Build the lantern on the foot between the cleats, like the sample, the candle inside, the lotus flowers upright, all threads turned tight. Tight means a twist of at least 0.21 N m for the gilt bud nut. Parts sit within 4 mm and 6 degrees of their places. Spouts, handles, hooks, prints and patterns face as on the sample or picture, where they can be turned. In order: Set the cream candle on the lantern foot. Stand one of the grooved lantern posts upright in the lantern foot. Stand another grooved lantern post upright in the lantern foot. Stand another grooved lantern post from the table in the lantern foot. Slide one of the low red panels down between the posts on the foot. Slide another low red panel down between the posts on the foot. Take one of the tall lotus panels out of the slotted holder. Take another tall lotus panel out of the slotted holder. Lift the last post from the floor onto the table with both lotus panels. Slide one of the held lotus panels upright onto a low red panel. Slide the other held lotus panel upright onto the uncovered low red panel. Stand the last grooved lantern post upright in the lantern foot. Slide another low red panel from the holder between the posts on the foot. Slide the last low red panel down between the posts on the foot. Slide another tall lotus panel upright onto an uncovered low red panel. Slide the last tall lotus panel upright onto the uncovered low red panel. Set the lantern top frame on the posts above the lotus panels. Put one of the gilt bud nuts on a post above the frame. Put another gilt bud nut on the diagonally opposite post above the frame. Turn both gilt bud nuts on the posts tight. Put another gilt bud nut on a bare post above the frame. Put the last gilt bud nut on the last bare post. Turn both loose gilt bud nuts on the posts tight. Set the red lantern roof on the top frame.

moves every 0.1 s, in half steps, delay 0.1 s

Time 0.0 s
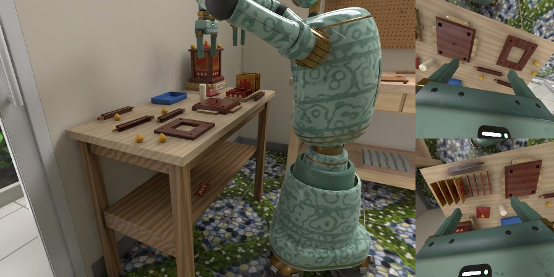C522 R540510590501600500459500409110e600470631 L501518514500600500458500409110e512477444

hold
R496504501500504500500
R487512500500510500460
R470526501500520500460 L502498501
R451542503500532500462 L503498499
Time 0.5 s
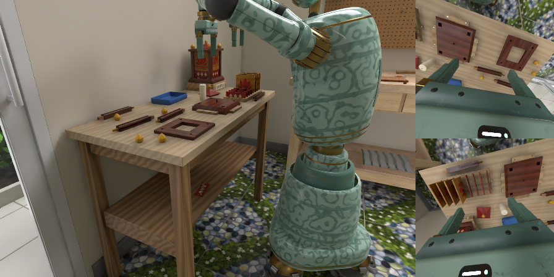C522 R538512590501600500454500411083e598470631 L501519515500600500458500409110e512477444

R432558503500542500500
R420568505499550502500
R414574505501556503500
R414574505501556503500
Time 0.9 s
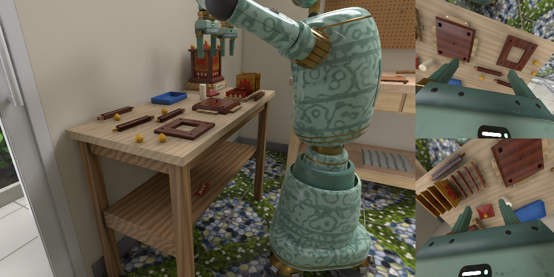C522 R523525591501600500429500430060e588477628 L501519514500600500458500409110e512477444

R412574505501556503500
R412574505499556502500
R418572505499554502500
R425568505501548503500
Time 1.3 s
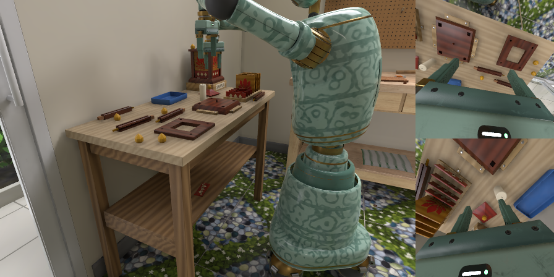C522 R505541592501600499406501465060e574487620 L501518514500600500458500409110e512477444

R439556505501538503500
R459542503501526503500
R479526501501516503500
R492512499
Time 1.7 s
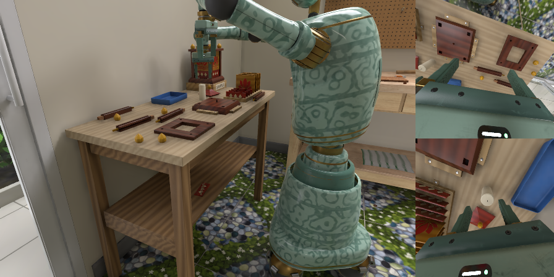C522 R494553593501600500401501489060e565496610 L501519514500600500458500409110e512477444

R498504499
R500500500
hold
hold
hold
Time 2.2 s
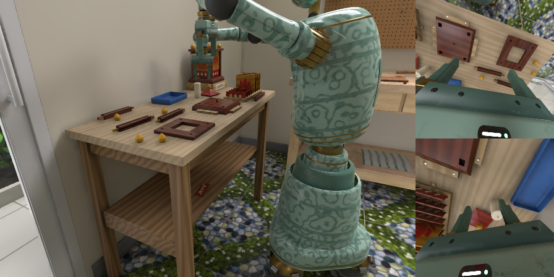C522 R493554593500600500400500490060e564497609 L501519514500600500458500409110e512477444

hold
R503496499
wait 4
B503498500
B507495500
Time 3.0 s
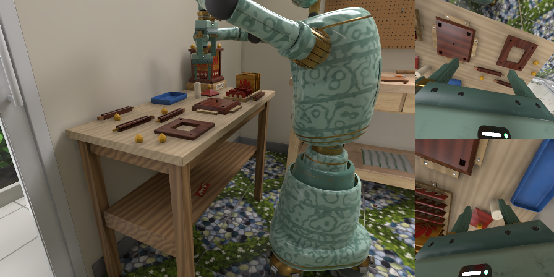C522 R493553593500600500400500490060e564497610 L501519514500600500458500409110e512477444

B511493500
B514491500
B516489500
B517488500
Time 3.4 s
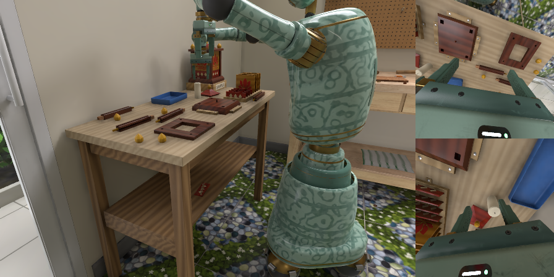C522 R490553597500600500400500490060e562497614 L499519519500600500458500409110e509477448

B516489499
B513491499
B509494500
B505497500
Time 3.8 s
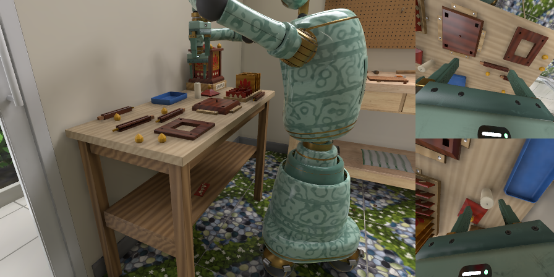C522 R486554604500600500400500490060e558497621 L494519526501600500458500409110e505477455

hold
hold
hold
R500506500
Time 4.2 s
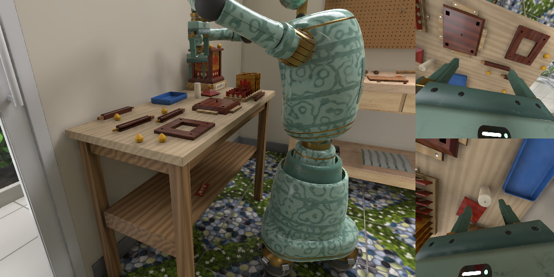C522 R486553605500600500400500490060e557497622 L494518527500600500458500409110e504477456

R500516500
R500530500
R500538500
R500540500
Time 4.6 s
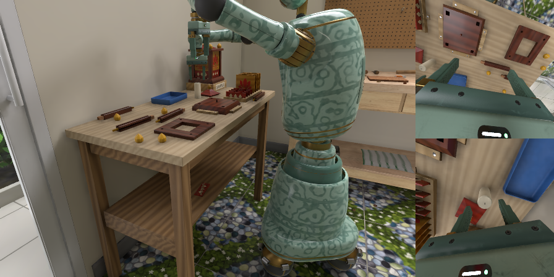C522 R485557605500600500400500490060e557499622 L494518527500600500458500409110e504477456

R501534498
R501522498
R500510500
hold
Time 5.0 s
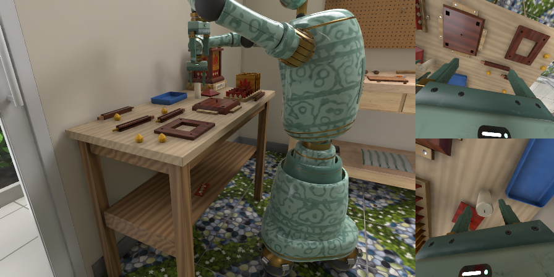C522 R485564605500600500400500490060e556503622 L494519527500600500458500409110e504477456

hold
R503500499500500500460
R503500499500500500460
R502498501500500500460
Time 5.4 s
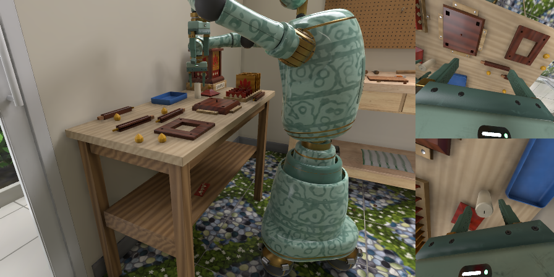C522 R485565605500600500400500490059e556503622 L494518527500600500458500409110e504477456

R500498500500500500465
hold
hold
hold
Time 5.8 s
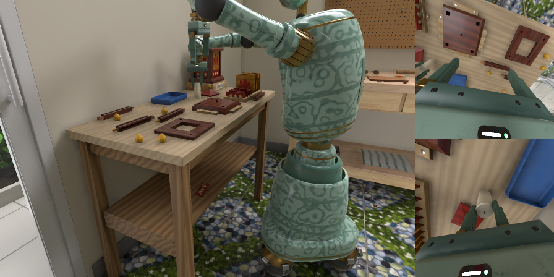C522 R485565605500600500400500490035e556503622 L494519527500600500458500409110e504477456

R503488497500498500500 L497504489
R504476493500496500500 L493512477
R512462477500488500500 L486524453
R520452458500478500500 L480534434
R531444432500464500500 L475544416
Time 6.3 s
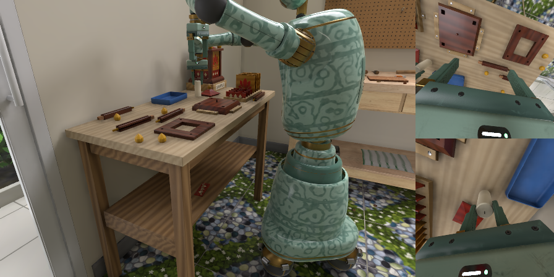C522 R486561603500600500401500486035e557500623 L492521522500600500458500409110e505480451

R541444413500454500500 L472548406
R547450402500448500500 L473546411
R549458396498446499500 L476540425
R551470390499444497500 L484528446
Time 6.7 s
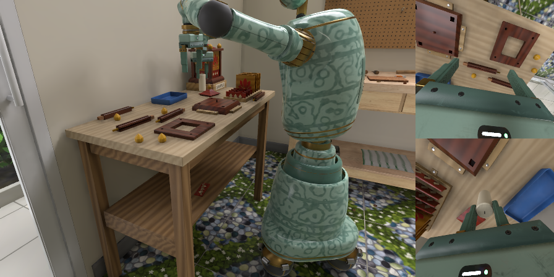C522 R494550586499600501410500456035e558492622 L486531504500600501458501409110e508489435

R552480389501444498500 L490518467
R551490390500446500500 L495508484
R548500400500450500500
R538508422498460499500
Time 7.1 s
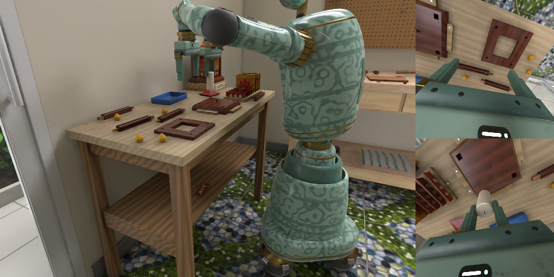C522 R505545563500600500435500424035e556487616 L483536496500600500458500409110e511494429

R527512444498472499500
R514512469498486499500
R506510487500494500500
R501506496 L502498501
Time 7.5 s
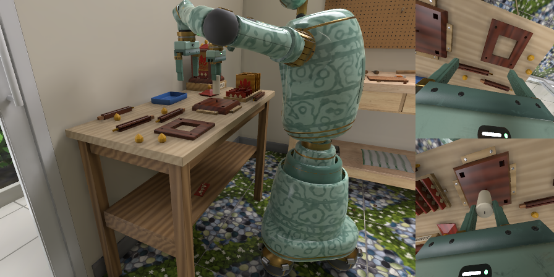C522 R511547550500600500453500412035e554488610 L483536495500600500458500409110e511494429

R500504500e497510501
hold
hold
hold
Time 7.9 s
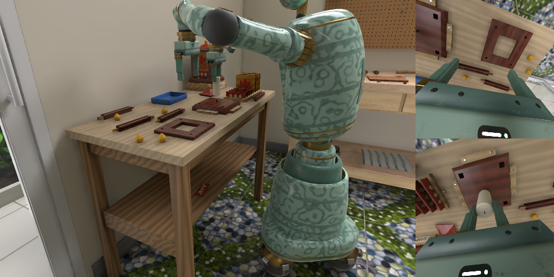C522 R511549550500600500453500412035e553490610 L483536496500600500458500409110e511494429

hold
hold
R503502499
R504504495
R504510493
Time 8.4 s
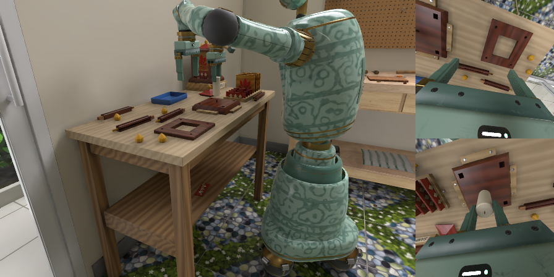C522 R511549550500600500453500412035e553490610 L483536496500600500458500409110e511494429

R503516492500498500500
R502520494
R503520497
R503518499
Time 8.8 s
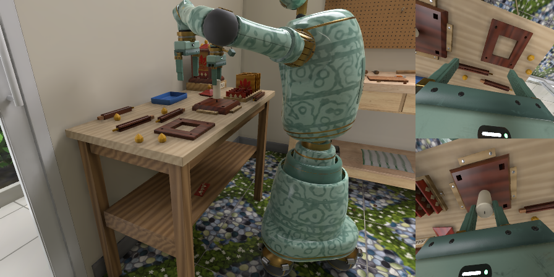C522 R511553549500600500454500411035e552492610 L483536496500600500458500409110e511494429

R502516501
R500514500
R500514500
R503510499
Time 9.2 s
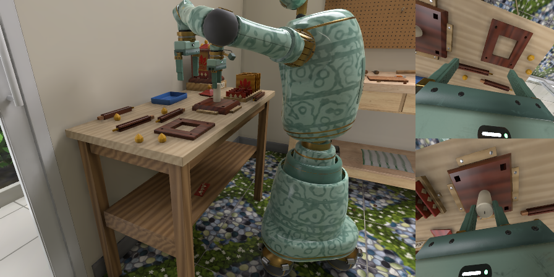C522 R511556549500600500454500411035e552494610 L483536496500600500458500409110e511494429

R503504499
R502504501
hold
hold
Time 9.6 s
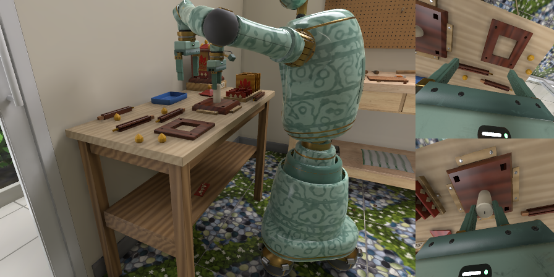C522 R511557549500600500454500411035e552495610 L483536496500600500458500409110e511494429

R502504501500500500525
hold
hold
hold
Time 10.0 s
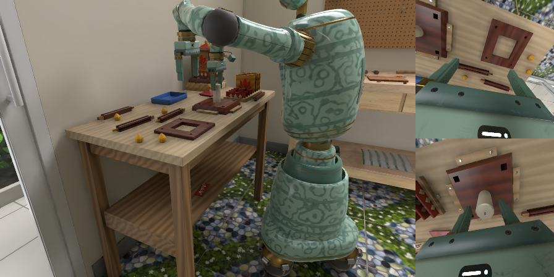C522 R511558549500600500454500411060e552495610 L483536496500600500458500409110e511494429

R501494498
R501484498
R503466499
R502444501
R502428501
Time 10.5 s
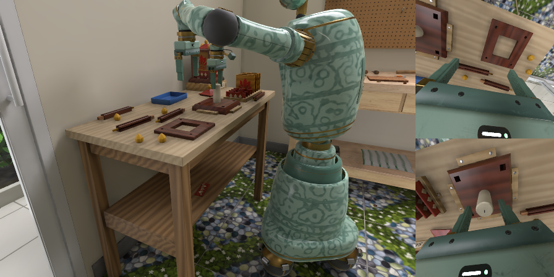C522 R511555548500600500454500411060e552493610 L483536496500600500458500409110e511494429

R503420499
R501430498
R500450500
R502472501
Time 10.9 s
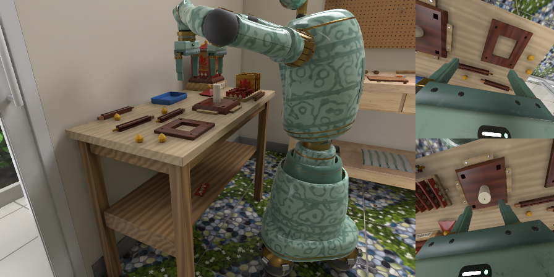C522 R511539548500600500454499411060e554483609 L483536496500600500458500409110e511494429

hold
hold
hold
hold
hold
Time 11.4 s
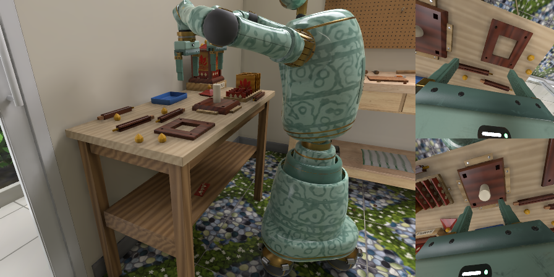C522 R511536549500600500454500411060e555481608 L483536496500600500458500409110e511494429

R500500500
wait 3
B500501497
B500504488
B500508474
B501511460
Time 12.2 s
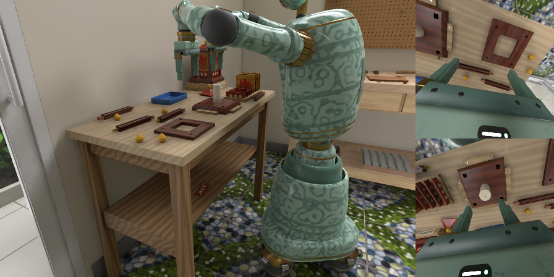C522 R511536550500600500453500412060e556481608 L483536497500600500457500410110e509494430

B501515448
B501518438
B501521430
B501522426
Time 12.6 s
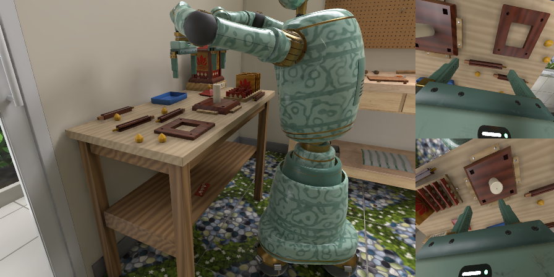C522 R514536560500600500441500420060e567481612 L478536512500600500444500417110e495494443

B501523424
B502522424
B502521428
B501519434
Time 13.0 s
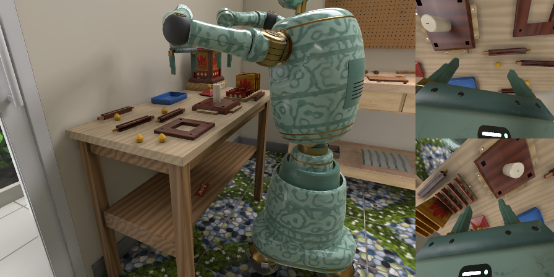C522 R522536575500600500424500435060e585481614 L476536536500600500427500431110e477494465

B501517443
B501514453
B500510466
B500506479
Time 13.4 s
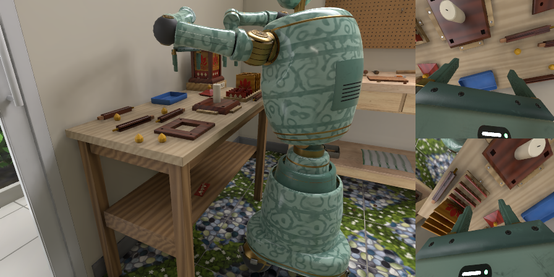C522 R530536586500600500414500449060e598481613 L478536555500600500417500445110e466494485

hold
hold
hold
hold
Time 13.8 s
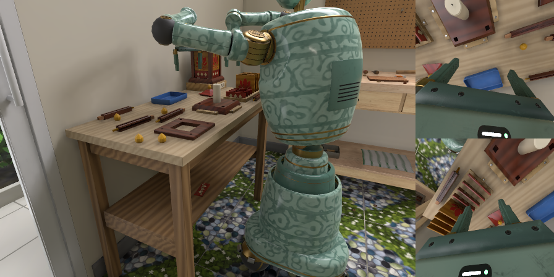C522 R532536588500600500412500452060e601481612 L479536559500600500415500448110e465494489

L491502495499504502500
L475508487501510503460
L451518477503518505460
L431528467502526507460
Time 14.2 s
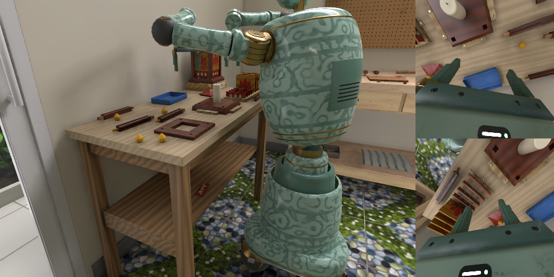C522 R532536588500600500412500452060e601481612 L476536558499600500413499451089e465495488

L413534459503534511474
L401538455503538511500
L397538454503538511500
L395540453502538513500
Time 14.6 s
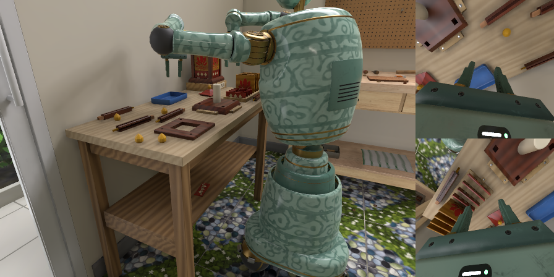C522 R532536588500600500412500452060e601481612 L459544550493600503404494472044e465502477

L395540453501540515500
L395540453501540515500
L395538453501540515500
L394538452499540516500
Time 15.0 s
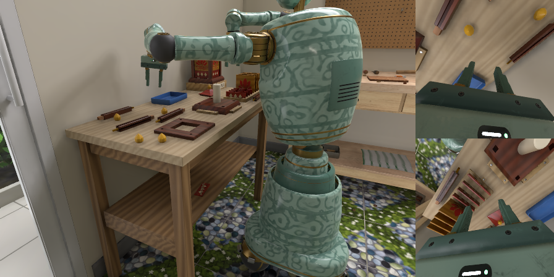C522 R532536588500600500412500452060e601481612 L436552540486599507401486501044e466507468

L395538455499538516500
L395538455499538516500
L402538457499536516500
L413534463499532515500
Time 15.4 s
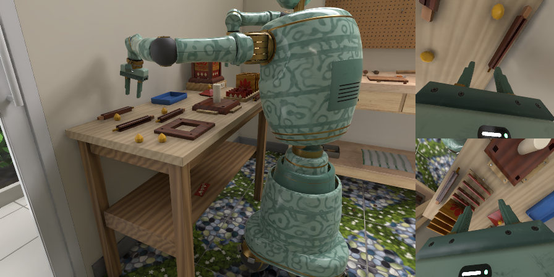C522 R532536588500600500412500452060e601481612 L414561531478597511407476529044e467510465

L435528472499524510500
L459522482499516508500
L481514494
L494506498
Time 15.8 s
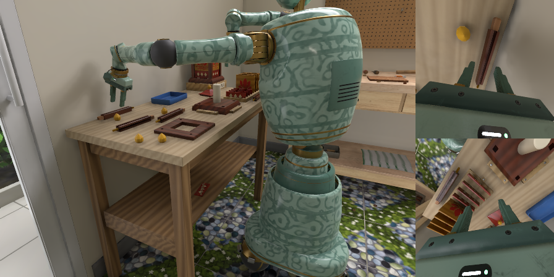C522 R532536588500600500412500452060e601481612 L400568524474595515416470546044e467511466

hold
hold
hold
hold
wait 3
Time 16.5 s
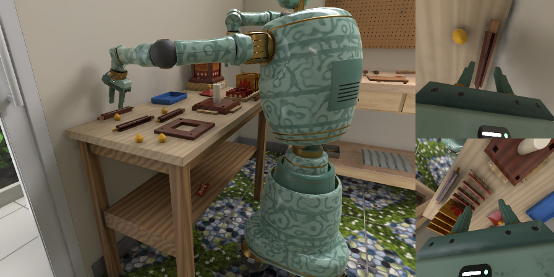C522 R532536588500600500412500452060e601481612 L399569524473595515417469546044e467512466

L502498501
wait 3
L499504504
L496512507500502500490
L494524511
L492532512e496502518
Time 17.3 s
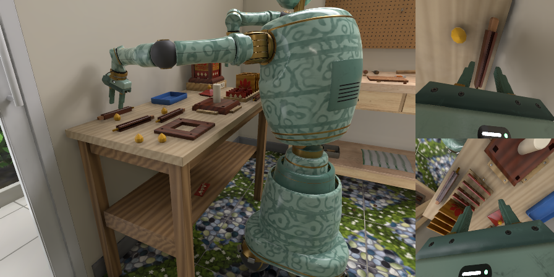C522 R532536588500600500412500452060e601481612 L398570525473595515417469546035e467512467

L496532507499500497500
L501528503497500495500
L510522495493502489500
L518514491491500482500
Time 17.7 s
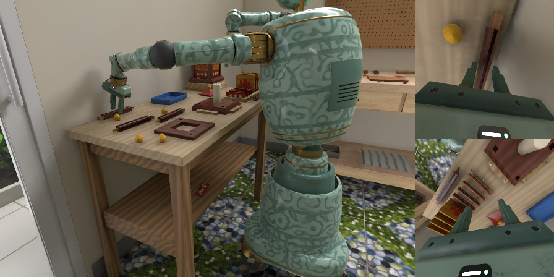C522 R532536588500600500412500452060e601482612 L398577527475596514417471547034e465513471

L523506487488500479500
L526506485487500477500
L523504487488500479500
L520502490489500482500
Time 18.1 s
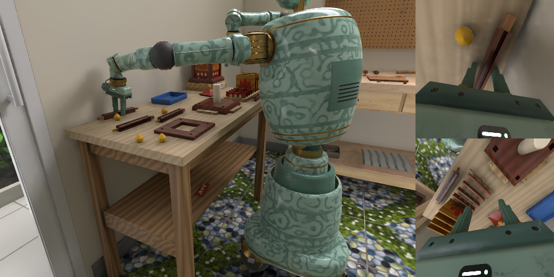C522 R532536588500600500412500452060e601482612 L402579524489599506414488549034e464514476

L514500490492500487500
L510500495496500492500
hold
hold
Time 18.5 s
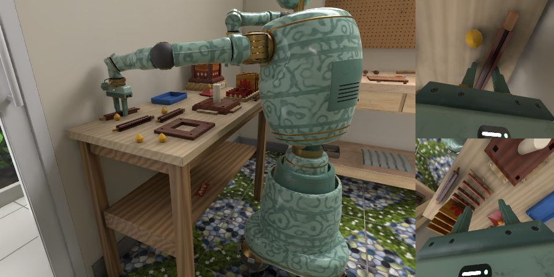C522 R532536588500600500412500452060e601482612 L405580523499600501413499549034e464514480

L501500498500500500466
hold
hold
L500498500
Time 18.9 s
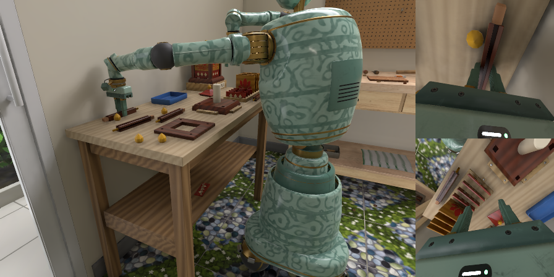C522 R532536588500600500412500452060e601482612 L405580522500600501413499549021e464514480

hold
hold
hold
L502488501
L504474501
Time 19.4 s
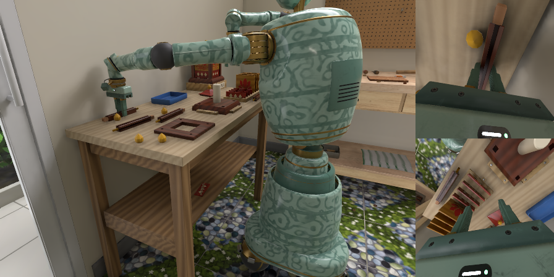C522 R532536588500600500412500452060e601482612 L405580522500600501413499549021e464514480

L511456504
L522440509
L546432519
L570432531
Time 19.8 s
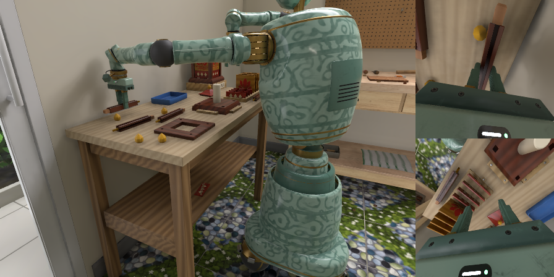C522 R532536588500600500412500452060e601482612 L408570524499600501413499549021e464512478

L589436542499500497500
L600444548
L607454552
L611464553e500484500
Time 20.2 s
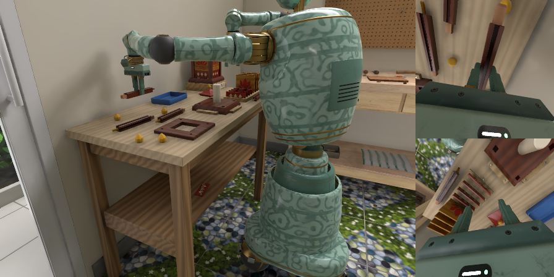C522 R532536588500600500412500452060e601482612 L427557533499600500413499549021e465508471

L615476555
L617488555
L607496552
L591500545
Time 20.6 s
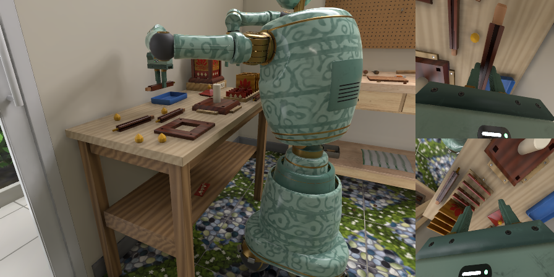C522 R532536588500600500412500452060e601482612 L451553545499600500413499549021e465506473

L568500531
L542500518
L520498509
hold
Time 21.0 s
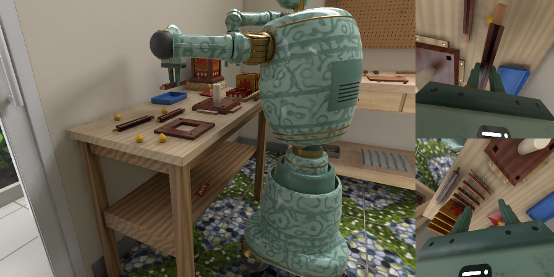C522 R532536588500600500412500452060e601482612 L463553550500600500413500549021e464505478

hold
hold
R501494498 L502496501
R503482499e505474491 L503484499e503488499
R503468497e508452482 L501466498e505476497
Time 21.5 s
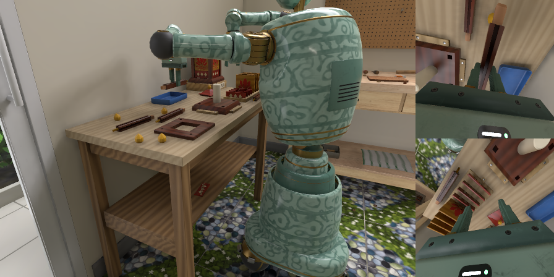C522 R532535588500600500412500452060e601481612 L463552551500600500413500549021e464505478

R504452495502500501500e510440476 L501450496501500503500e507466498
R501446496e508440475 L503444497e506464500
R500448500e508444477 L500448500e506462500
R500454500e506450481 L500456500e506462500
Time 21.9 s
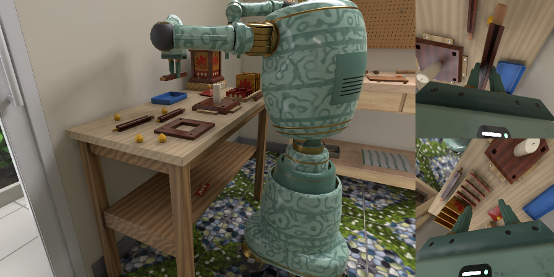C522 R532525587499600501412500452060e603470608 L463542550499600501413499549021e465498478

R503456499e506452483 L501456498e506462500
R501456498e506452483 L501454498e506460500
R500456500e504454482 L502456501e506458500
R500462500e505458485 L501462503e506462502
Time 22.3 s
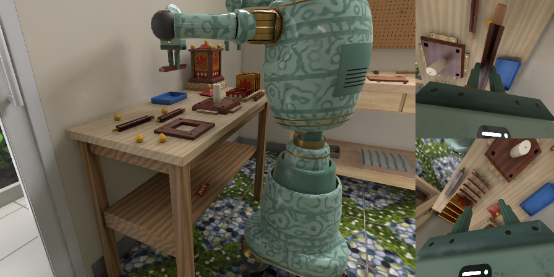C522 R532516587500600501412500452060e604459604 L463532550500600501413499549021e467490478

R500464500e504460487 L500462500e506464502
R500464500e502460486 L500462500e506464500
R500468500498500499500e502462488 L500468500e506464502
R502484501e501474492 L500484500
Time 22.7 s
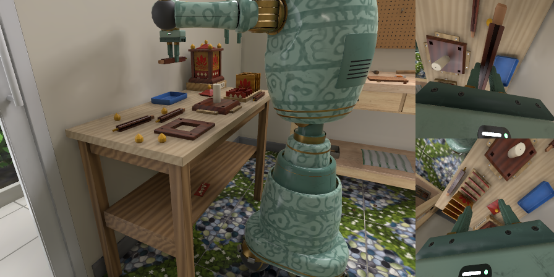C522 R532508587500600501412500452060e604450600 L463525551500600501413499549021e468482479

R499496502
R499500502
hold
hold
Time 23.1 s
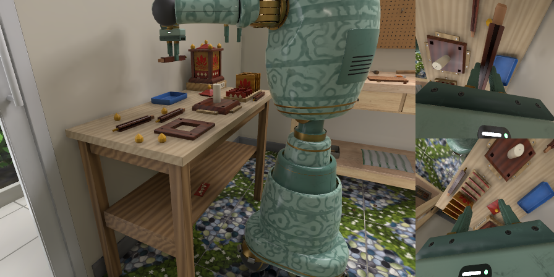C522 R532507588500600500412500452060e604447599 L463524551500600501413499549021e469479479

hold
B499502503
L500498500498500499500 B496509513
B491518526
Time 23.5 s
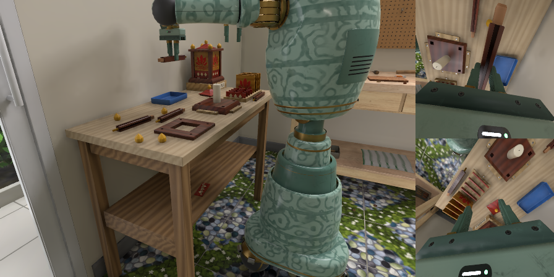C522 R531507587500600500413500451060e604447599 L463524550499600500413499549021e469479478

B486526539
L499500491503500499500 B483531547
L501498496 B482534552
B482534552
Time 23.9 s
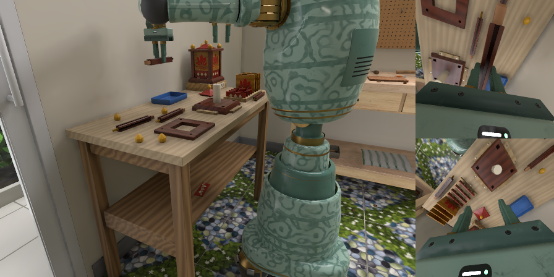C522 R514507565500600500419500441060e588447588 L451524520500600500407500538021e466479454

B484531547
B486526539
B490519528
B495510515
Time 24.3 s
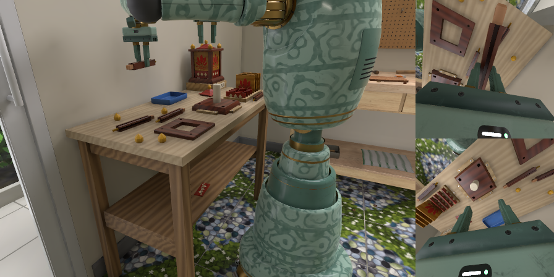C522 R499507540500600500427500431060e568447572 L442524487500600501403500526021e466479422

hold
hold
hold
hold
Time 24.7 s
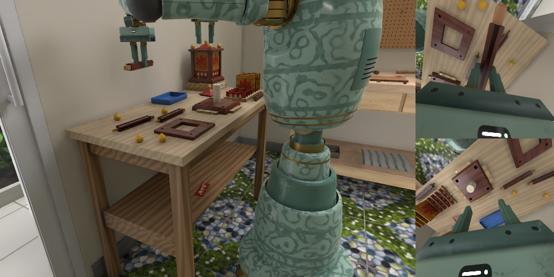C522 R498507538500600500428500430060e565447568 L442524484500600500403500524021e467479416

R498492493497506503500 L509494499507502498500
R497486491490514505485 L522488505514506496500
R495474484482528509500 L539476511525514494500
R490462473473542512500 L554466516537520489500
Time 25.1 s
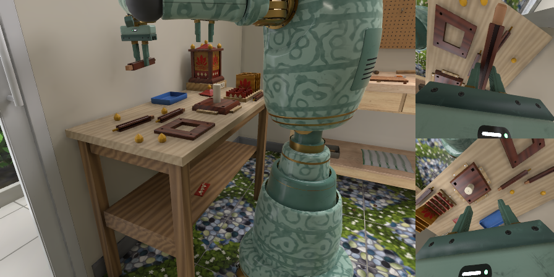C522 R497505536497600495424495436045e566447569 L445522485502600507404500527021e467479414

R485452463466552514500 L568456516547524486500
R482450458460558514500 L578452519554526484500
R478454451456560513500 L578450519555526487500
R476462446453558510500 L568452518550522489500
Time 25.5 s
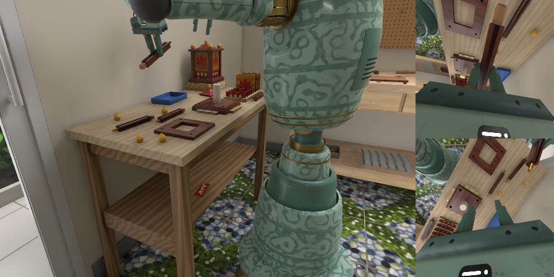C522 R494495529482595474407475474045e569449575 L459513488515591539410496543021e473480402

R473468441448556504500 L554460514540516492500
R472470438445554501500 L539472509531512495500
R473474441446548499500 L523484506518508497500
R476474446449542496500 L512490502509504499500
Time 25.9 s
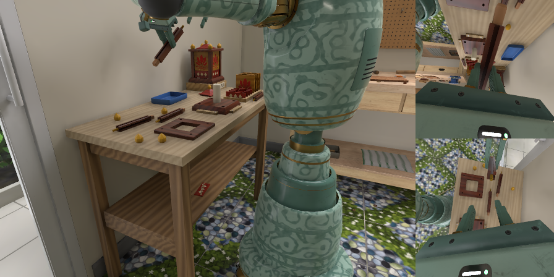C522 R488488516464580452407473523045e569456580 L469506491524577559415487551021e479479392

R478480457457534496500 L506496502
R486484466469524498500
R492490480481514500500
R497496491490508499500
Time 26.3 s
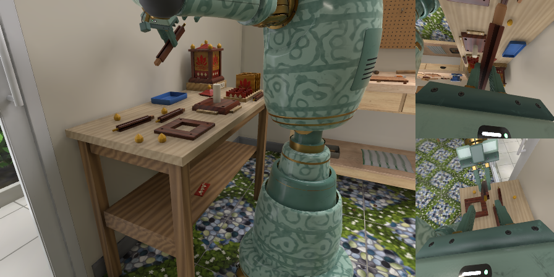C522 R484484507454566440414485549045e568464581 L470505491525576561415486551021e480479391

hold
hold
hold
R497504495
R491510489
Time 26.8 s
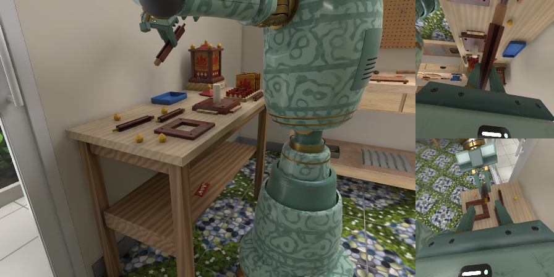C522 R484484507453565440415487552045e568465581 L470505491525576561415486551021e480479391

R482522477
R475534468497498501500
R470540463
R468542462
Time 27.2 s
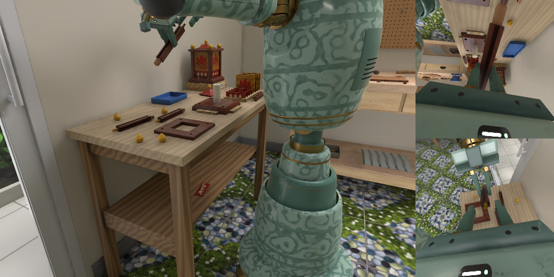C522 R479490501454564438415487551045e564467578 L470506491525576561415486551021e480479391

R473536466
R479526474
R489516484498500499500
R496508492498500499460
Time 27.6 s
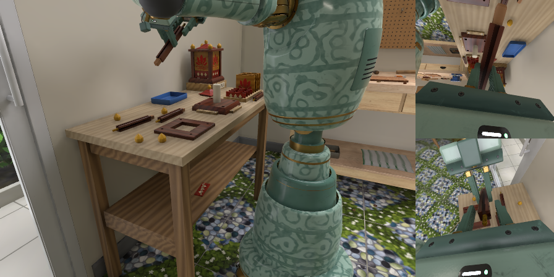C522 R474497495454564438415487551045e559472571 L470505491525576561415486551021e480479391

R499502497499500502460
R500498500499500502460
R502498501500500500490 L503498499
R500498500500500500490 L503498499501502498523
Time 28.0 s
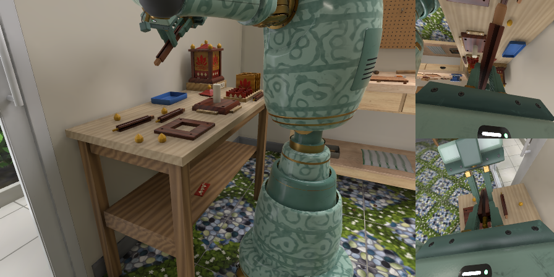C522 R474498494454563438415488551021e558473570 L470505491524576561415486551021e480479391

R500498500500500500490
hold
R502498501
hold
L498492493
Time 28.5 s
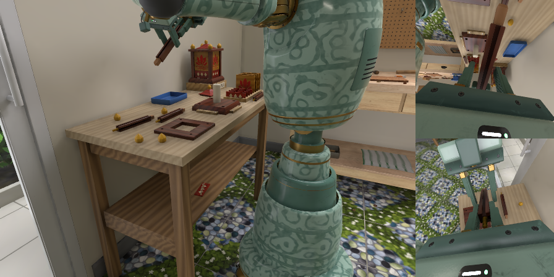C522 R473497494454563438415488551021e558473570 L470505491526575561415487552044e480479391

R502500501502500501500 L494482485
R502502507504498501500 L489470475
R503506518508492503500 L482466467497500501500
R503516543520482504500 L472488470491500503500
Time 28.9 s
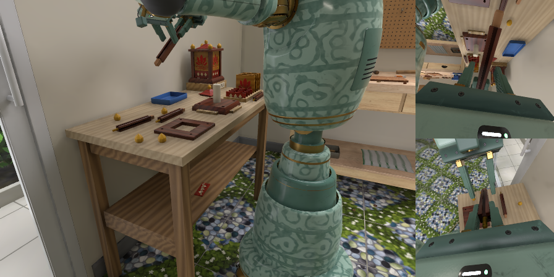C522 R473498495454564438414486549021e558472570 L468501487525575561415487552044e481478389

R505526569531472508500 L464522482485500508500
R503536598543462510500 L456564500478500510500
R505544618551454511500 L451596513472498510500
R509546627553448511500 L449614521469498511500
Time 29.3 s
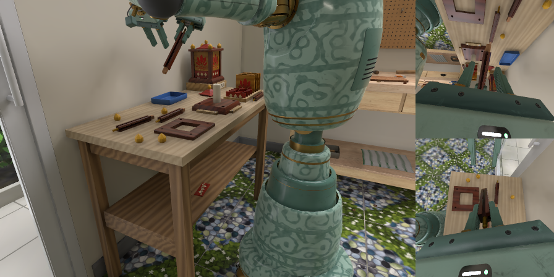C522 R474505512463576447407471523021e560470573 L460509485521584550416489553044e479479392

R516546625554444509500 L446620522468500515500
R532546620553440505500 L446622522468500515500e465528567
R550546616551438500500 L448620523470500515500
R570546607546436496500 L446616522470498515500
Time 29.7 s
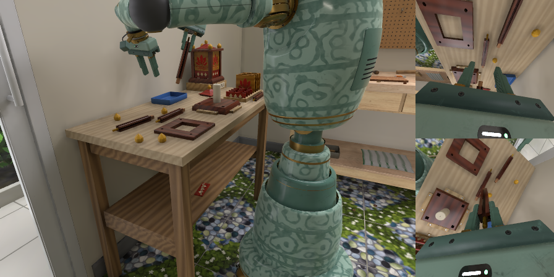C522 R479515538476591466410466471021e562466575 L448534489514594530417495555044e471485405

R584546602542434493500 L448618523468498515500
R589544595537434489500 L451612522470500513500
R585544587534438486500 L456602519475500513500
R569540571530450487500 L466582514480500510500
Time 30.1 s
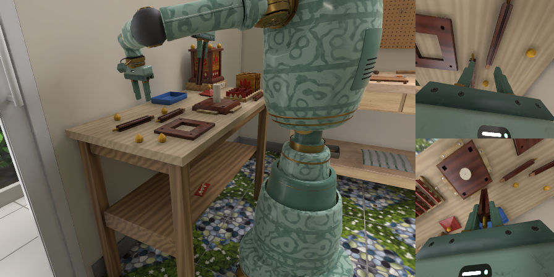C522 R495525559492599486435485426021e570462582 L438559494506599509417500556044e466493422

R552536553522462490500 L476558509487500508500
R530526529513478494500 L488534504494500506500
R515516513505490497500 L496514501
R506508502 L500504500
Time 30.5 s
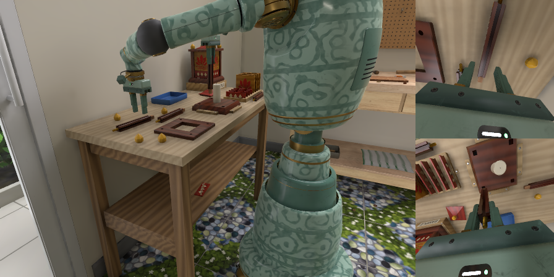C522 R504531569500600499453499412021e575461586 L433570496501600500417501555044e466499433

R503504499
hold
R500500500
hold
hold
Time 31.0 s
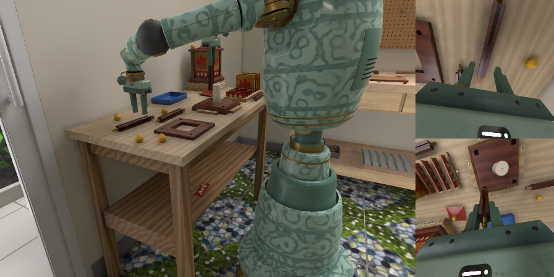C522 R505532570500600499454499411021e575462586 L433570496501600500417500555044e466500433

hold
R501502498
R501506498
R502510501
R502514501
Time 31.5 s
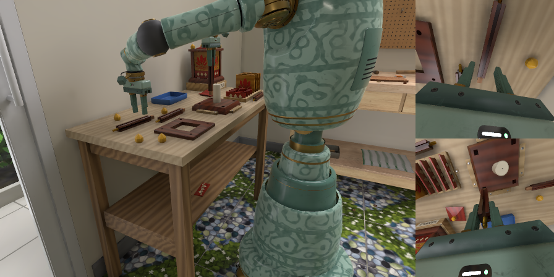C522 R505533569500600499454499411021e575462586 L433570496501600500417500555044e466500433

R502516501
R502516501
R500514500
R500516500
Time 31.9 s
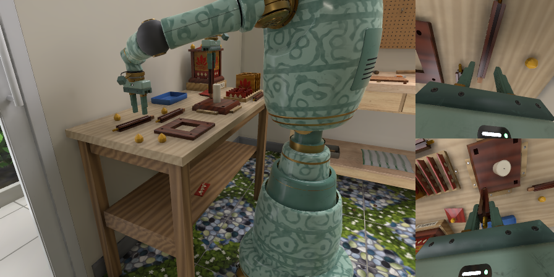C522 R505537570500600499454499411021e574464587 L433570496501600500417500555044e466500433

R501518498
R500522500502500501500
R500528500
R500532500
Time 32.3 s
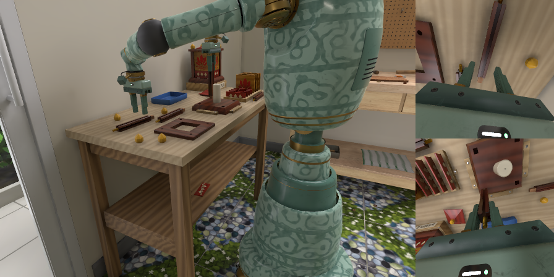C522 R505540569500600500454500411021e574466586 L434570496501600500417500555044e466499433

R499532502
R499530502500500500500
R500524500
R500522500
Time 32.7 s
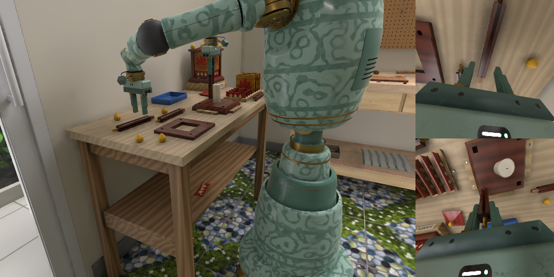C522 R505543569500600500454500411021e573468586 L434570496501600500417500555044e466500433

hold
hold
R500520500 L497508501
R500516500 L499516502
R500512500 L499528504499500502500
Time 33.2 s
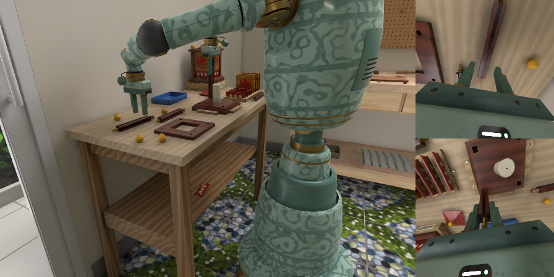C522 R505543569500600500454500411021e573468586 L434571496501600500417500555044e466500433

R500506500 L499536504
R500502500 L499536502501500503500
R500500500 L500532500
L500520500
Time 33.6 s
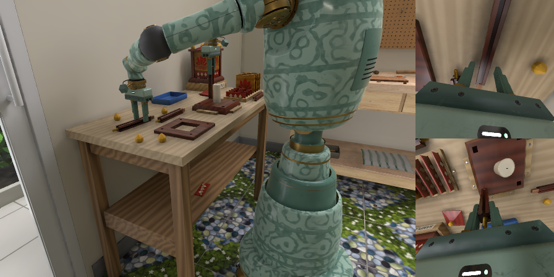C522 R504543569501600500454500411021e573468586 L433578496499600501417499555044e467503434

L500510500
R500498500
hold
R500498500500500500524 L502500501500500500460
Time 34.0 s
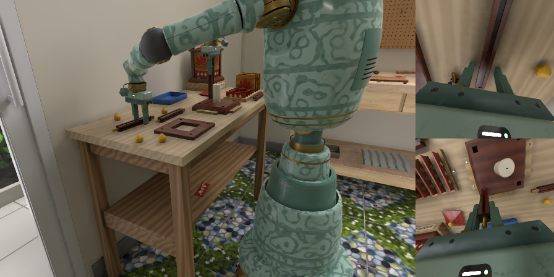C522 R504543569501600500454500411021e573468586 L433581496499600501417499555044e468504435

L503500499500500500460
L501500498500500500461
hold
hold
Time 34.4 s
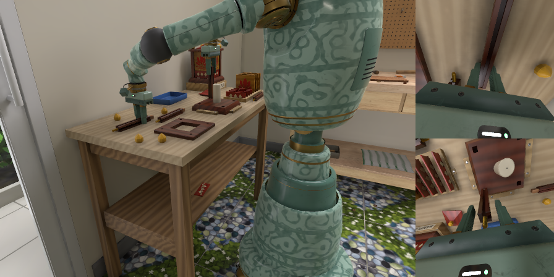C522 R504543570501600500454500411045e573468586 L433581496499600501417499555021e468504435

hold
R503490499 L502488501
R503478499 L502476501
R503456499 L505460504501494498500
R503436499500502500500 L514450509502486494500
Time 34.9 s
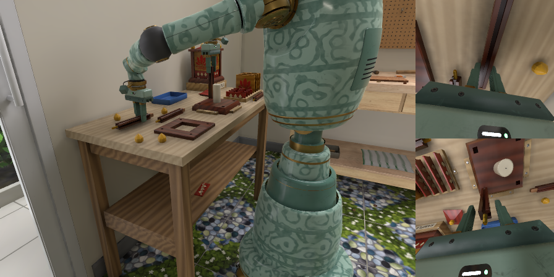C522 R504540570501600500454500411045e573466586 L434577496499600501416499555021e467503434

R502418494499506504500 L526448517506472487500
R501404490497510509500 L538454525508458482500
R502396482494516517500 L549464537510444476500e495482503
R505394472491524522500 L556474542509436472500
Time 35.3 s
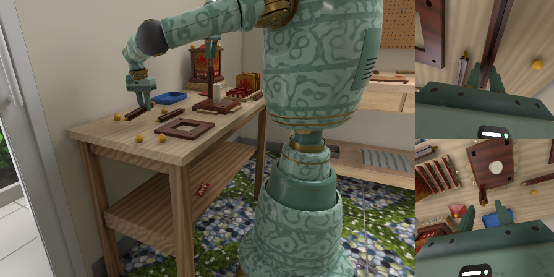C522 R504522568496600498449496414045e577457587 L440567501509599506406506533021e466499433

R507410458489530526500 L559476545509434467500
R510432444488532530500 L559476545507432465500
R514466431488530530500 L559476545504434461500
R519492424487528527500 L559476545501436460500
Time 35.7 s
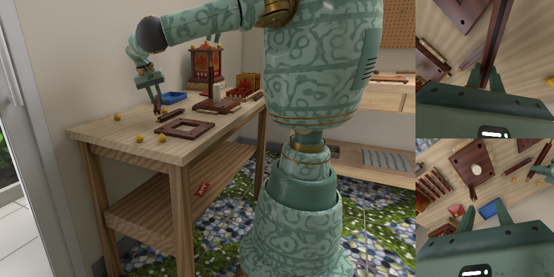C522 R506504559475597494434478428045e587450590 L452562510526594520405529486021e466498433

R517508430487522521500 L557476544497438459500
R514512446489516515500 L557476544494440456500
R509510467492510510500 L557476544492442453500
R506504483 L557476544488442452500
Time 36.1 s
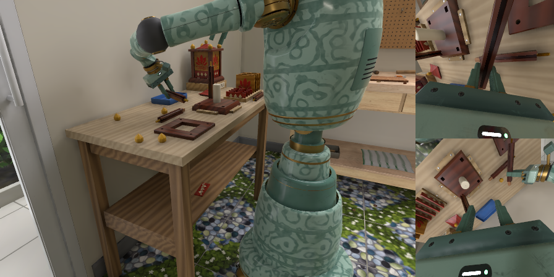C522 R509506545460591491429463440045e591452593 L464557520542585533434553447021e466498434

R503502492 L558474542485444449500
R501500496500500500500 L558472542486448447500
R500500500 L558474542482450446500e501502511
L558474542480454445500e499502515
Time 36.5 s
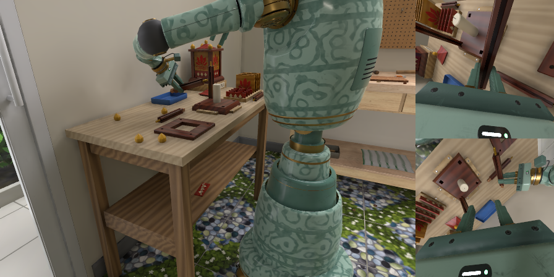C522 R510506544459591491428462442045e591452594 L476552529556570544484562423021e466499436

L555472543478456444500e501508515
L553472543477460442500e508526513
L553472538476464444500e513542513
L549476535478468446500e516550509
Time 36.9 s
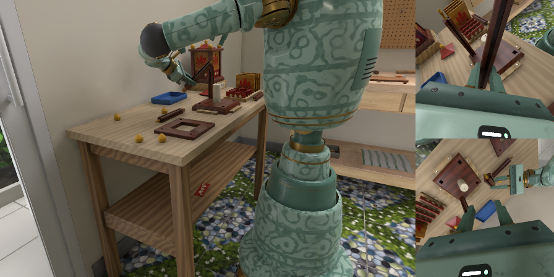C522 R510506544459591491428462442045e591452594 L488546538567552553532544416021e466501440

L541480530481476456500e516542509
L529484522485482468500e513532506
L517490512492490480500e509522503
L507496504497496491500e506516500
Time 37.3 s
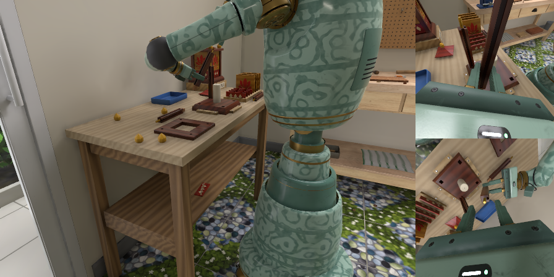C522 R510506544459591491428462442045e591453594 L495542544571539558555520419021e469510441

L502498501
hold
hold
R498506499
R492516499
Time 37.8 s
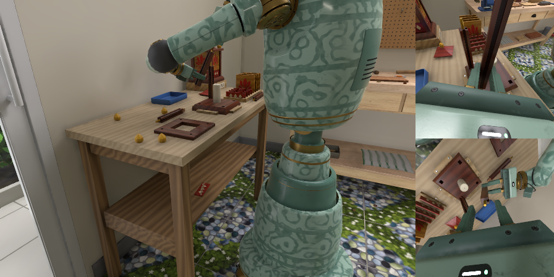C522 R510506544459591491428462442045e591453594 L496542544572538558556518419021e470512442

R484530499
R480544498499500502500
R475552498499498502500
R473554499
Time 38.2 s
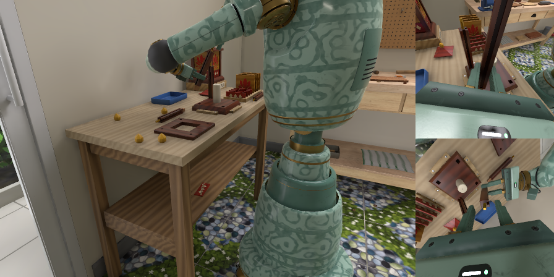C522 R506512544459591491429461442045e588456593 L496542544572538558556518419021e470512442

R475546498
R482536496499500502500
R491520497
R496510499500500500460
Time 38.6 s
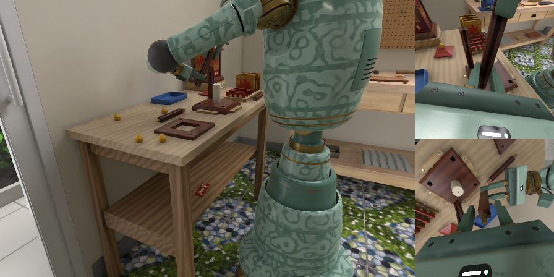C522 R501523543458590490429461441045e583462592 L496542544572538558556518419021e470512442

R498502499500500500460
R501500498500500500460
hold
L502498501500498500523
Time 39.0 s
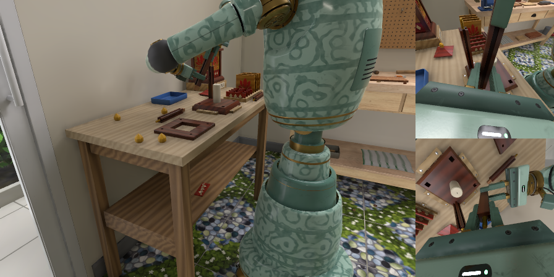C522 R501524543458590490429461441022e582463592 L496542544572538558556518419021e470512442

hold
L500500500500500500500
L501500498
L501498498
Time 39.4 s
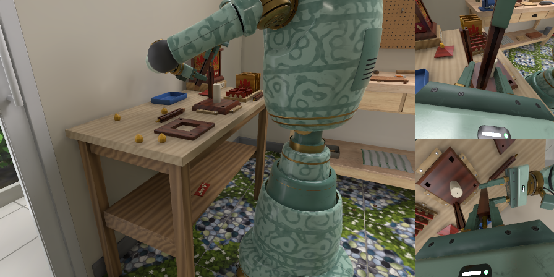C522 R501524543458590490429461441022e582463592 L496542545571538559557518420044e470512441

L494494494
L485490487
L471484474501500503500e500498481
L459480465503502505500e499498477
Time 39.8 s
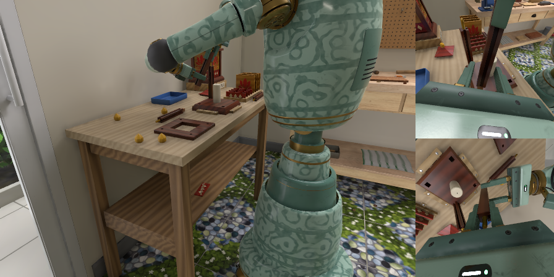C522 R501524543458590490429461441022e582463592 L494541543571538559557518420044e470511440

R506500496 L456486462508510515500
R514500490501498498500 L460496468511516529500
R532500475504492493500 L471510480519524544500
R552500456508488488500 L481522487524532554500
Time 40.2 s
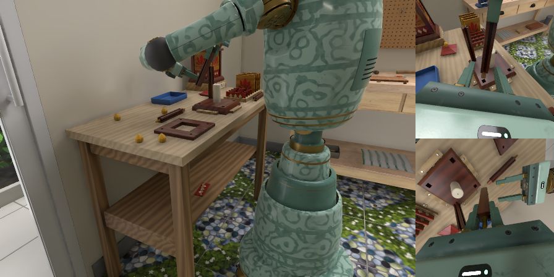C522 R502524542459590490429461441022e582463592 L485539536570544557549528418044e469510436

R576500437509484484500 L486530491525538559500
R588502430511480480500 L486532491522542560500
R586504449511478478500 L485532493522546560500
R574506480512478477500 L485530493520548559500
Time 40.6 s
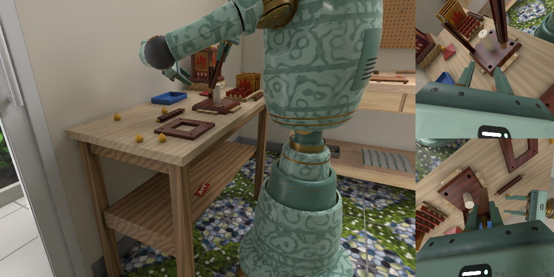C522 R516524531469595492433473431022e581457589 L481545534562562548509556417044e469509438

R556510527510478476500 L485530493517550556500
R541514568508478475500 L485530493514554553500
R527516597508478477500 L487530494511556550500
R521516604507480479500 L485530493510558547500
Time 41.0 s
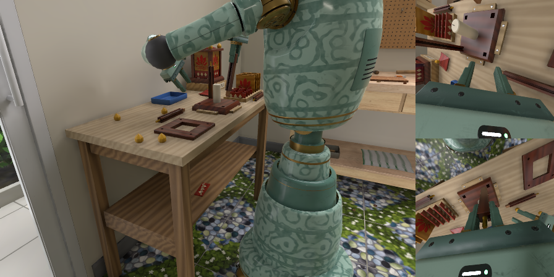C522 R529527535487599496443489419022e584454590 L478552532548579537455559433044e469509441

R514518585505484485500 L485530493508562547500
R509518562506490489500 L484530491504562546500
R505516535504494493500 L484528491501564540500
R502512513 L482526490498566539500
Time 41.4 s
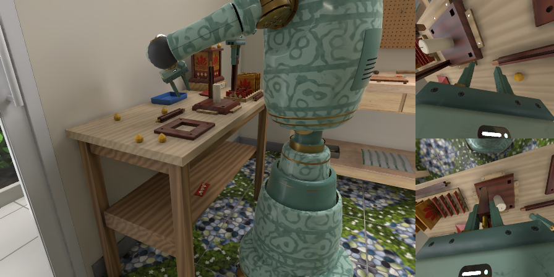C522 R532531553499600499452499412022e590454594 L475558531532592524414539467044e470510446

R501508503 L484526491494568536500
L484526491491568535500
L485526493490564530500
L485524493489558526500
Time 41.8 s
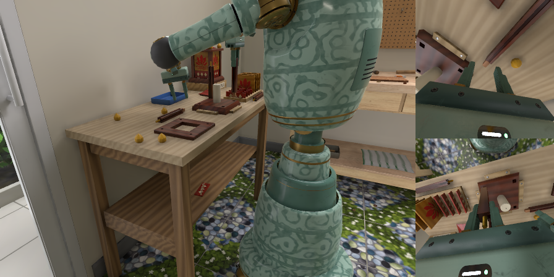C522 R532533555500600500453500412022e590455594 L471564529515598509402513513044e471510452

L489522494492544518500
L493518496494530513500
L499512497497516508500
L500506500
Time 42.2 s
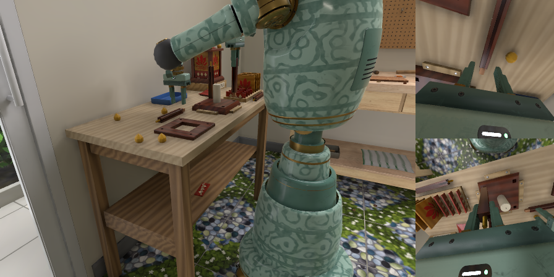C522 R532533555500600500453500412022e590455594 L469569528502600500411501545044e472512455

hold
hold
L501500498
hold
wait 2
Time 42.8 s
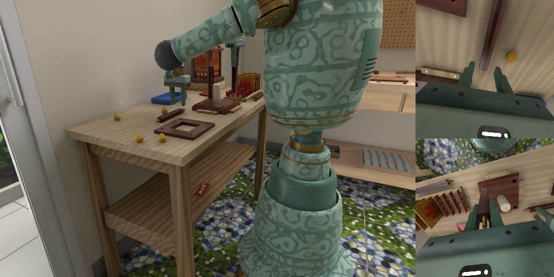C522 R532533555500600500453500412022e590455594 L468570528500600500412500547044e472512455

R500502500
R500506500
R500510500
R497514501
R497514501
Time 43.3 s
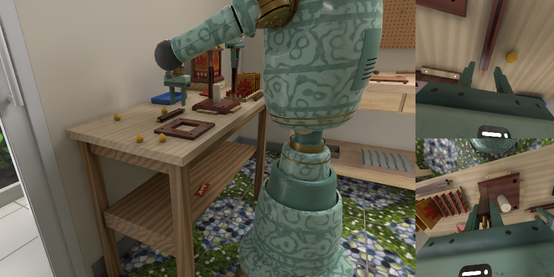C522 R532534555500600500453500412022e590456594 L468570528500600500412500547044e472512455

R499514502
R500516500
R501516498
R503518499
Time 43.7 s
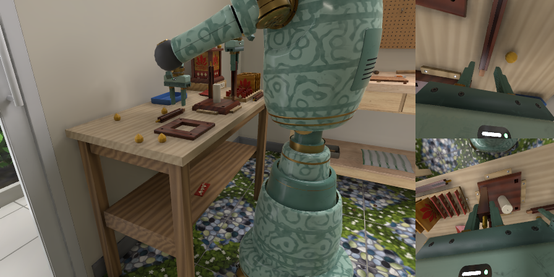C522 R531538556500600500453500412022e589458595 L468570528500600500412500547044e472512455

R503522499499498502500
R502528501
R500532500
R500534500
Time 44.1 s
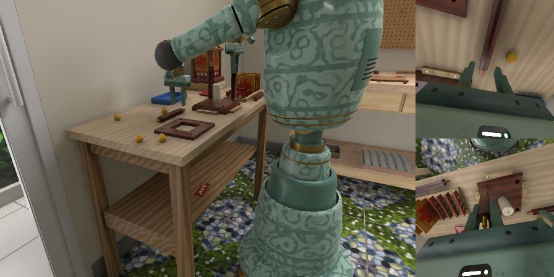C522 R532540555499600500454500411022e588460595 L469570528500600500412500547044e472512455

R500530500
R502524501
R502522501
hold
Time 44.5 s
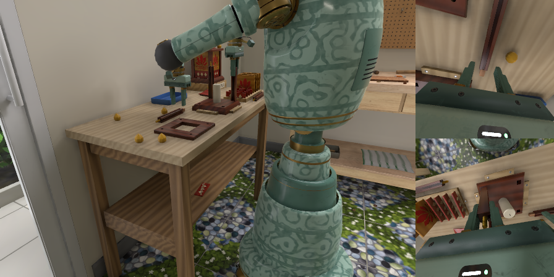C522 R531543556499600500454500411022e588461595 L469570528500600501412500547044e472512455

hold
R503520499 L499508502
R501516498 L499516502
R501512498 L499526502
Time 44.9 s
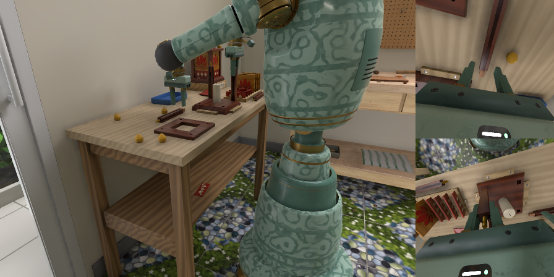C522 R531543556499600500454500411022e588461595 L469571528500600500412500547044e472513455

R503506499 L499534502
R503502499 L498536499
R501500498 L500530500
L502518501
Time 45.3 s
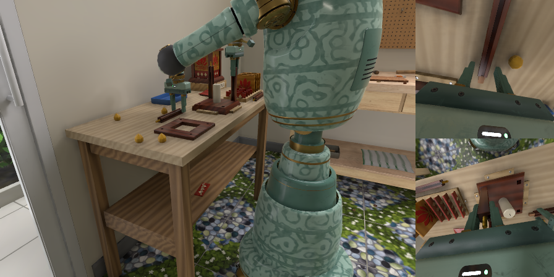C522 R531543556499600500454500411022e588461595 L468578528500600500412500547044e474516456

L502508501499500502500
L501504498
hold
hold
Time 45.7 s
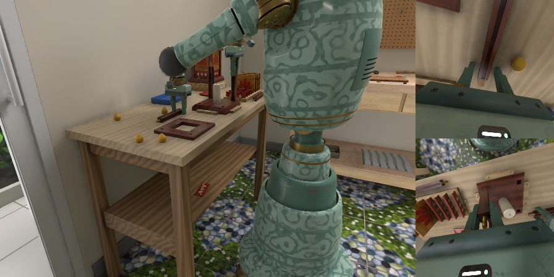C522 R531543556499600500454500411022e588461595 L469580528500600500412500547044e475517456

R503500499498498499523 L500500500500500500460
L500500500500500500460
R500500500500500500500 L500498500500500500474
hold
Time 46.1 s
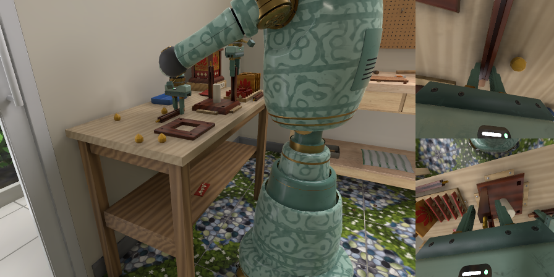C522 R532543555500600500454499411045e588461595 L468581528500600500412500547021e475517456

hold
hold
R503488499 L501490498
R503476499 L503478499500498500500
R501454498 L507462498499494497500
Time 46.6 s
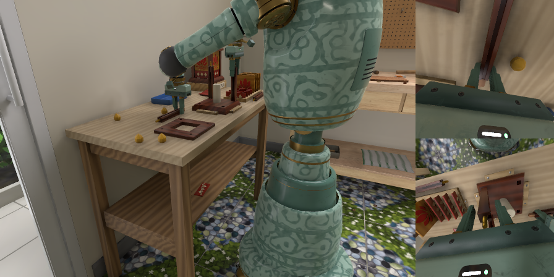C522 R532543556500600500454500411045e588461595 L468580528500600500412500547021e475517456

R501436498500502500500 L511450497500488494500
R501422496496510501500 L522450497498474487500
R503414491491520503500 L535458497498460480500
R503412484483534507500 L546470496496448473500
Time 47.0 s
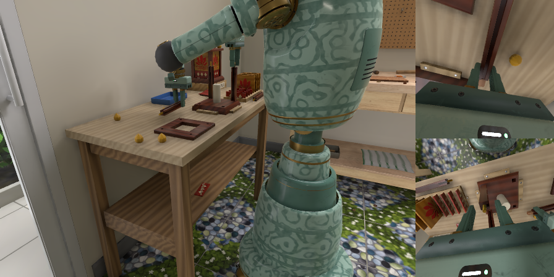C522 R531530555499600499451499413045e591454595 L471571528505600500407504537021e472512455

R503416478478548510500 L552478496495440469500
R504426468472558510500 L556482495492436466500
R508440456468562508500 L556482495489436465500
R511460447466562508500 L556482495485438463500
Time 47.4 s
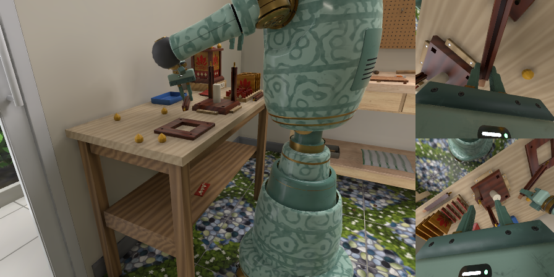C522 R532512551490598485427483434045e600451597 L481565527525597502403525496021e471510453

R513476441466556506500 L556482495480440464500
R514490446472544503500 L556482495476440463500
R510496457479532501500 L554480495474442464500
R507498473487520500500 L554480495470444463500
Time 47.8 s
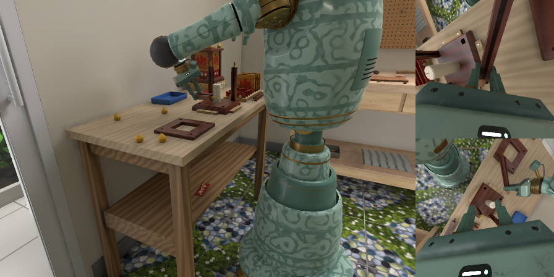C522 R535506539477593470409469474045e606455600 L493562526548588506425544451021e470509450

R504500487494510500500 L554480495466446462500
R502500494 L554480495463450460500
L554478497460452462500
L554478495458454461500
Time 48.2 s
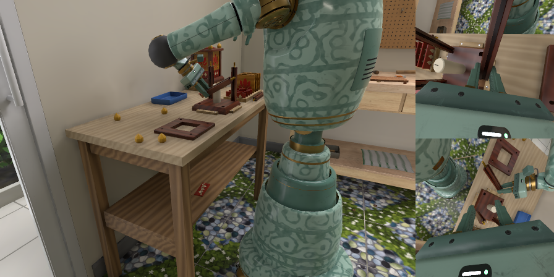C522 R535506536474590467407467485045e607456601 L504557525567573509464543417021e470509448

L552478494456458460500
L551478494454462460500
L550476495452464461500
L550478495451468463500
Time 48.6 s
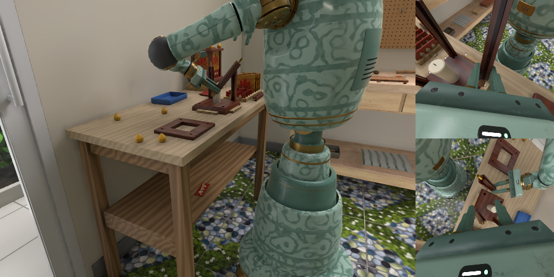C522 R535506535474590466407467485045e607456601 L516553524583555512503517402021e470510446

L546480496455474464500
L535484497463480471500e509522490
L526488498473484479500e513526487
L516492497485492487500e509518490
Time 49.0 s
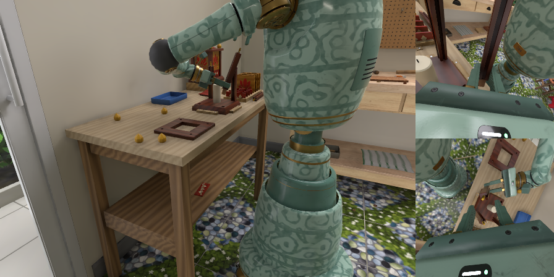C522 R535506536474590466407467485045e607456601 L525549523592537514522481404021e471513445

L507496498494496494500
hold
R500500500
hold
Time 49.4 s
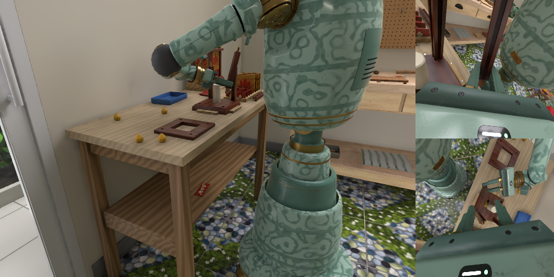C522 R535506536474591466407467485045e607456601 L527548523593532516525473407021e472515443

hold
R499506497
R496516494
R492532491
R487544489500498500500
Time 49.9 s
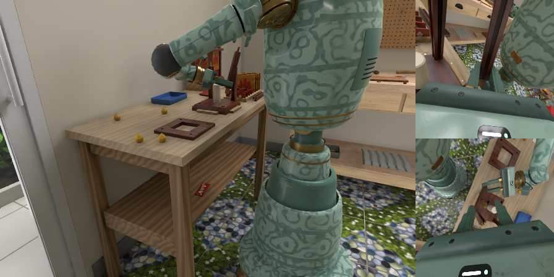C522 R535508535474591467407467485045e606457601 L527548523593532516525473407021e472515443

R483552488
R484554486e472522497
R485546487499500502500e478516497
R489534488 L503498499
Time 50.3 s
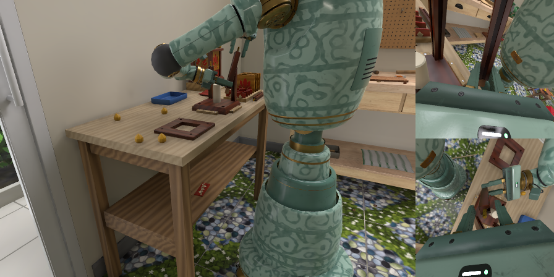C522 R531520532474591466407468484045e600462600 L527548523593532516525473407021e472515443

R494522492
R497512497500500500460
R500504500500500500460
R503500499500500500470
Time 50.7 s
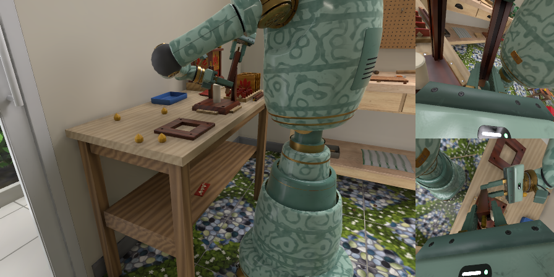C522 R530524531474590466407467484021e597464600 L527548523593532516525473407021e472515443

hold
L500498500500500500523
hold
hold
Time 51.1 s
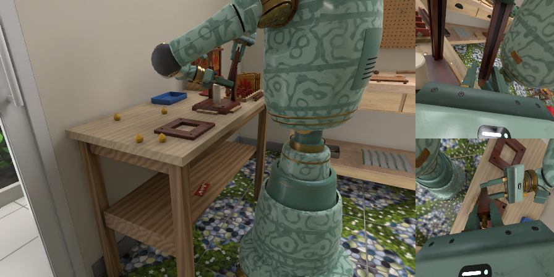C522 R530524531474590466407467484022e597464600 L527548523593532516525473407044e472515443

R500498500
hold
L492496497
L478492495e500504494
R498500499498504499500 L459484491499500502500e497500489
R493500502499510496500 L444478486500502506500
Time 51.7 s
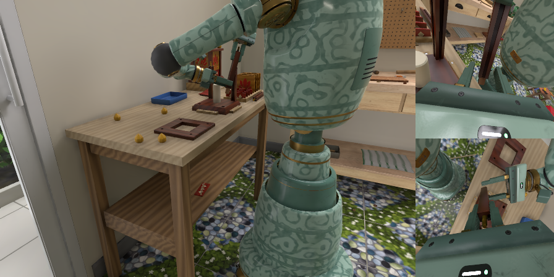C522 R530524531474590466407467484022e597464600 L525547523593532516525473407044e472515443

R485500506499522489500 L431470479502502520500
R477502507497536484500 L425464471501504534500
R466504508495552477500 L427458461502508551500
R458504512494564473500 L430454456502512564500
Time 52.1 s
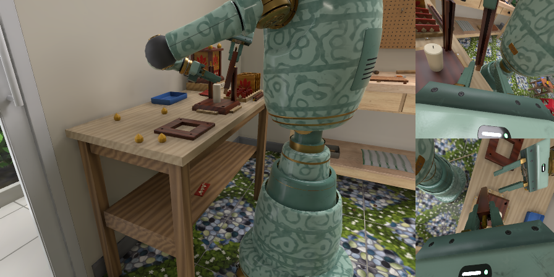C522 R527524532475592468403474499022e594464599 L511541519588545515527477407044e468507439

R455504515496570473500 L432452452501514572500
R455504515498572474500 L432450452499514573500
R453504514498572474500 L430448452496516575500
R453504514497572476500 L430448452495518574500
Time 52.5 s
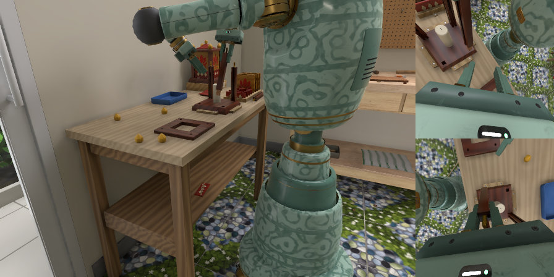C522 R517526535481595477412494547022e584463593 L496531509557582509527492404044e464490431

R453504514501574479500 L435450455495518568500
R455504515502576480500 L443454462493516559500
R456504513504574482500 L460466474494512542500
R453506514504574482500 L476480484496506526500
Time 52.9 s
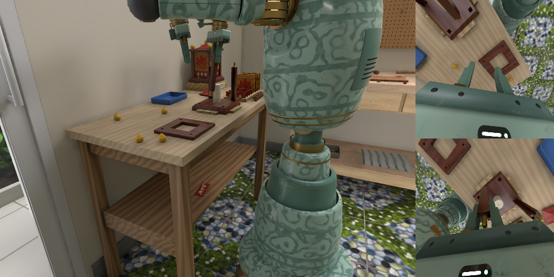C522 R507527538488598485450507586022e575462586 L482521500512599502517500401044e464477428

R453504514505576485500 L490490492498504512500
R454504512507576485500
R456504513508572488500
R460506512508566490500
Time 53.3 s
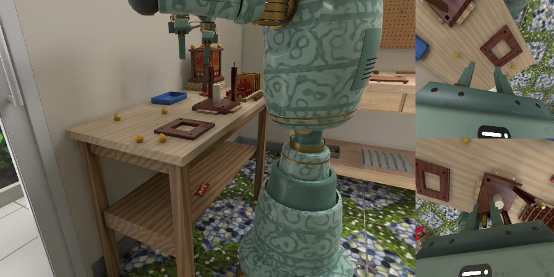C522 R497528540495600494504507600022e565462577 L478518498500600500513500401044e464474427

R469512511506554494500
R477514507506538496500
R486512504503522497500
R496510501
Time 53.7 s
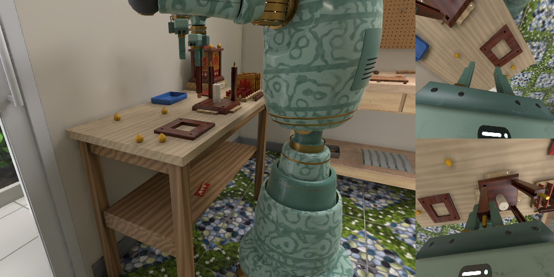C522 R490531542500600499543501590022e559464568 L478518498500600500513500401044e464474427

R502508501
R502504501
hold
hold
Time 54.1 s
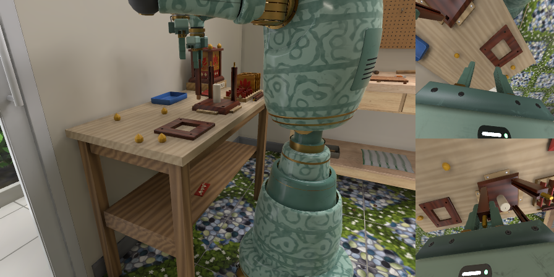C522 R490533543500600500546500589022e558465568 L478518498500600500513500401044e464474427

hold
R503502499
R503506497
R503510497
R503512497
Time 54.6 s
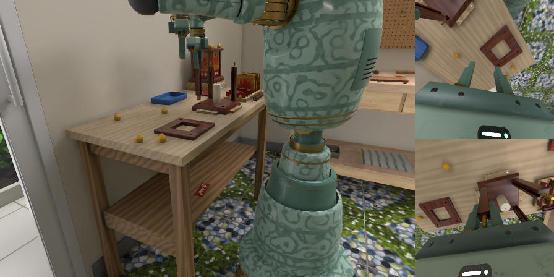C522 R490533542500600500546500589022e558466568 L478518498500600500513500401044e464474427

R503516497
R503516499
R501516498
R501516498
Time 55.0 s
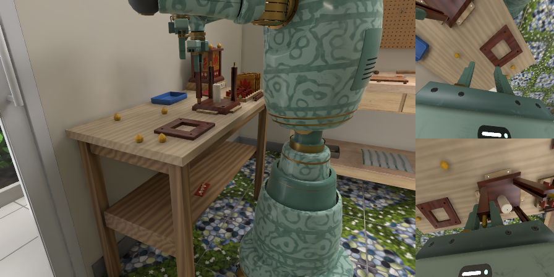C522 R490537542500600500546500589022e557467568 L478518498500600500513500401044e464474427

R500518500
R502522501
R499530502
R499536502
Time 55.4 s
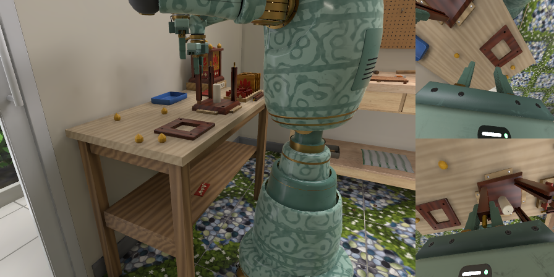C522 R490539542500600500546500589022e557469568 L479518498500600500513500401044e464474427

R499536502
R500532500500500500500
R500526500
R502524501
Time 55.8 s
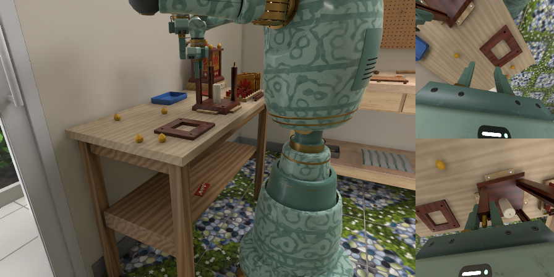C522 R490543542500600500546500589022e557472568 L479518498500600500513500401044e464474427

hold
L497500501
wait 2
R502522501
R502518501
R502512501
R502506501
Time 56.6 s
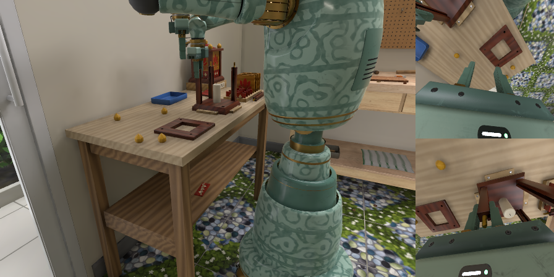C522 R490543542500600500546500589022e557472568 L479518497500600500513500401044e464474427

R500502500
R500500500501500498523
R502498501
R503498499500500500500
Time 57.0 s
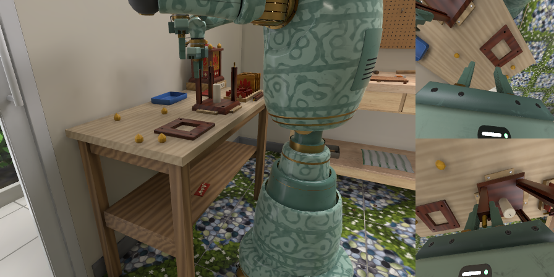C522 R490543542501600500546500589030e557471568 L478518498500600500513500401044e464474427

hold
R500498500
R500490500
R501476498
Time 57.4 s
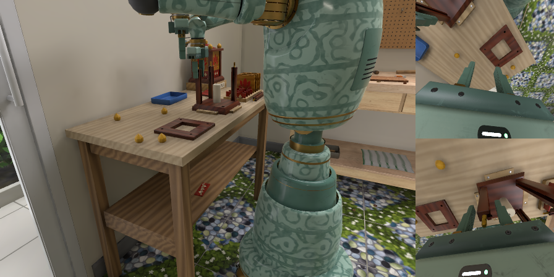C522 R490543542501600500546500589045e557471568 L478518498500600500513500401044e464474427

R503454499
R506436502500502500500
R514424509501506503500
R530420518501514504500
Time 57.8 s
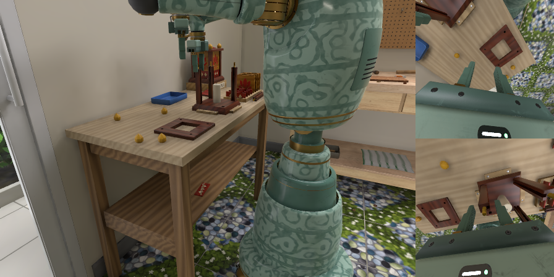C522 R490534542501600500547500588045e558466568 L478518498500600500513500401044e464474427

R553426532501524504500
R572436545502534507500
R584456553503540509500
R589476555503544509500
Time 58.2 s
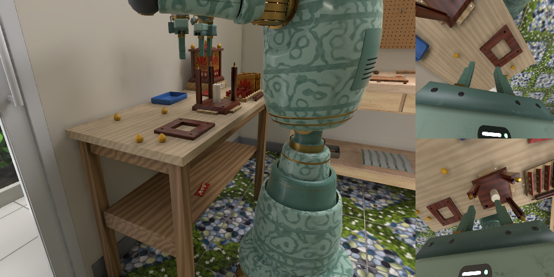C522 R500519549496600501561501580045e569455578 L478518498500600500513500401044e464474427

R591506557501546509500
R589532557499546510500
R587556556498546512500
R585568555498544512500
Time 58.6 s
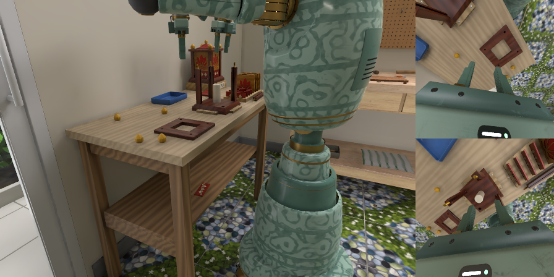C522 R518519561489599505583506556045e589453593 L478518498500600500513500401044e464474427

R584572553498544512500
R584572553498544512500e596546536
R584572553496544511500e597542526
R584570553496544513500e605550520
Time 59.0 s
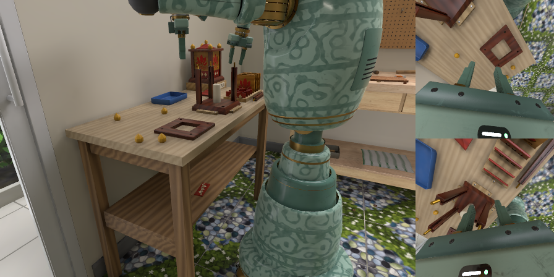C522 R536533573481598508595516526045e609463603 L478518498500600500513500401044e464474427

R584570553496544513500e608556510
R584572553496544513500e611556501
R581568554495544515500e613550489
R582570550492542516500e611548478
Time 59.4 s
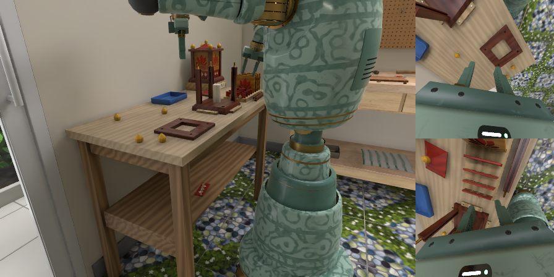C522 R553549585475596512596526494045e632474606 L478518498500600500513500401044e464474427

R576566550493538515500
R567560545494534513500
R552548534497526509500
R535536522498518506500
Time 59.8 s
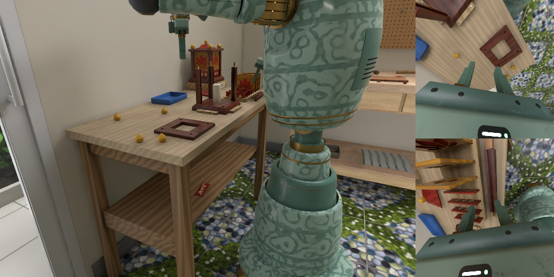C522 R570563596468594515587535466045e653483600 L478518498500600500513500401044e464474427

R516520509499510504500
R505510504
hold
hold
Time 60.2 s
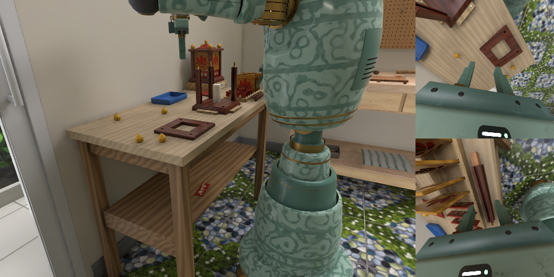C522 R574568599466593517582538458045e658485598 L478518498500600500513500401044e464474427

hold
R495506503
R492516506501498498489
R490526511
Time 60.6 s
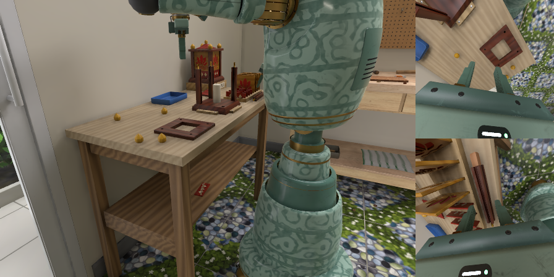C522 R574569599467593517583538458045e657485598 L478518498500600500513500401044e464474427

R489534513
R493534508499500497500
R499528502497500495500
R508520496495500490500
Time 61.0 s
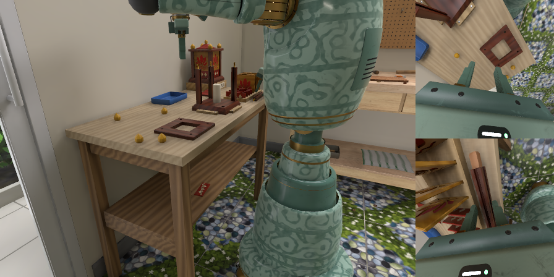C522 R572576601468593517584536459034e652487600 L478518498500600500513500401044e464474427

R515512492492500485500e480492508
R520508490490498480500
R523506489489500477500
R523506489489500477500
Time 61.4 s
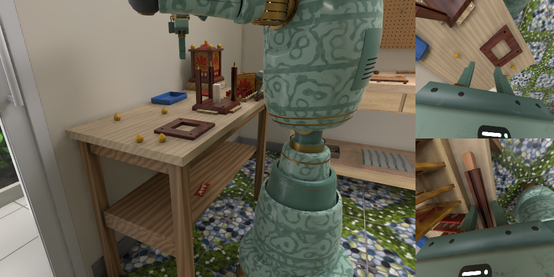C522 R574579600478597512587525457034e648486602 L478518498500600500513500401044e464474427

R523506489489500477500
R520504490490500480500
R518502491491500482500
R513502494494500487500
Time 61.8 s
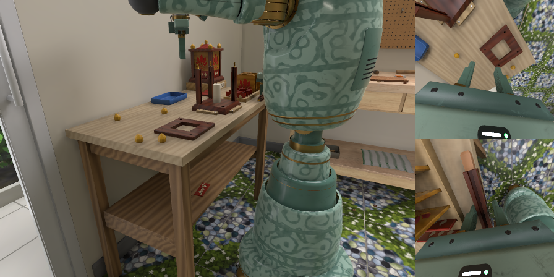C522 R579580598493600504589507456034e644486603 L478518498500600500513500401044e464474427

R508502494496500492500
R503500497497500495500
hold
hold
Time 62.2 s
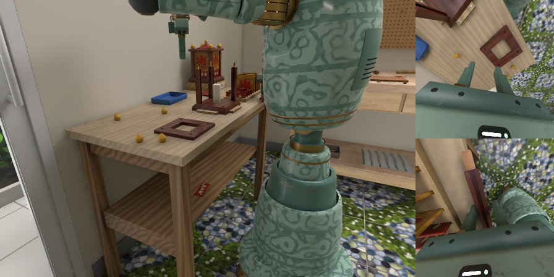C522 R581581597501600500590500456034e642486604 L478518498500600500513500401044e464474427

R500500500500500500466
hold
hold
hold
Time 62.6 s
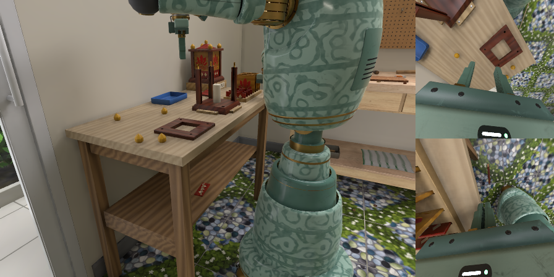C522 R581581597501600500590499456000e641486604 L478518498500600500513500401044e464474427

hold
hold
hold
hold
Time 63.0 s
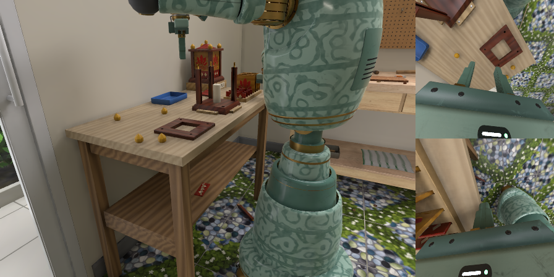C522 R581581597501600500590499456000e641486604 L478518498500600500513500401044e464474427

R502492501
R503484499502500501540
R501472498502500501540
R501462498500500500532
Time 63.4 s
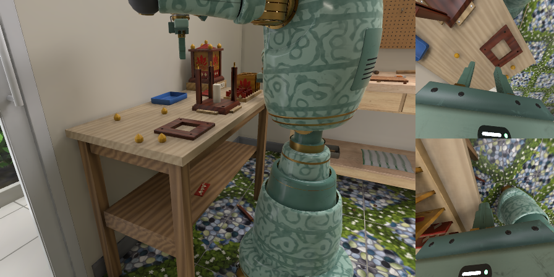C522 R581579597501600500590500456013e642485604 L478518498500600500513500401044e464474427

R500458500
R500458500
R501468498
R501480498
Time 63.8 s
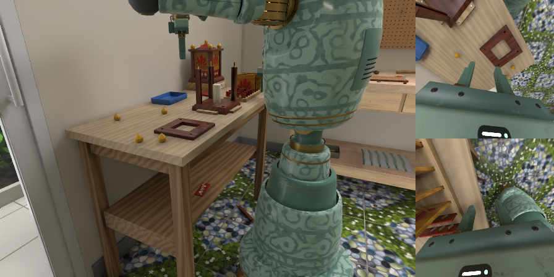C522 R581571597501600501590500456045e645482603 L478518498500600500513500401044e464474427

R500490500
R500496500
hold
hold
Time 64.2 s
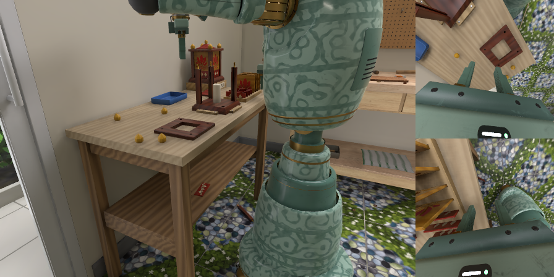C522 R581568597501600500590500456045e646481603 L478518498500600500513500401044e464474427

R492496497500492500500
R482490496500480500482e481486506
R465480493500464500500
R447472489500448500500
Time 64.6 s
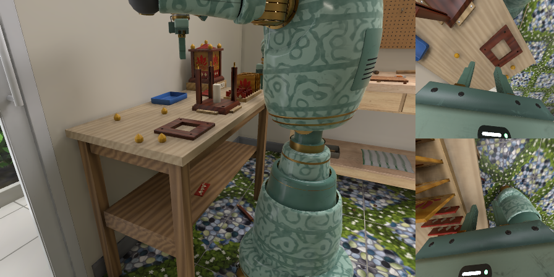C522 R578567596501600500594499465026e644480603 L478518498500600500513500401044e464474427

R434464484500432500500
R427462484499424502500
R421468484499420502500
R420480482500420500500
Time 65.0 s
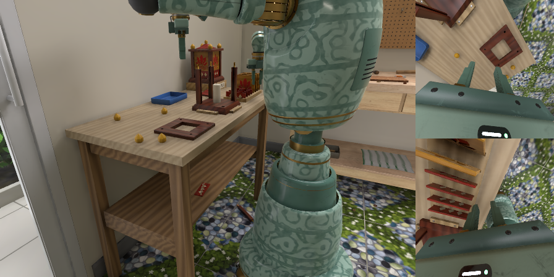C522 R564560593500600500599500514027e632476606 L478518498500600500513500401044e464474427

R418496481500420500500e406486496
R417508483500420500500e410490491
R421516484499424502500e418500488
R429520485499432502500
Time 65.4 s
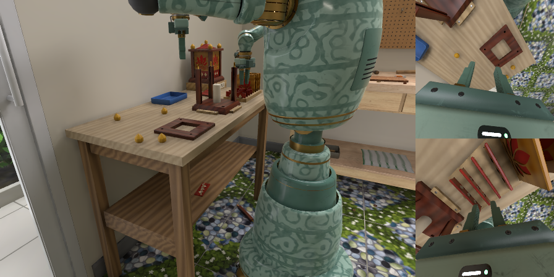C522 R546560589501600500574499567027e612472605 L478518498500600500513500401044e464474427

R447522489499448502500
R465518493501466503500
R484512497501482503500
R496506499500494500500
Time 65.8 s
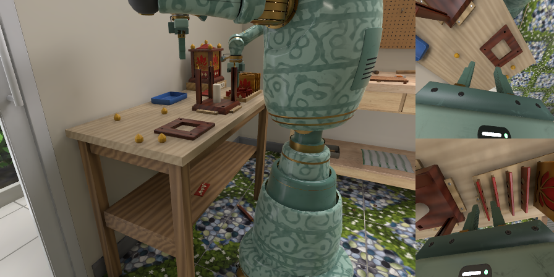C522 R535564587500600500547500588027e600475602 L478518498500600500513500401044e464474427

R500502500
hold
hold
hold
R500504500
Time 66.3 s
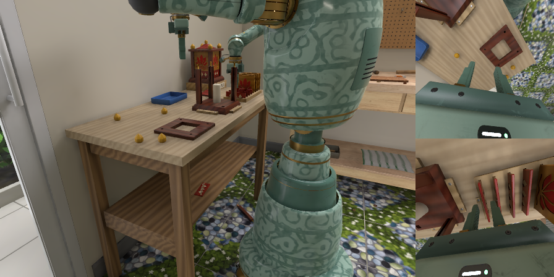C522 R535565587500600500546500589027e599475602 L478518498500600500513500401044e464474427

R500512500
R498520499
R498526499502500501500
R498526499
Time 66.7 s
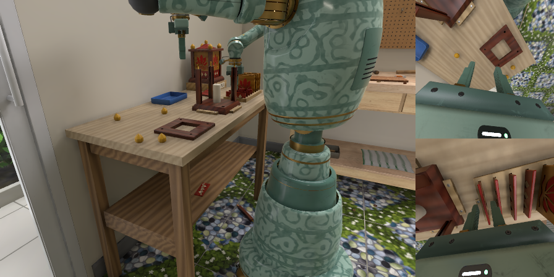C522 R535568587500600500547500588027e598477602 L478518498500600500513500401044e464474427

R498522499
R501516498
R500508500
hold
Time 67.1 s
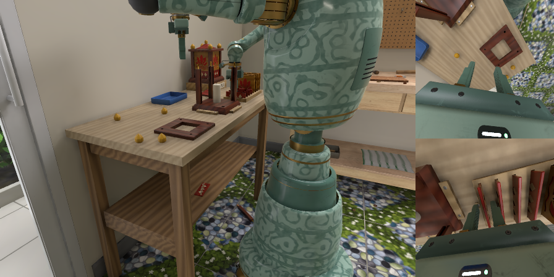C522 R535572587500600500546500589027e596480601 L478518498500600500513500401044e464474427

hold
R501500498500500500474
hold
hold
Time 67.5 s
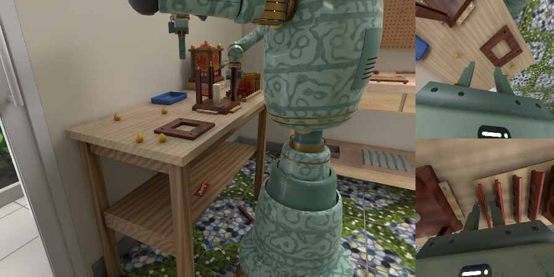C522 R534573587500600500546500589009e596480601 L478518498500600500513500401044e464474427

hold
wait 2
R502488501
R503474499
R499452496
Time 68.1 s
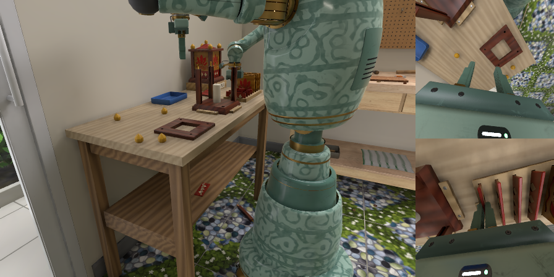C522 R535572587500600500546500589005e597480601 L478518498500600500513500401044e464474427

R496430492
R490410486
R482396477
R477388467
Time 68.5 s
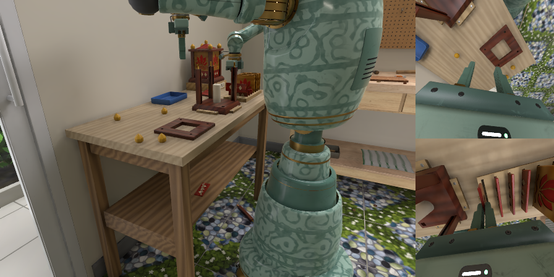C522 R534558585500600501547500588005e598472602 L478518498500600500513500401044e464474427

R475384462
R473384462500500500500
R471386461
R466396455e473442468
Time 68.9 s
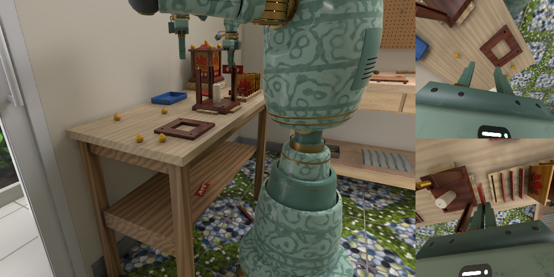C522 R528534578500600501547499588005e596459598 L478518498500600500513500401044e464474427

R459412446e462450462
R450442435e449466458
R447470430
R453492438
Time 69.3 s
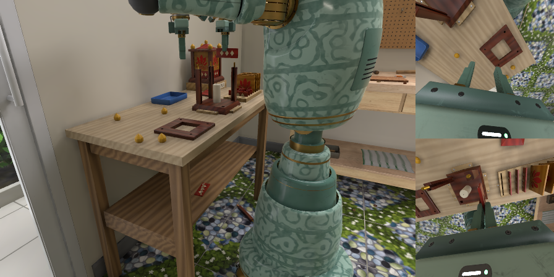C522 R519516567500600501547500588005e588448590 L478518498500600500513500401044e464474427

R463506454
R479512474
R493512489
R501508498
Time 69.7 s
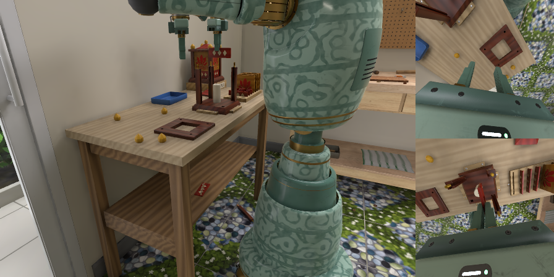C522 R511516556500600501547499588005e579449584 L478518498500600500513500401044e464474427

R503504499
hold
hold
hold
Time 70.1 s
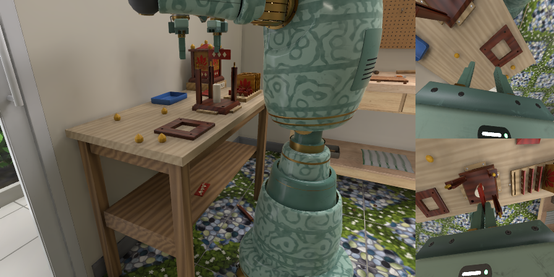C522 R511517556500600500547500588005e578449584 L478518498500600500513500401044e464474427

R503500505
R505500510
R511502518
R515502526
R516506528
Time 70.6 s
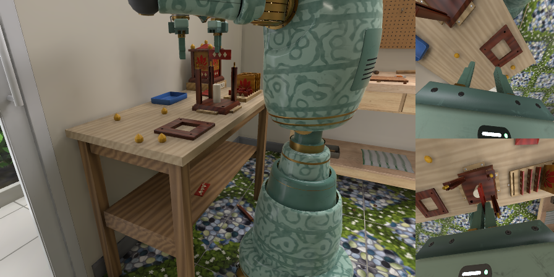C522 R512517558500600500547500588005e580450585 L478518498500600500513500401044e464474427

R515512526
R510518516
R506522508
R503524503
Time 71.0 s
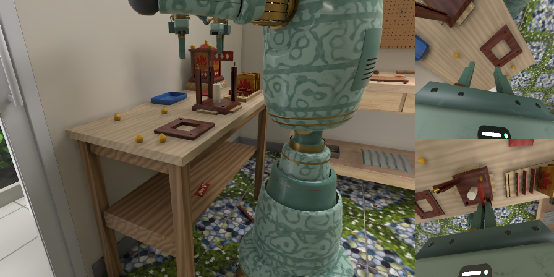C522 R515520563500600500547500588005e583451588 L478518498500600500513500401044e464474427

R502524501
R502520501
R500518500
R501516498
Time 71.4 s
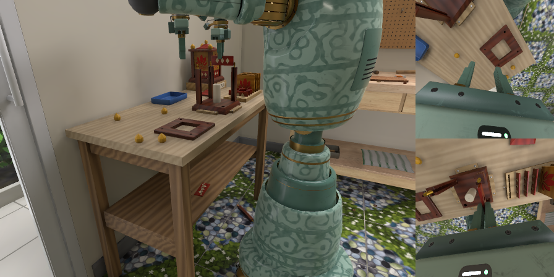C522 R515525564500600500547500588005e583454589 L478518498500600500513500401044e464474427

R501514498
R500510500
hold
R503502499
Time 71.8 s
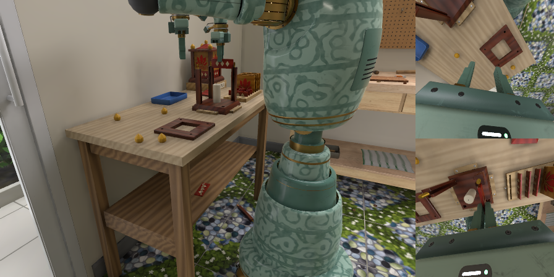C522 R515528564500600500547500588005e582455590 L478518498500600500513500401044e464474427

R503500499
hold
hold
R500506500
R500516500
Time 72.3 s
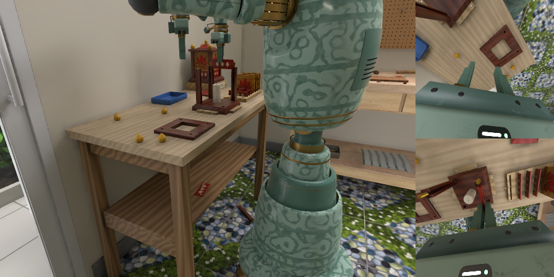C522 R515529564500600500547500588005e582456590 L478518498500600500513500401044e464474427

R501530498
R503544499
R502556501
R502564501
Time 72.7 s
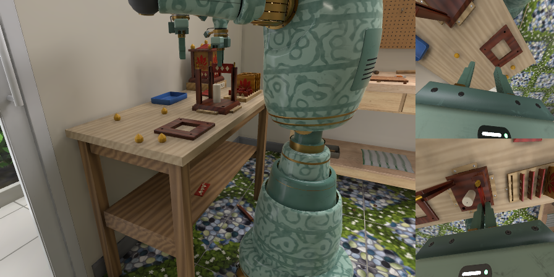C522 R515535564500600500547500588005e581459590 L478518498500600500513500401044e464474427

R500566500
R501566498
R502566501
R502564501
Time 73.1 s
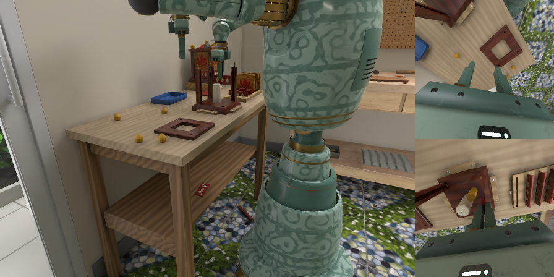C522 R515549564500600500546500589005e579468591 L478518498500600500513500401044e464474427

R501560498
R501552498
R502540501
R502528501
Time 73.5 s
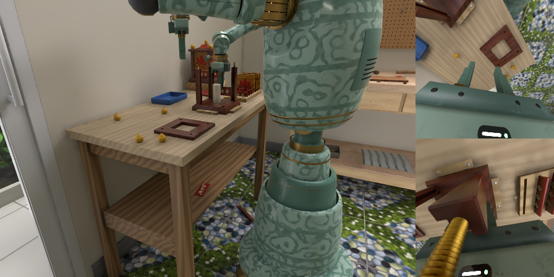C522 R516562564500600500547500589005e577476591 L478518498500600500513500401044e464474427

R502516501
R500510500500500500515
hold
hold
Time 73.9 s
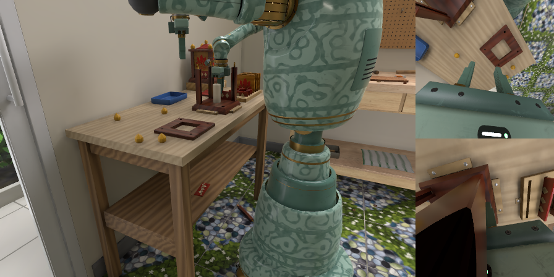C522 R516566564500600500546500589010e576479590 L478518498500600500513500401044e464474427

hold
R503496499
R503488499
R500476500
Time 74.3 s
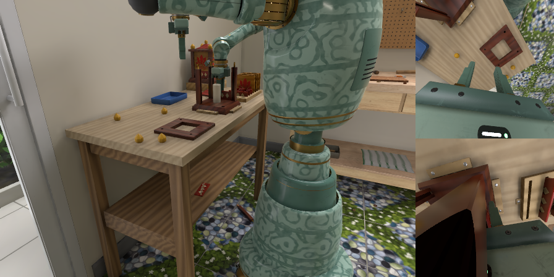C522 R516567564500600500546500589020e576479590 L478518498500600500513500401044e464474427

R500454500
R500432500
R501414498
R501402498
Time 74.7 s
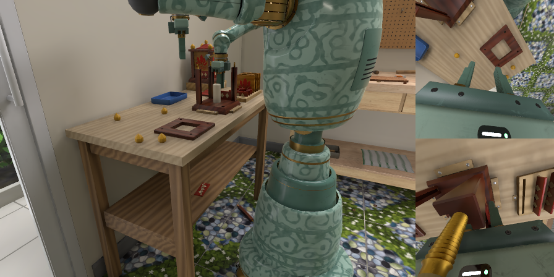C522 R516558564500600500546500589020e578473591 L478518498500600500513500401044e464474427

R501400498
R502402501
R506420506
R514446515500500500506
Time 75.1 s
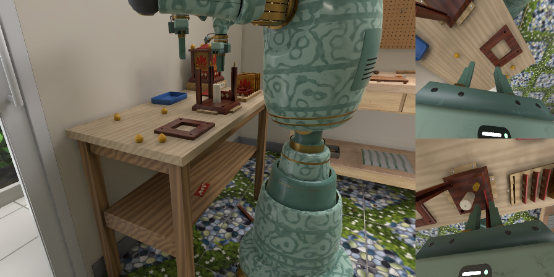C522 R516537564500600500547500589020e581461591 L478518498500600500513500401044e464474427

R525488532
R535526547
R546560557
R550576565
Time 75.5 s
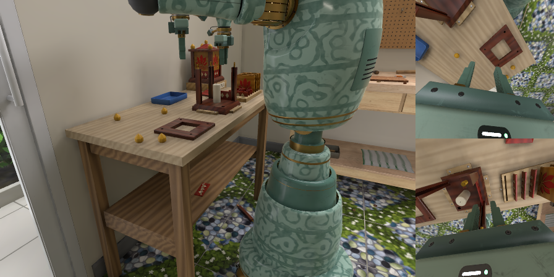C522 R520533570500600500547500589026e588458594 L478518498500600500513500401044e464474427

R554584566e545542530
R552584566e542540525
R549580562e539542521
R544572557500502500500e535536516
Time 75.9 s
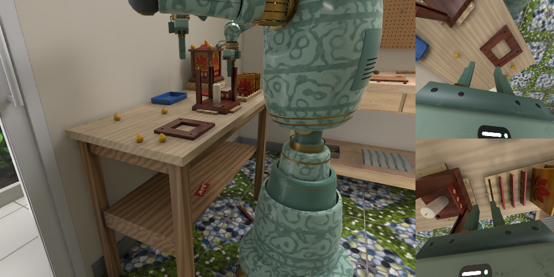C522 R531550585500600500546500589026e597467601 L478518498500600500513500401044e464474427

R532558542e524530510
R521540526
R511524510
R503510503
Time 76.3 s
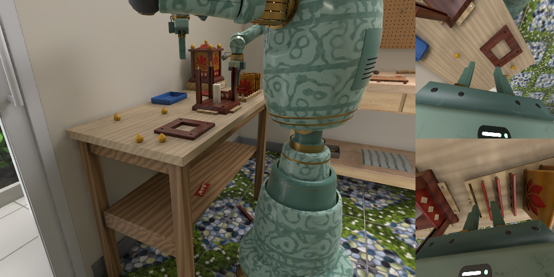C522 R538563594500600500547500588026e603474603 L478518498500600500513500401044e464474427

hold
hold
hold
hold
R500504500500498500500
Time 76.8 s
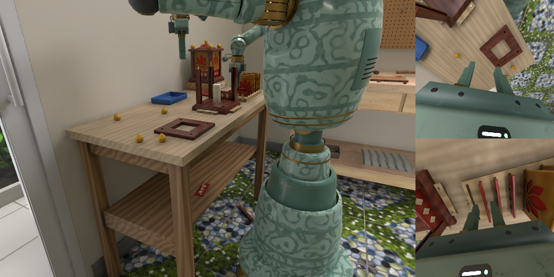C522 R539565595500600500547500588026e603475603 L478518498500600500513500401044e464474427

R500510500
R503520499
R502526501500498500500
R500526500
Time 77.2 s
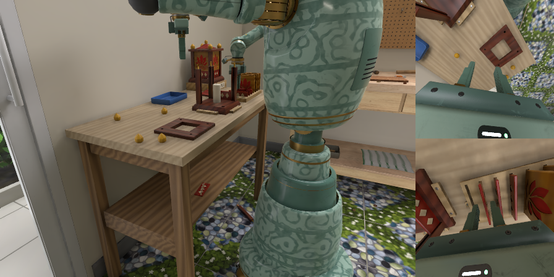C522 R539568594500600500546500589026e603476603 L478518498500600500513500401044e464474427

R500522500
R501514498
R502506501
R502502501
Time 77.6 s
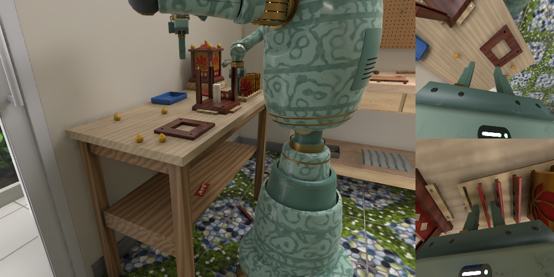C522 R539572594500600500546500589026e602479603 L478518498500600500513500401044e464474427

hold
R501500498500500500474
hold
hold
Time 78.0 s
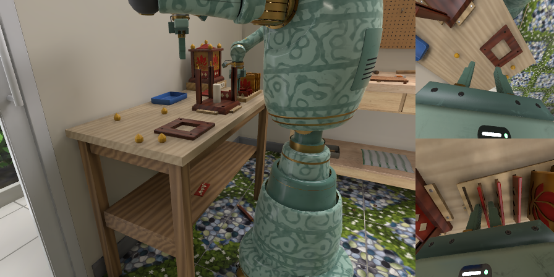C522 R539572595500600500546500589005e602479603 L478518498500600500513500401044e464474427

R500498500
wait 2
R500488500
R501476498
R497454495500504500500
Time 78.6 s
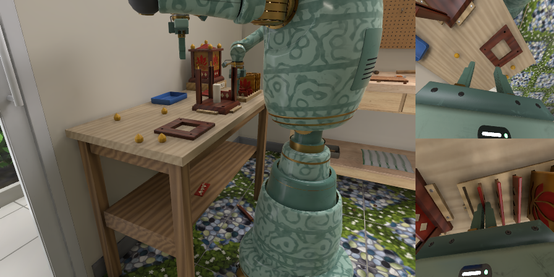C522 R539571595500600500546500589005e602479603 L478518498500600500513500401044e464474427

R492432493500512500500
R480410485500526500500
R468398477500540500500
R455394470499554497500
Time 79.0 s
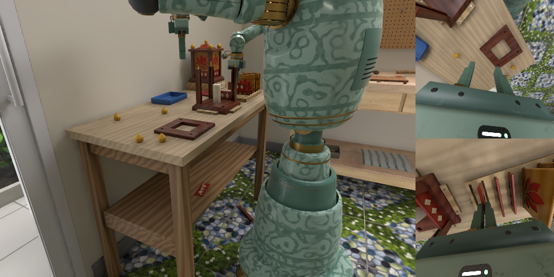C522 R537558593499600500554500584005e603472603 L478518498500600500513500401044e464474427

R448394466499562497500
R445392463500568500500
R445392463500568500500
R441398462500568500500
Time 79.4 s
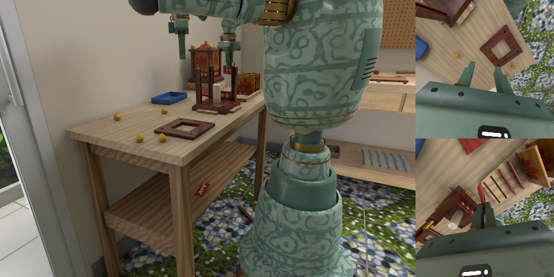C522 R526535586500600500585500553005e596461599 L478518498500600500513500401044e464474427

R438410458500568500500
R427430453500568500500
R416452447500568500500
R407476442500566500500
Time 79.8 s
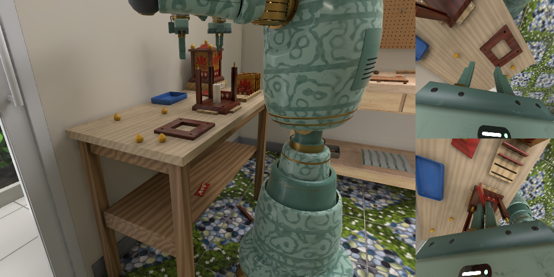C522 R512516577501600500600499505005e584453590 L478518498500600500513500401044e464474427

R410496441501560503500
R425508452501548503500
R448512466501534503500
R472514482499520502500
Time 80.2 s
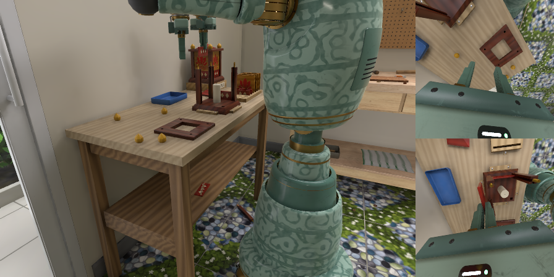C522 R494514565501600500592499462005e566455575 L478518498500600500513500401044e464474427

R489512496
R497508501
R500504500
hold
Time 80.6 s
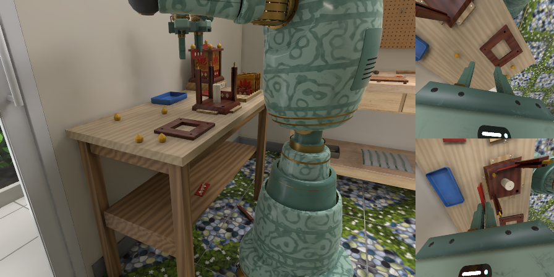C522 R490517563500600500589500454005e563457572 L478518498500600500513500401044e464474427

hold
R502500501
hold
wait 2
R505500497
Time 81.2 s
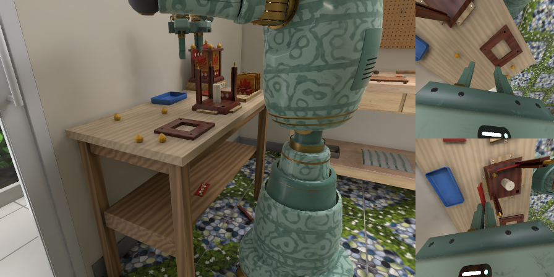C522 R490517563500600500589500454005e563458572 L478518498500600500513500401044e464474427

R511500493
R521500488
R528502486500502500500
R528506484e520488517
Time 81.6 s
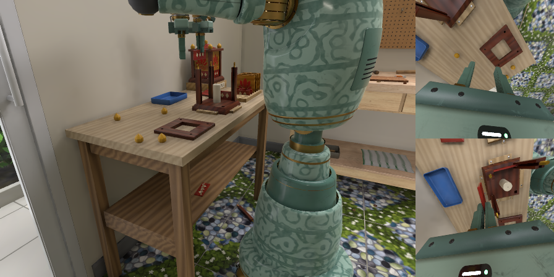C522 R493517561500600500589500454005e565457574 L478518498500600500513500401044e464474427

R528512484
R521516488
R513522494
R505524497
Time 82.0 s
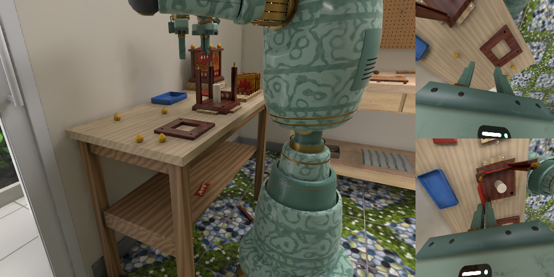C522 R498520558500600500588500453005e568456578 L478518498500600500513500401044e464474427

R503524499
R500522500
R500520500
R500516500
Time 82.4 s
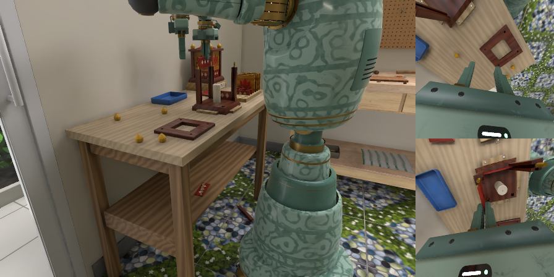C522 R498526558500600500588500453005e568458579 L478518498500600500513500401044e464474427

R502514501
R503510499
hold
R501500498
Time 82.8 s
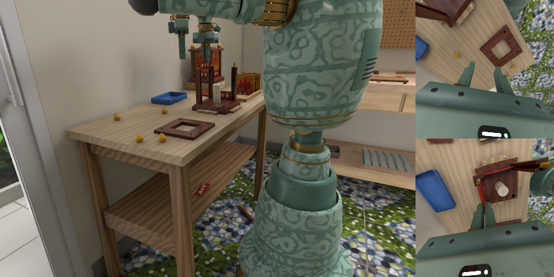C522 R498528558500600500588500453005e568460579 L478518498500600500513500401044e464474427

R500500500
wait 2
R503506499
R503514499
R500530500
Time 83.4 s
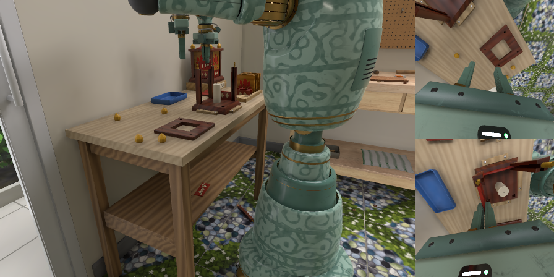C522 R498529558500600500588500453005e568461579 L478518498500600500513500401044e464474427

R500544500
R501558498
R503564499
R502566501
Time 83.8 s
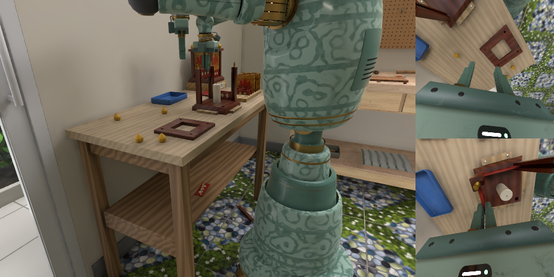C522 R498540558500600500588499453005e566466580 L478518498500600500513500401044e464474427

R500566500
R501566498
R503566499
R502560501
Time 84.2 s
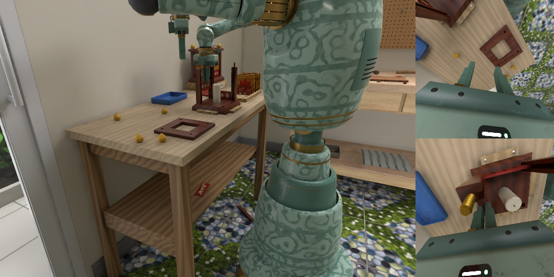C522 R498554558500600500589500453005e565475579 L478518498500600500513500401044e464474427

R500552500
R500540500
R502528501
R503516499
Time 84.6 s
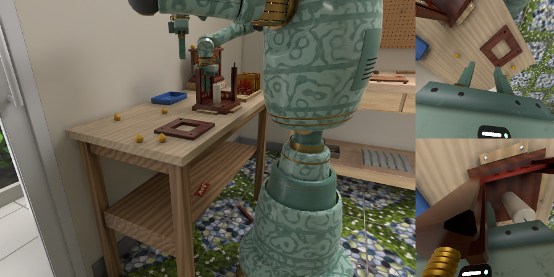C522 R498565558500600500588500453005e564482578 L478518498500600500513500401044e464474427

R502510501500500500515
hold
R500502500
hold
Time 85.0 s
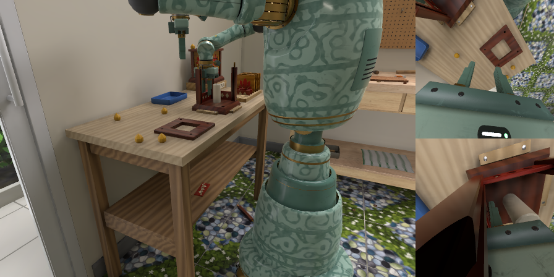C522 R498567558500600500588500453020e564484578 L478518498500600500513500401044e464474427

R501496498
R501488498
R501474498
R500450500
R502428501
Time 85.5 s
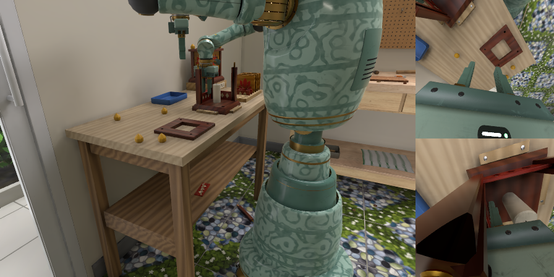C522 R498564558500600500589500453020e564482578 L478518498500600500513500401044e464474427

R502410501
R503400499
R501396498
R503396503500498500500
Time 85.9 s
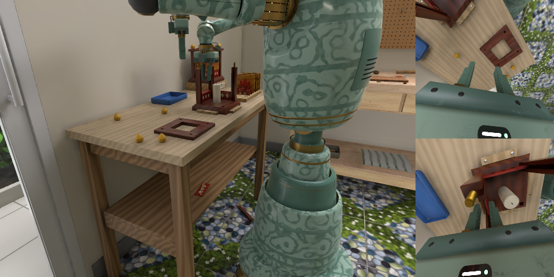C522 R498546558500600500589500453020e566471580 L478518498500600500513500401044e464474427

R515406513500490500500
R527416526500478500506
R546436545501464498500
R563456563501452498500
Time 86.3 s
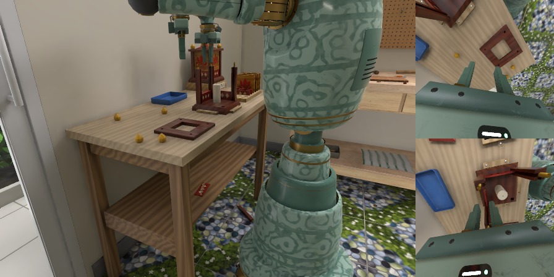C522 R501526561500600500592500461026e571459582 L478518498500600500513500401044e464474427

R576482578500442500500
R582504584500436500500
R584528584500434500500
R582542582501432498500
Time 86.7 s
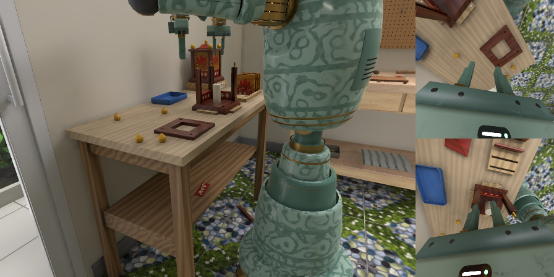C522 R516521577499600500600501500026e587454592 L478518498500600500513500401044e464474427

R582548582501432498500
R582550582500434500500
R581550581500434500500
R581550581502434501500
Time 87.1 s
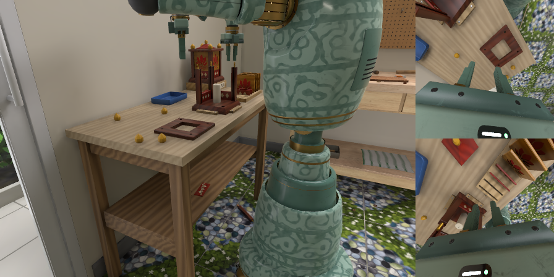C522 R533531595499600500588501548026e605459601 L478518498500600500513500401044e464474427

R574548575502438501500
R568544569500444500500e554518509
R550536552501458498500e532512504
R533528534502472501500e522512503
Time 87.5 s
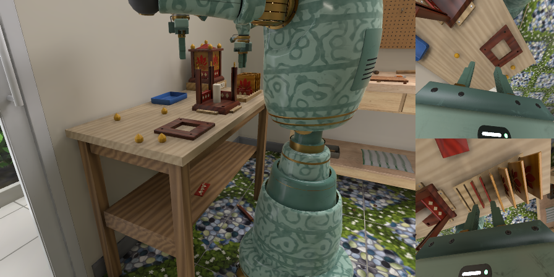C522 R549542612499600499558501581026e619464605 L478518498500600500513500401044e464474427

R518518516502486501500
R506508506
hold
hold
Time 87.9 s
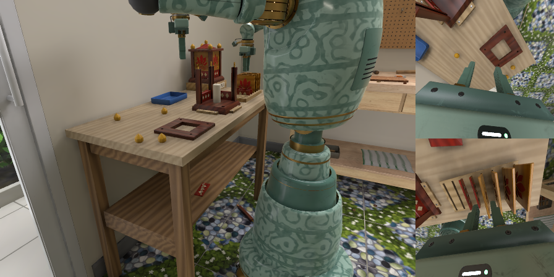C522 R554546617499600500547500588026e622466605 L478518498500600500513500401044e464474427

hold
hold
hold
R500506500
R500514500
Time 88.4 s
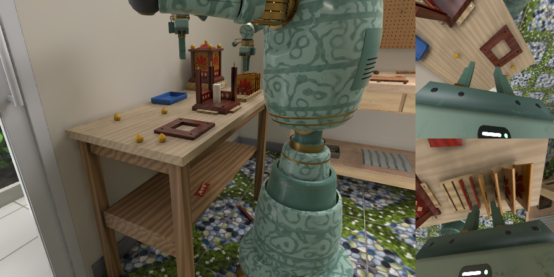C522 R553546617499600500547500588026e622466605 L478518498500600500513500401044e464474427

R500526500501498498500
R499534502
R499536502
R500530500501500498500
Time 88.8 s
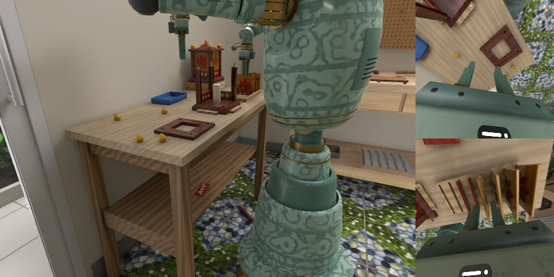C522 R553552617500600500546500589026e620468605 L478518498500600500513500401044e464474427

R500518500
R500510500
hold
hold
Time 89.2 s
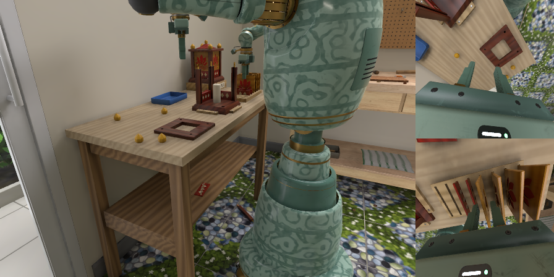C522 R553556617501600500546499589026e619471605 L478518498500600500513500401044e464474427

R501498498500500500474
hold
hold
hold
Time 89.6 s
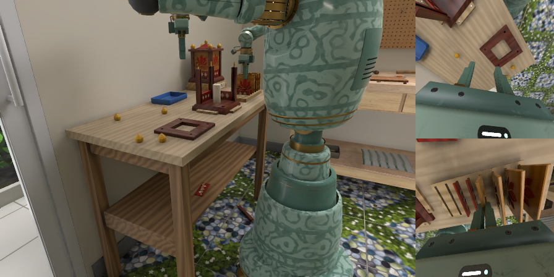C522 R553556617501600500546499589005e619471605 L478518498500600500513500401044e464474427

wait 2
R502488501
R502474501
R501452498
R501432496
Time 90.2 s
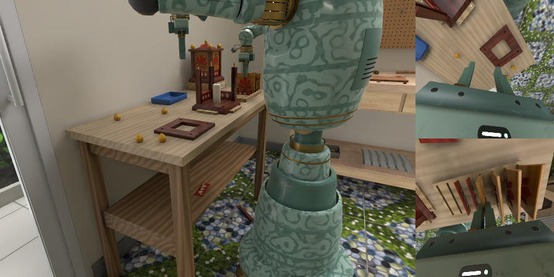C522 R553553617501600500546499589005e619470605 L478518498500600500513500401044e464474427

R510420482500502500500
R521420467500506500500
R539428445498510499500
R553440423498512499500e565470488
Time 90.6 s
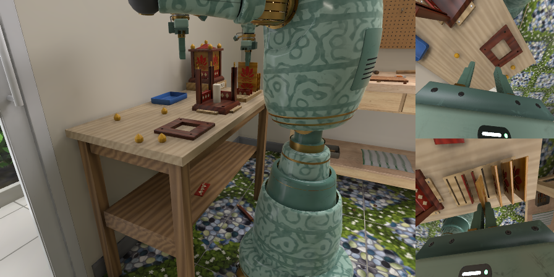C522 R556536612501600501549499587005e625462604 L478518498500600500513500401044e464474427

R564448407498516499500e572480486
R569454399498518499500e573486484
R570454397498518499500
R567454400498518499500
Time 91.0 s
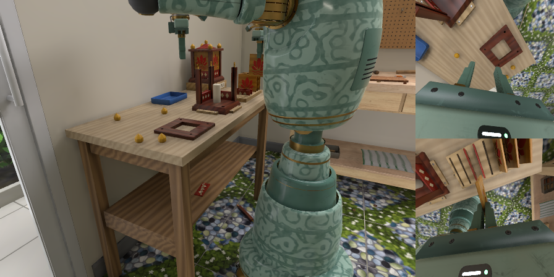C522 R570525593500600501559499581005e640458601 L478518498500600500513500401044e464474427

R548452419498516499500
R521448444498512499500
R479442480498508499500
R444438509
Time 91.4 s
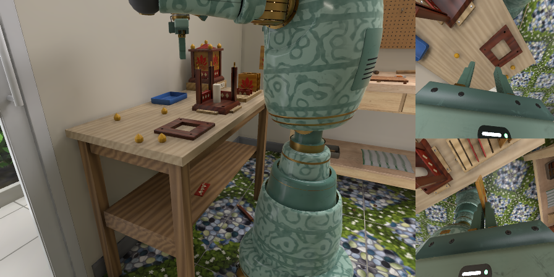C522 R577514579500600500567500574005e648456599 L478518498500600500513500401044e464474427

R427440529
R428446533500502500500
R447460527
R467476517
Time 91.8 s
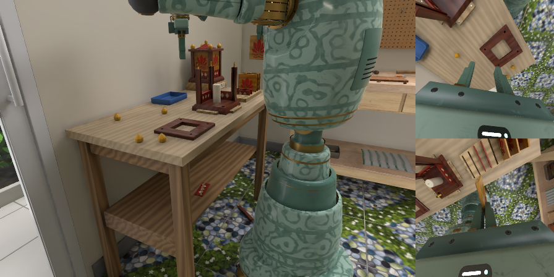C522 R563502584501600499568500573005e636447598 L478518498500600500513500401044e464474427

R485490508
hold
hold
hold
B501497497
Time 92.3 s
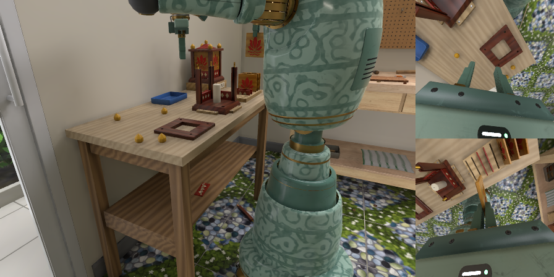C522 R560501586500600500568500573005e632445598 L478518498500600500513500401044e464474427

B505487488
B510473476
B515460465
B518451457
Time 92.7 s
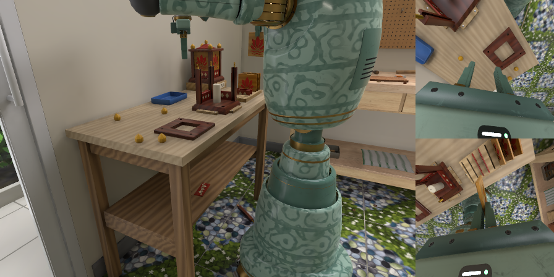C522 R565500591500600501571499571005e639445602 L481518506500600501510501400044e465474437

B520445452
B520444451
B518447454
R503498499 B516455460
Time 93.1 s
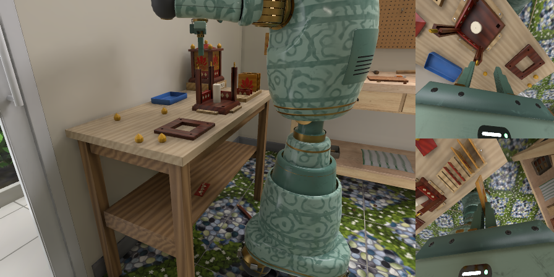C522 R592501617500600500580500560005e666445616 L497518544500600500496500400044e471474477

B513465469
B508478481
hold
hold
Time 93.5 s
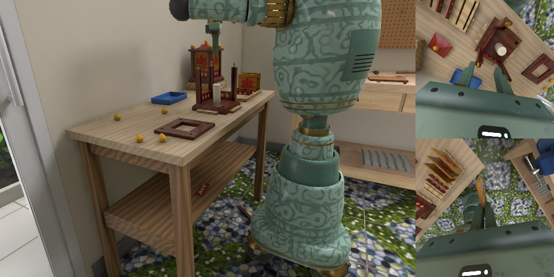C522 R613501632500600499585501553005e686446624 L512518568500600500487499401044e479474503

hold
hold
hold
hold
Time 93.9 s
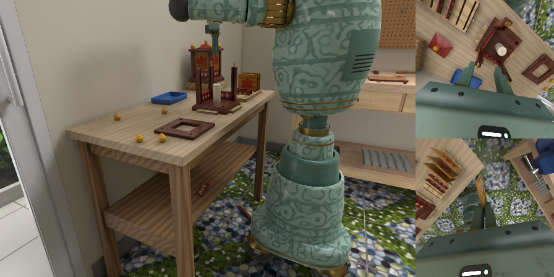C522 R612501631500600500585500553005e686445624 L511518567500600500487500401044e479474503

hold
L506504506500502500500
L518508521500504500482
L535516541500506500500
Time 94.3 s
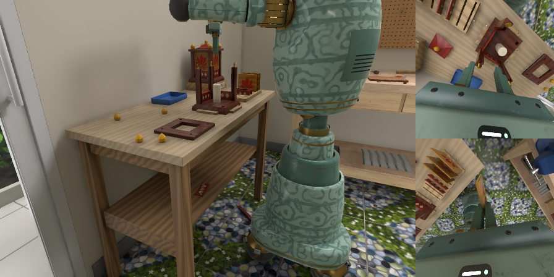C522 R613501631500600500585500553005e686445624 L512518568500600500486500401044e479474504

L548526558500510500500
L562534575500514500500
L569536584502516501500
L574538588502516501500e547532606
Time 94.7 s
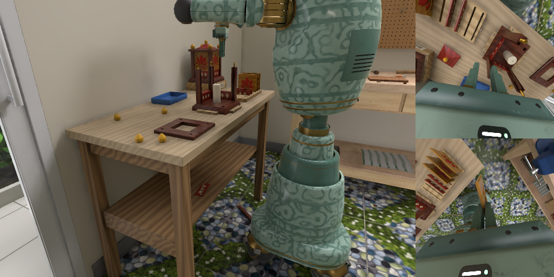C522 R613501631500600500585500553005e686445624 L521524580500600499479499402026e482476519

L574538588502516501500e553536600
L574538590503516499500e562536594
L574538590503516499500e569534590
L574538590502514501500e577534585
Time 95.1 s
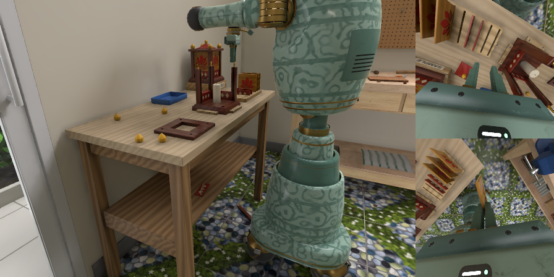C522 R613501631500600500585500553005e686445624 L536532599500600499468499405026e494483541

L574538588502514501500
L570536582503514499500
L560534573503514499500
L545528555502510501500
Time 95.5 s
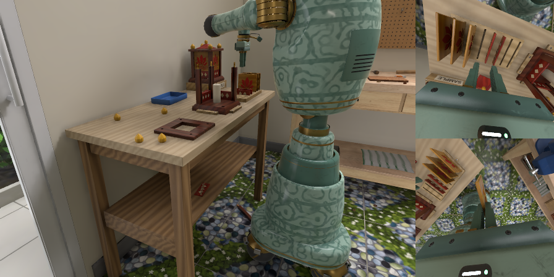C522 R613501631500600500585500553005e686445624 L552540617500600499459499409026e511489557

L529522535502506501500
L515514518
L504508506
hold
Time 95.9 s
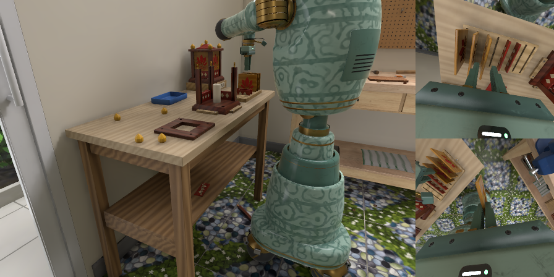C522 R613501631500600500585500553005e686445624 L559545625500600499454499411026e522492563

hold
hold
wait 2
L499500497
hold
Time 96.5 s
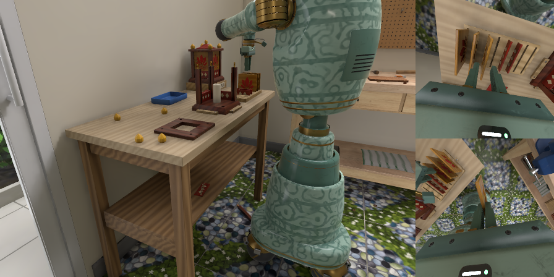C522 R613501631500600500585500553005e686445624 L559546625500600500454500411026e521492563

hold
hold
L501506498500502500500
L501514498
L501526498
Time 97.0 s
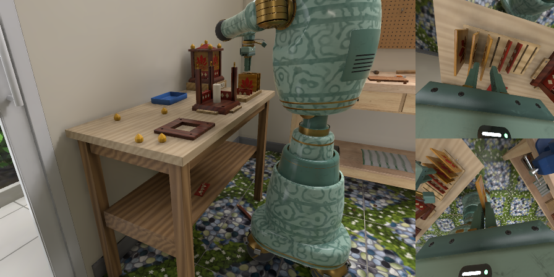C522 R613501631500600500585500553005e686445624 L559547625500600500453500412026e521493563

L501534496
L501536496503502499500
L501530496
L501520498
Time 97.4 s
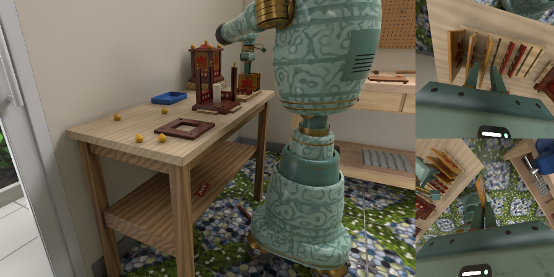C522 R613501631500600500585500553005e686445624 L559554625501600501453501412026e522497562

L501510498
hold
hold
L500498500500500500474
hold
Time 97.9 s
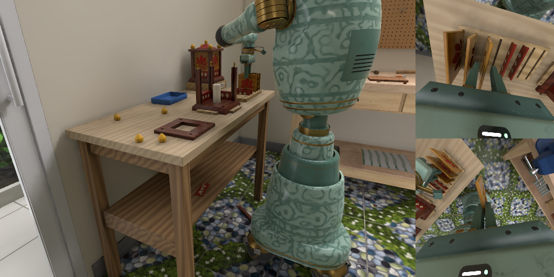C522 R613501631500600500585500553005e686445624 L559556625501600501452501412026e522499562

hold
hold
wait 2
L501488498
L501476498
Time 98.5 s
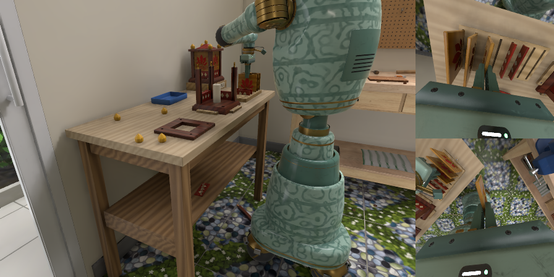C522 R613501631500600500585500553005e686445624 L559556625501600501452501412005e522499562

L500458494500506500500
L502446486500514500500
L507444473497530501500e483480494
L509452461497548501500
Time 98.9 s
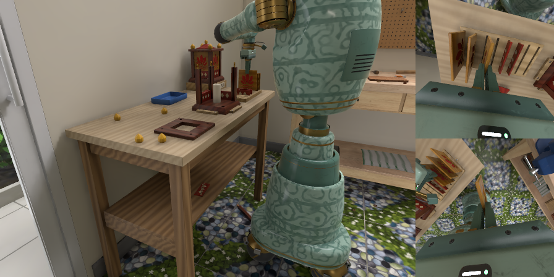C522 R613501631500600500585500553005e686445624 L559548624501600501448501414005e519494562

L511464449500564500500
L514474437498574499500
L516480434497578501500
L516480434497580501500e477508482
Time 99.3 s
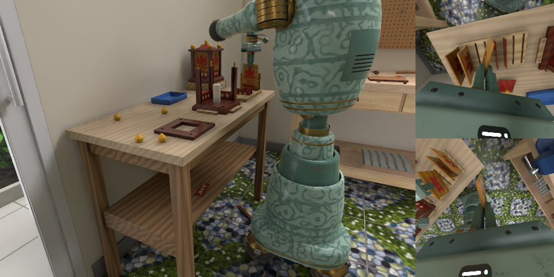C522 R613501631500600500585500553005e686445624 L561540613501600501417501444005e513493558

L514482439497574501500
L511486447498562499500
L508490463498544499500
L506494477498528499500
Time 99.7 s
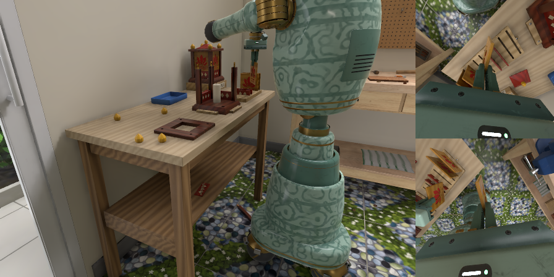C522 R613501631500600500585500553005e686445624 L564536601500600501400500493005e509494555

L504498489500514500500
L503498497500504500500
hold
hold
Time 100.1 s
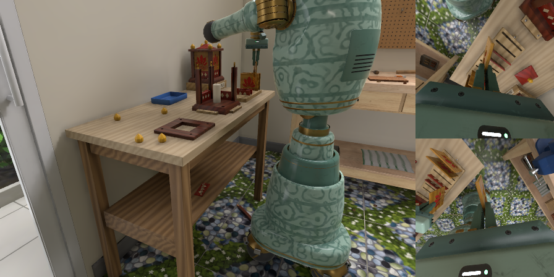C522 R613501631500600500585500553005e686445624 L565536598501600500400501506005e508494554

L501500498
B495500507
B486499520
B476498536
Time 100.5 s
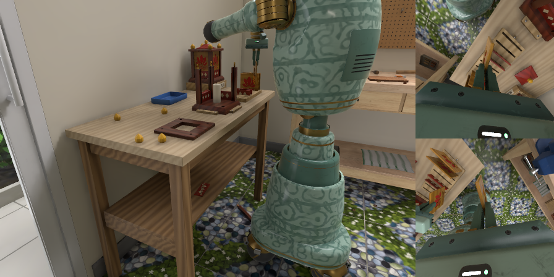C522 R612501631500600500585500553005e686445624 L565536597501600500400501506005e508494553

B468498549
B461497559
B455496567
B452495573
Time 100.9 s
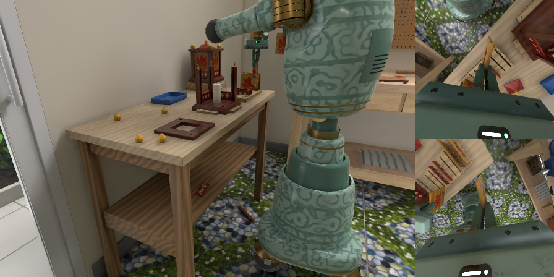C522 R604501619500600500577500564005e678445622 L561536579501600500400501492005e512494528

B450495576
B451495574
B454496569
B459496562
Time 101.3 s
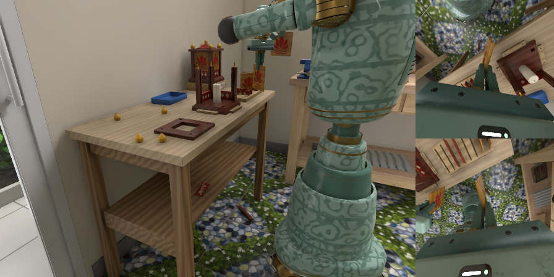C522 R595501597500600500561500579005e666445617 L562535549501600501404501471005e524494489

B466497552
B474498539
B484499525
hold
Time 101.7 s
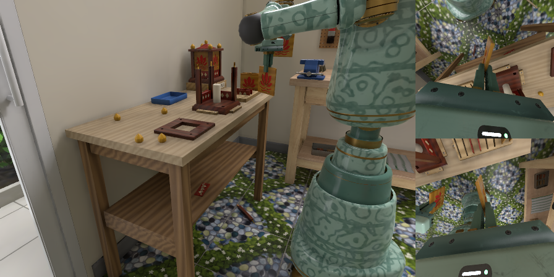C522 R592500581500600500548500588005e658445611 L566535528500600501410501456005e538494462

hold
hold
hold
hold
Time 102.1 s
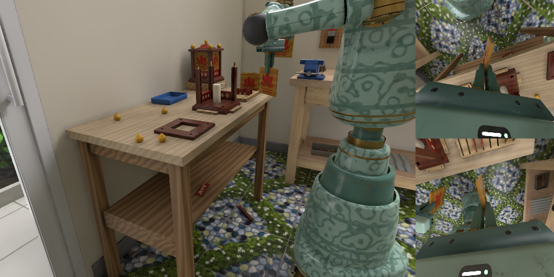C522 R590501580500600500546500589005e657446611 L566536527500600500411501454005e540494460

hold
hold
R508508503 L501510496503508499500
R520520504 L501522490506518496500
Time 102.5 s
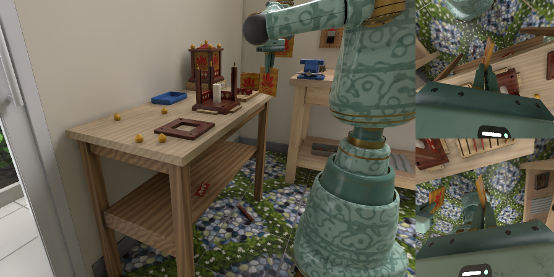C522 R591501580500600500546500589005e657445611 L567536527500600501411501454005e540494460

R537542510 L502546482509534490500
R549560516 L501568473513550487500
R563576521 L501590466518562489500e538628428
R571586521 L499604460522570490500e558636420
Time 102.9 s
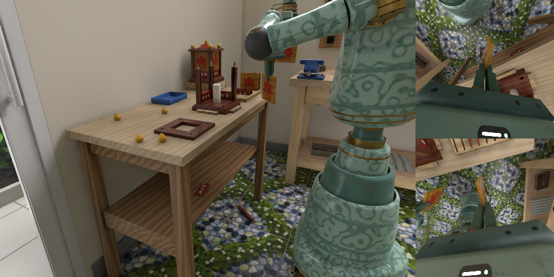C522 R598509582500600500546500589005e664451614 L567545523508600506403509477005e542508452

R573590522 L498614455523574495500e572624416
R569592521 L496618454523574501500e579604419
R558596517500498500500e560576503 L494618454523572508500e581582426
R543602510e544570502 L492620453522570511500e547540459
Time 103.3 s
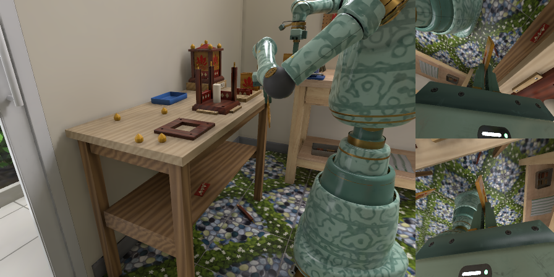C522 R612528587500600500546500589005e679465617 L566568514518597516405513530005e556534435

R527610507500500500500e519552500 L492620453520570515500e565544437
R512614502499502502500 L493620451520570517500e569542445
R507616498 L498620449517572520500
R505616497497500501500e475538505 L498620449511574523500
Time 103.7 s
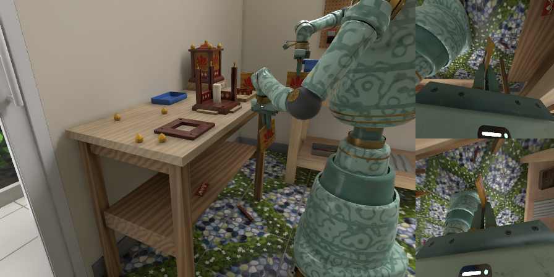C522 R619552589500600499546501589005e684477618 L564594504519596521432497573005e570544422

R504618499497500501500e469540505 L502616448509574524500
R504618499e461538504 L507612446507574523500
R503618497499500504500e453540501 L513604441505576523500
R503618497e452546499 L515596442501576521500
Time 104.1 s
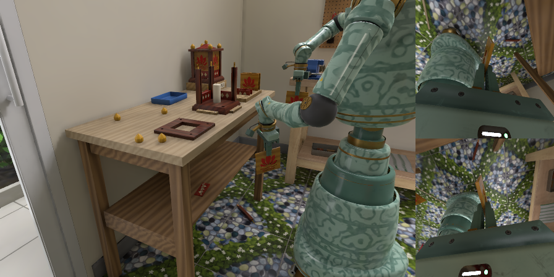C522 R620578588499600498546502589005e677485618 L565619493514597519481484597005e577546415

R504620499497502501500e451554494 L516584444499570521500
R504620501497502501500e453562489 L516570451499562516500
R503618499e453566482 L512546464499544510500
R503616499499500502500e455570477 L507526479498526506500
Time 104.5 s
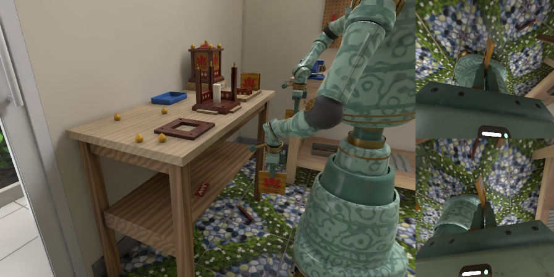C522 R622604588499600495546505589005e666497617 L569638481508599514534484593005e579547413

R502618501499500502500e459576470 L503512491499512504500
R502620501499500504500e462580462
R502620501e463582454
R502616501499500502500
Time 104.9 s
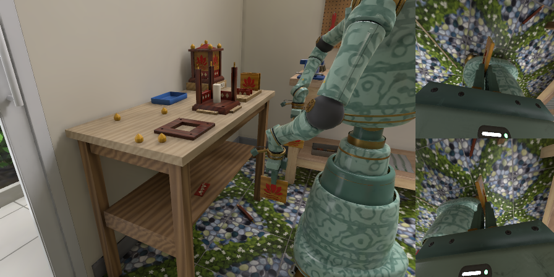C522 R623630587498600494546507589005e657513611 L570642478506599512545486588005e579547413

R502606501
R499590502499500502500
R497564501e492556449
R497538501
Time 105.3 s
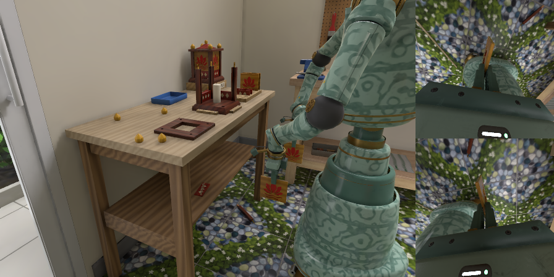C522 R624653586497600492546508589005e650529598 L570642478506599512545486588005e579547413

R499518502
hold
hold
hold
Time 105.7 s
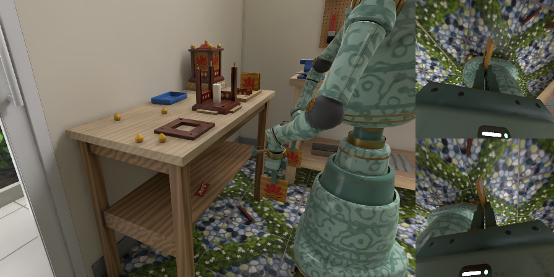C522 R624658586496600492546508589005e651535593 L570642478506599512545486588005e579547413

R500498500
hold
R487498487496502507500
R464498463487506515500
R446496446482508522500
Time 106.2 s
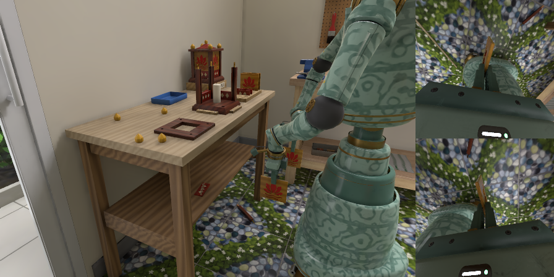C522 R623658585495599491546510588005e651535594 L570642478506599512545486588005e579547413

R438494446483510526500
R437490456485510527500
R439488467489512528500
R440488476491514527500
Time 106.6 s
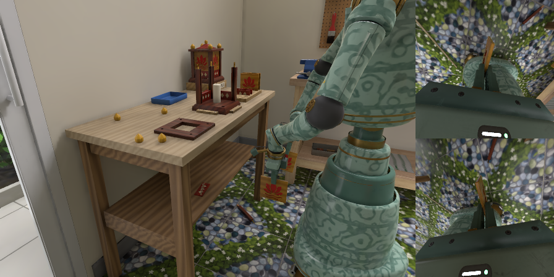C522 R610657575477595480549529583005e652538591 L570642478506599512545486588005e579547413

R444488486496516526500
R449488496499518523500
R455488502502518520500
R461490504503520518500e470494501
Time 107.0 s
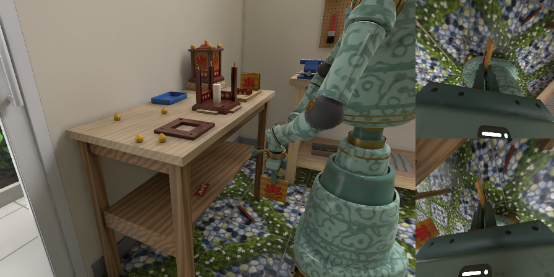C522 R599655571458589480552541575005e656541587 L570642478506599512545486588005e579547413

R468492515506522515500e456486505
R475496525508522509500
R484498529509522505500
R494502530509524503500
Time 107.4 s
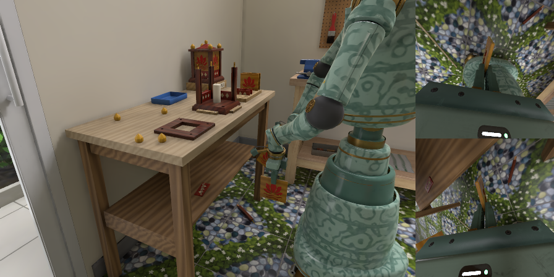C522 R591653574447584491558544569005e649540587 L570642478506599512545486588005e579547413

R503506530511524499500
R509508530510524495500
R518510529509522492500
R528514524506522487500
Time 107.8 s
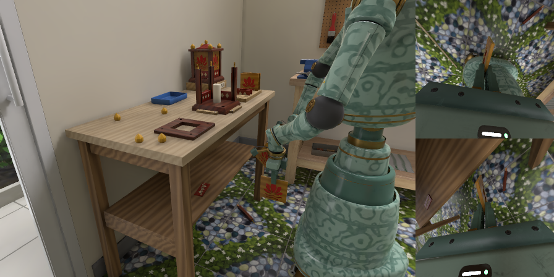C522 R591654580447584506569539561005e646540585 L570642478506599512545486588005e579547413

R537518521505522485500
R543520516504520482500
R547520509500518481500
R550520502497516478500
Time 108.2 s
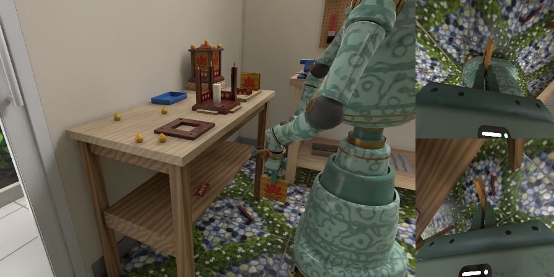C522 R598658585457589517581529551005e644540584 L570642478506599512545486588005e579547413

R556522495493516477500e496502494
R559522488489514475500e501504496
R560522478485512474500e501504496
R559520469481510475500e497502497
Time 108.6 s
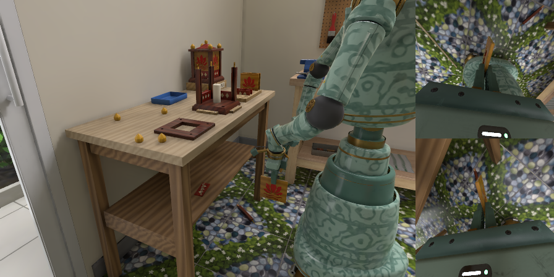C522 R609663584475595517590517540005e643540583 L570642478506599512545486588005e579547413

R559516461478510478500e493500496
R545510466482508484500e491498495
R520504483490504492500
R506500496
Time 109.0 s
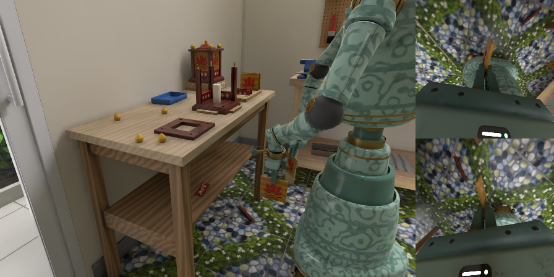C522 R621666578491599505594507532005e642541582 L570642478506599512545486588005e579547413

hold
hold
R500500500 L502502501
R500506500e501508503 L503508499e496506499
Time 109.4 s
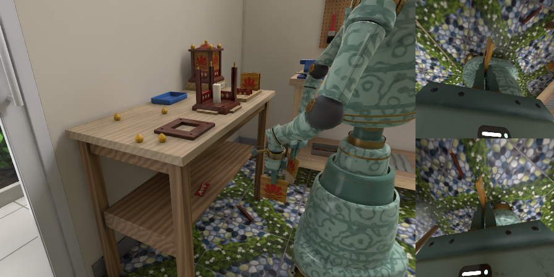C522 R621666577491600503595507532005e642540582 L570642478506599512545486588005e579547413

R503516499e503518505 L501516498e490514499
R503526499e503528509 L501524498e488522498
R500532500e503536511 L502530501e488532498
R500540500e504542512 L502538501e490538499
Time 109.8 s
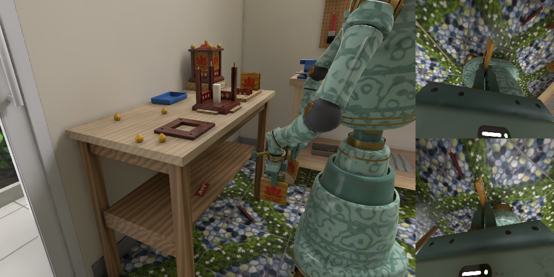C522 R622670577492600503595507532005e642544583 L570645478506599512545486588005e578550413

R498546499e502548507 L501546498e489542501
R501554498e501554498 L501554498501500498500e490544505
R502550501501500498500e502552501 L501550498e491544503
R501544498e503546509 L501544498e491542501
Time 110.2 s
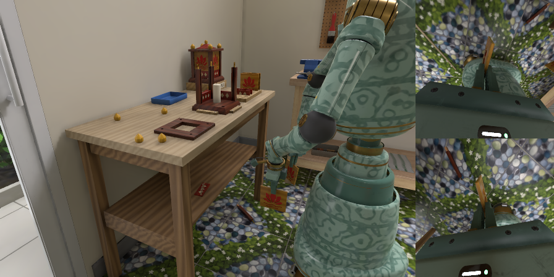C522 R622680577492600503595507532005e643554584 L570655478507599512545486588005e576558413

R500538500e503542516 L500538500e490540499
R500540500e504544514 L500540500e489542501
R500542500e503544511 L502542501e491542501
R500540500e502544513 L502540501e492542499
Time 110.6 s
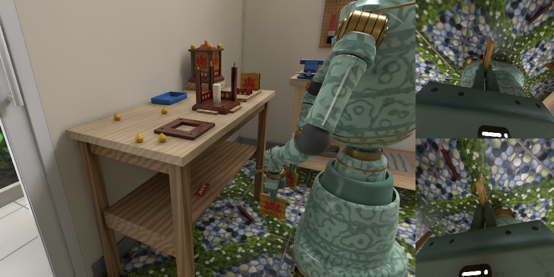C522 R622689577493600503595506532005e643564586 L570665478507599512545486588005e574567413

R500542500e502544513 L501542498e492542499
R500540500e504544514 L501540498e490542499
R501538498e504542514 L500538500e490542499
R500542500e503544511 L500540500e491542501
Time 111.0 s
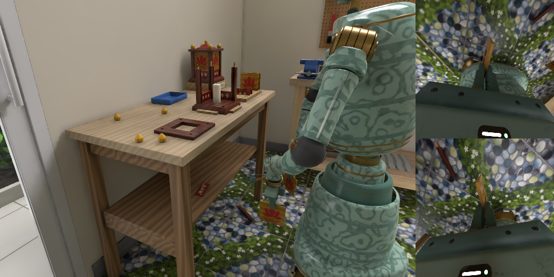C522 R622698576493600503595506532005e643573588 L571674478507599512545486588005e572576413

R498542499e503546511 L501542498e489544501
R500544500500498500500e503546511 L502544501e489544501
R500540500e504544514 L502540501500500500500e489544501
R500542500e503544511 L500542500e491544501
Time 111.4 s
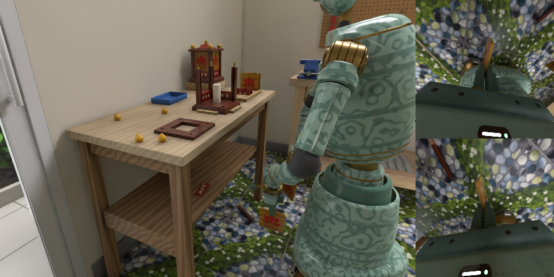C522 R622707576493600503595506532005e644583591 L571683478507599512545486588005e570586413

R500540500e503544511 L500540500e492542499
R500542500e503544509 L500540500e491542501
R500538500e504544512 L501538498e490542499
R500540500e503544511 L501540498e490542499
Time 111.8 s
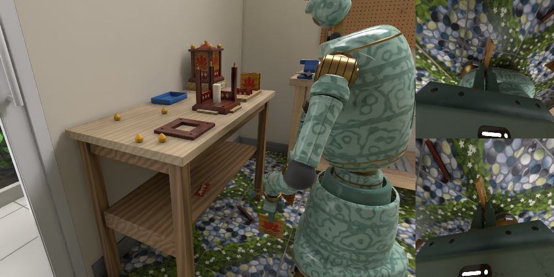C522 R622716576493600503594506532005e644593593 L571692478507599512545486588005e568595412

R500540500e503544511 L500540500e489542501
R500542500e501546509 L500542500e491544503
R499540502e503544509 L500540500e491542501
R500540500499500502500e503544509 L500540500e491542501
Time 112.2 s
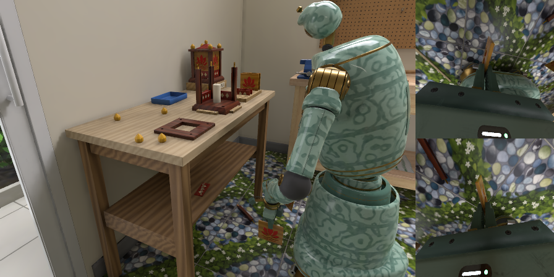C522 R622725576493600503594506532005e645602595 L571700478507599512545486588005e565604412

R498540499e504544508 L500540500e489542501
R498540499e504544508 L500540500e489542501
R497540501e504544508 L500540500e489542501
R497538501e506542508 L497538501e489542501
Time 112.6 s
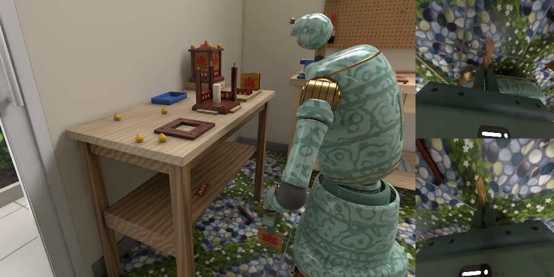C522 R622734576492600503594506532005e645612597 L571709478507599512545486588005e563612412

R497530501e508538513 L497530501e489538496
R497522501501500503500e510530514 L497522501e489532496
R497514503e508520507 L497514501e492520497
Re506510500 L497506501501500503500e496508501
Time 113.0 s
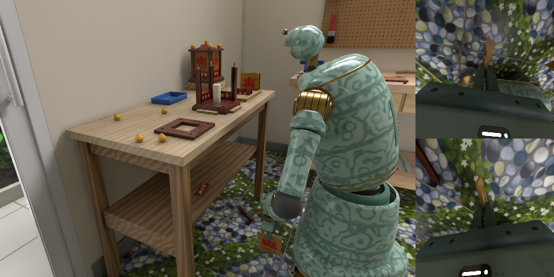C522 R622741577492600503595507532005e647620599 L570716478507599512545486588005e561621412

R498500499
hold
hold
hold
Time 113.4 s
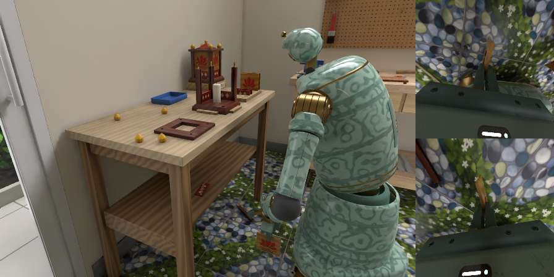C522 R621742577492600503594507532005e647621599 L570717478506599513545486588005e560621412

hold
B503499501
B507498503
B511497505
B514496506
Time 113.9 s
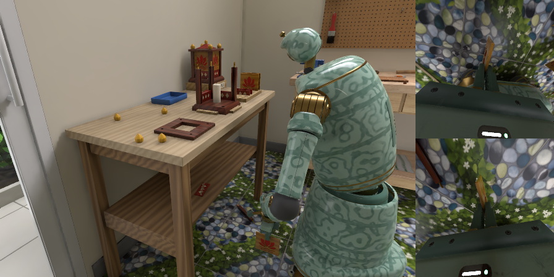C522 R619742578492600503594507533005e646621600 L568717479506599513545486588005e560621412

B517495507
B520494508
B522493510
B524492511
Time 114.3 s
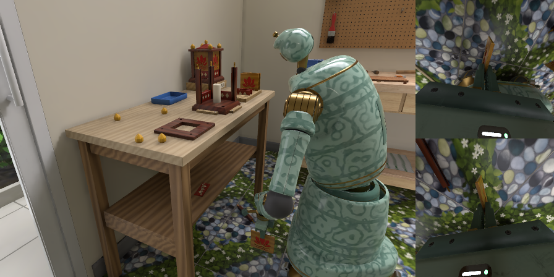C522 R611742583491600503594507535005e638621605 L563717483506599513543486589005e556621415

B526492511
B527492511
B527492511
B526492511
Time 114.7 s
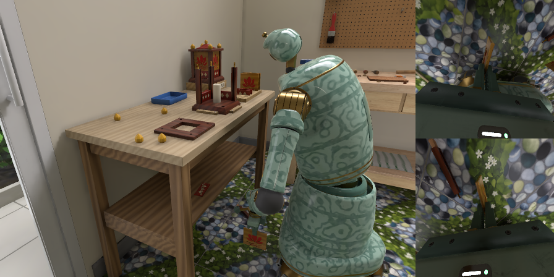C522 R600742589491600502592507538005e626621612 L554717488506599513540486591005e550621420

R502500501 B525493510
B523493510
B520494509
B518494508
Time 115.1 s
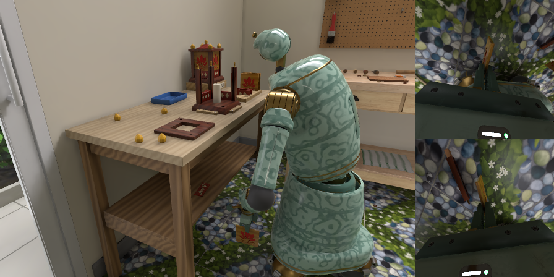C522 R589742595491600502591507541005e614621619 L546717492505599513537486592005e543621425

B515495506
B512496505
B507498503
B504499502
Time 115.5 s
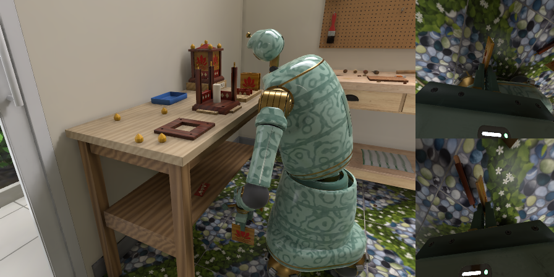C522 R582742598491600502590507542005e606621623 L542717495505599513535486593005e540621427

hold
hold
hold
R496500494
R487504487499500502500
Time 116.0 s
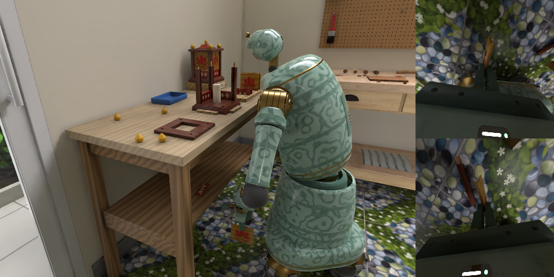C522 R582742599491600502590507542005e605621624 L541717495505599513535486593005e539621428

R475508475499498504500
R465514465496498505500
R456516456496498507500
R452518453496498507500
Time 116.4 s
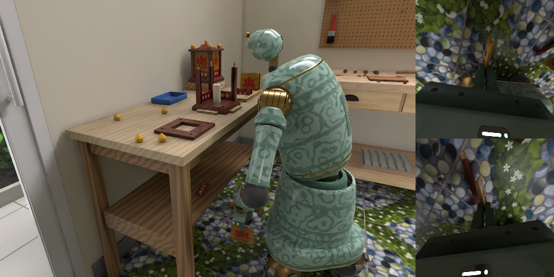C522 R577744594489599500590510543005e602623620 L541717495505599513535486593005e539621428

R454520455496498507500
R458522463498498506500
R467522479499498504500
R477522492
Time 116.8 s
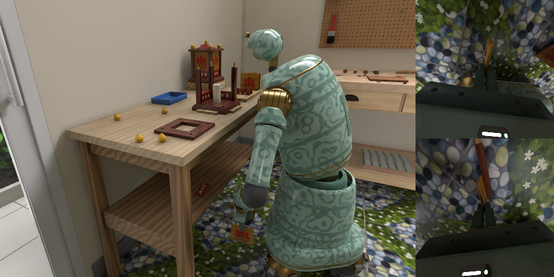C522 R567748584485599497589515544005e596628610 L541717495505599513535486593005e539621428

R487522508
R490520518502500501500
R491514527
R491510528502502501500
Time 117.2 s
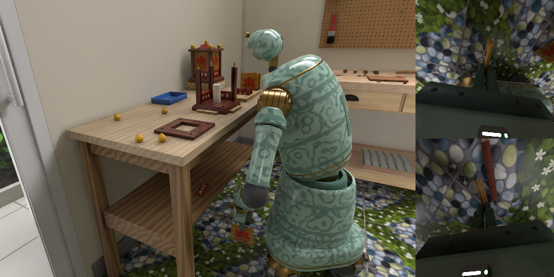C522 R564753585484599497588516544005e591630603 L541717495505599513535486593005e539621428

R493506527
R499504523
R506502521503504499500
R510502514503510499500
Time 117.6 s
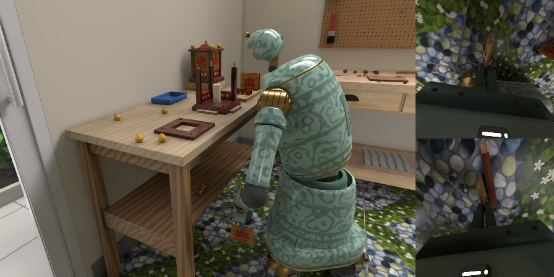C522 R562755591484599498589516544005e589630601 L541717495505599513535486593005e539621428

R515502511500520500500
R518500508498528499500
R518498508497532501500
R517498506497534501500
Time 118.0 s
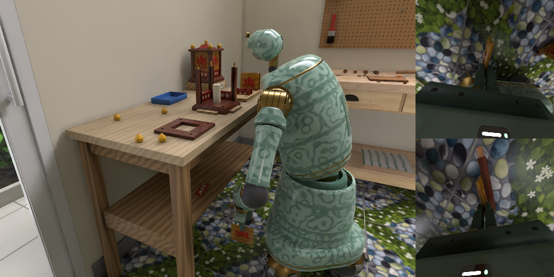C522 R565755593484599500594515531005e591631601 L541717495505599513535486593005e539621428

R517500506497534501500
R517500506497536501500
R520498504497536501500
R518498502498536499500
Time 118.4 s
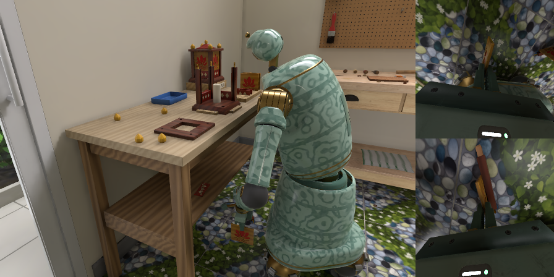C522 R569755594484599503599516506005e597631601 L541717495505599513535486593005e539621428

R519498500498534499500
R517500499497534501500
R517498499497536501500
R518498496498536499500
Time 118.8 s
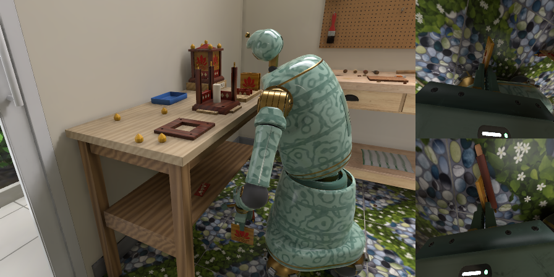C522 R573755595485599505597515480005e602632601 L541717495505599513535486593005e539621428

R516498495498536499500
R515500492498534499500
R517500493496532499500
R518498491496530499500
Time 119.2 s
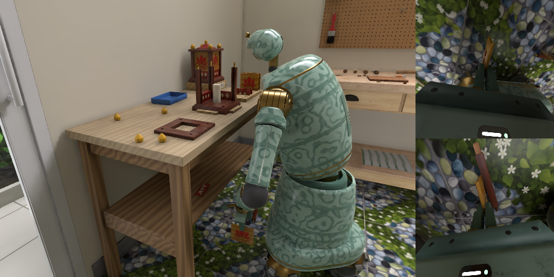C522 R577755594488599507588514455005e606632599 L541717495505599513535486593005e539621428

R521498488496524499500
R522500484496516499500
R525500483497508497500
R525500481497502497500
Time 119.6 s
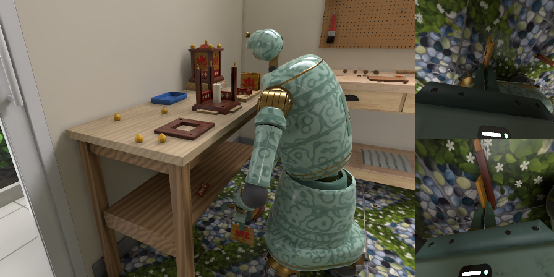C522 R581755591490599506579512440005e609632597 L541717495505599513535486593005e539621428

R528500480497500495500
R528500480
R523500480497500497500
R522500484497500497500
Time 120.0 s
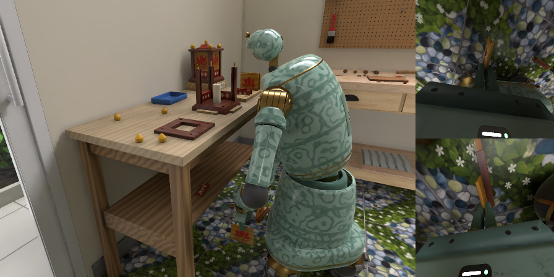C522 R587755587493600505579508439005e613632596 L541717495505599513535486593005e539621428

R515500488
R509498492
hold
hold
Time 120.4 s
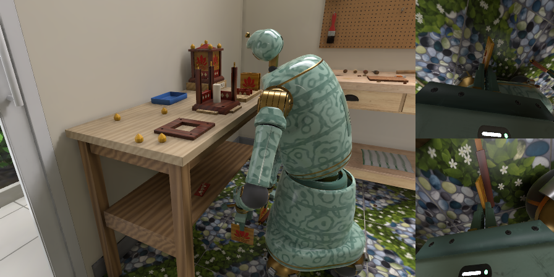C522 R590755584495600504579506439005e614632595 L541717495505599513535486593005e539621428

hold
R500494500 L502504501
R497484501 L503510503
R493472502500496500500 L505518504
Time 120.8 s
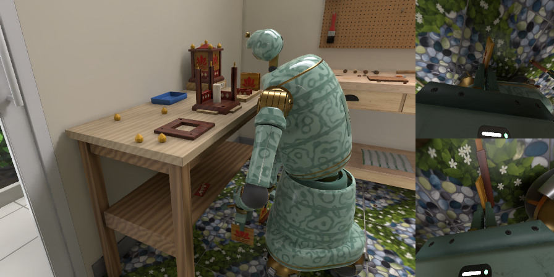C522 R590754584495600504579506439005e615632596 L541718495505599513535486593005e539622428

R488462498500492500500e521484539 L506528506
R487462494500480500500e515486539 L508536507502500501500
R485470489499466502500 L508540507
R483484482499452502500 L510542508501500503500
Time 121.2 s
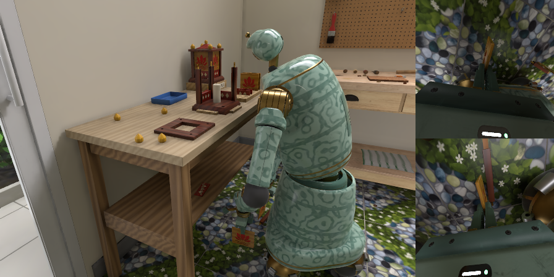C522 R587747584494600503585507448005e619629603 L543724496505599514535485593005e541624432

R482494479501442503500 L510542509
R483498475501436504500 L510542508
R483498475499436504500 L508542507502502501500
R485500476499436502500 L510542508
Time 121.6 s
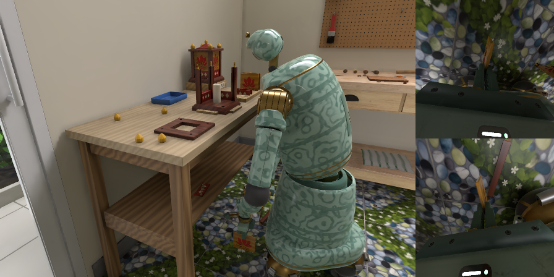C522 R584746579491600500599509488005e616629606 L545734498504599514535485592005e543628438

R485500474501434503500 L510542508
R483498473501434504500 L508538509501500503500
R483498473499436504500 L506532506
R483500473499436502500 L507522504
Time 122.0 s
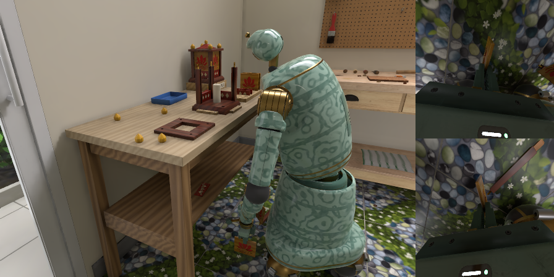C522 R580746574489599495593512536005e609629608 L547743500503599516536484592005e545631446

R485500474501436503500 L503512503
R485498474501436504500
R487498477499436504500
R487500477499442502500
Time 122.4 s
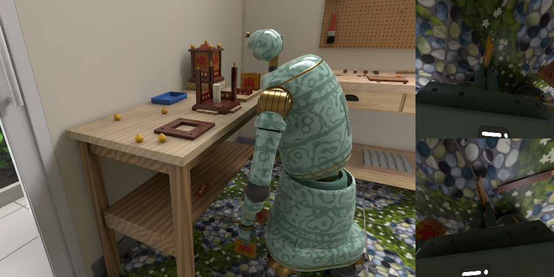C522 R576746568490599490565515575005e601629608 L548745500503599516536484592005e546632450

R489500482501450503500
R492498487501464503500
R494498492500478500500 L500500500
hold
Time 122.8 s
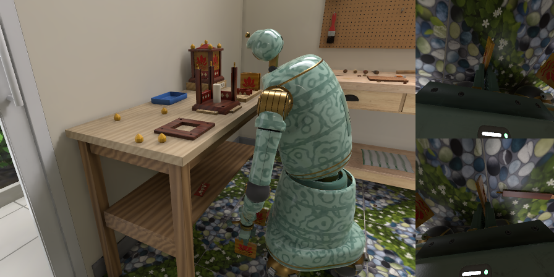C522 R574746565492599487537515592005e593629608 L548745500503599515536484592005e546632450

R499500497500498500500
hold
hold
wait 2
B500496497
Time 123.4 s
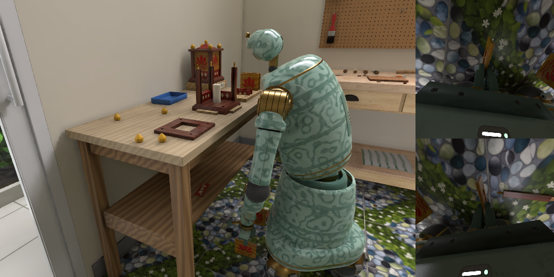C522 R574746564492599487535515593005e591629607 L548746500503599515536484592005e546632450

B499486488
B498472475
B496458462
B495447453
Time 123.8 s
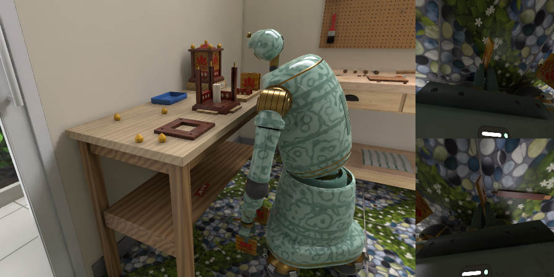C522 R578746571492599487538515591005e597629613 L550746508504599516539484591005e547632458

B494442449
R500498500 B493441448
B493444450
B495450456
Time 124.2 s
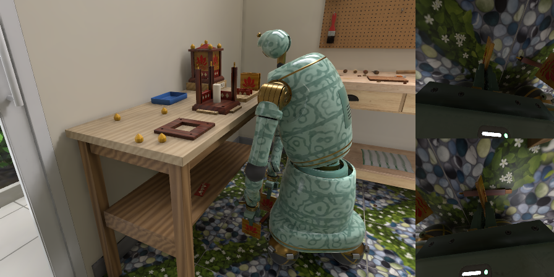C522 R600746598490599488551515585005e625629637 L562746540506599515552484584005e552632491

B497461466
B498476478
B499490491
hold
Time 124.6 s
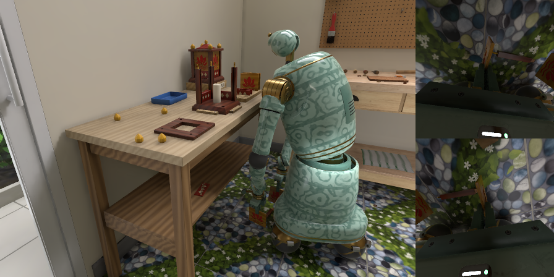C522 R618746616488599489560516579005e647629652 L574745562507599514561485578005e559632514

hold
hold
hold
R498502499 L500502500
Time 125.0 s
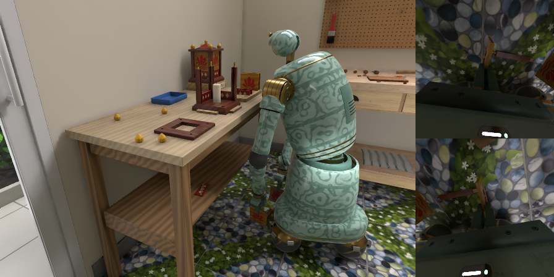C522 R618746616489599490560515579005e647629652 L575746562507599514561484578005e559632514

R498506499 L501506503
R495512496 L503512505501500498500
R493518496497500501500 L503516505
R491522495 L502522507501500498500
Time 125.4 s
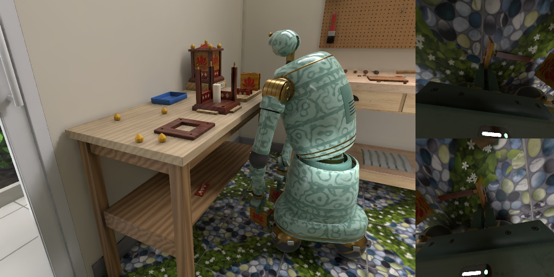C522 R617748616489599489560515579005e646629650 L575748563508599514561484578005e560632517

R491524497 L503524509503500499500
R491522495498500499500 L503522509
R491518495 L502518507
R492514497 L501514504
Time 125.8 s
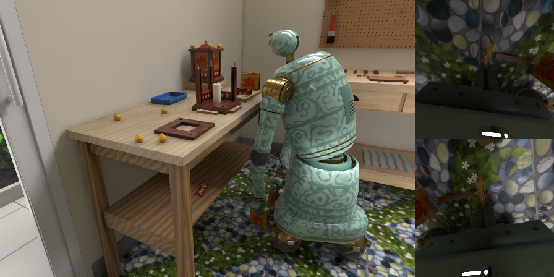C522 R615753615488599487560517578005e641631644 L576753565509598515560482578005e562633524

R496512499 L501510504
R499508497 L503508503
R497506497 L503506503
R499506497 L501506503
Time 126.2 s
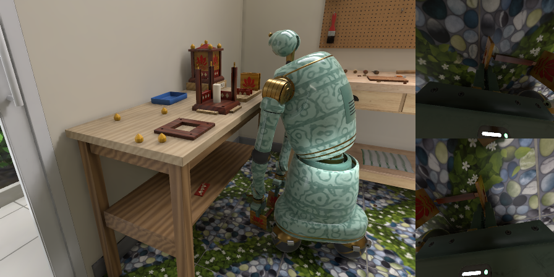C522 R614755614488599487560517578005e638632639 L576755565509598515560482578005e565634530

R499506497 L499504502
L501502503
L500502500
hold
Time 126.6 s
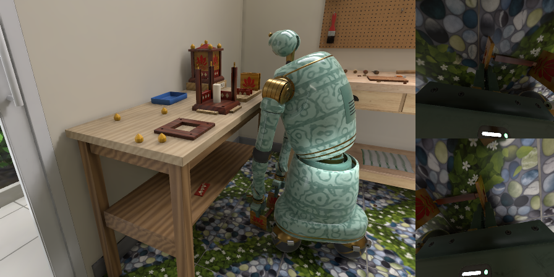C522 R614756614488599487560517578005e636632635 L577756566509598515560482578005e566634533

R500500500
hold
hold
L502500501
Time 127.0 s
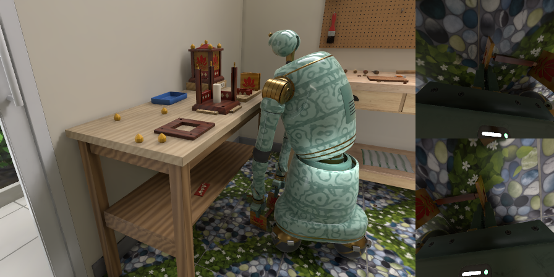C522 R614756614488599488560517578005e636632635 L576756566509598515560482578005e567634533

L502500501501500498500
R498500499 L503500503
R496500499 L501500504
R494500498 L503502505498500499500
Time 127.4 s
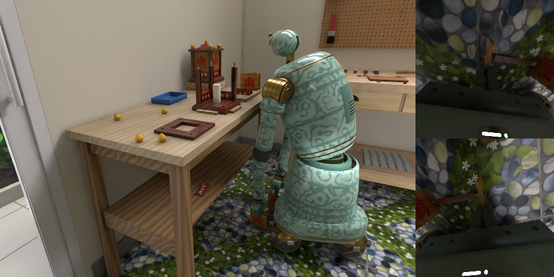C522 R614756613489599487560517578005e636632635 L577756566510598515560482578005e567634534

R497500497 L503502505
R497500497500500500500 L504500506
R496500494 L503500503
L505500504
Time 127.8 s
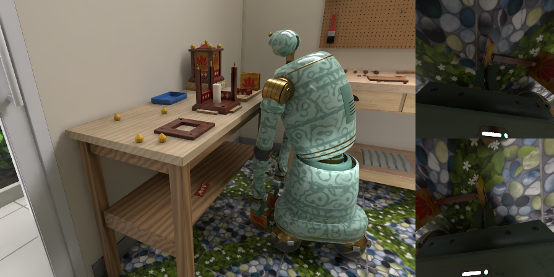C522 R613756613489599487560517578005e635632634 L577757567510598514560482578005e568633537

R499500497 L505500504
R499500497
R497500497 L503500503
hold
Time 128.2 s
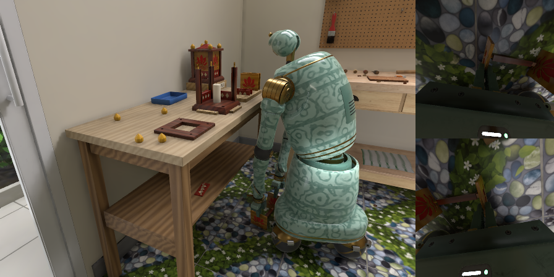C522 R613756612489599488560516579005e635632633 L578757568510599513560483578005e569633539

hold
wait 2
L505500504
R497500497
R497500495 L505498504
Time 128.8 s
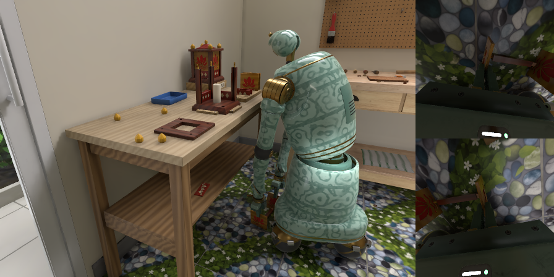C522 R612756612489599488560516579005e634632633 L578757568510599513560484578005e570633539

L507498504
R496498494
L507496504
R497496495 L505494504
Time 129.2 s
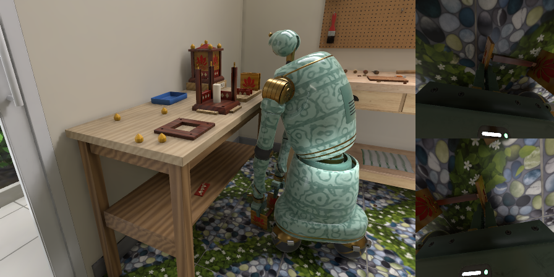C522 R612756612490599489560515579005e634632632 L578757568510599513560484578005e570633539

R497492495 L505492504
R497490495 L505490504
R497488497 L507488504
R497486497 L505486504
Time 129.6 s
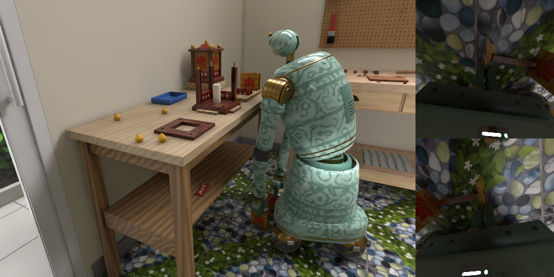C522 R612755612490599489560515579005e635632635 L578756568509599513560484578005e568634536

R497484497495500503500 L504484506
R497482497 L504482506
R497480495 L504478506
R497478495 L505476504
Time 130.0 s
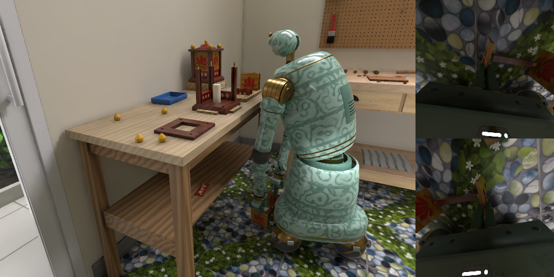C522 R612752612490599489560515579005e637631641 L578753568509599513560484578005e565634530

R496476494 L505476504
R495474496 L504476506
R495476496 L504476506
R497480497 L504478506
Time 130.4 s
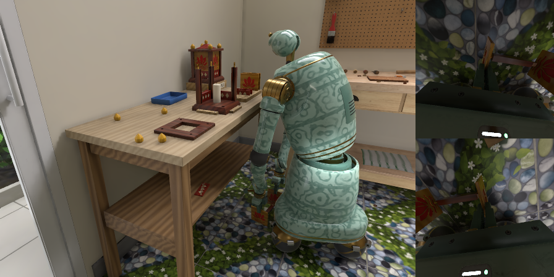C522 R612748612490599489560515579005e640630647 L578748568509599513560485578005e562633523

R497484495 L504484506
R496490494 L504490506
hold
hold
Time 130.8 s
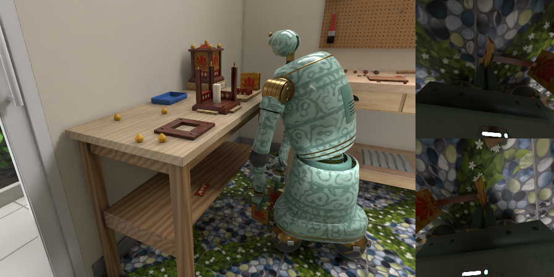C522 R612746612490599489560515579005e641629650 L578746568509599513560484578005e560633520

R497496495
hold
hold
hold
B496506503
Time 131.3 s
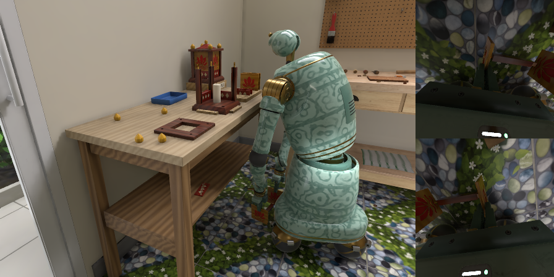C522 R612746612490599488560515579005e641629650 L578746568509599513560484578005e560633520

B490515509
B483526515
B478535520
B473542524
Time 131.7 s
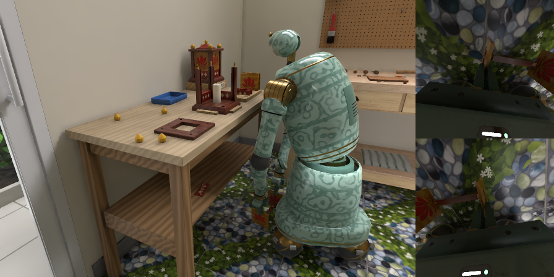C522 R610746602490599488557515581005e638629643 L577746556509599513558484580005e560633511

B470546527
B468547527
B469547526
B471544525
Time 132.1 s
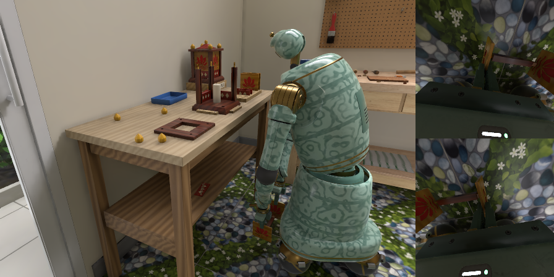C522 R604746575491599487551515585005e630629619 L575746527508599514551484584005e562633482

B476538522
B481529517
B487519511
B494509505
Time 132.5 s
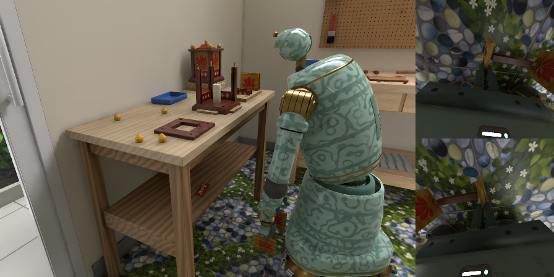C522 R601746555492599487546515588005e624629598 L575746505507599514546484587005e565633457

hold
hold
hold
hold
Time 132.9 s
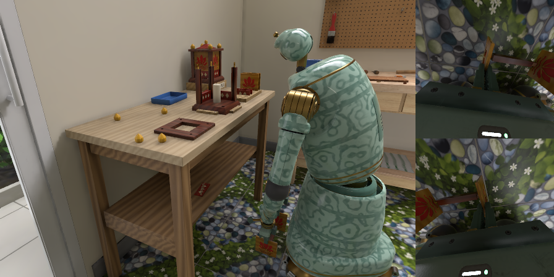C522 R601746553492599487545515588005e623629595 L575746503507599514546484587005e565633453

hold
R497494495 L503494505
R497492495 L503490505
R497486495 L504486506
R496482494 L504482506
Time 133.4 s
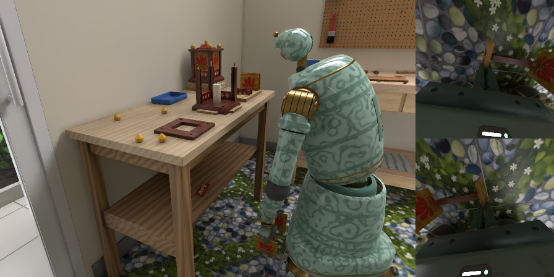C522 R601745553492599487545515588005e623629596 L575745503507599514546484587005e565633452

R496478494 L504478506
R497474495 L504476506
R497472495 L504474506
R497474495 L503472505
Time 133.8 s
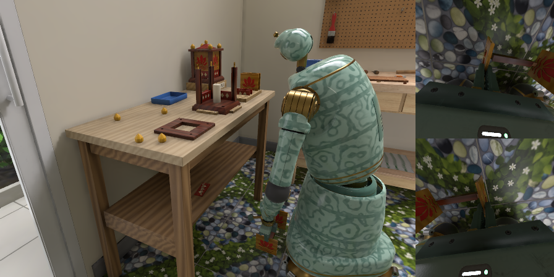C522 R601741553492599487545515588005e624628600 L575741503506599514546485587005e564632449

R497474495 L502472507
R497474495 L502474507
R497476495 L504476508
R497478495 L504480506
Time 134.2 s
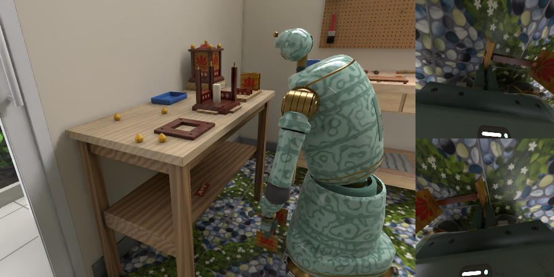C522 R601736553492599487545515588005e625626604 L575736503506599514546485587005e563631445

R496484494 L504484506
R496490494 L503488505
hold
hold
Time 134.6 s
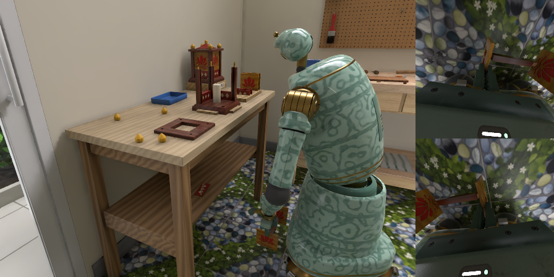C522 R601733553493599487545515588005e626625606 L575733503506599514546485587005e562630442

R497496495
hold
L504496508
R495490496 L502490507
R492480497497500503500e506482500 L501480509e496482499
R492468497e510468495 L499470508e497468503
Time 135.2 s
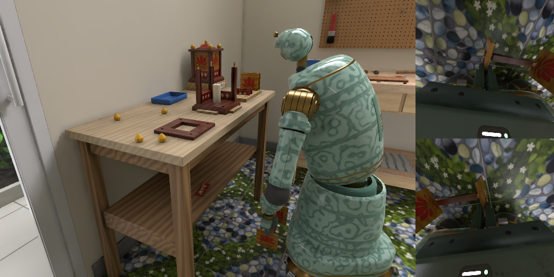C522 R601733553492599487545515588005e626625606 L575733503506599514546485587005e562630442

R495458496496500505500e511456493 L499458508e499456504
R497450495e511452497 L502450507e499452497
R497442495e512448502 L502442507504500499500e496450492
R497446495e511450499 L503446505e497452495
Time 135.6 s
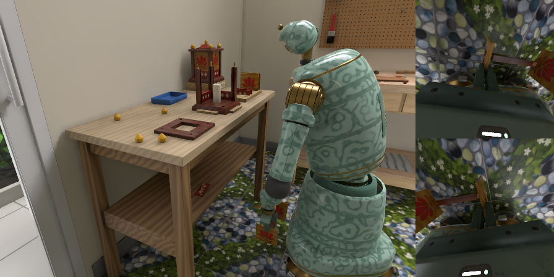C522 R600725554491599488545515588005e628616605 L574725504506599514546484587005e562622442

R497452495e508452496 L503450505e499452496
R497456495e506454494 L503456505e502454501
R497456495e506454494 L504458506505500497500e502454501
R497456495e506452494 L504456506e502454501
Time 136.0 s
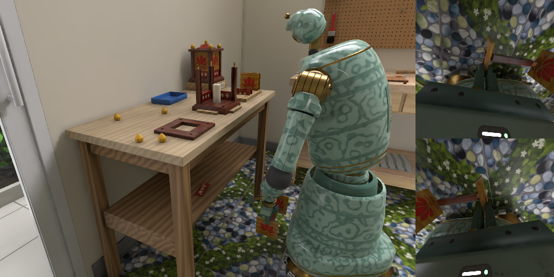C522 R600714554491599488545515588005e630606604 L574714504506599515546485587005e562612442

R498456493e505454491 L504456506e504454501
R500456494e506452494 L504456506e504454501
R500454494e506452494 L504454506e504454501
R500454494e506452494 L503452505e504452501
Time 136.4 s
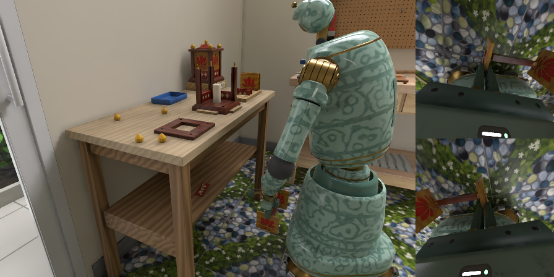C522 R600705554491599488545515588005e631596602 L574706504506599515546484587005e563602442

R500456494e505452491 L504454506e504452501
R500458494e505454491 L504458506e505454504
R500456494e505454491 L504456506e505454504
R500456494e505452491 L504456506e506452502
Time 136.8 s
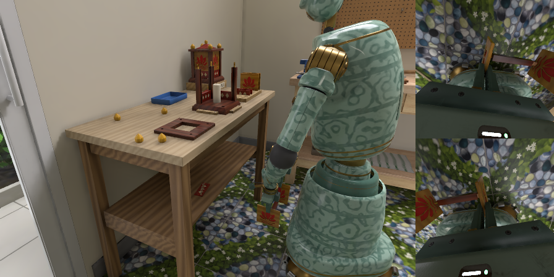C522 R600696554491599488545515588005e632586600 L574696504506599515546484587005e564592443

R500454494e505452491 L505454504e504452501
R501456492496500501500e505454491 L507456504503498497500e506454502
R501460492e506456489 L505460504e507454504
R503470492e504460482 L505468504503500497500e509456511
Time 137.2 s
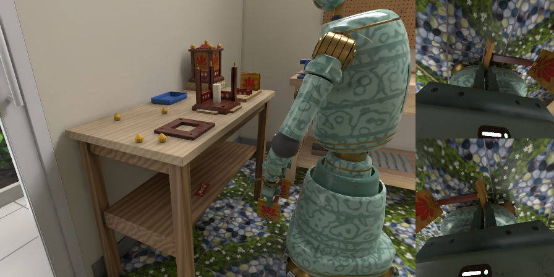C522 R600687553491599488545515588005e632576598 L574687504506599515546484587005e566582444

R502480494496500501500e503472484 L507480504e507468511
Re503488492 Le504486506
R500496494
hold
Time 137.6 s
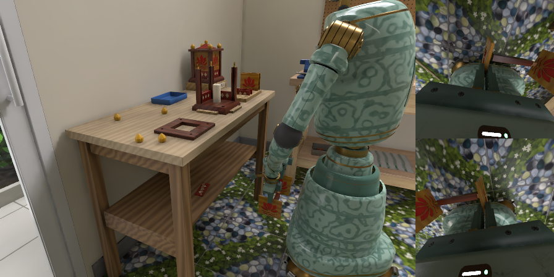C522 R601683553492599487545515588005e633570595 L575683503506599515546484587005e567576446

hold
hold
R497494495 L503492505
R497492495 L503490505
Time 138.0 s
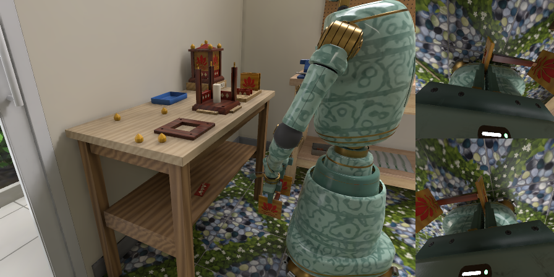C522 R601683553492599487545515588005e633570595 L575684503507599514546484587005e567576446

R497486495 L503486505
R497478495 L502480507
R497470495 L502470507
R497464495 L504462508
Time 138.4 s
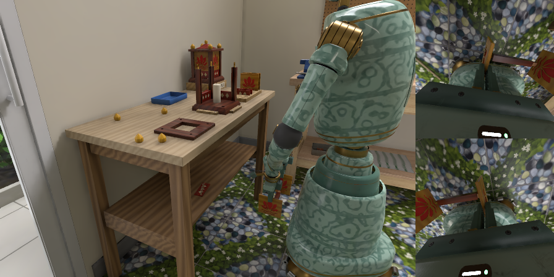C522 R601681553492599487545515588005e634570597 L575681503506599514546485587005e567575444

R497456495 L503456505
R497450495 L503452505
R497448495 L503448505
R497446495 L504446506
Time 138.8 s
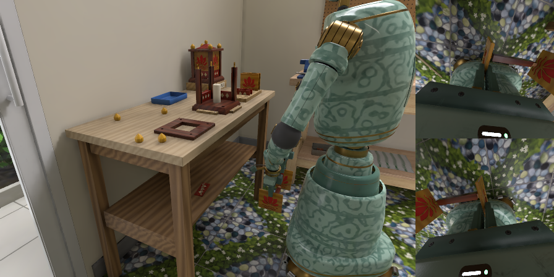C522 R601673553492599488545515588005e635566603 L575673503506599514546485587005e564573439

R497446495 L504446506
R498446493 L504446506
R497444495 L504446508
R497446495 L504446508
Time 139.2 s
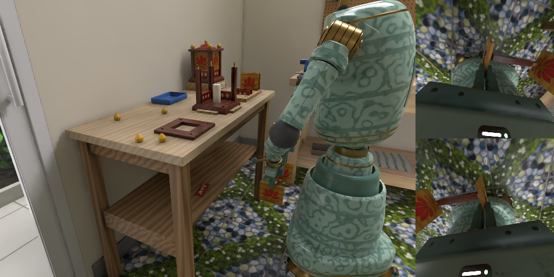C522 R601662553492599488545514588005e636562609 L575662503506599514546485587005e560570434

R498446493 L503446505
R498446493 L504444506506500496500
R498444493 L503444505
R497444495 L504446508
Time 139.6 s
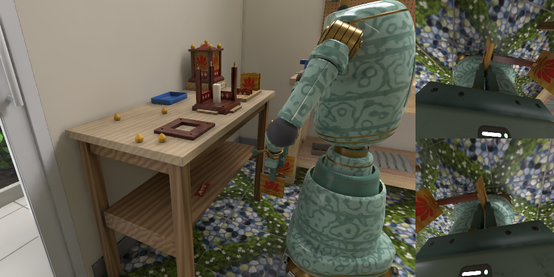C522 R601651553492599488545514588005e637558613 L575651503506599514546485587005e557567431

R497446495 L504448508
R497448495 L504448508
R498454493 L504452506
R498460493 L503458505
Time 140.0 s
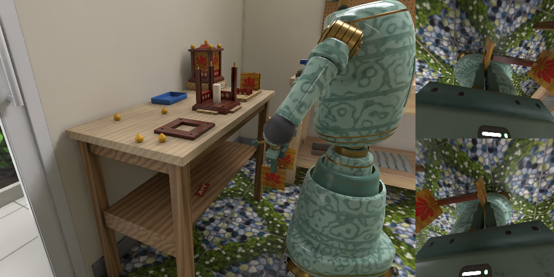C522 R601641553492599488545514588005e637554617 L575641503506599514546485587005e555564428

R498468493493500502500 L504468508
R498474493 L504476508
R497482495 L504482506
R497488495 L503488505
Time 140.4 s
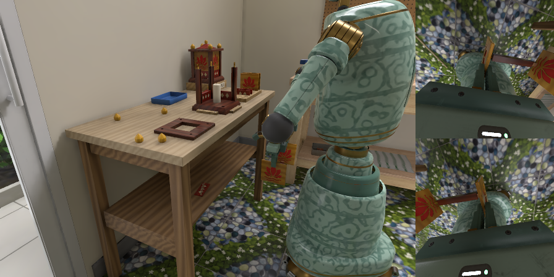C522 R601634553493599488545514588005e637551619 L575635503507599514546485587005e553563428

L503492505
hold
hold
hold
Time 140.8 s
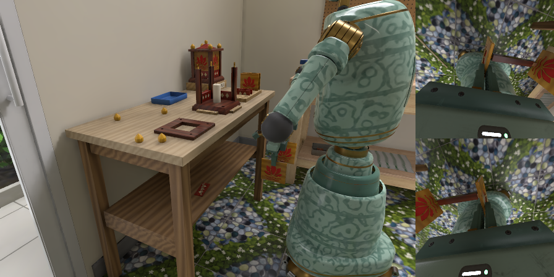C522 R601633553493599487545515588005e637550620 L575633503507599514546485587005e553562427

R498494493
R498490493e506490502 L504490508e503492497
R497482495e508482501 L504482508e503482497
R497474495494500504500e511474499 L504474508e501474496
R498468493e513468500 L503468505e502466494
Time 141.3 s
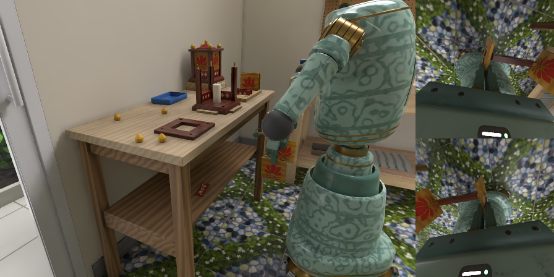C522 R601631553493599488545514588005e637549619 L575631503506599514546485587005e553561427

R498462493e511460497 L503462505e504458495
R498456493e512454496 L504456506e504452495
R500450494e513450498 L504448506e504448495
R500444494e513448500 L504442508e502446494
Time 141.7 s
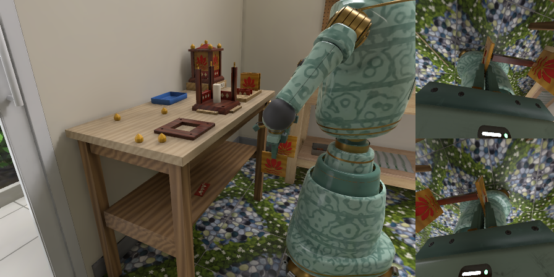C522 R601623553492599488545515588005e639541619 L574623503506599514546485587005e553553427

R497448495e513448500 L504446506507500498500e502448494
R497454495e511452497 L504454506e506452496
R498456493e511454497 L504456506e506452496
R500454494e511454497 L504454506e505452497
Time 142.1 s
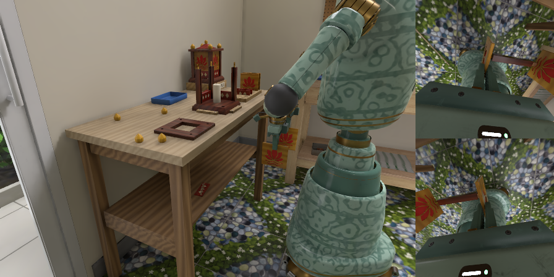C522 R600613553492599488545515588005e640530618 L574613503506599515546484587005e554542427

R498458493e509454497 L504456506e505454497
R498458493e509454497 L503458505e506454496
R498458493e509454497 L502458507e507454498
R500454494e511454497 L504454508e505452497
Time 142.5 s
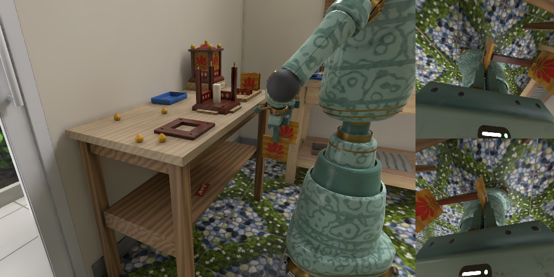C522 R600604553492599488545515588005e641520617 L574604503506599515546484587005e554532427

R500456494e511454497 L504456506e505454497
R497458495e509456497 L504458506e506456496
R498458493e509456497 L504458506e508456496
R498454493e509454497 L504454506e505454497
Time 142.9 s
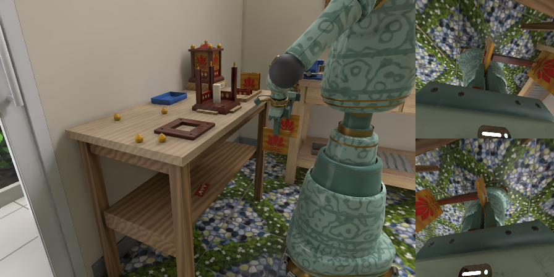C522 R600595553492599488545515588005e642510616 L574595503506599515546484587005e555522427

R500454494e509454497 L504454506e505454497
R500456494e509456497 L504456506e505454497
R500454494e509454499 L504454506e505454497
R498454493e509454499 L504452506e503454497
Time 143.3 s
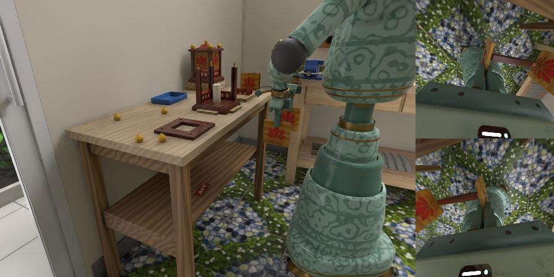C522 R601586553492599488545515588005e643501615 L574586503506599515546484587005e556512427

R498456493e509456499 L504454506e505456497
R500458494e509458497 L504458506e505456497
R499460496e509456499 L504458506e505456497
R499456496e509456499 L504454506e503456497
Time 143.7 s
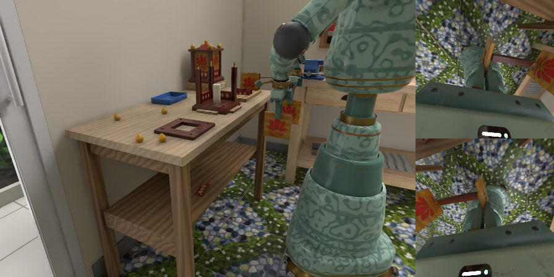C522 R601577553492599488545515588005e644491614 L575577503506599515546484587005e557502427

R498456493e507458498 L504456506e503456497
R498458493e507458498 L503460505e504458499
R497458495e507458498 L503458505e505456497
R497454495e509456499 L504454506e503456497
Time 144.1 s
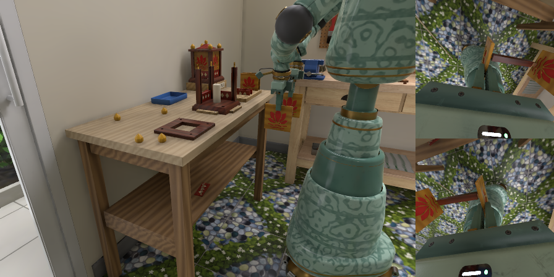C522 R601569553492599488545515588005e644482613 L574569503506599515546484587005e557493428

R498454493e506456500 L504454506503500497500e503456499
R500456494e506458500 L504456506e503456499
R500458494e509460499 L504458506e503458497
R497456495e509458499 L504456506e504456495
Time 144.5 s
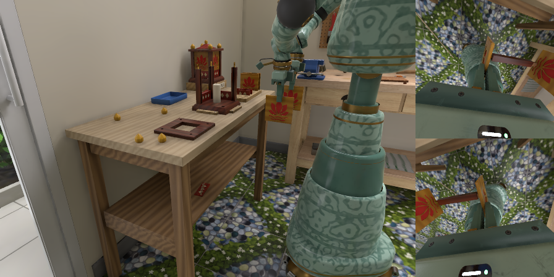C522 R601560553492599487545515588005e645473612 L575560503507599514546485587005e558484428

R497454495e506456500 L504454506e504454495
R498454493e506456500 L504454506e501454496
R500456494e506458500 L504456506e501456496
R500456494e506458500 L504456506e501456496
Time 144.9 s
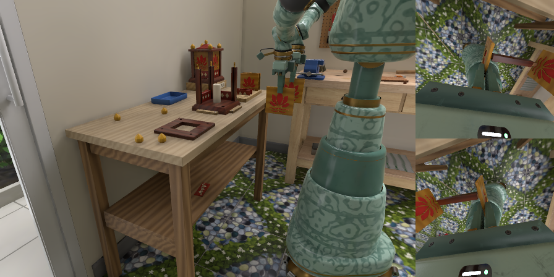C522 R601551553492599487545515588005e645464612 L575551503506599514546485587005e558474428

R500458494e506460500 L504458506e501456496
R498464493e505462497 L504462506e503460497
R497470495e506466496 L504470506e505464497
R497476495e507476498 L504476506e503472497
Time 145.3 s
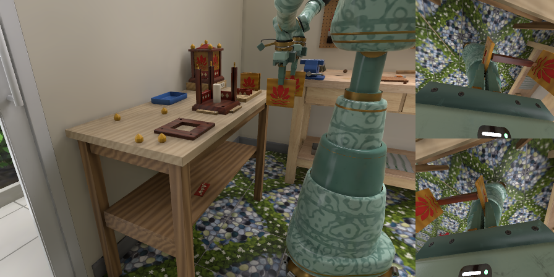C522 R601543553492599487545515588005e646455611 L575543503507599514546485587005e558465428

R500484494e506488500 L504484506e501484496
Le499494496
hold
hold
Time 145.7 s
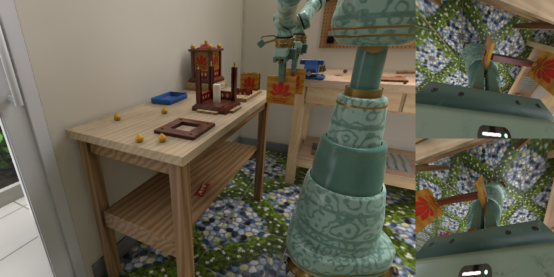C522 R601541553492599488545515588005e646452611 L575541503507599514546485587005e558461429

hold
hold
B503502502
B506504506
R496496494 B509506509
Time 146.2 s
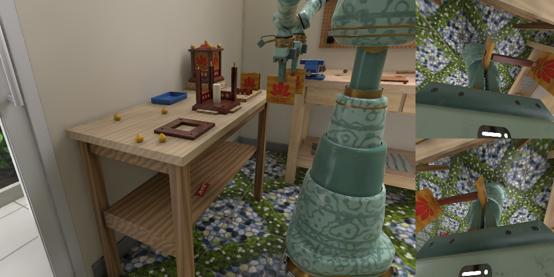C522 R600541553492599487545515588005e645452611 L574541503506599514546485588005e558461429

B513508512
L503496505 B516511514
B519513517
B521514520
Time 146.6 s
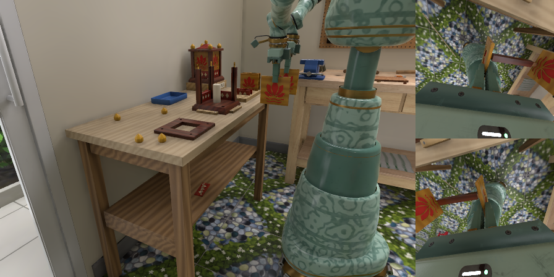C522 R591541550492599487542515590005e635452610 L567541499506599514543485589005e554461425

B523516522
B525517524
B528519526
B530520527
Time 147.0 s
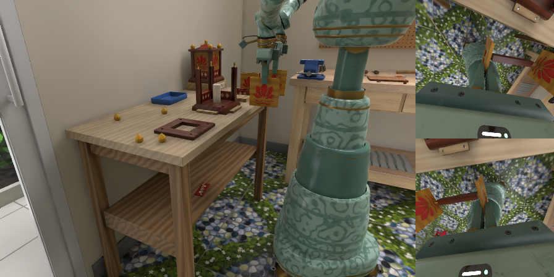C522 R575541544493599487535515592005e616452607 L554541492505599514537485592005e547461417

B531521528
B531521529
B532522530
B532522530
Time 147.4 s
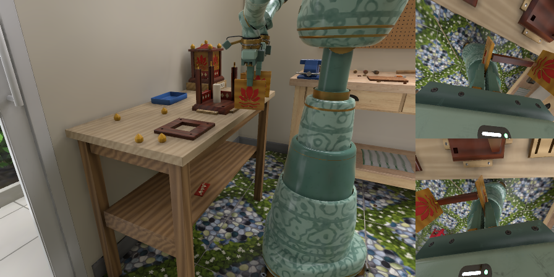C522 R555541536495599486527515595005e591452602 L539541482504599515529485595005e538461407

B532523531
B531522530
B531521529
B530520527
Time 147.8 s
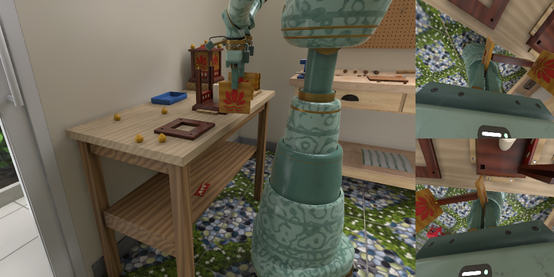C522 R535541524496599486519515597005e565452594 L524541469503599515520485597005e530461395

B528519526
B526518525
B524517523
B522515520
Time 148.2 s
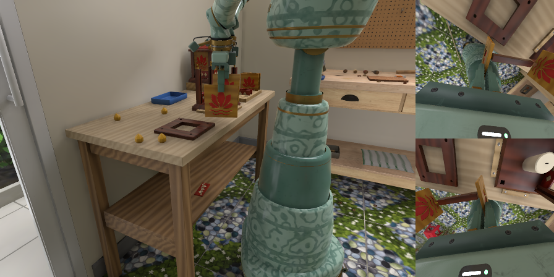C522 R519541514497599485511515598005e543452585 L512541458501599515512485598005e524461384

B519513518
B517511516
B514509513
B511507509
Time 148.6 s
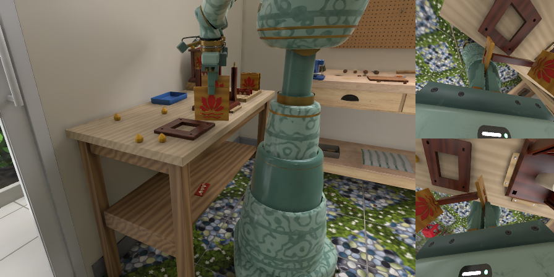C522 R508541506498599485506515599005e528452577 L504541450501599515507485599005e520461376

B507505506
B504502504
hold
hold
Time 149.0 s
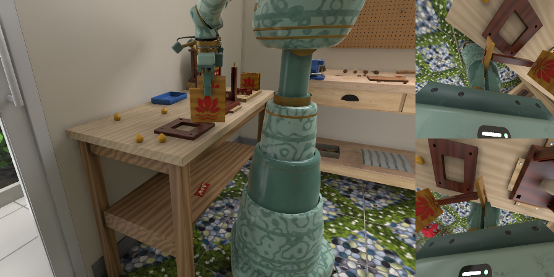C522 R505541503498599485504515599005e522452574 L502541447500599515506485599005e518461372

hold
hold
hold
R500496494 L500496506
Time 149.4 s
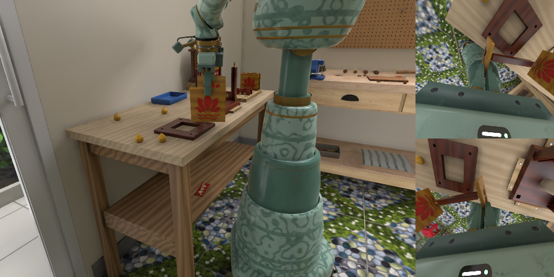C522 R505541503498599485504515599005e522452574 L502541447500599515506485599005e518461372

R497496495 L497496508
R493498496 L493498508
R487498496 L489498507
R483498494 L485498508
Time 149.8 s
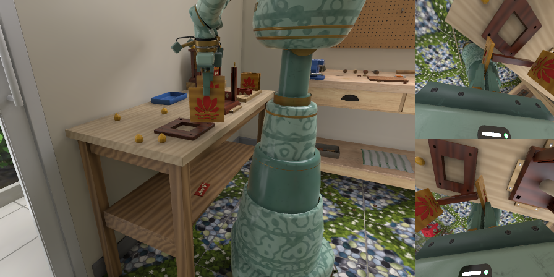C522 R504541503498599485505515599005e522451574 L501541447500599515506485599005e518461373

R480498496 L480500508
R478502497 L476502509
R473504498 L473502510
R472504497 L473504510
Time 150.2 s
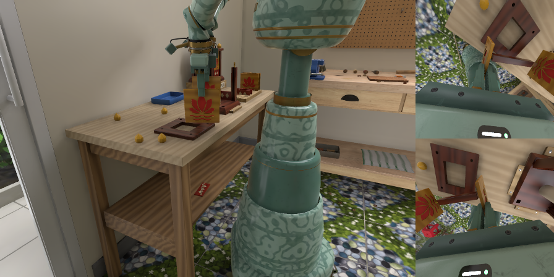C522 R500542504498599485505515599005e521451573 L496542447501599516506484599005e517461374

R472504497 L473504510
R472504497 L473504510
R473504498 L473504510
R478506497 L476506509
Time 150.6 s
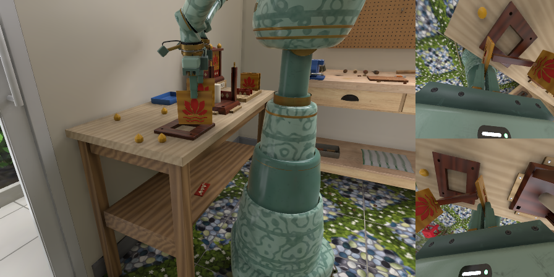C522 R494543504498599485505515599005e519451571 L491543448501599515506485599005e515461377

R480508496 L480508508
R484508497 L485508508
R487508496 L489508509
R491510495 L491508508
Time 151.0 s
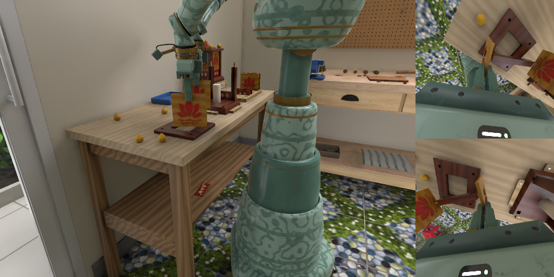C522 R490545505498599485505515599005e518452569 L487546449501599516506484599005e514461379

R494508494 L494508506
R496504494 L496504507
R497500495 L497502508
hold
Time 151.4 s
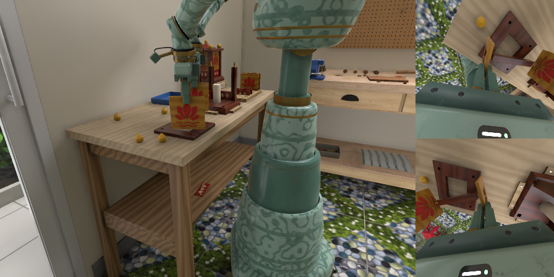C522 R488547505498599485504515599005e518453568 L485548449500599515506485599005e514462381

R502498494
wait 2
R502500494 L502498507
R502502494 L502502507
R502508494 L502506507
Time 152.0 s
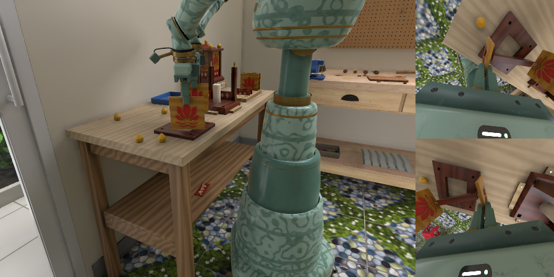C522 R488548505498599485505515599005e518453568 L485548449500599515506485599005e513462381

R500512494 L500510506
R500514494 L500514506
R500512494 L503516505
R502510494 L503512505
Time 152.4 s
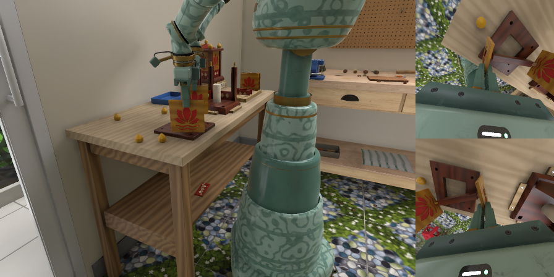C522 R488551505498599485505515599005e518454566 L485551449500599516506484599005e514463382

R502510494 L502508507
R502506494 L502506507
R502504494 L502504507
R501502496
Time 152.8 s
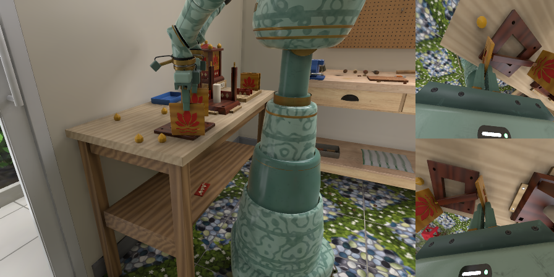C522 R488553505498599485505515599005e518456565 L485553449500599516506484599005e515464383

R501500498 L501500504
R501498503 L500500500
R500498506 L501500496
R501496509 L501498492
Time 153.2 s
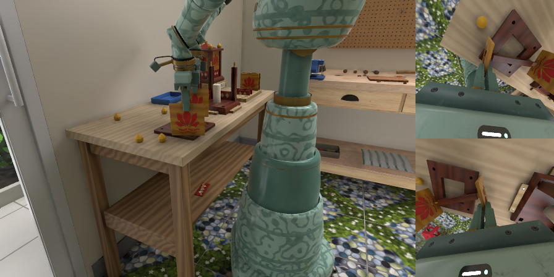C522 R488553505498599484505516599005e519456566 L485553448501599517506483598005e515464383

R503494511 L502494488
R502482513 L501482485
R500470513 L499470489
R501456509 L499456491
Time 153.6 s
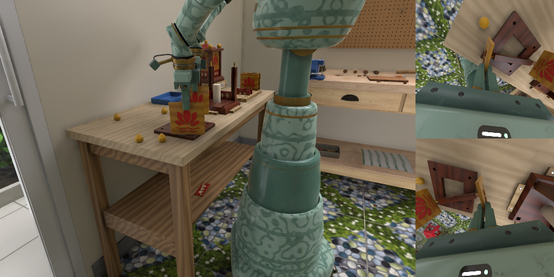C522 R488551508498598483505517598005e520454568 L485551446500598518506482598005e515463380

R502446507 L500446494
R503444505 L502444494
R503452505 L502452494
R501464503 L499466496
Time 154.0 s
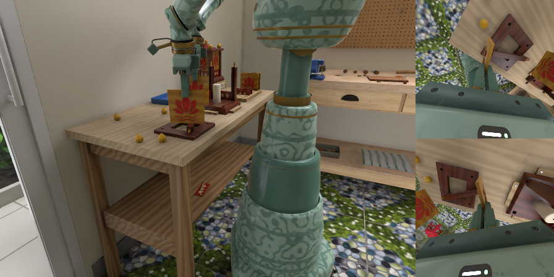C522 R489540509498598483504517598005e519449574 L485540444500598518506482598005e514458375

R499478502 L501478498
R500490500 L500488500
L500496500
hold
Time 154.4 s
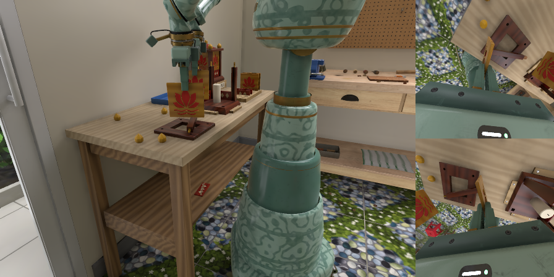C522 R488536509498598483505517598005e519446576 L485536444500598518506482598005e513456373

hold
R511492506501502498500
R525482513503504499500
R547468524504510499500
R567456535505514497500
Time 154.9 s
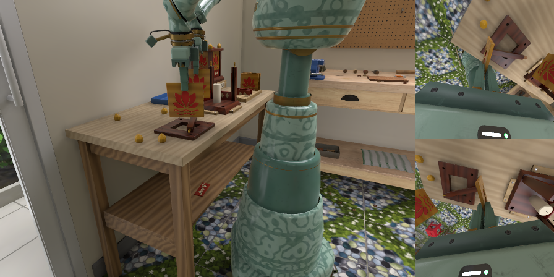C522 R491534511498599484506516598005e520445578 L485536444500598518506482598005e513456373

R584444545506518496500
R593438552508520494500
R583434561508522494500
R569434571509522497500
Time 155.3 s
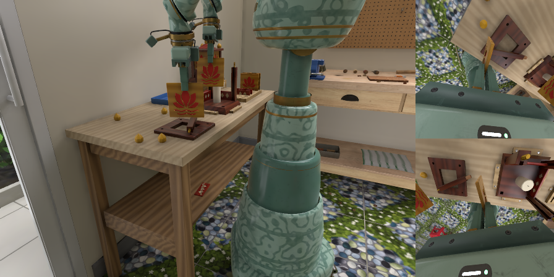C522 R507523520498599488519512598005e529438590 L485536444500598518506482598005e513456373

R550434586509522497500
R533434597509522497500
R521438602508522496500
R514444597508520496500
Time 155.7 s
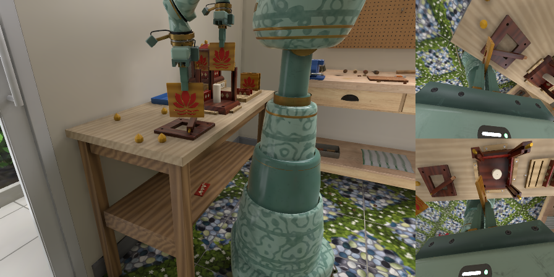C522 R517509538498600495534505594005e546426602 L485536444500598518506482598005e513456373

R510460579507516498500
R506476559507512498500
R502492532
R499502515
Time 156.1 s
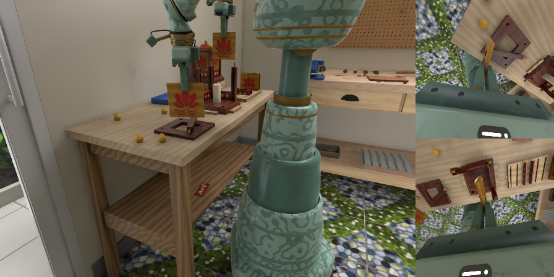C522 R519500555499600500546501589005e563418608 L485536444500598518506482598005e513456373

R501506504500502500500
hold
hold
R500500500
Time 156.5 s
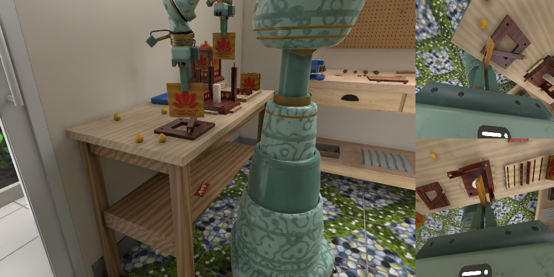C522 R519501557500600500547500588005e564418608 L485536444500598518506482598005e513456373

hold
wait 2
R501500504
R501500511
R498504520
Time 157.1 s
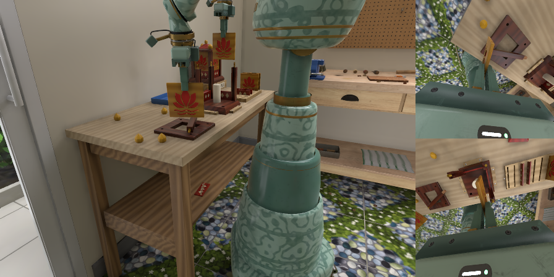C522 R519501557499600500547500588005e564418608 L485536444500598518506482598005e513456373

R496506526
R496512526
R498518520
R501524511
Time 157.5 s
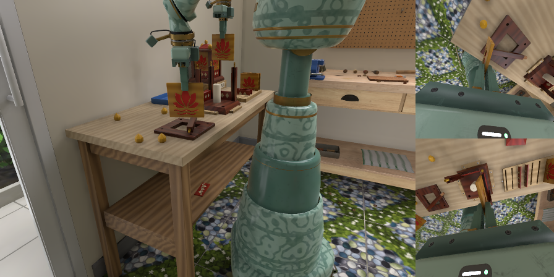C522 R518503562500600500547500588005e567417608 L485536444500598518506482598005e513456373

R501526503
R500526500
R500522500
R502518501
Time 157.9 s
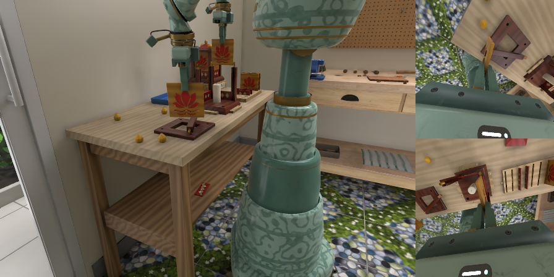C522 R518508563500600500547500588005e565418608 L485536444500598518506482598005e513456373

R500514500
R500510500
R500506500
hold
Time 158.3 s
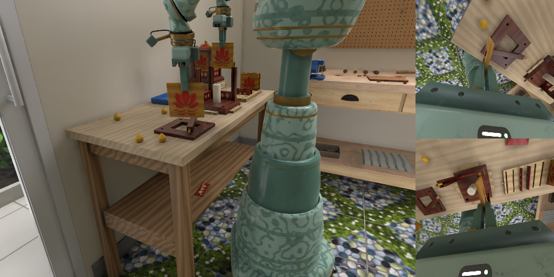C522 R518512563500600500547500588005e564419608 L485536444500598518506482598005e513456373

hold
hold
R500508500
R500518500
R502534501
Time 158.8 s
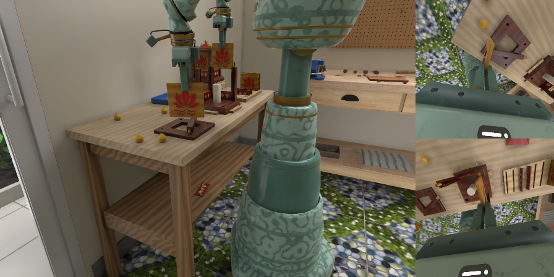C522 R518513564500600500547500588005e563420607 L485536444500598518506482598005e513456373

R502548501
R500562500
R500570500e462528487
R500568500
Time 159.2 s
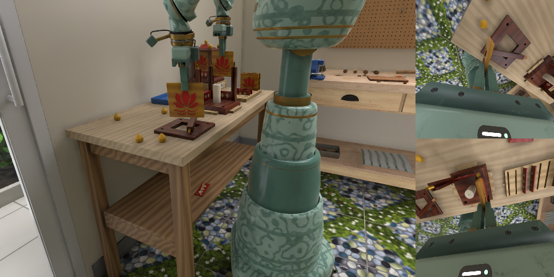C522 R518523564500600500547500588005e559424606 L485536444500598518506482598005e513456373

R500560500
R502546501
R502534501
R500520500
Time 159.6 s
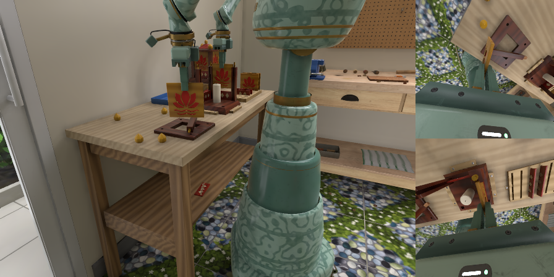C522 R518536563500600500547500588005e552430604 L485536444500598518506482598005e513456373

R500510500500500500515
R500504500
hold
hold
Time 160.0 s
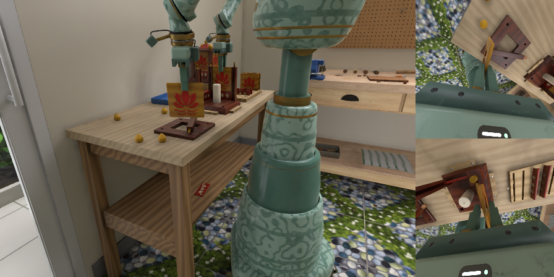C522 R518539563500600500547500588020e551431603 L485536444500598518506482598005e513456373

R500496500
R500488500
R500478500
R501460498
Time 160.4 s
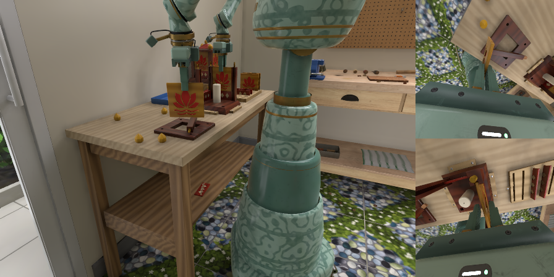C522 R518539563499600500547500588020e552431603 L485536444500598518506482598005e513456373

R499444496500496500500
R489438484500488500500
R475442468500476500500
R456456448501462498500
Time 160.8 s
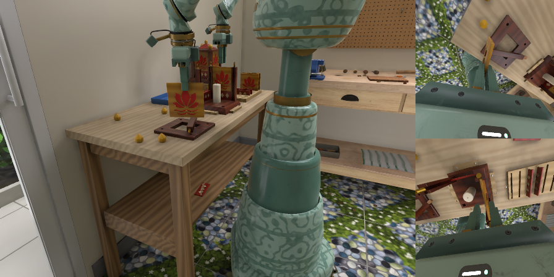C522 R517528562499600500544500590020e555426605 L485536444500598518506482598005e513456373

R444472433501448498500
R435480424500440500500e413512465
R431484421500440500500
R438486425500444500500
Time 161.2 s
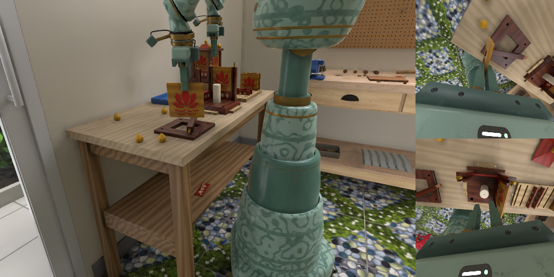C522 R506521549500600500510500600020e542428601 L485536444500598518506482598005e513456373

R447488436500452500500
R462490456500466500500
R477494474500478500500
R489496488
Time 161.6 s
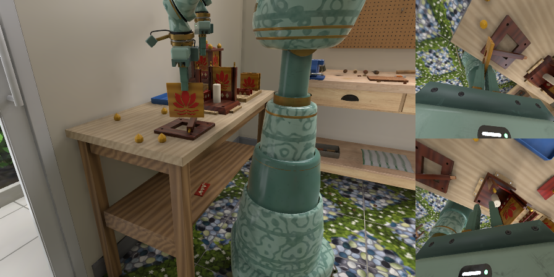C522 R495519535500600500475500597020e528429592 L485536444500598518506482598005e513456373

hold
hold
hold
B499498497
B496494489
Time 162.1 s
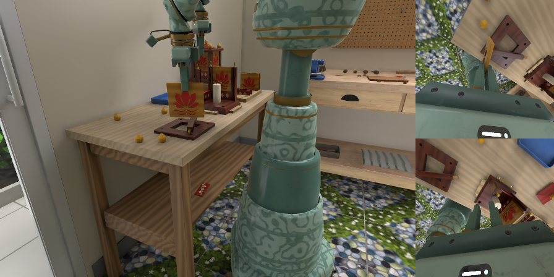C522 R493518534500600500471500596020e526429591 L485536444500598518506482598005e513456373

B491487478
R505500504 B486480466
B482475456
B479470448
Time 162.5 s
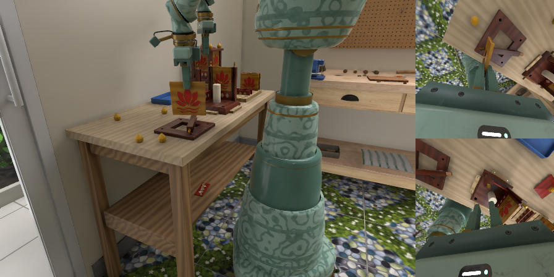C522 R501518543500600500477500597020e537429598 L487537454502598518511482598005e511456381

B477467443
B475466440
B475466439
B475466440
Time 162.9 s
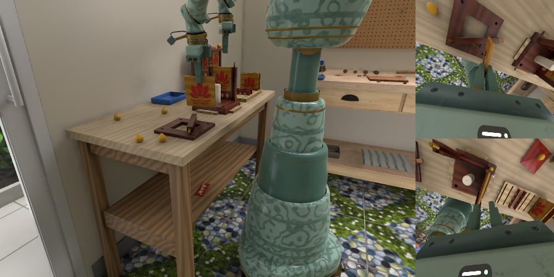C522 R525518567500600500493500600020e569429615 L496536481504598517527482595005e508456405

B478469445
B480472452
B484477461
B489484472
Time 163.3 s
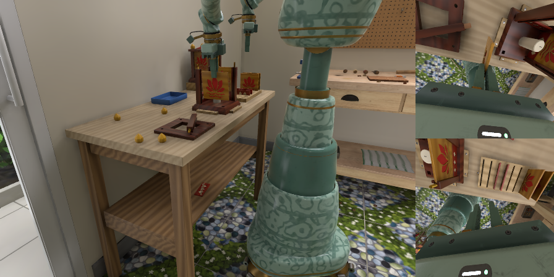C522 R553518587500600500509500600020e604429627 L511536507507598516543483589005e510456430

B494491484
hold
hold
hold
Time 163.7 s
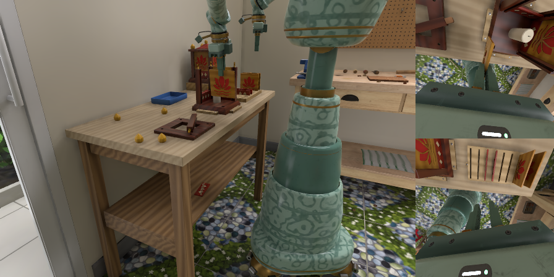C522 R563518592500600500515500599020e616429629 L516536515508598516547483586005e511456438

hold
hold
hold
hold
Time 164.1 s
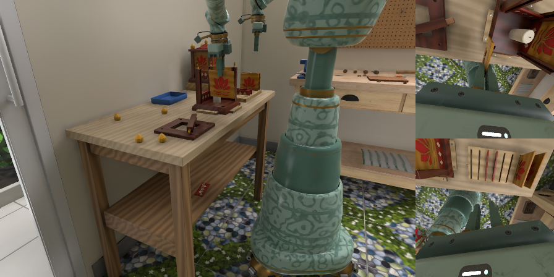C522 R562518592500600500515500599020e616429629 L516536515508598516547482586005e511456438

hold
hold
R502504501
R502510501e504516499 Le497504497
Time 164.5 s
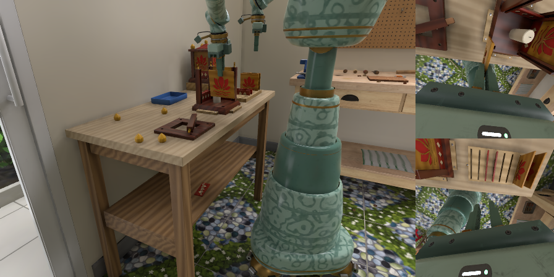C522 R562518592500600500515500599020e616429629 L516536514508598516547482586005e511456438

R500514500e506526500 L500498500e495508496
R501518498e504530499 Le491512495
R500524500e504530501 L500496500e491514495
R502530501e504536501 Le491516495
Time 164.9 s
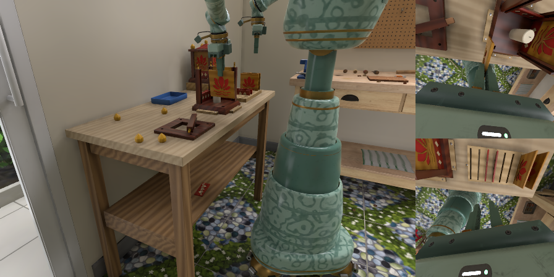C522 R562521592500600500515500599020e617434629 L516536515508598516547482586005e510458437

R502532501e504540501 Le489518494
R501536498e504544501 Le487520494
R500538500e502546501 L500498500e487522496
R500540500e502548501 Le487522496
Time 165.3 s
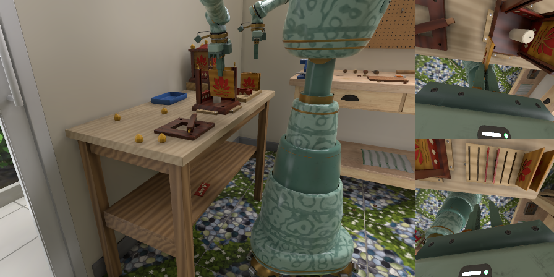C522 R562529592500600500515500599020e618442629 L516536514508598516547482586005e508462436

R500542500e502550501 L502498501e487522496
R501544498e502550501 L502498501e486522498
R501544498e502550501 Le486522498
R500542500e502548501 Le486522498
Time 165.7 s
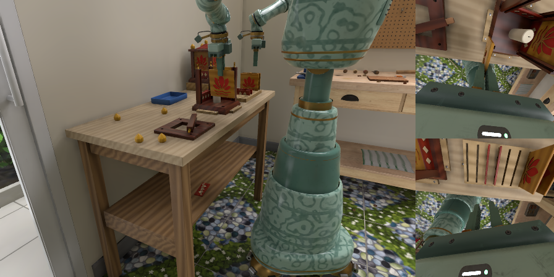C522 R562538592500600500515500599020e618453629 L516536515508598516547482586005e505466435

R500540500e501546503 Le488522498
R502540501e501546503 Le488522498
R502536501e501546503 Le487522500
R500532500e501542503 Le487518500
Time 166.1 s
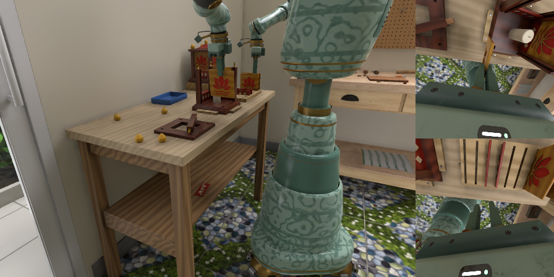C522 R562547592500600500515500599020e618463630 L516536515508598516547482586005e502471434

R500528500e501536503 L500500500e489514501
R500524500e502530501 Le491512501
R500520500e502526501 L503502499e494510500
R501514498e500520500 Le496508501
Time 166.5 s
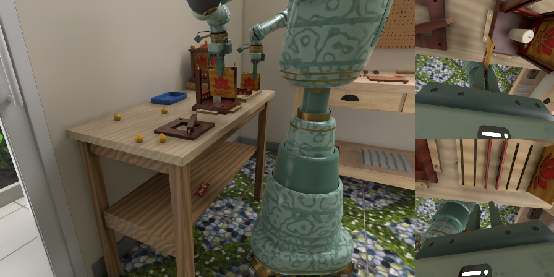C522 R562553592500600500515500599020e619471630 L516536514508598516547482586005e500474434

R501510498e503516499
L500500500
hold
hold
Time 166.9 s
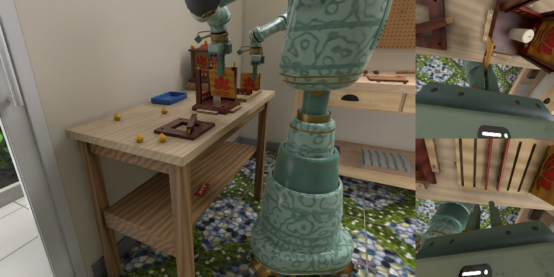C522 R562555592500600500515500599020e619474630 L516536514508598516547482586005e499475434

hold
L497490508498492499500
L494474517496480499500
R502500501 L487450532494464498500
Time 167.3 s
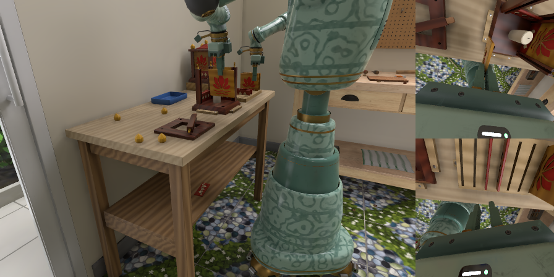C522 R562555592500600500515500599020e619474630 L515535516508599515544483588005e499475435

L481430544493450496500
L476412555491436495500
L474400565489426496500
L473396569489420496500
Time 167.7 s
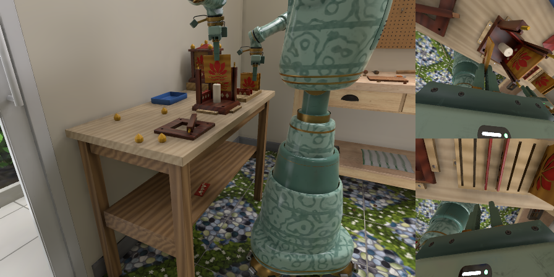C522 R562555592500600500515500599020e619474630 L511519525505599512505488599005e495465446

L470402572491420497500
L465420579490422499500
L462442589491422501500
L461466599493422502500
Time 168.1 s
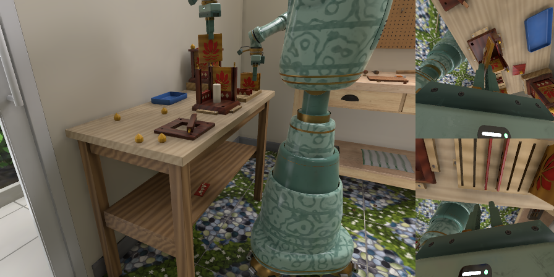C522 R562555592500600500515500599020e619474630 L504500542503600505450497586005e494446464

L459488600495428503500
L464504585495442503500
L473512563497458503500
L486514535499476504500
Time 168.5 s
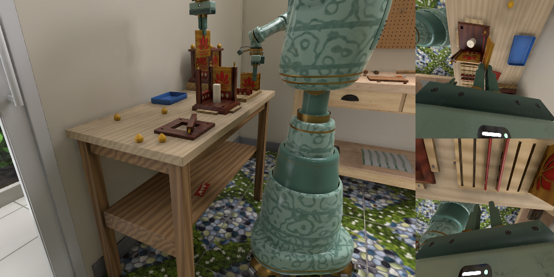C522 R562556592500600500515500599020e619474630 L496498561501600500415501553005e502440487

L494514513501490503500
L497512501
hold
L501502498500500500500
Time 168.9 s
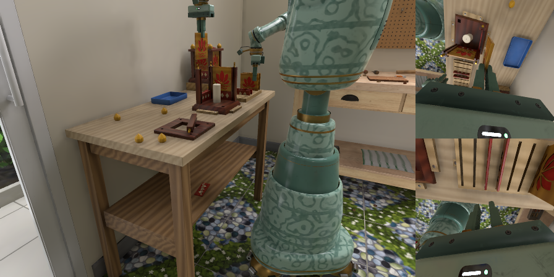C522 R562555592500600500515500599020e619474630 L495501564500600500412500547005e506442492

hold
hold
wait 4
L501500496
L505500491
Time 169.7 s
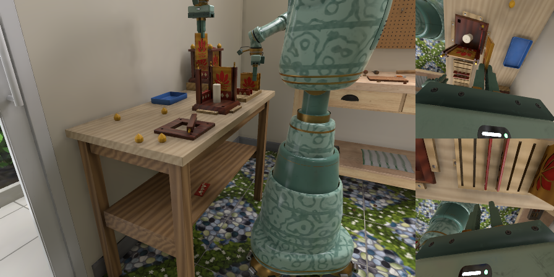C522 R562556592500600500515500599020e619474630 L495501564500600500411500547005e505442492

L510500482
L514502475
L514506475
L513512479
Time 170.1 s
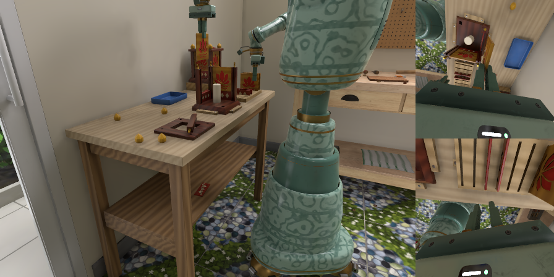C522 R562556592500600500515500599020e619474630 L497501561499600500411499546005e503442489

L509518486
L506522494
L503522499
L500522500
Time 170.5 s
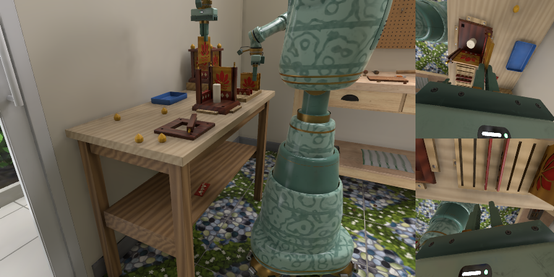C522 R562556592500600500515500599020e619474630 L499505558500600500411500546005e502443486

L500520500
L501518498
L501514498
L501512498
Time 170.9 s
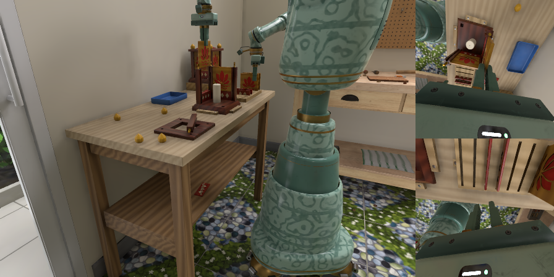C522 R562556592500600500515500599020e619474630 L499510558500600500412500547005e501446486

L500508500
L502504501
L502502501
hold
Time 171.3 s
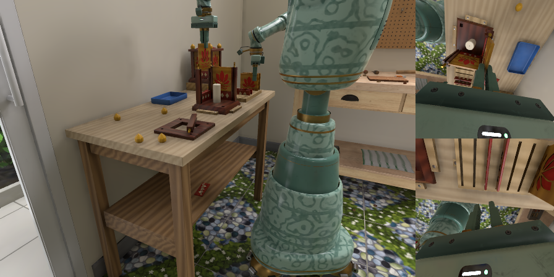C522 R562556592500600500515500599020e619474630 L499512558500600500411500547005e501447486

hold
hold
L501506498
L501516498
L501534498
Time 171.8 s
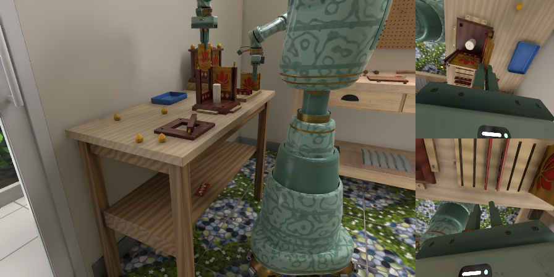C522 R562556592500600500515500599020e619474630 L499512558500600500411500547005e502448486

L500550500
L503564499
L503570499
L503568499
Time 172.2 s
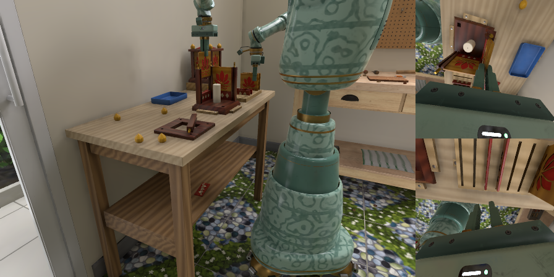C522 R562556592500600500515500599020e619474630 L499523558500600500411500546005e502454487

L502562501
L502548501
L501534498
L501520498
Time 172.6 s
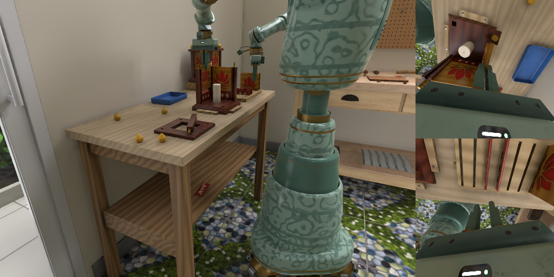C522 R562556592500600500515500599020e619474630 L499536558500600500411500546005e504463488

L501512498500500500515
hold
hold
hold
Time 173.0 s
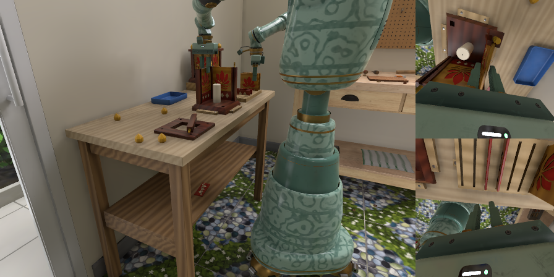C522 R562556592500600500515500599020e619474630 L499539558500600500411500546020e504465488

L500496500
L500488500
L501474498e494478500
L504454495
L506440487500498500524
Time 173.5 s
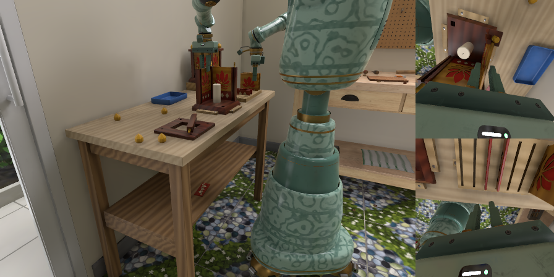C522 R562556592500600500515500599020e619474630 L499537558500600500412500547020e504462488

L515440467500494500500
L527450444500490500500
L536474417498488499500
L536498396499486497500
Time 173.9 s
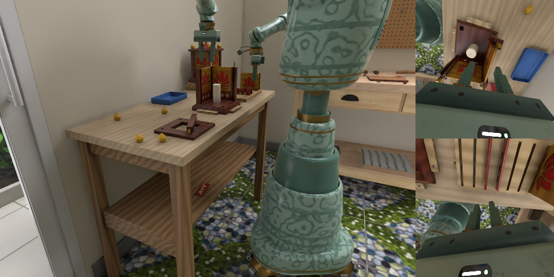C522 R562556592500600500515500599020e619474630 L502525552499600500410499543044e499454480

L524522390499484497500
L505542394499482497500
L485562400498482499500
L467574403498482499500
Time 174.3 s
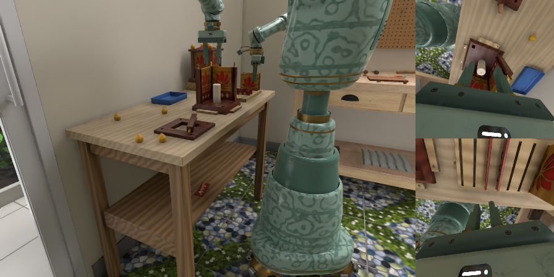C522 R562556592500600500515500599020e619474630 L507528530500600500405500532044e494453461

L460578405500482500500
L457580406500482500500
L457580406500482500500
L457578408500484500500
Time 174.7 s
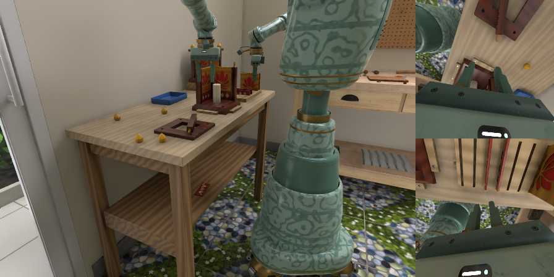C522 R562556592500600500515500599020e619474630 L499544510500600500402500520044e494461443

L459574413500484500500
L464568423500486500500
L473556441500490500500
L482540460499492502500
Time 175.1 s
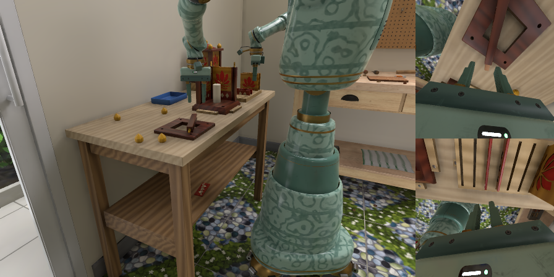C522 R562556592500600500515500599020e619474630 L490561492500600500400500508044e498468429

L492522480
L498510493
L500504500
hold
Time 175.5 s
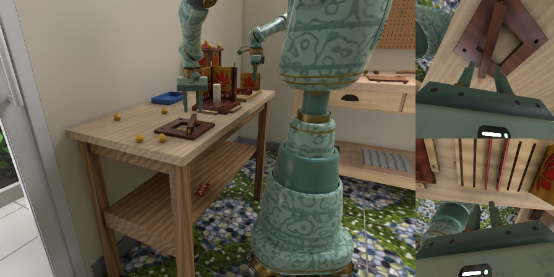C522 R562556592500600500515500599020e619474630 L487567486500600500400500504044e500471427

hold
hold
L502506501
L500514500e497500509
L499526502e499510515
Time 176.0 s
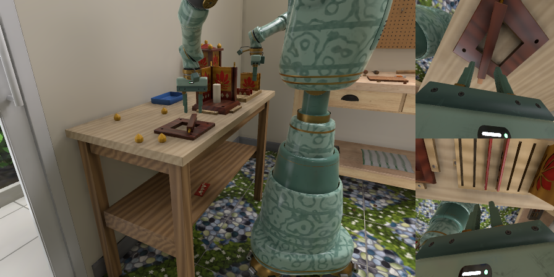C522 R562556592500600500515500599020e619474630 L487567486500600500400500504044e500471427

L499532502500502500500e501518515
L500534500
L499528502
L500520500
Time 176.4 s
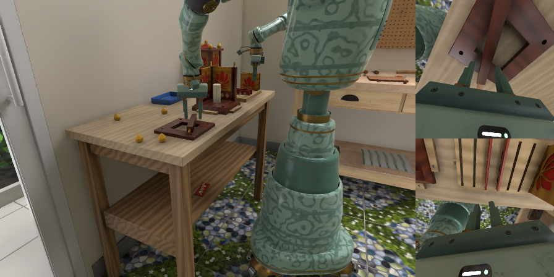C522 R562556592500600500515500599020e619474630 L487574487500600500400500505044e500474430

L500510500
hold
hold
L500500500501500498460
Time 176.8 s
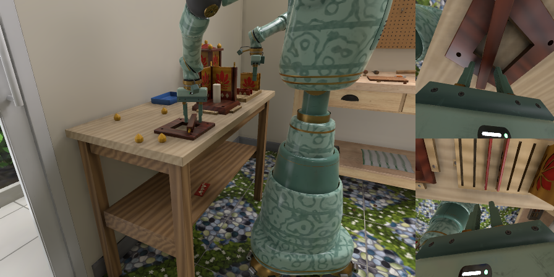C522 R562556592500600500515500599020e619474630 L487577487500600500400500505044e500476431

L500500500501500498460
L500500500500500500465
hold
hold
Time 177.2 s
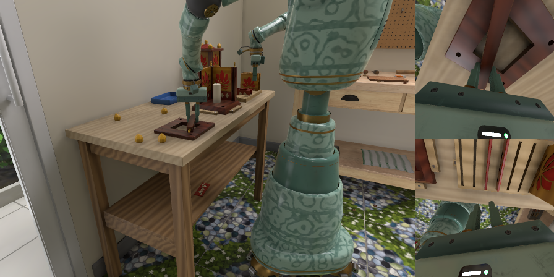C522 R562556592500600500515500599020e619474630 L487577487500600500400500505021e500476431

hold
R497490491499502502500 L503488499
R490478480499506504525 L502476501
R479460461498512506500 L503460503501494496500
R470442444497518509500 L506450506504484493500
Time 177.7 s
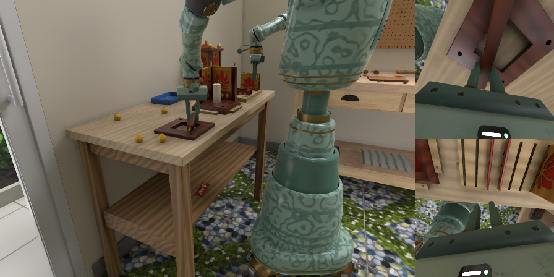C522 R561553590499600499517501599032e619474630 L487575487500600500400500505021e500475430

R462428429496524513500 L513448517507470485500
R457418420493526515500 L519454525509458478500
R455414418493528515500 L525464533512446470500
R454414417493528515500 L527472538514438465500
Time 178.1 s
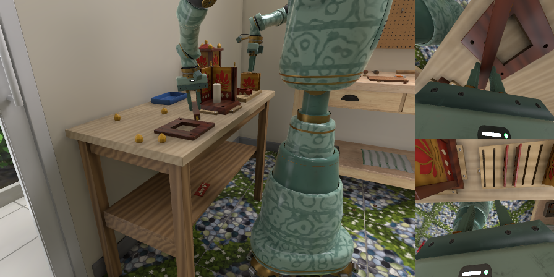C522 R554539576490599497532506594045e610471629 L490564490510599506402510485021e499470427

R454414417493528515500 L527476538511434461500
R455414418491528514500 L527476538506436458500
R456414416489528513500 L529474541502438454500
R456416416489526513500 L529474539500440454500
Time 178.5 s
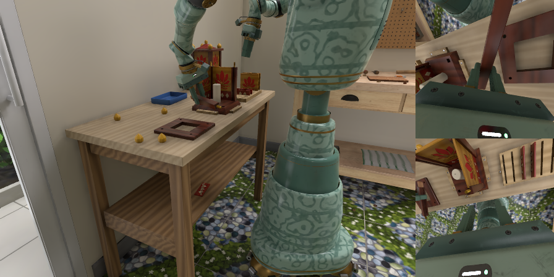C522 R544520558478598495550515585045e592464624 L495559498531593522426538445021e500471427

R454428415489526513500 L529472539497440451500e499504510
R453444413487526513500 L527472538494444448500
R452470410487526513500 L527472540490448446500
R451494412487524513500 L527472538487450443500
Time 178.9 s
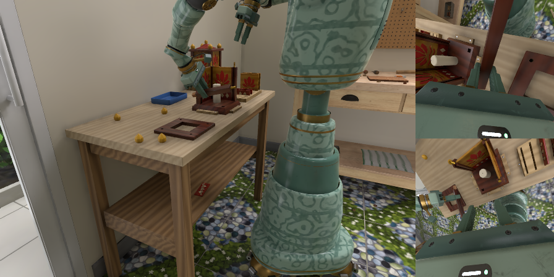C522 R534505540468595493563527573045e575454613 L501553507549579537473554420021e499472429

R459510425490518511500 L527470538486454441500e512538508
R470516444491514508500 L525470538484456440500e520554504
R483512467494508504500 L526472536482462439500e523556506
R492506485497504503500 L525472533483468444500e520548511
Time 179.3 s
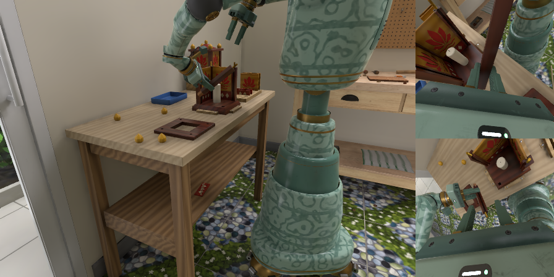C522 R526506524460591492571536560045e564455600 L507547515564559550525545414021e501479432

L518478527486474453500e518538508
L514484521489482465500e515528507
L509490511494490481500e509520503
L504494506497494491500e506512500
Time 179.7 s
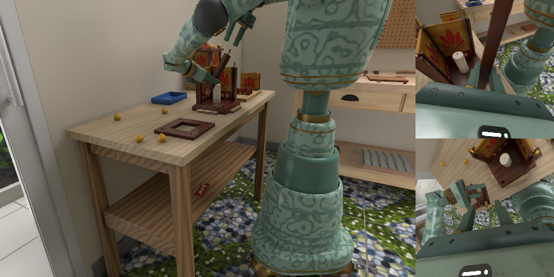C522 R524506522459591491572538558045e563456598 L510542521571541557554521418021e505488434

hold
hold
R499506497
R494516498
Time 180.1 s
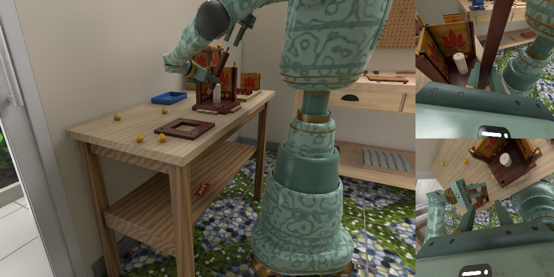C522 R524506522459591491572538559045e563456598 L511542522571538559557518420021e506489433

R487530496499500502500
R481544494499500504500
R477554492499500504500
R477554492499500504500
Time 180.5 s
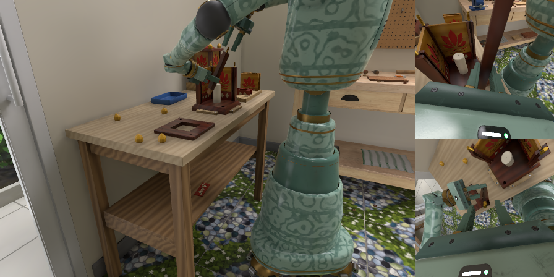C522 R522513521458590491571539558045e563461597 L511542522571538559557518420021e506489433

R481546494
R485534495
R492520497
R496510499499500502460
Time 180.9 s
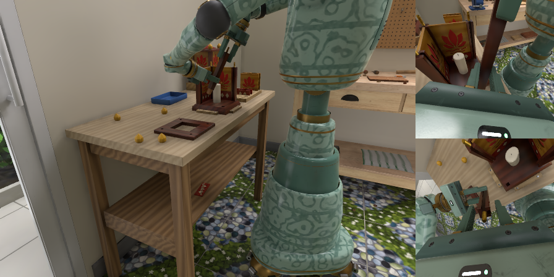C522 R517523519457590490571540558045e563469595 L511542522571539559557518420021e506489433

R498504499499500502460
R500500500500500500473
hold
L502500501500500500523
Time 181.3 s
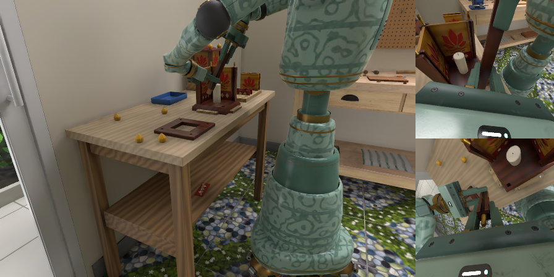C522 R517524519457590490571540558021e563470594 L511542522571539559557518420021e506489433

hold
hold
hold
L501498498
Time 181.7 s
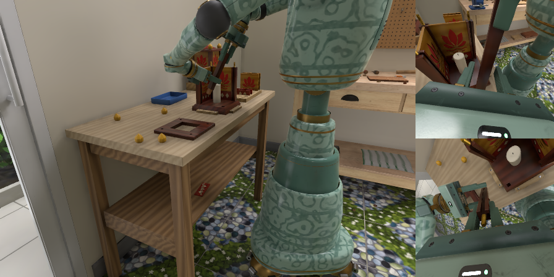C522 R517524519457590490571541558021e563470594 L511542522571539559557518420044e506489433

L494494494
R502500501 L485490487e502502494
R501500503501498498500 L471482474e506504487
R501502504503492492500 L461476458499502504500e507500479
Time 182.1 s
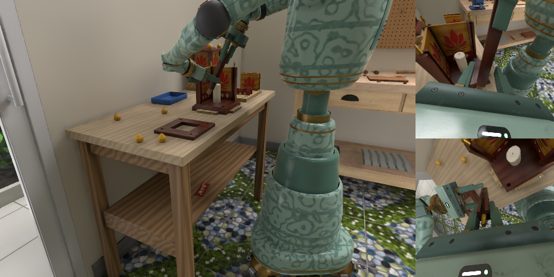C522 R517524519457590490570540558021e563470594 L509541520571539559557518420044e506489433

R501508511508482482500 L457470439493504515500e504486461
R503514518513472473500 L458468423485504527500e500466441
R503518524518462464500e488486485 L464466406476506541500
R503520530521456456500e483488475 L472466394470510551500
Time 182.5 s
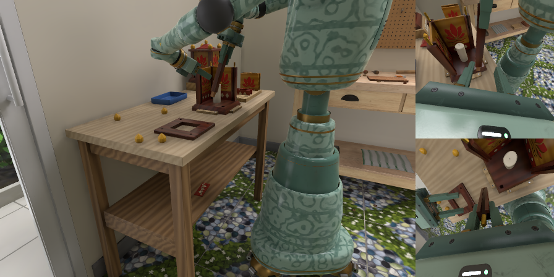C522 R517527522472596491565525572021e563468594 L499534506566553554552519417044e507486424

R503520528519462462500 L478466387466512558500
R501520521513472473500 L477464383463514561500
R503518511507484485500 L477462383461516561500
R503516505504492493500 L477462385460516556500
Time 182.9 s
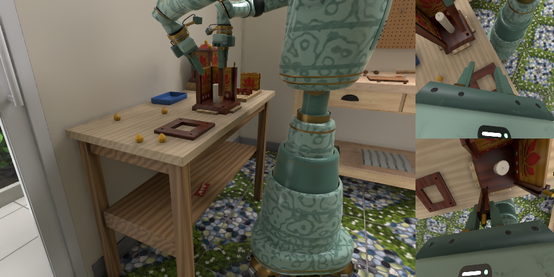C522 R517531527498600499548502588021e559466589 L494527482538587531537516408044e510470406

R501510503 L478462394462514551500
L482466408467512544500
L486476434475510532500
L492486460485506520500
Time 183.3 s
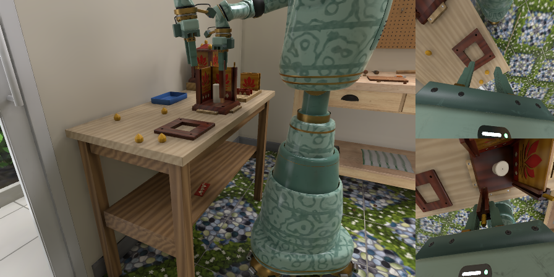C522 R517533528500600501546499589021e559468587 L489519460506600505524503403044e518458394

L497494482493504508500
L500498494
hold
hold
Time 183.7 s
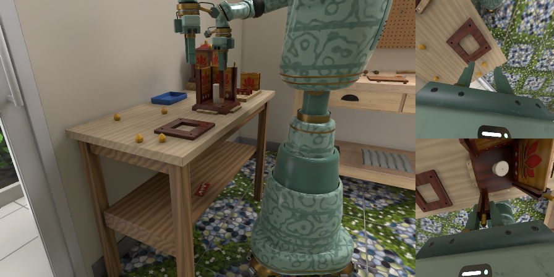C522 R517533528500600501546500589021e559468587 L488518457500600500522500402044e520456391

hold
hold
hold
L502500501
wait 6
R503502499
R503506499
R503510497
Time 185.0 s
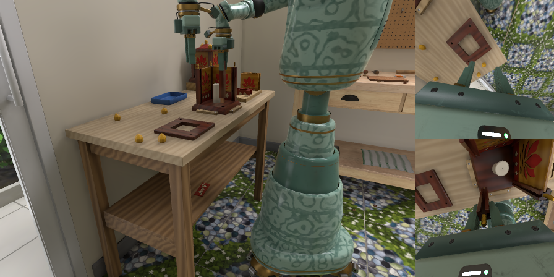C522 R518534528500600501546500589021e559468587 L489518457500600500522500402044e520456392

R503512497
R503514497
R503514497
R503514499
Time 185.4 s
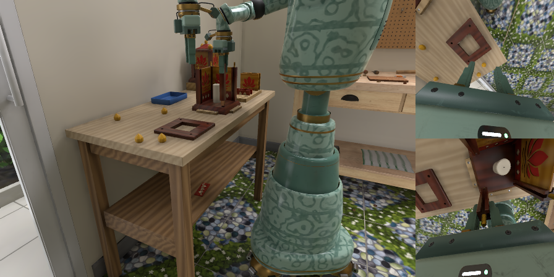C522 R518536527500600501546499589021e559469587 L489518457500600500522500402044e520456392

R502516501499500502500
R504518501
R504522501499500502500
R504530501
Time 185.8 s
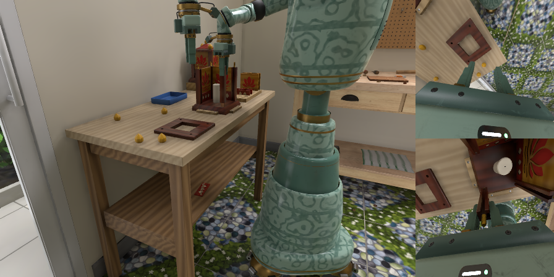C522 R518539527499600500546500589021e560471587 L489518457500600500522500402044e520456392

R504534501497500501500 L499500502
R504534501
R502530501
R502524501
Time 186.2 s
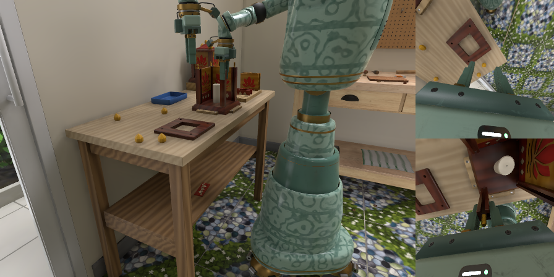C522 R519543527497600500546501589021e561474587 L489518457500600500522500402044e520456392

R502522501
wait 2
R502520501
R502516501
R502512501
R502506501
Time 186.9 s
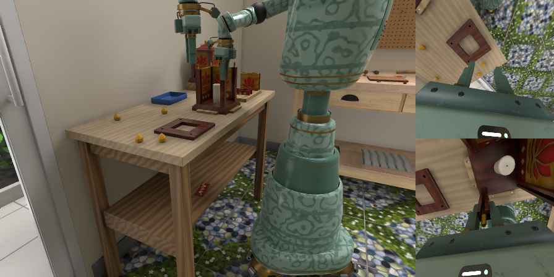C522 R519543527498600500546501589021e561474586 L489518457500600500522500402044e520456392

R502502501
R502500501500500500524
hold
hold
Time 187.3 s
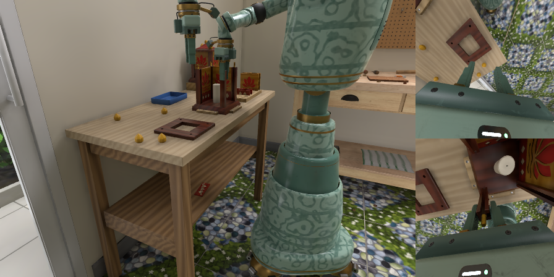C522 R519543527498600500546501589042e561474587 L489518457500600500522500402044e520456392

hold
R500498500
R500490500
R502476501
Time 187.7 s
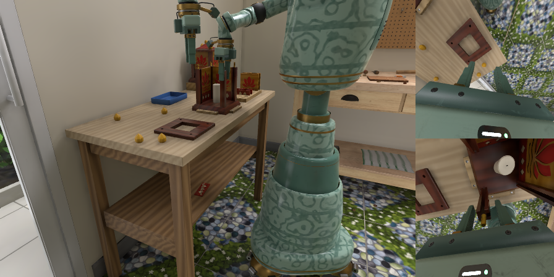C522 R519543527498600500546501589045e561474587 L489518457500600500522500402044e520456392

R502456501
R501438503
R506428515
R511426529498500499481
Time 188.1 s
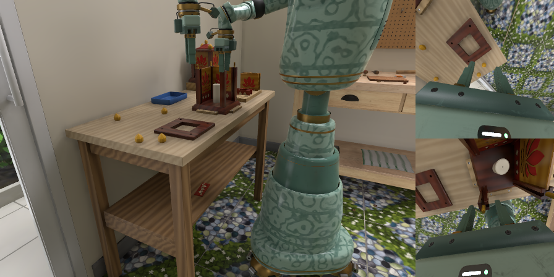C522 R519533528497600500546501589045e560469588 L489518457500600500522500402044e520456392

R520436555
R527448578501500498500
R534456595
R537462605
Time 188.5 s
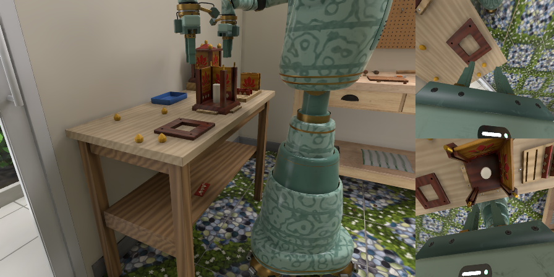C522 R523520541497600500546501589026e564459600 L489518457500600500522500402044e520456392

R536474607
R536490602
R533518593
R529544585
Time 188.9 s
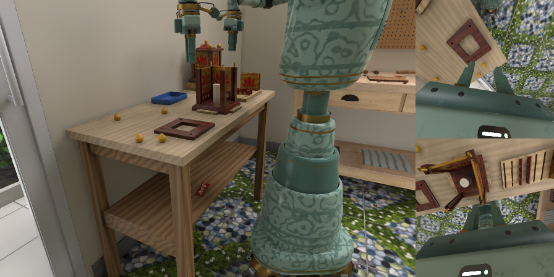C522 R530516563497600500546501589026e578455616 L489518457500600500522500402044e520456392

R527570578501500498500
R524586573
R525594571501500498500
R523592571
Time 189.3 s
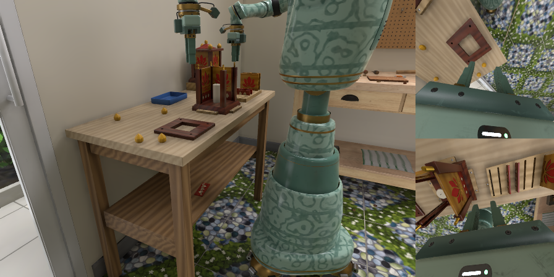C522 R535532579499600500546501589026e592464624 L489518457500600500522500402044e520456392

R523592571
R524590569
R523586564
R517578558
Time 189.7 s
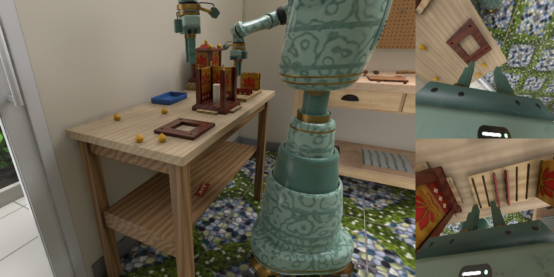C522 R540551594500600499546501589026e603474626 L489518457500600500522500402044e520456392

R513562544
R510544527501500498500
R504524512
R501510503
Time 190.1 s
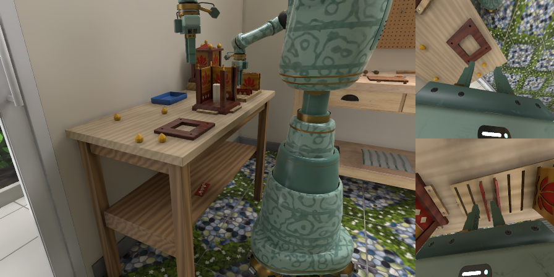C522 R543564602501600500546500589026e607480625 L489518457500600500522500402044e520456392

hold
hold
hold
R500506500
R501512498
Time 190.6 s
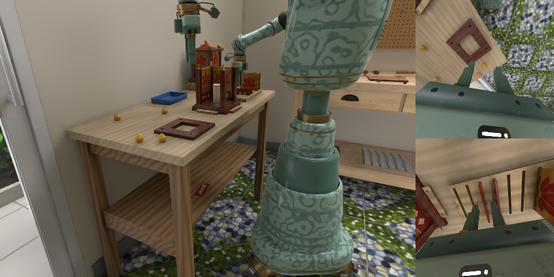C522 R543564602500600500546500589026e607481625 L489518457500600500522500402044e520456392

R501522496501500503500
R501530496
R501530498
R501524498
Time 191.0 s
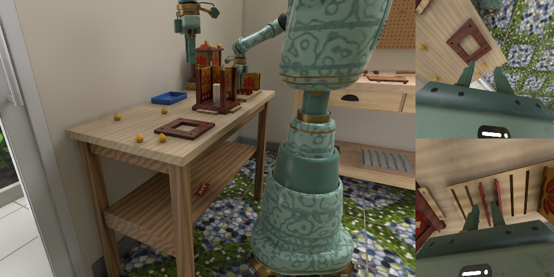C522 R543569602499600500546500589026e606483624 L489518457500600500522500402044e520456392

R501516498
R502508501
hold
R500500500
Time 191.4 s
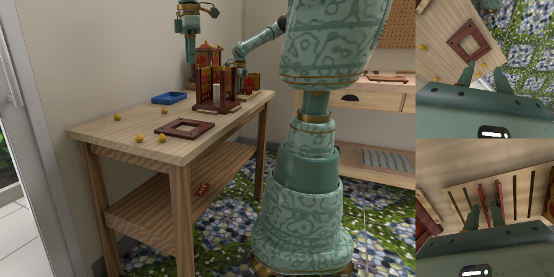C522 R543573602499600500546500589026e606485622 L489518457500600500522500402044e520456392

R500500500500500500474
hold
hold
hold
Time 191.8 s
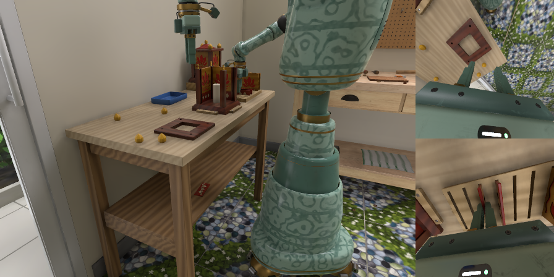C522 R543573602499600500546500589005e606485622 L489518457500600500522500402044e520456392

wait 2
R500488500
R501476498
R497454495
R494432487
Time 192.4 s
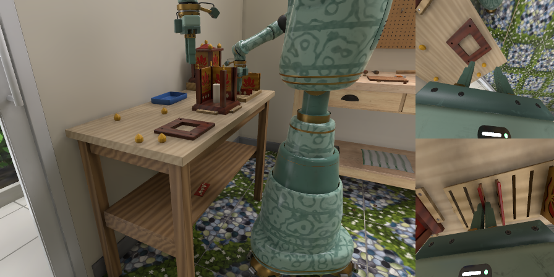C522 R543571602499600500546500589005e606484623 L489518457500600500522500402044e520456392

R486414472
R476406458
R466402444
R460400436
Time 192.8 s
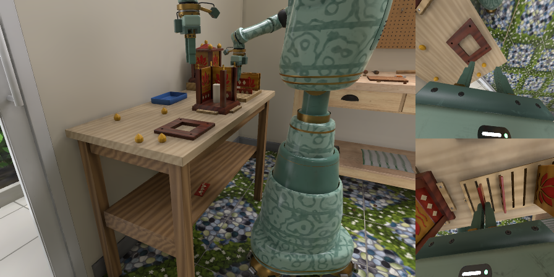C522 R540554596499600501546500589005e604477626 L489518457500600500522500402044e520456392

R457400431
R457400431
R457402431
R457402431
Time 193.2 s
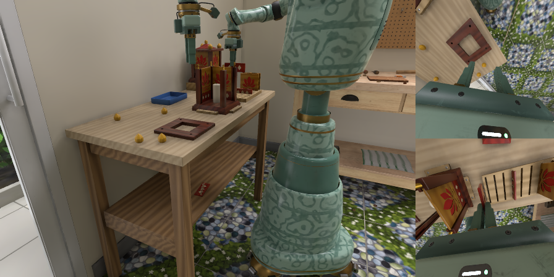C522 R531533583499600501546500589005e592467623 L489518457500600500522500402044e520456392

R456410429
R453420426
R449442418500502500500
R443466410
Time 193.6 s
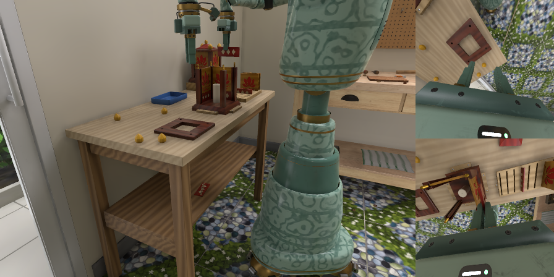C522 R522513567500600501546500589005e577455615 L489518457500600500522500402044e520456392

R438492402
R433510398
R435518398
R439522404
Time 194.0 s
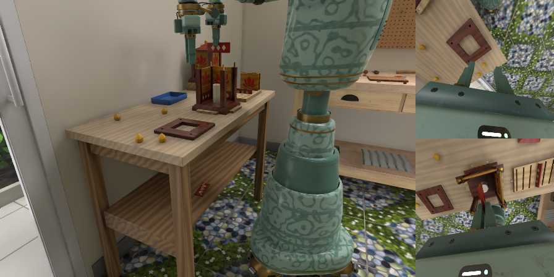C522 R509510547500600501547499588005e562453597 L489518457500600500522500402044e520456392

R450524422
R464522444
R480518470
R493516489
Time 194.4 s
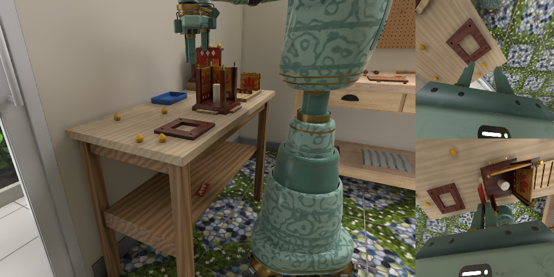C522 R498514530500600501547499588005e554456578 L489518457500600500522500402044e520456392

R498510499
R499506502
hold
hold
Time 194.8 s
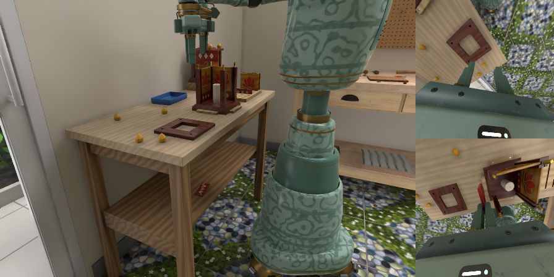C522 R497517528500600501547500588005e553458576 L489518457500600500522500402044e520456392

hold
R505500504
R508502509
R511502518500498500500
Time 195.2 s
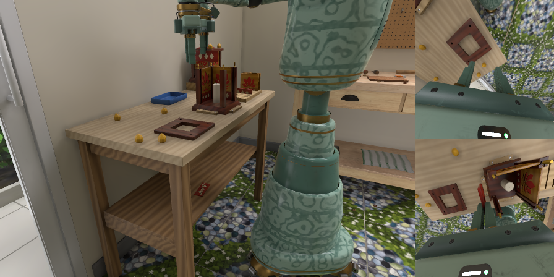C522 R498517529499600501547500588005e553458576 L489518457500600500522500402044e520456392

R517504527
R518508529
R517512527
R511516518
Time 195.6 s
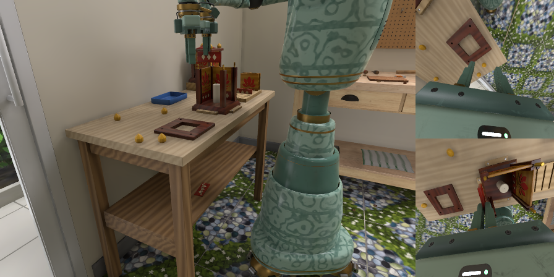C522 R501519534499600500546500589005e555459582 L489518457500600500522500402044e520456392

R507522511
R503524505500498500500
R502524501
R500522500
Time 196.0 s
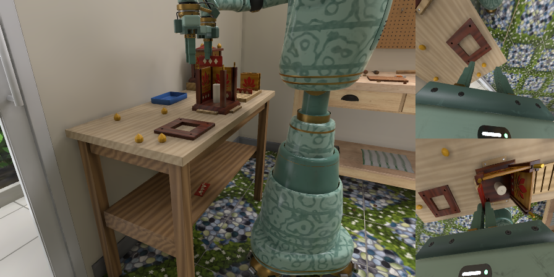C522 R502523536499600501546500589005e557462585 L489518457500600500522500402044e520456392

R500520500
R502516501
R503512499
R500510500
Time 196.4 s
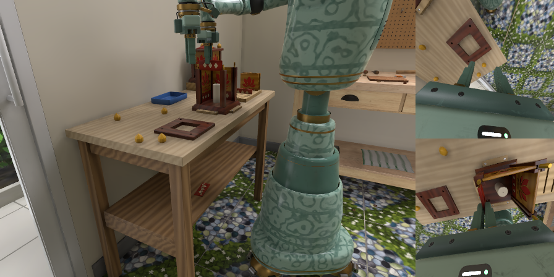C522 R502527536499600500546500589005e557464584 L489518457500600500522500402044e520456392

R500506500
hold
hold
R502506501
R502516501
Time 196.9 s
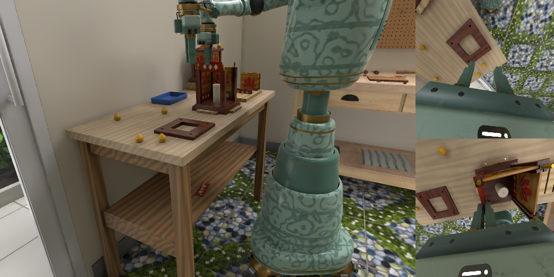C522 R502529536499600500546500589005e557465584 L489518457500600500522500402044e520456392

R502532501
R500544500
R500556500
R500564500e505530485
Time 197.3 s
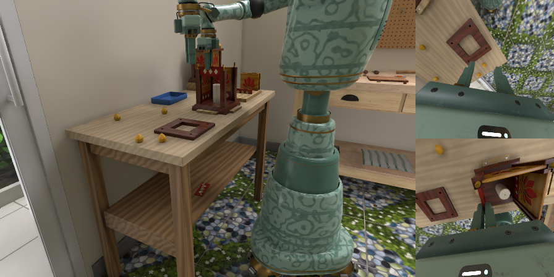C522 R502535536500600500546500589005e558469583 L489518457500600500522500402044e520456392

R503568499
R503566499
R500566500
R500566500
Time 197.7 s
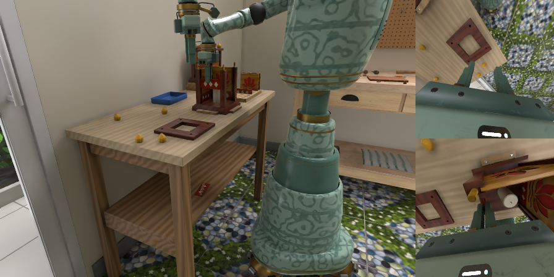C522 R502549536500600500546500589005e559476579 L489518457500600500522500402044e520456392

R500560500
R502552501
R502540501
R502528501
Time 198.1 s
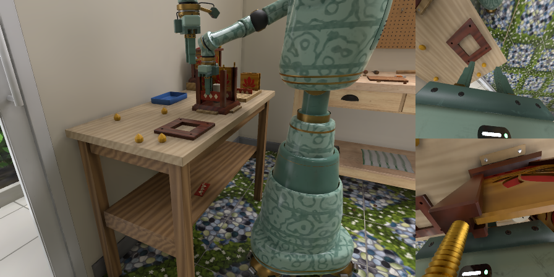C522 R502562536500600500546500589005e560484574 L489518457500600500522500402044e520456392

R500516500
R500510500500500500515
hold
hold
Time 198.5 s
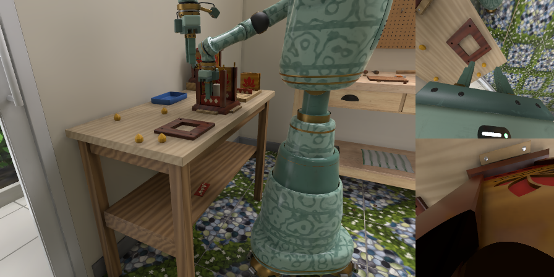C522 R502566536499600500546500589007e561485571 L489518457500600500522500402044e520456392

hold
R500496500
R502488501
R502474501
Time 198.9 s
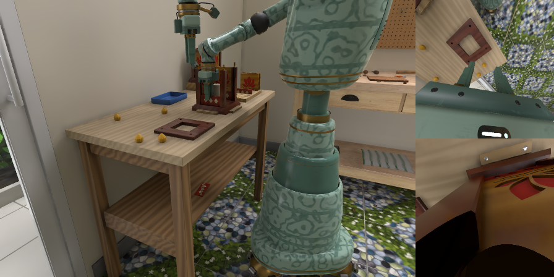C522 R502567536499600500546500589020e561486571 L489518457500600500522500402044e520456392

R500450500
R500430500
R502410501e486450535
R502400501
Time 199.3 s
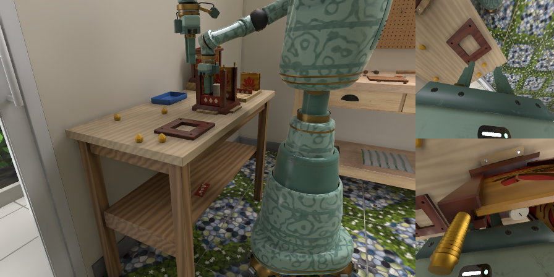C522 R502557536499600500546500589020e560482576 L489518457500600500522500402044e520456392

R502394501
R503396503
R511410516
R522428535501500498506
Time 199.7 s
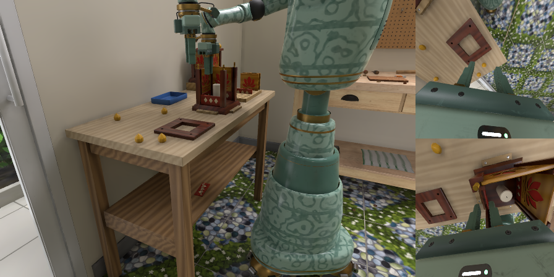C522 R502536536499600500546500589020e558469583 L489518457500600500522500402044e520456392

R541452562
R554472585
R564488601
R569498605
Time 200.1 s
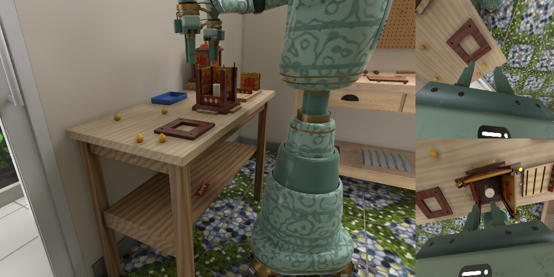C522 R509525548499600501546500589026e564463598 L489519457500600500522500402044e520456392

R571510605
R567524602
R563542597
R558558591499502497500
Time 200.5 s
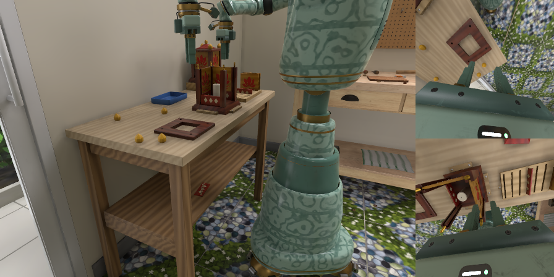C522 R523526570499600501546500589026e580463616 L489518457500600500522500402044e520456392

R554574585
R553582583
R553584583
R551582582
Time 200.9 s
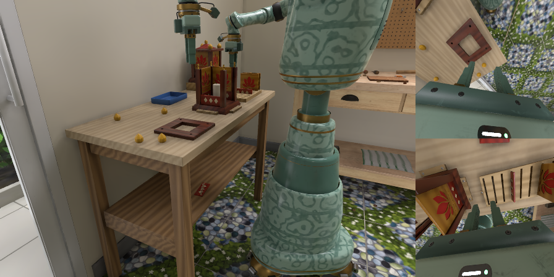C522 R534541589500600500546500589026e597471625 L489518457500600500522500402044e520456392

R548580577
R543572567
R532558550
R520542534
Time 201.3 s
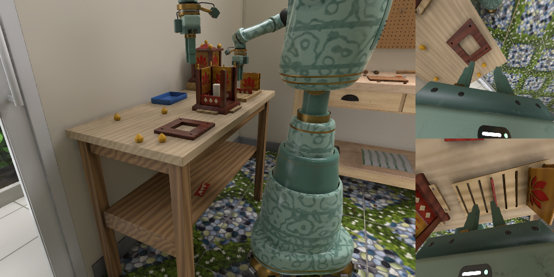C522 R544558605500600500546500589026e610477627 L489518457500600500522500402044e520456392

R509524518
R504510506
hold
hold
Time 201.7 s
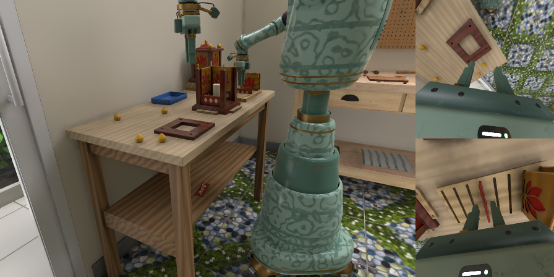C522 R547565610500600500546500589026e612480627 L489518457500600500522500402044e520456392

hold
R500506500
R500512500
R501522498
R501528498e491508495
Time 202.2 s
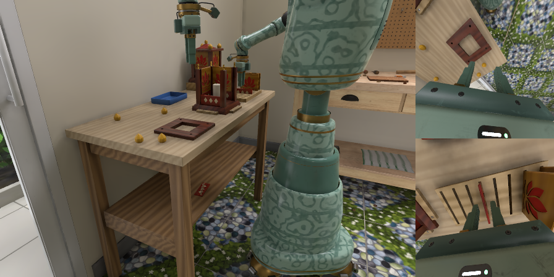C522 R547566610500600500547500589026e612480626 L489518457500600500522500402044e520456392

R501528498502500501500
R500522500
R502516501
R500508500
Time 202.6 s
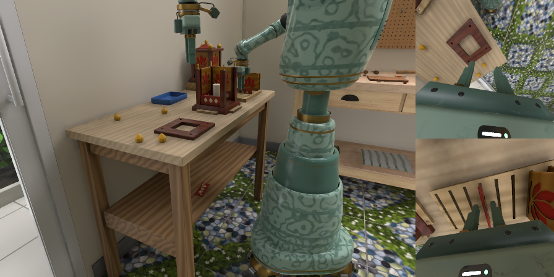C522 R547572610500600501546499589026e610482625 L489518457500600500522500402044e520456392

hold
hold
R502500501500500500474
hold
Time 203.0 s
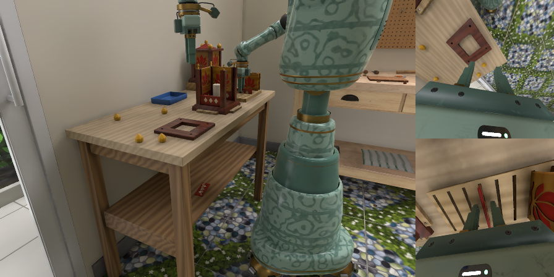C522 R547573609500600501546499589026e610483625 L489518457500600500522500402044e520456392

hold
hold
hold
hold
R500488500
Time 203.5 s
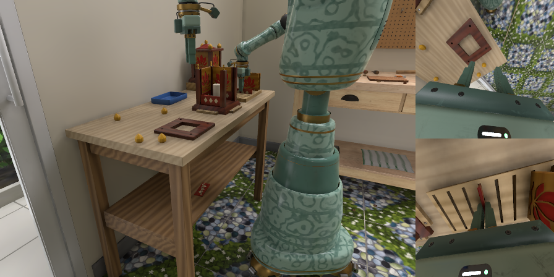C522 R547573610500600501546500589005e610483625 L489518457500600500522500402044e520456392

R500476500
R499454496500504500500
R497436489500510500500
R491418476500520500500
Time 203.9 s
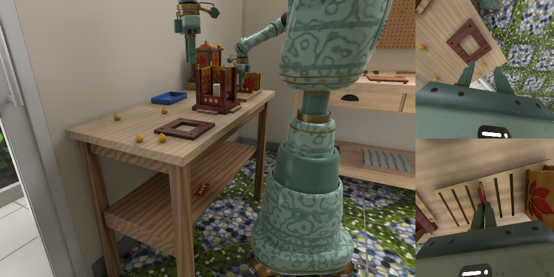C522 R547566609499600501548499588005e611481626 L489518457500600500522500402044e520456392

R483408463498532499500
R475402449498546499500
R472400438498556499500
R471400434499560497500
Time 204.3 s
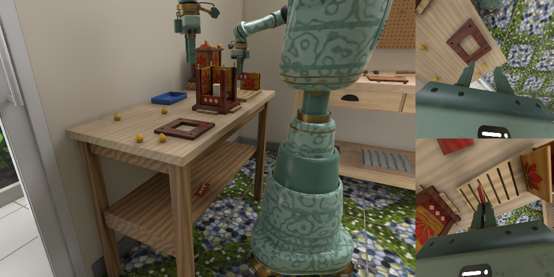C522 R543546601499600501570500571005e609473629 L489518457500600500522500402044e520456392

R469402433499560497500
R468402432498562499500
R468406431500562500500
R466418425500560500500e430434475
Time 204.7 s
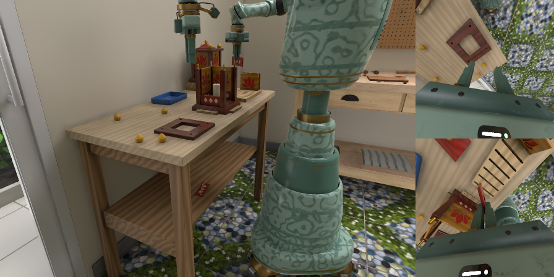C522 R536526587500600501594500534005e599463628 L489518457500600500522500402044e520456392

R460436417498560499500
R454460409498562499500
R450480401498560499500
R451494400500556500500
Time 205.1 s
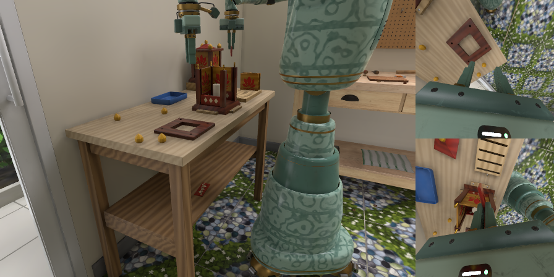C522 R528514569501600501600499490005e583451620 L489518457500600500522500402044e520456392

R454502405499552502500
R464508425499542502500
R475512449499530502500
R487512475497516501500
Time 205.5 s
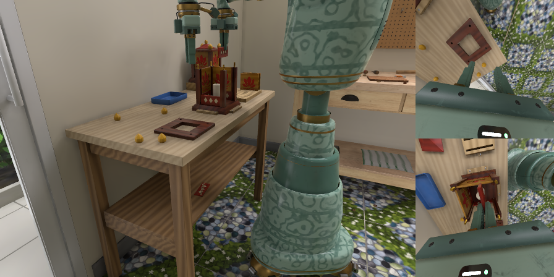C522 R519515550501600501590499457005e567447605 L489518457500600500522500402044e520456392

R497512491
hold
R500502500
R500500500
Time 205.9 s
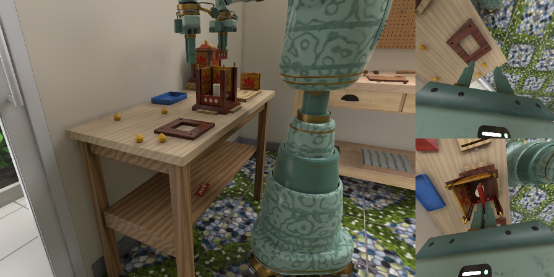C522 R518517548501600500588499453005e565448603 L489518457500600500522500402044e520456392

hold
R502500501
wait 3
R505500497
R510500495
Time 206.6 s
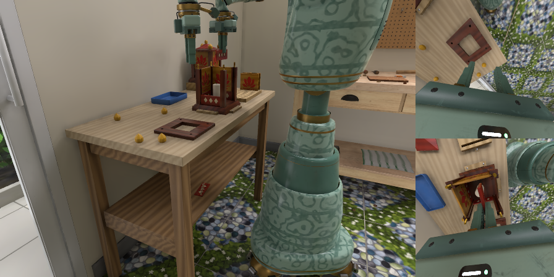C522 R518517548501600500589499453005e565449603 L489518457500600500522500402044e520456392

R520500490
R530502487
R532506485
R530510487501498498500
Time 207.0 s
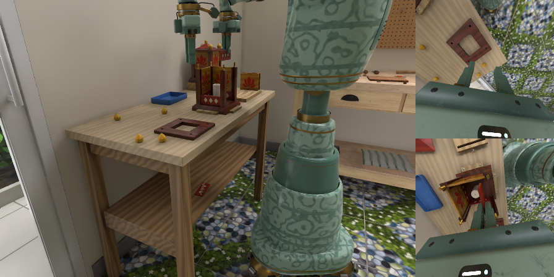C522 R523518546500600500589500454005e566448603 L489518457500600500522500402044e520456392

R522516490
R513522494
R506524496
R503524499
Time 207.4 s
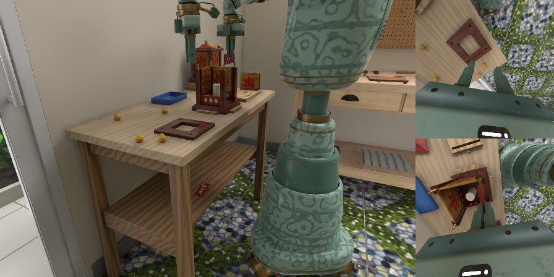C522 R526521544501600500589499454005e566450604 L489518457500600500522500402044e520456392

R502522501
R502520501
R500518500
R500514500
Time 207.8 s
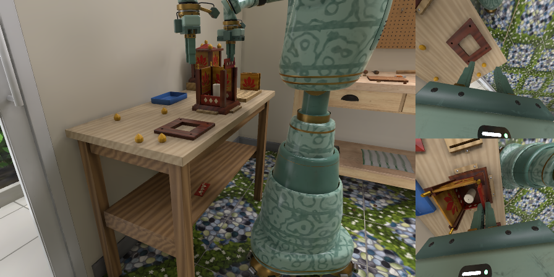C522 R527526544501600500589499454005e566453603 L489518457500600500522500402044e520456392

R500512500499500502500
R500508500
hold
hold
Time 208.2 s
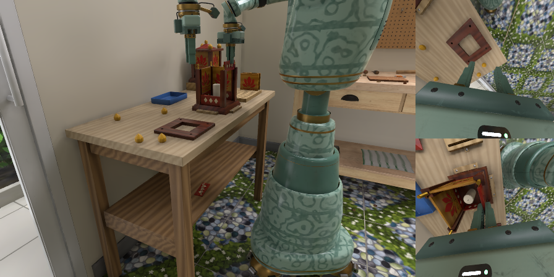C522 R526528544500600500589499454005e566455603 L489518457500600500522500402044e520456392

hold
R502506501
R502514501
R500530500
R500544500
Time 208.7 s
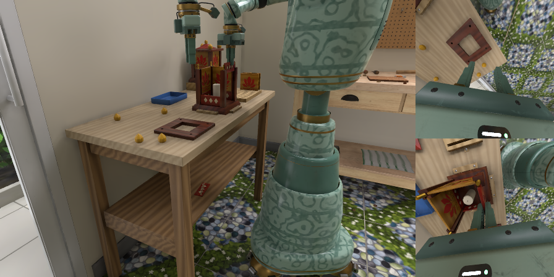C522 R526531544500600500589500454005e566456603 L489518457500600500522500402044e520456392

R500558500
R500564500
R500566500
R502566501
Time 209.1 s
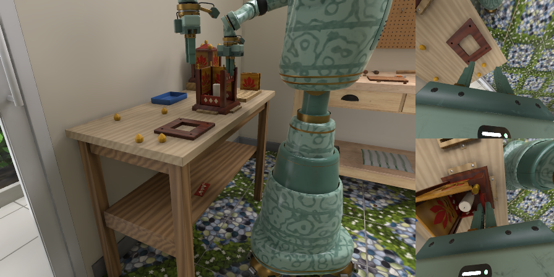C522 R526543544501600500589499454005e566464601 L489518457500600500522500402044e520456392

R502566501
R500566500
R500560500
R500552500
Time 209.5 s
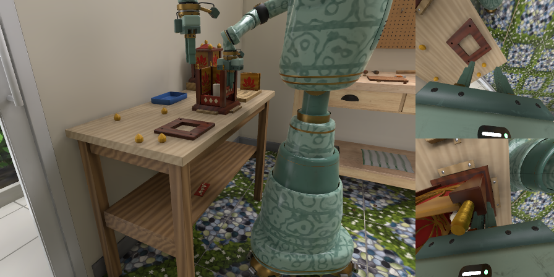C522 R526558544501600500589499454005e567474599 L489518457500600500522500402044e520456392

R502540501
R502528501
R500518500
R500510500503500499515
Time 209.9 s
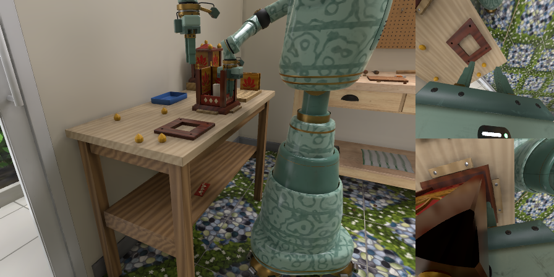C522 R526566544500600500589500454005e568480596 L489518457500600500522500402044e520456392

hold
R500502500500500500500
hold
R502496501
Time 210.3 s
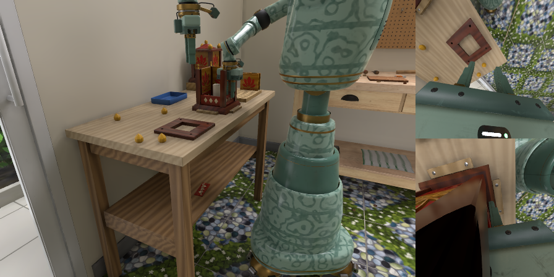C522 R526567544501600500589499454020e568481595 L489518457500600500522500402044e520456392

R502488501
R500474500
R500452500
R503430499
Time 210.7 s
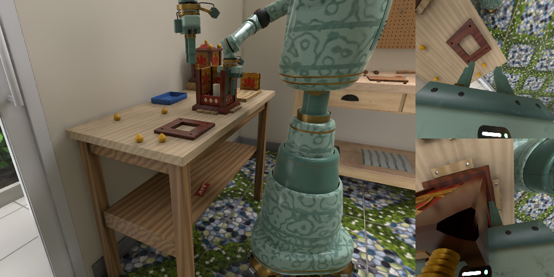C522 R526563544501600500589500454020e568479596 L489518457500600500522500402044e520456392

R502410501
R500400500
R502394501
R503396503500502500500
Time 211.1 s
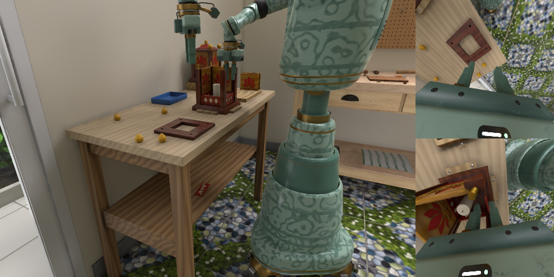C522 R526544544500600500589500454020e567468601 L489518457500600500522500402044e520456392

R510404516500510500500
R518418535501518498506
R528436562499532497500
R537454586498544499500
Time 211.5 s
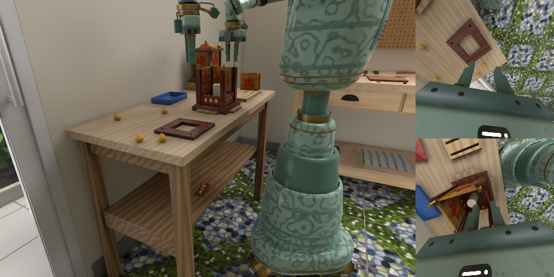C522 R529525549500600500584500446026e568453607 L489518457500600500522500402044e520456392

R544476603500552500500
R548496611501556498500
R547518612501558498500
R547532612501560498500
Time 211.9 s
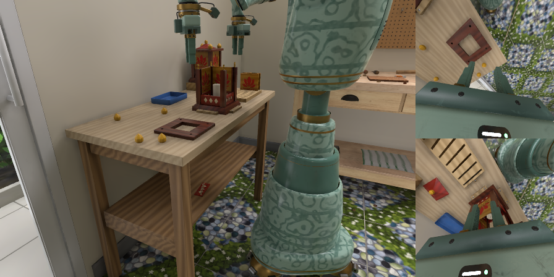C522 R537521571500600500558500419026e584447621 L489518457500600500522500402044e520456392

R548540611501560498500
R547544608500558500500
R546546610500558500500
R546544610500558500500
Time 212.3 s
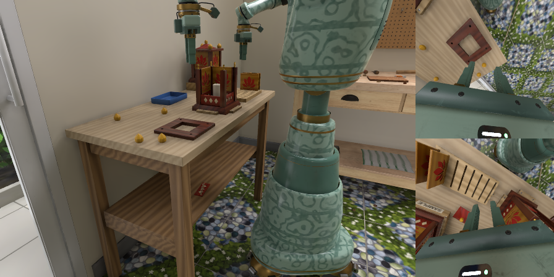C522 R547530595500600500518500402026e604450631 L489518457500600500522500402044e520456392

R546544610500558500500
R546544610502556501500
R542544602502552501500
R538540590500548500500
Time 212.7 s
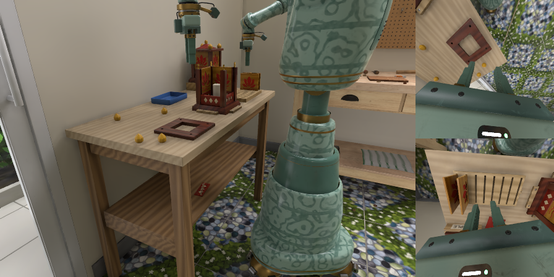C522 R556539619500600500476500403026e620454634 L489518457500600500522500402044e520456392

R530532569500536500500
R518524546502524501500
R509516524502512501500
R504508508
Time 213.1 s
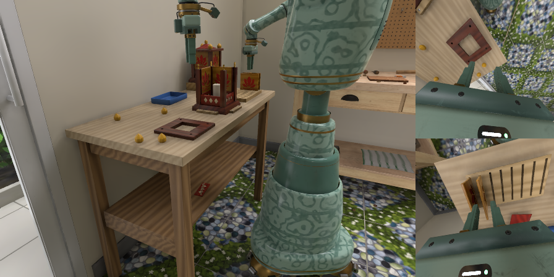C522 R562546632500600500454500411026e627457635 L489518457500600500522500402044e520456392

R500502500
hold
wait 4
R499498497
hold
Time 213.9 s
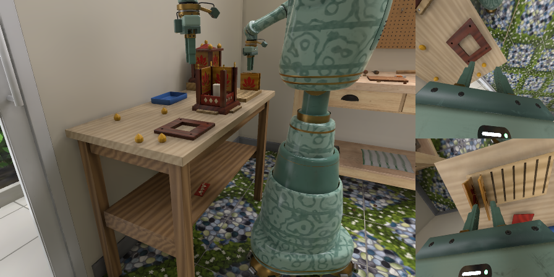C522 R562547632500600500453500412026e627457634 L489518457500600500522500402044e520456392

hold
hold
R500506500
R500516500
R500528500501500498500
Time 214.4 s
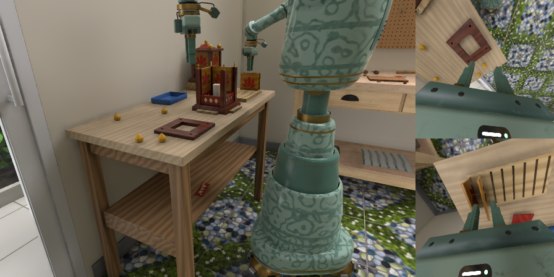C522 R562548632500600500453500412026e626457634 L489518457500600500522500402044e520456392

R499536502
R497536501
R500532500500498500500
R500520500
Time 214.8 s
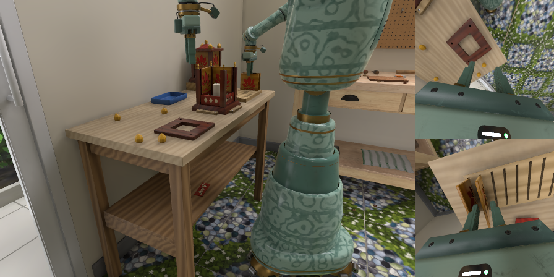C522 R561555632501600500453500411026e623460634 L489518457500600500522500402044e520456392

R500510500
hold
hold
R502500501502500501474
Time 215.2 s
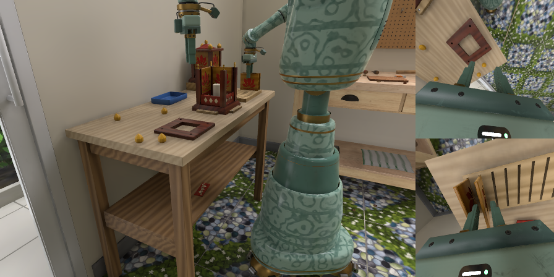C522 R561557632501600500454500411026e622462634 L489518457500600500522500402044e520456392

hold
hold
hold
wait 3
R501490498
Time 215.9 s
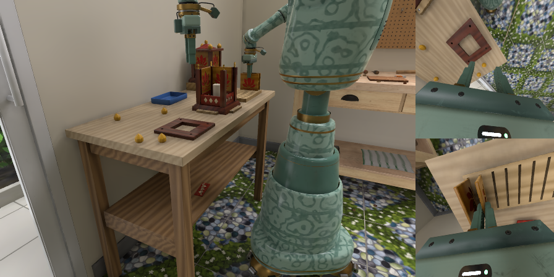C522 R561557632501600501454501411005e623462634 L489518457500600500522500402044e520456392

R501476498
R496454492500496500500
R491438482498492499500
R483426463498482499500e499464504
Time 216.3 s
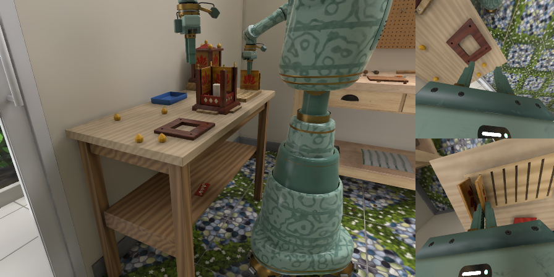C522 R561551631501600501456501410005e624460634 L489518457500600500522500402044e520456392

R475424443500470500500
R462426424500460500500
R455430412498452499500
R454430405498448499500
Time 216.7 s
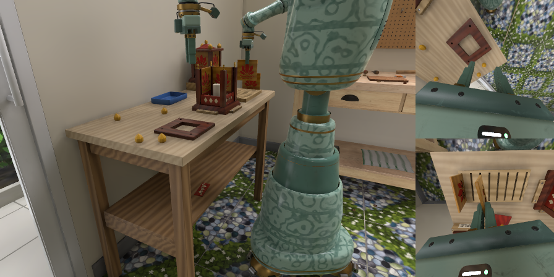C522 R555535618500600501478501402005e622453635 L489518457500600500522500402044e520456392

R452430404500448500500
R452432404500450500500
R454432405500448500500
R454432405500448500500
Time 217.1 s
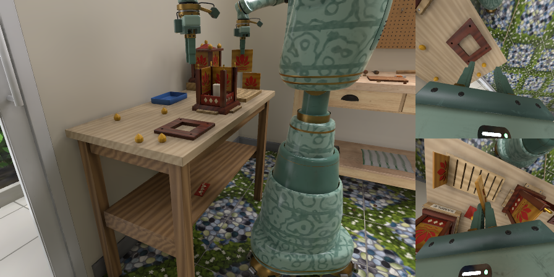C522 R544520598500600501516501401005e609447632 L489518457500600500522500402044e520456392

R454432405500448500500
R453434407498450499500
R452436404498450499500
R450446401500450500500
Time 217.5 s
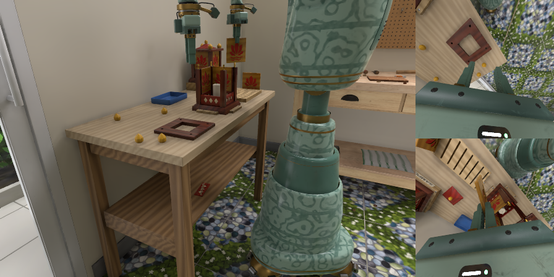C522 R534506577501600500552500414005e592440625 L489518457500600500522500402044e520456392

R449460399499450502500
R449478399499450502500
R450492403499454502500
R461504422500464500500
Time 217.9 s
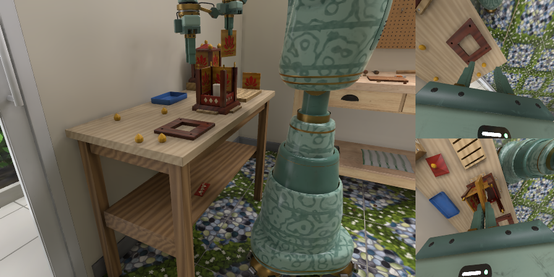C522 R524499555500600500580500439005e575436612 L489518457500600500522500402044e520456392

R472510444499476502500
R484514472499486502500
R493512489
R498508499
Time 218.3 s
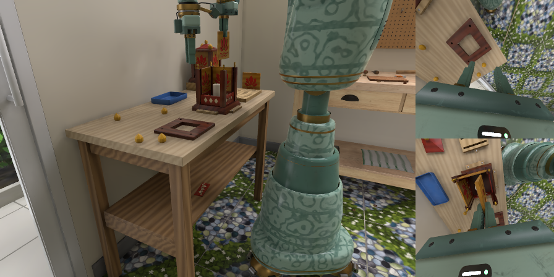C522 R518501545500600500588500453005e565438601 L489518457500600500522500402044e520456392

hold
R502500501
hold
R502500501
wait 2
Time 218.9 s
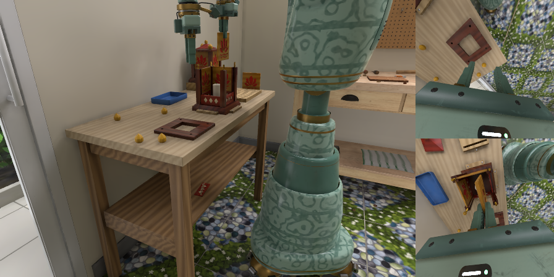C522 R518502545500600500588500453005e565439601 L489518457500600500522500402044e520456392

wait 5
R507500498
R512500496500498500500
R520500492
R525502487500498500500
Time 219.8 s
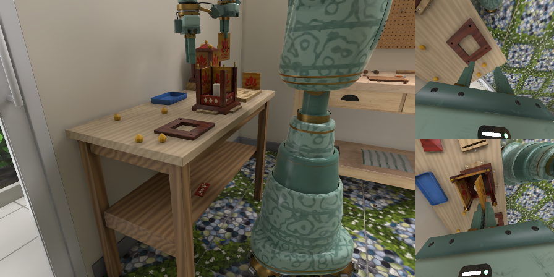C522 R520502544500600500589500454005e565439602 L489518457500600500522500402044e520456392

R526506485
R523512489
R515518492
R508522496
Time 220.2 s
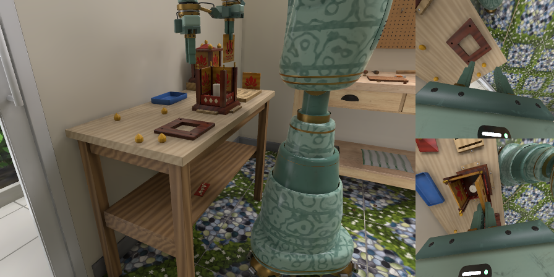C522 R525504542500600500589500454005e566439602 L489518457500600500522500402044e520456392

R503522497500498500500
R503522499500498500500
R502520501
R500518500
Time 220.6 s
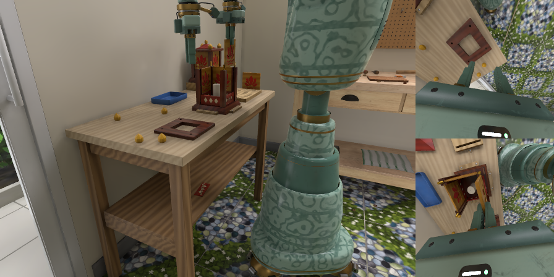C522 R525509541500600500589500455005e565442602 L489518457500600500522500402044e520456392

R500516500
R500514500
R502510501
R502504501
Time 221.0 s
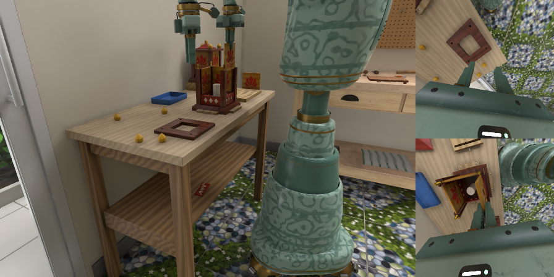C522 R525512541500600500589500455005e565445602 L489518457500600500522500402044e520456392

hold
hold
R500508500
R500518500
R501534498
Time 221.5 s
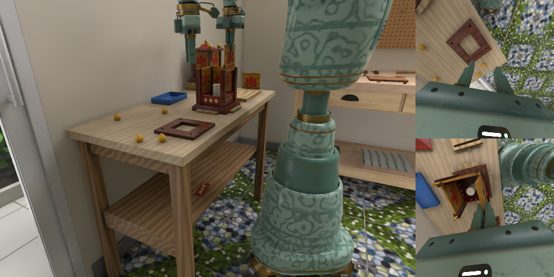C522 R525514541500600500589500455005e565446602 L489518457500600500522500402044e520456392

R501550498
R500562500
R502570501
R502568501
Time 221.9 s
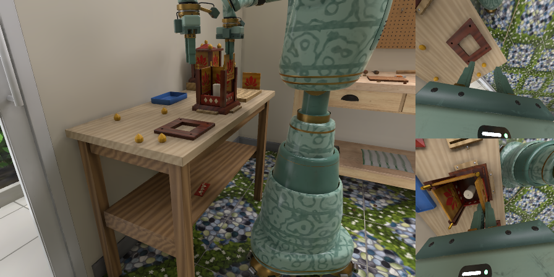C522 R525526541500600500589500455005e564453601 L489518457500600500522500402044e520456392

R500562500
R500548500
R501534498
R503520499
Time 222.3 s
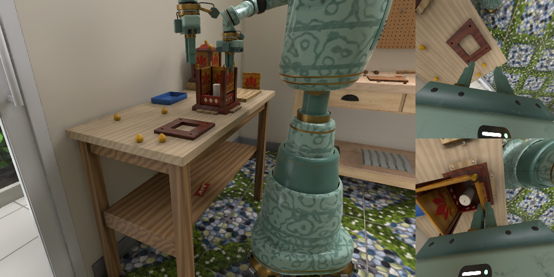C522 R525538541500600500589500455005e565462600 L489518457500600500522500402044e520456392

R502512501500500500515
hold
hold
hold
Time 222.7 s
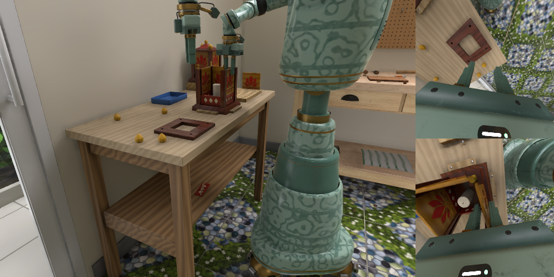C522 R525540541500600500589500455020e565464600 L489518457500600500522500402044e520456392

hold
R500488500
R500476500
R503456503500502500500
R506438508500504500506
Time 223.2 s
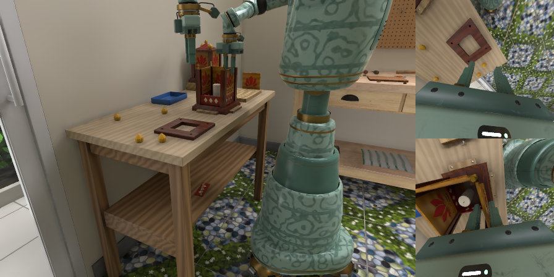C522 R525538541500600500589500455020e565463600 L489518457500600500522500402044e520456392

R513432525500512500500
R522436547500522500500
R532450574500534500500
R541466593500542500500
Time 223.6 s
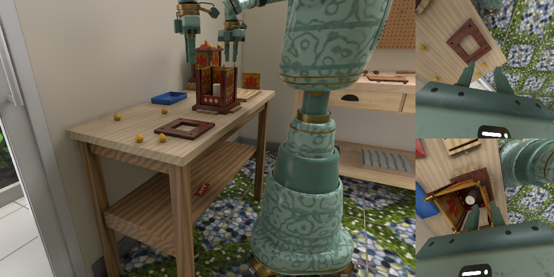C522 R528525547500600500585500447026e568453606 L489518457500600500522500402044e520456392

R546482604498548499500
R547496606499550497500
R547514608501550498500
R547528608501550498500
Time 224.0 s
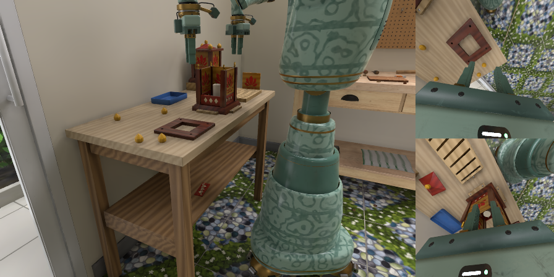C522 R536520568500600500563500422026e584447621 L489518457500600500522500402044e520456392

R545536605500550500500
R545538605500548500500
R545538605500550500500
R545538605501550498500
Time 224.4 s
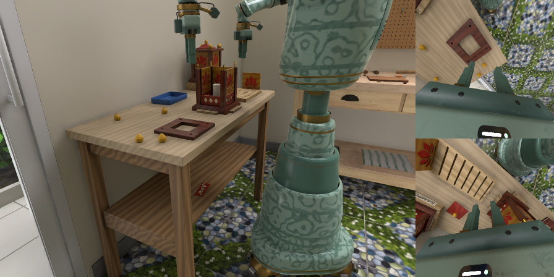C522 R545527591500600500531500405026e604450631 L489518457500600500522500402044e520456392

R545538605501550498500
R545538605500548500500
R545538605502548501500
R543536605502548501500
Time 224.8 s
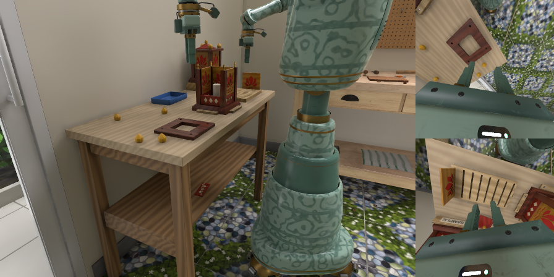C522 R555535614500600499495499400026e620454634 L489518457500600500522500402044e520456392

R540536597500546500500
R537534586500540500500
R527528564502530501500
R518522542502520501500
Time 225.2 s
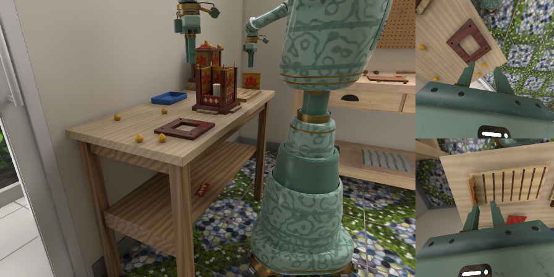C522 R563543634500600499462499407026e630456635 L489518457500600500522500402044e520456392

R508514520
R502506507500504500500
hold
hold
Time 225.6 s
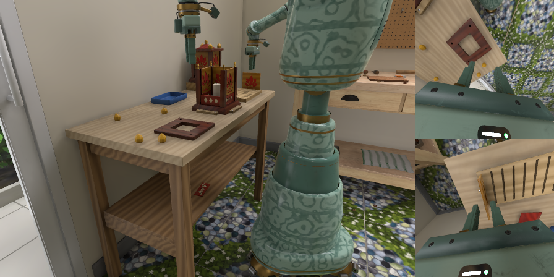C522 R566547640500600500453500411026e631457634 L489518457500600500522500402044e520456392

R501500498
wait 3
R500506500
R500514500
R500528500500498500500
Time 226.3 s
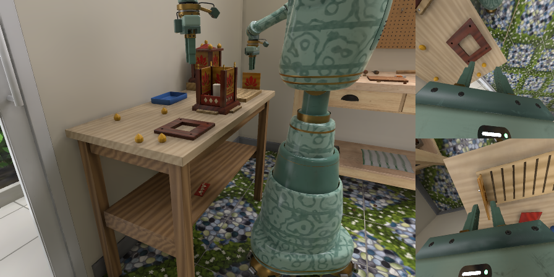C522 R566547640500600500453500412026e630458634 L489518457500600500522500402044e520456392

R501536498
R500536500503498499500
R500532500
R500522500
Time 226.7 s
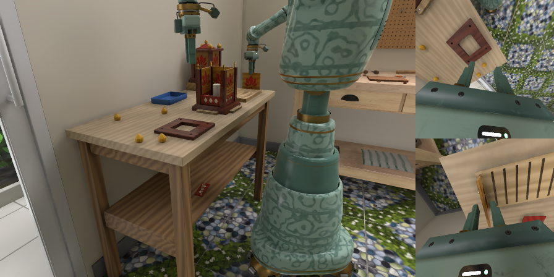C522 R566554640500600500454500411026e628460634 L489518457500600500522500402044e520456392

R503512499
R502502501
hold
R500498500500500500474
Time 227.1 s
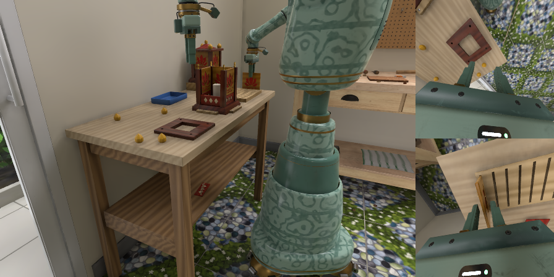C522 R566558640501600501455501411026e627462634 L489518457500600500522500402044e520456392

hold
hold
hold
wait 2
R500490500 L501512503500494500500
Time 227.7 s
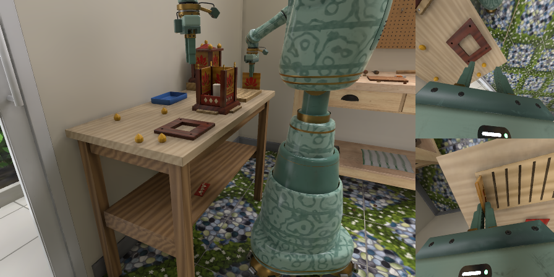C522 R566558640501600500454501411005e627462634 L489518457500600500522500402044e520456392

R501476498 L503526505500486500520
R496456492 L507552511500474500500
R491438482 L510576516499462502500
R479428461 L512598521499452502500
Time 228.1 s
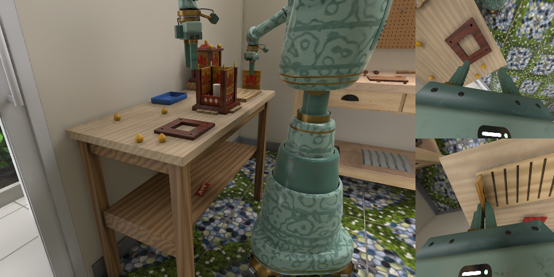C522 R565553640501600501454501411005e628460634 L489524458500600500532500405064e519458393

R466428443e489470503 L511608523500446500500
R454432424e468468502 L513614523500444500500
R445436410498500499500 L513614523499442502500
R443438403 L514608521501446503500
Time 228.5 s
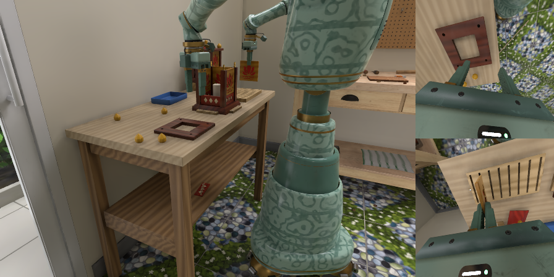C522 R559538628500600501454501411005e626454635 L492547463501600499565499424064e515468399

R442438401 L512596521501454503500
R444438402 L508574515501466503500
R443438403 L505552510499476502500
R443438403 L503530503
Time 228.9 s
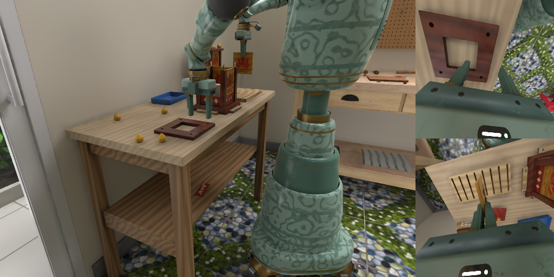C522 R547524608500600501454501411005e612448633 L494567468500600500586499450064e514480406

R443438403 L502512501
R443438405 L500502500502500501500
R441438405
R442442403
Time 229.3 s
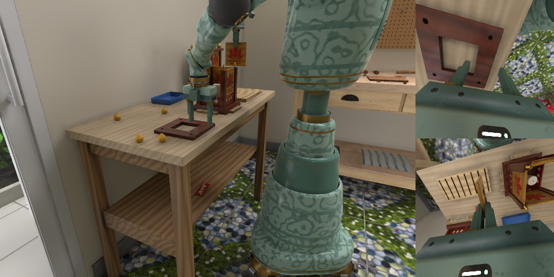C522 R534511587501600500454501411005e594440626 L495571468500600499589500454064e515482407

R442446403
R440456400499502502500
R439468398
R438484400
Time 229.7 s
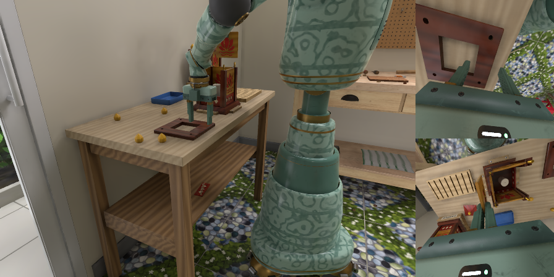C522 R522500566501600500454501411005e577432613 L495571468500600500589500454064e515482407

R441498405
R452508423
R466512444
R480512470
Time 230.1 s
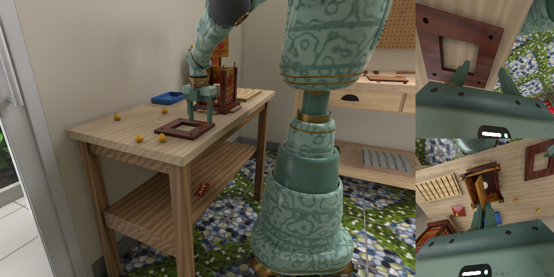C522 R510499546501600500453501411005e563431595 L495571468500600500589500454064e515482407

R493512489
R498508499
R500504500
R500502500
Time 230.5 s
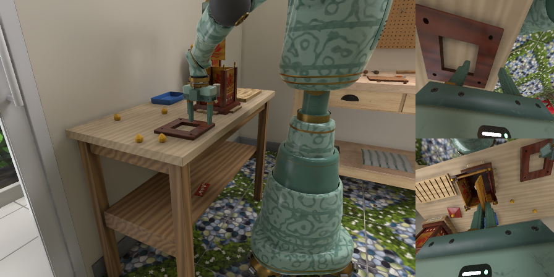C522 R507501542500600500453500411005e560433591 L495571468500600500589500454064e515482407

hold
hold
R502498501
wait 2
R499500496
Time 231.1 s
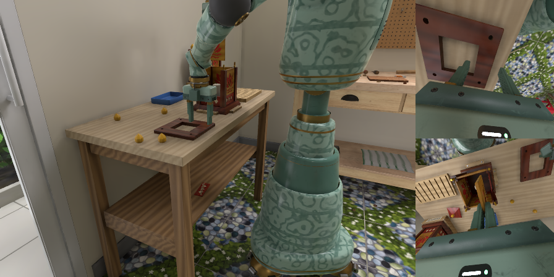C522 R507502542500600500454500411005e560433591 L495571468500600500589500454064e515482407

R497500491
R493502483
R491502476500498500500
R490508473
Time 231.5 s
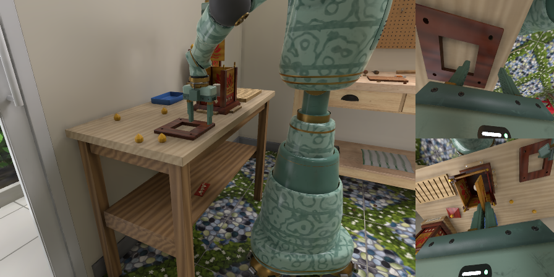C522 R506502540500600500454500411005e559434589 L495571468500600500589500454064e515482407

R492512479
R496518486
R498522493
R499524497
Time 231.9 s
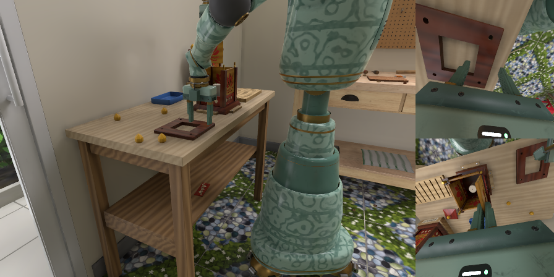C522 R505505535500600500454500411005e557436585 L495571468500600500589500454064e515482407

R500522500
R502520501
R502518501
R502514501
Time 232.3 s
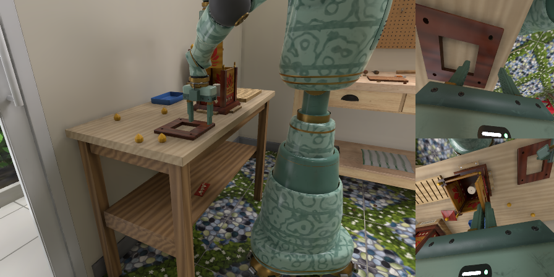C522 R505510535500600500454500411005e556439585 L495571468500600500589500454064e515482407

R500512500
R500510500
hold
R502500501
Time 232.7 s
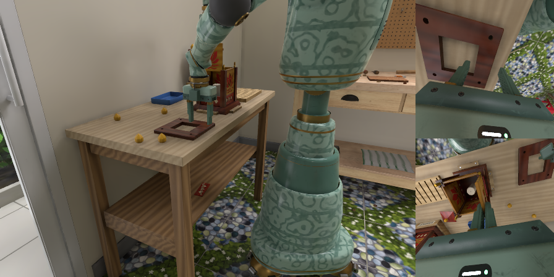C522 R504513535500600500454500411005e556441585 L495571468500600500589500454064e515482407

hold
hold
R500508500
R500518500
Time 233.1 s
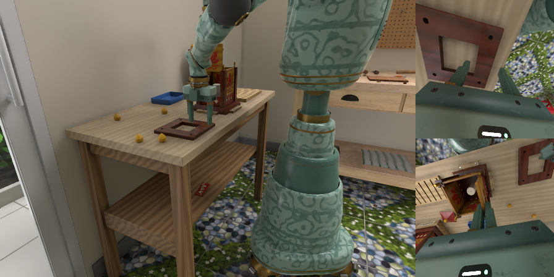C522 R505513535500600500454500411005e556441585 L495571468500600500589500454064e515482407

R502534501
R502550501
R502564501
R500570500
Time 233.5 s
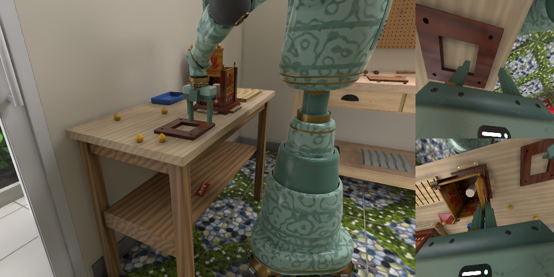C522 R505520535500600500454500411005e556445585 L495571468500600500589500454064e515482407

R499568502
R502562501
R502548501
R502534501
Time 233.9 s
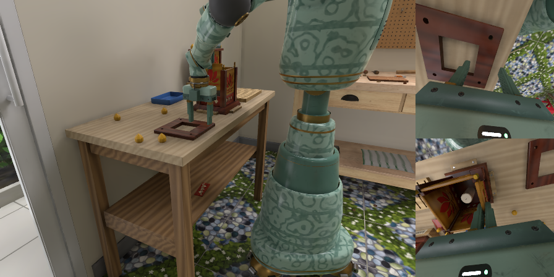C522 R504534535500600499454499411005e555455583 L495571468500600500589500454064e515482407

R499520502
R502512501502500501515
hold
hold
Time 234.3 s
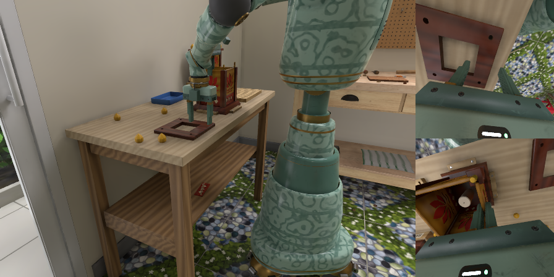C522 R504540535500600500454500411019e555459582 L495571468500600500589500454064e515482407

hold
R500498500
R500488500
R500476500
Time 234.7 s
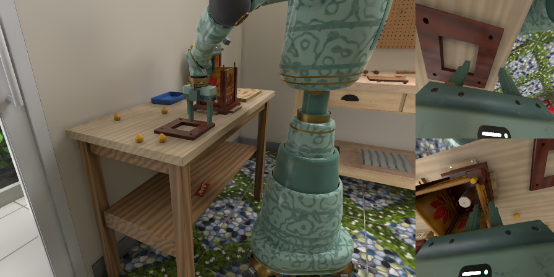C522 R505540535500600500454500411020e555459582 L495571468500600500589500454064e515482407

R501456503500498500500
R506438506498494499500
R513426517497484503500
R522424530495470509500
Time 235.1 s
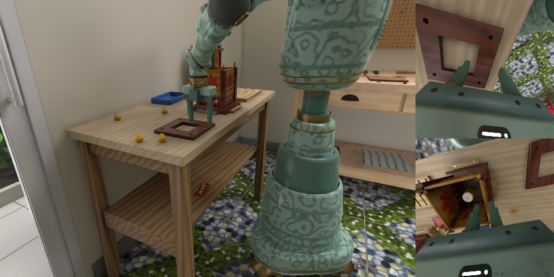C522 R505529536499600499457499410020e556453584 L495571468500600500589500454064e515482407

R532432549493454515500
R540440564492440516500
R544446571492432518500
R546446572491430520500
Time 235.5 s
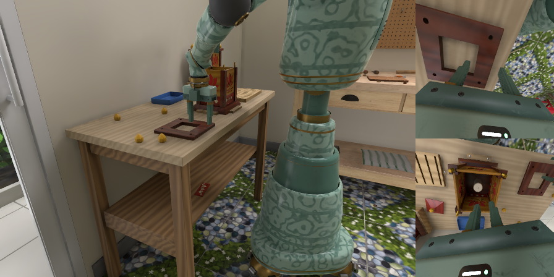C522 R512515547490599492492492401020e565446601 L495571468500600500589500454064e515482407

R548448573494430523500
R548450573498432527500
R546452572499434527500
R543454567499438527500
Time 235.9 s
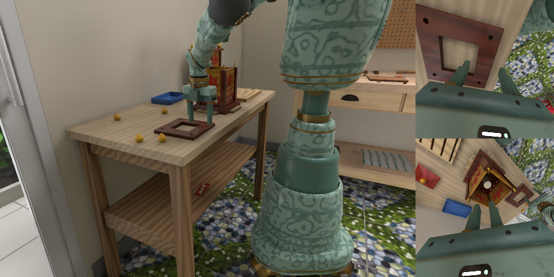C522 R521504563478596480543491410020e585447621 L495571468500600500589500454064e515482407

R534466556499448523500
R527480540499462516500
R516492522501478509500
R505500510
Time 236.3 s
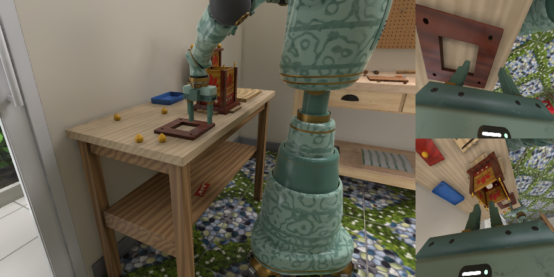C522 R528498574472591471571500430020e603451630 L495571468500600500589500454064e515482407

R501504503500498500500
R502504501
hold
hold
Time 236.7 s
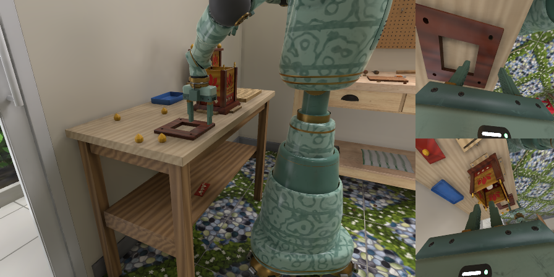C522 R528498574472591470572500431020e605451631 L495571468500600500589500454064e515482407

hold
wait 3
L501506498
L499514497
L499522497
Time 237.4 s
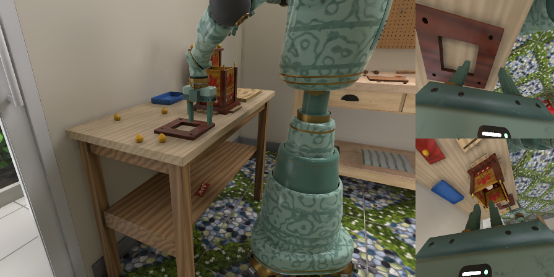C522 R528499574472591471572500431020e605451631 L495572468500600500589500454064e515482407

L499528497
L499530497
L499526497
L501516498
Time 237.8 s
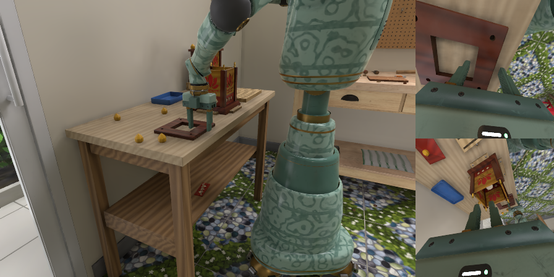C522 R528499574472591471572500431020e605451631 L494578467500600500589500454064e515485409

L500508500
hold
hold
L502500501502500501460
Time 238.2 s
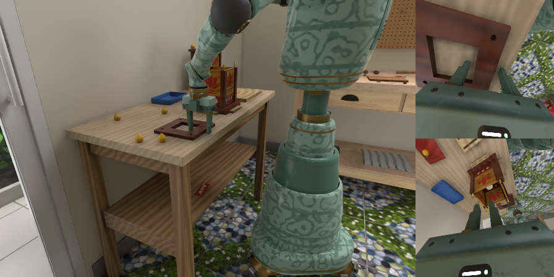C522 R528499574472591471572500431020e605451631 L494580467500600500589500454064e516487410

L502500501500500500460
L500500500500500500460
L500498500500500500490
R500500500 L500498500500500500490
L500498500500500500490
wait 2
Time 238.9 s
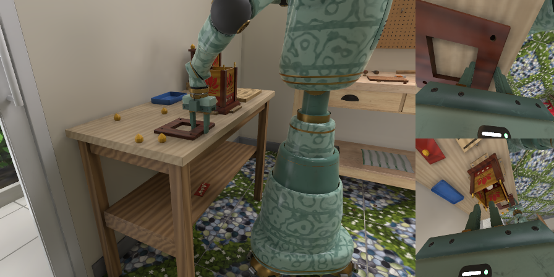C522 R528499574472591471572500431020e605451631 L494580467500600500589500454041e516487410

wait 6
L500488500500502500500
L499472502500504500500
L501446509500512500500
L503420516500522500500
L505396525500534500500
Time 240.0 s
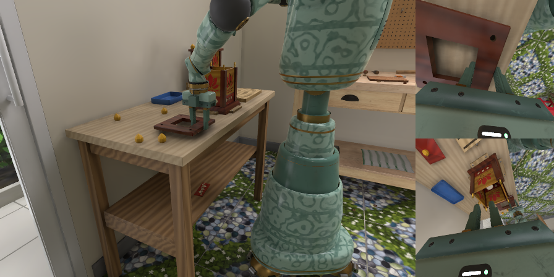C522 R528499574472591471572500431020e605452631 L494575468500600500587500451041e515484408

L506384532500544500500
L508376539500550500500
L508374540500554500500
L507376542500554500500
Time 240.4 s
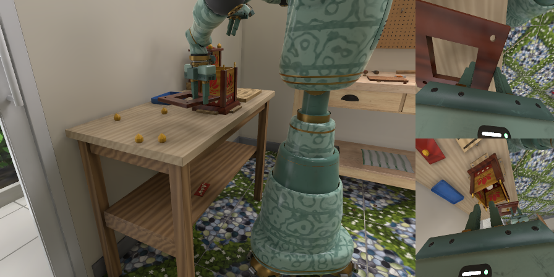C522 R528499574472591471572500431020e605451631 L495551475500600500568500427041e512475407

L506382546500554500500
L508398559500556500500
L511418575500556500500
L517448596500554500500
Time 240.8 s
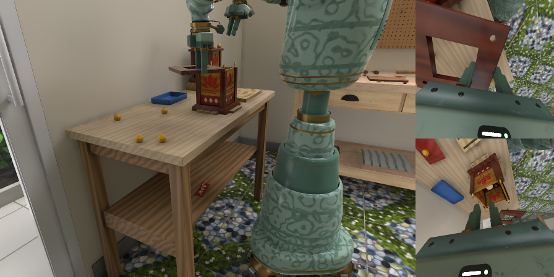C522 R528499574472591471572500431020e605451631 L497527484500600500534500406041e505469412

L517474613500554500500
L520490625500554500500
L519496626502554501500
L520498625502552501500
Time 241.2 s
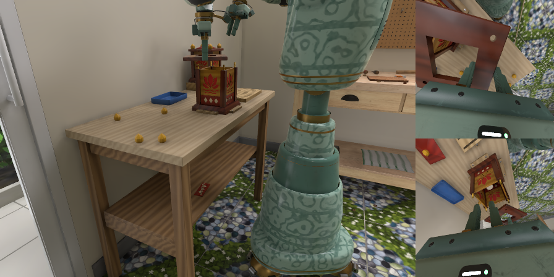C522 R528499574472591471572500431020e605451631 L500520507500600499495499400041e497469435

L521502616502548501500
L515506595502540501500
L511510569504528501500
L506512538504516499500
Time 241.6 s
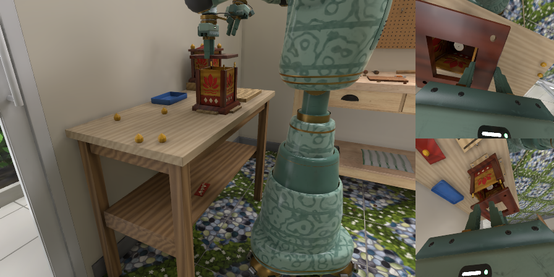C522 R528499574472591471572500431020e605451631 L504521531500600498460498408041e497471460

L503512516
L501508503
L500504500500500500500
hold
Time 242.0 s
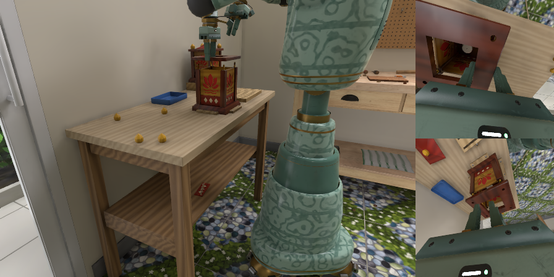C522 R528499574472591471572500431020e605451631 L505523537500600500454500411041e498474465

hold
hold
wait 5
L503500499503500499500
L503504499
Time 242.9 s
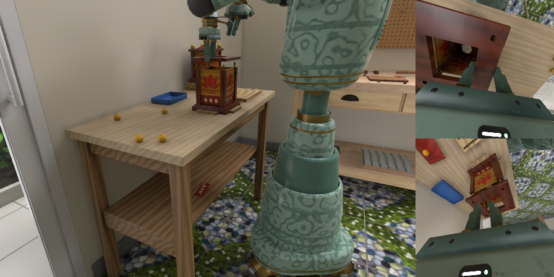C522 R528499574472591471572500431020e605451631 L505524537500600499453499411041e498474465

L502508501
L502510501502498501500
L502510501e506518496
L503508499503500499500e506516496
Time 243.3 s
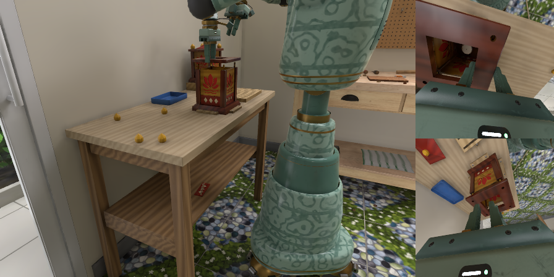C522 R528499574472591471572500431020e605451631 L505525537500600500454500411041e499475464

L502506501
L500506500502500501500
L502506501
L503506499
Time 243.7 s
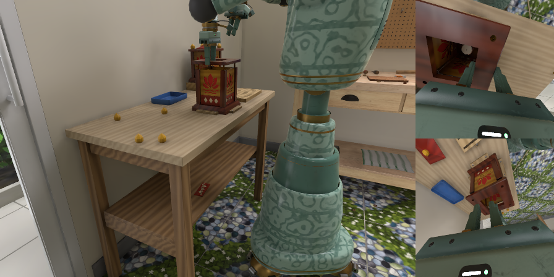C522 R528499574472591471572500431020e605451631 L505527537500600501454501411041e500478464

hold
L501502498
hold
hold
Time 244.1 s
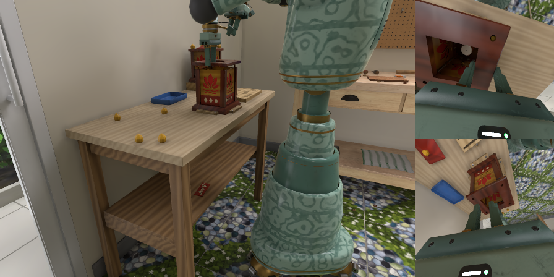C522 R528499574472591471572500431020e605451631 L505529537500600501454501411041e500479464

hold
L502498501
L502500501
L500504500
L501508498
L503510499
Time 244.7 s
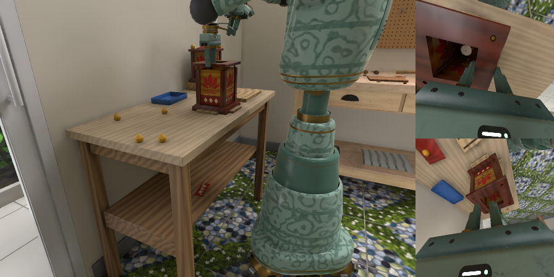C522 R528499574472591471572500431020e605451631 L505530537500600501454501411041e500479464

L503512499
L502510501
L502508501
L503506499
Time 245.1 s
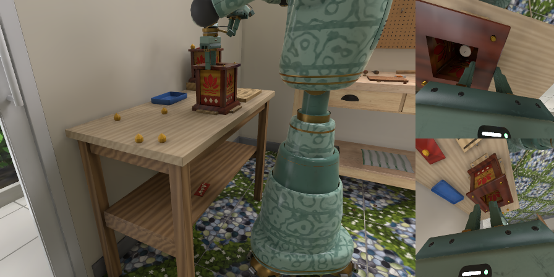C522 R528499574472591471572500431020e605451631 L505532537500600501454501411041e501481463

hold
L501502498
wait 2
L501504498500500500523
hold
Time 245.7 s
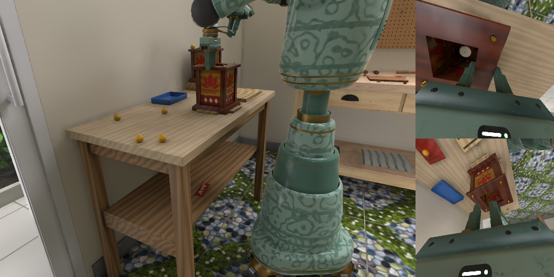C522 R528499574472591471572500431020e605451631 L505533537500600501454501411041e501481464

hold
hold
L500494500
L500486500
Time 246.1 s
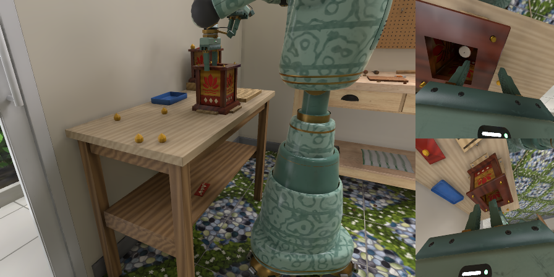C522 R528499574472591471572500431020e605451631 L505533537501600501454501411064e501481463

L500470500
L501452498
L499442489
L494444473
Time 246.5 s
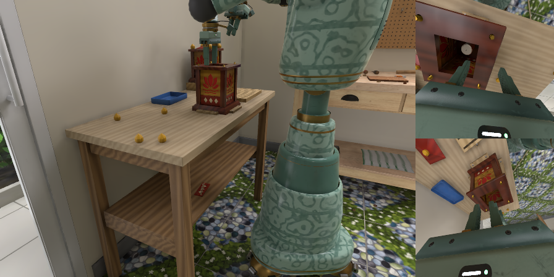C522 R528499574472591471572500431020e605451631 L505526536500600501454501411064e499477463

L487458449e485476455
L482476427e489488431
L479490415e495494418
L477498417498500499500e501496420
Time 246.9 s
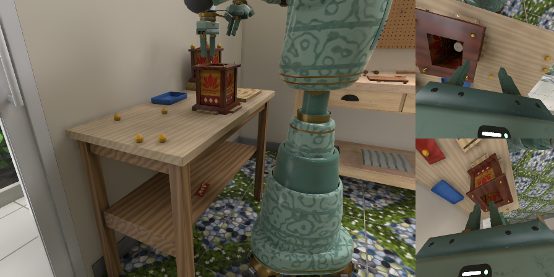C522 R528499574472591470572500431020e605452631 L502518524500600502454501411064e496472454

L483500431e503498434
L488502454
L494500475
hold
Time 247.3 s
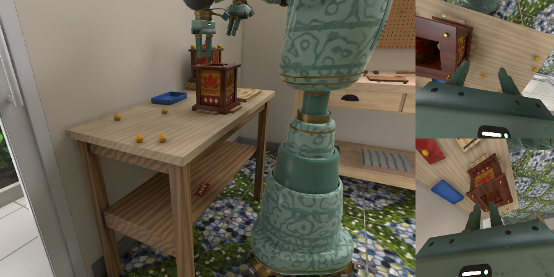C522 R528499574472591471572500431020e605452631 L498518512500600501454501411064e497471440

hold
hold
hold
B501501506
B504503516
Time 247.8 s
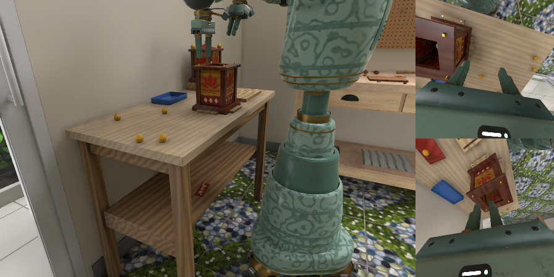C522 R528499574472591471572500431020e605452631 L498518511500600501454501411064e497471439

B507506528
B510508539
B513510549
B515512558
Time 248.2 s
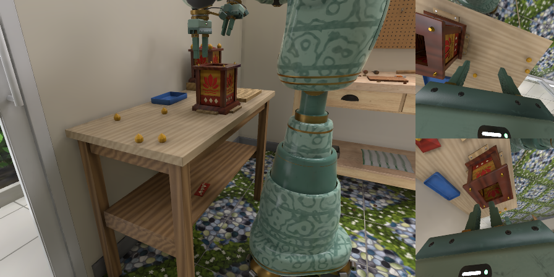C522 R519499567474591468577500437020e591452630 L494518502500600501461501408064e498471430

B516514566
B518516572
B519517576
B519517579
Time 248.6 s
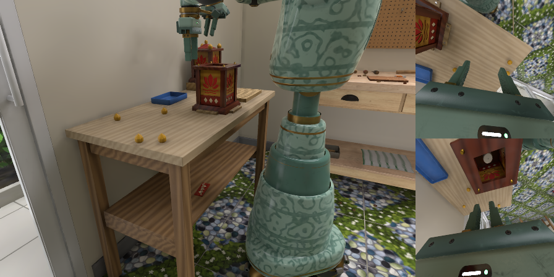C522 R499499547481591464588500452020e558452622 L487518479500600501479501402064e505471408

B519517580
B520517579
B519517576
B518516572
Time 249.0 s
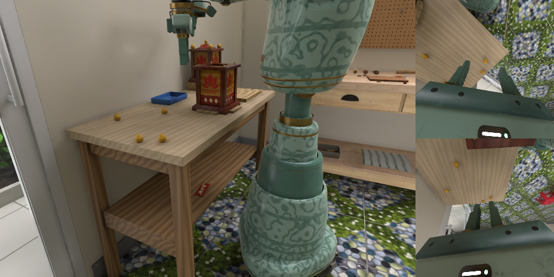C522 R480499517490591461597500474020e520452604 L484518448500600501502501400064e518471383

B516514567
B515512559
B512510549
B510508539
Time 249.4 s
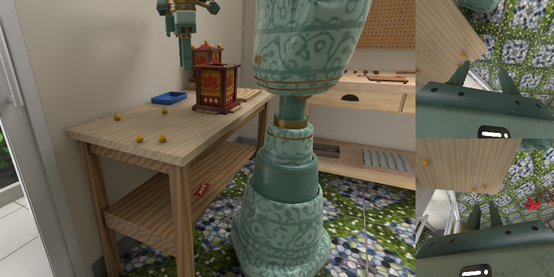C522 R470499489498591460600500494020e492452582 L488518421500600501522501402064e534471365

B507506529
B505504517
hold
hold
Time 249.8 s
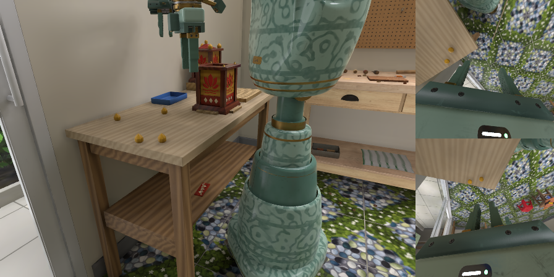C522 R467499475501591459600500503020e481452570 L491518410500600501531501405064e542471358

hold
hold
hold
L501500498
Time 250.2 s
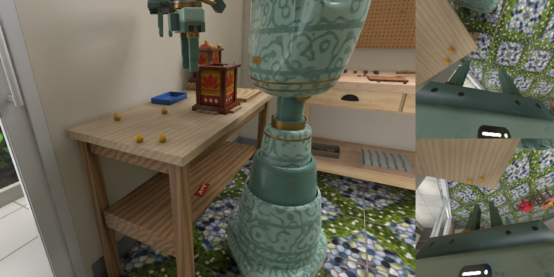C522 R467499476501591459600500503020e481452570 L491518410500600501531501405064e542471358

hold
hold
R502502501 L502502501
R500514500e498520499 L500514500e494482492
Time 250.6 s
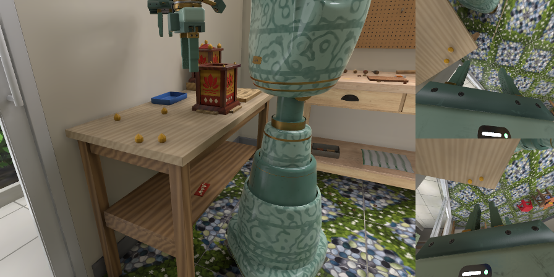C522 R467499476501591459600500503020e481452570 L491518410500600501531501405064e542471358

R500530500e496542499 L500530500e490478486
R500544500e494556498 L500544500e490490486
R498550499e494558500 L500550500e490502491
R500548500e494554500 L501546498e490508492
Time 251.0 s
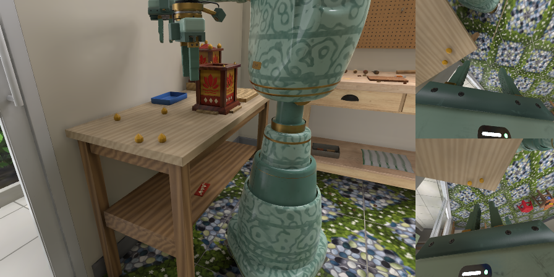C522 R467505475501591459600500503020e480459570 L491524410500600500531501405064e540469356

R502540501e494548500 L503538499e490510492
R502526501e492540499 L502526501e490506492
R502510501e496522501 Le493492496
Re499506502
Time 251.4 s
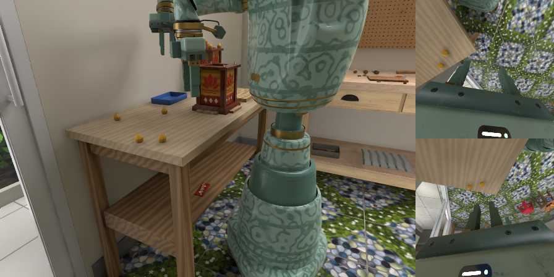C522 R467514475501591459600500503020e479470570 L491533410500600500531501405064e538471354

hold
hold
L500500500
R499502497
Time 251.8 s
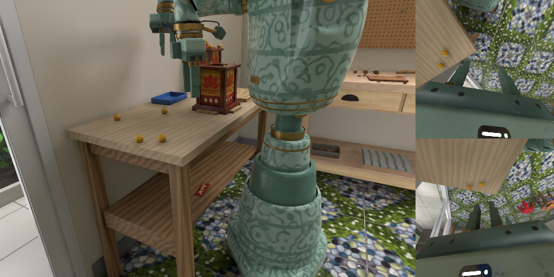C522 R467513476501591459600500503020e478470570 L491533410500600501531501405064e538469354

R500510494504496501500
R500524487505490504526
R497546472511482506500
R494568460514476509500
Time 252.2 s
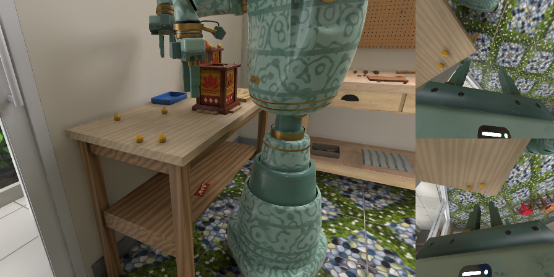C522 R467516474502592461600501506020e477471568 L491533410500600501531501405064e538469354

R492584449520470511500
R491592444522464511500
R492596442522462511500
R492600442522462511500
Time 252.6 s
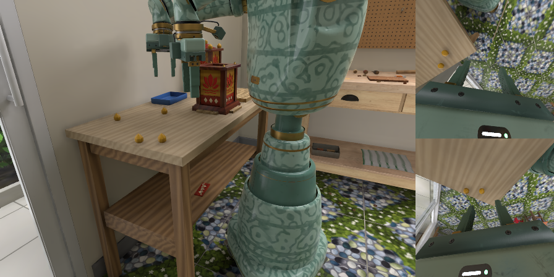C522 R465533464503597474596505528046e473478551 L491533410500600500531501405064e538469354

R490598440522462509500
R490594442521464507500
R490590446519466506500
R492582455517470506500
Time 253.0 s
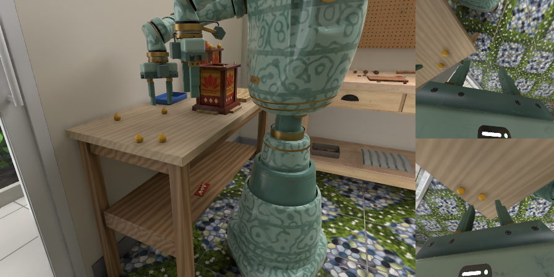C522 R464554451502599490584504554046e473488529 L491533410500600500531501405064e538469354

R494562466511478504500
R497542478507486504500
R497524491503492503500
R499510497
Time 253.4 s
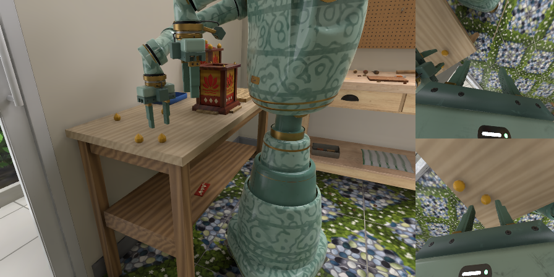C522 R463568444501600500573499568046e478494513 L491533410500600500531501405064e538469354

hold
hold
R502500501
R502508501
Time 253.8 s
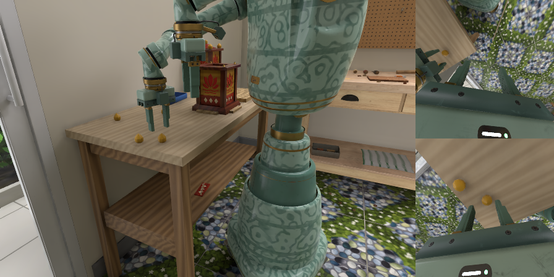C522 R463569444500600500572500569046e479495512 L491533410500600501531501405064e538469354

R504516501
R506528502
R506538502
R504542501
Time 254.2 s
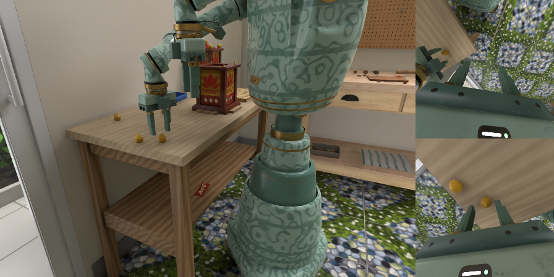C522 R463574444500600501572500569046e480497512 L491533410500600501531501405064e538469354

R504536501
R504522501497498501500
R502512501
hold
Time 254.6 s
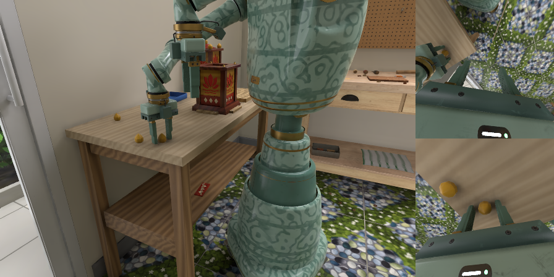C522 R464580444500600500572500569046e482501511 L491533410500600501531501405064e538469354

hold
hold
R500498500500500500460
R500498500500500500460
R500500500500500500460
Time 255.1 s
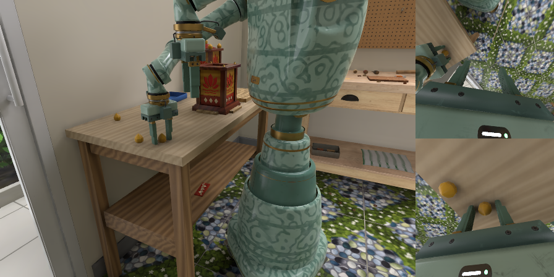C522 R464581444500600500572501570041e482501511 L491533410500600501531501405064e538469354

hold
R502500501
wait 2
R501490503500502500500
R500476506
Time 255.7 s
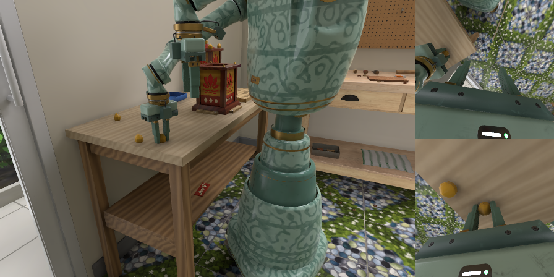C522 R464581444500600500572501570026e482501511 L491533410500600501531501405064e538469354

R495452515500508500500
R493434529500516500500
R489416547501524498500
R484406562501532498500
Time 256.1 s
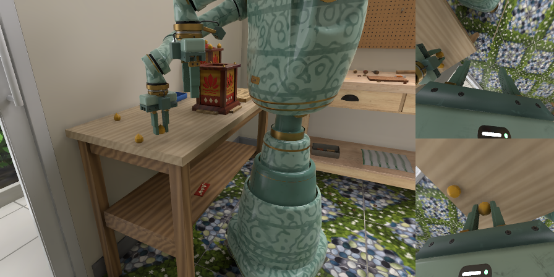C522 R463572447499600499576501565026e478497517 L491533410500600501531501405064e538469354

R479400571501538498500e467432575
R480402573501540498500
R480402573503540499500
R482402574503540499500
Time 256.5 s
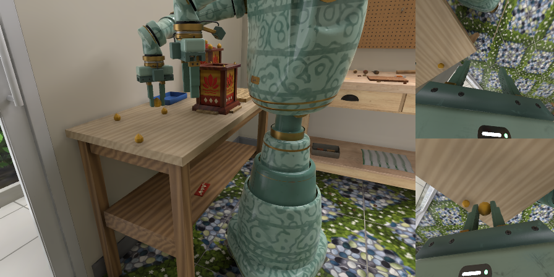C522 R459552461499600499590501543026e472484533 L491533410500600501531501405064e538469354

R479400575501540498500
R479402575501538498500
R482410568501536498500
R485422558501532498500
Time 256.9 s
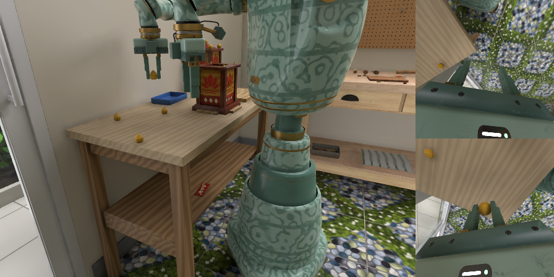C522 R454531476499600499599501516026e471470548 L491533410500600501531501405064e538469354

R489444541501522498500
R494466525502514501500
R496484511
hold
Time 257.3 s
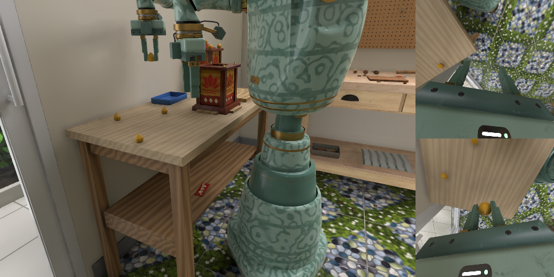C522 R451519485500600500600500499026e473461556 L491533410500600501531501405064e538469354

hold
hold
B499500497
B497498490
B495496479
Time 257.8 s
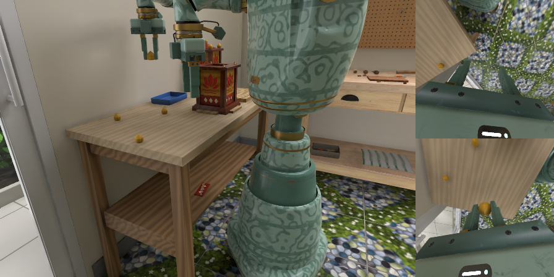C522 R451518486500600500600501498026e473461556 L491533410500600501530501405064e538469355

B492493467
R501498504498500499500 B489491456
B486490447
B483489439
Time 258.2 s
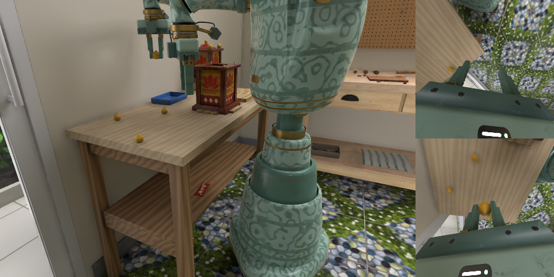C522 R454518501500600500599500489026e483461569 L487533422500600501522501402064e529469362

B481487432
B480486426
B479486422
R502500501 B479486420
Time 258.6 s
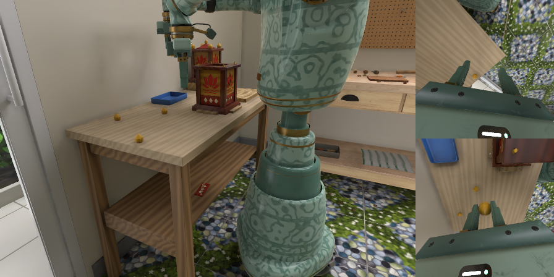C522 R467518532500600500595500470026e508461593 L484533448500600501502501400064e513469381

B479486420
B479486422
B480486425
B481487430
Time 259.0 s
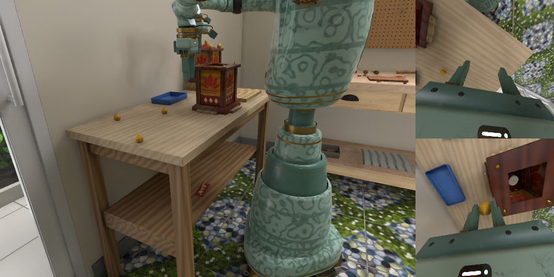C522 R490518565500600500585500448026e544461614 L486533479500600501478501402064e498469407

B483488436
B485489444
B488491453
B491493464
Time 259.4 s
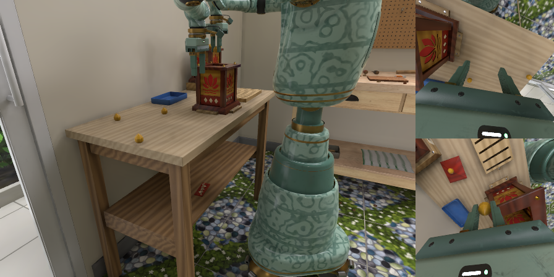C522 R514518587500600500574500433026e576461625 L494533503500600500460500408064e492469431

B494495475
B497497487
hold
hold
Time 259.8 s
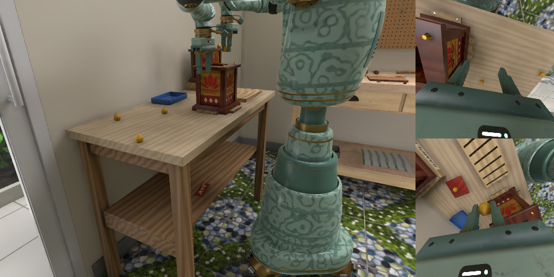C522 R525518595500600500568500427026e590461628 L498533513500600500453500412064e490469441

hold
hold
hold
R500502500
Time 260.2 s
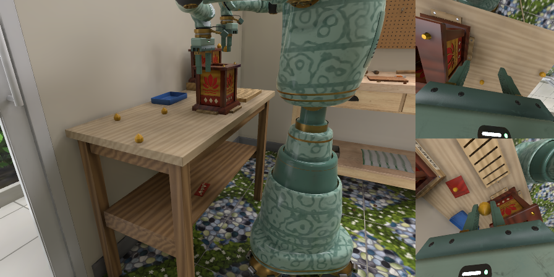C522 R524518595500600500568500427026e590461628 L498533513500600501453501412064e490469441

R500508500e499506502 L500498500e498502499
R501518498e497514503 L500496500e496506499
R502528501e496524505 Le494510498
R500532500e496530505 Le492512499
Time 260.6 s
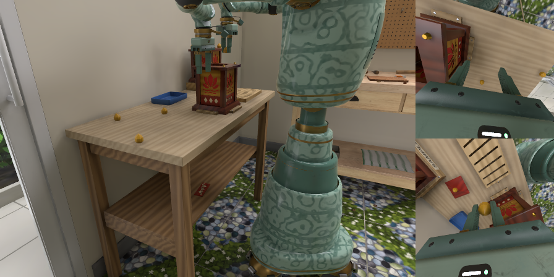C522 R524520595500600500568500427026e590463628 L498533513500600501453501412064e490470441

R501534498e496534507 Le492514499
R501534498e496534507 Le492514499
R502534501e496530507 L503500499e494514500
R503530499e496526505 Le494512500
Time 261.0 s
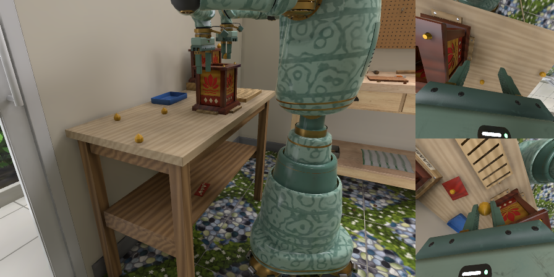C522 R524528595500600500568500427026e589470630 L498533513500600501453501412064e488473440

R501520498e496520505 Le496510501
R501512498 L500500500
R502504501
hold
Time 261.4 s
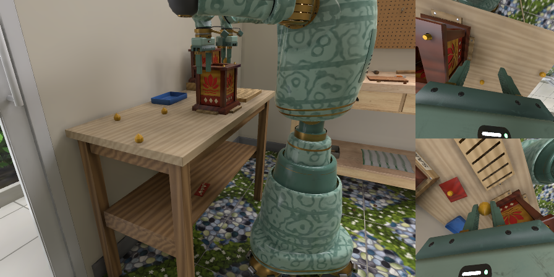C522 R524533594500600500568500427026e588474631 L498533513500600501453501412064e487475440

hold
hold
L498502499
L493506502500502500500
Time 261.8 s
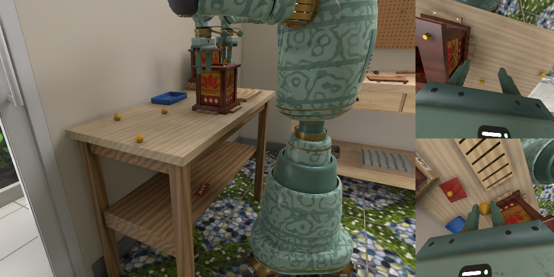C522 R524533595500600500568500427026e589474631 L498533513500600501453501412064e487475441

L481514506500506500482
L462528513500514500500
L443540519500520500500
L429552525500526500500
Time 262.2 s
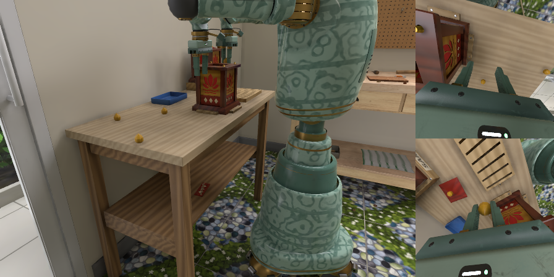C522 R524533595500600500568500427026e589474631 L493536514500600501449501414046e487478442

L419558530499530502500
L414562531499530502500
L414562531501530503500
L412560530501532503500
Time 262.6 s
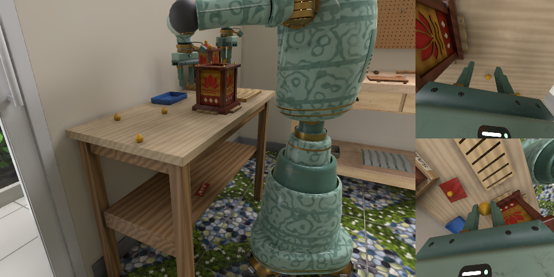C522 R524533595500600500568500427026e589474631 L477548520501600500432500426046e487487449

L415558529501530503500
L421558529499528502500
L432552526501524503500
L450540517501518503500
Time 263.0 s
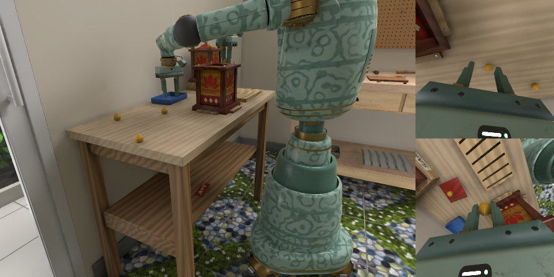C522 R524533595500600500568500427026e589474631 L459561526501600499418501443046e488496461

L467528510501512503500
L485516506
L495508503
hold
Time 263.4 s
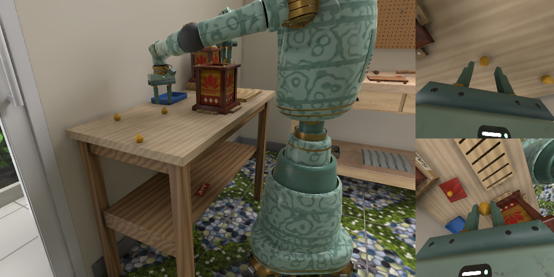C522 R524533595500600500568500427026e589474631 L452568529501600500413501451046e490500469

hold
hold
L500506500
L500516500
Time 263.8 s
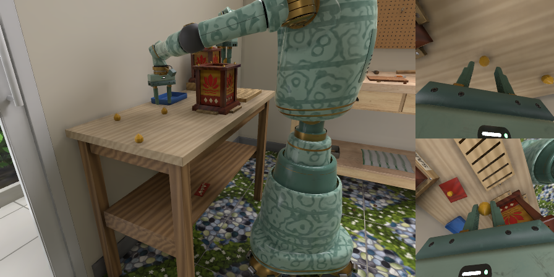C522 R524533595500600500568500427026e589474631 L451569529500600500413500451046e490500469

L501530503
L501540503
L499540502
L500536500
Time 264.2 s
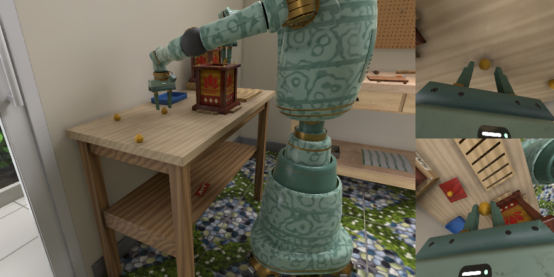C522 R524533595500600500568500427026e589474631 L451576529500600500413500450046e492503471

L502524501
L501512498
hold
hold
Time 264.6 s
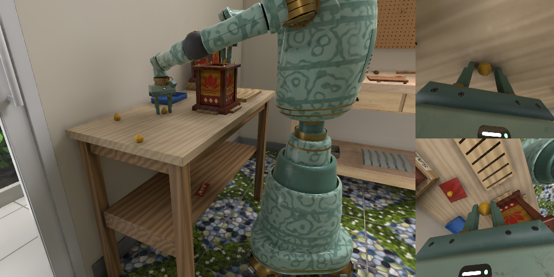C522 R524533595500600500568500427026e589474631 L451581529500600500413500450046e493506473

L502498501499500502460
L500498500499498502460
L500498500500500500465
hold
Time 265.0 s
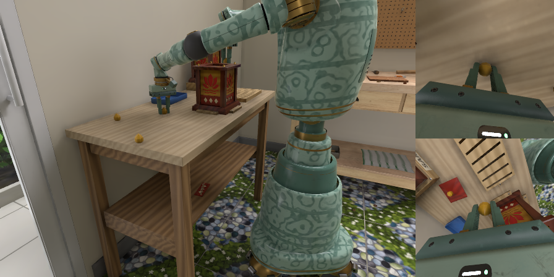C522 R524533595500600500568500427026e589474631 L451581530499600500413499450026e493506473

hold
hold
R499496497500492500500 L503490499
R497496495500482500500 L507476498
R495492490500464500500 L517454493500504500500
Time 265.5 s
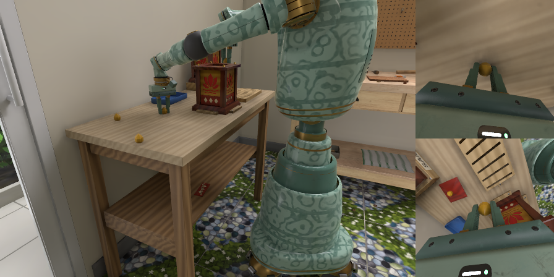C522 R524533595500600500570500428026e588474631 L452580530500600500413500451026e493506473

R492490487500448500500 L531436489500508500500
R489488484502434501500 L547420484500514500500
R487486483502426501500 L564410479501518498500
R485486482502424501500 L573406476499520497500
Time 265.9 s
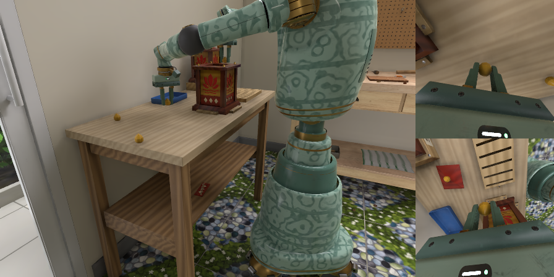C522 R522531592500600500591500458026e586475629 L458567528499600500410499456026e490501463

R485486480500422500500 L580404476499522497500
R487486481500422500500 L580406476499522497500
R487486481502422501500 L580404476499522497500
R485486482502422501500 L580404476499522497500
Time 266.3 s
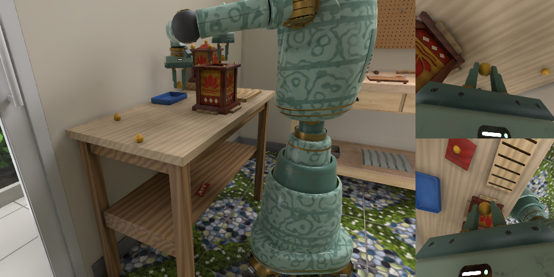C522 R519528588500600500599500513026e582478627 L473548523499600501405499470026e487491451

R485486482502422501500 L580404476499522497500
R485486482500422500500 L578408480499522497500
R487486481500422500500 L580414486499522497500
R487488481502422501500 L585430503499522497500
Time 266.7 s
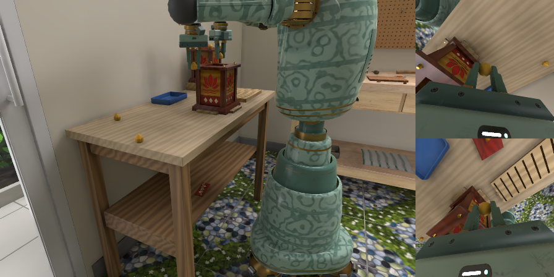C522 R516526584500600500576500565026e577480624 L489528518499600501401499486026e487478445

R485488482502422501500 L589450523498522499500
R485488482503422499500e473524479 L591472545498522499500
R485486482500422500500e475522479 L585492555501520498500
R485488480500422500500e477518480 L568504548501514498500
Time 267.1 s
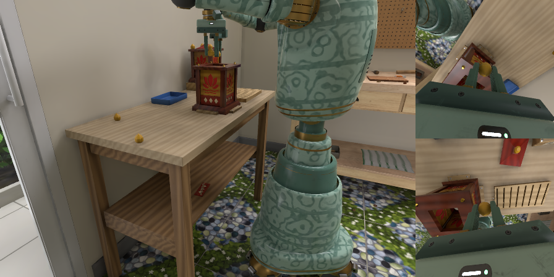C522 R513523580500600501528500596026e572484620 L508517522499600500400499502026e487468453

R485486480502422501500 L549510535501510498500
R486488479502422501500e479504480 L527512520500506500500
R485488480500422500500e481496481 L510510508
R485488480501422498500e483490482 L502506501
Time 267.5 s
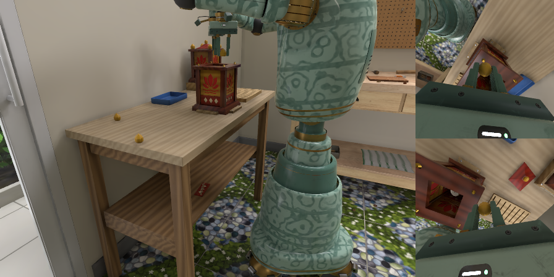C522 R510520576499600500470499595026e568487616 L519519530500600500400500510026e487468465

R485488480500422500500e481492481
R485490480500424500500e481494481 L501502498
R487492483500430500500
R489498488502444501500
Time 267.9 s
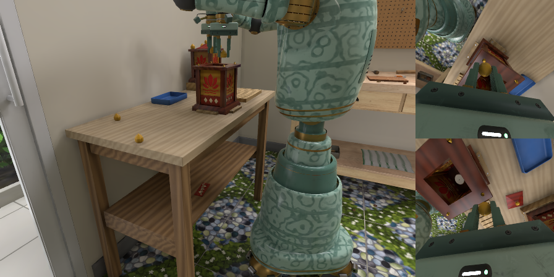C522 R506518572500600500423500564026e564485612 L519520530499600500401500510026e487469465

R493504489502460501500
R497508495500476500500
R499510497500490500500
R501508498
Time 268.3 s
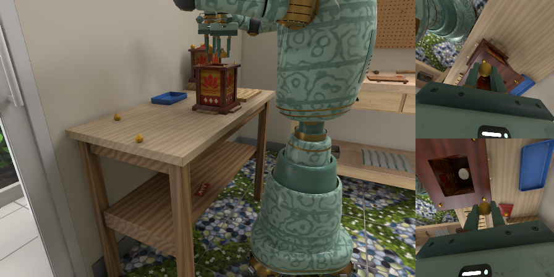C522 R504519570500600500407500537026e562488609 L519520530499600500401500510026e487469465

R501504498500500500500
hold
hold
hold
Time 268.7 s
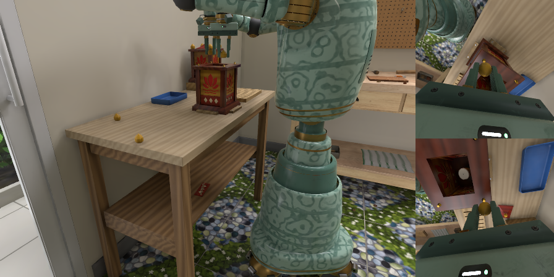C522 R504520570500600500407500536026e562489609 L519520530500600500401500510026e487469465

R503502499 L502502501
R503508499 L503508499
R503516499 L503516499
R503522499 L503520499
R503524499 L503522499
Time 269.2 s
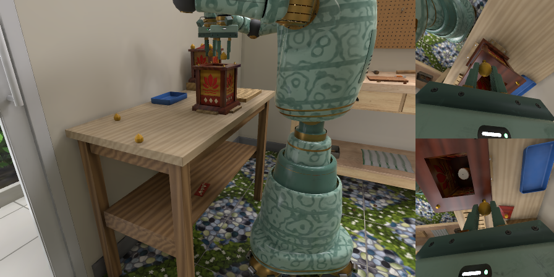C522 R505523570500600500407500536026e562491609 L519522530499600500401500510026e487471465

R503522499 L503520499
R502516501 L503518499
R500514500 L500514500
R500510500 L500510500
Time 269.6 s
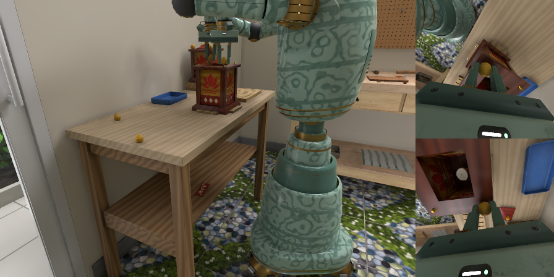C522 R505527570500600500407500536026e563495608 L519527530500600500401500510026e487474465

R501508498 L500506500
R503504499 L503504499
R502502501 L503502499
hold
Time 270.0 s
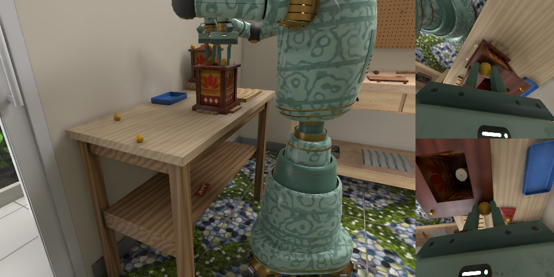C522 R505529569500600500407500536026e563496608 L519528530499600500401499510026e487475465

R500502500
hold
hold
R500502500500526500500 L502502501501528498500
R500502500500556500500 L502500501501558498500
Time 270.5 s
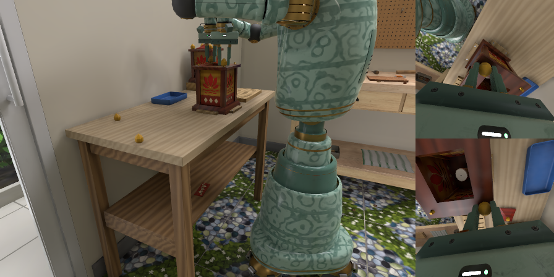C522 R505529569500600500407500538026e563496608 L519528530499600500401499512026e487475465

R502502501499584502500 L503500499499584497500
R502502501499602502500 L503500499498602499500e501544504
R502502501499610502500 L503500499498610499500
R500502500500614500500e500470506 L503500499498612499500
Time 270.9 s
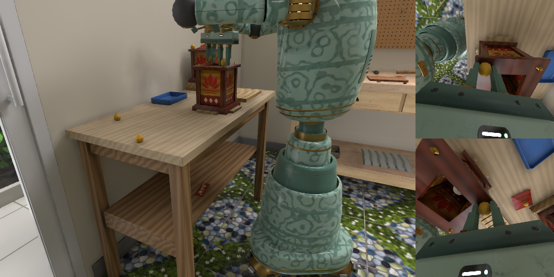C522 R505529569500600500448500586026e563491610 L519528530500600500428499570026e487481465

R500502500500612500500 L503500499498610499500
R502502501499612502500 L503500499499612497500e506546506
R502502501499612502500 L503500499499612497500
R502502501499614502500 L501500498498612499500e505528504
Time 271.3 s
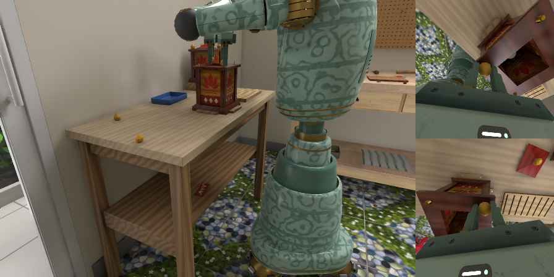C522 R505529570500600500527500596026e564484612 L519528530501600500502500600026e487490467

R502502501500612500500 L501500498500612500500e502510501
R502502501500610500500 L501500498500610500500e499500497
R502502501500612500500 L501500498500612500500e499496497
R502502501500612500500 L499500497498612499500e499498497
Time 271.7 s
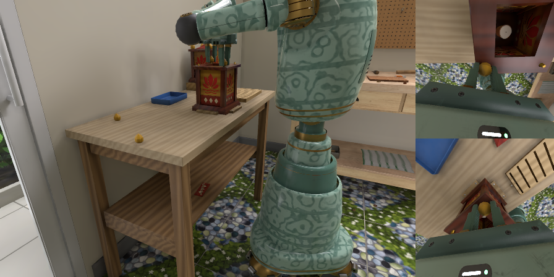C522 R505529570500600500589500545026e564476613 L519528529500600500574500567026e488493467

R503502499500610500500 L498500499498610499500e501502498
R503502499500612500500 L498502499499610497500e501500498
R503502499498612499500 L500502500499612497500e499498497
R503502499498608499500 L500502500500610500500e500504500
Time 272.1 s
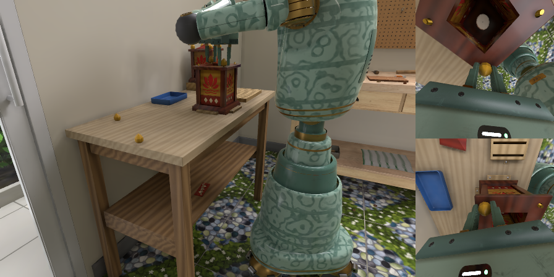C522 R505529570500600500594500466026e565468612 L519528529500600500600500492026e488493467

R503502499500592500500 L500500500498594499500e500504500
R503502499500572500510 L500502500499572497510
R503502499498540499500 L502502501501540498500
R501500498500514500500 L502500501500514500500
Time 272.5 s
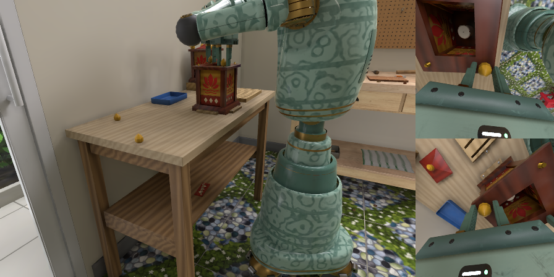C522 R505529570500600500557500418036e565462611 L519528529500600500576500435036e488494467

R500496500500502500500
R502498501500496500500 L501498498500496500500
R502498501500472500500 L501498498500472500500
R500498500500444500500 L501500498500444500500
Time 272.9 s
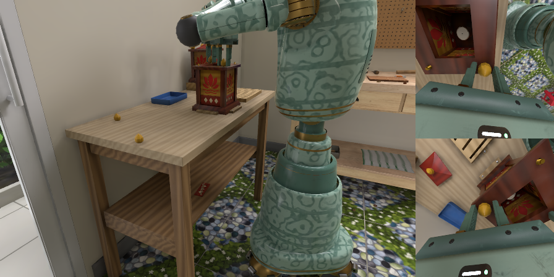C522 R505529570500600500557500418036e565462611 L519528529500600500577500436036e488495467

R500500500500418500500 L503500499500418500500
R500500500502398501500 L503498499500398500500
R500500500502390501500 L502498501502390501500
R500500500500390500500 L502498501502390501500
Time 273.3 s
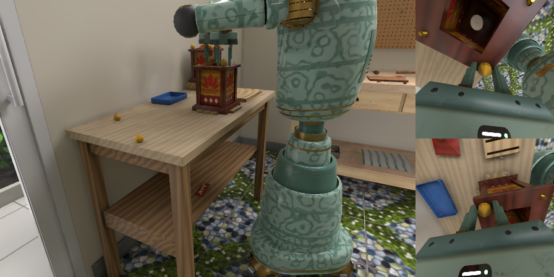C522 R505529570500600500595500468036e565467612 L519528529501600499600499494036e487488466

R500500500500388500500 L503498499502390501500
R500500500502388501500 L502498501500388500500e499462497
R501500498502390501500 L502500501500388500500
R501500498502388501500 L502500501500388500500
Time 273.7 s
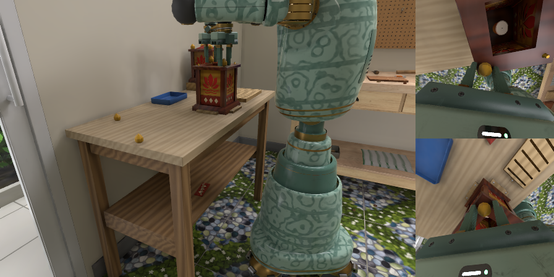C522 R505529570500600500588500548036e565475613 L519528529501600500572500569036e486479464

R500498500502388501500 L502498501502390501500
R500498500501390498500 L502498501502390501500
R501500498501390498500 L502498501500388500500
R501500498500388500500 L499498502500388500500
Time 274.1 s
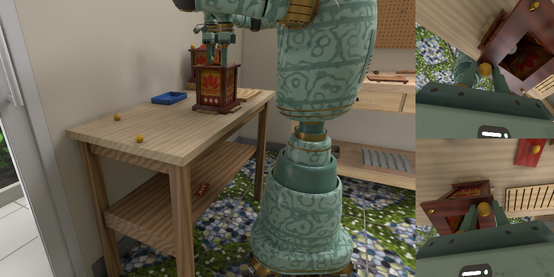C522 R505529570500600500525500597036e564482612 L520528529500600501499499600036e487470464

R500500500502388501500 L499498502500390500500
R501500498502388501500 L500498500500390500500
R501500498500390500500 L500498500502390501500e508466503
R501498498501392498500 L500498500502392501500
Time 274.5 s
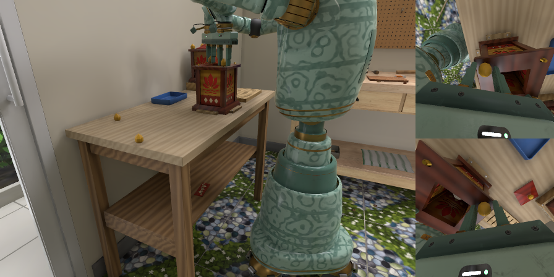C522 R505529570500600500446500584036e563490611 L519528530500600500426500568036e489460465

R503498499503408499500 L500500500500408500500
R502500501502430501500 L500500500500428500500
R500500500500460500500 L500498500500458500500
hold
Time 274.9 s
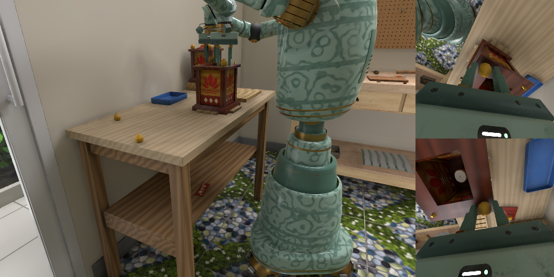C522 R505529570500600500408500538036e563495609 L519528530499600500401499512036e491454466

R501500498500498500500
R503500499500500500464 L500500500500502500464
hold
hold
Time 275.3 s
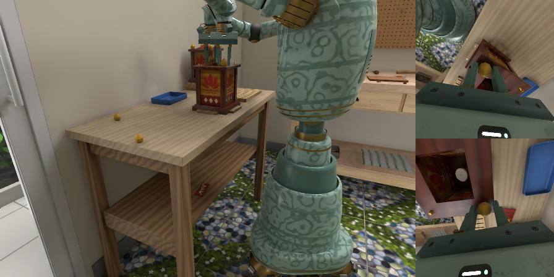C522 R505529569500600500406500535027e563496608 L519528530500600500401500510026e491453466

hold
R500498500500506500500 L503500499500504500500
R500498500500528500500e500498500 L503500499500528500500
R500498500500554500500 L503500499500556500500
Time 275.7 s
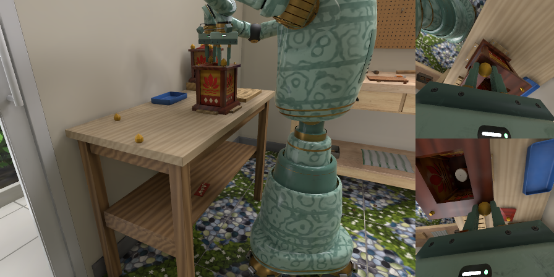C522 R505529569500600500408500539026e563496608 L519528530500600500401500514026e491453466

R503498499499582502500 L503500499500582500500
R502498501499602502500 L503500499500600500500
R502498501499610502500 L503500499498610499500
R500498500500610500500 L503500499498612499500
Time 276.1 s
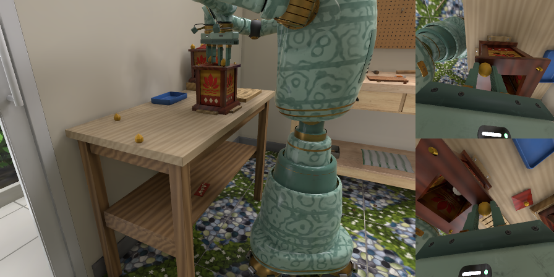C522 R505529570500600500449500586026e563491610 L519528530500600501428499570026e489459465

R500498500500612500500 L503500497498612499500
R502500501499612502500 L503500497500610500500
R502500501499612502500e504472508 L501500498500610500500
R502500501500610500500 L501500498498612499500
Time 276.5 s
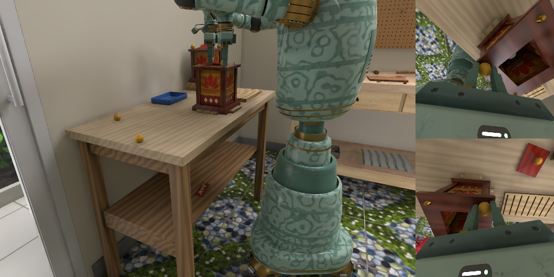C522 R505529570500600500528500596026e564483612 L520528529500600501502499600026e487468464

R502500501500610500500 L501500498498612499500
R503500499500612500500 L501500498498612499500
R503500499498612499500 L501500498500610500500
R503500499498610499500 L501500498500610500500e501550503
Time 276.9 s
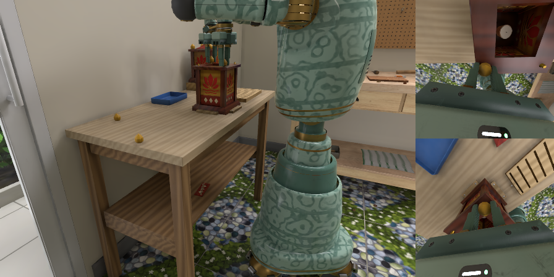C522 R505529570500600500589500545026e564476613 L519528529500600500575500567026e486476464

R502500501500610500500 L500500500498612499500
R503500499500612500500 L500500500498612499500
R503500499500612500500 L500500500499612497500
R503500499500608500500 L500500500499608497500
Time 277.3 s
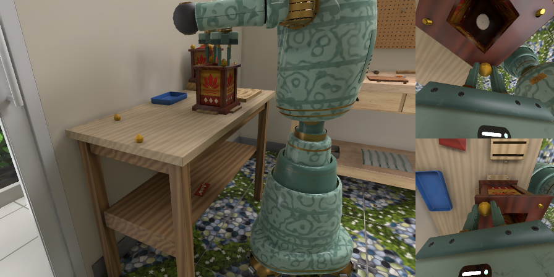C522 R505529570500600500594500465026e565468612 L519528529500600499600500491026e487486465

R503500499500592500500 L502500501500592500500
R503500499500572500510 L502500501500572500510e506532508
R503500499500540500500 L502500501498540499500
R502498501500514500500 L502500501498514499500
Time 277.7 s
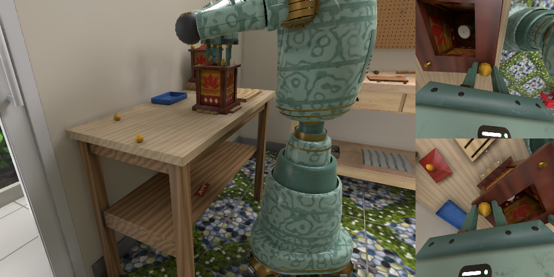C522 R505529570500600500557500418036e565462611 L519528529500600500576500435036e488493467

L500500500500502500500
hold
hold
R501500498
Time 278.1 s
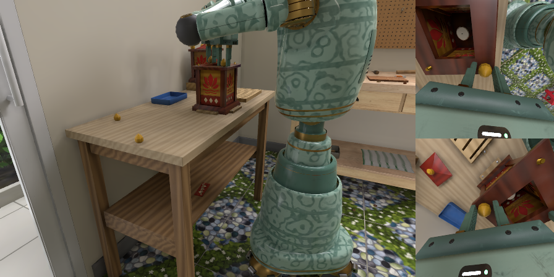C522 R505529570500600500555500416036e565462610 L519529529500600499574500433036e488494467

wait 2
R500498500500474500500 L503498499500472500500
R500498500500442500500 L503498499500442500500
R502500501500416500500 L503500499502416501500
R502500501500398500500 L503500499502398501500
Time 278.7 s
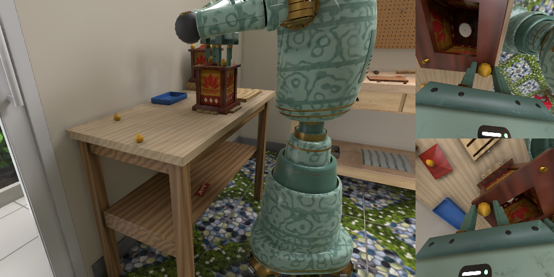C522 R505529570501600500570500429036e565464611 L519528529500600499586500450036e488491467

R500500500500390500500 L503498499502390501500e496464492
R500500500500388500500 L502498501500390500500
R500500500502390501500 L502498501500390500500
R500500500502390501500 L502498501502388501500
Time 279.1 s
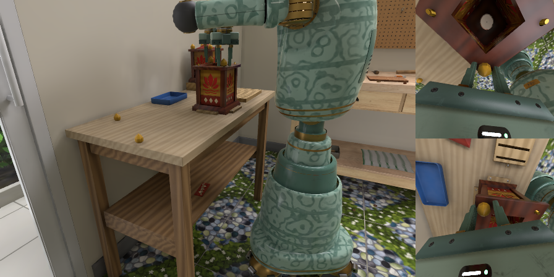C522 R505529570501600500600499499036e565471612 L519529529500600500597500524036e487484465

R500498500500388500500 L503498499502388501500
R500498500500388500500 L502498501502388501500
R500500500502390501500 L502498501500390500500
R501500498502388501500 L502498501500390500500e504464501
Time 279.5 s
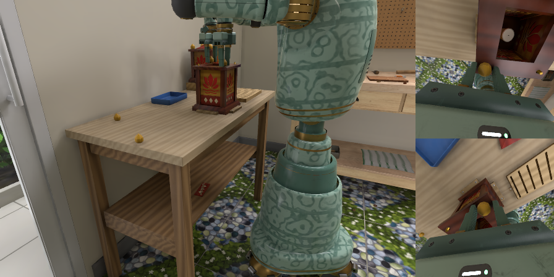C522 R505529570500600500569500572036e564479613 L519528529500600500548500588036e487474464

R501500498500388500500 L502500501500390500500
R501500498500390500500 L499500502502388501500
R501498498502390501500 L499498502502388501500
R501498498502388501500 L500498500500388500500
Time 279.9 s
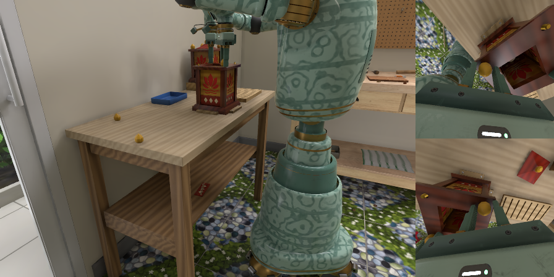C522 R505529570500600500495500600036e564486612 L519529530500600500469500595036e488466464

R501500498503388499500 L500498500500388500500
R500500500503392499500 L499498502500392500500
R500500500500408500500 L500498500502408501500
R502500501500428500500e497528489 L500498500502428501500
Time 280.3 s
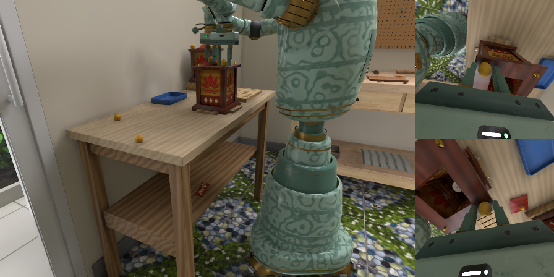C522 R505529569500600500424500565036e563493609 L519529530500600500410500543036e490456465

R503498499500460500500 L500498500500460500500
R501498498500486500500
hold
R500500500500500500464 L503500499500500500464
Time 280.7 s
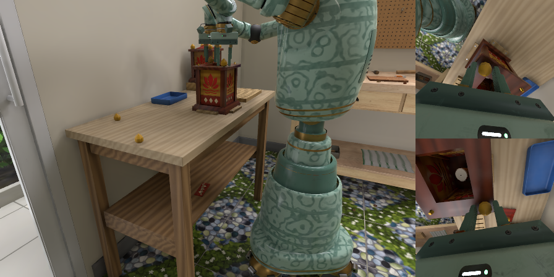C522 R505529569500600500406500535036e563497608 L519528530500600500400500510036e491452466

hold
hold
hold
R503498499500506500500 L500498500500506500500
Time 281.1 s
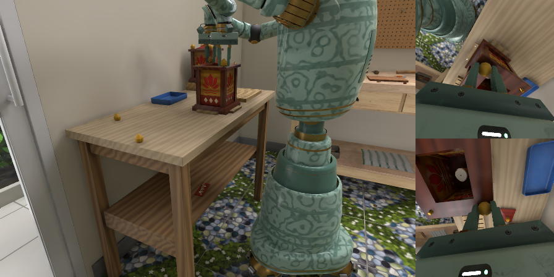C522 R505529570500600499406500535027e563497608 L519529530500600500400500510026e491452466

R503498499500528500500 L500498500500528500500
R500498500500556500500 L503498499500556500500
R500500500500582500500 L503500499500582500500
R502500501500600500500 L503500499500600500500
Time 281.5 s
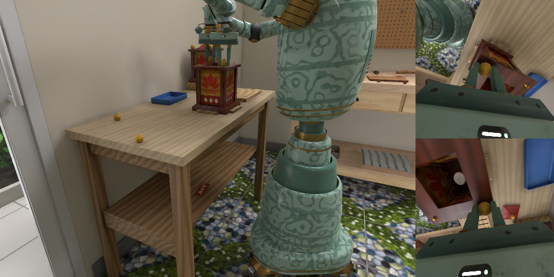C522 R505529569500600500416500554027e563495609 L519529530500600500405500530026e491455466

R502500501499610502500 L503500499500610500500
R502500501499612502500e501470509 L503500499498612499500
R502500501500610500500 L503500499498610499500
R502500501498610499500 L503500499500610500500
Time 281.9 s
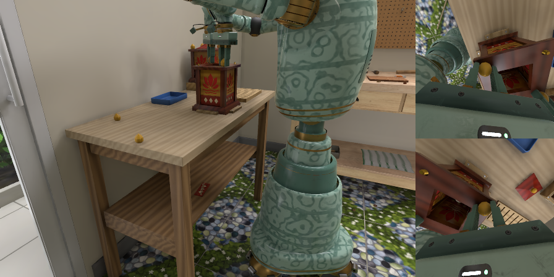C522 R505529570500600500478500597027e564487611 L519528530500600500453500588026e488463465

R502500501499612502500 L501500498500612500500
R503500499499612502500 L501500498498612499500e494552500
R503500499500612500500 L501500498498612499500
R500500500498610499500 L501500498498612499500
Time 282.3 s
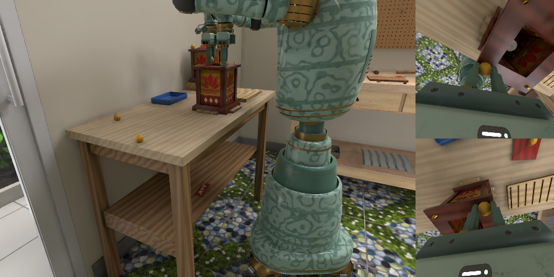C522 R505529570500600500556500583027e564480613 L519528529500600500532500595026e487473464

R502500501498610499500 L501500498500612500500
R503500499500612500500 L501500498500610500500
R503500499500612500500 L500500500498610499500
R503500499500612500500 L500500500498612499500
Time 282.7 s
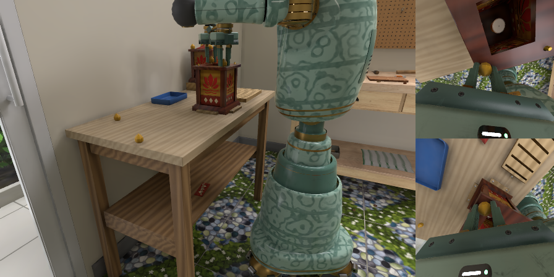C522 R505529570500600500599500516027e565472612 L519528529500600500591500541026e486482465

R503500499500610500500 L500500500498612499500
R503500499500608500500 L500500500499608497500e506546506
R503500499500594500500 L502500501499594497500
R503500499500572500510 L502500501500572500510
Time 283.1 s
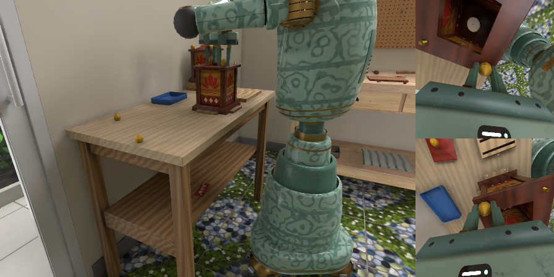C522 R505529570500600500580500440027e565465611 L519529529500600500593500462026e487490466

R502500501500540500500 L502500501500542500500
R502498501500514500500
hold
R501498498500496500500 L501500498500494500500
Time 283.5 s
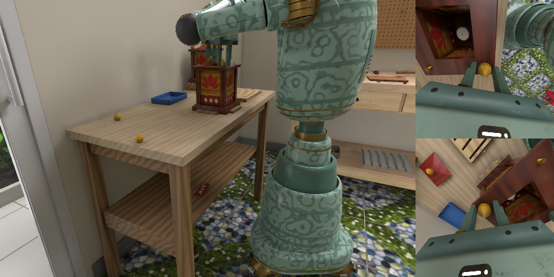C522 R505530570500600500555500416037e565462610 L519529529500600500574500433036e488494467

R500498500500472500500 L503500499500472500500
R500498500500444500500 L503498499500444500500
R500500500500418500500 L503498499500418500500
R500500500500398500500 L501498498500398500500e494466492
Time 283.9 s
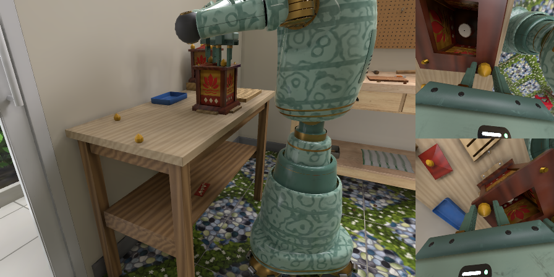C522 R505529570501600500570499429037e565464611 L519529529500600500586500449036e488491466

R500500500502390501500 L503500499502390501500
R500500500502388501500 L502500501502388501500
R500500500500390500500 L502498501500390500500
R500500500500390500500 L502498501500390500500
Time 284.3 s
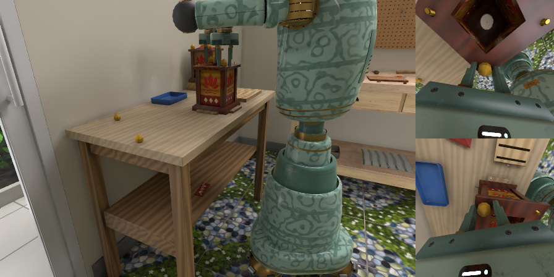C522 R505529570500600500600500499037e565471612 L519529529500600500597500525036e487483465

R500498500500390500500 L502498501502390501500e501462498
R500498500502388501500 L502498501502388501500
R501500498502388501500 L502498501500388500500
R501500498500390500500 L502498501500390500500
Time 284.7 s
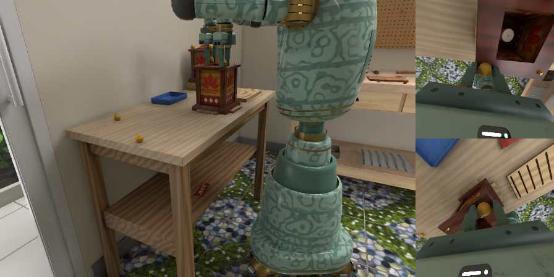C522 R505529570500600500569500572037e564479613 L519529529500600500548499588036e487474464

R501500498500388500500 L502498501500390500500
R501498498502388501500 L502498501502388501500
R501498498502390501500 L499498502502388501500
R502500501503390499500 L499498502500390500500
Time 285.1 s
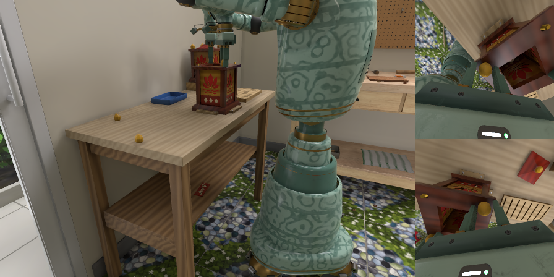C522 R505529570500600500494500600037e564486612 L520529530500600501469499595036e488465464

R502500501501388498500 L500498500500390500500e509464505
R501500498500392500500 L500500500500392500500
R501500498500408500500 L500500500500406500500
R501500498502428501500 L500498500500428500500
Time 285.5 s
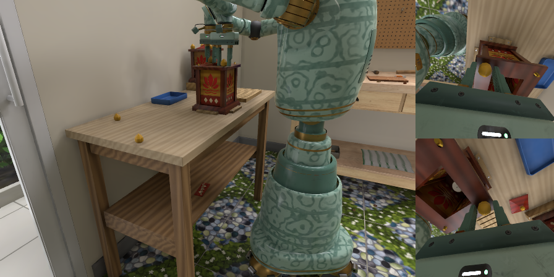C522 R505529570500600500424500565037e563493610 L519529530500600500410500543036e490457465

R500498500502460501500 L500498500500460500500
R500498500500486500500 L501500498500486500500
hold
R503500499500500500464 L500498500502500501464
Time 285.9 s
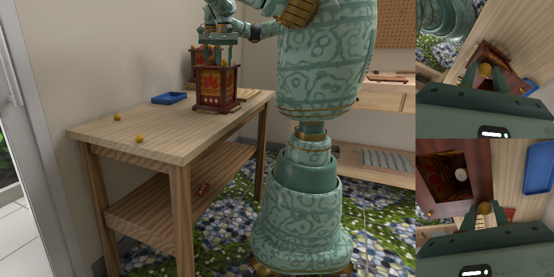C522 R505529570499600500406500535037e563496608 L519529530500600500400500510036e491453466

hold
L502498501500502500500
hold
hold
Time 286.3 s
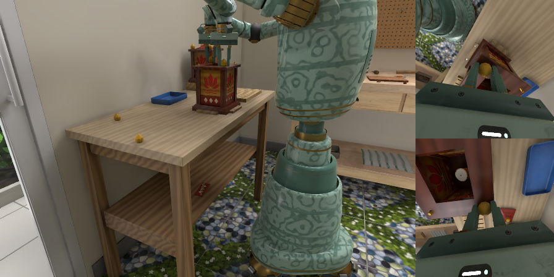C522 R505529569499600500406500535027e563496608 L519529530500600500401500510026e491453466

hold
R500500500500528500500 L503498499500526500500
R500500500500558500500e499486504 L503498499500558500500
R502500501500584500500 L503498499498584499500
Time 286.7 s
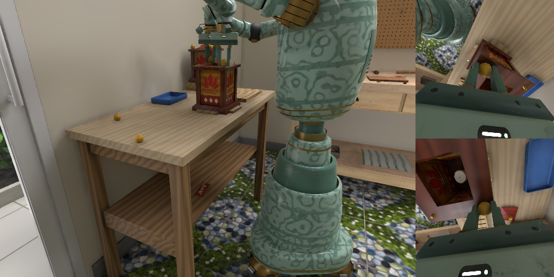C522 R505529569500600500412500548027e563495609 L519529530499600501403499523026e491454466

R502500501500602500500 L503500499498600499500
R502500501499610502500 L503500499500610500500
R500500500499610502500 L503500497500612500500
R500500500499612502500 L503500497498612499500
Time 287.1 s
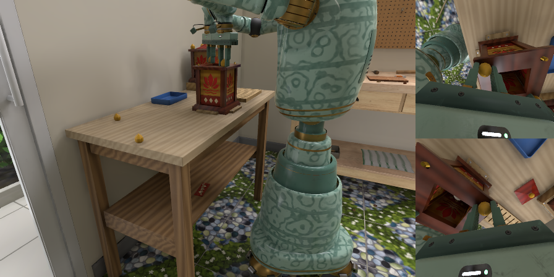C522 R505529570500600500467500594027e564489611 L519529530500600501444499583026e489461465

R502500501500612500500 L503500499498610499500
R502500501499612502500e503472505 L501500498498612499500
R502500501499610502500 L501500498498612499500
R502500501500610500500 L501500498498612499500
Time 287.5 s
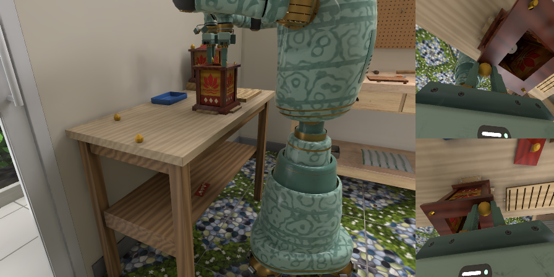C522 R505529570500600500547500588027e564482612 L519529529500600500523500597026e487470464

R503500499498612499500 L501500498498612499500e497546501
R503500499498612499500 L501500498498612499500
R503500499500612500500 L501500498500610500500
R503500499500612500500 L501500498500610500500
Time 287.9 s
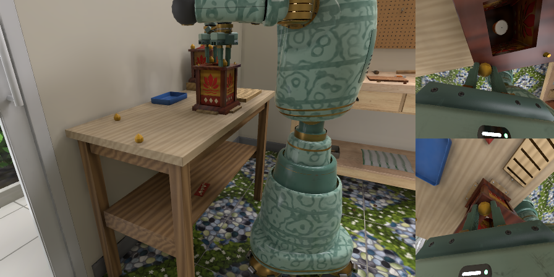C522 R505530570500600500596500526027e565474613 L519529529500600500586500550026e487479465

R503500499500612500500 L500500500498612499500
R503500499500610500500 L500500500498612499500e504546508
R503500499500606500500 L500500500498608499500
R503500499500592500500 L500500500501592498500
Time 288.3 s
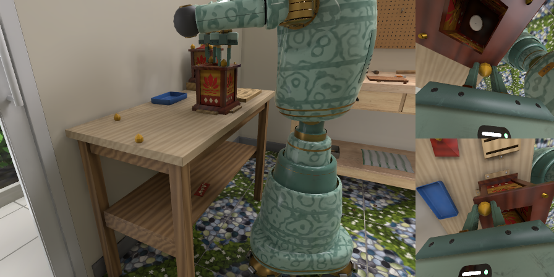C522 R505530570500600500585500447027e565467612 L519529529500600500596500471026e487488466

R503500499500572500510 L502500501501572498510
R502500501500542500509 L502500501498542499500
R502500501
hold
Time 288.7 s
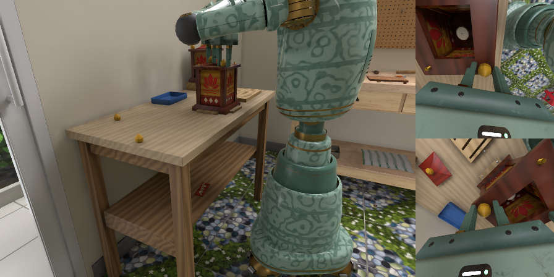C522 R505530570500600500554500416036e565462611 L519529529500600499574500433036e488493467

R501498498500494500500 L501500498500494500500
R501498498500472500500 L501500498502472501500
R500498500500444500500 L503498499502444501500
R499500502500418500500 L503498499500416500500e496474494
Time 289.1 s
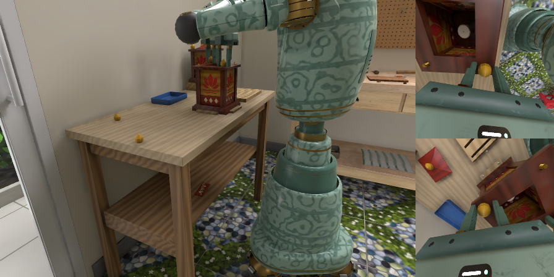C522 R505530570500600500566500424036e565463611 L519529529500600500583500444036e488493467

R500500500502398501500 L503498499500398500500
R500500500502390501500 L502500501502390501500
R500498500500390500500 L502498501502390501500
R500498500500388500500 L503498499502388501500
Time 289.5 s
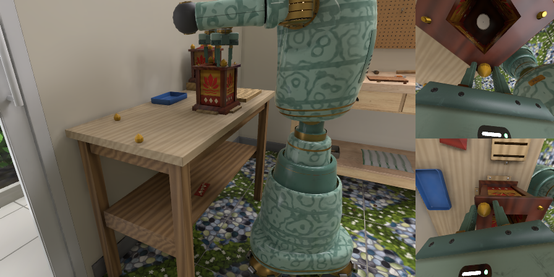C522 R505530570500600500599500488036e565470612 L519529529500600500599500515036e487485465

R500500500502388501500 L502498501500388500500
R500500500502388501500 L502498501500390500500e500466500
R500500500500388500500 L502498501502390501500
R501500498500390500500 L502500501502390501500
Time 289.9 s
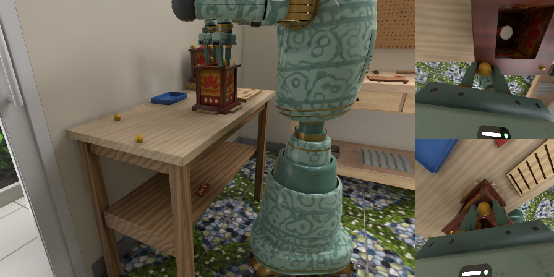C522 R505530570500600500576500565036e564477613 L519529529500600500557500582036e487476465

R501498498502390501500 L502498501500388500500
R501498498502390501500 L502498501500388500500
R501500498503388499500 L499498502500388500500
R501500498501390498500 L499500502502390501500
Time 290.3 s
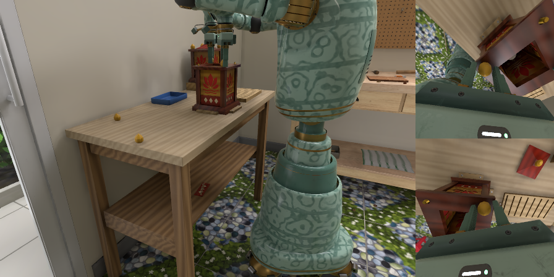C522 R505530570500600500505500600036e564485612 L520529530500600500478500598036e487468464

R500500500500390500500 L500498500502390501500
R502500501500388500500 L500498500500390500500
R503500499502392501500 L500498500500392500500
R501500498502408501500 L500498500500408500500
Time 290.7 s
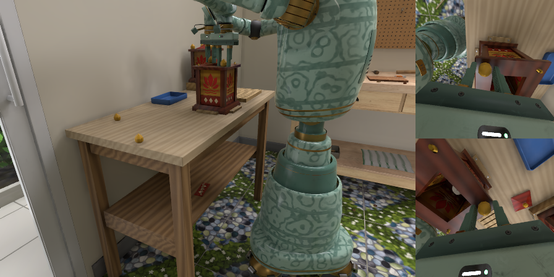C522 R505530570500600500430500572036e563492610 L519529530500600500414500552036e489458465

R501498498502428501500 L500498500500428500500
R500498500501460498500 L500498500500458500500
R502500501501486498500
R502500501500498500500
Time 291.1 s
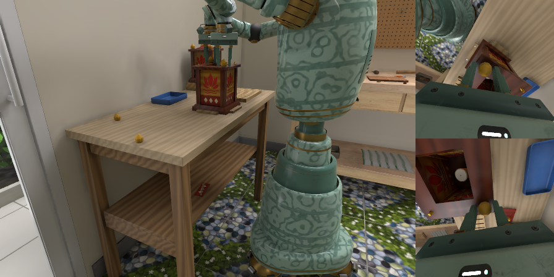C522 R505530570500600500407500536036e563496608 L519529530500600500400500510036e492452466

R501500498500500500464 L502500501500502500464
hold
hold
L501500498
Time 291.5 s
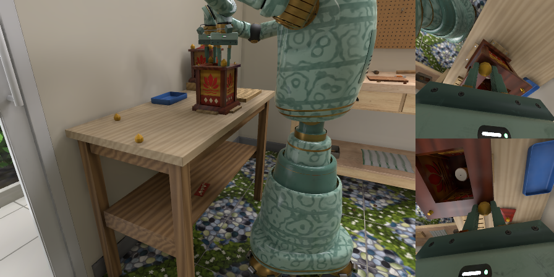C522 R505530569500600500406500535027e563496608 L519529530500600500401500510027e492452466

R502498501499506502500 L501500498502504501500
R502498501499528502500 L501500498500528500500
R500498500500556500500 L503500499500556500500
R500498500500582500500e500478506 L503500499500582500500
R500500500499600502500 L503500499500600500500
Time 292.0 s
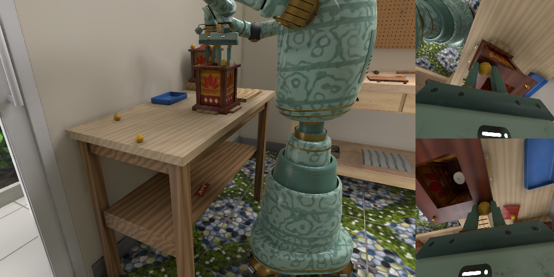C522 R505530570500600500416500554027e563494609 L519529530500600500405500530027e491455466

R502500501499610502500 L503500499500610500500
R502500501499612502500 L503500499498612499500
R500500500500610500500 L501500498498612499500
R500500500500610500500 L501500498499610497500e491552497
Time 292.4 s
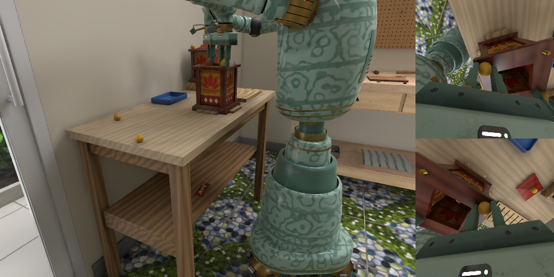C522 R505530570500600500477500597027e564487611 L520529530500600500453499588027e488463465

R502500501499612502500 L501500498499610497500
R502500501499612502500 L501500498500612500500
R502500501500610500500 L503500499500612500500
R502500501500610500500 L501500498500610500500
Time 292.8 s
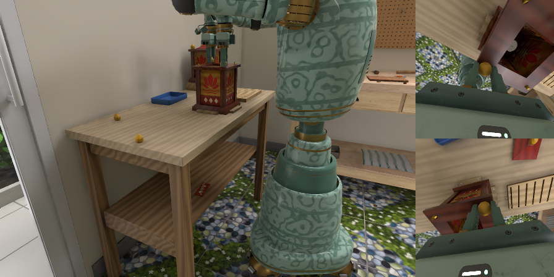C522 R505530570500600500556500583027e564480613 L519529529500600500532500595027e487473464

R503500499500612500500 L501500498498612499500
R503500499500612500500 L500500500498612499500
R503500499500610500500 L500500500498612499500
R503500499500610500500 L500502500500610500500e504548506
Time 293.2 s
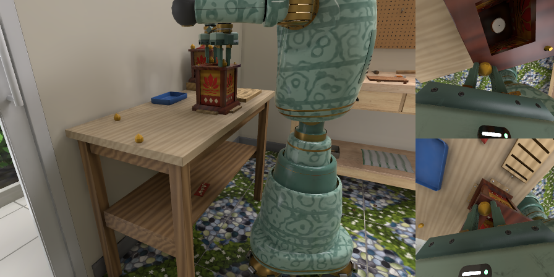C522 R505530570500600500599500516027e565472613 L519529529500600500591500541027e486481465

R503500499500612500500 L500502500501610498500
R503500499500608500500 L502502501499608497500
R502500501498592499500 L502502501498594499500
R502500501498572499510 L502500501498572499510
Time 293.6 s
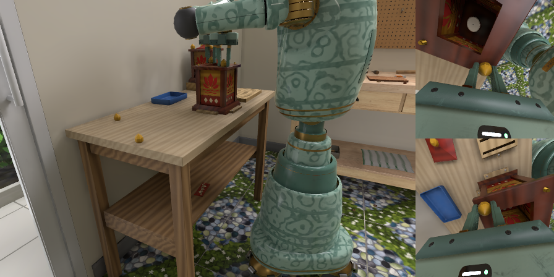C522 R505530570500600500580500440027e565465611 L519529529500600500593500462027e487490466

R503500499500542500509 L502500501501540498509
L502500501501514498500
L501500498
hold
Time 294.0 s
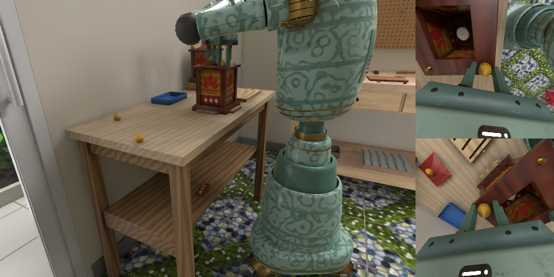C522 R505530570500600500555500416036e565462610 L519529529500600500574500433036e488493467

hold
hold
R500498500500472500500 L503500499500472500500
R500498500500442500500 L503500499500442500500e497484497
R502500501500416500500 L502498501499416502500
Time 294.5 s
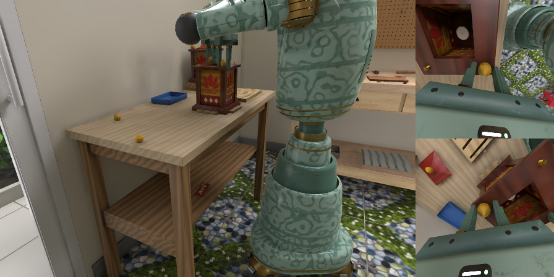C522 R505530570500600500561500421036e565462611 L519529529501600500579499439036e488493466

R501500503502400501500 L503498499499400502500
R500500500502390501500 L503498499502390501500
R500498500500388500500 L503498499502388501500e496464492
R500498500500388500500 L500498500502388501500
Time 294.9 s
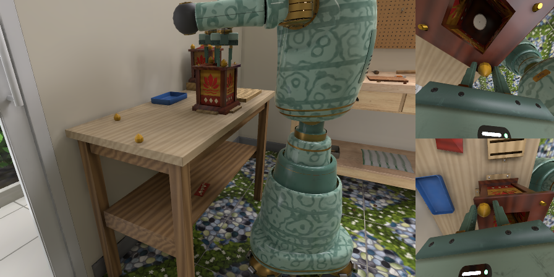C522 R505530570500600500598500478036e565469612 L519529529500600499600500504036e487485465

R500500500502388501500 L502500501500388500500
R500500500502390501500 L502498501500390500500
R501500498500390500500 L502498501502390501500
R501500498500390500500 L502498501502390501500
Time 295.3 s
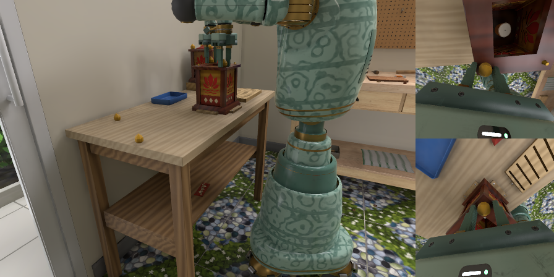C522 R505530570500600500582500557036e564477613 L519529529501600500565500576036e486476464

R500500500502388501500 L502498501500388500500
R500498500502388501500 L501498503500388500500e505466504
R501498498502388501500 L501500503502388501500
R501500498503390499500 L500500500502390501500
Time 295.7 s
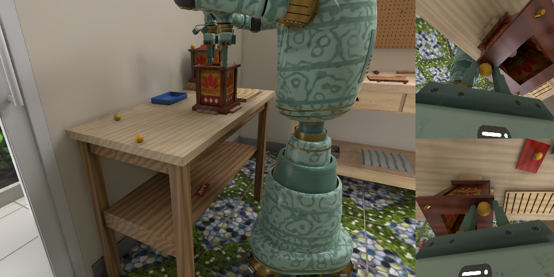C522 R505530570500600500515500599036e564484612 L520529530500600500489500599036e487468464

R501500498503388499500 L500498500500390500500
R500500500500388500500 L500498500500388500500
R500500500500392500500 L500498500500392500500
R501500498501408498500e496534486 L500498500500406500500
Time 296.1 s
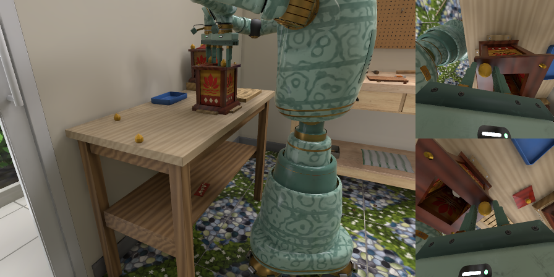C522 R505530570500600500438500578036e564491610 L519529530500600500420500560036e489459465

R501498498503430499500 L500498500500428500500
R503500499502458501500 L500498500502460501500
L500498500500486500500
L500500500500498500500
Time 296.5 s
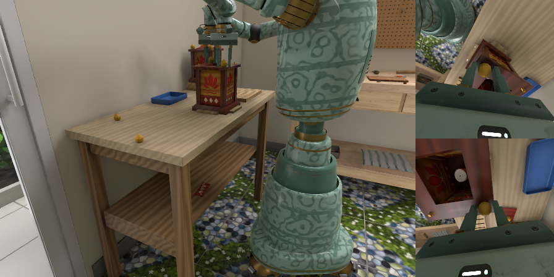C522 R505530569500600500407500536036e563497608 L519529530499600500401499511036e491453466

R500498500500502500464 L500500500500502500464
hold
L503498499500500500500
hold
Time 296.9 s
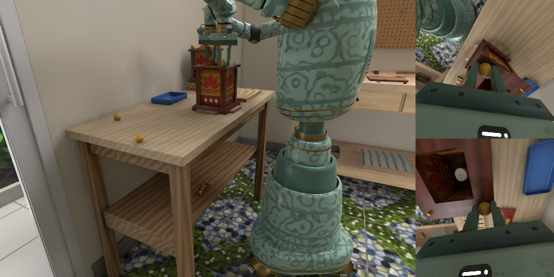C522 R505530570500600500407500536027e563497608 L519529530500600500401500510027e491453466

R500498500500504500500 L503498499500504500500
R500498500500528500500 L503498499500528500500
R501498498500556500500 L503498499500556500500
R503498499499582502500 L503498499500582500500
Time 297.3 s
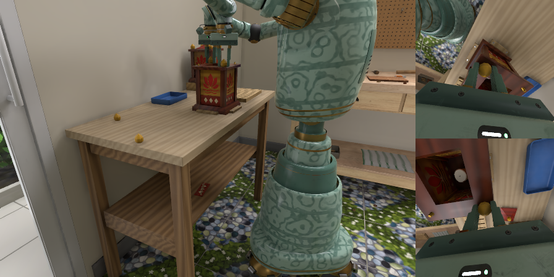C522 R505530570500600500410500543027e563496609 L519529530499600500402499518027e491454466

R502498501499600502500 L503498499498600499500
R502498501499608502500 L503498499498610499500
R500498500499610502500 L503500499498612499500
R502498501499612502500e502472507 L503500497498612499500
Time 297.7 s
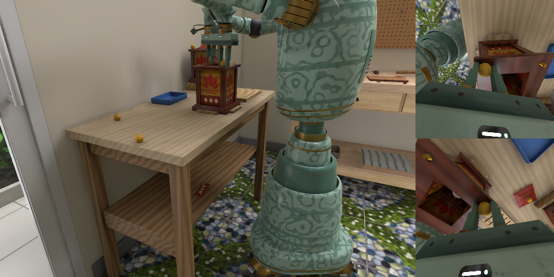C522 R505530570500600500457500590027e563489611 L519529530500600500436499577027e489461465

R502498501499612502500 L503500497499612497500
R502498501500612500500 L503500497499610497500
R502498501500612500500 L503500497498610499500
R503500499500612500500 L501500498500612500500
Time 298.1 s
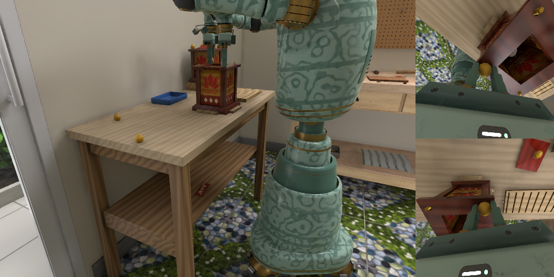C522 R505530570500600500537500593027e564482612 L519529530501600500512500599027e487470464

R503500499500612500500 L501500498500612500500
R503500499500610500500 L501500498498612499500
R503500499500610500500 L501500498498612499500e501546504
R502500501500610500500 L500500500500610500500
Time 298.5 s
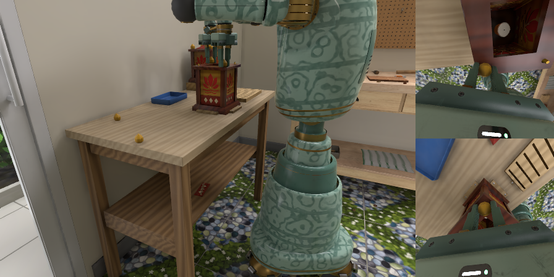C522 R505530570500600500593500536027e564474613 L519529529500600500581500559027e486479464

R503500499500612500500 L500500500500612500500
R503500499500612500500 L500500500498610499500
R503500499500608500500 L500500500498608499500
R503500499500592500500 L500500500501592498500e507544504
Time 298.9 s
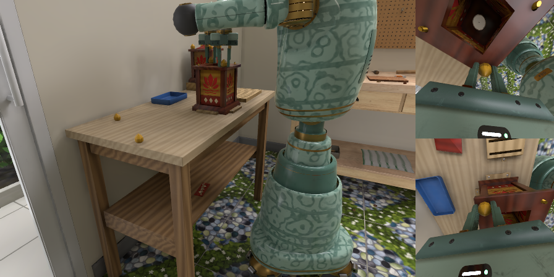C522 R505530570500600500590500456027e565467612 L519529529500600499598500481027e487487466

R503500499500572500510 L502500501501572498510
R502500501500542500500 L502500501500542500509
hold
hold
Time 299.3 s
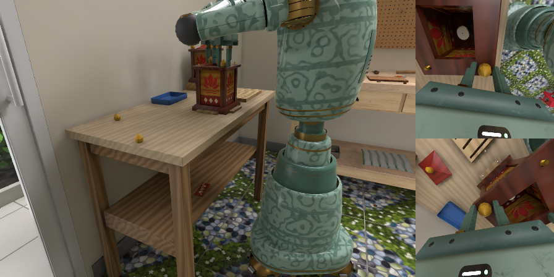C522 R505530570500600500555500417037e565462610 L519529529500600500575500434036e488494467

R501500498500494500500 L501500498498494499500
R501500498500472500500 L501500498500472500500
R502500501500444500500 L503500499500444500500
R500500500500418500500 L503500499500416500500
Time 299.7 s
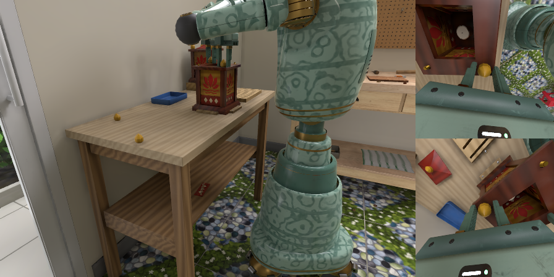C522 R505530570500600500561500421037e565463611 L519529529500600499579500439036e488493467

R500498500502398501500 L502500501502398501500
R500498500502390501500 L500500500502390501500e496464492
R500500500500390500500 L500500500502390501500
R499500502500388500500 L502500501502388501500
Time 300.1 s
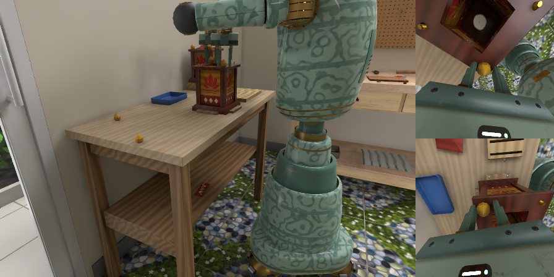C522 R505530570500600500598500478037e565469612 L519529529500600500600500504036e487485465

R499500502500388500500 L502500501500388500500
R498500499502388501500 L499500502500388500500
R498500499502390501500 L499500502500390500500e501464498
R500500500502390501500 L502500501500390500500
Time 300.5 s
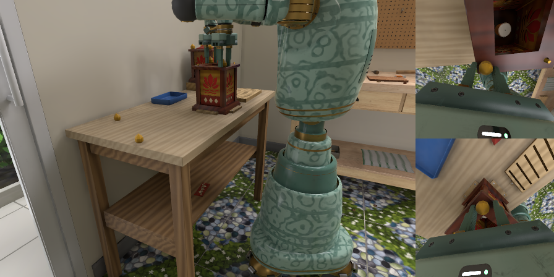C522 R505530570500600500582500557037e564477613 L519529529500600500565500576036e487476464

R500500500501388498500 L501500503502388501500
R500500500501388498500 L501498503502388501500
R501500498500390500500 L499498502500390500500
R501500498502388501500 L499500502500390500500
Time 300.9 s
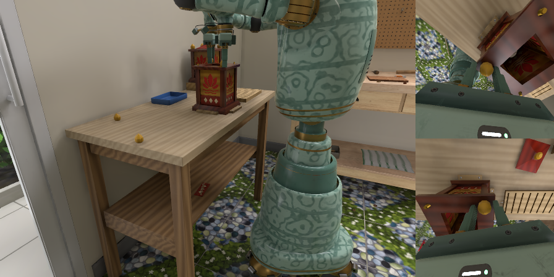C522 R505530570501600500515500599037e564484612 L520529530500600501489499599036e487468464

R500498500502388501500 L502498501500388500500
R500500500500390500500 L500498500502388501500
R501500498500392500500 L499498502502392501500
R503500499502406501500 L500498500500408500500
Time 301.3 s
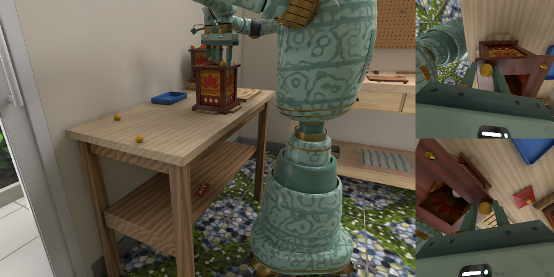C522 R505530570500600500438500579037e563492610 L519529530500600500420499560036e490458465

R503500499503428499500 L500498500500428500500
R500500500501460498500 L500498500500458500500
R500500500500486500500
hold
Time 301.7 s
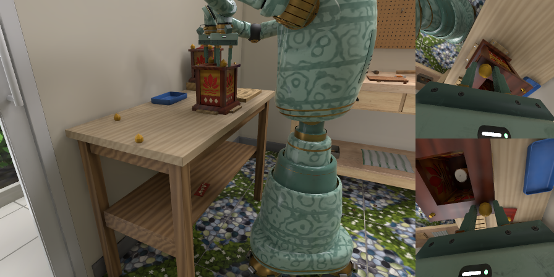C522 R505530569500600500407500536037e563496608 L519529530499600500401499511036e492452466

R503498499500500500463 L503500499500502500464
hold
R500500500
L500500500
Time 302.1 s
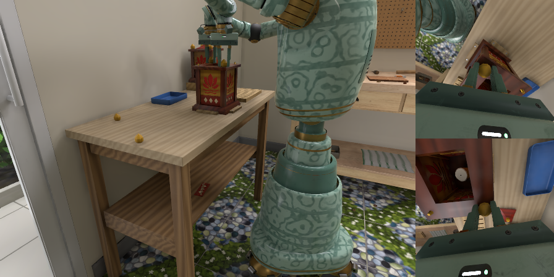C522 R505530569500600500406500535026e563496609 L519529530499600500401499510026e492452466

hold
hold
R500500500500528500500e500500500 L502500501500526500500
R500500500499558502500 L503500499500556500500
R500500500499584502500 L503500499500584500500
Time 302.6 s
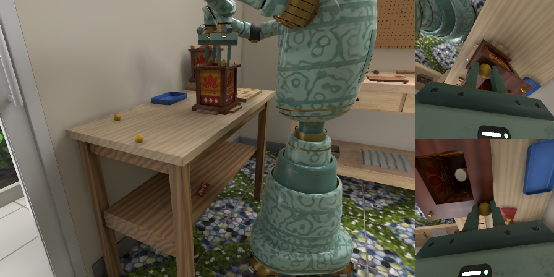C522 R505530569500600500409500542026e563496608 L519529530500600500401500517026e491453466

R502500501499600502500 L503500499500600500500
R502500501500608500500 L503500499500608500500
R502500501500608500500 L503500499498610499500e488550498
R502500501500610500500 L503500499498612499500
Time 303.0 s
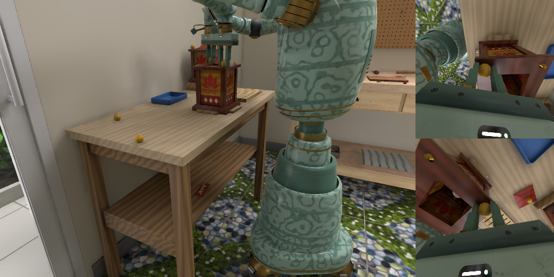C522 R505530570500600500457500590026e564489611 L519529530500600500435499576026e489460465

R502500501500610500500 L503502499501610498500
R502500501499610502500 L503502497501610498500
R503500499500610500500 L503502497498610499500
R503500499500610500500 L503502499498610499500
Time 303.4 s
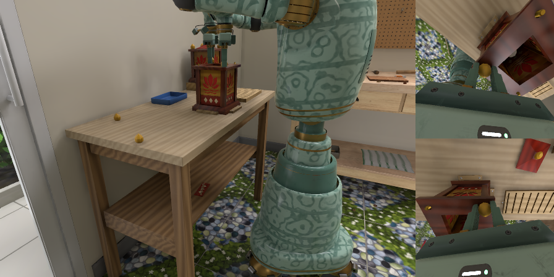C522 R505530570500600500535500594026e564482612 L519529530500600501510499600026e487470464

R503500499500610500500 L501502498500610500500
R503500499500610500500 L501502498500610500500
R503500499500610500500 L503502499500610500500
R503500499500610500500 L503502499498612499500e501548504
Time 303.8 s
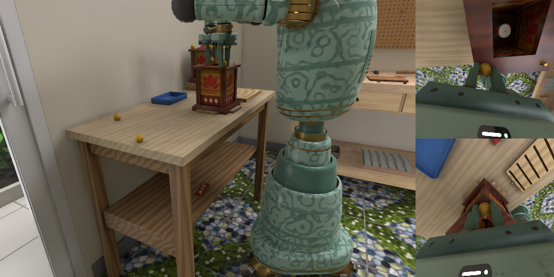C522 R505530570500600500592500539026e565474613 L519529529500600500579500562026e486478464

R503500499500606500500 L501502498498608499500
R503502499500592500500 L501502498499592497500
R503502499500572500500 L503502499499572497500
R503502499500542500500 L503502499500542500500
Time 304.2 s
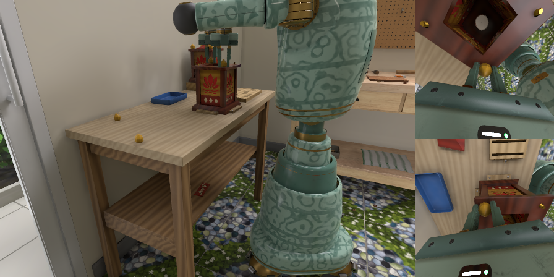C522 R505530570500600500594500465026e565467612 L519529529500600500600500491026e487487465

L503502499500516500500
hold
hold
R503500497500528500500 L503500499498528499500
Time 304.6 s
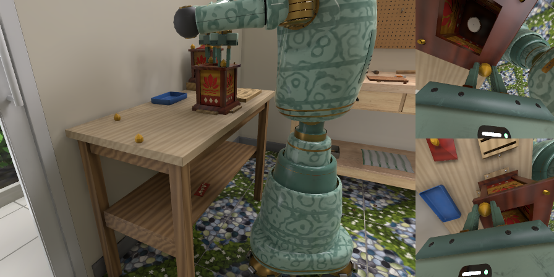C522 R505530570500600500586500449026e565466612 L519529529500600500596500473026e487488466

R503500497500550500500 L503500499498552499500
R501500498500540500500 L503500499500542500500
R501500498
hold
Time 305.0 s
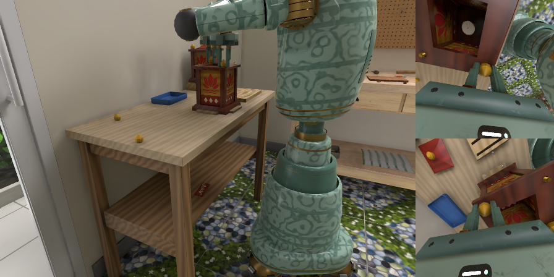C522 R505530570500600500573500431026e565464611 L519529529500600499588500452026e487490466

hold
L503500499500530500500
L503500499498552499500
L502500501499542497500e504522506
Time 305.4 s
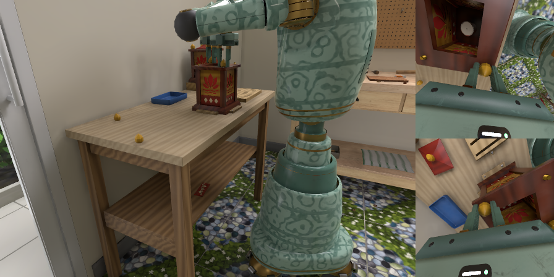C522 R505530570500600500572500430026e565463611 L519529529500600500584500445026e488491466

hold
L503500499500506500500
hold
R501500498500504500500
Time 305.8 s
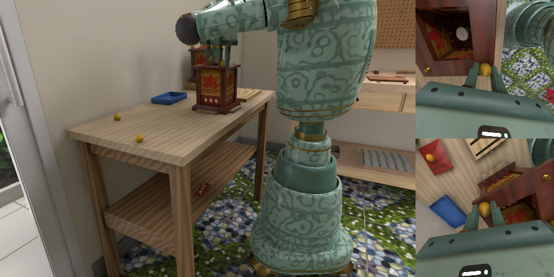C522 R505530570500600500571500430026e565463611 L519529529500600499573499432026e488494467

R501500498500516500500
R501500498500530500500
R501500498500524500500
R501500498500512500520 L503500499502502501519
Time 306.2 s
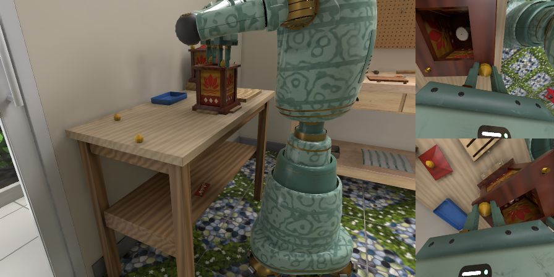C522 R505530570500600500563500422026e565462611 L519529529500600499573499431026e488494467

hold
hold
hold
L500498500
R500490500 L500490500
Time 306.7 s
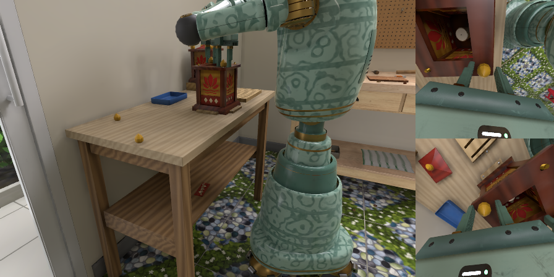C522 R505530570500600500560500420046e565462610 L519529529500600500572500431045e488494467

R501478498 L500480500
R503456499 L497464497
R503436499 L492450491
R500426500 L477444480
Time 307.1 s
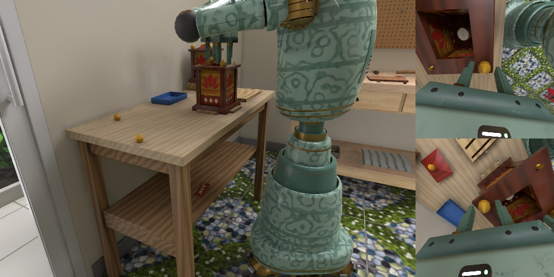C522 R505525570500600500560500420046e565459610 L519525529500600500572500431045e487490467

R501426498 L462446468
R501444498 L447464457
R501462498 L437484448
R500482500 L437504448
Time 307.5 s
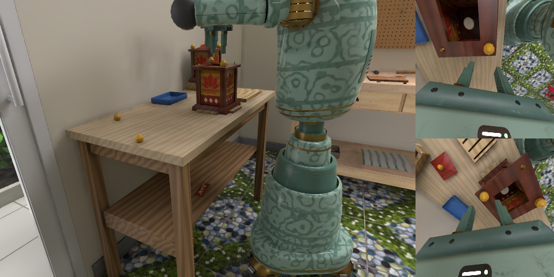C522 R505511570500600500560500420046e567452608 L511515523500600500572500431045e486482459

L445516457
L461518470
L477514480
L490506491
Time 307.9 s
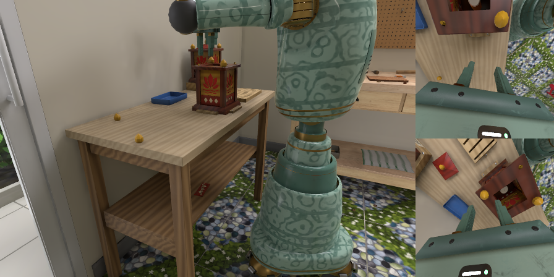C522 R505509570500600500560500420046e568450608 L499517514500600500572500431045e486486446

hold
L500500500
hold
hold
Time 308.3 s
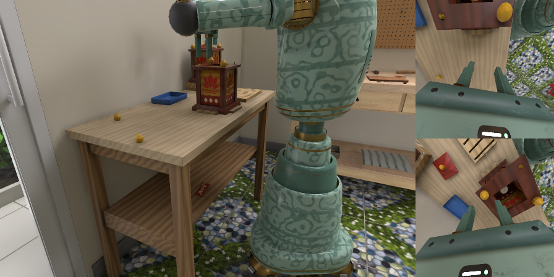C522 R505509570500600500560500420046e568450608 L498518513500600500572500431045e487487445

B501501506
B504503516
B507506527
B509508538
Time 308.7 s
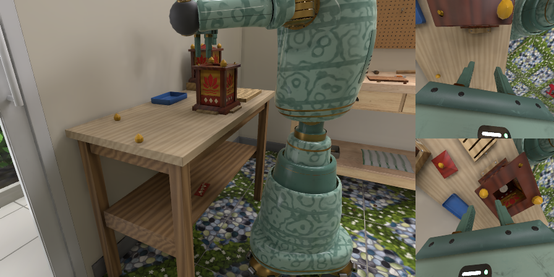C522 R503509568500600500562500422046e565450607 L497518510499600500573500432045e487487442

B512510549
B514512558
B515514565
B516516571
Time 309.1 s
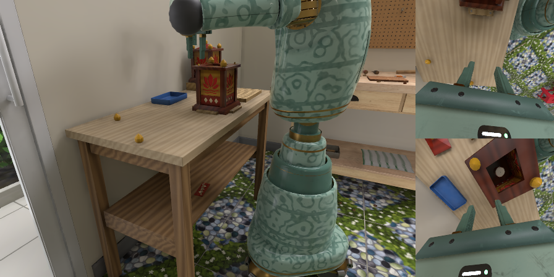C522 R488509551500600500572500431046e544450599 L490518494499600500582500443045e490487425

B518517576
B519517580
B519517581
B518517579
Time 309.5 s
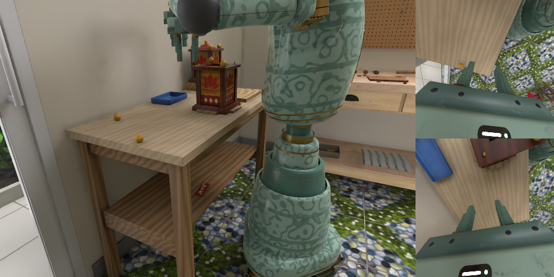C522 R470509520500600500586500448046e514450579 L484518464500600500593500462045e499487398

B518517577
B517516573
B516515568
B514513560
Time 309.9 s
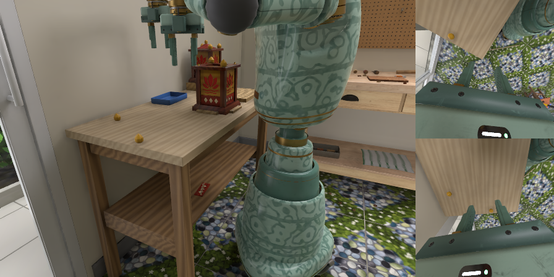C522 R459509485500600501595500469046e488450552 L486518434500600500599500485045e515487372

B512511552
B510509543
R503498503498500499500 B508507532
B505504520
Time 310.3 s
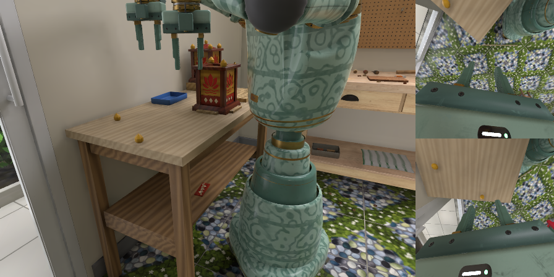C522 R456509460500600501599500485046e475450531 L491518414500600500600500500045e530487358

B502502509
hold
R501498503
hold
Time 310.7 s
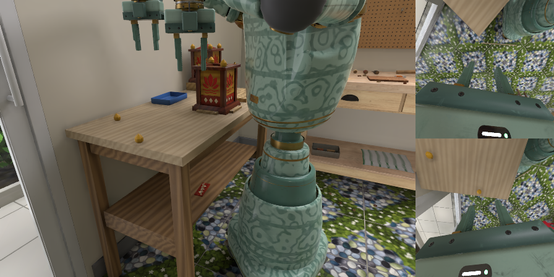C522 R456509454501600500599500489046e472451526 L492518409500600500600500504045e534487354

hold
R499510497500496500500
R497524497500492500500
R492548493500486500500
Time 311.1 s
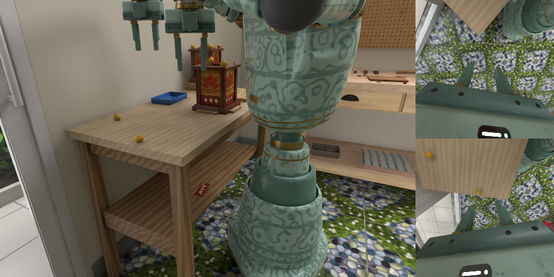C522 R456510454501600500599499489046e471451526 L492518409500600500600500504045e534487354

R485570487500480500500
R480592483500474500500
R478602482499472502500
R478606482499470502500
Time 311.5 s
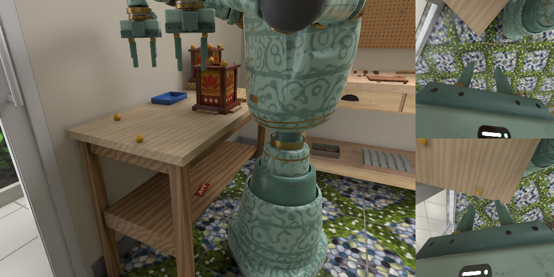C522 R453524451501600500600499504046e468462523 L492518409500600500600500504045e533487354

R478606482499470502500
R478606482499470502500
R479606480499470502500
R478600482499472502500
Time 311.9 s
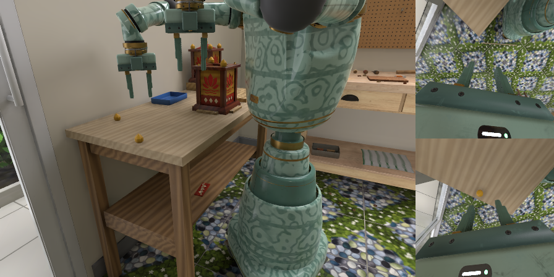C522 R449547447501600500597499525046e467479517 L492518409500600499600500504045e533487354

R482588486499476502500
R487568489499482502500e513540475
R492546493499488502500
R495524496
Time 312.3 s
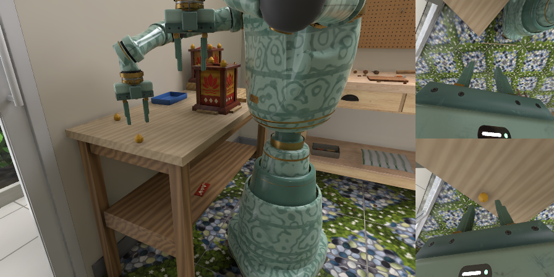C522 R445566444501600501591499542046e470492510 L492518409500600499600500504045e533487354

R499510497499498502500
R500502500
hold
hold
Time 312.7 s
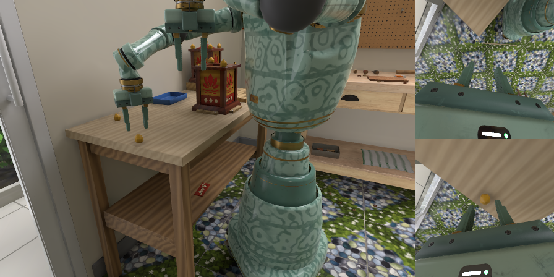C522 R445569443500600500590500545046e471494509 L492518409500600500600500504045e533487354

hold
R502506501
R501514503
R501528503
R499538502
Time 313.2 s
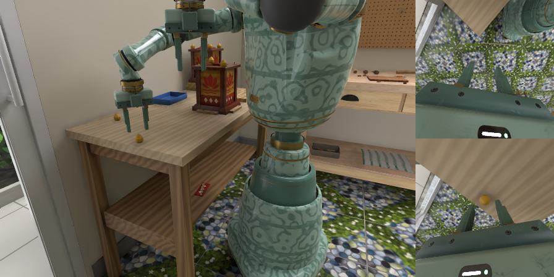C522 R445571444500600501590500544046e471495509 L492518409500600500600500504045e533487354

R499540502498500499500
R500532500
R502522501
R502512501
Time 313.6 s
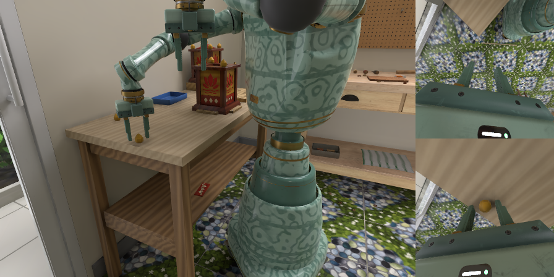C522 R445579444500600500590500544046e473500508 L492518409500600500600500504045e533487354

hold
hold
R500498500500500500460
R500498500500500500460
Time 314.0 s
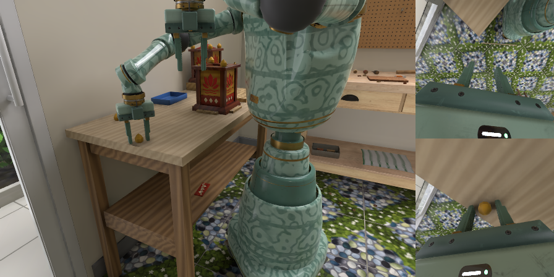C522 R445581444500600500590500544046e473501507 L492518409500600500600500504045e533487354

R502498501500500500460
hold
hold
hold
R500488500
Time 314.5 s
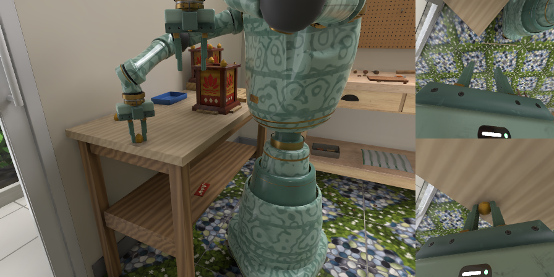C522 R445580444500600500590500544026e473501507 L492518409500600500600500504045e533487354

R500474500
R502448501
R502422501
R502396501
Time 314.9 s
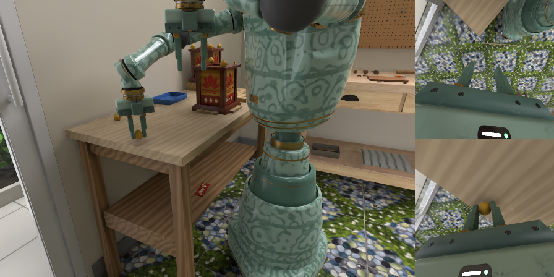C522 R445575444500600500590500544026e472498509 L492518409500600500600500504045e533487354

R502382501e484426516
R502388501e490426511
R502402501
R502428501
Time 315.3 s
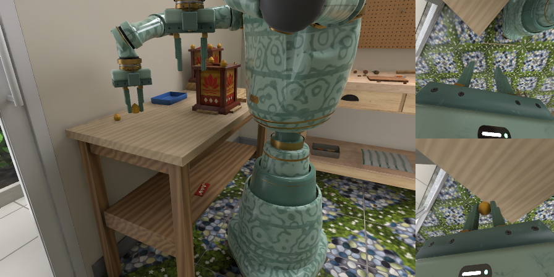C522 R445552444500600499590500544026e468484513 L492518409500600500600500504045e533487354

R502456501
R500480500500500500500
hold
hold
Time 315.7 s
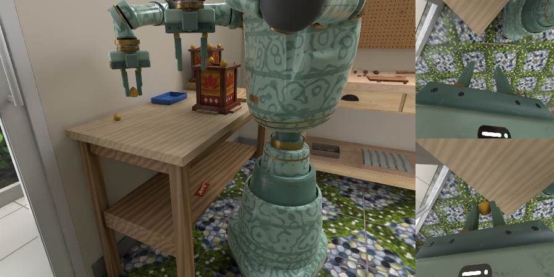C522 R445542444500600500590500544026e468478513 L492518409500600500600500504045e533487354

hold
B500500498
B500499492
B500498482
B499497472
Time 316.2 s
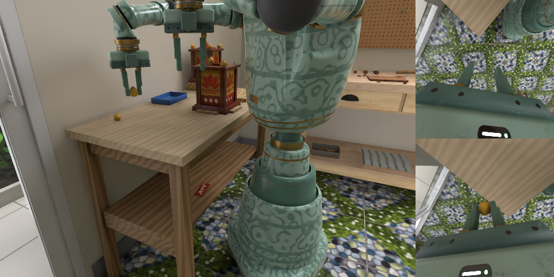C522 R444542446500600500590500543026e468478514 L491518410500600500600500503045e532487355

B499496463
B499495454
B499494446
B498493439
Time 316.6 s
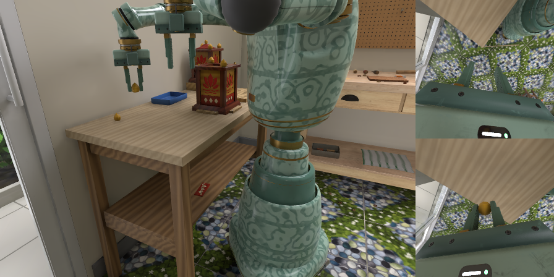C522 R441542464500600500595500532026e472478527 L484518423500600500600500491045e519487362

B498493433
B498492427
B498492423
B498491420
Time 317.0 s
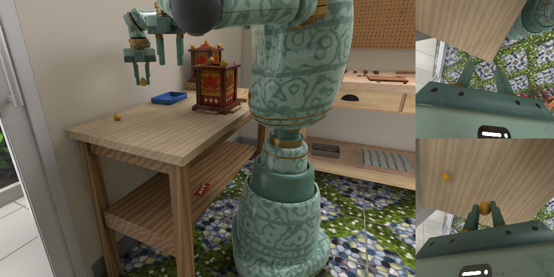C522 R440542496500600500599500512026e484478550 L474518447500600500596500471045e497487379

B498491418
B498491418
B497491418
R503498499 B497491418
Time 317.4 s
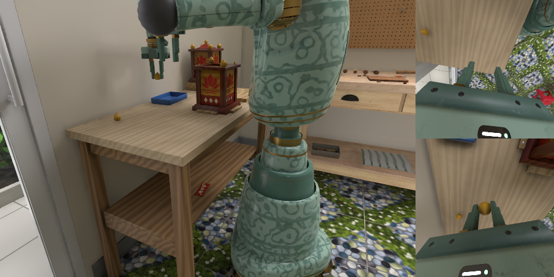C522 R448542532500600500599500488026e503478575 L469518477500600500586500448045e476487405

B498492421
B498492426
B498493431
B499493436
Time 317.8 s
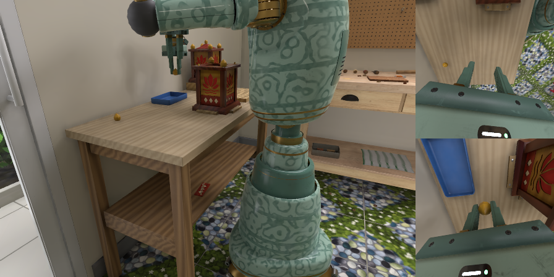C522 R464542564500600500594500465026e528478593 L471518506500600500572500430045e461487435

B499494443
B499494450
B499496459
B499497468
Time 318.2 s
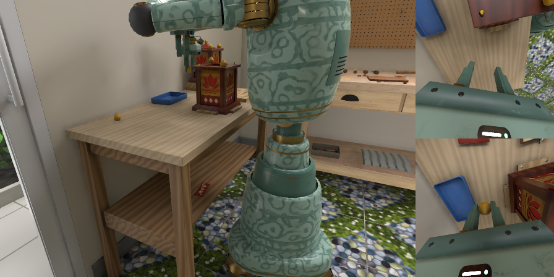C522 R479542585500600500587500451026e548478603 L477518525500600500559500420045e455487458

B499497478
B500498487
hold
hold
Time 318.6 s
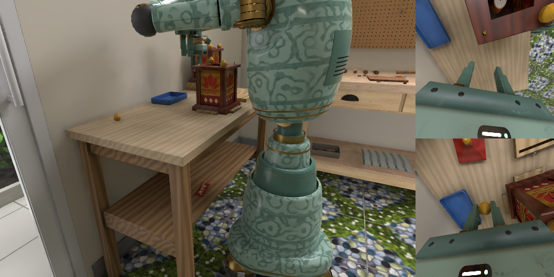C522 R486542591500600500584500446026e557478606 L480518532499600500555500416045e454487468

hold
hold
hold
hold
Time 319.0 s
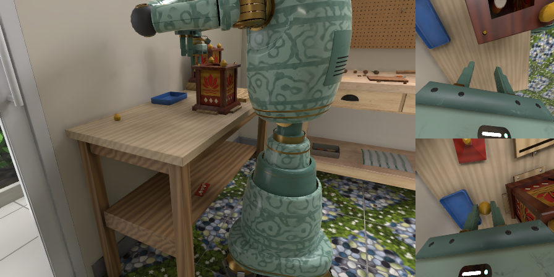C522 R485542591500600500584500446026e557478606 L480518532499600500555500416045e454487468

hold
L497502497500492500500
L489506494500482500500
L477514492500464500500
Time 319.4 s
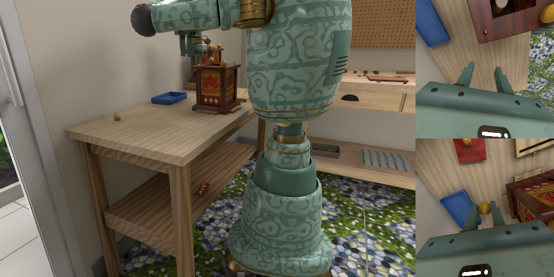C522 R485542591500600500584500446026e557478606 L479519532499600500558500419045e454487468

L468520489500448500500
L461526485502434501500
L455530483502426501500
L451530482502422501500
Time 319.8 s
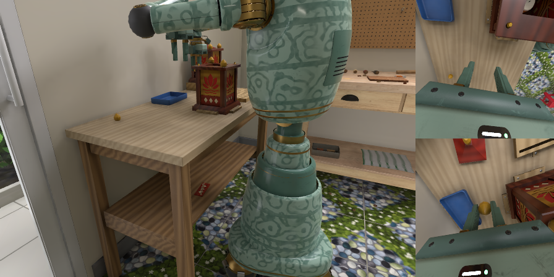C522 R485542591500600500584500446026e557478606 L472524529500600500586500448045e453487463

L451530482500420500500
L451530484500422500500
L451530484501422503500
L453530484501422503500
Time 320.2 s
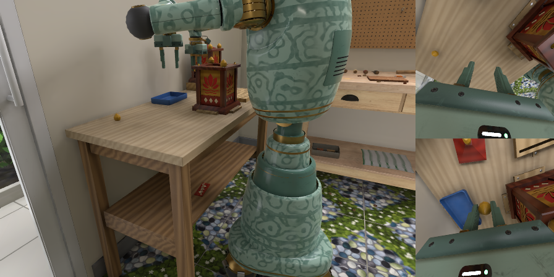C522 R485542591500600500584500446026e557478606 L461530526500600500600500504045e454488456

L453530482502422501500
L453530482502422501500
L451530482500422500500
L451530484500422500500
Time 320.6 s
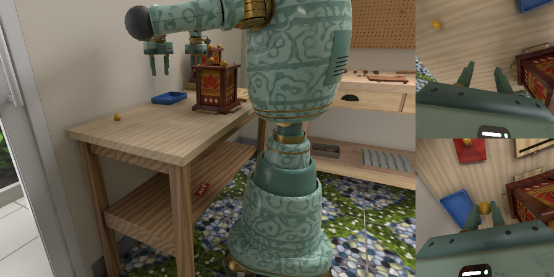C522 R485542591500600500584500446026e557478606 L450537522500600500581500559045e454489450

L451530484499422502500
L453530482501422503500
L453530482502422501500
L451530482502422501500
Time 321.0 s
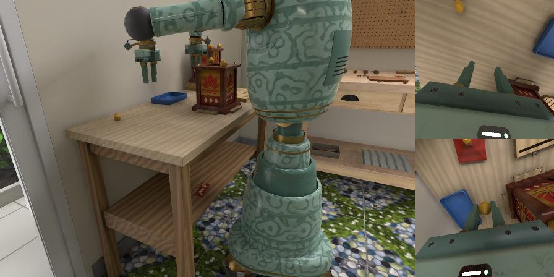C522 R485542591500600500584500446026e557478606 L440544519500600500535500594045e455490448

L451530484499422502500
L453530484499422502500
L453530484500422500500
L451530482502420501500
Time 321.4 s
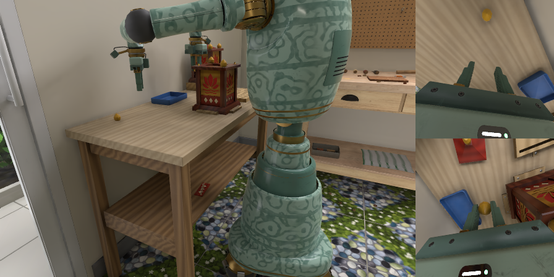C522 R485542591500600500584500446026e557478606 L429551515500600500478500598045e455492447

L451530482501420503500
L453530484499422502500
L453530484500422500500
L451530484500422500500
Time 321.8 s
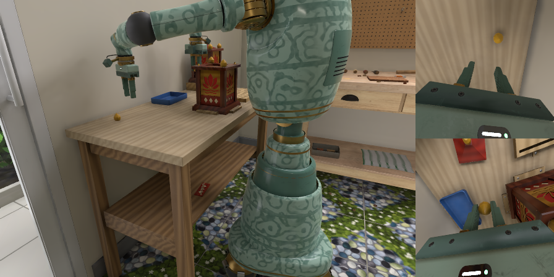C522 R485542591500600500584500446026e557478606 L419558512500600500428500569045e455493449

L453530484501424503500
L455530483501428503500
L461528485499434502500
L470524488499450502500
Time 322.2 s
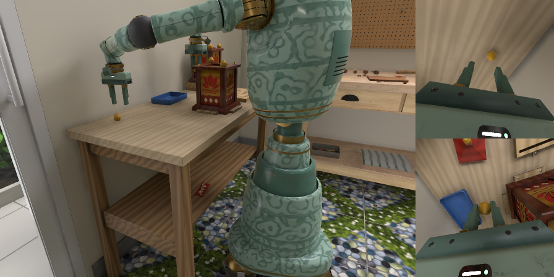C522 R485542591500600500584500446026e557478606 L409565508500600500402500521045e455496453

L481518494499468502500
L489512496500482500500
L496506499
L500502500
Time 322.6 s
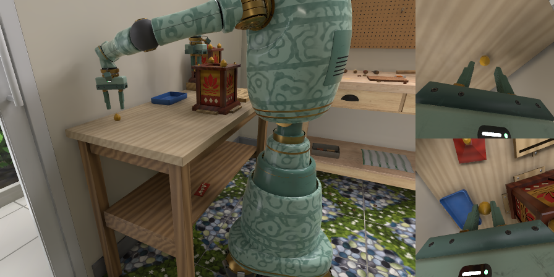C522 R485542591500600500584500446026e557478606 L405568507501600500400501499045e455497457

hold
hold
L503506499
L503516499
L502530501501500503500
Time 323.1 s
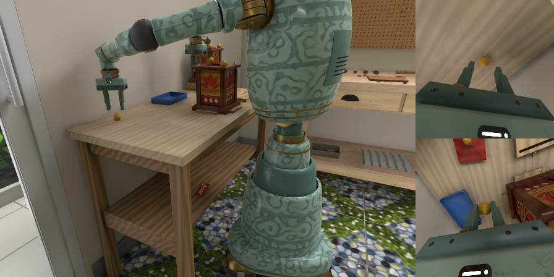C522 R485542591500600500584500446026e557478606 L405570507500600500400500499045e455498457

L500540500
L500542500
L500536500500498500500
L500522500
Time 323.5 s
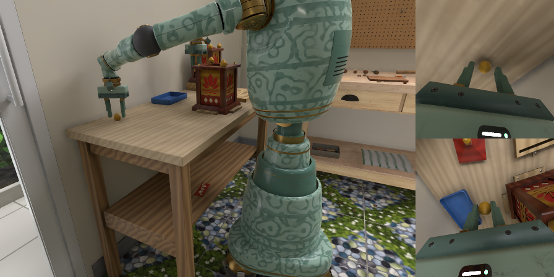C522 R485542591500600500584500446026e557478606 L405578507500600500400500499045e456502459

L502510501
L502502501
hold
L500500500500500500460
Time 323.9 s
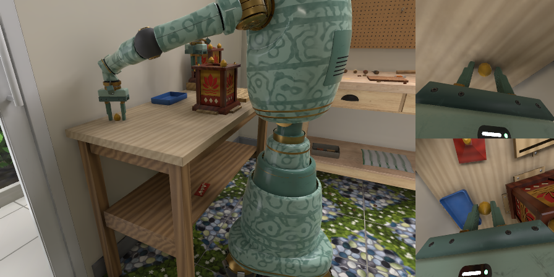C522 R485542591500600500584500446026e557478606 L405581507500600500400500498045e457503461

L500500500500500500460
L501498498502500501472
hold
L501498498500500500500
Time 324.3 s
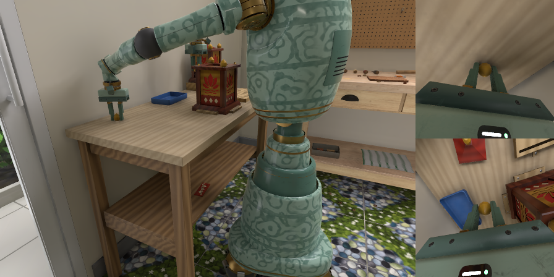C522 R485542591500600500584500446026e557478606 L405581507499600501400499498026e457503461

hold
hold
hold
R507496498500492500500 L502490501
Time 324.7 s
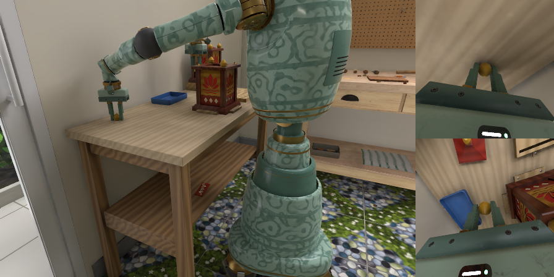C522 R485542591500600500584500446026e557478606 L405581507500600500400500498026e457503460

R515494499500482500500 L508478503
R530490499500466500500 L521460507500498500500
R542486499500450500500 L537444514500496500500e492466466
R553482499500436500500 L558434523500494500500
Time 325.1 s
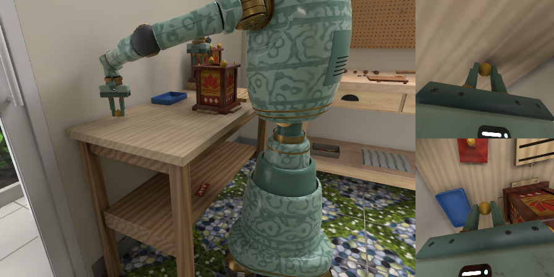C522 R489540591500600500593500462026e559478609 L408575508499600500400499497026e456501458

R558480496500428500500 L576430531501494498500
R562480497501424498500 L587428535501492498500
R562478497501424498500 L591428536499492497500
R562478497501424498500 L592430539499492497500
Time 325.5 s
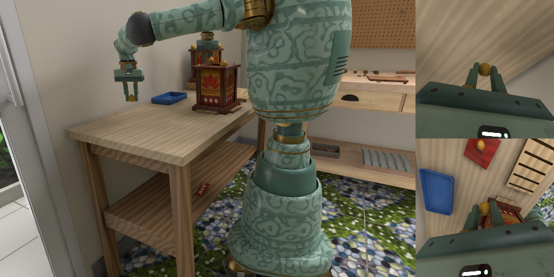C522 R501536591499600500599501514026e569478616 L423560515498600501400498492026e455494450

R562480497501424498500 L594428540499492497500
R562480497501424498500 L592428539501490498500
R560480497501424498500 L592428539501490498500
R560480497501424498500 L594428540498492499500
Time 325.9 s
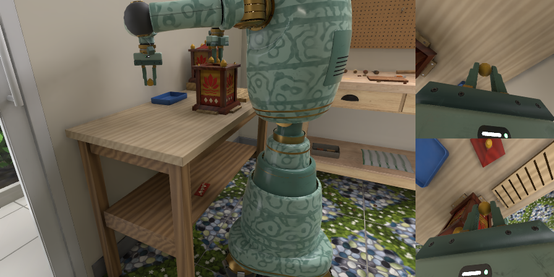C522 R514532590499600500576500565026e579479622 L443545523499600501401499486026e454487450

R562480497499424497500 L594428540498492499500
R562480497499426497500 L592430539501492498500
R560480497501424498500 L594432541501492498500
R554480490501424498500 L598440543499492497500
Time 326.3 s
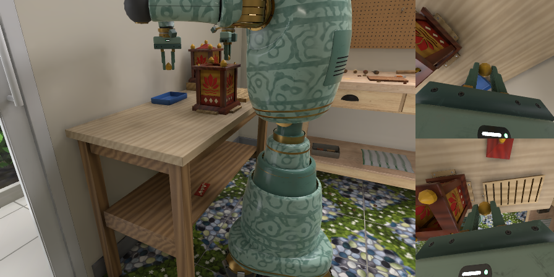C522 R527527590500600500530500595026e589481626 L462530532499600501402499480026e453478458

R545482483501426498500 L599446543500490500500
R530482472501426498500 L598456541500492500500
R516484459501424498500 L591468536501492498500
R502486448499424497500 L570484530501494498500
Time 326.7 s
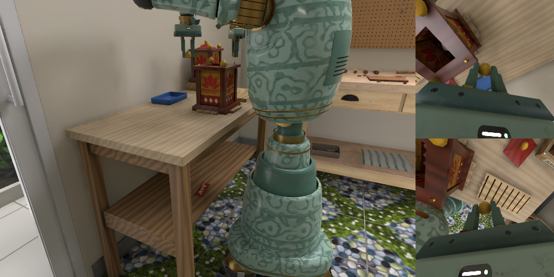C522 R535523586500600500475500597026e595482627 L483520540499600500403499474026e455467471

R494486441498426499500 L548496520
R493486439500426500500 L524504510
R493486439500424500500 L509506503
R491486438500424500500 L502506501
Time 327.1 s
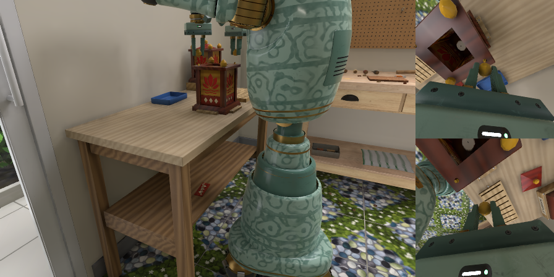C522 R534520573500600500427500568026e586483624 L492519544499600500404499472026e457463480

R491488438500426500500 L500504500500498500500
R494490441501428498500e444514471
R495492446501434498500e449518470
R495498458500448500500
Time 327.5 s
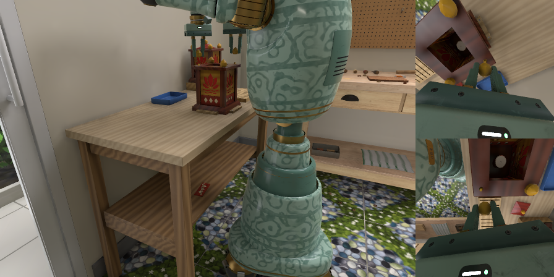C522 R533518561500600500402500520026e574484619 L492520544499600500404499471026e457464480

R497506472500464500500
R499510485500480500500
R500510494
R501506498
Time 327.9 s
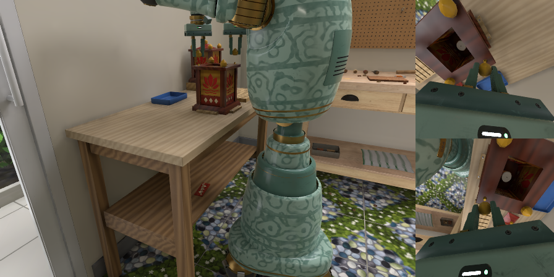C522 R532519555500600500400500497026e568488615 L492520544499600500404499471026e457464480

hold
hold
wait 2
R500504500 L500502500
R501508498 L500508500
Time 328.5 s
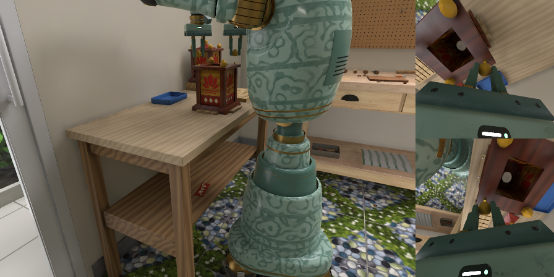C522 R532520555500600500400500497026e568488614 L492520544499600500404499471026e457464480

R501516498 L500516500
R503520499 L500520500
R502522501 L500524500
R500520500 L503522499
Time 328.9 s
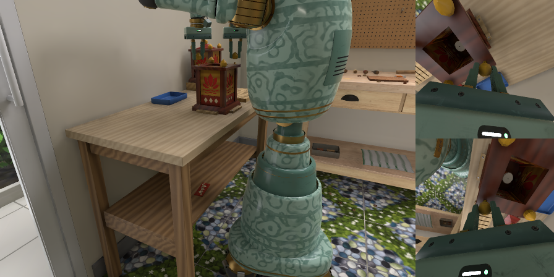C522 R532524555500600500400500498026e568491614 L491523544499600500404499471026e457466481

R501516498 L501518498
R501512498 L500512500
R501510498 L500508500
R500508500 L502508501
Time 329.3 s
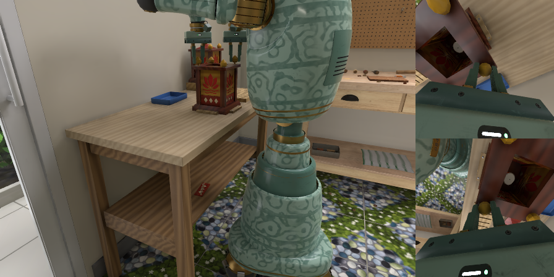C522 R532527555500600500400500498026e568495614 L491527544499600500404499471026e456468481

hold
R502504501 L501504498
hold
hold
R500504500
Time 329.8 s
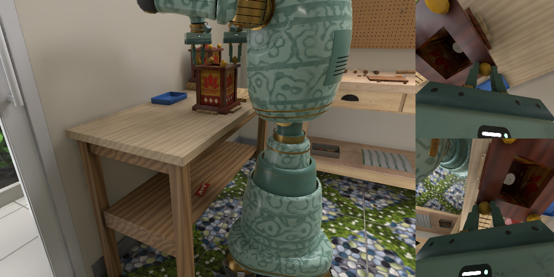C522 R532528555500600500400500498026e569496614 L491528544500600500404500471026e456469481

hold
R500504500500504500500 L500502500500506500500
R500504500500526500500 L500502500500526500500
R500502500500552500500 L500502500500552500500
R500502500499578502500e504476508 L501502498500580500500
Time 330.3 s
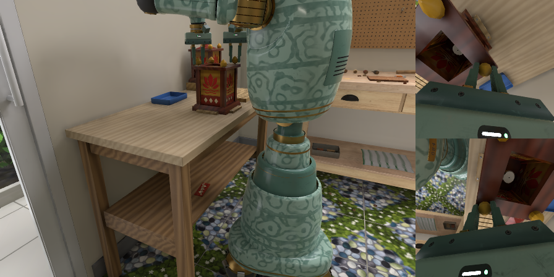C522 R532528555500600500401500510026e569495614 L491528544500600500401500484026e456470481

R500502500499598502500 L503502499500598500500
R500502500499606502500 L502502501500606500500
R500502500499608502500e506462508 L502502501499608502500e499542504
R502502501499608502500 L500502500499608502500
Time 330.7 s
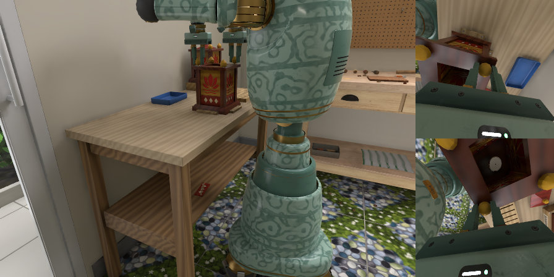C522 R532528555500600500430500572026e570488616 L492528544500600501414500552026e456476481

R502502501499608502500 L500502500500608500500
R502502501500608500500 L501502498500608500500e503542503
R500502500500608500500 L501502498500610500500
R502502501500608500500 L500502500500608500500
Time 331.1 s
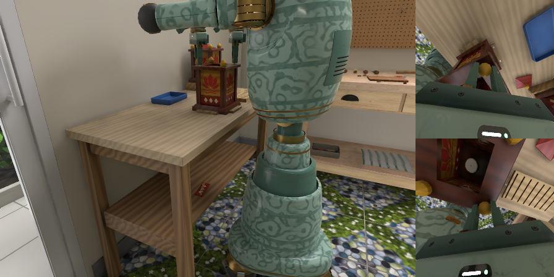C522 R532528555500600500502500600026e571479617 L492528544501600501476499597026e456484481

R503502499500608500500e504462499 L502502501499608502500e508540509
R503502499500606500500 L502502501499608502500
R503502499500606500500 L500502500500608500500
R503502499500608500500 L500502500500608500500e503516503
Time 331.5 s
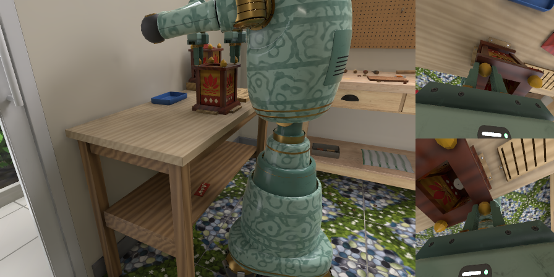C522 R532528555500600500572500569026e572470617 L492528544501600500552499586026e457492483

R503502499498608499500 L500502500500608500500e501504503
R503502499497606501500 L500502500500608500500e500502500
R503500499500606500500 L500502500500608500500e501502503
R503500499500606500500 L500502500498610499500e501500503
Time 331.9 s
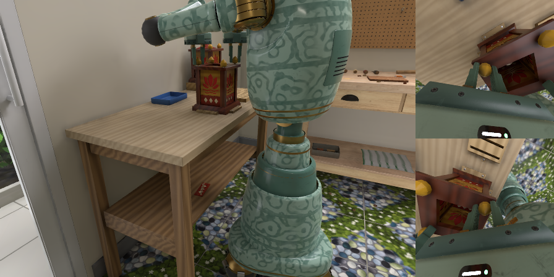C522 R532528555500600500600500498026e573460615 L491528544501600500597499524026e458494483

R503500499500606500500 L500502500500608500500e501498503
R503500499498608499500 L502502501500608500500e501498503
R501500498498604499500 L502502501500606500500
R501500498500588500500 L502502501500592500500
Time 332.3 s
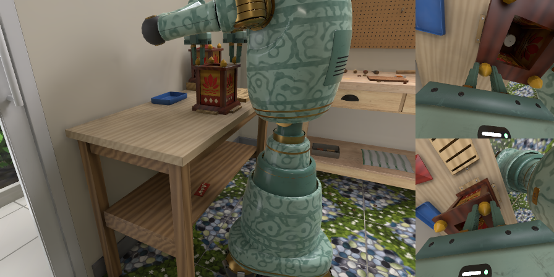C522 R532528555500600500569500428026e573451612 L491528544501600499586499449026e458494483

R503500499500570500510 L502502501500570500510
R503500499498540499500 L502502501500540500500
R501500498498514499500 L502502501499516502500
hold
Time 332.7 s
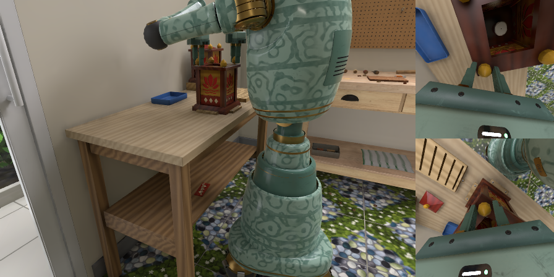C522 R532528555500600500533500406036e573444609 L491529544500600499557499418036e459497484

R500498500500494500500 L500498500500496500500
R500498500502472501500 L500498500500474500500
R500500500502446501500 L500498500500446500500
R502500501500422500500 L501500498502420501500
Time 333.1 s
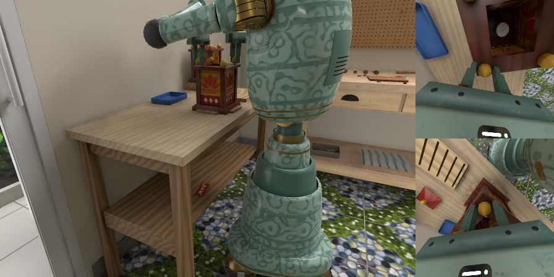C522 R532528555500600500546500411036e573445609 L491528544500600499567499425036e458496484

R500500500500404500500 L501500498502402501500
R500500500500396500500 L503498499500396500500
R500500500500392500500 L500498500500394500500
R502500501500392500500 L500498500502394501500e494470492
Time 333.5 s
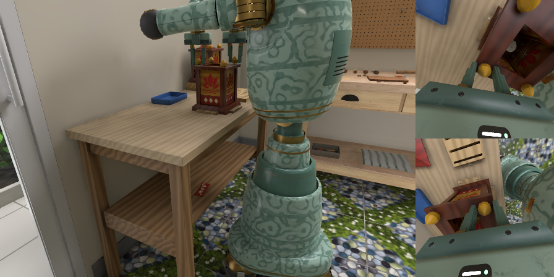C522 R532528555500600500592500462036e573453613 L492528544500600499599499487036e457489483

R500500500502394501500 L502498501502394501500
R500500500502394501500 L503498499502394501500
R500500500500394500500 L501500498502394501500
R500500500500394500500e497552509 L501500498500394500500
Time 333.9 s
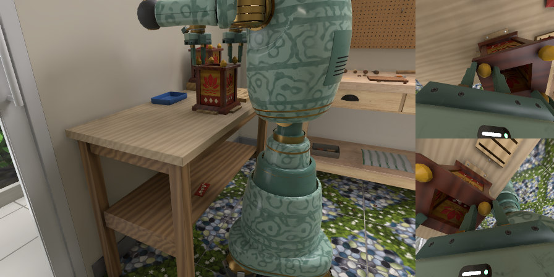C522 R532528555500600500592500539036e572462616 L492528544500600500579500561036e456481481

R501500498502394501500 L500498500501392498500
R500500500502394501500 L500498500502394501500
R501500498501392498500 L502498501502394501500
R501500498501392498500 L502498501500394500500
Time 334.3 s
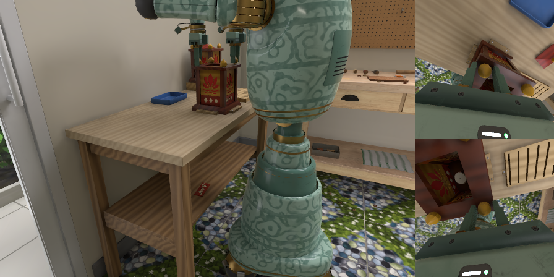C522 R532528555500600500538500592036e571472617 L491529544500600501513499599036e456474480

R500500500500394500500 L500498500500394500500
R500500500500394500500e496550499 L500498500500394500500
R503500499502394501500 L502498501500394500500
R503500499502394501500 L500500500502392501500
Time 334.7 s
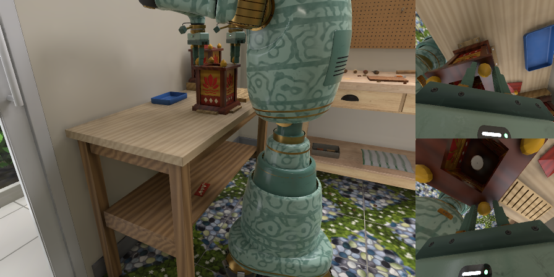C522 R532528555500600500461500592036e571482617 L492528544500600500439500579036e457466481

R501500498501394498500 L501500498502394501500
R501500498501394498500e495546490 L501498498500394500500
R500500500500398500500 L500498500501396498500e509472503
R502500501500412500500 L500498500500410500500
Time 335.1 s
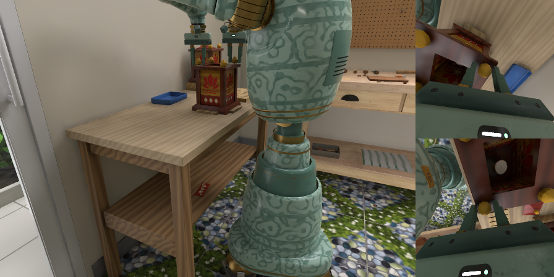C522 R532528555500600500407500538036e569491615 L491528544499600500401499513036e459457481

R501500498503432499500 L500498500500432500500
R501500498503462499500 L500498500500462500500
R500500500500486500500 L501500498
hold
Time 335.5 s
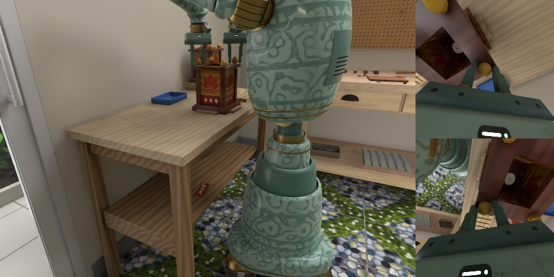C522 R532528555500600500400500497036e569496614 L491528544499600500404499471036e461453482

R502500501500500500464 L502500501500500500464
hold
hold
hold
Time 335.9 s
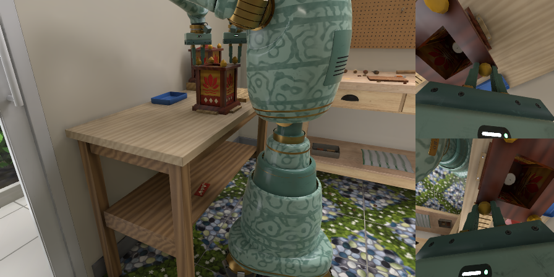C522 R532528555500600500400500497027e569496614 L491529544499600500404499471026e461453482

R501500498500506500500 L501498498502506501500
R501500498500528500500 L501498498500526500500
R501500498500554500500 L501498498500552500500
R501500498499578502500e504474508 L503500499500580500500
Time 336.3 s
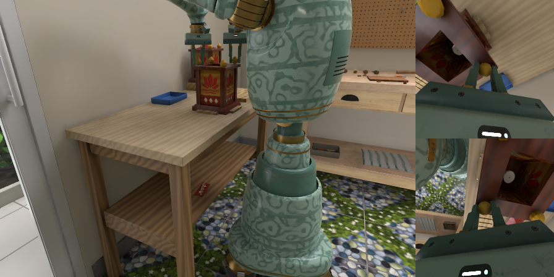C522 R532528555500600500401500510027e569495614 L491529544499600500401499484026e460454481

R500498500499596502500 L503500499500598500500
R500498500499604502500 L503500499500604500500
R500498500499606502500e504460508 L500500500500606500500
R501498498499608502500 L500500500500608500500
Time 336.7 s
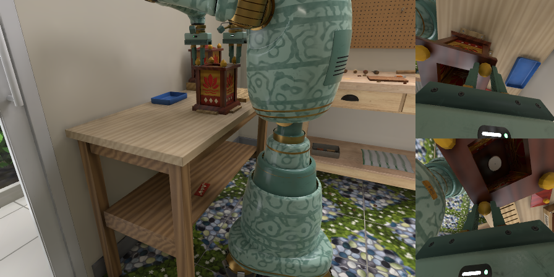C522 R532528555500600500431500572027e570488616 L492529544500600501415499552026e458461481

R500498500499606502500 L501500498499606502500
R500498500500606500500 L501500498499606502500
R500498500500606500500e505460504 L500500500500608500500
R502498501499606502500 L500500500498606499500
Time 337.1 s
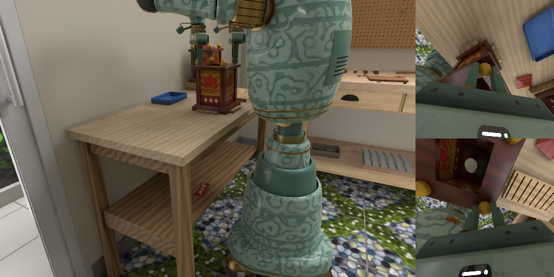C522 R532529555500600500502500600027e571478617 L492529544500600501477499597026e456469480

R502498501499608502500 L500500500498606499500
R500498500500608500500 L500500500500608500500
R501498498500606500500 L501500498500608500500
R501498498499606502500 L500500500500606500500
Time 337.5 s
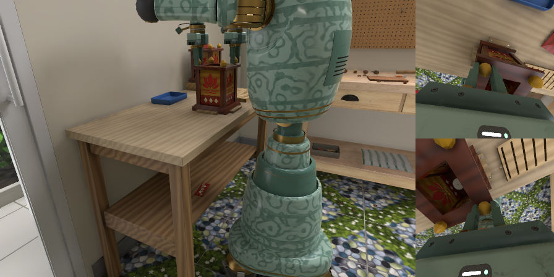C522 R532529555500600500573500569026e572469617 L491529544501600500552499585026e456476480

R503498499499606502500 L502500501500606500500
R502498501500606500500e504462493 L502500501500606500500e504542508
R502498501500606500500 L502500501500608500500
R503498499500606500500 L502500501500606500500
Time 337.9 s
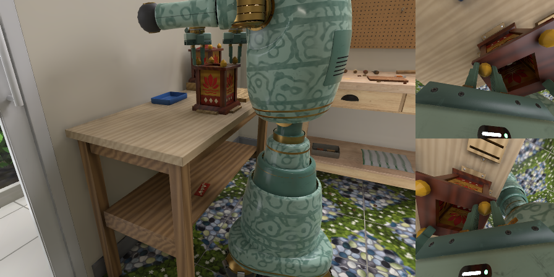C522 R532529555500600500600500498026e572460615 L491529544501600500597499523026e456484481

R503498499499606502500 L502500501500606500500
R503498499499608502500 L502500501500608500500
R503496499498604499500 L502500501500604500500e510540509
R503496497498590499500 L502500501500588500500
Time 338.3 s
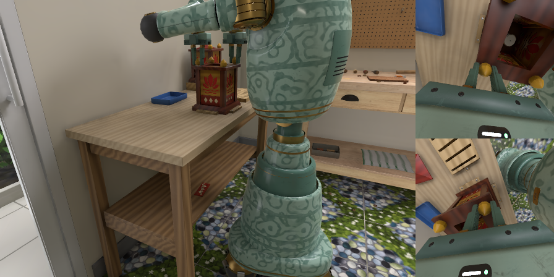C522 R532529555500600500569500428026e573451612 L491529544501600499585499448026e457491483

R503496497500570500510 L504500501500570500510
R503496497500538500500 L504500501500540500500
hold
R502500501
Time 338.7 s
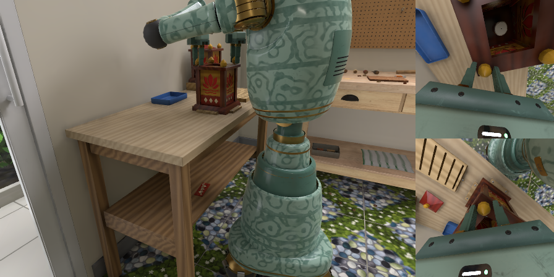C522 R532528555500600500534500406036e573444609 L491529544500600499556499417036e458497484

R500500500500500500500
hold
hold
hold
R502500501500474500500 L501500498500474500500
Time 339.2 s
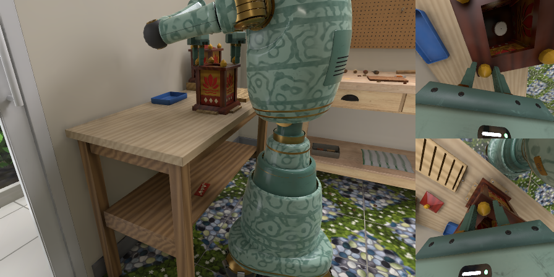C522 R532529555500600500533500406036e573444609 L491529544500600499557499418036e458497484

R502500501500444500500 L501500498500446500500
R500500500500418500500 L500498500501420503500
R500500500500402500500 L500498500501402503500e492468493
R500500500500396500500 L501498498500394500500
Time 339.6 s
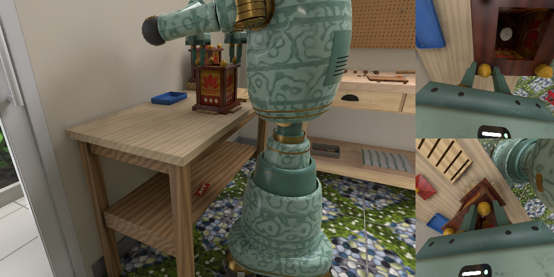C522 R532529555500600500564500424036e573449611 L491529544500600499582499442036e457493483

R500500500502394501500 L503498499501394498500
R500500500502394501500 L500498500502394501500
R502500501501392498500 L500498500502392501500
R502500501501394498500 L502498501502394501500e497470495
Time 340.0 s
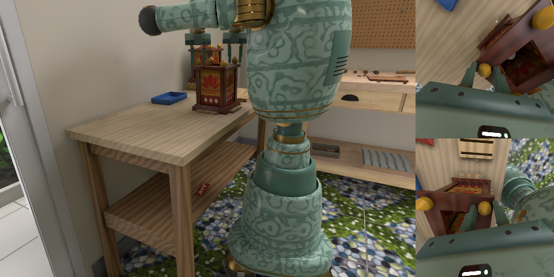C522 R532529555500600500600500491036e573458615 L491529544501600500599499516036e456485482

R500500500500394500500 L503498499500394500500
R498500499502394501500e495550509 L501500498500394500500
R500500500502394501500 L500500500500392500500
R501500498500394500500 L500498500502394501500
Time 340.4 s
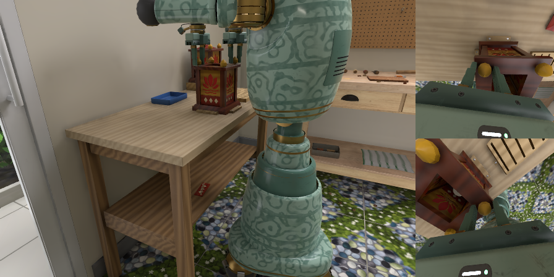C522 R532529555500600500577500564036e572468617 L492529544501600500558500581036e456478481

R501500498500394500500 L502498501502394501500
R500500500500392500500 L503498499500394500500
R500500500500392500500 L500498500500394500500
R500500500502394501500e495546496 L500498500502392501500
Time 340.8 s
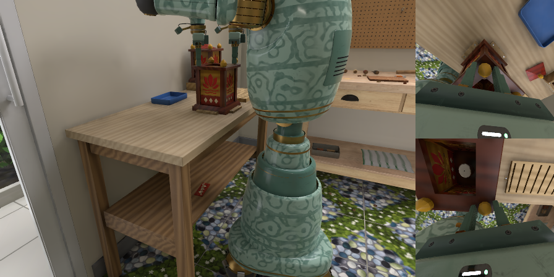C522 R532529555500600500509500600036e571477617 L492529544500600501484499599036e456470481

R501500498502394501500 L500498500502394501500
R503500499501394498500 L501498498500394500500
R503500499501394498500 L500498500501394498500
R501500498501394498500e494546492 L500498500501394498500
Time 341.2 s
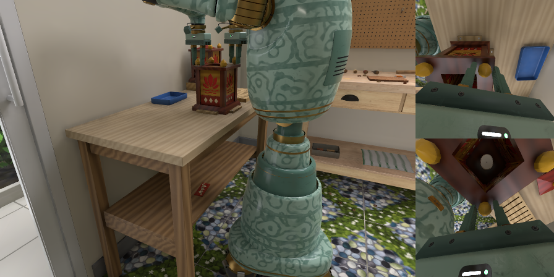C522 R532529555500600500436500577036e570486616 L491529544499600501419499558036e458462481

R501500498500398500500 L500498500500396500500
R501500498500412500500 L500498500500410500500
R502500501502432501500 L502498501502432501500
R502500501502460501500 L503498499500462500500
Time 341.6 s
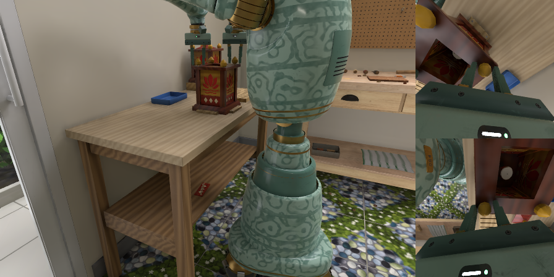C522 R532529555500600499401500515036e569495614 L491529544500600500401500488036e460454482

L501500498500486500500
R501498498
R501498498500500500464 L501500498500500500464
L501498498500502500500
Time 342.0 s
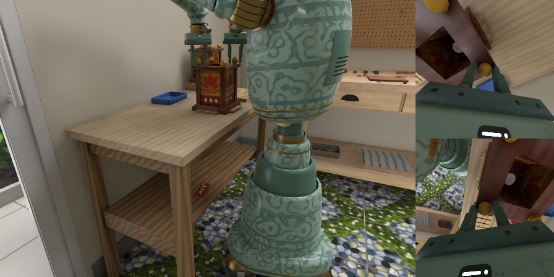C522 R532529555500600500400500497036e569496614 L491529544499600500404499471036e461452482

hold
hold
R500500500500506500500 L502498501500504500500
R500500500500528500500 L502498501500526500500
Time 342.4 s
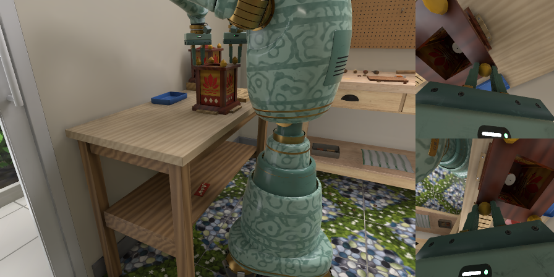C522 R532529555500600500400500497027e569496614 L491529544499600500404500472026e461453482

R500500500500554500500e501484504 L502498501500552500500
R500500500500578500500 L502498501500580500500
R500500500500596500500 L503500499500598500500
R502500501499604502500 L501500498500604500500
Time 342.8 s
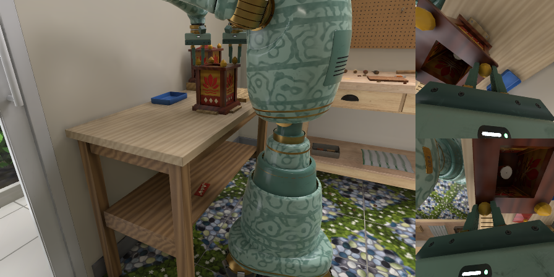C522 R532529555500600500405500532027e569492615 L491529544499600500400499507026e459456481

R502500501499606502500e506462508 L501500498500606500500
R501500498499606502500 L502500501499606502500
R501500498500606500500 L502500501499606502500
R502500501499606502500 L500500500498606499500
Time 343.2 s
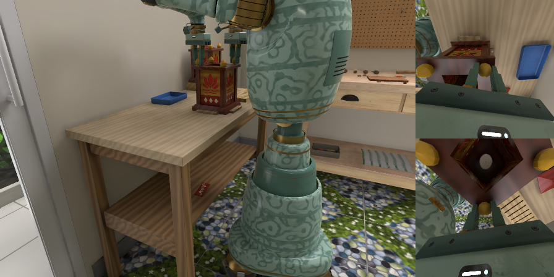C522 R532529555500600500455500589027e570483617 L492529544500600501434499575026e457464480

R502500501499608502500e506464502 L501500498500608500500
R502498501498608499500 L501500498500608500500
R501498498500606500500 L501500498500608500500e497540501
R503498499500606500500 L500500500500606500500
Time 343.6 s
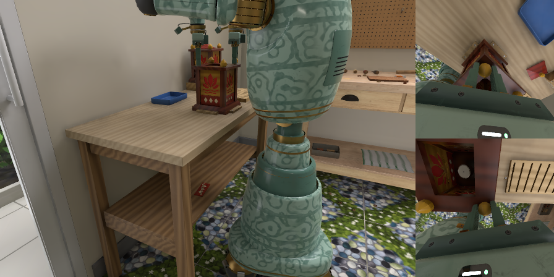C522 R532529555500600500532500595027e571475617 L492529544501600501506499600026e456472480

R503498499499606502500 L502500501500606500500
R503498499499606502500 L503500499499606502500
R503498499499606502500 L503500499499606502500
R501498498500606500500 L501500498498606499500e502542507
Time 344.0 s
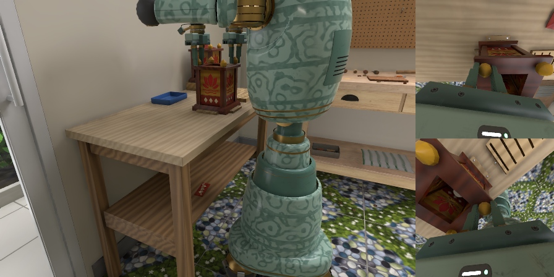C522 R532529555500600500589500545027e572465616 L492529544501600500575499567026e456480481

R501498498500606500500 L500500500498606499500
R503498499499608502500 L500500500500608500500
R503498499499608502500 L502500501500608500500
R503498499500606500500 L502500501500606500500
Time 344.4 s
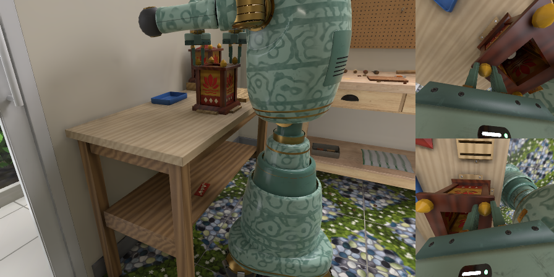C522 R532529555500600500595500468027e573455614 L491529544501600499600499494026e456488482

R503498499498602499500 L502500501500602500500
R501498498498590499500e502470486 L502500501500590500500e510534508
R501498498500570500510 L502500501500570500510
R501498498500540500500 L502500501500540500500
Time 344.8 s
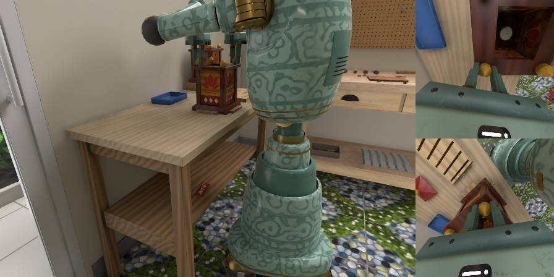C522 R532529555500600500549500413027e573447610 L491529544500600499570499429026e458495484

hold
hold
R502498501500494500500 L500500500500494500500
R503498499500472500500 L501498498500474500500
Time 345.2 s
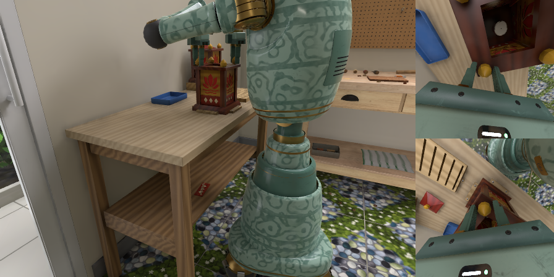C522 R532529555500600500533500406037e573445609 L491529544500600499556499417036e458497484

R501500498500446500500 L501498498500448500500
R500500500500422500500 L501498498500420500500
R499500502500404500500 L502500501500402500500e492470493
R502500501500394500500 L500500500502394501500
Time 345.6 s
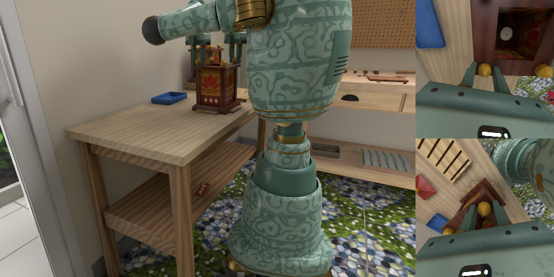C522 R532529555500600500564500423037e573449611 L491529544501600499582499442036e457493483

R502500501500394500500 L501498498502394501500
R500500500502394501500 L501498498502394501500
R500500500502394501500 L502498501500394500500
R500500500500394500500 L502498501500394500500e497470495
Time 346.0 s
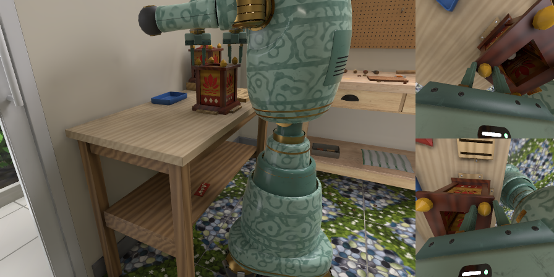C522 R532529555500600500600500490037e573458615 L491529544501600500599499516036e456485482

R500500500501392498500 L500498500500392500500
R500500500502394501500 L501500498502394501500
R501500498500394500500e494548504 L501500498502394501500
R501500498500394500500 L503498499500394500500
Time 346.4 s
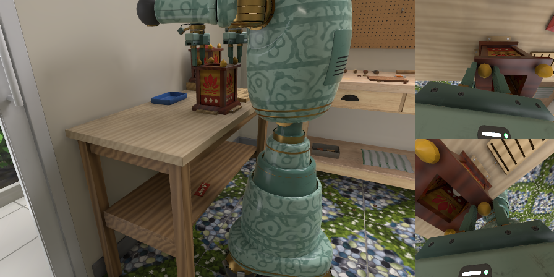C522 R532529555500600500577500564037e572467617 L491529544501600500558499581036e456478481

R500500500500394500500 L502498501500394500500
R500500500502394501500 L502498501500394500500
R501500498502394501500 L500498500500394500500
R501500498501394498500e493548496 L500498500502394501500
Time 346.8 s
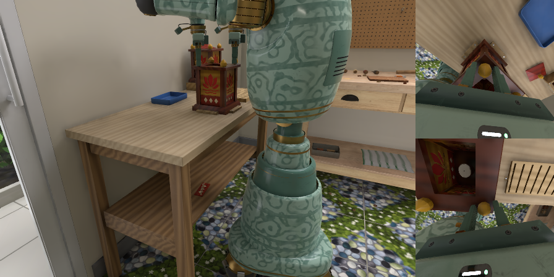C522 R532529555500600500509500600037e571477617 L492529544500600501484500599036e456470480

R501500498501392498500 L500498500502392501500
R500500500500394500500 L500498500500394500500
R502500501500394500500 L500498500500394500500
R503500499500394500500 L500498500500394500500
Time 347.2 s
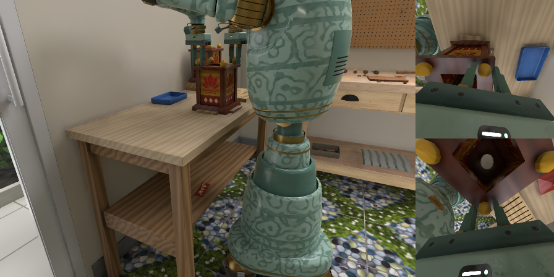C522 R532529555500600500436500577037e570486616 L491529544499600501419499558036e458462481

R503500499502396501500e494544487 L501498498502396501500
R501500498503410499500 L501498498502410501500
R501500498501432498500 L500498500501430498500
R500500500500462500500 L500498500501462498500
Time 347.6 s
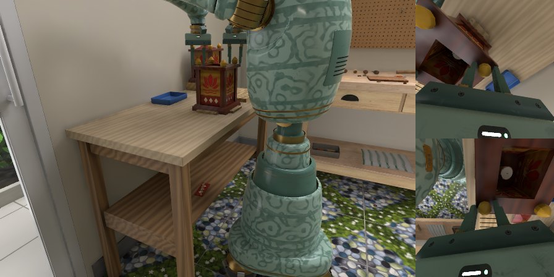C522 R532529555500600500401500514037e569495614 L491529544499600500401499489036e460454481

L502500501500488500500
hold
R501498498500500500464 L501500498500500500464
hold
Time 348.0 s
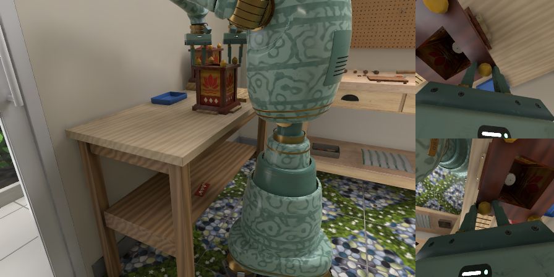C522 R532529555500600500400500497037e569497614 L491529545499600500404499472036e461453482

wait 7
L503500499
hold
hold
R502498501500526500500 L503500499500526500500
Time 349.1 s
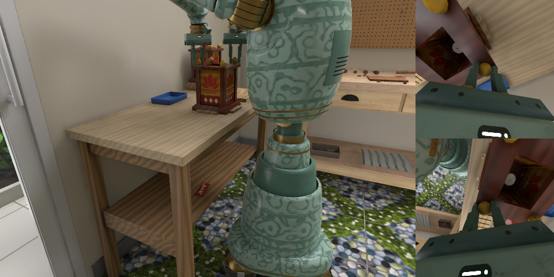C522 R532529555500600500400500497027e569496614 L491529544499600500404499472026e461453482

R502498501500556500500 L503500499500556500500
R500498500500582500500e502472507 L503500499500582500500
R501498498500598500500 L503500499500598500500
R501498498499604502500 L503500499498604499500
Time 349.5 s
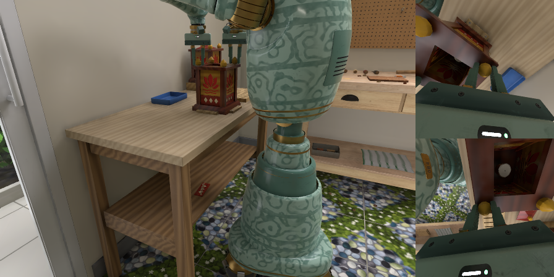C522 R532529555500600500409500541027e569493615 L492529544500600501401499516026e459456481

R501498498499606502500 L501500498498606499500
R502498501499606502500 L501500498500606500500
R500498500500606500500e504460506 L501500498500606500500
R500498500500606500500 L503500499500606500500
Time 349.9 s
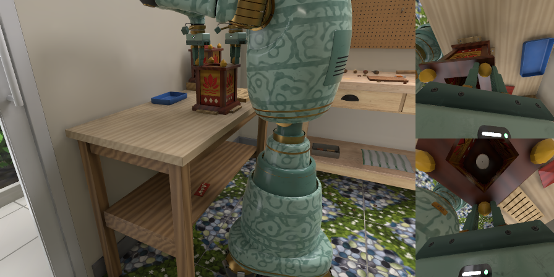C522 R532529555500600500464500593027e570483617 L492529544500600501441499581026e457464480

R500498500499606502500 L503500499500606500500
R502498501499608502500 L503500499500608500500
R502498501500606500500 L503500499497608501500
R503498499500606500500 L500500500497606501500
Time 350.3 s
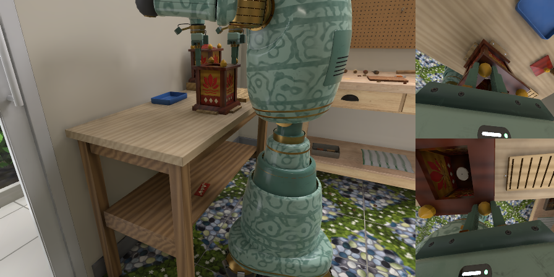C522 R532529555500600500541500591027e571474617 L492529544501600501516499599026e456472480

R503498499499606502500e503462497 L500502500500606500500e501542504
R503498499500606500500 L501502498500606500500
R502498501500606500500 L501502498500606500500
R503498499499606502500 L502502501498606499500
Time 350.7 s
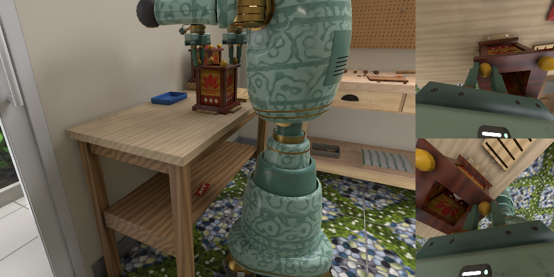C522 R532529555500600500593500536027e572465616 L491529544501600500581499559026e456480481

R503498499499606502500 L502502501498608499500
R503498499497606501500 L502502501500608500500e506542508
R503498499498606499500 L502502501500606500500
R503498499500608500500 L502502501500606500500
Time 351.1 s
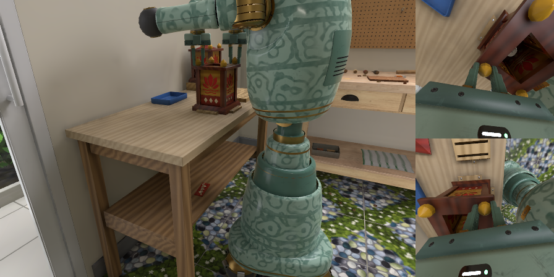C522 R532529555500600500591500460027e573456614 L491529544501600500599499484026e456487482

R503496499500604500500 L502502501500604500500
R503496499500588500500 L502502501500590500500e510536508
R503496497500568500510 L502502501500570500510
R503496497498540499509 L502502501500538500500
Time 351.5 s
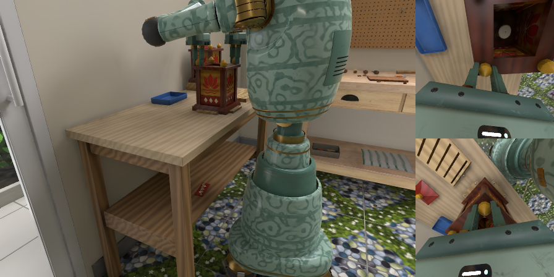C522 R532529555500600500544501410027e573446610 L491529544500600499565499424026e458494483

L503500499500512500500
R502500501500502500500 L502500501500502500500
R502500501500494500500 L500500500500496500500
R500500500500472500500 L500498500500474500500
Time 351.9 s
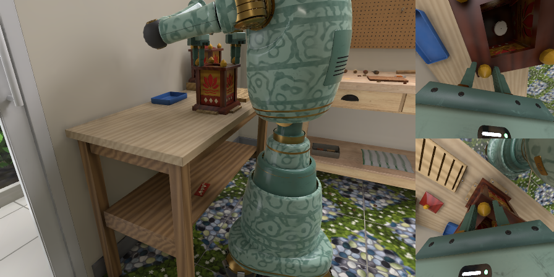C522 R532529555500600500533500406036e573444609 L491529544500600499556499417036e458497484

R500500500500448500500 L501500498500446500500
R500500500502422501500 L501500498500420500500
R500498500502402501500 L501498498500402500500e492468493
R500498500501394498500 L500498500502394501500
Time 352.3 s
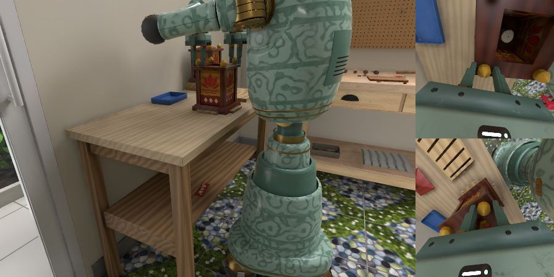C522 R532529555500600500571500429036e573448611 L492529544500600499587499450036e457493483

R500500500501394498500 L500500500502394501500
R500500500500394500500 L503498499500394500500
R500500500502392501500e498552518 L503498499500392500500
R502500501502392501500 L500500500502392501500
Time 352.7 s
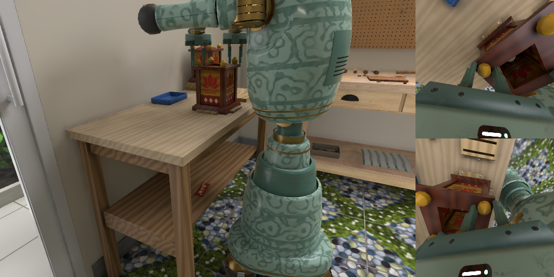C522 R532529555500600500600500500036e572458614 L492529544501600500597499526036e456485482

R500500500500394500500 L500500500502394501500e497472495
R500500500500394500500 L500498500500394500500
R500500500500394500500 L502498501500394500500
R500500500500394500500 L502498501500394500500
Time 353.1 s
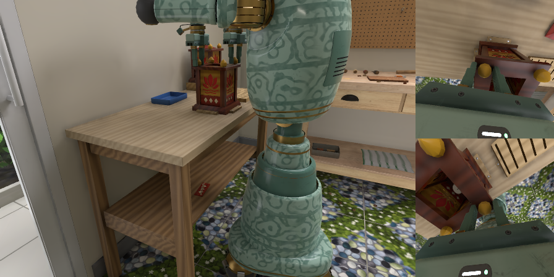C522 R532529555500600500570500571036e572468617 L491529544501600500550499587036e455478481

R501500498500394500500 L503498499502394501500
R501500498502394501500 L501498498502394501500
R501500498502394501500 L500500500500394500500
R500500500501394498500e495546496 L500500500500394500500
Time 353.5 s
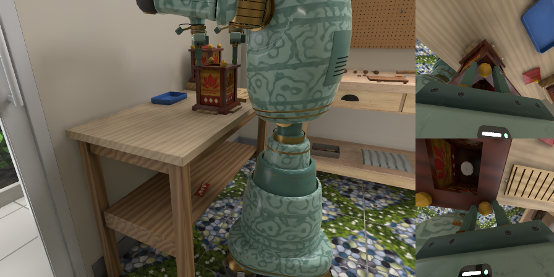C522 R532529555500600500500500600036e571477617 L492529544500600501474499597036e456470480

R502500501501394498500 L500498500500394500500
R502500501500392500500 L502498501502392501500
R501500498500394500500 L502498501502394501500
R501500498500394500500e495546490 L500498500500394500500
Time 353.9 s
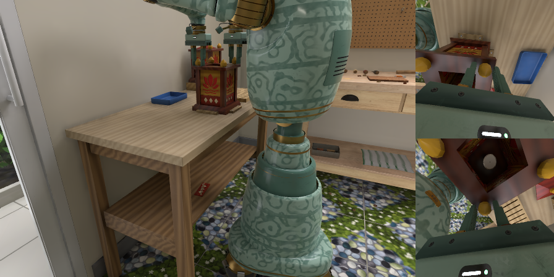C522 R532529555500600500429500570036e570486617 L492529544499600501413499550036e458462481

R501500498502396501500 L500498500501396498500
R503500499502410501500 L500500500502410501500
R503500499501432498500 L501498498500432500500
R500500500501462498500 L501498498500462500500
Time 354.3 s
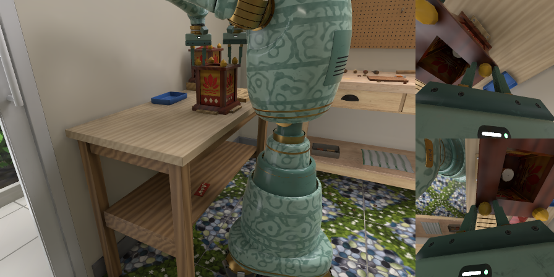C522 R532529555500600500400500508036e569494615 L491529544499600500402499483036e460454482

L500500500500486500500e498504499
hold
R503500499500500500464 L500498500500500500464
hold
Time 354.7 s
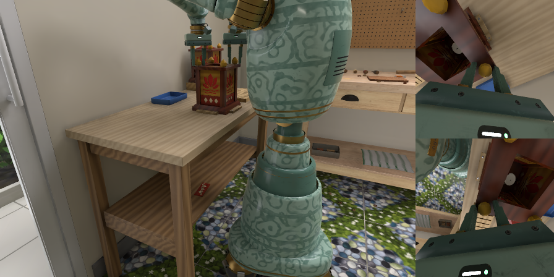C522 R532529555500600500400500497033e569496614 L491529544499600500404499471031e461453482

hold
hold
R500500500500506500500 L501498498500506500500
R500500500500528500500 L501498498500528500500
R503500499500554500500e503486505 L503498499500552500500
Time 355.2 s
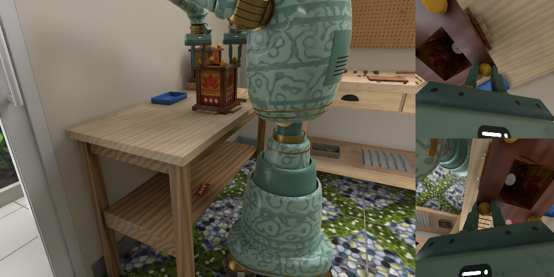C522 R532529555500600500400500498027e569496614 L491529544499600500404499473027e461454482

R503500499499578502500 L503500499500578500500
R500500500499596502500 L503500499500598500500
R500498500500604500500 L503500499500606500500
R502498501500606500500e504458508 L502500501498606499500
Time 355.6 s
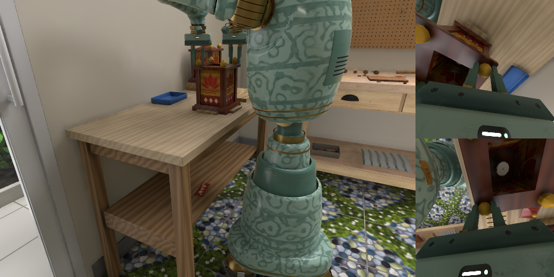C522 R532529555500600500413500549027e570490616 L492529544499600501403499526027e458459481

R502498501499608502500 L503500499498606499500
R502498501499606502500 L501500498500606500500
R503498499500606500500 L501500498500606500500
R503498499500606500500 L501500498500606500500
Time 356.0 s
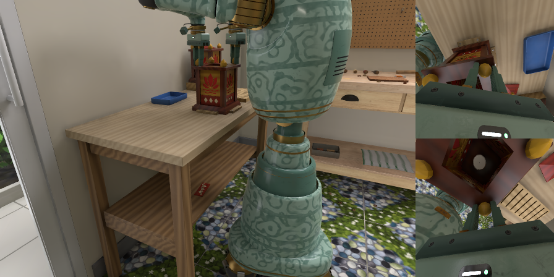C522 R532529555500600500473500596027e571481617 L492529544500600501450499586027e457467480

R503498499500606500500e501458498 L503500499500606500500
R503498499500606500500 L503500499500608500500
R503498499500608500500 L502500501498608499500
R503498499498608499500 L500500500498606499500
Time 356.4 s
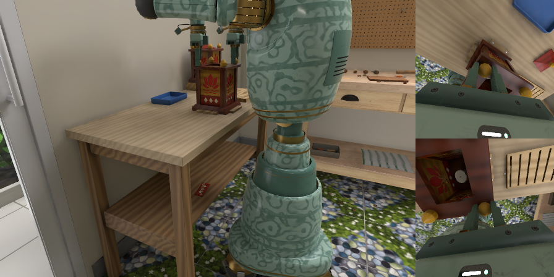C522 R532529555500600500549500587027e571472617 L492529544501600501525499597027e456474480

R503498499497606501500 L501500498500606500500
R503498499500606500500 L501500498500606500500
R503498499500606500500 L501500498500608500500
R503498499500606500500e503462491 L500500500500608500500e504542506
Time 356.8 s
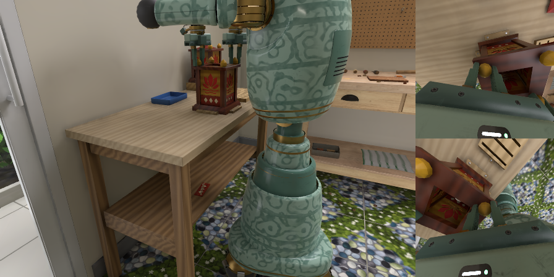C522 R532529555500600500596500527027e572462616 L492529544501600500586499551027e456481481

R503498499500608500500 L502500501500608500500
R503498499500608500500 L502500501500606500500
R501498498500606500500 L502500501498606499500
R501498496500604500500 L502500501498604499500
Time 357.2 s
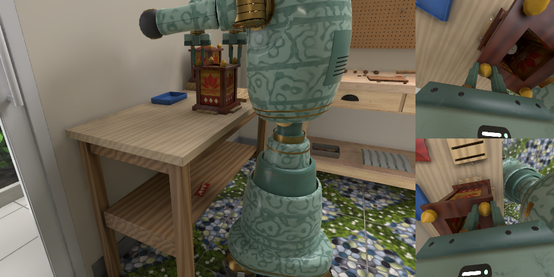C522 R532529555500600500587500451027e573453613 L491529544501600500597499475027e457489482

R501498498498590499500 L502500501498590499500e510536509
R501498498498568499510 L503500499500570500510
R503498499500540500509 L503500499500540500500
hold
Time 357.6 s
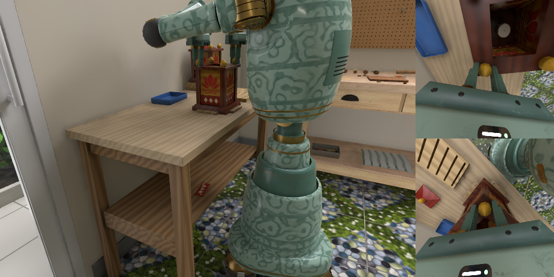C522 R532529555500600500539500408037e573445609 L491529544500600500562500421028e458496484

L502500501498502499500
hold
hold
hold
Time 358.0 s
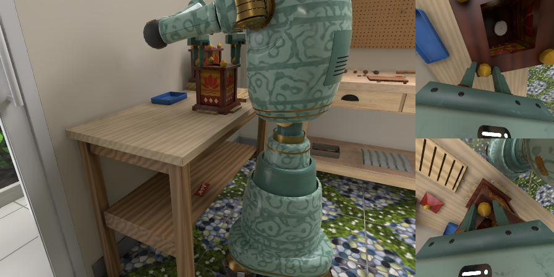C522 R532529555500600500533500406036e573444609 L491529544500600499557499418037e458497484

R500498500500474500500 L501502498500474500500
R500498500500444500500 L501502498500444500500
R500500500500418500500 L500500500500418500500
R500500500500402500500 L498500499502402501500
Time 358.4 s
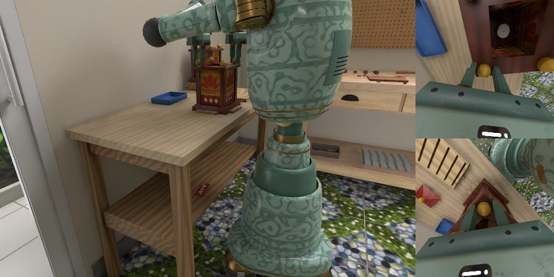C522 R532529555500600500551500414036e573447610 L492529544500600499571499430036e458495484

R500500500500396500500 L498500499502394501500
R500500500500394500500 L499500497500392500500e494470494
R499500502500394500500 L502500501500394500500
R499500502500394500500 L501500503500394500500
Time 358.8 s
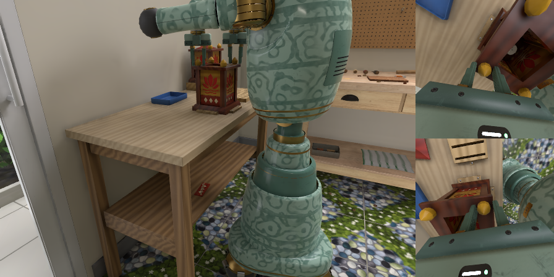C522 R532529555500600500596500471036e573456614 L491529544501600500600499497037e456487482

R500500500502394501500 L500500500502394501500
R500500500502394501500 L501500498502392501500
R500500500500394500500 L500500500500392500500
R500500500500392500500e497550508 L501500503500394500500
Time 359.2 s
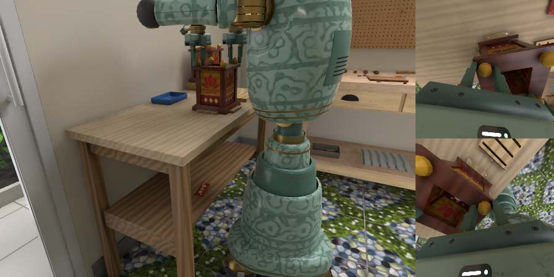C522 R532529555500600500588500547036e572465616 L492529544500600501573499568037e455479481

R500500500500394500500 L502500501500394500500
R500500500502394501500 L503500499502394501500
R501500498502394501500 L500500500502394501500
R501500498501394498500 L502500501500394500500
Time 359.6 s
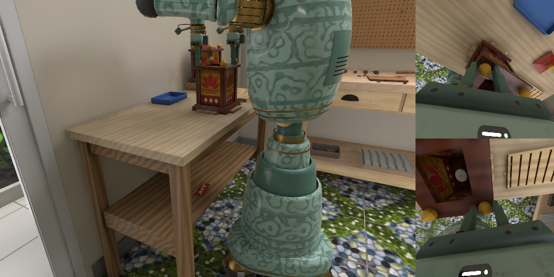C522 R532529555500600500529500596036e571474617 L492529544500600501503499600037e456471480

R500500500501394498500e493548496 L502500501500392500500
R502500501500394500500 L502500501502394501500
R502500501500392500500 L502500501502394501500
R502500501500392500500 L502500501500394500500e507470504
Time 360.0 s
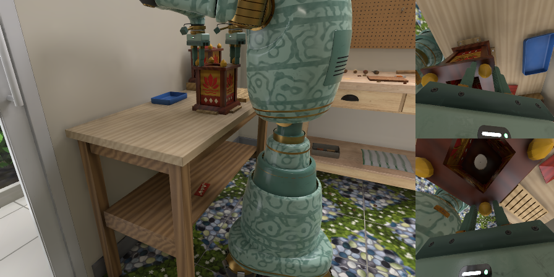C522 R532529555500600500453500588036e570484617 L491529544500600501432499573037e457463480

R500500500500394500500 L502500501500392500500
R500500500502398501500 L501500503500396500500
R500500500502412501500e496536488 L501500503502410501500
R502500501501430498500 L499500502500430500500
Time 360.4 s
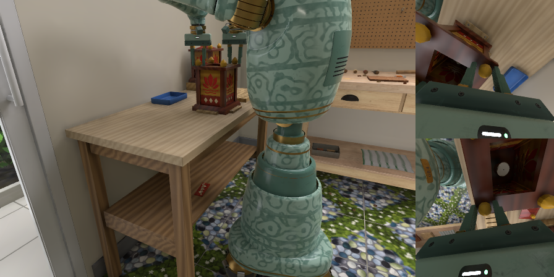C522 R532529555500600500404500530036e569492615 L492529544500600500400500504037e459456481

R502500501501460498500 L500500500500462500500
L500500500500486500500
hold
R501500498500502500464 L500500500499500502463
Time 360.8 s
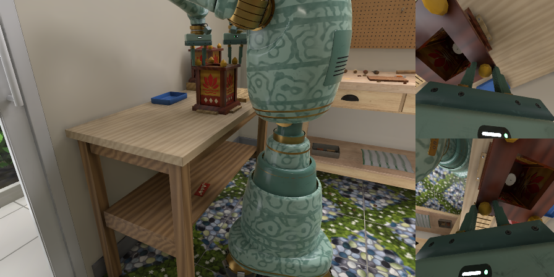C522 R532529555500600500400500496036e569496614 L492529544500600500404500471037e461453482

hold
hold
L500500500
R500500500500504500500 L500500500500506500500
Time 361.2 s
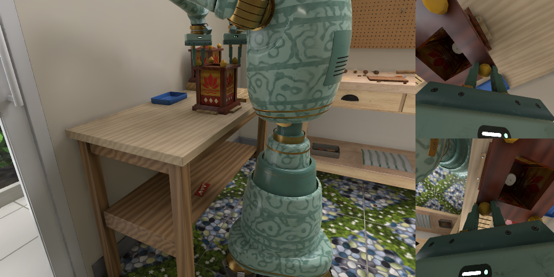C522 R532529555500600500400500497027e569496614 L492529544499600500404499471027e461453482

R500500500500526500500 L500500500500526500500
R500500500499552502500 L500500500500552500500
R500500500499578502500 L502500501500578500500
R502500501499596502500e507468511 L502500501500596500500
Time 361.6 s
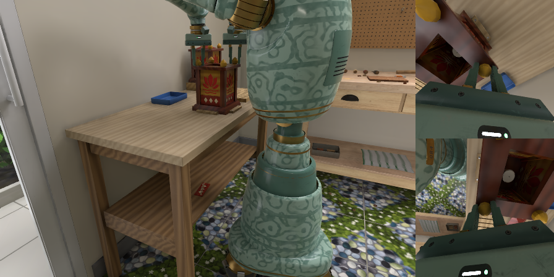C522 R532529555500600500401500516027e569494615 L492529544499600500401499490027e460455482

R500500500499604502500 L502500501500604500500
R500500500499604502500 L503502499500606500500
R502500501500604500500 L503502499500606500500
R502500501500606500500e504460506 L503502499500606500500
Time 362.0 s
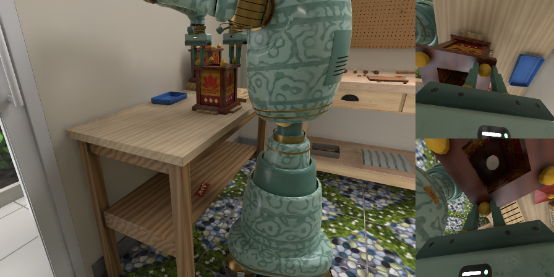C522 R532529555500600500437500578027e570486617 L492529544500600501419500559027e458462481

R502500501500604500500 L502502501500604500500
R502500501500604500500 L503502499500604500500
R503498499500606500500 L503502499500606500500
R503498499500604500500 L503502499500606500500
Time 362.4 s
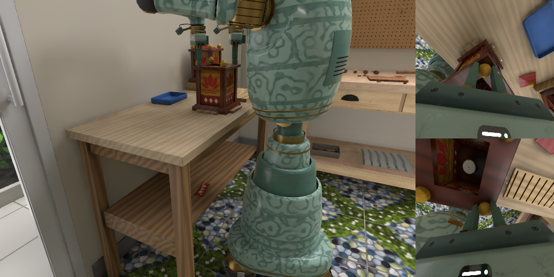C522 R532529555500600500510500600027e571477617 L491529544500600501483499599027e456470480

R503498499500604500500e504462499 L503502499500604500500
R503498499500604500500 L503502499500604500500
R503498499500604500500 L503502499500606500500
R503498499500606500500 L503502499498606499500e501542504
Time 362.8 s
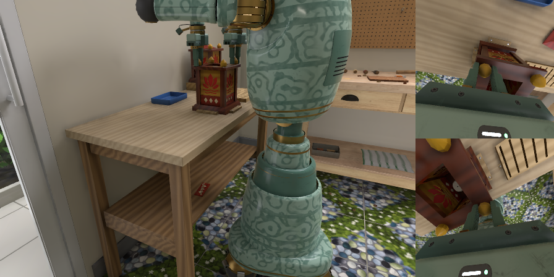C522 R532529555500600500576500565027e572468617 L491529544501600500557499582027e456477480

R503498499500606500500 L503502499498606499500
R503498499498604499500 L503502499500606500500
R503498499500604500500 L503502499500606500500
R503498499500604500500 L503502499498604499500
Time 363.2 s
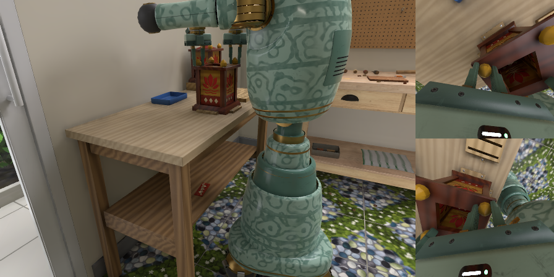C522 R532530555500600500600500493027e572458615 L491529544501600500598499519027e456485481

R503498499500588500500 L503502499498590499500
R503498499500568500500 L503502499500570500500
R501498498500540500500 L503502499500540500500
hold
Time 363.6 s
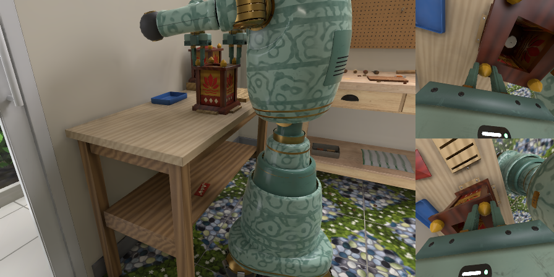C522 R532530555500600500576500435026e573451612 L491529544500600500590500456026e457491482

hold
R503500499500528500500 L502502501498528499500e504518506
R503502499497552501500 L502502501498552499500
R503502497498540499500 L503502499500540500500
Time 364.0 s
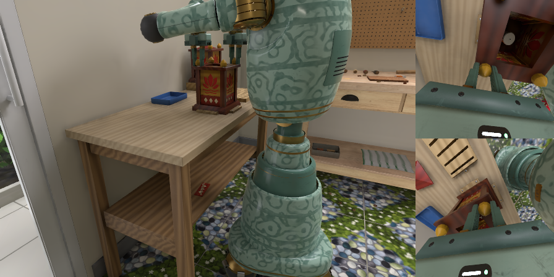C522 R532530555500600501567500426026e573449611 L491529544500600500584499445026e457492483

R503502497500516500500 L503502499500516500500
hold
hold
R503502499500518500500 L502502501500518500500
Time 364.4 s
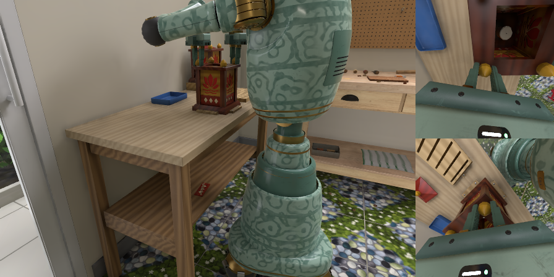C522 R532530555500600500554500416026e573447610 L491529544500600500574500432026e458494483

R503502497500532500500 L502502501500532500500
R503502497500526500500 L503502499500526500500
hold
L503504499
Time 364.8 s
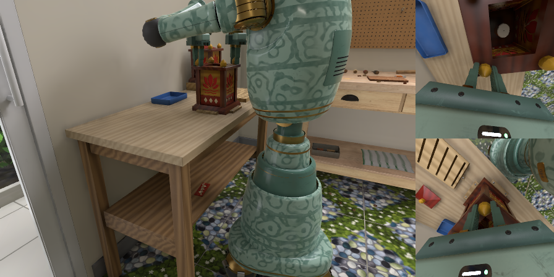C522 R532530555499600500542501409026e573445609 L491529544500600500564500423026e458495483

R503504499
R503508499 L503508499
R503510499 L503510499
hold
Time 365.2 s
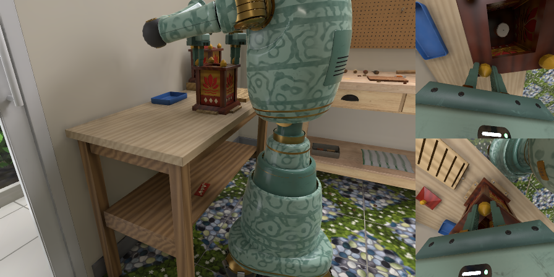C522 R532530555499600500541501409026e573445609 L491529544500600500563500422026e458496483

R503508499 L503508499
R503506499 L503504499
R503504499499500497520 L503502499498502499520
R503502499
hold
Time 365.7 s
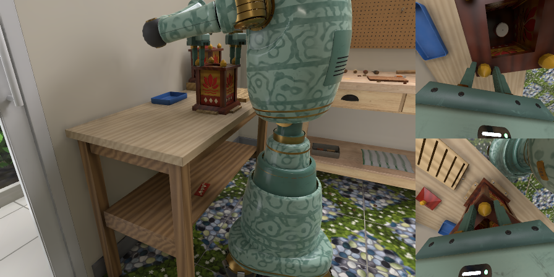C522 R532530555500600500540500408046e573445609 L491529544500600499562499422046e458496483

hold
hold
R503492499 L502498501
R502478501 L502490501500498500500
R501458509500498500500 L502476501
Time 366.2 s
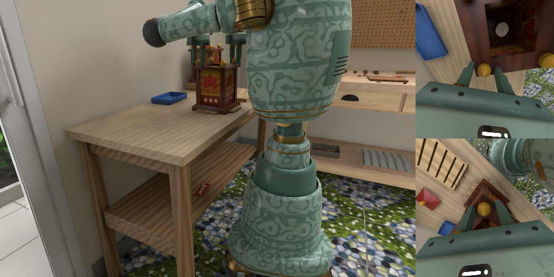C522 R532529555501600500540500408046e573445609 L491529544500600499562499421046e458495484

R503440522499496502496 L501464498
R510432546500490500500 L501460498
R513432568500486500500 L502462501
R514440587500482500500 L502470501
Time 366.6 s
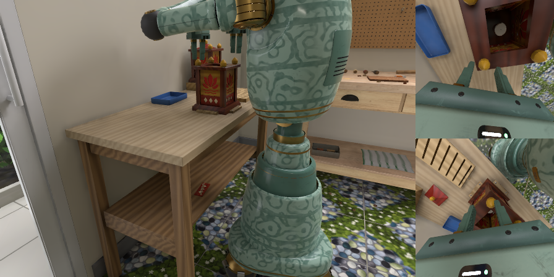C522 R533516562500600500545500411042e582440611 L491522544500600499562500422046e457489484

R510454596500478500500 L502482501
R498482594503478499500 L500492500
R483516589503478499500
R465550581503478499500
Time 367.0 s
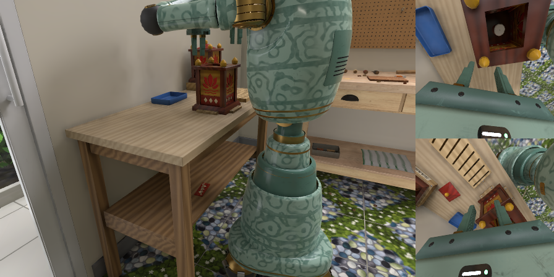C522 R534509582500600500558500418042e597443618 L492518544500600499562499422046e457485485

R452574575502478501500
R445588570502478501500
R444592568502478501500
R444592568502476501500
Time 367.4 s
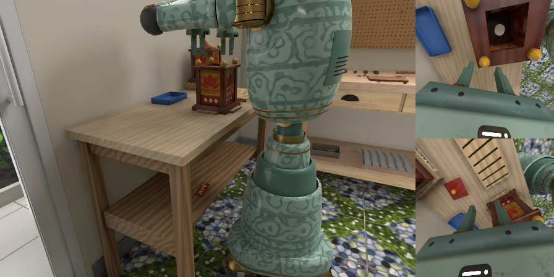C522 R524525597501600499570499429042e593457623 L491519544500600499562499422046e457485485

R444592568502476501500
R443592570502478501500
R442592567501478503500
R445588564501480503500
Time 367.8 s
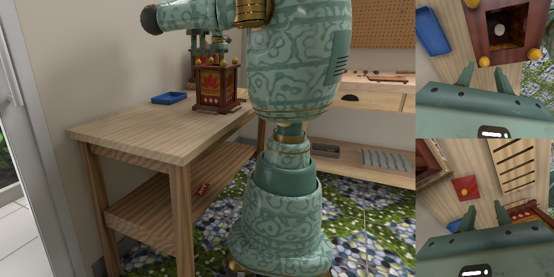C522 R512544612501600499581498441042e584473623 L491519544500600499562499422046e457485485

R452582556504482501500
R465566543504486501500
R476548528501490503500
R487528515501494503500
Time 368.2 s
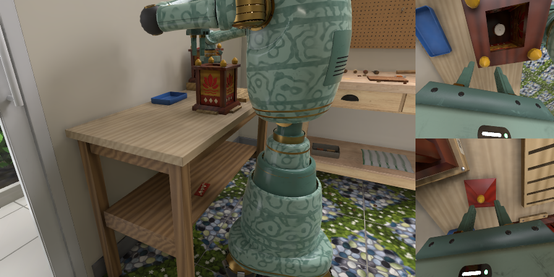C522 R503559622501600499587499451042e574486619 L491519544500600499562499422046e457485485

R494514504
hold
hold
hold
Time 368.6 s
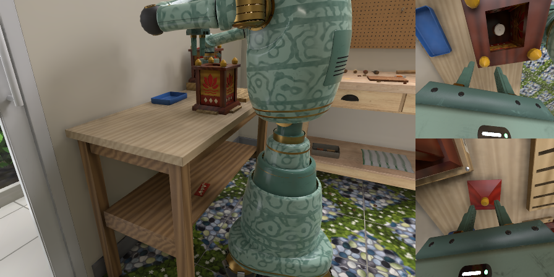C522 R502562623501600500588499453042e573489618 L491519544500600499562499422046e457485485

R501506498
R501514498
R499526497
R499532497
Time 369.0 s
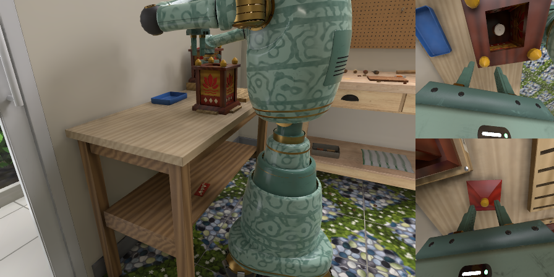C522 R502564623501600500588499453042e572490617 L491519544500600499562499422046e457485485

R499534497502498501500
R499530497
R501520498
R500510500
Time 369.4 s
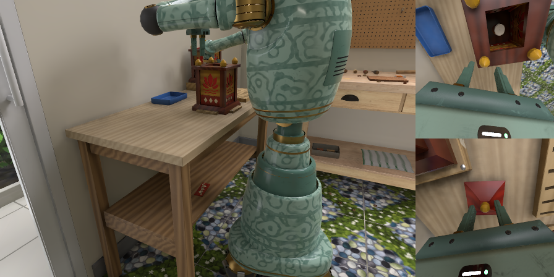C522 R502571623500600500589500454042e571494616 L491519544500600499562499422046e457485485

R500502500
hold
R500498500499500502460
R500498500499500502460
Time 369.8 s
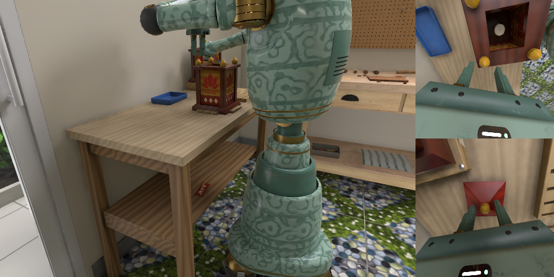C522 R501572623500600500589500454040e571495616 L491519544500600499562499422046e457485485

R503498499500500500476
R501498498
hold
hold
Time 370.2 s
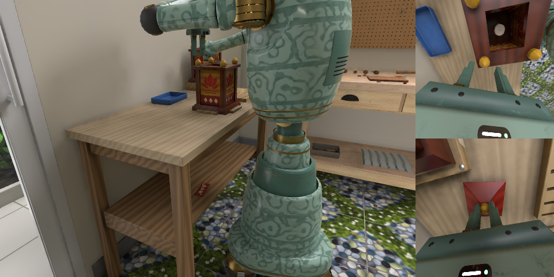C522 R501572623500600500589500454019e571495616 L491519544500600499562499422046e457485485

hold
R503488499 L495494490500494500500
R503476497 L484488478500484500500
R506452487 L467482460500468500500
R512430477500498500500e519452519 L451478444500452500500
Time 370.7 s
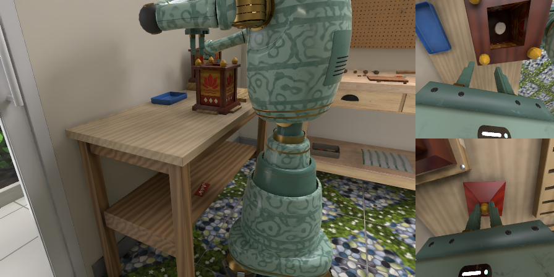C522 R502570623500600500589500454019e572494617 L490518542500600499566499425046e456484482

R520410465500496500500e527438521 L439484429502440501500
R527400456498496499500e529434520 L433494421502434501500
R530394449498496499500 L437506424500438500500
R531394445499494497500 L445516436500446500500
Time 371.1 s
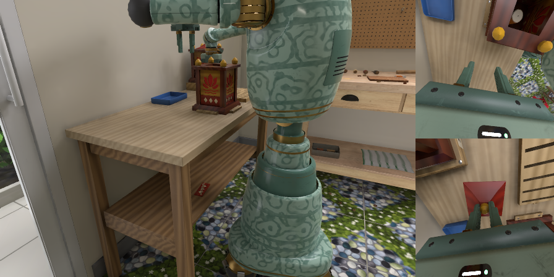C522 R505552616499600501590501456019e578482621 L477515528500600500591500458046e453480463

R531392445499494497500 L461518453499460502500
R530392447499494497500 L476512471499476502500
R532392447498494499500 L490506486498490499500
R533392446500494500500
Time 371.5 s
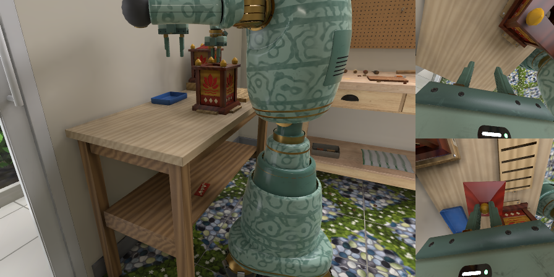C522 R511530605499600501591501459019e583468622 L468518518500600501599500488046e454480449

R531392445501496498500
R529396444499496497500 L500498500
R524410439498494499500
R516430432500494500500
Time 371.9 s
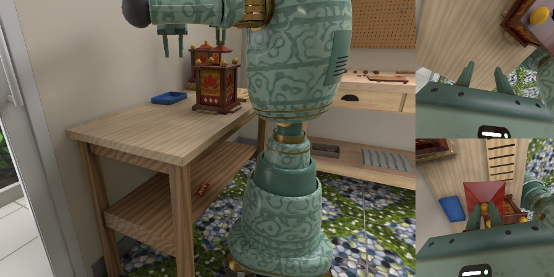C522 R517508594500600501593501462019e587453620 L468518517501600500599499489046e454481448

R502464418501494498500
R489494406499494497500
R479520396498494499500
R474534394499494502500
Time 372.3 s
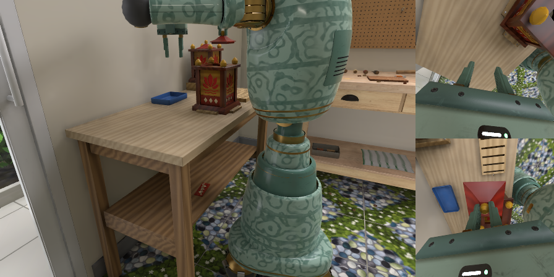C522 R518499577500600501594500467019e582444614 L468518518500600500599500489046e454480449

R473540396
R475540403500496500500
R481536424498496499500e447506462
R487530449
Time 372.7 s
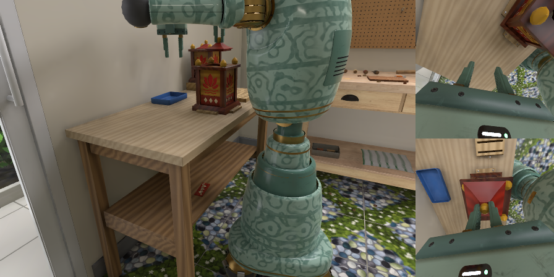C522 R513507556500600501595500470019e567445604 L468518518500600500599500488046e454480449

R494522475499498502500
R499514491
R501508498
hold
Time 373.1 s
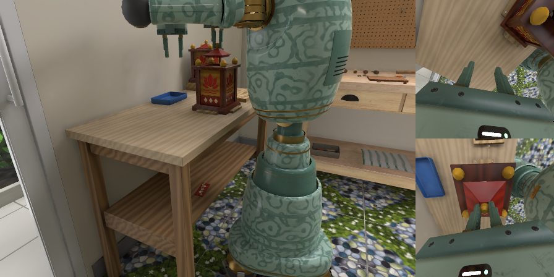C522 R511512549500600501596500472019e562446601 L468518518500600500599500488046e454480449

hold
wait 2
R500502500
R497506501
R497512501
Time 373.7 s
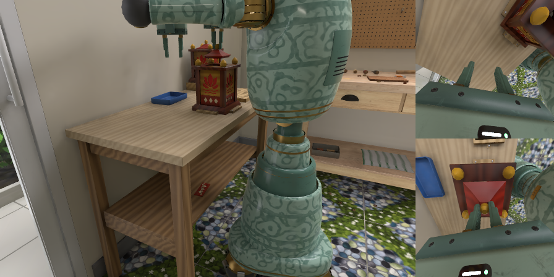C522 R511513549500600500596500472019e562447601 L468518518500600500599500489046e454480448

R497520501
R498524499
R498526499
R500524500
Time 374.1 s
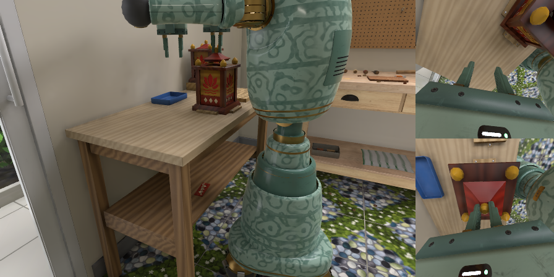C522 R511517549500600500596500472019e561449601 L468518518500600500599500489046e454480448

R503520499
R503514499
R500512500
R500508500
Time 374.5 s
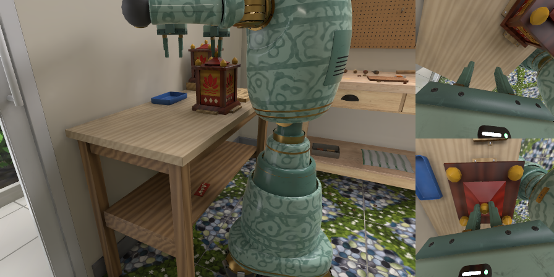C522 R511522549500600500596500472019e560452602 L468518518500600500599500488046e454480448

R501504498
hold
hold
R501502498500500500523
hold
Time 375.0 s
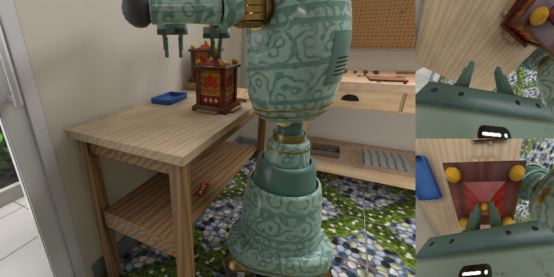C522 R510523549500600500596500472019e559453602 L468518518500600500599500488046e454480448

hold
R502500501
R502494501
R502484501
R503468503
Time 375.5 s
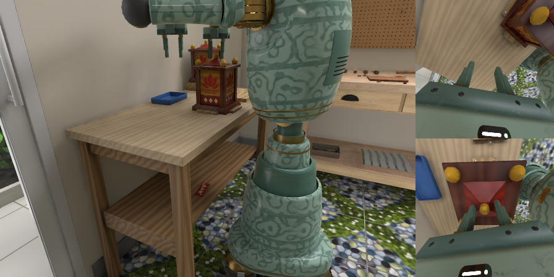C522 R511523549500600500596500472042e559453602 L468518518500600500599500488046e454480448

R510452509
R525448525
R544458544
R562472567500500500540
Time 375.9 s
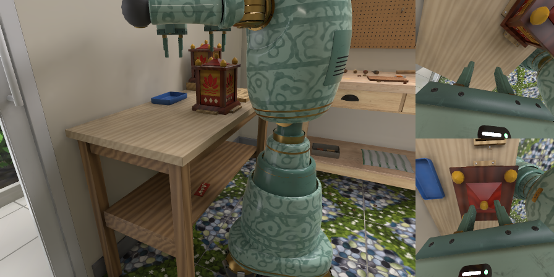C522 R513514551500600500596500472042e564448603 L468518517501600500599499488046e454480448

R576486584500500500540
R584496591501500498540
R589502595501500498518
R584502589
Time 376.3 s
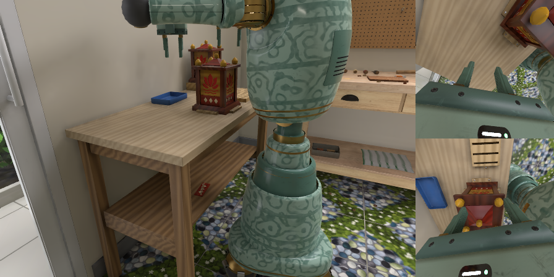C522 R527511568499600500596501472082e583447616 L468518518501600500599499488046e454481448

R575500579
R559500564
R539500542
R522500524
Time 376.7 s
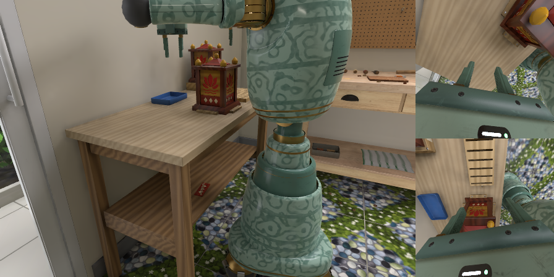C522 R543511585499600500596501472090e605452624 L468518518500600500599500488046e454481448

hold
hold
hold
hold
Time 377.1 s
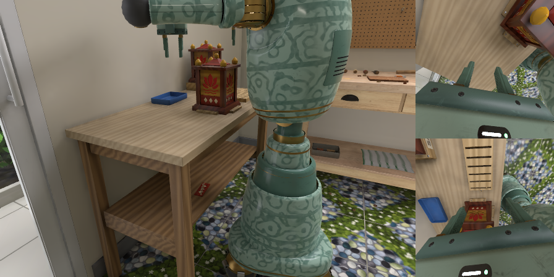C522 R545511588500600501596500472090e609454624 L468518518500600500599500489046e454480448

hold
hold
hold
hold
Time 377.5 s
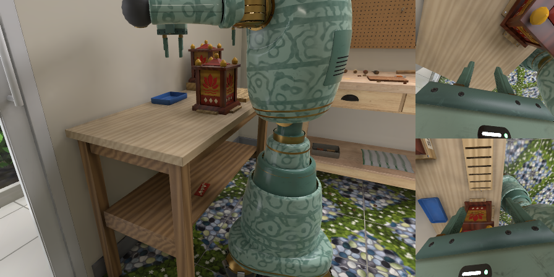C522 R545511588500600501596500472090e609453624 L468518518500600500599500488046e454480448

hold
hold
hold
hold
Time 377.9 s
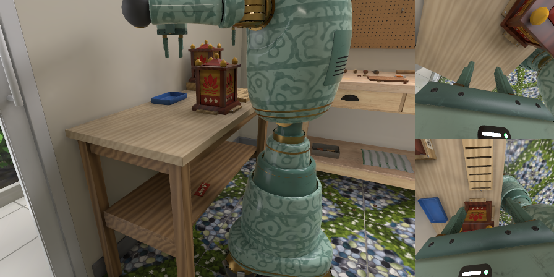C522 R545511588500600501596500472090e609453624 L468518518500600500599500488046e454480448

done
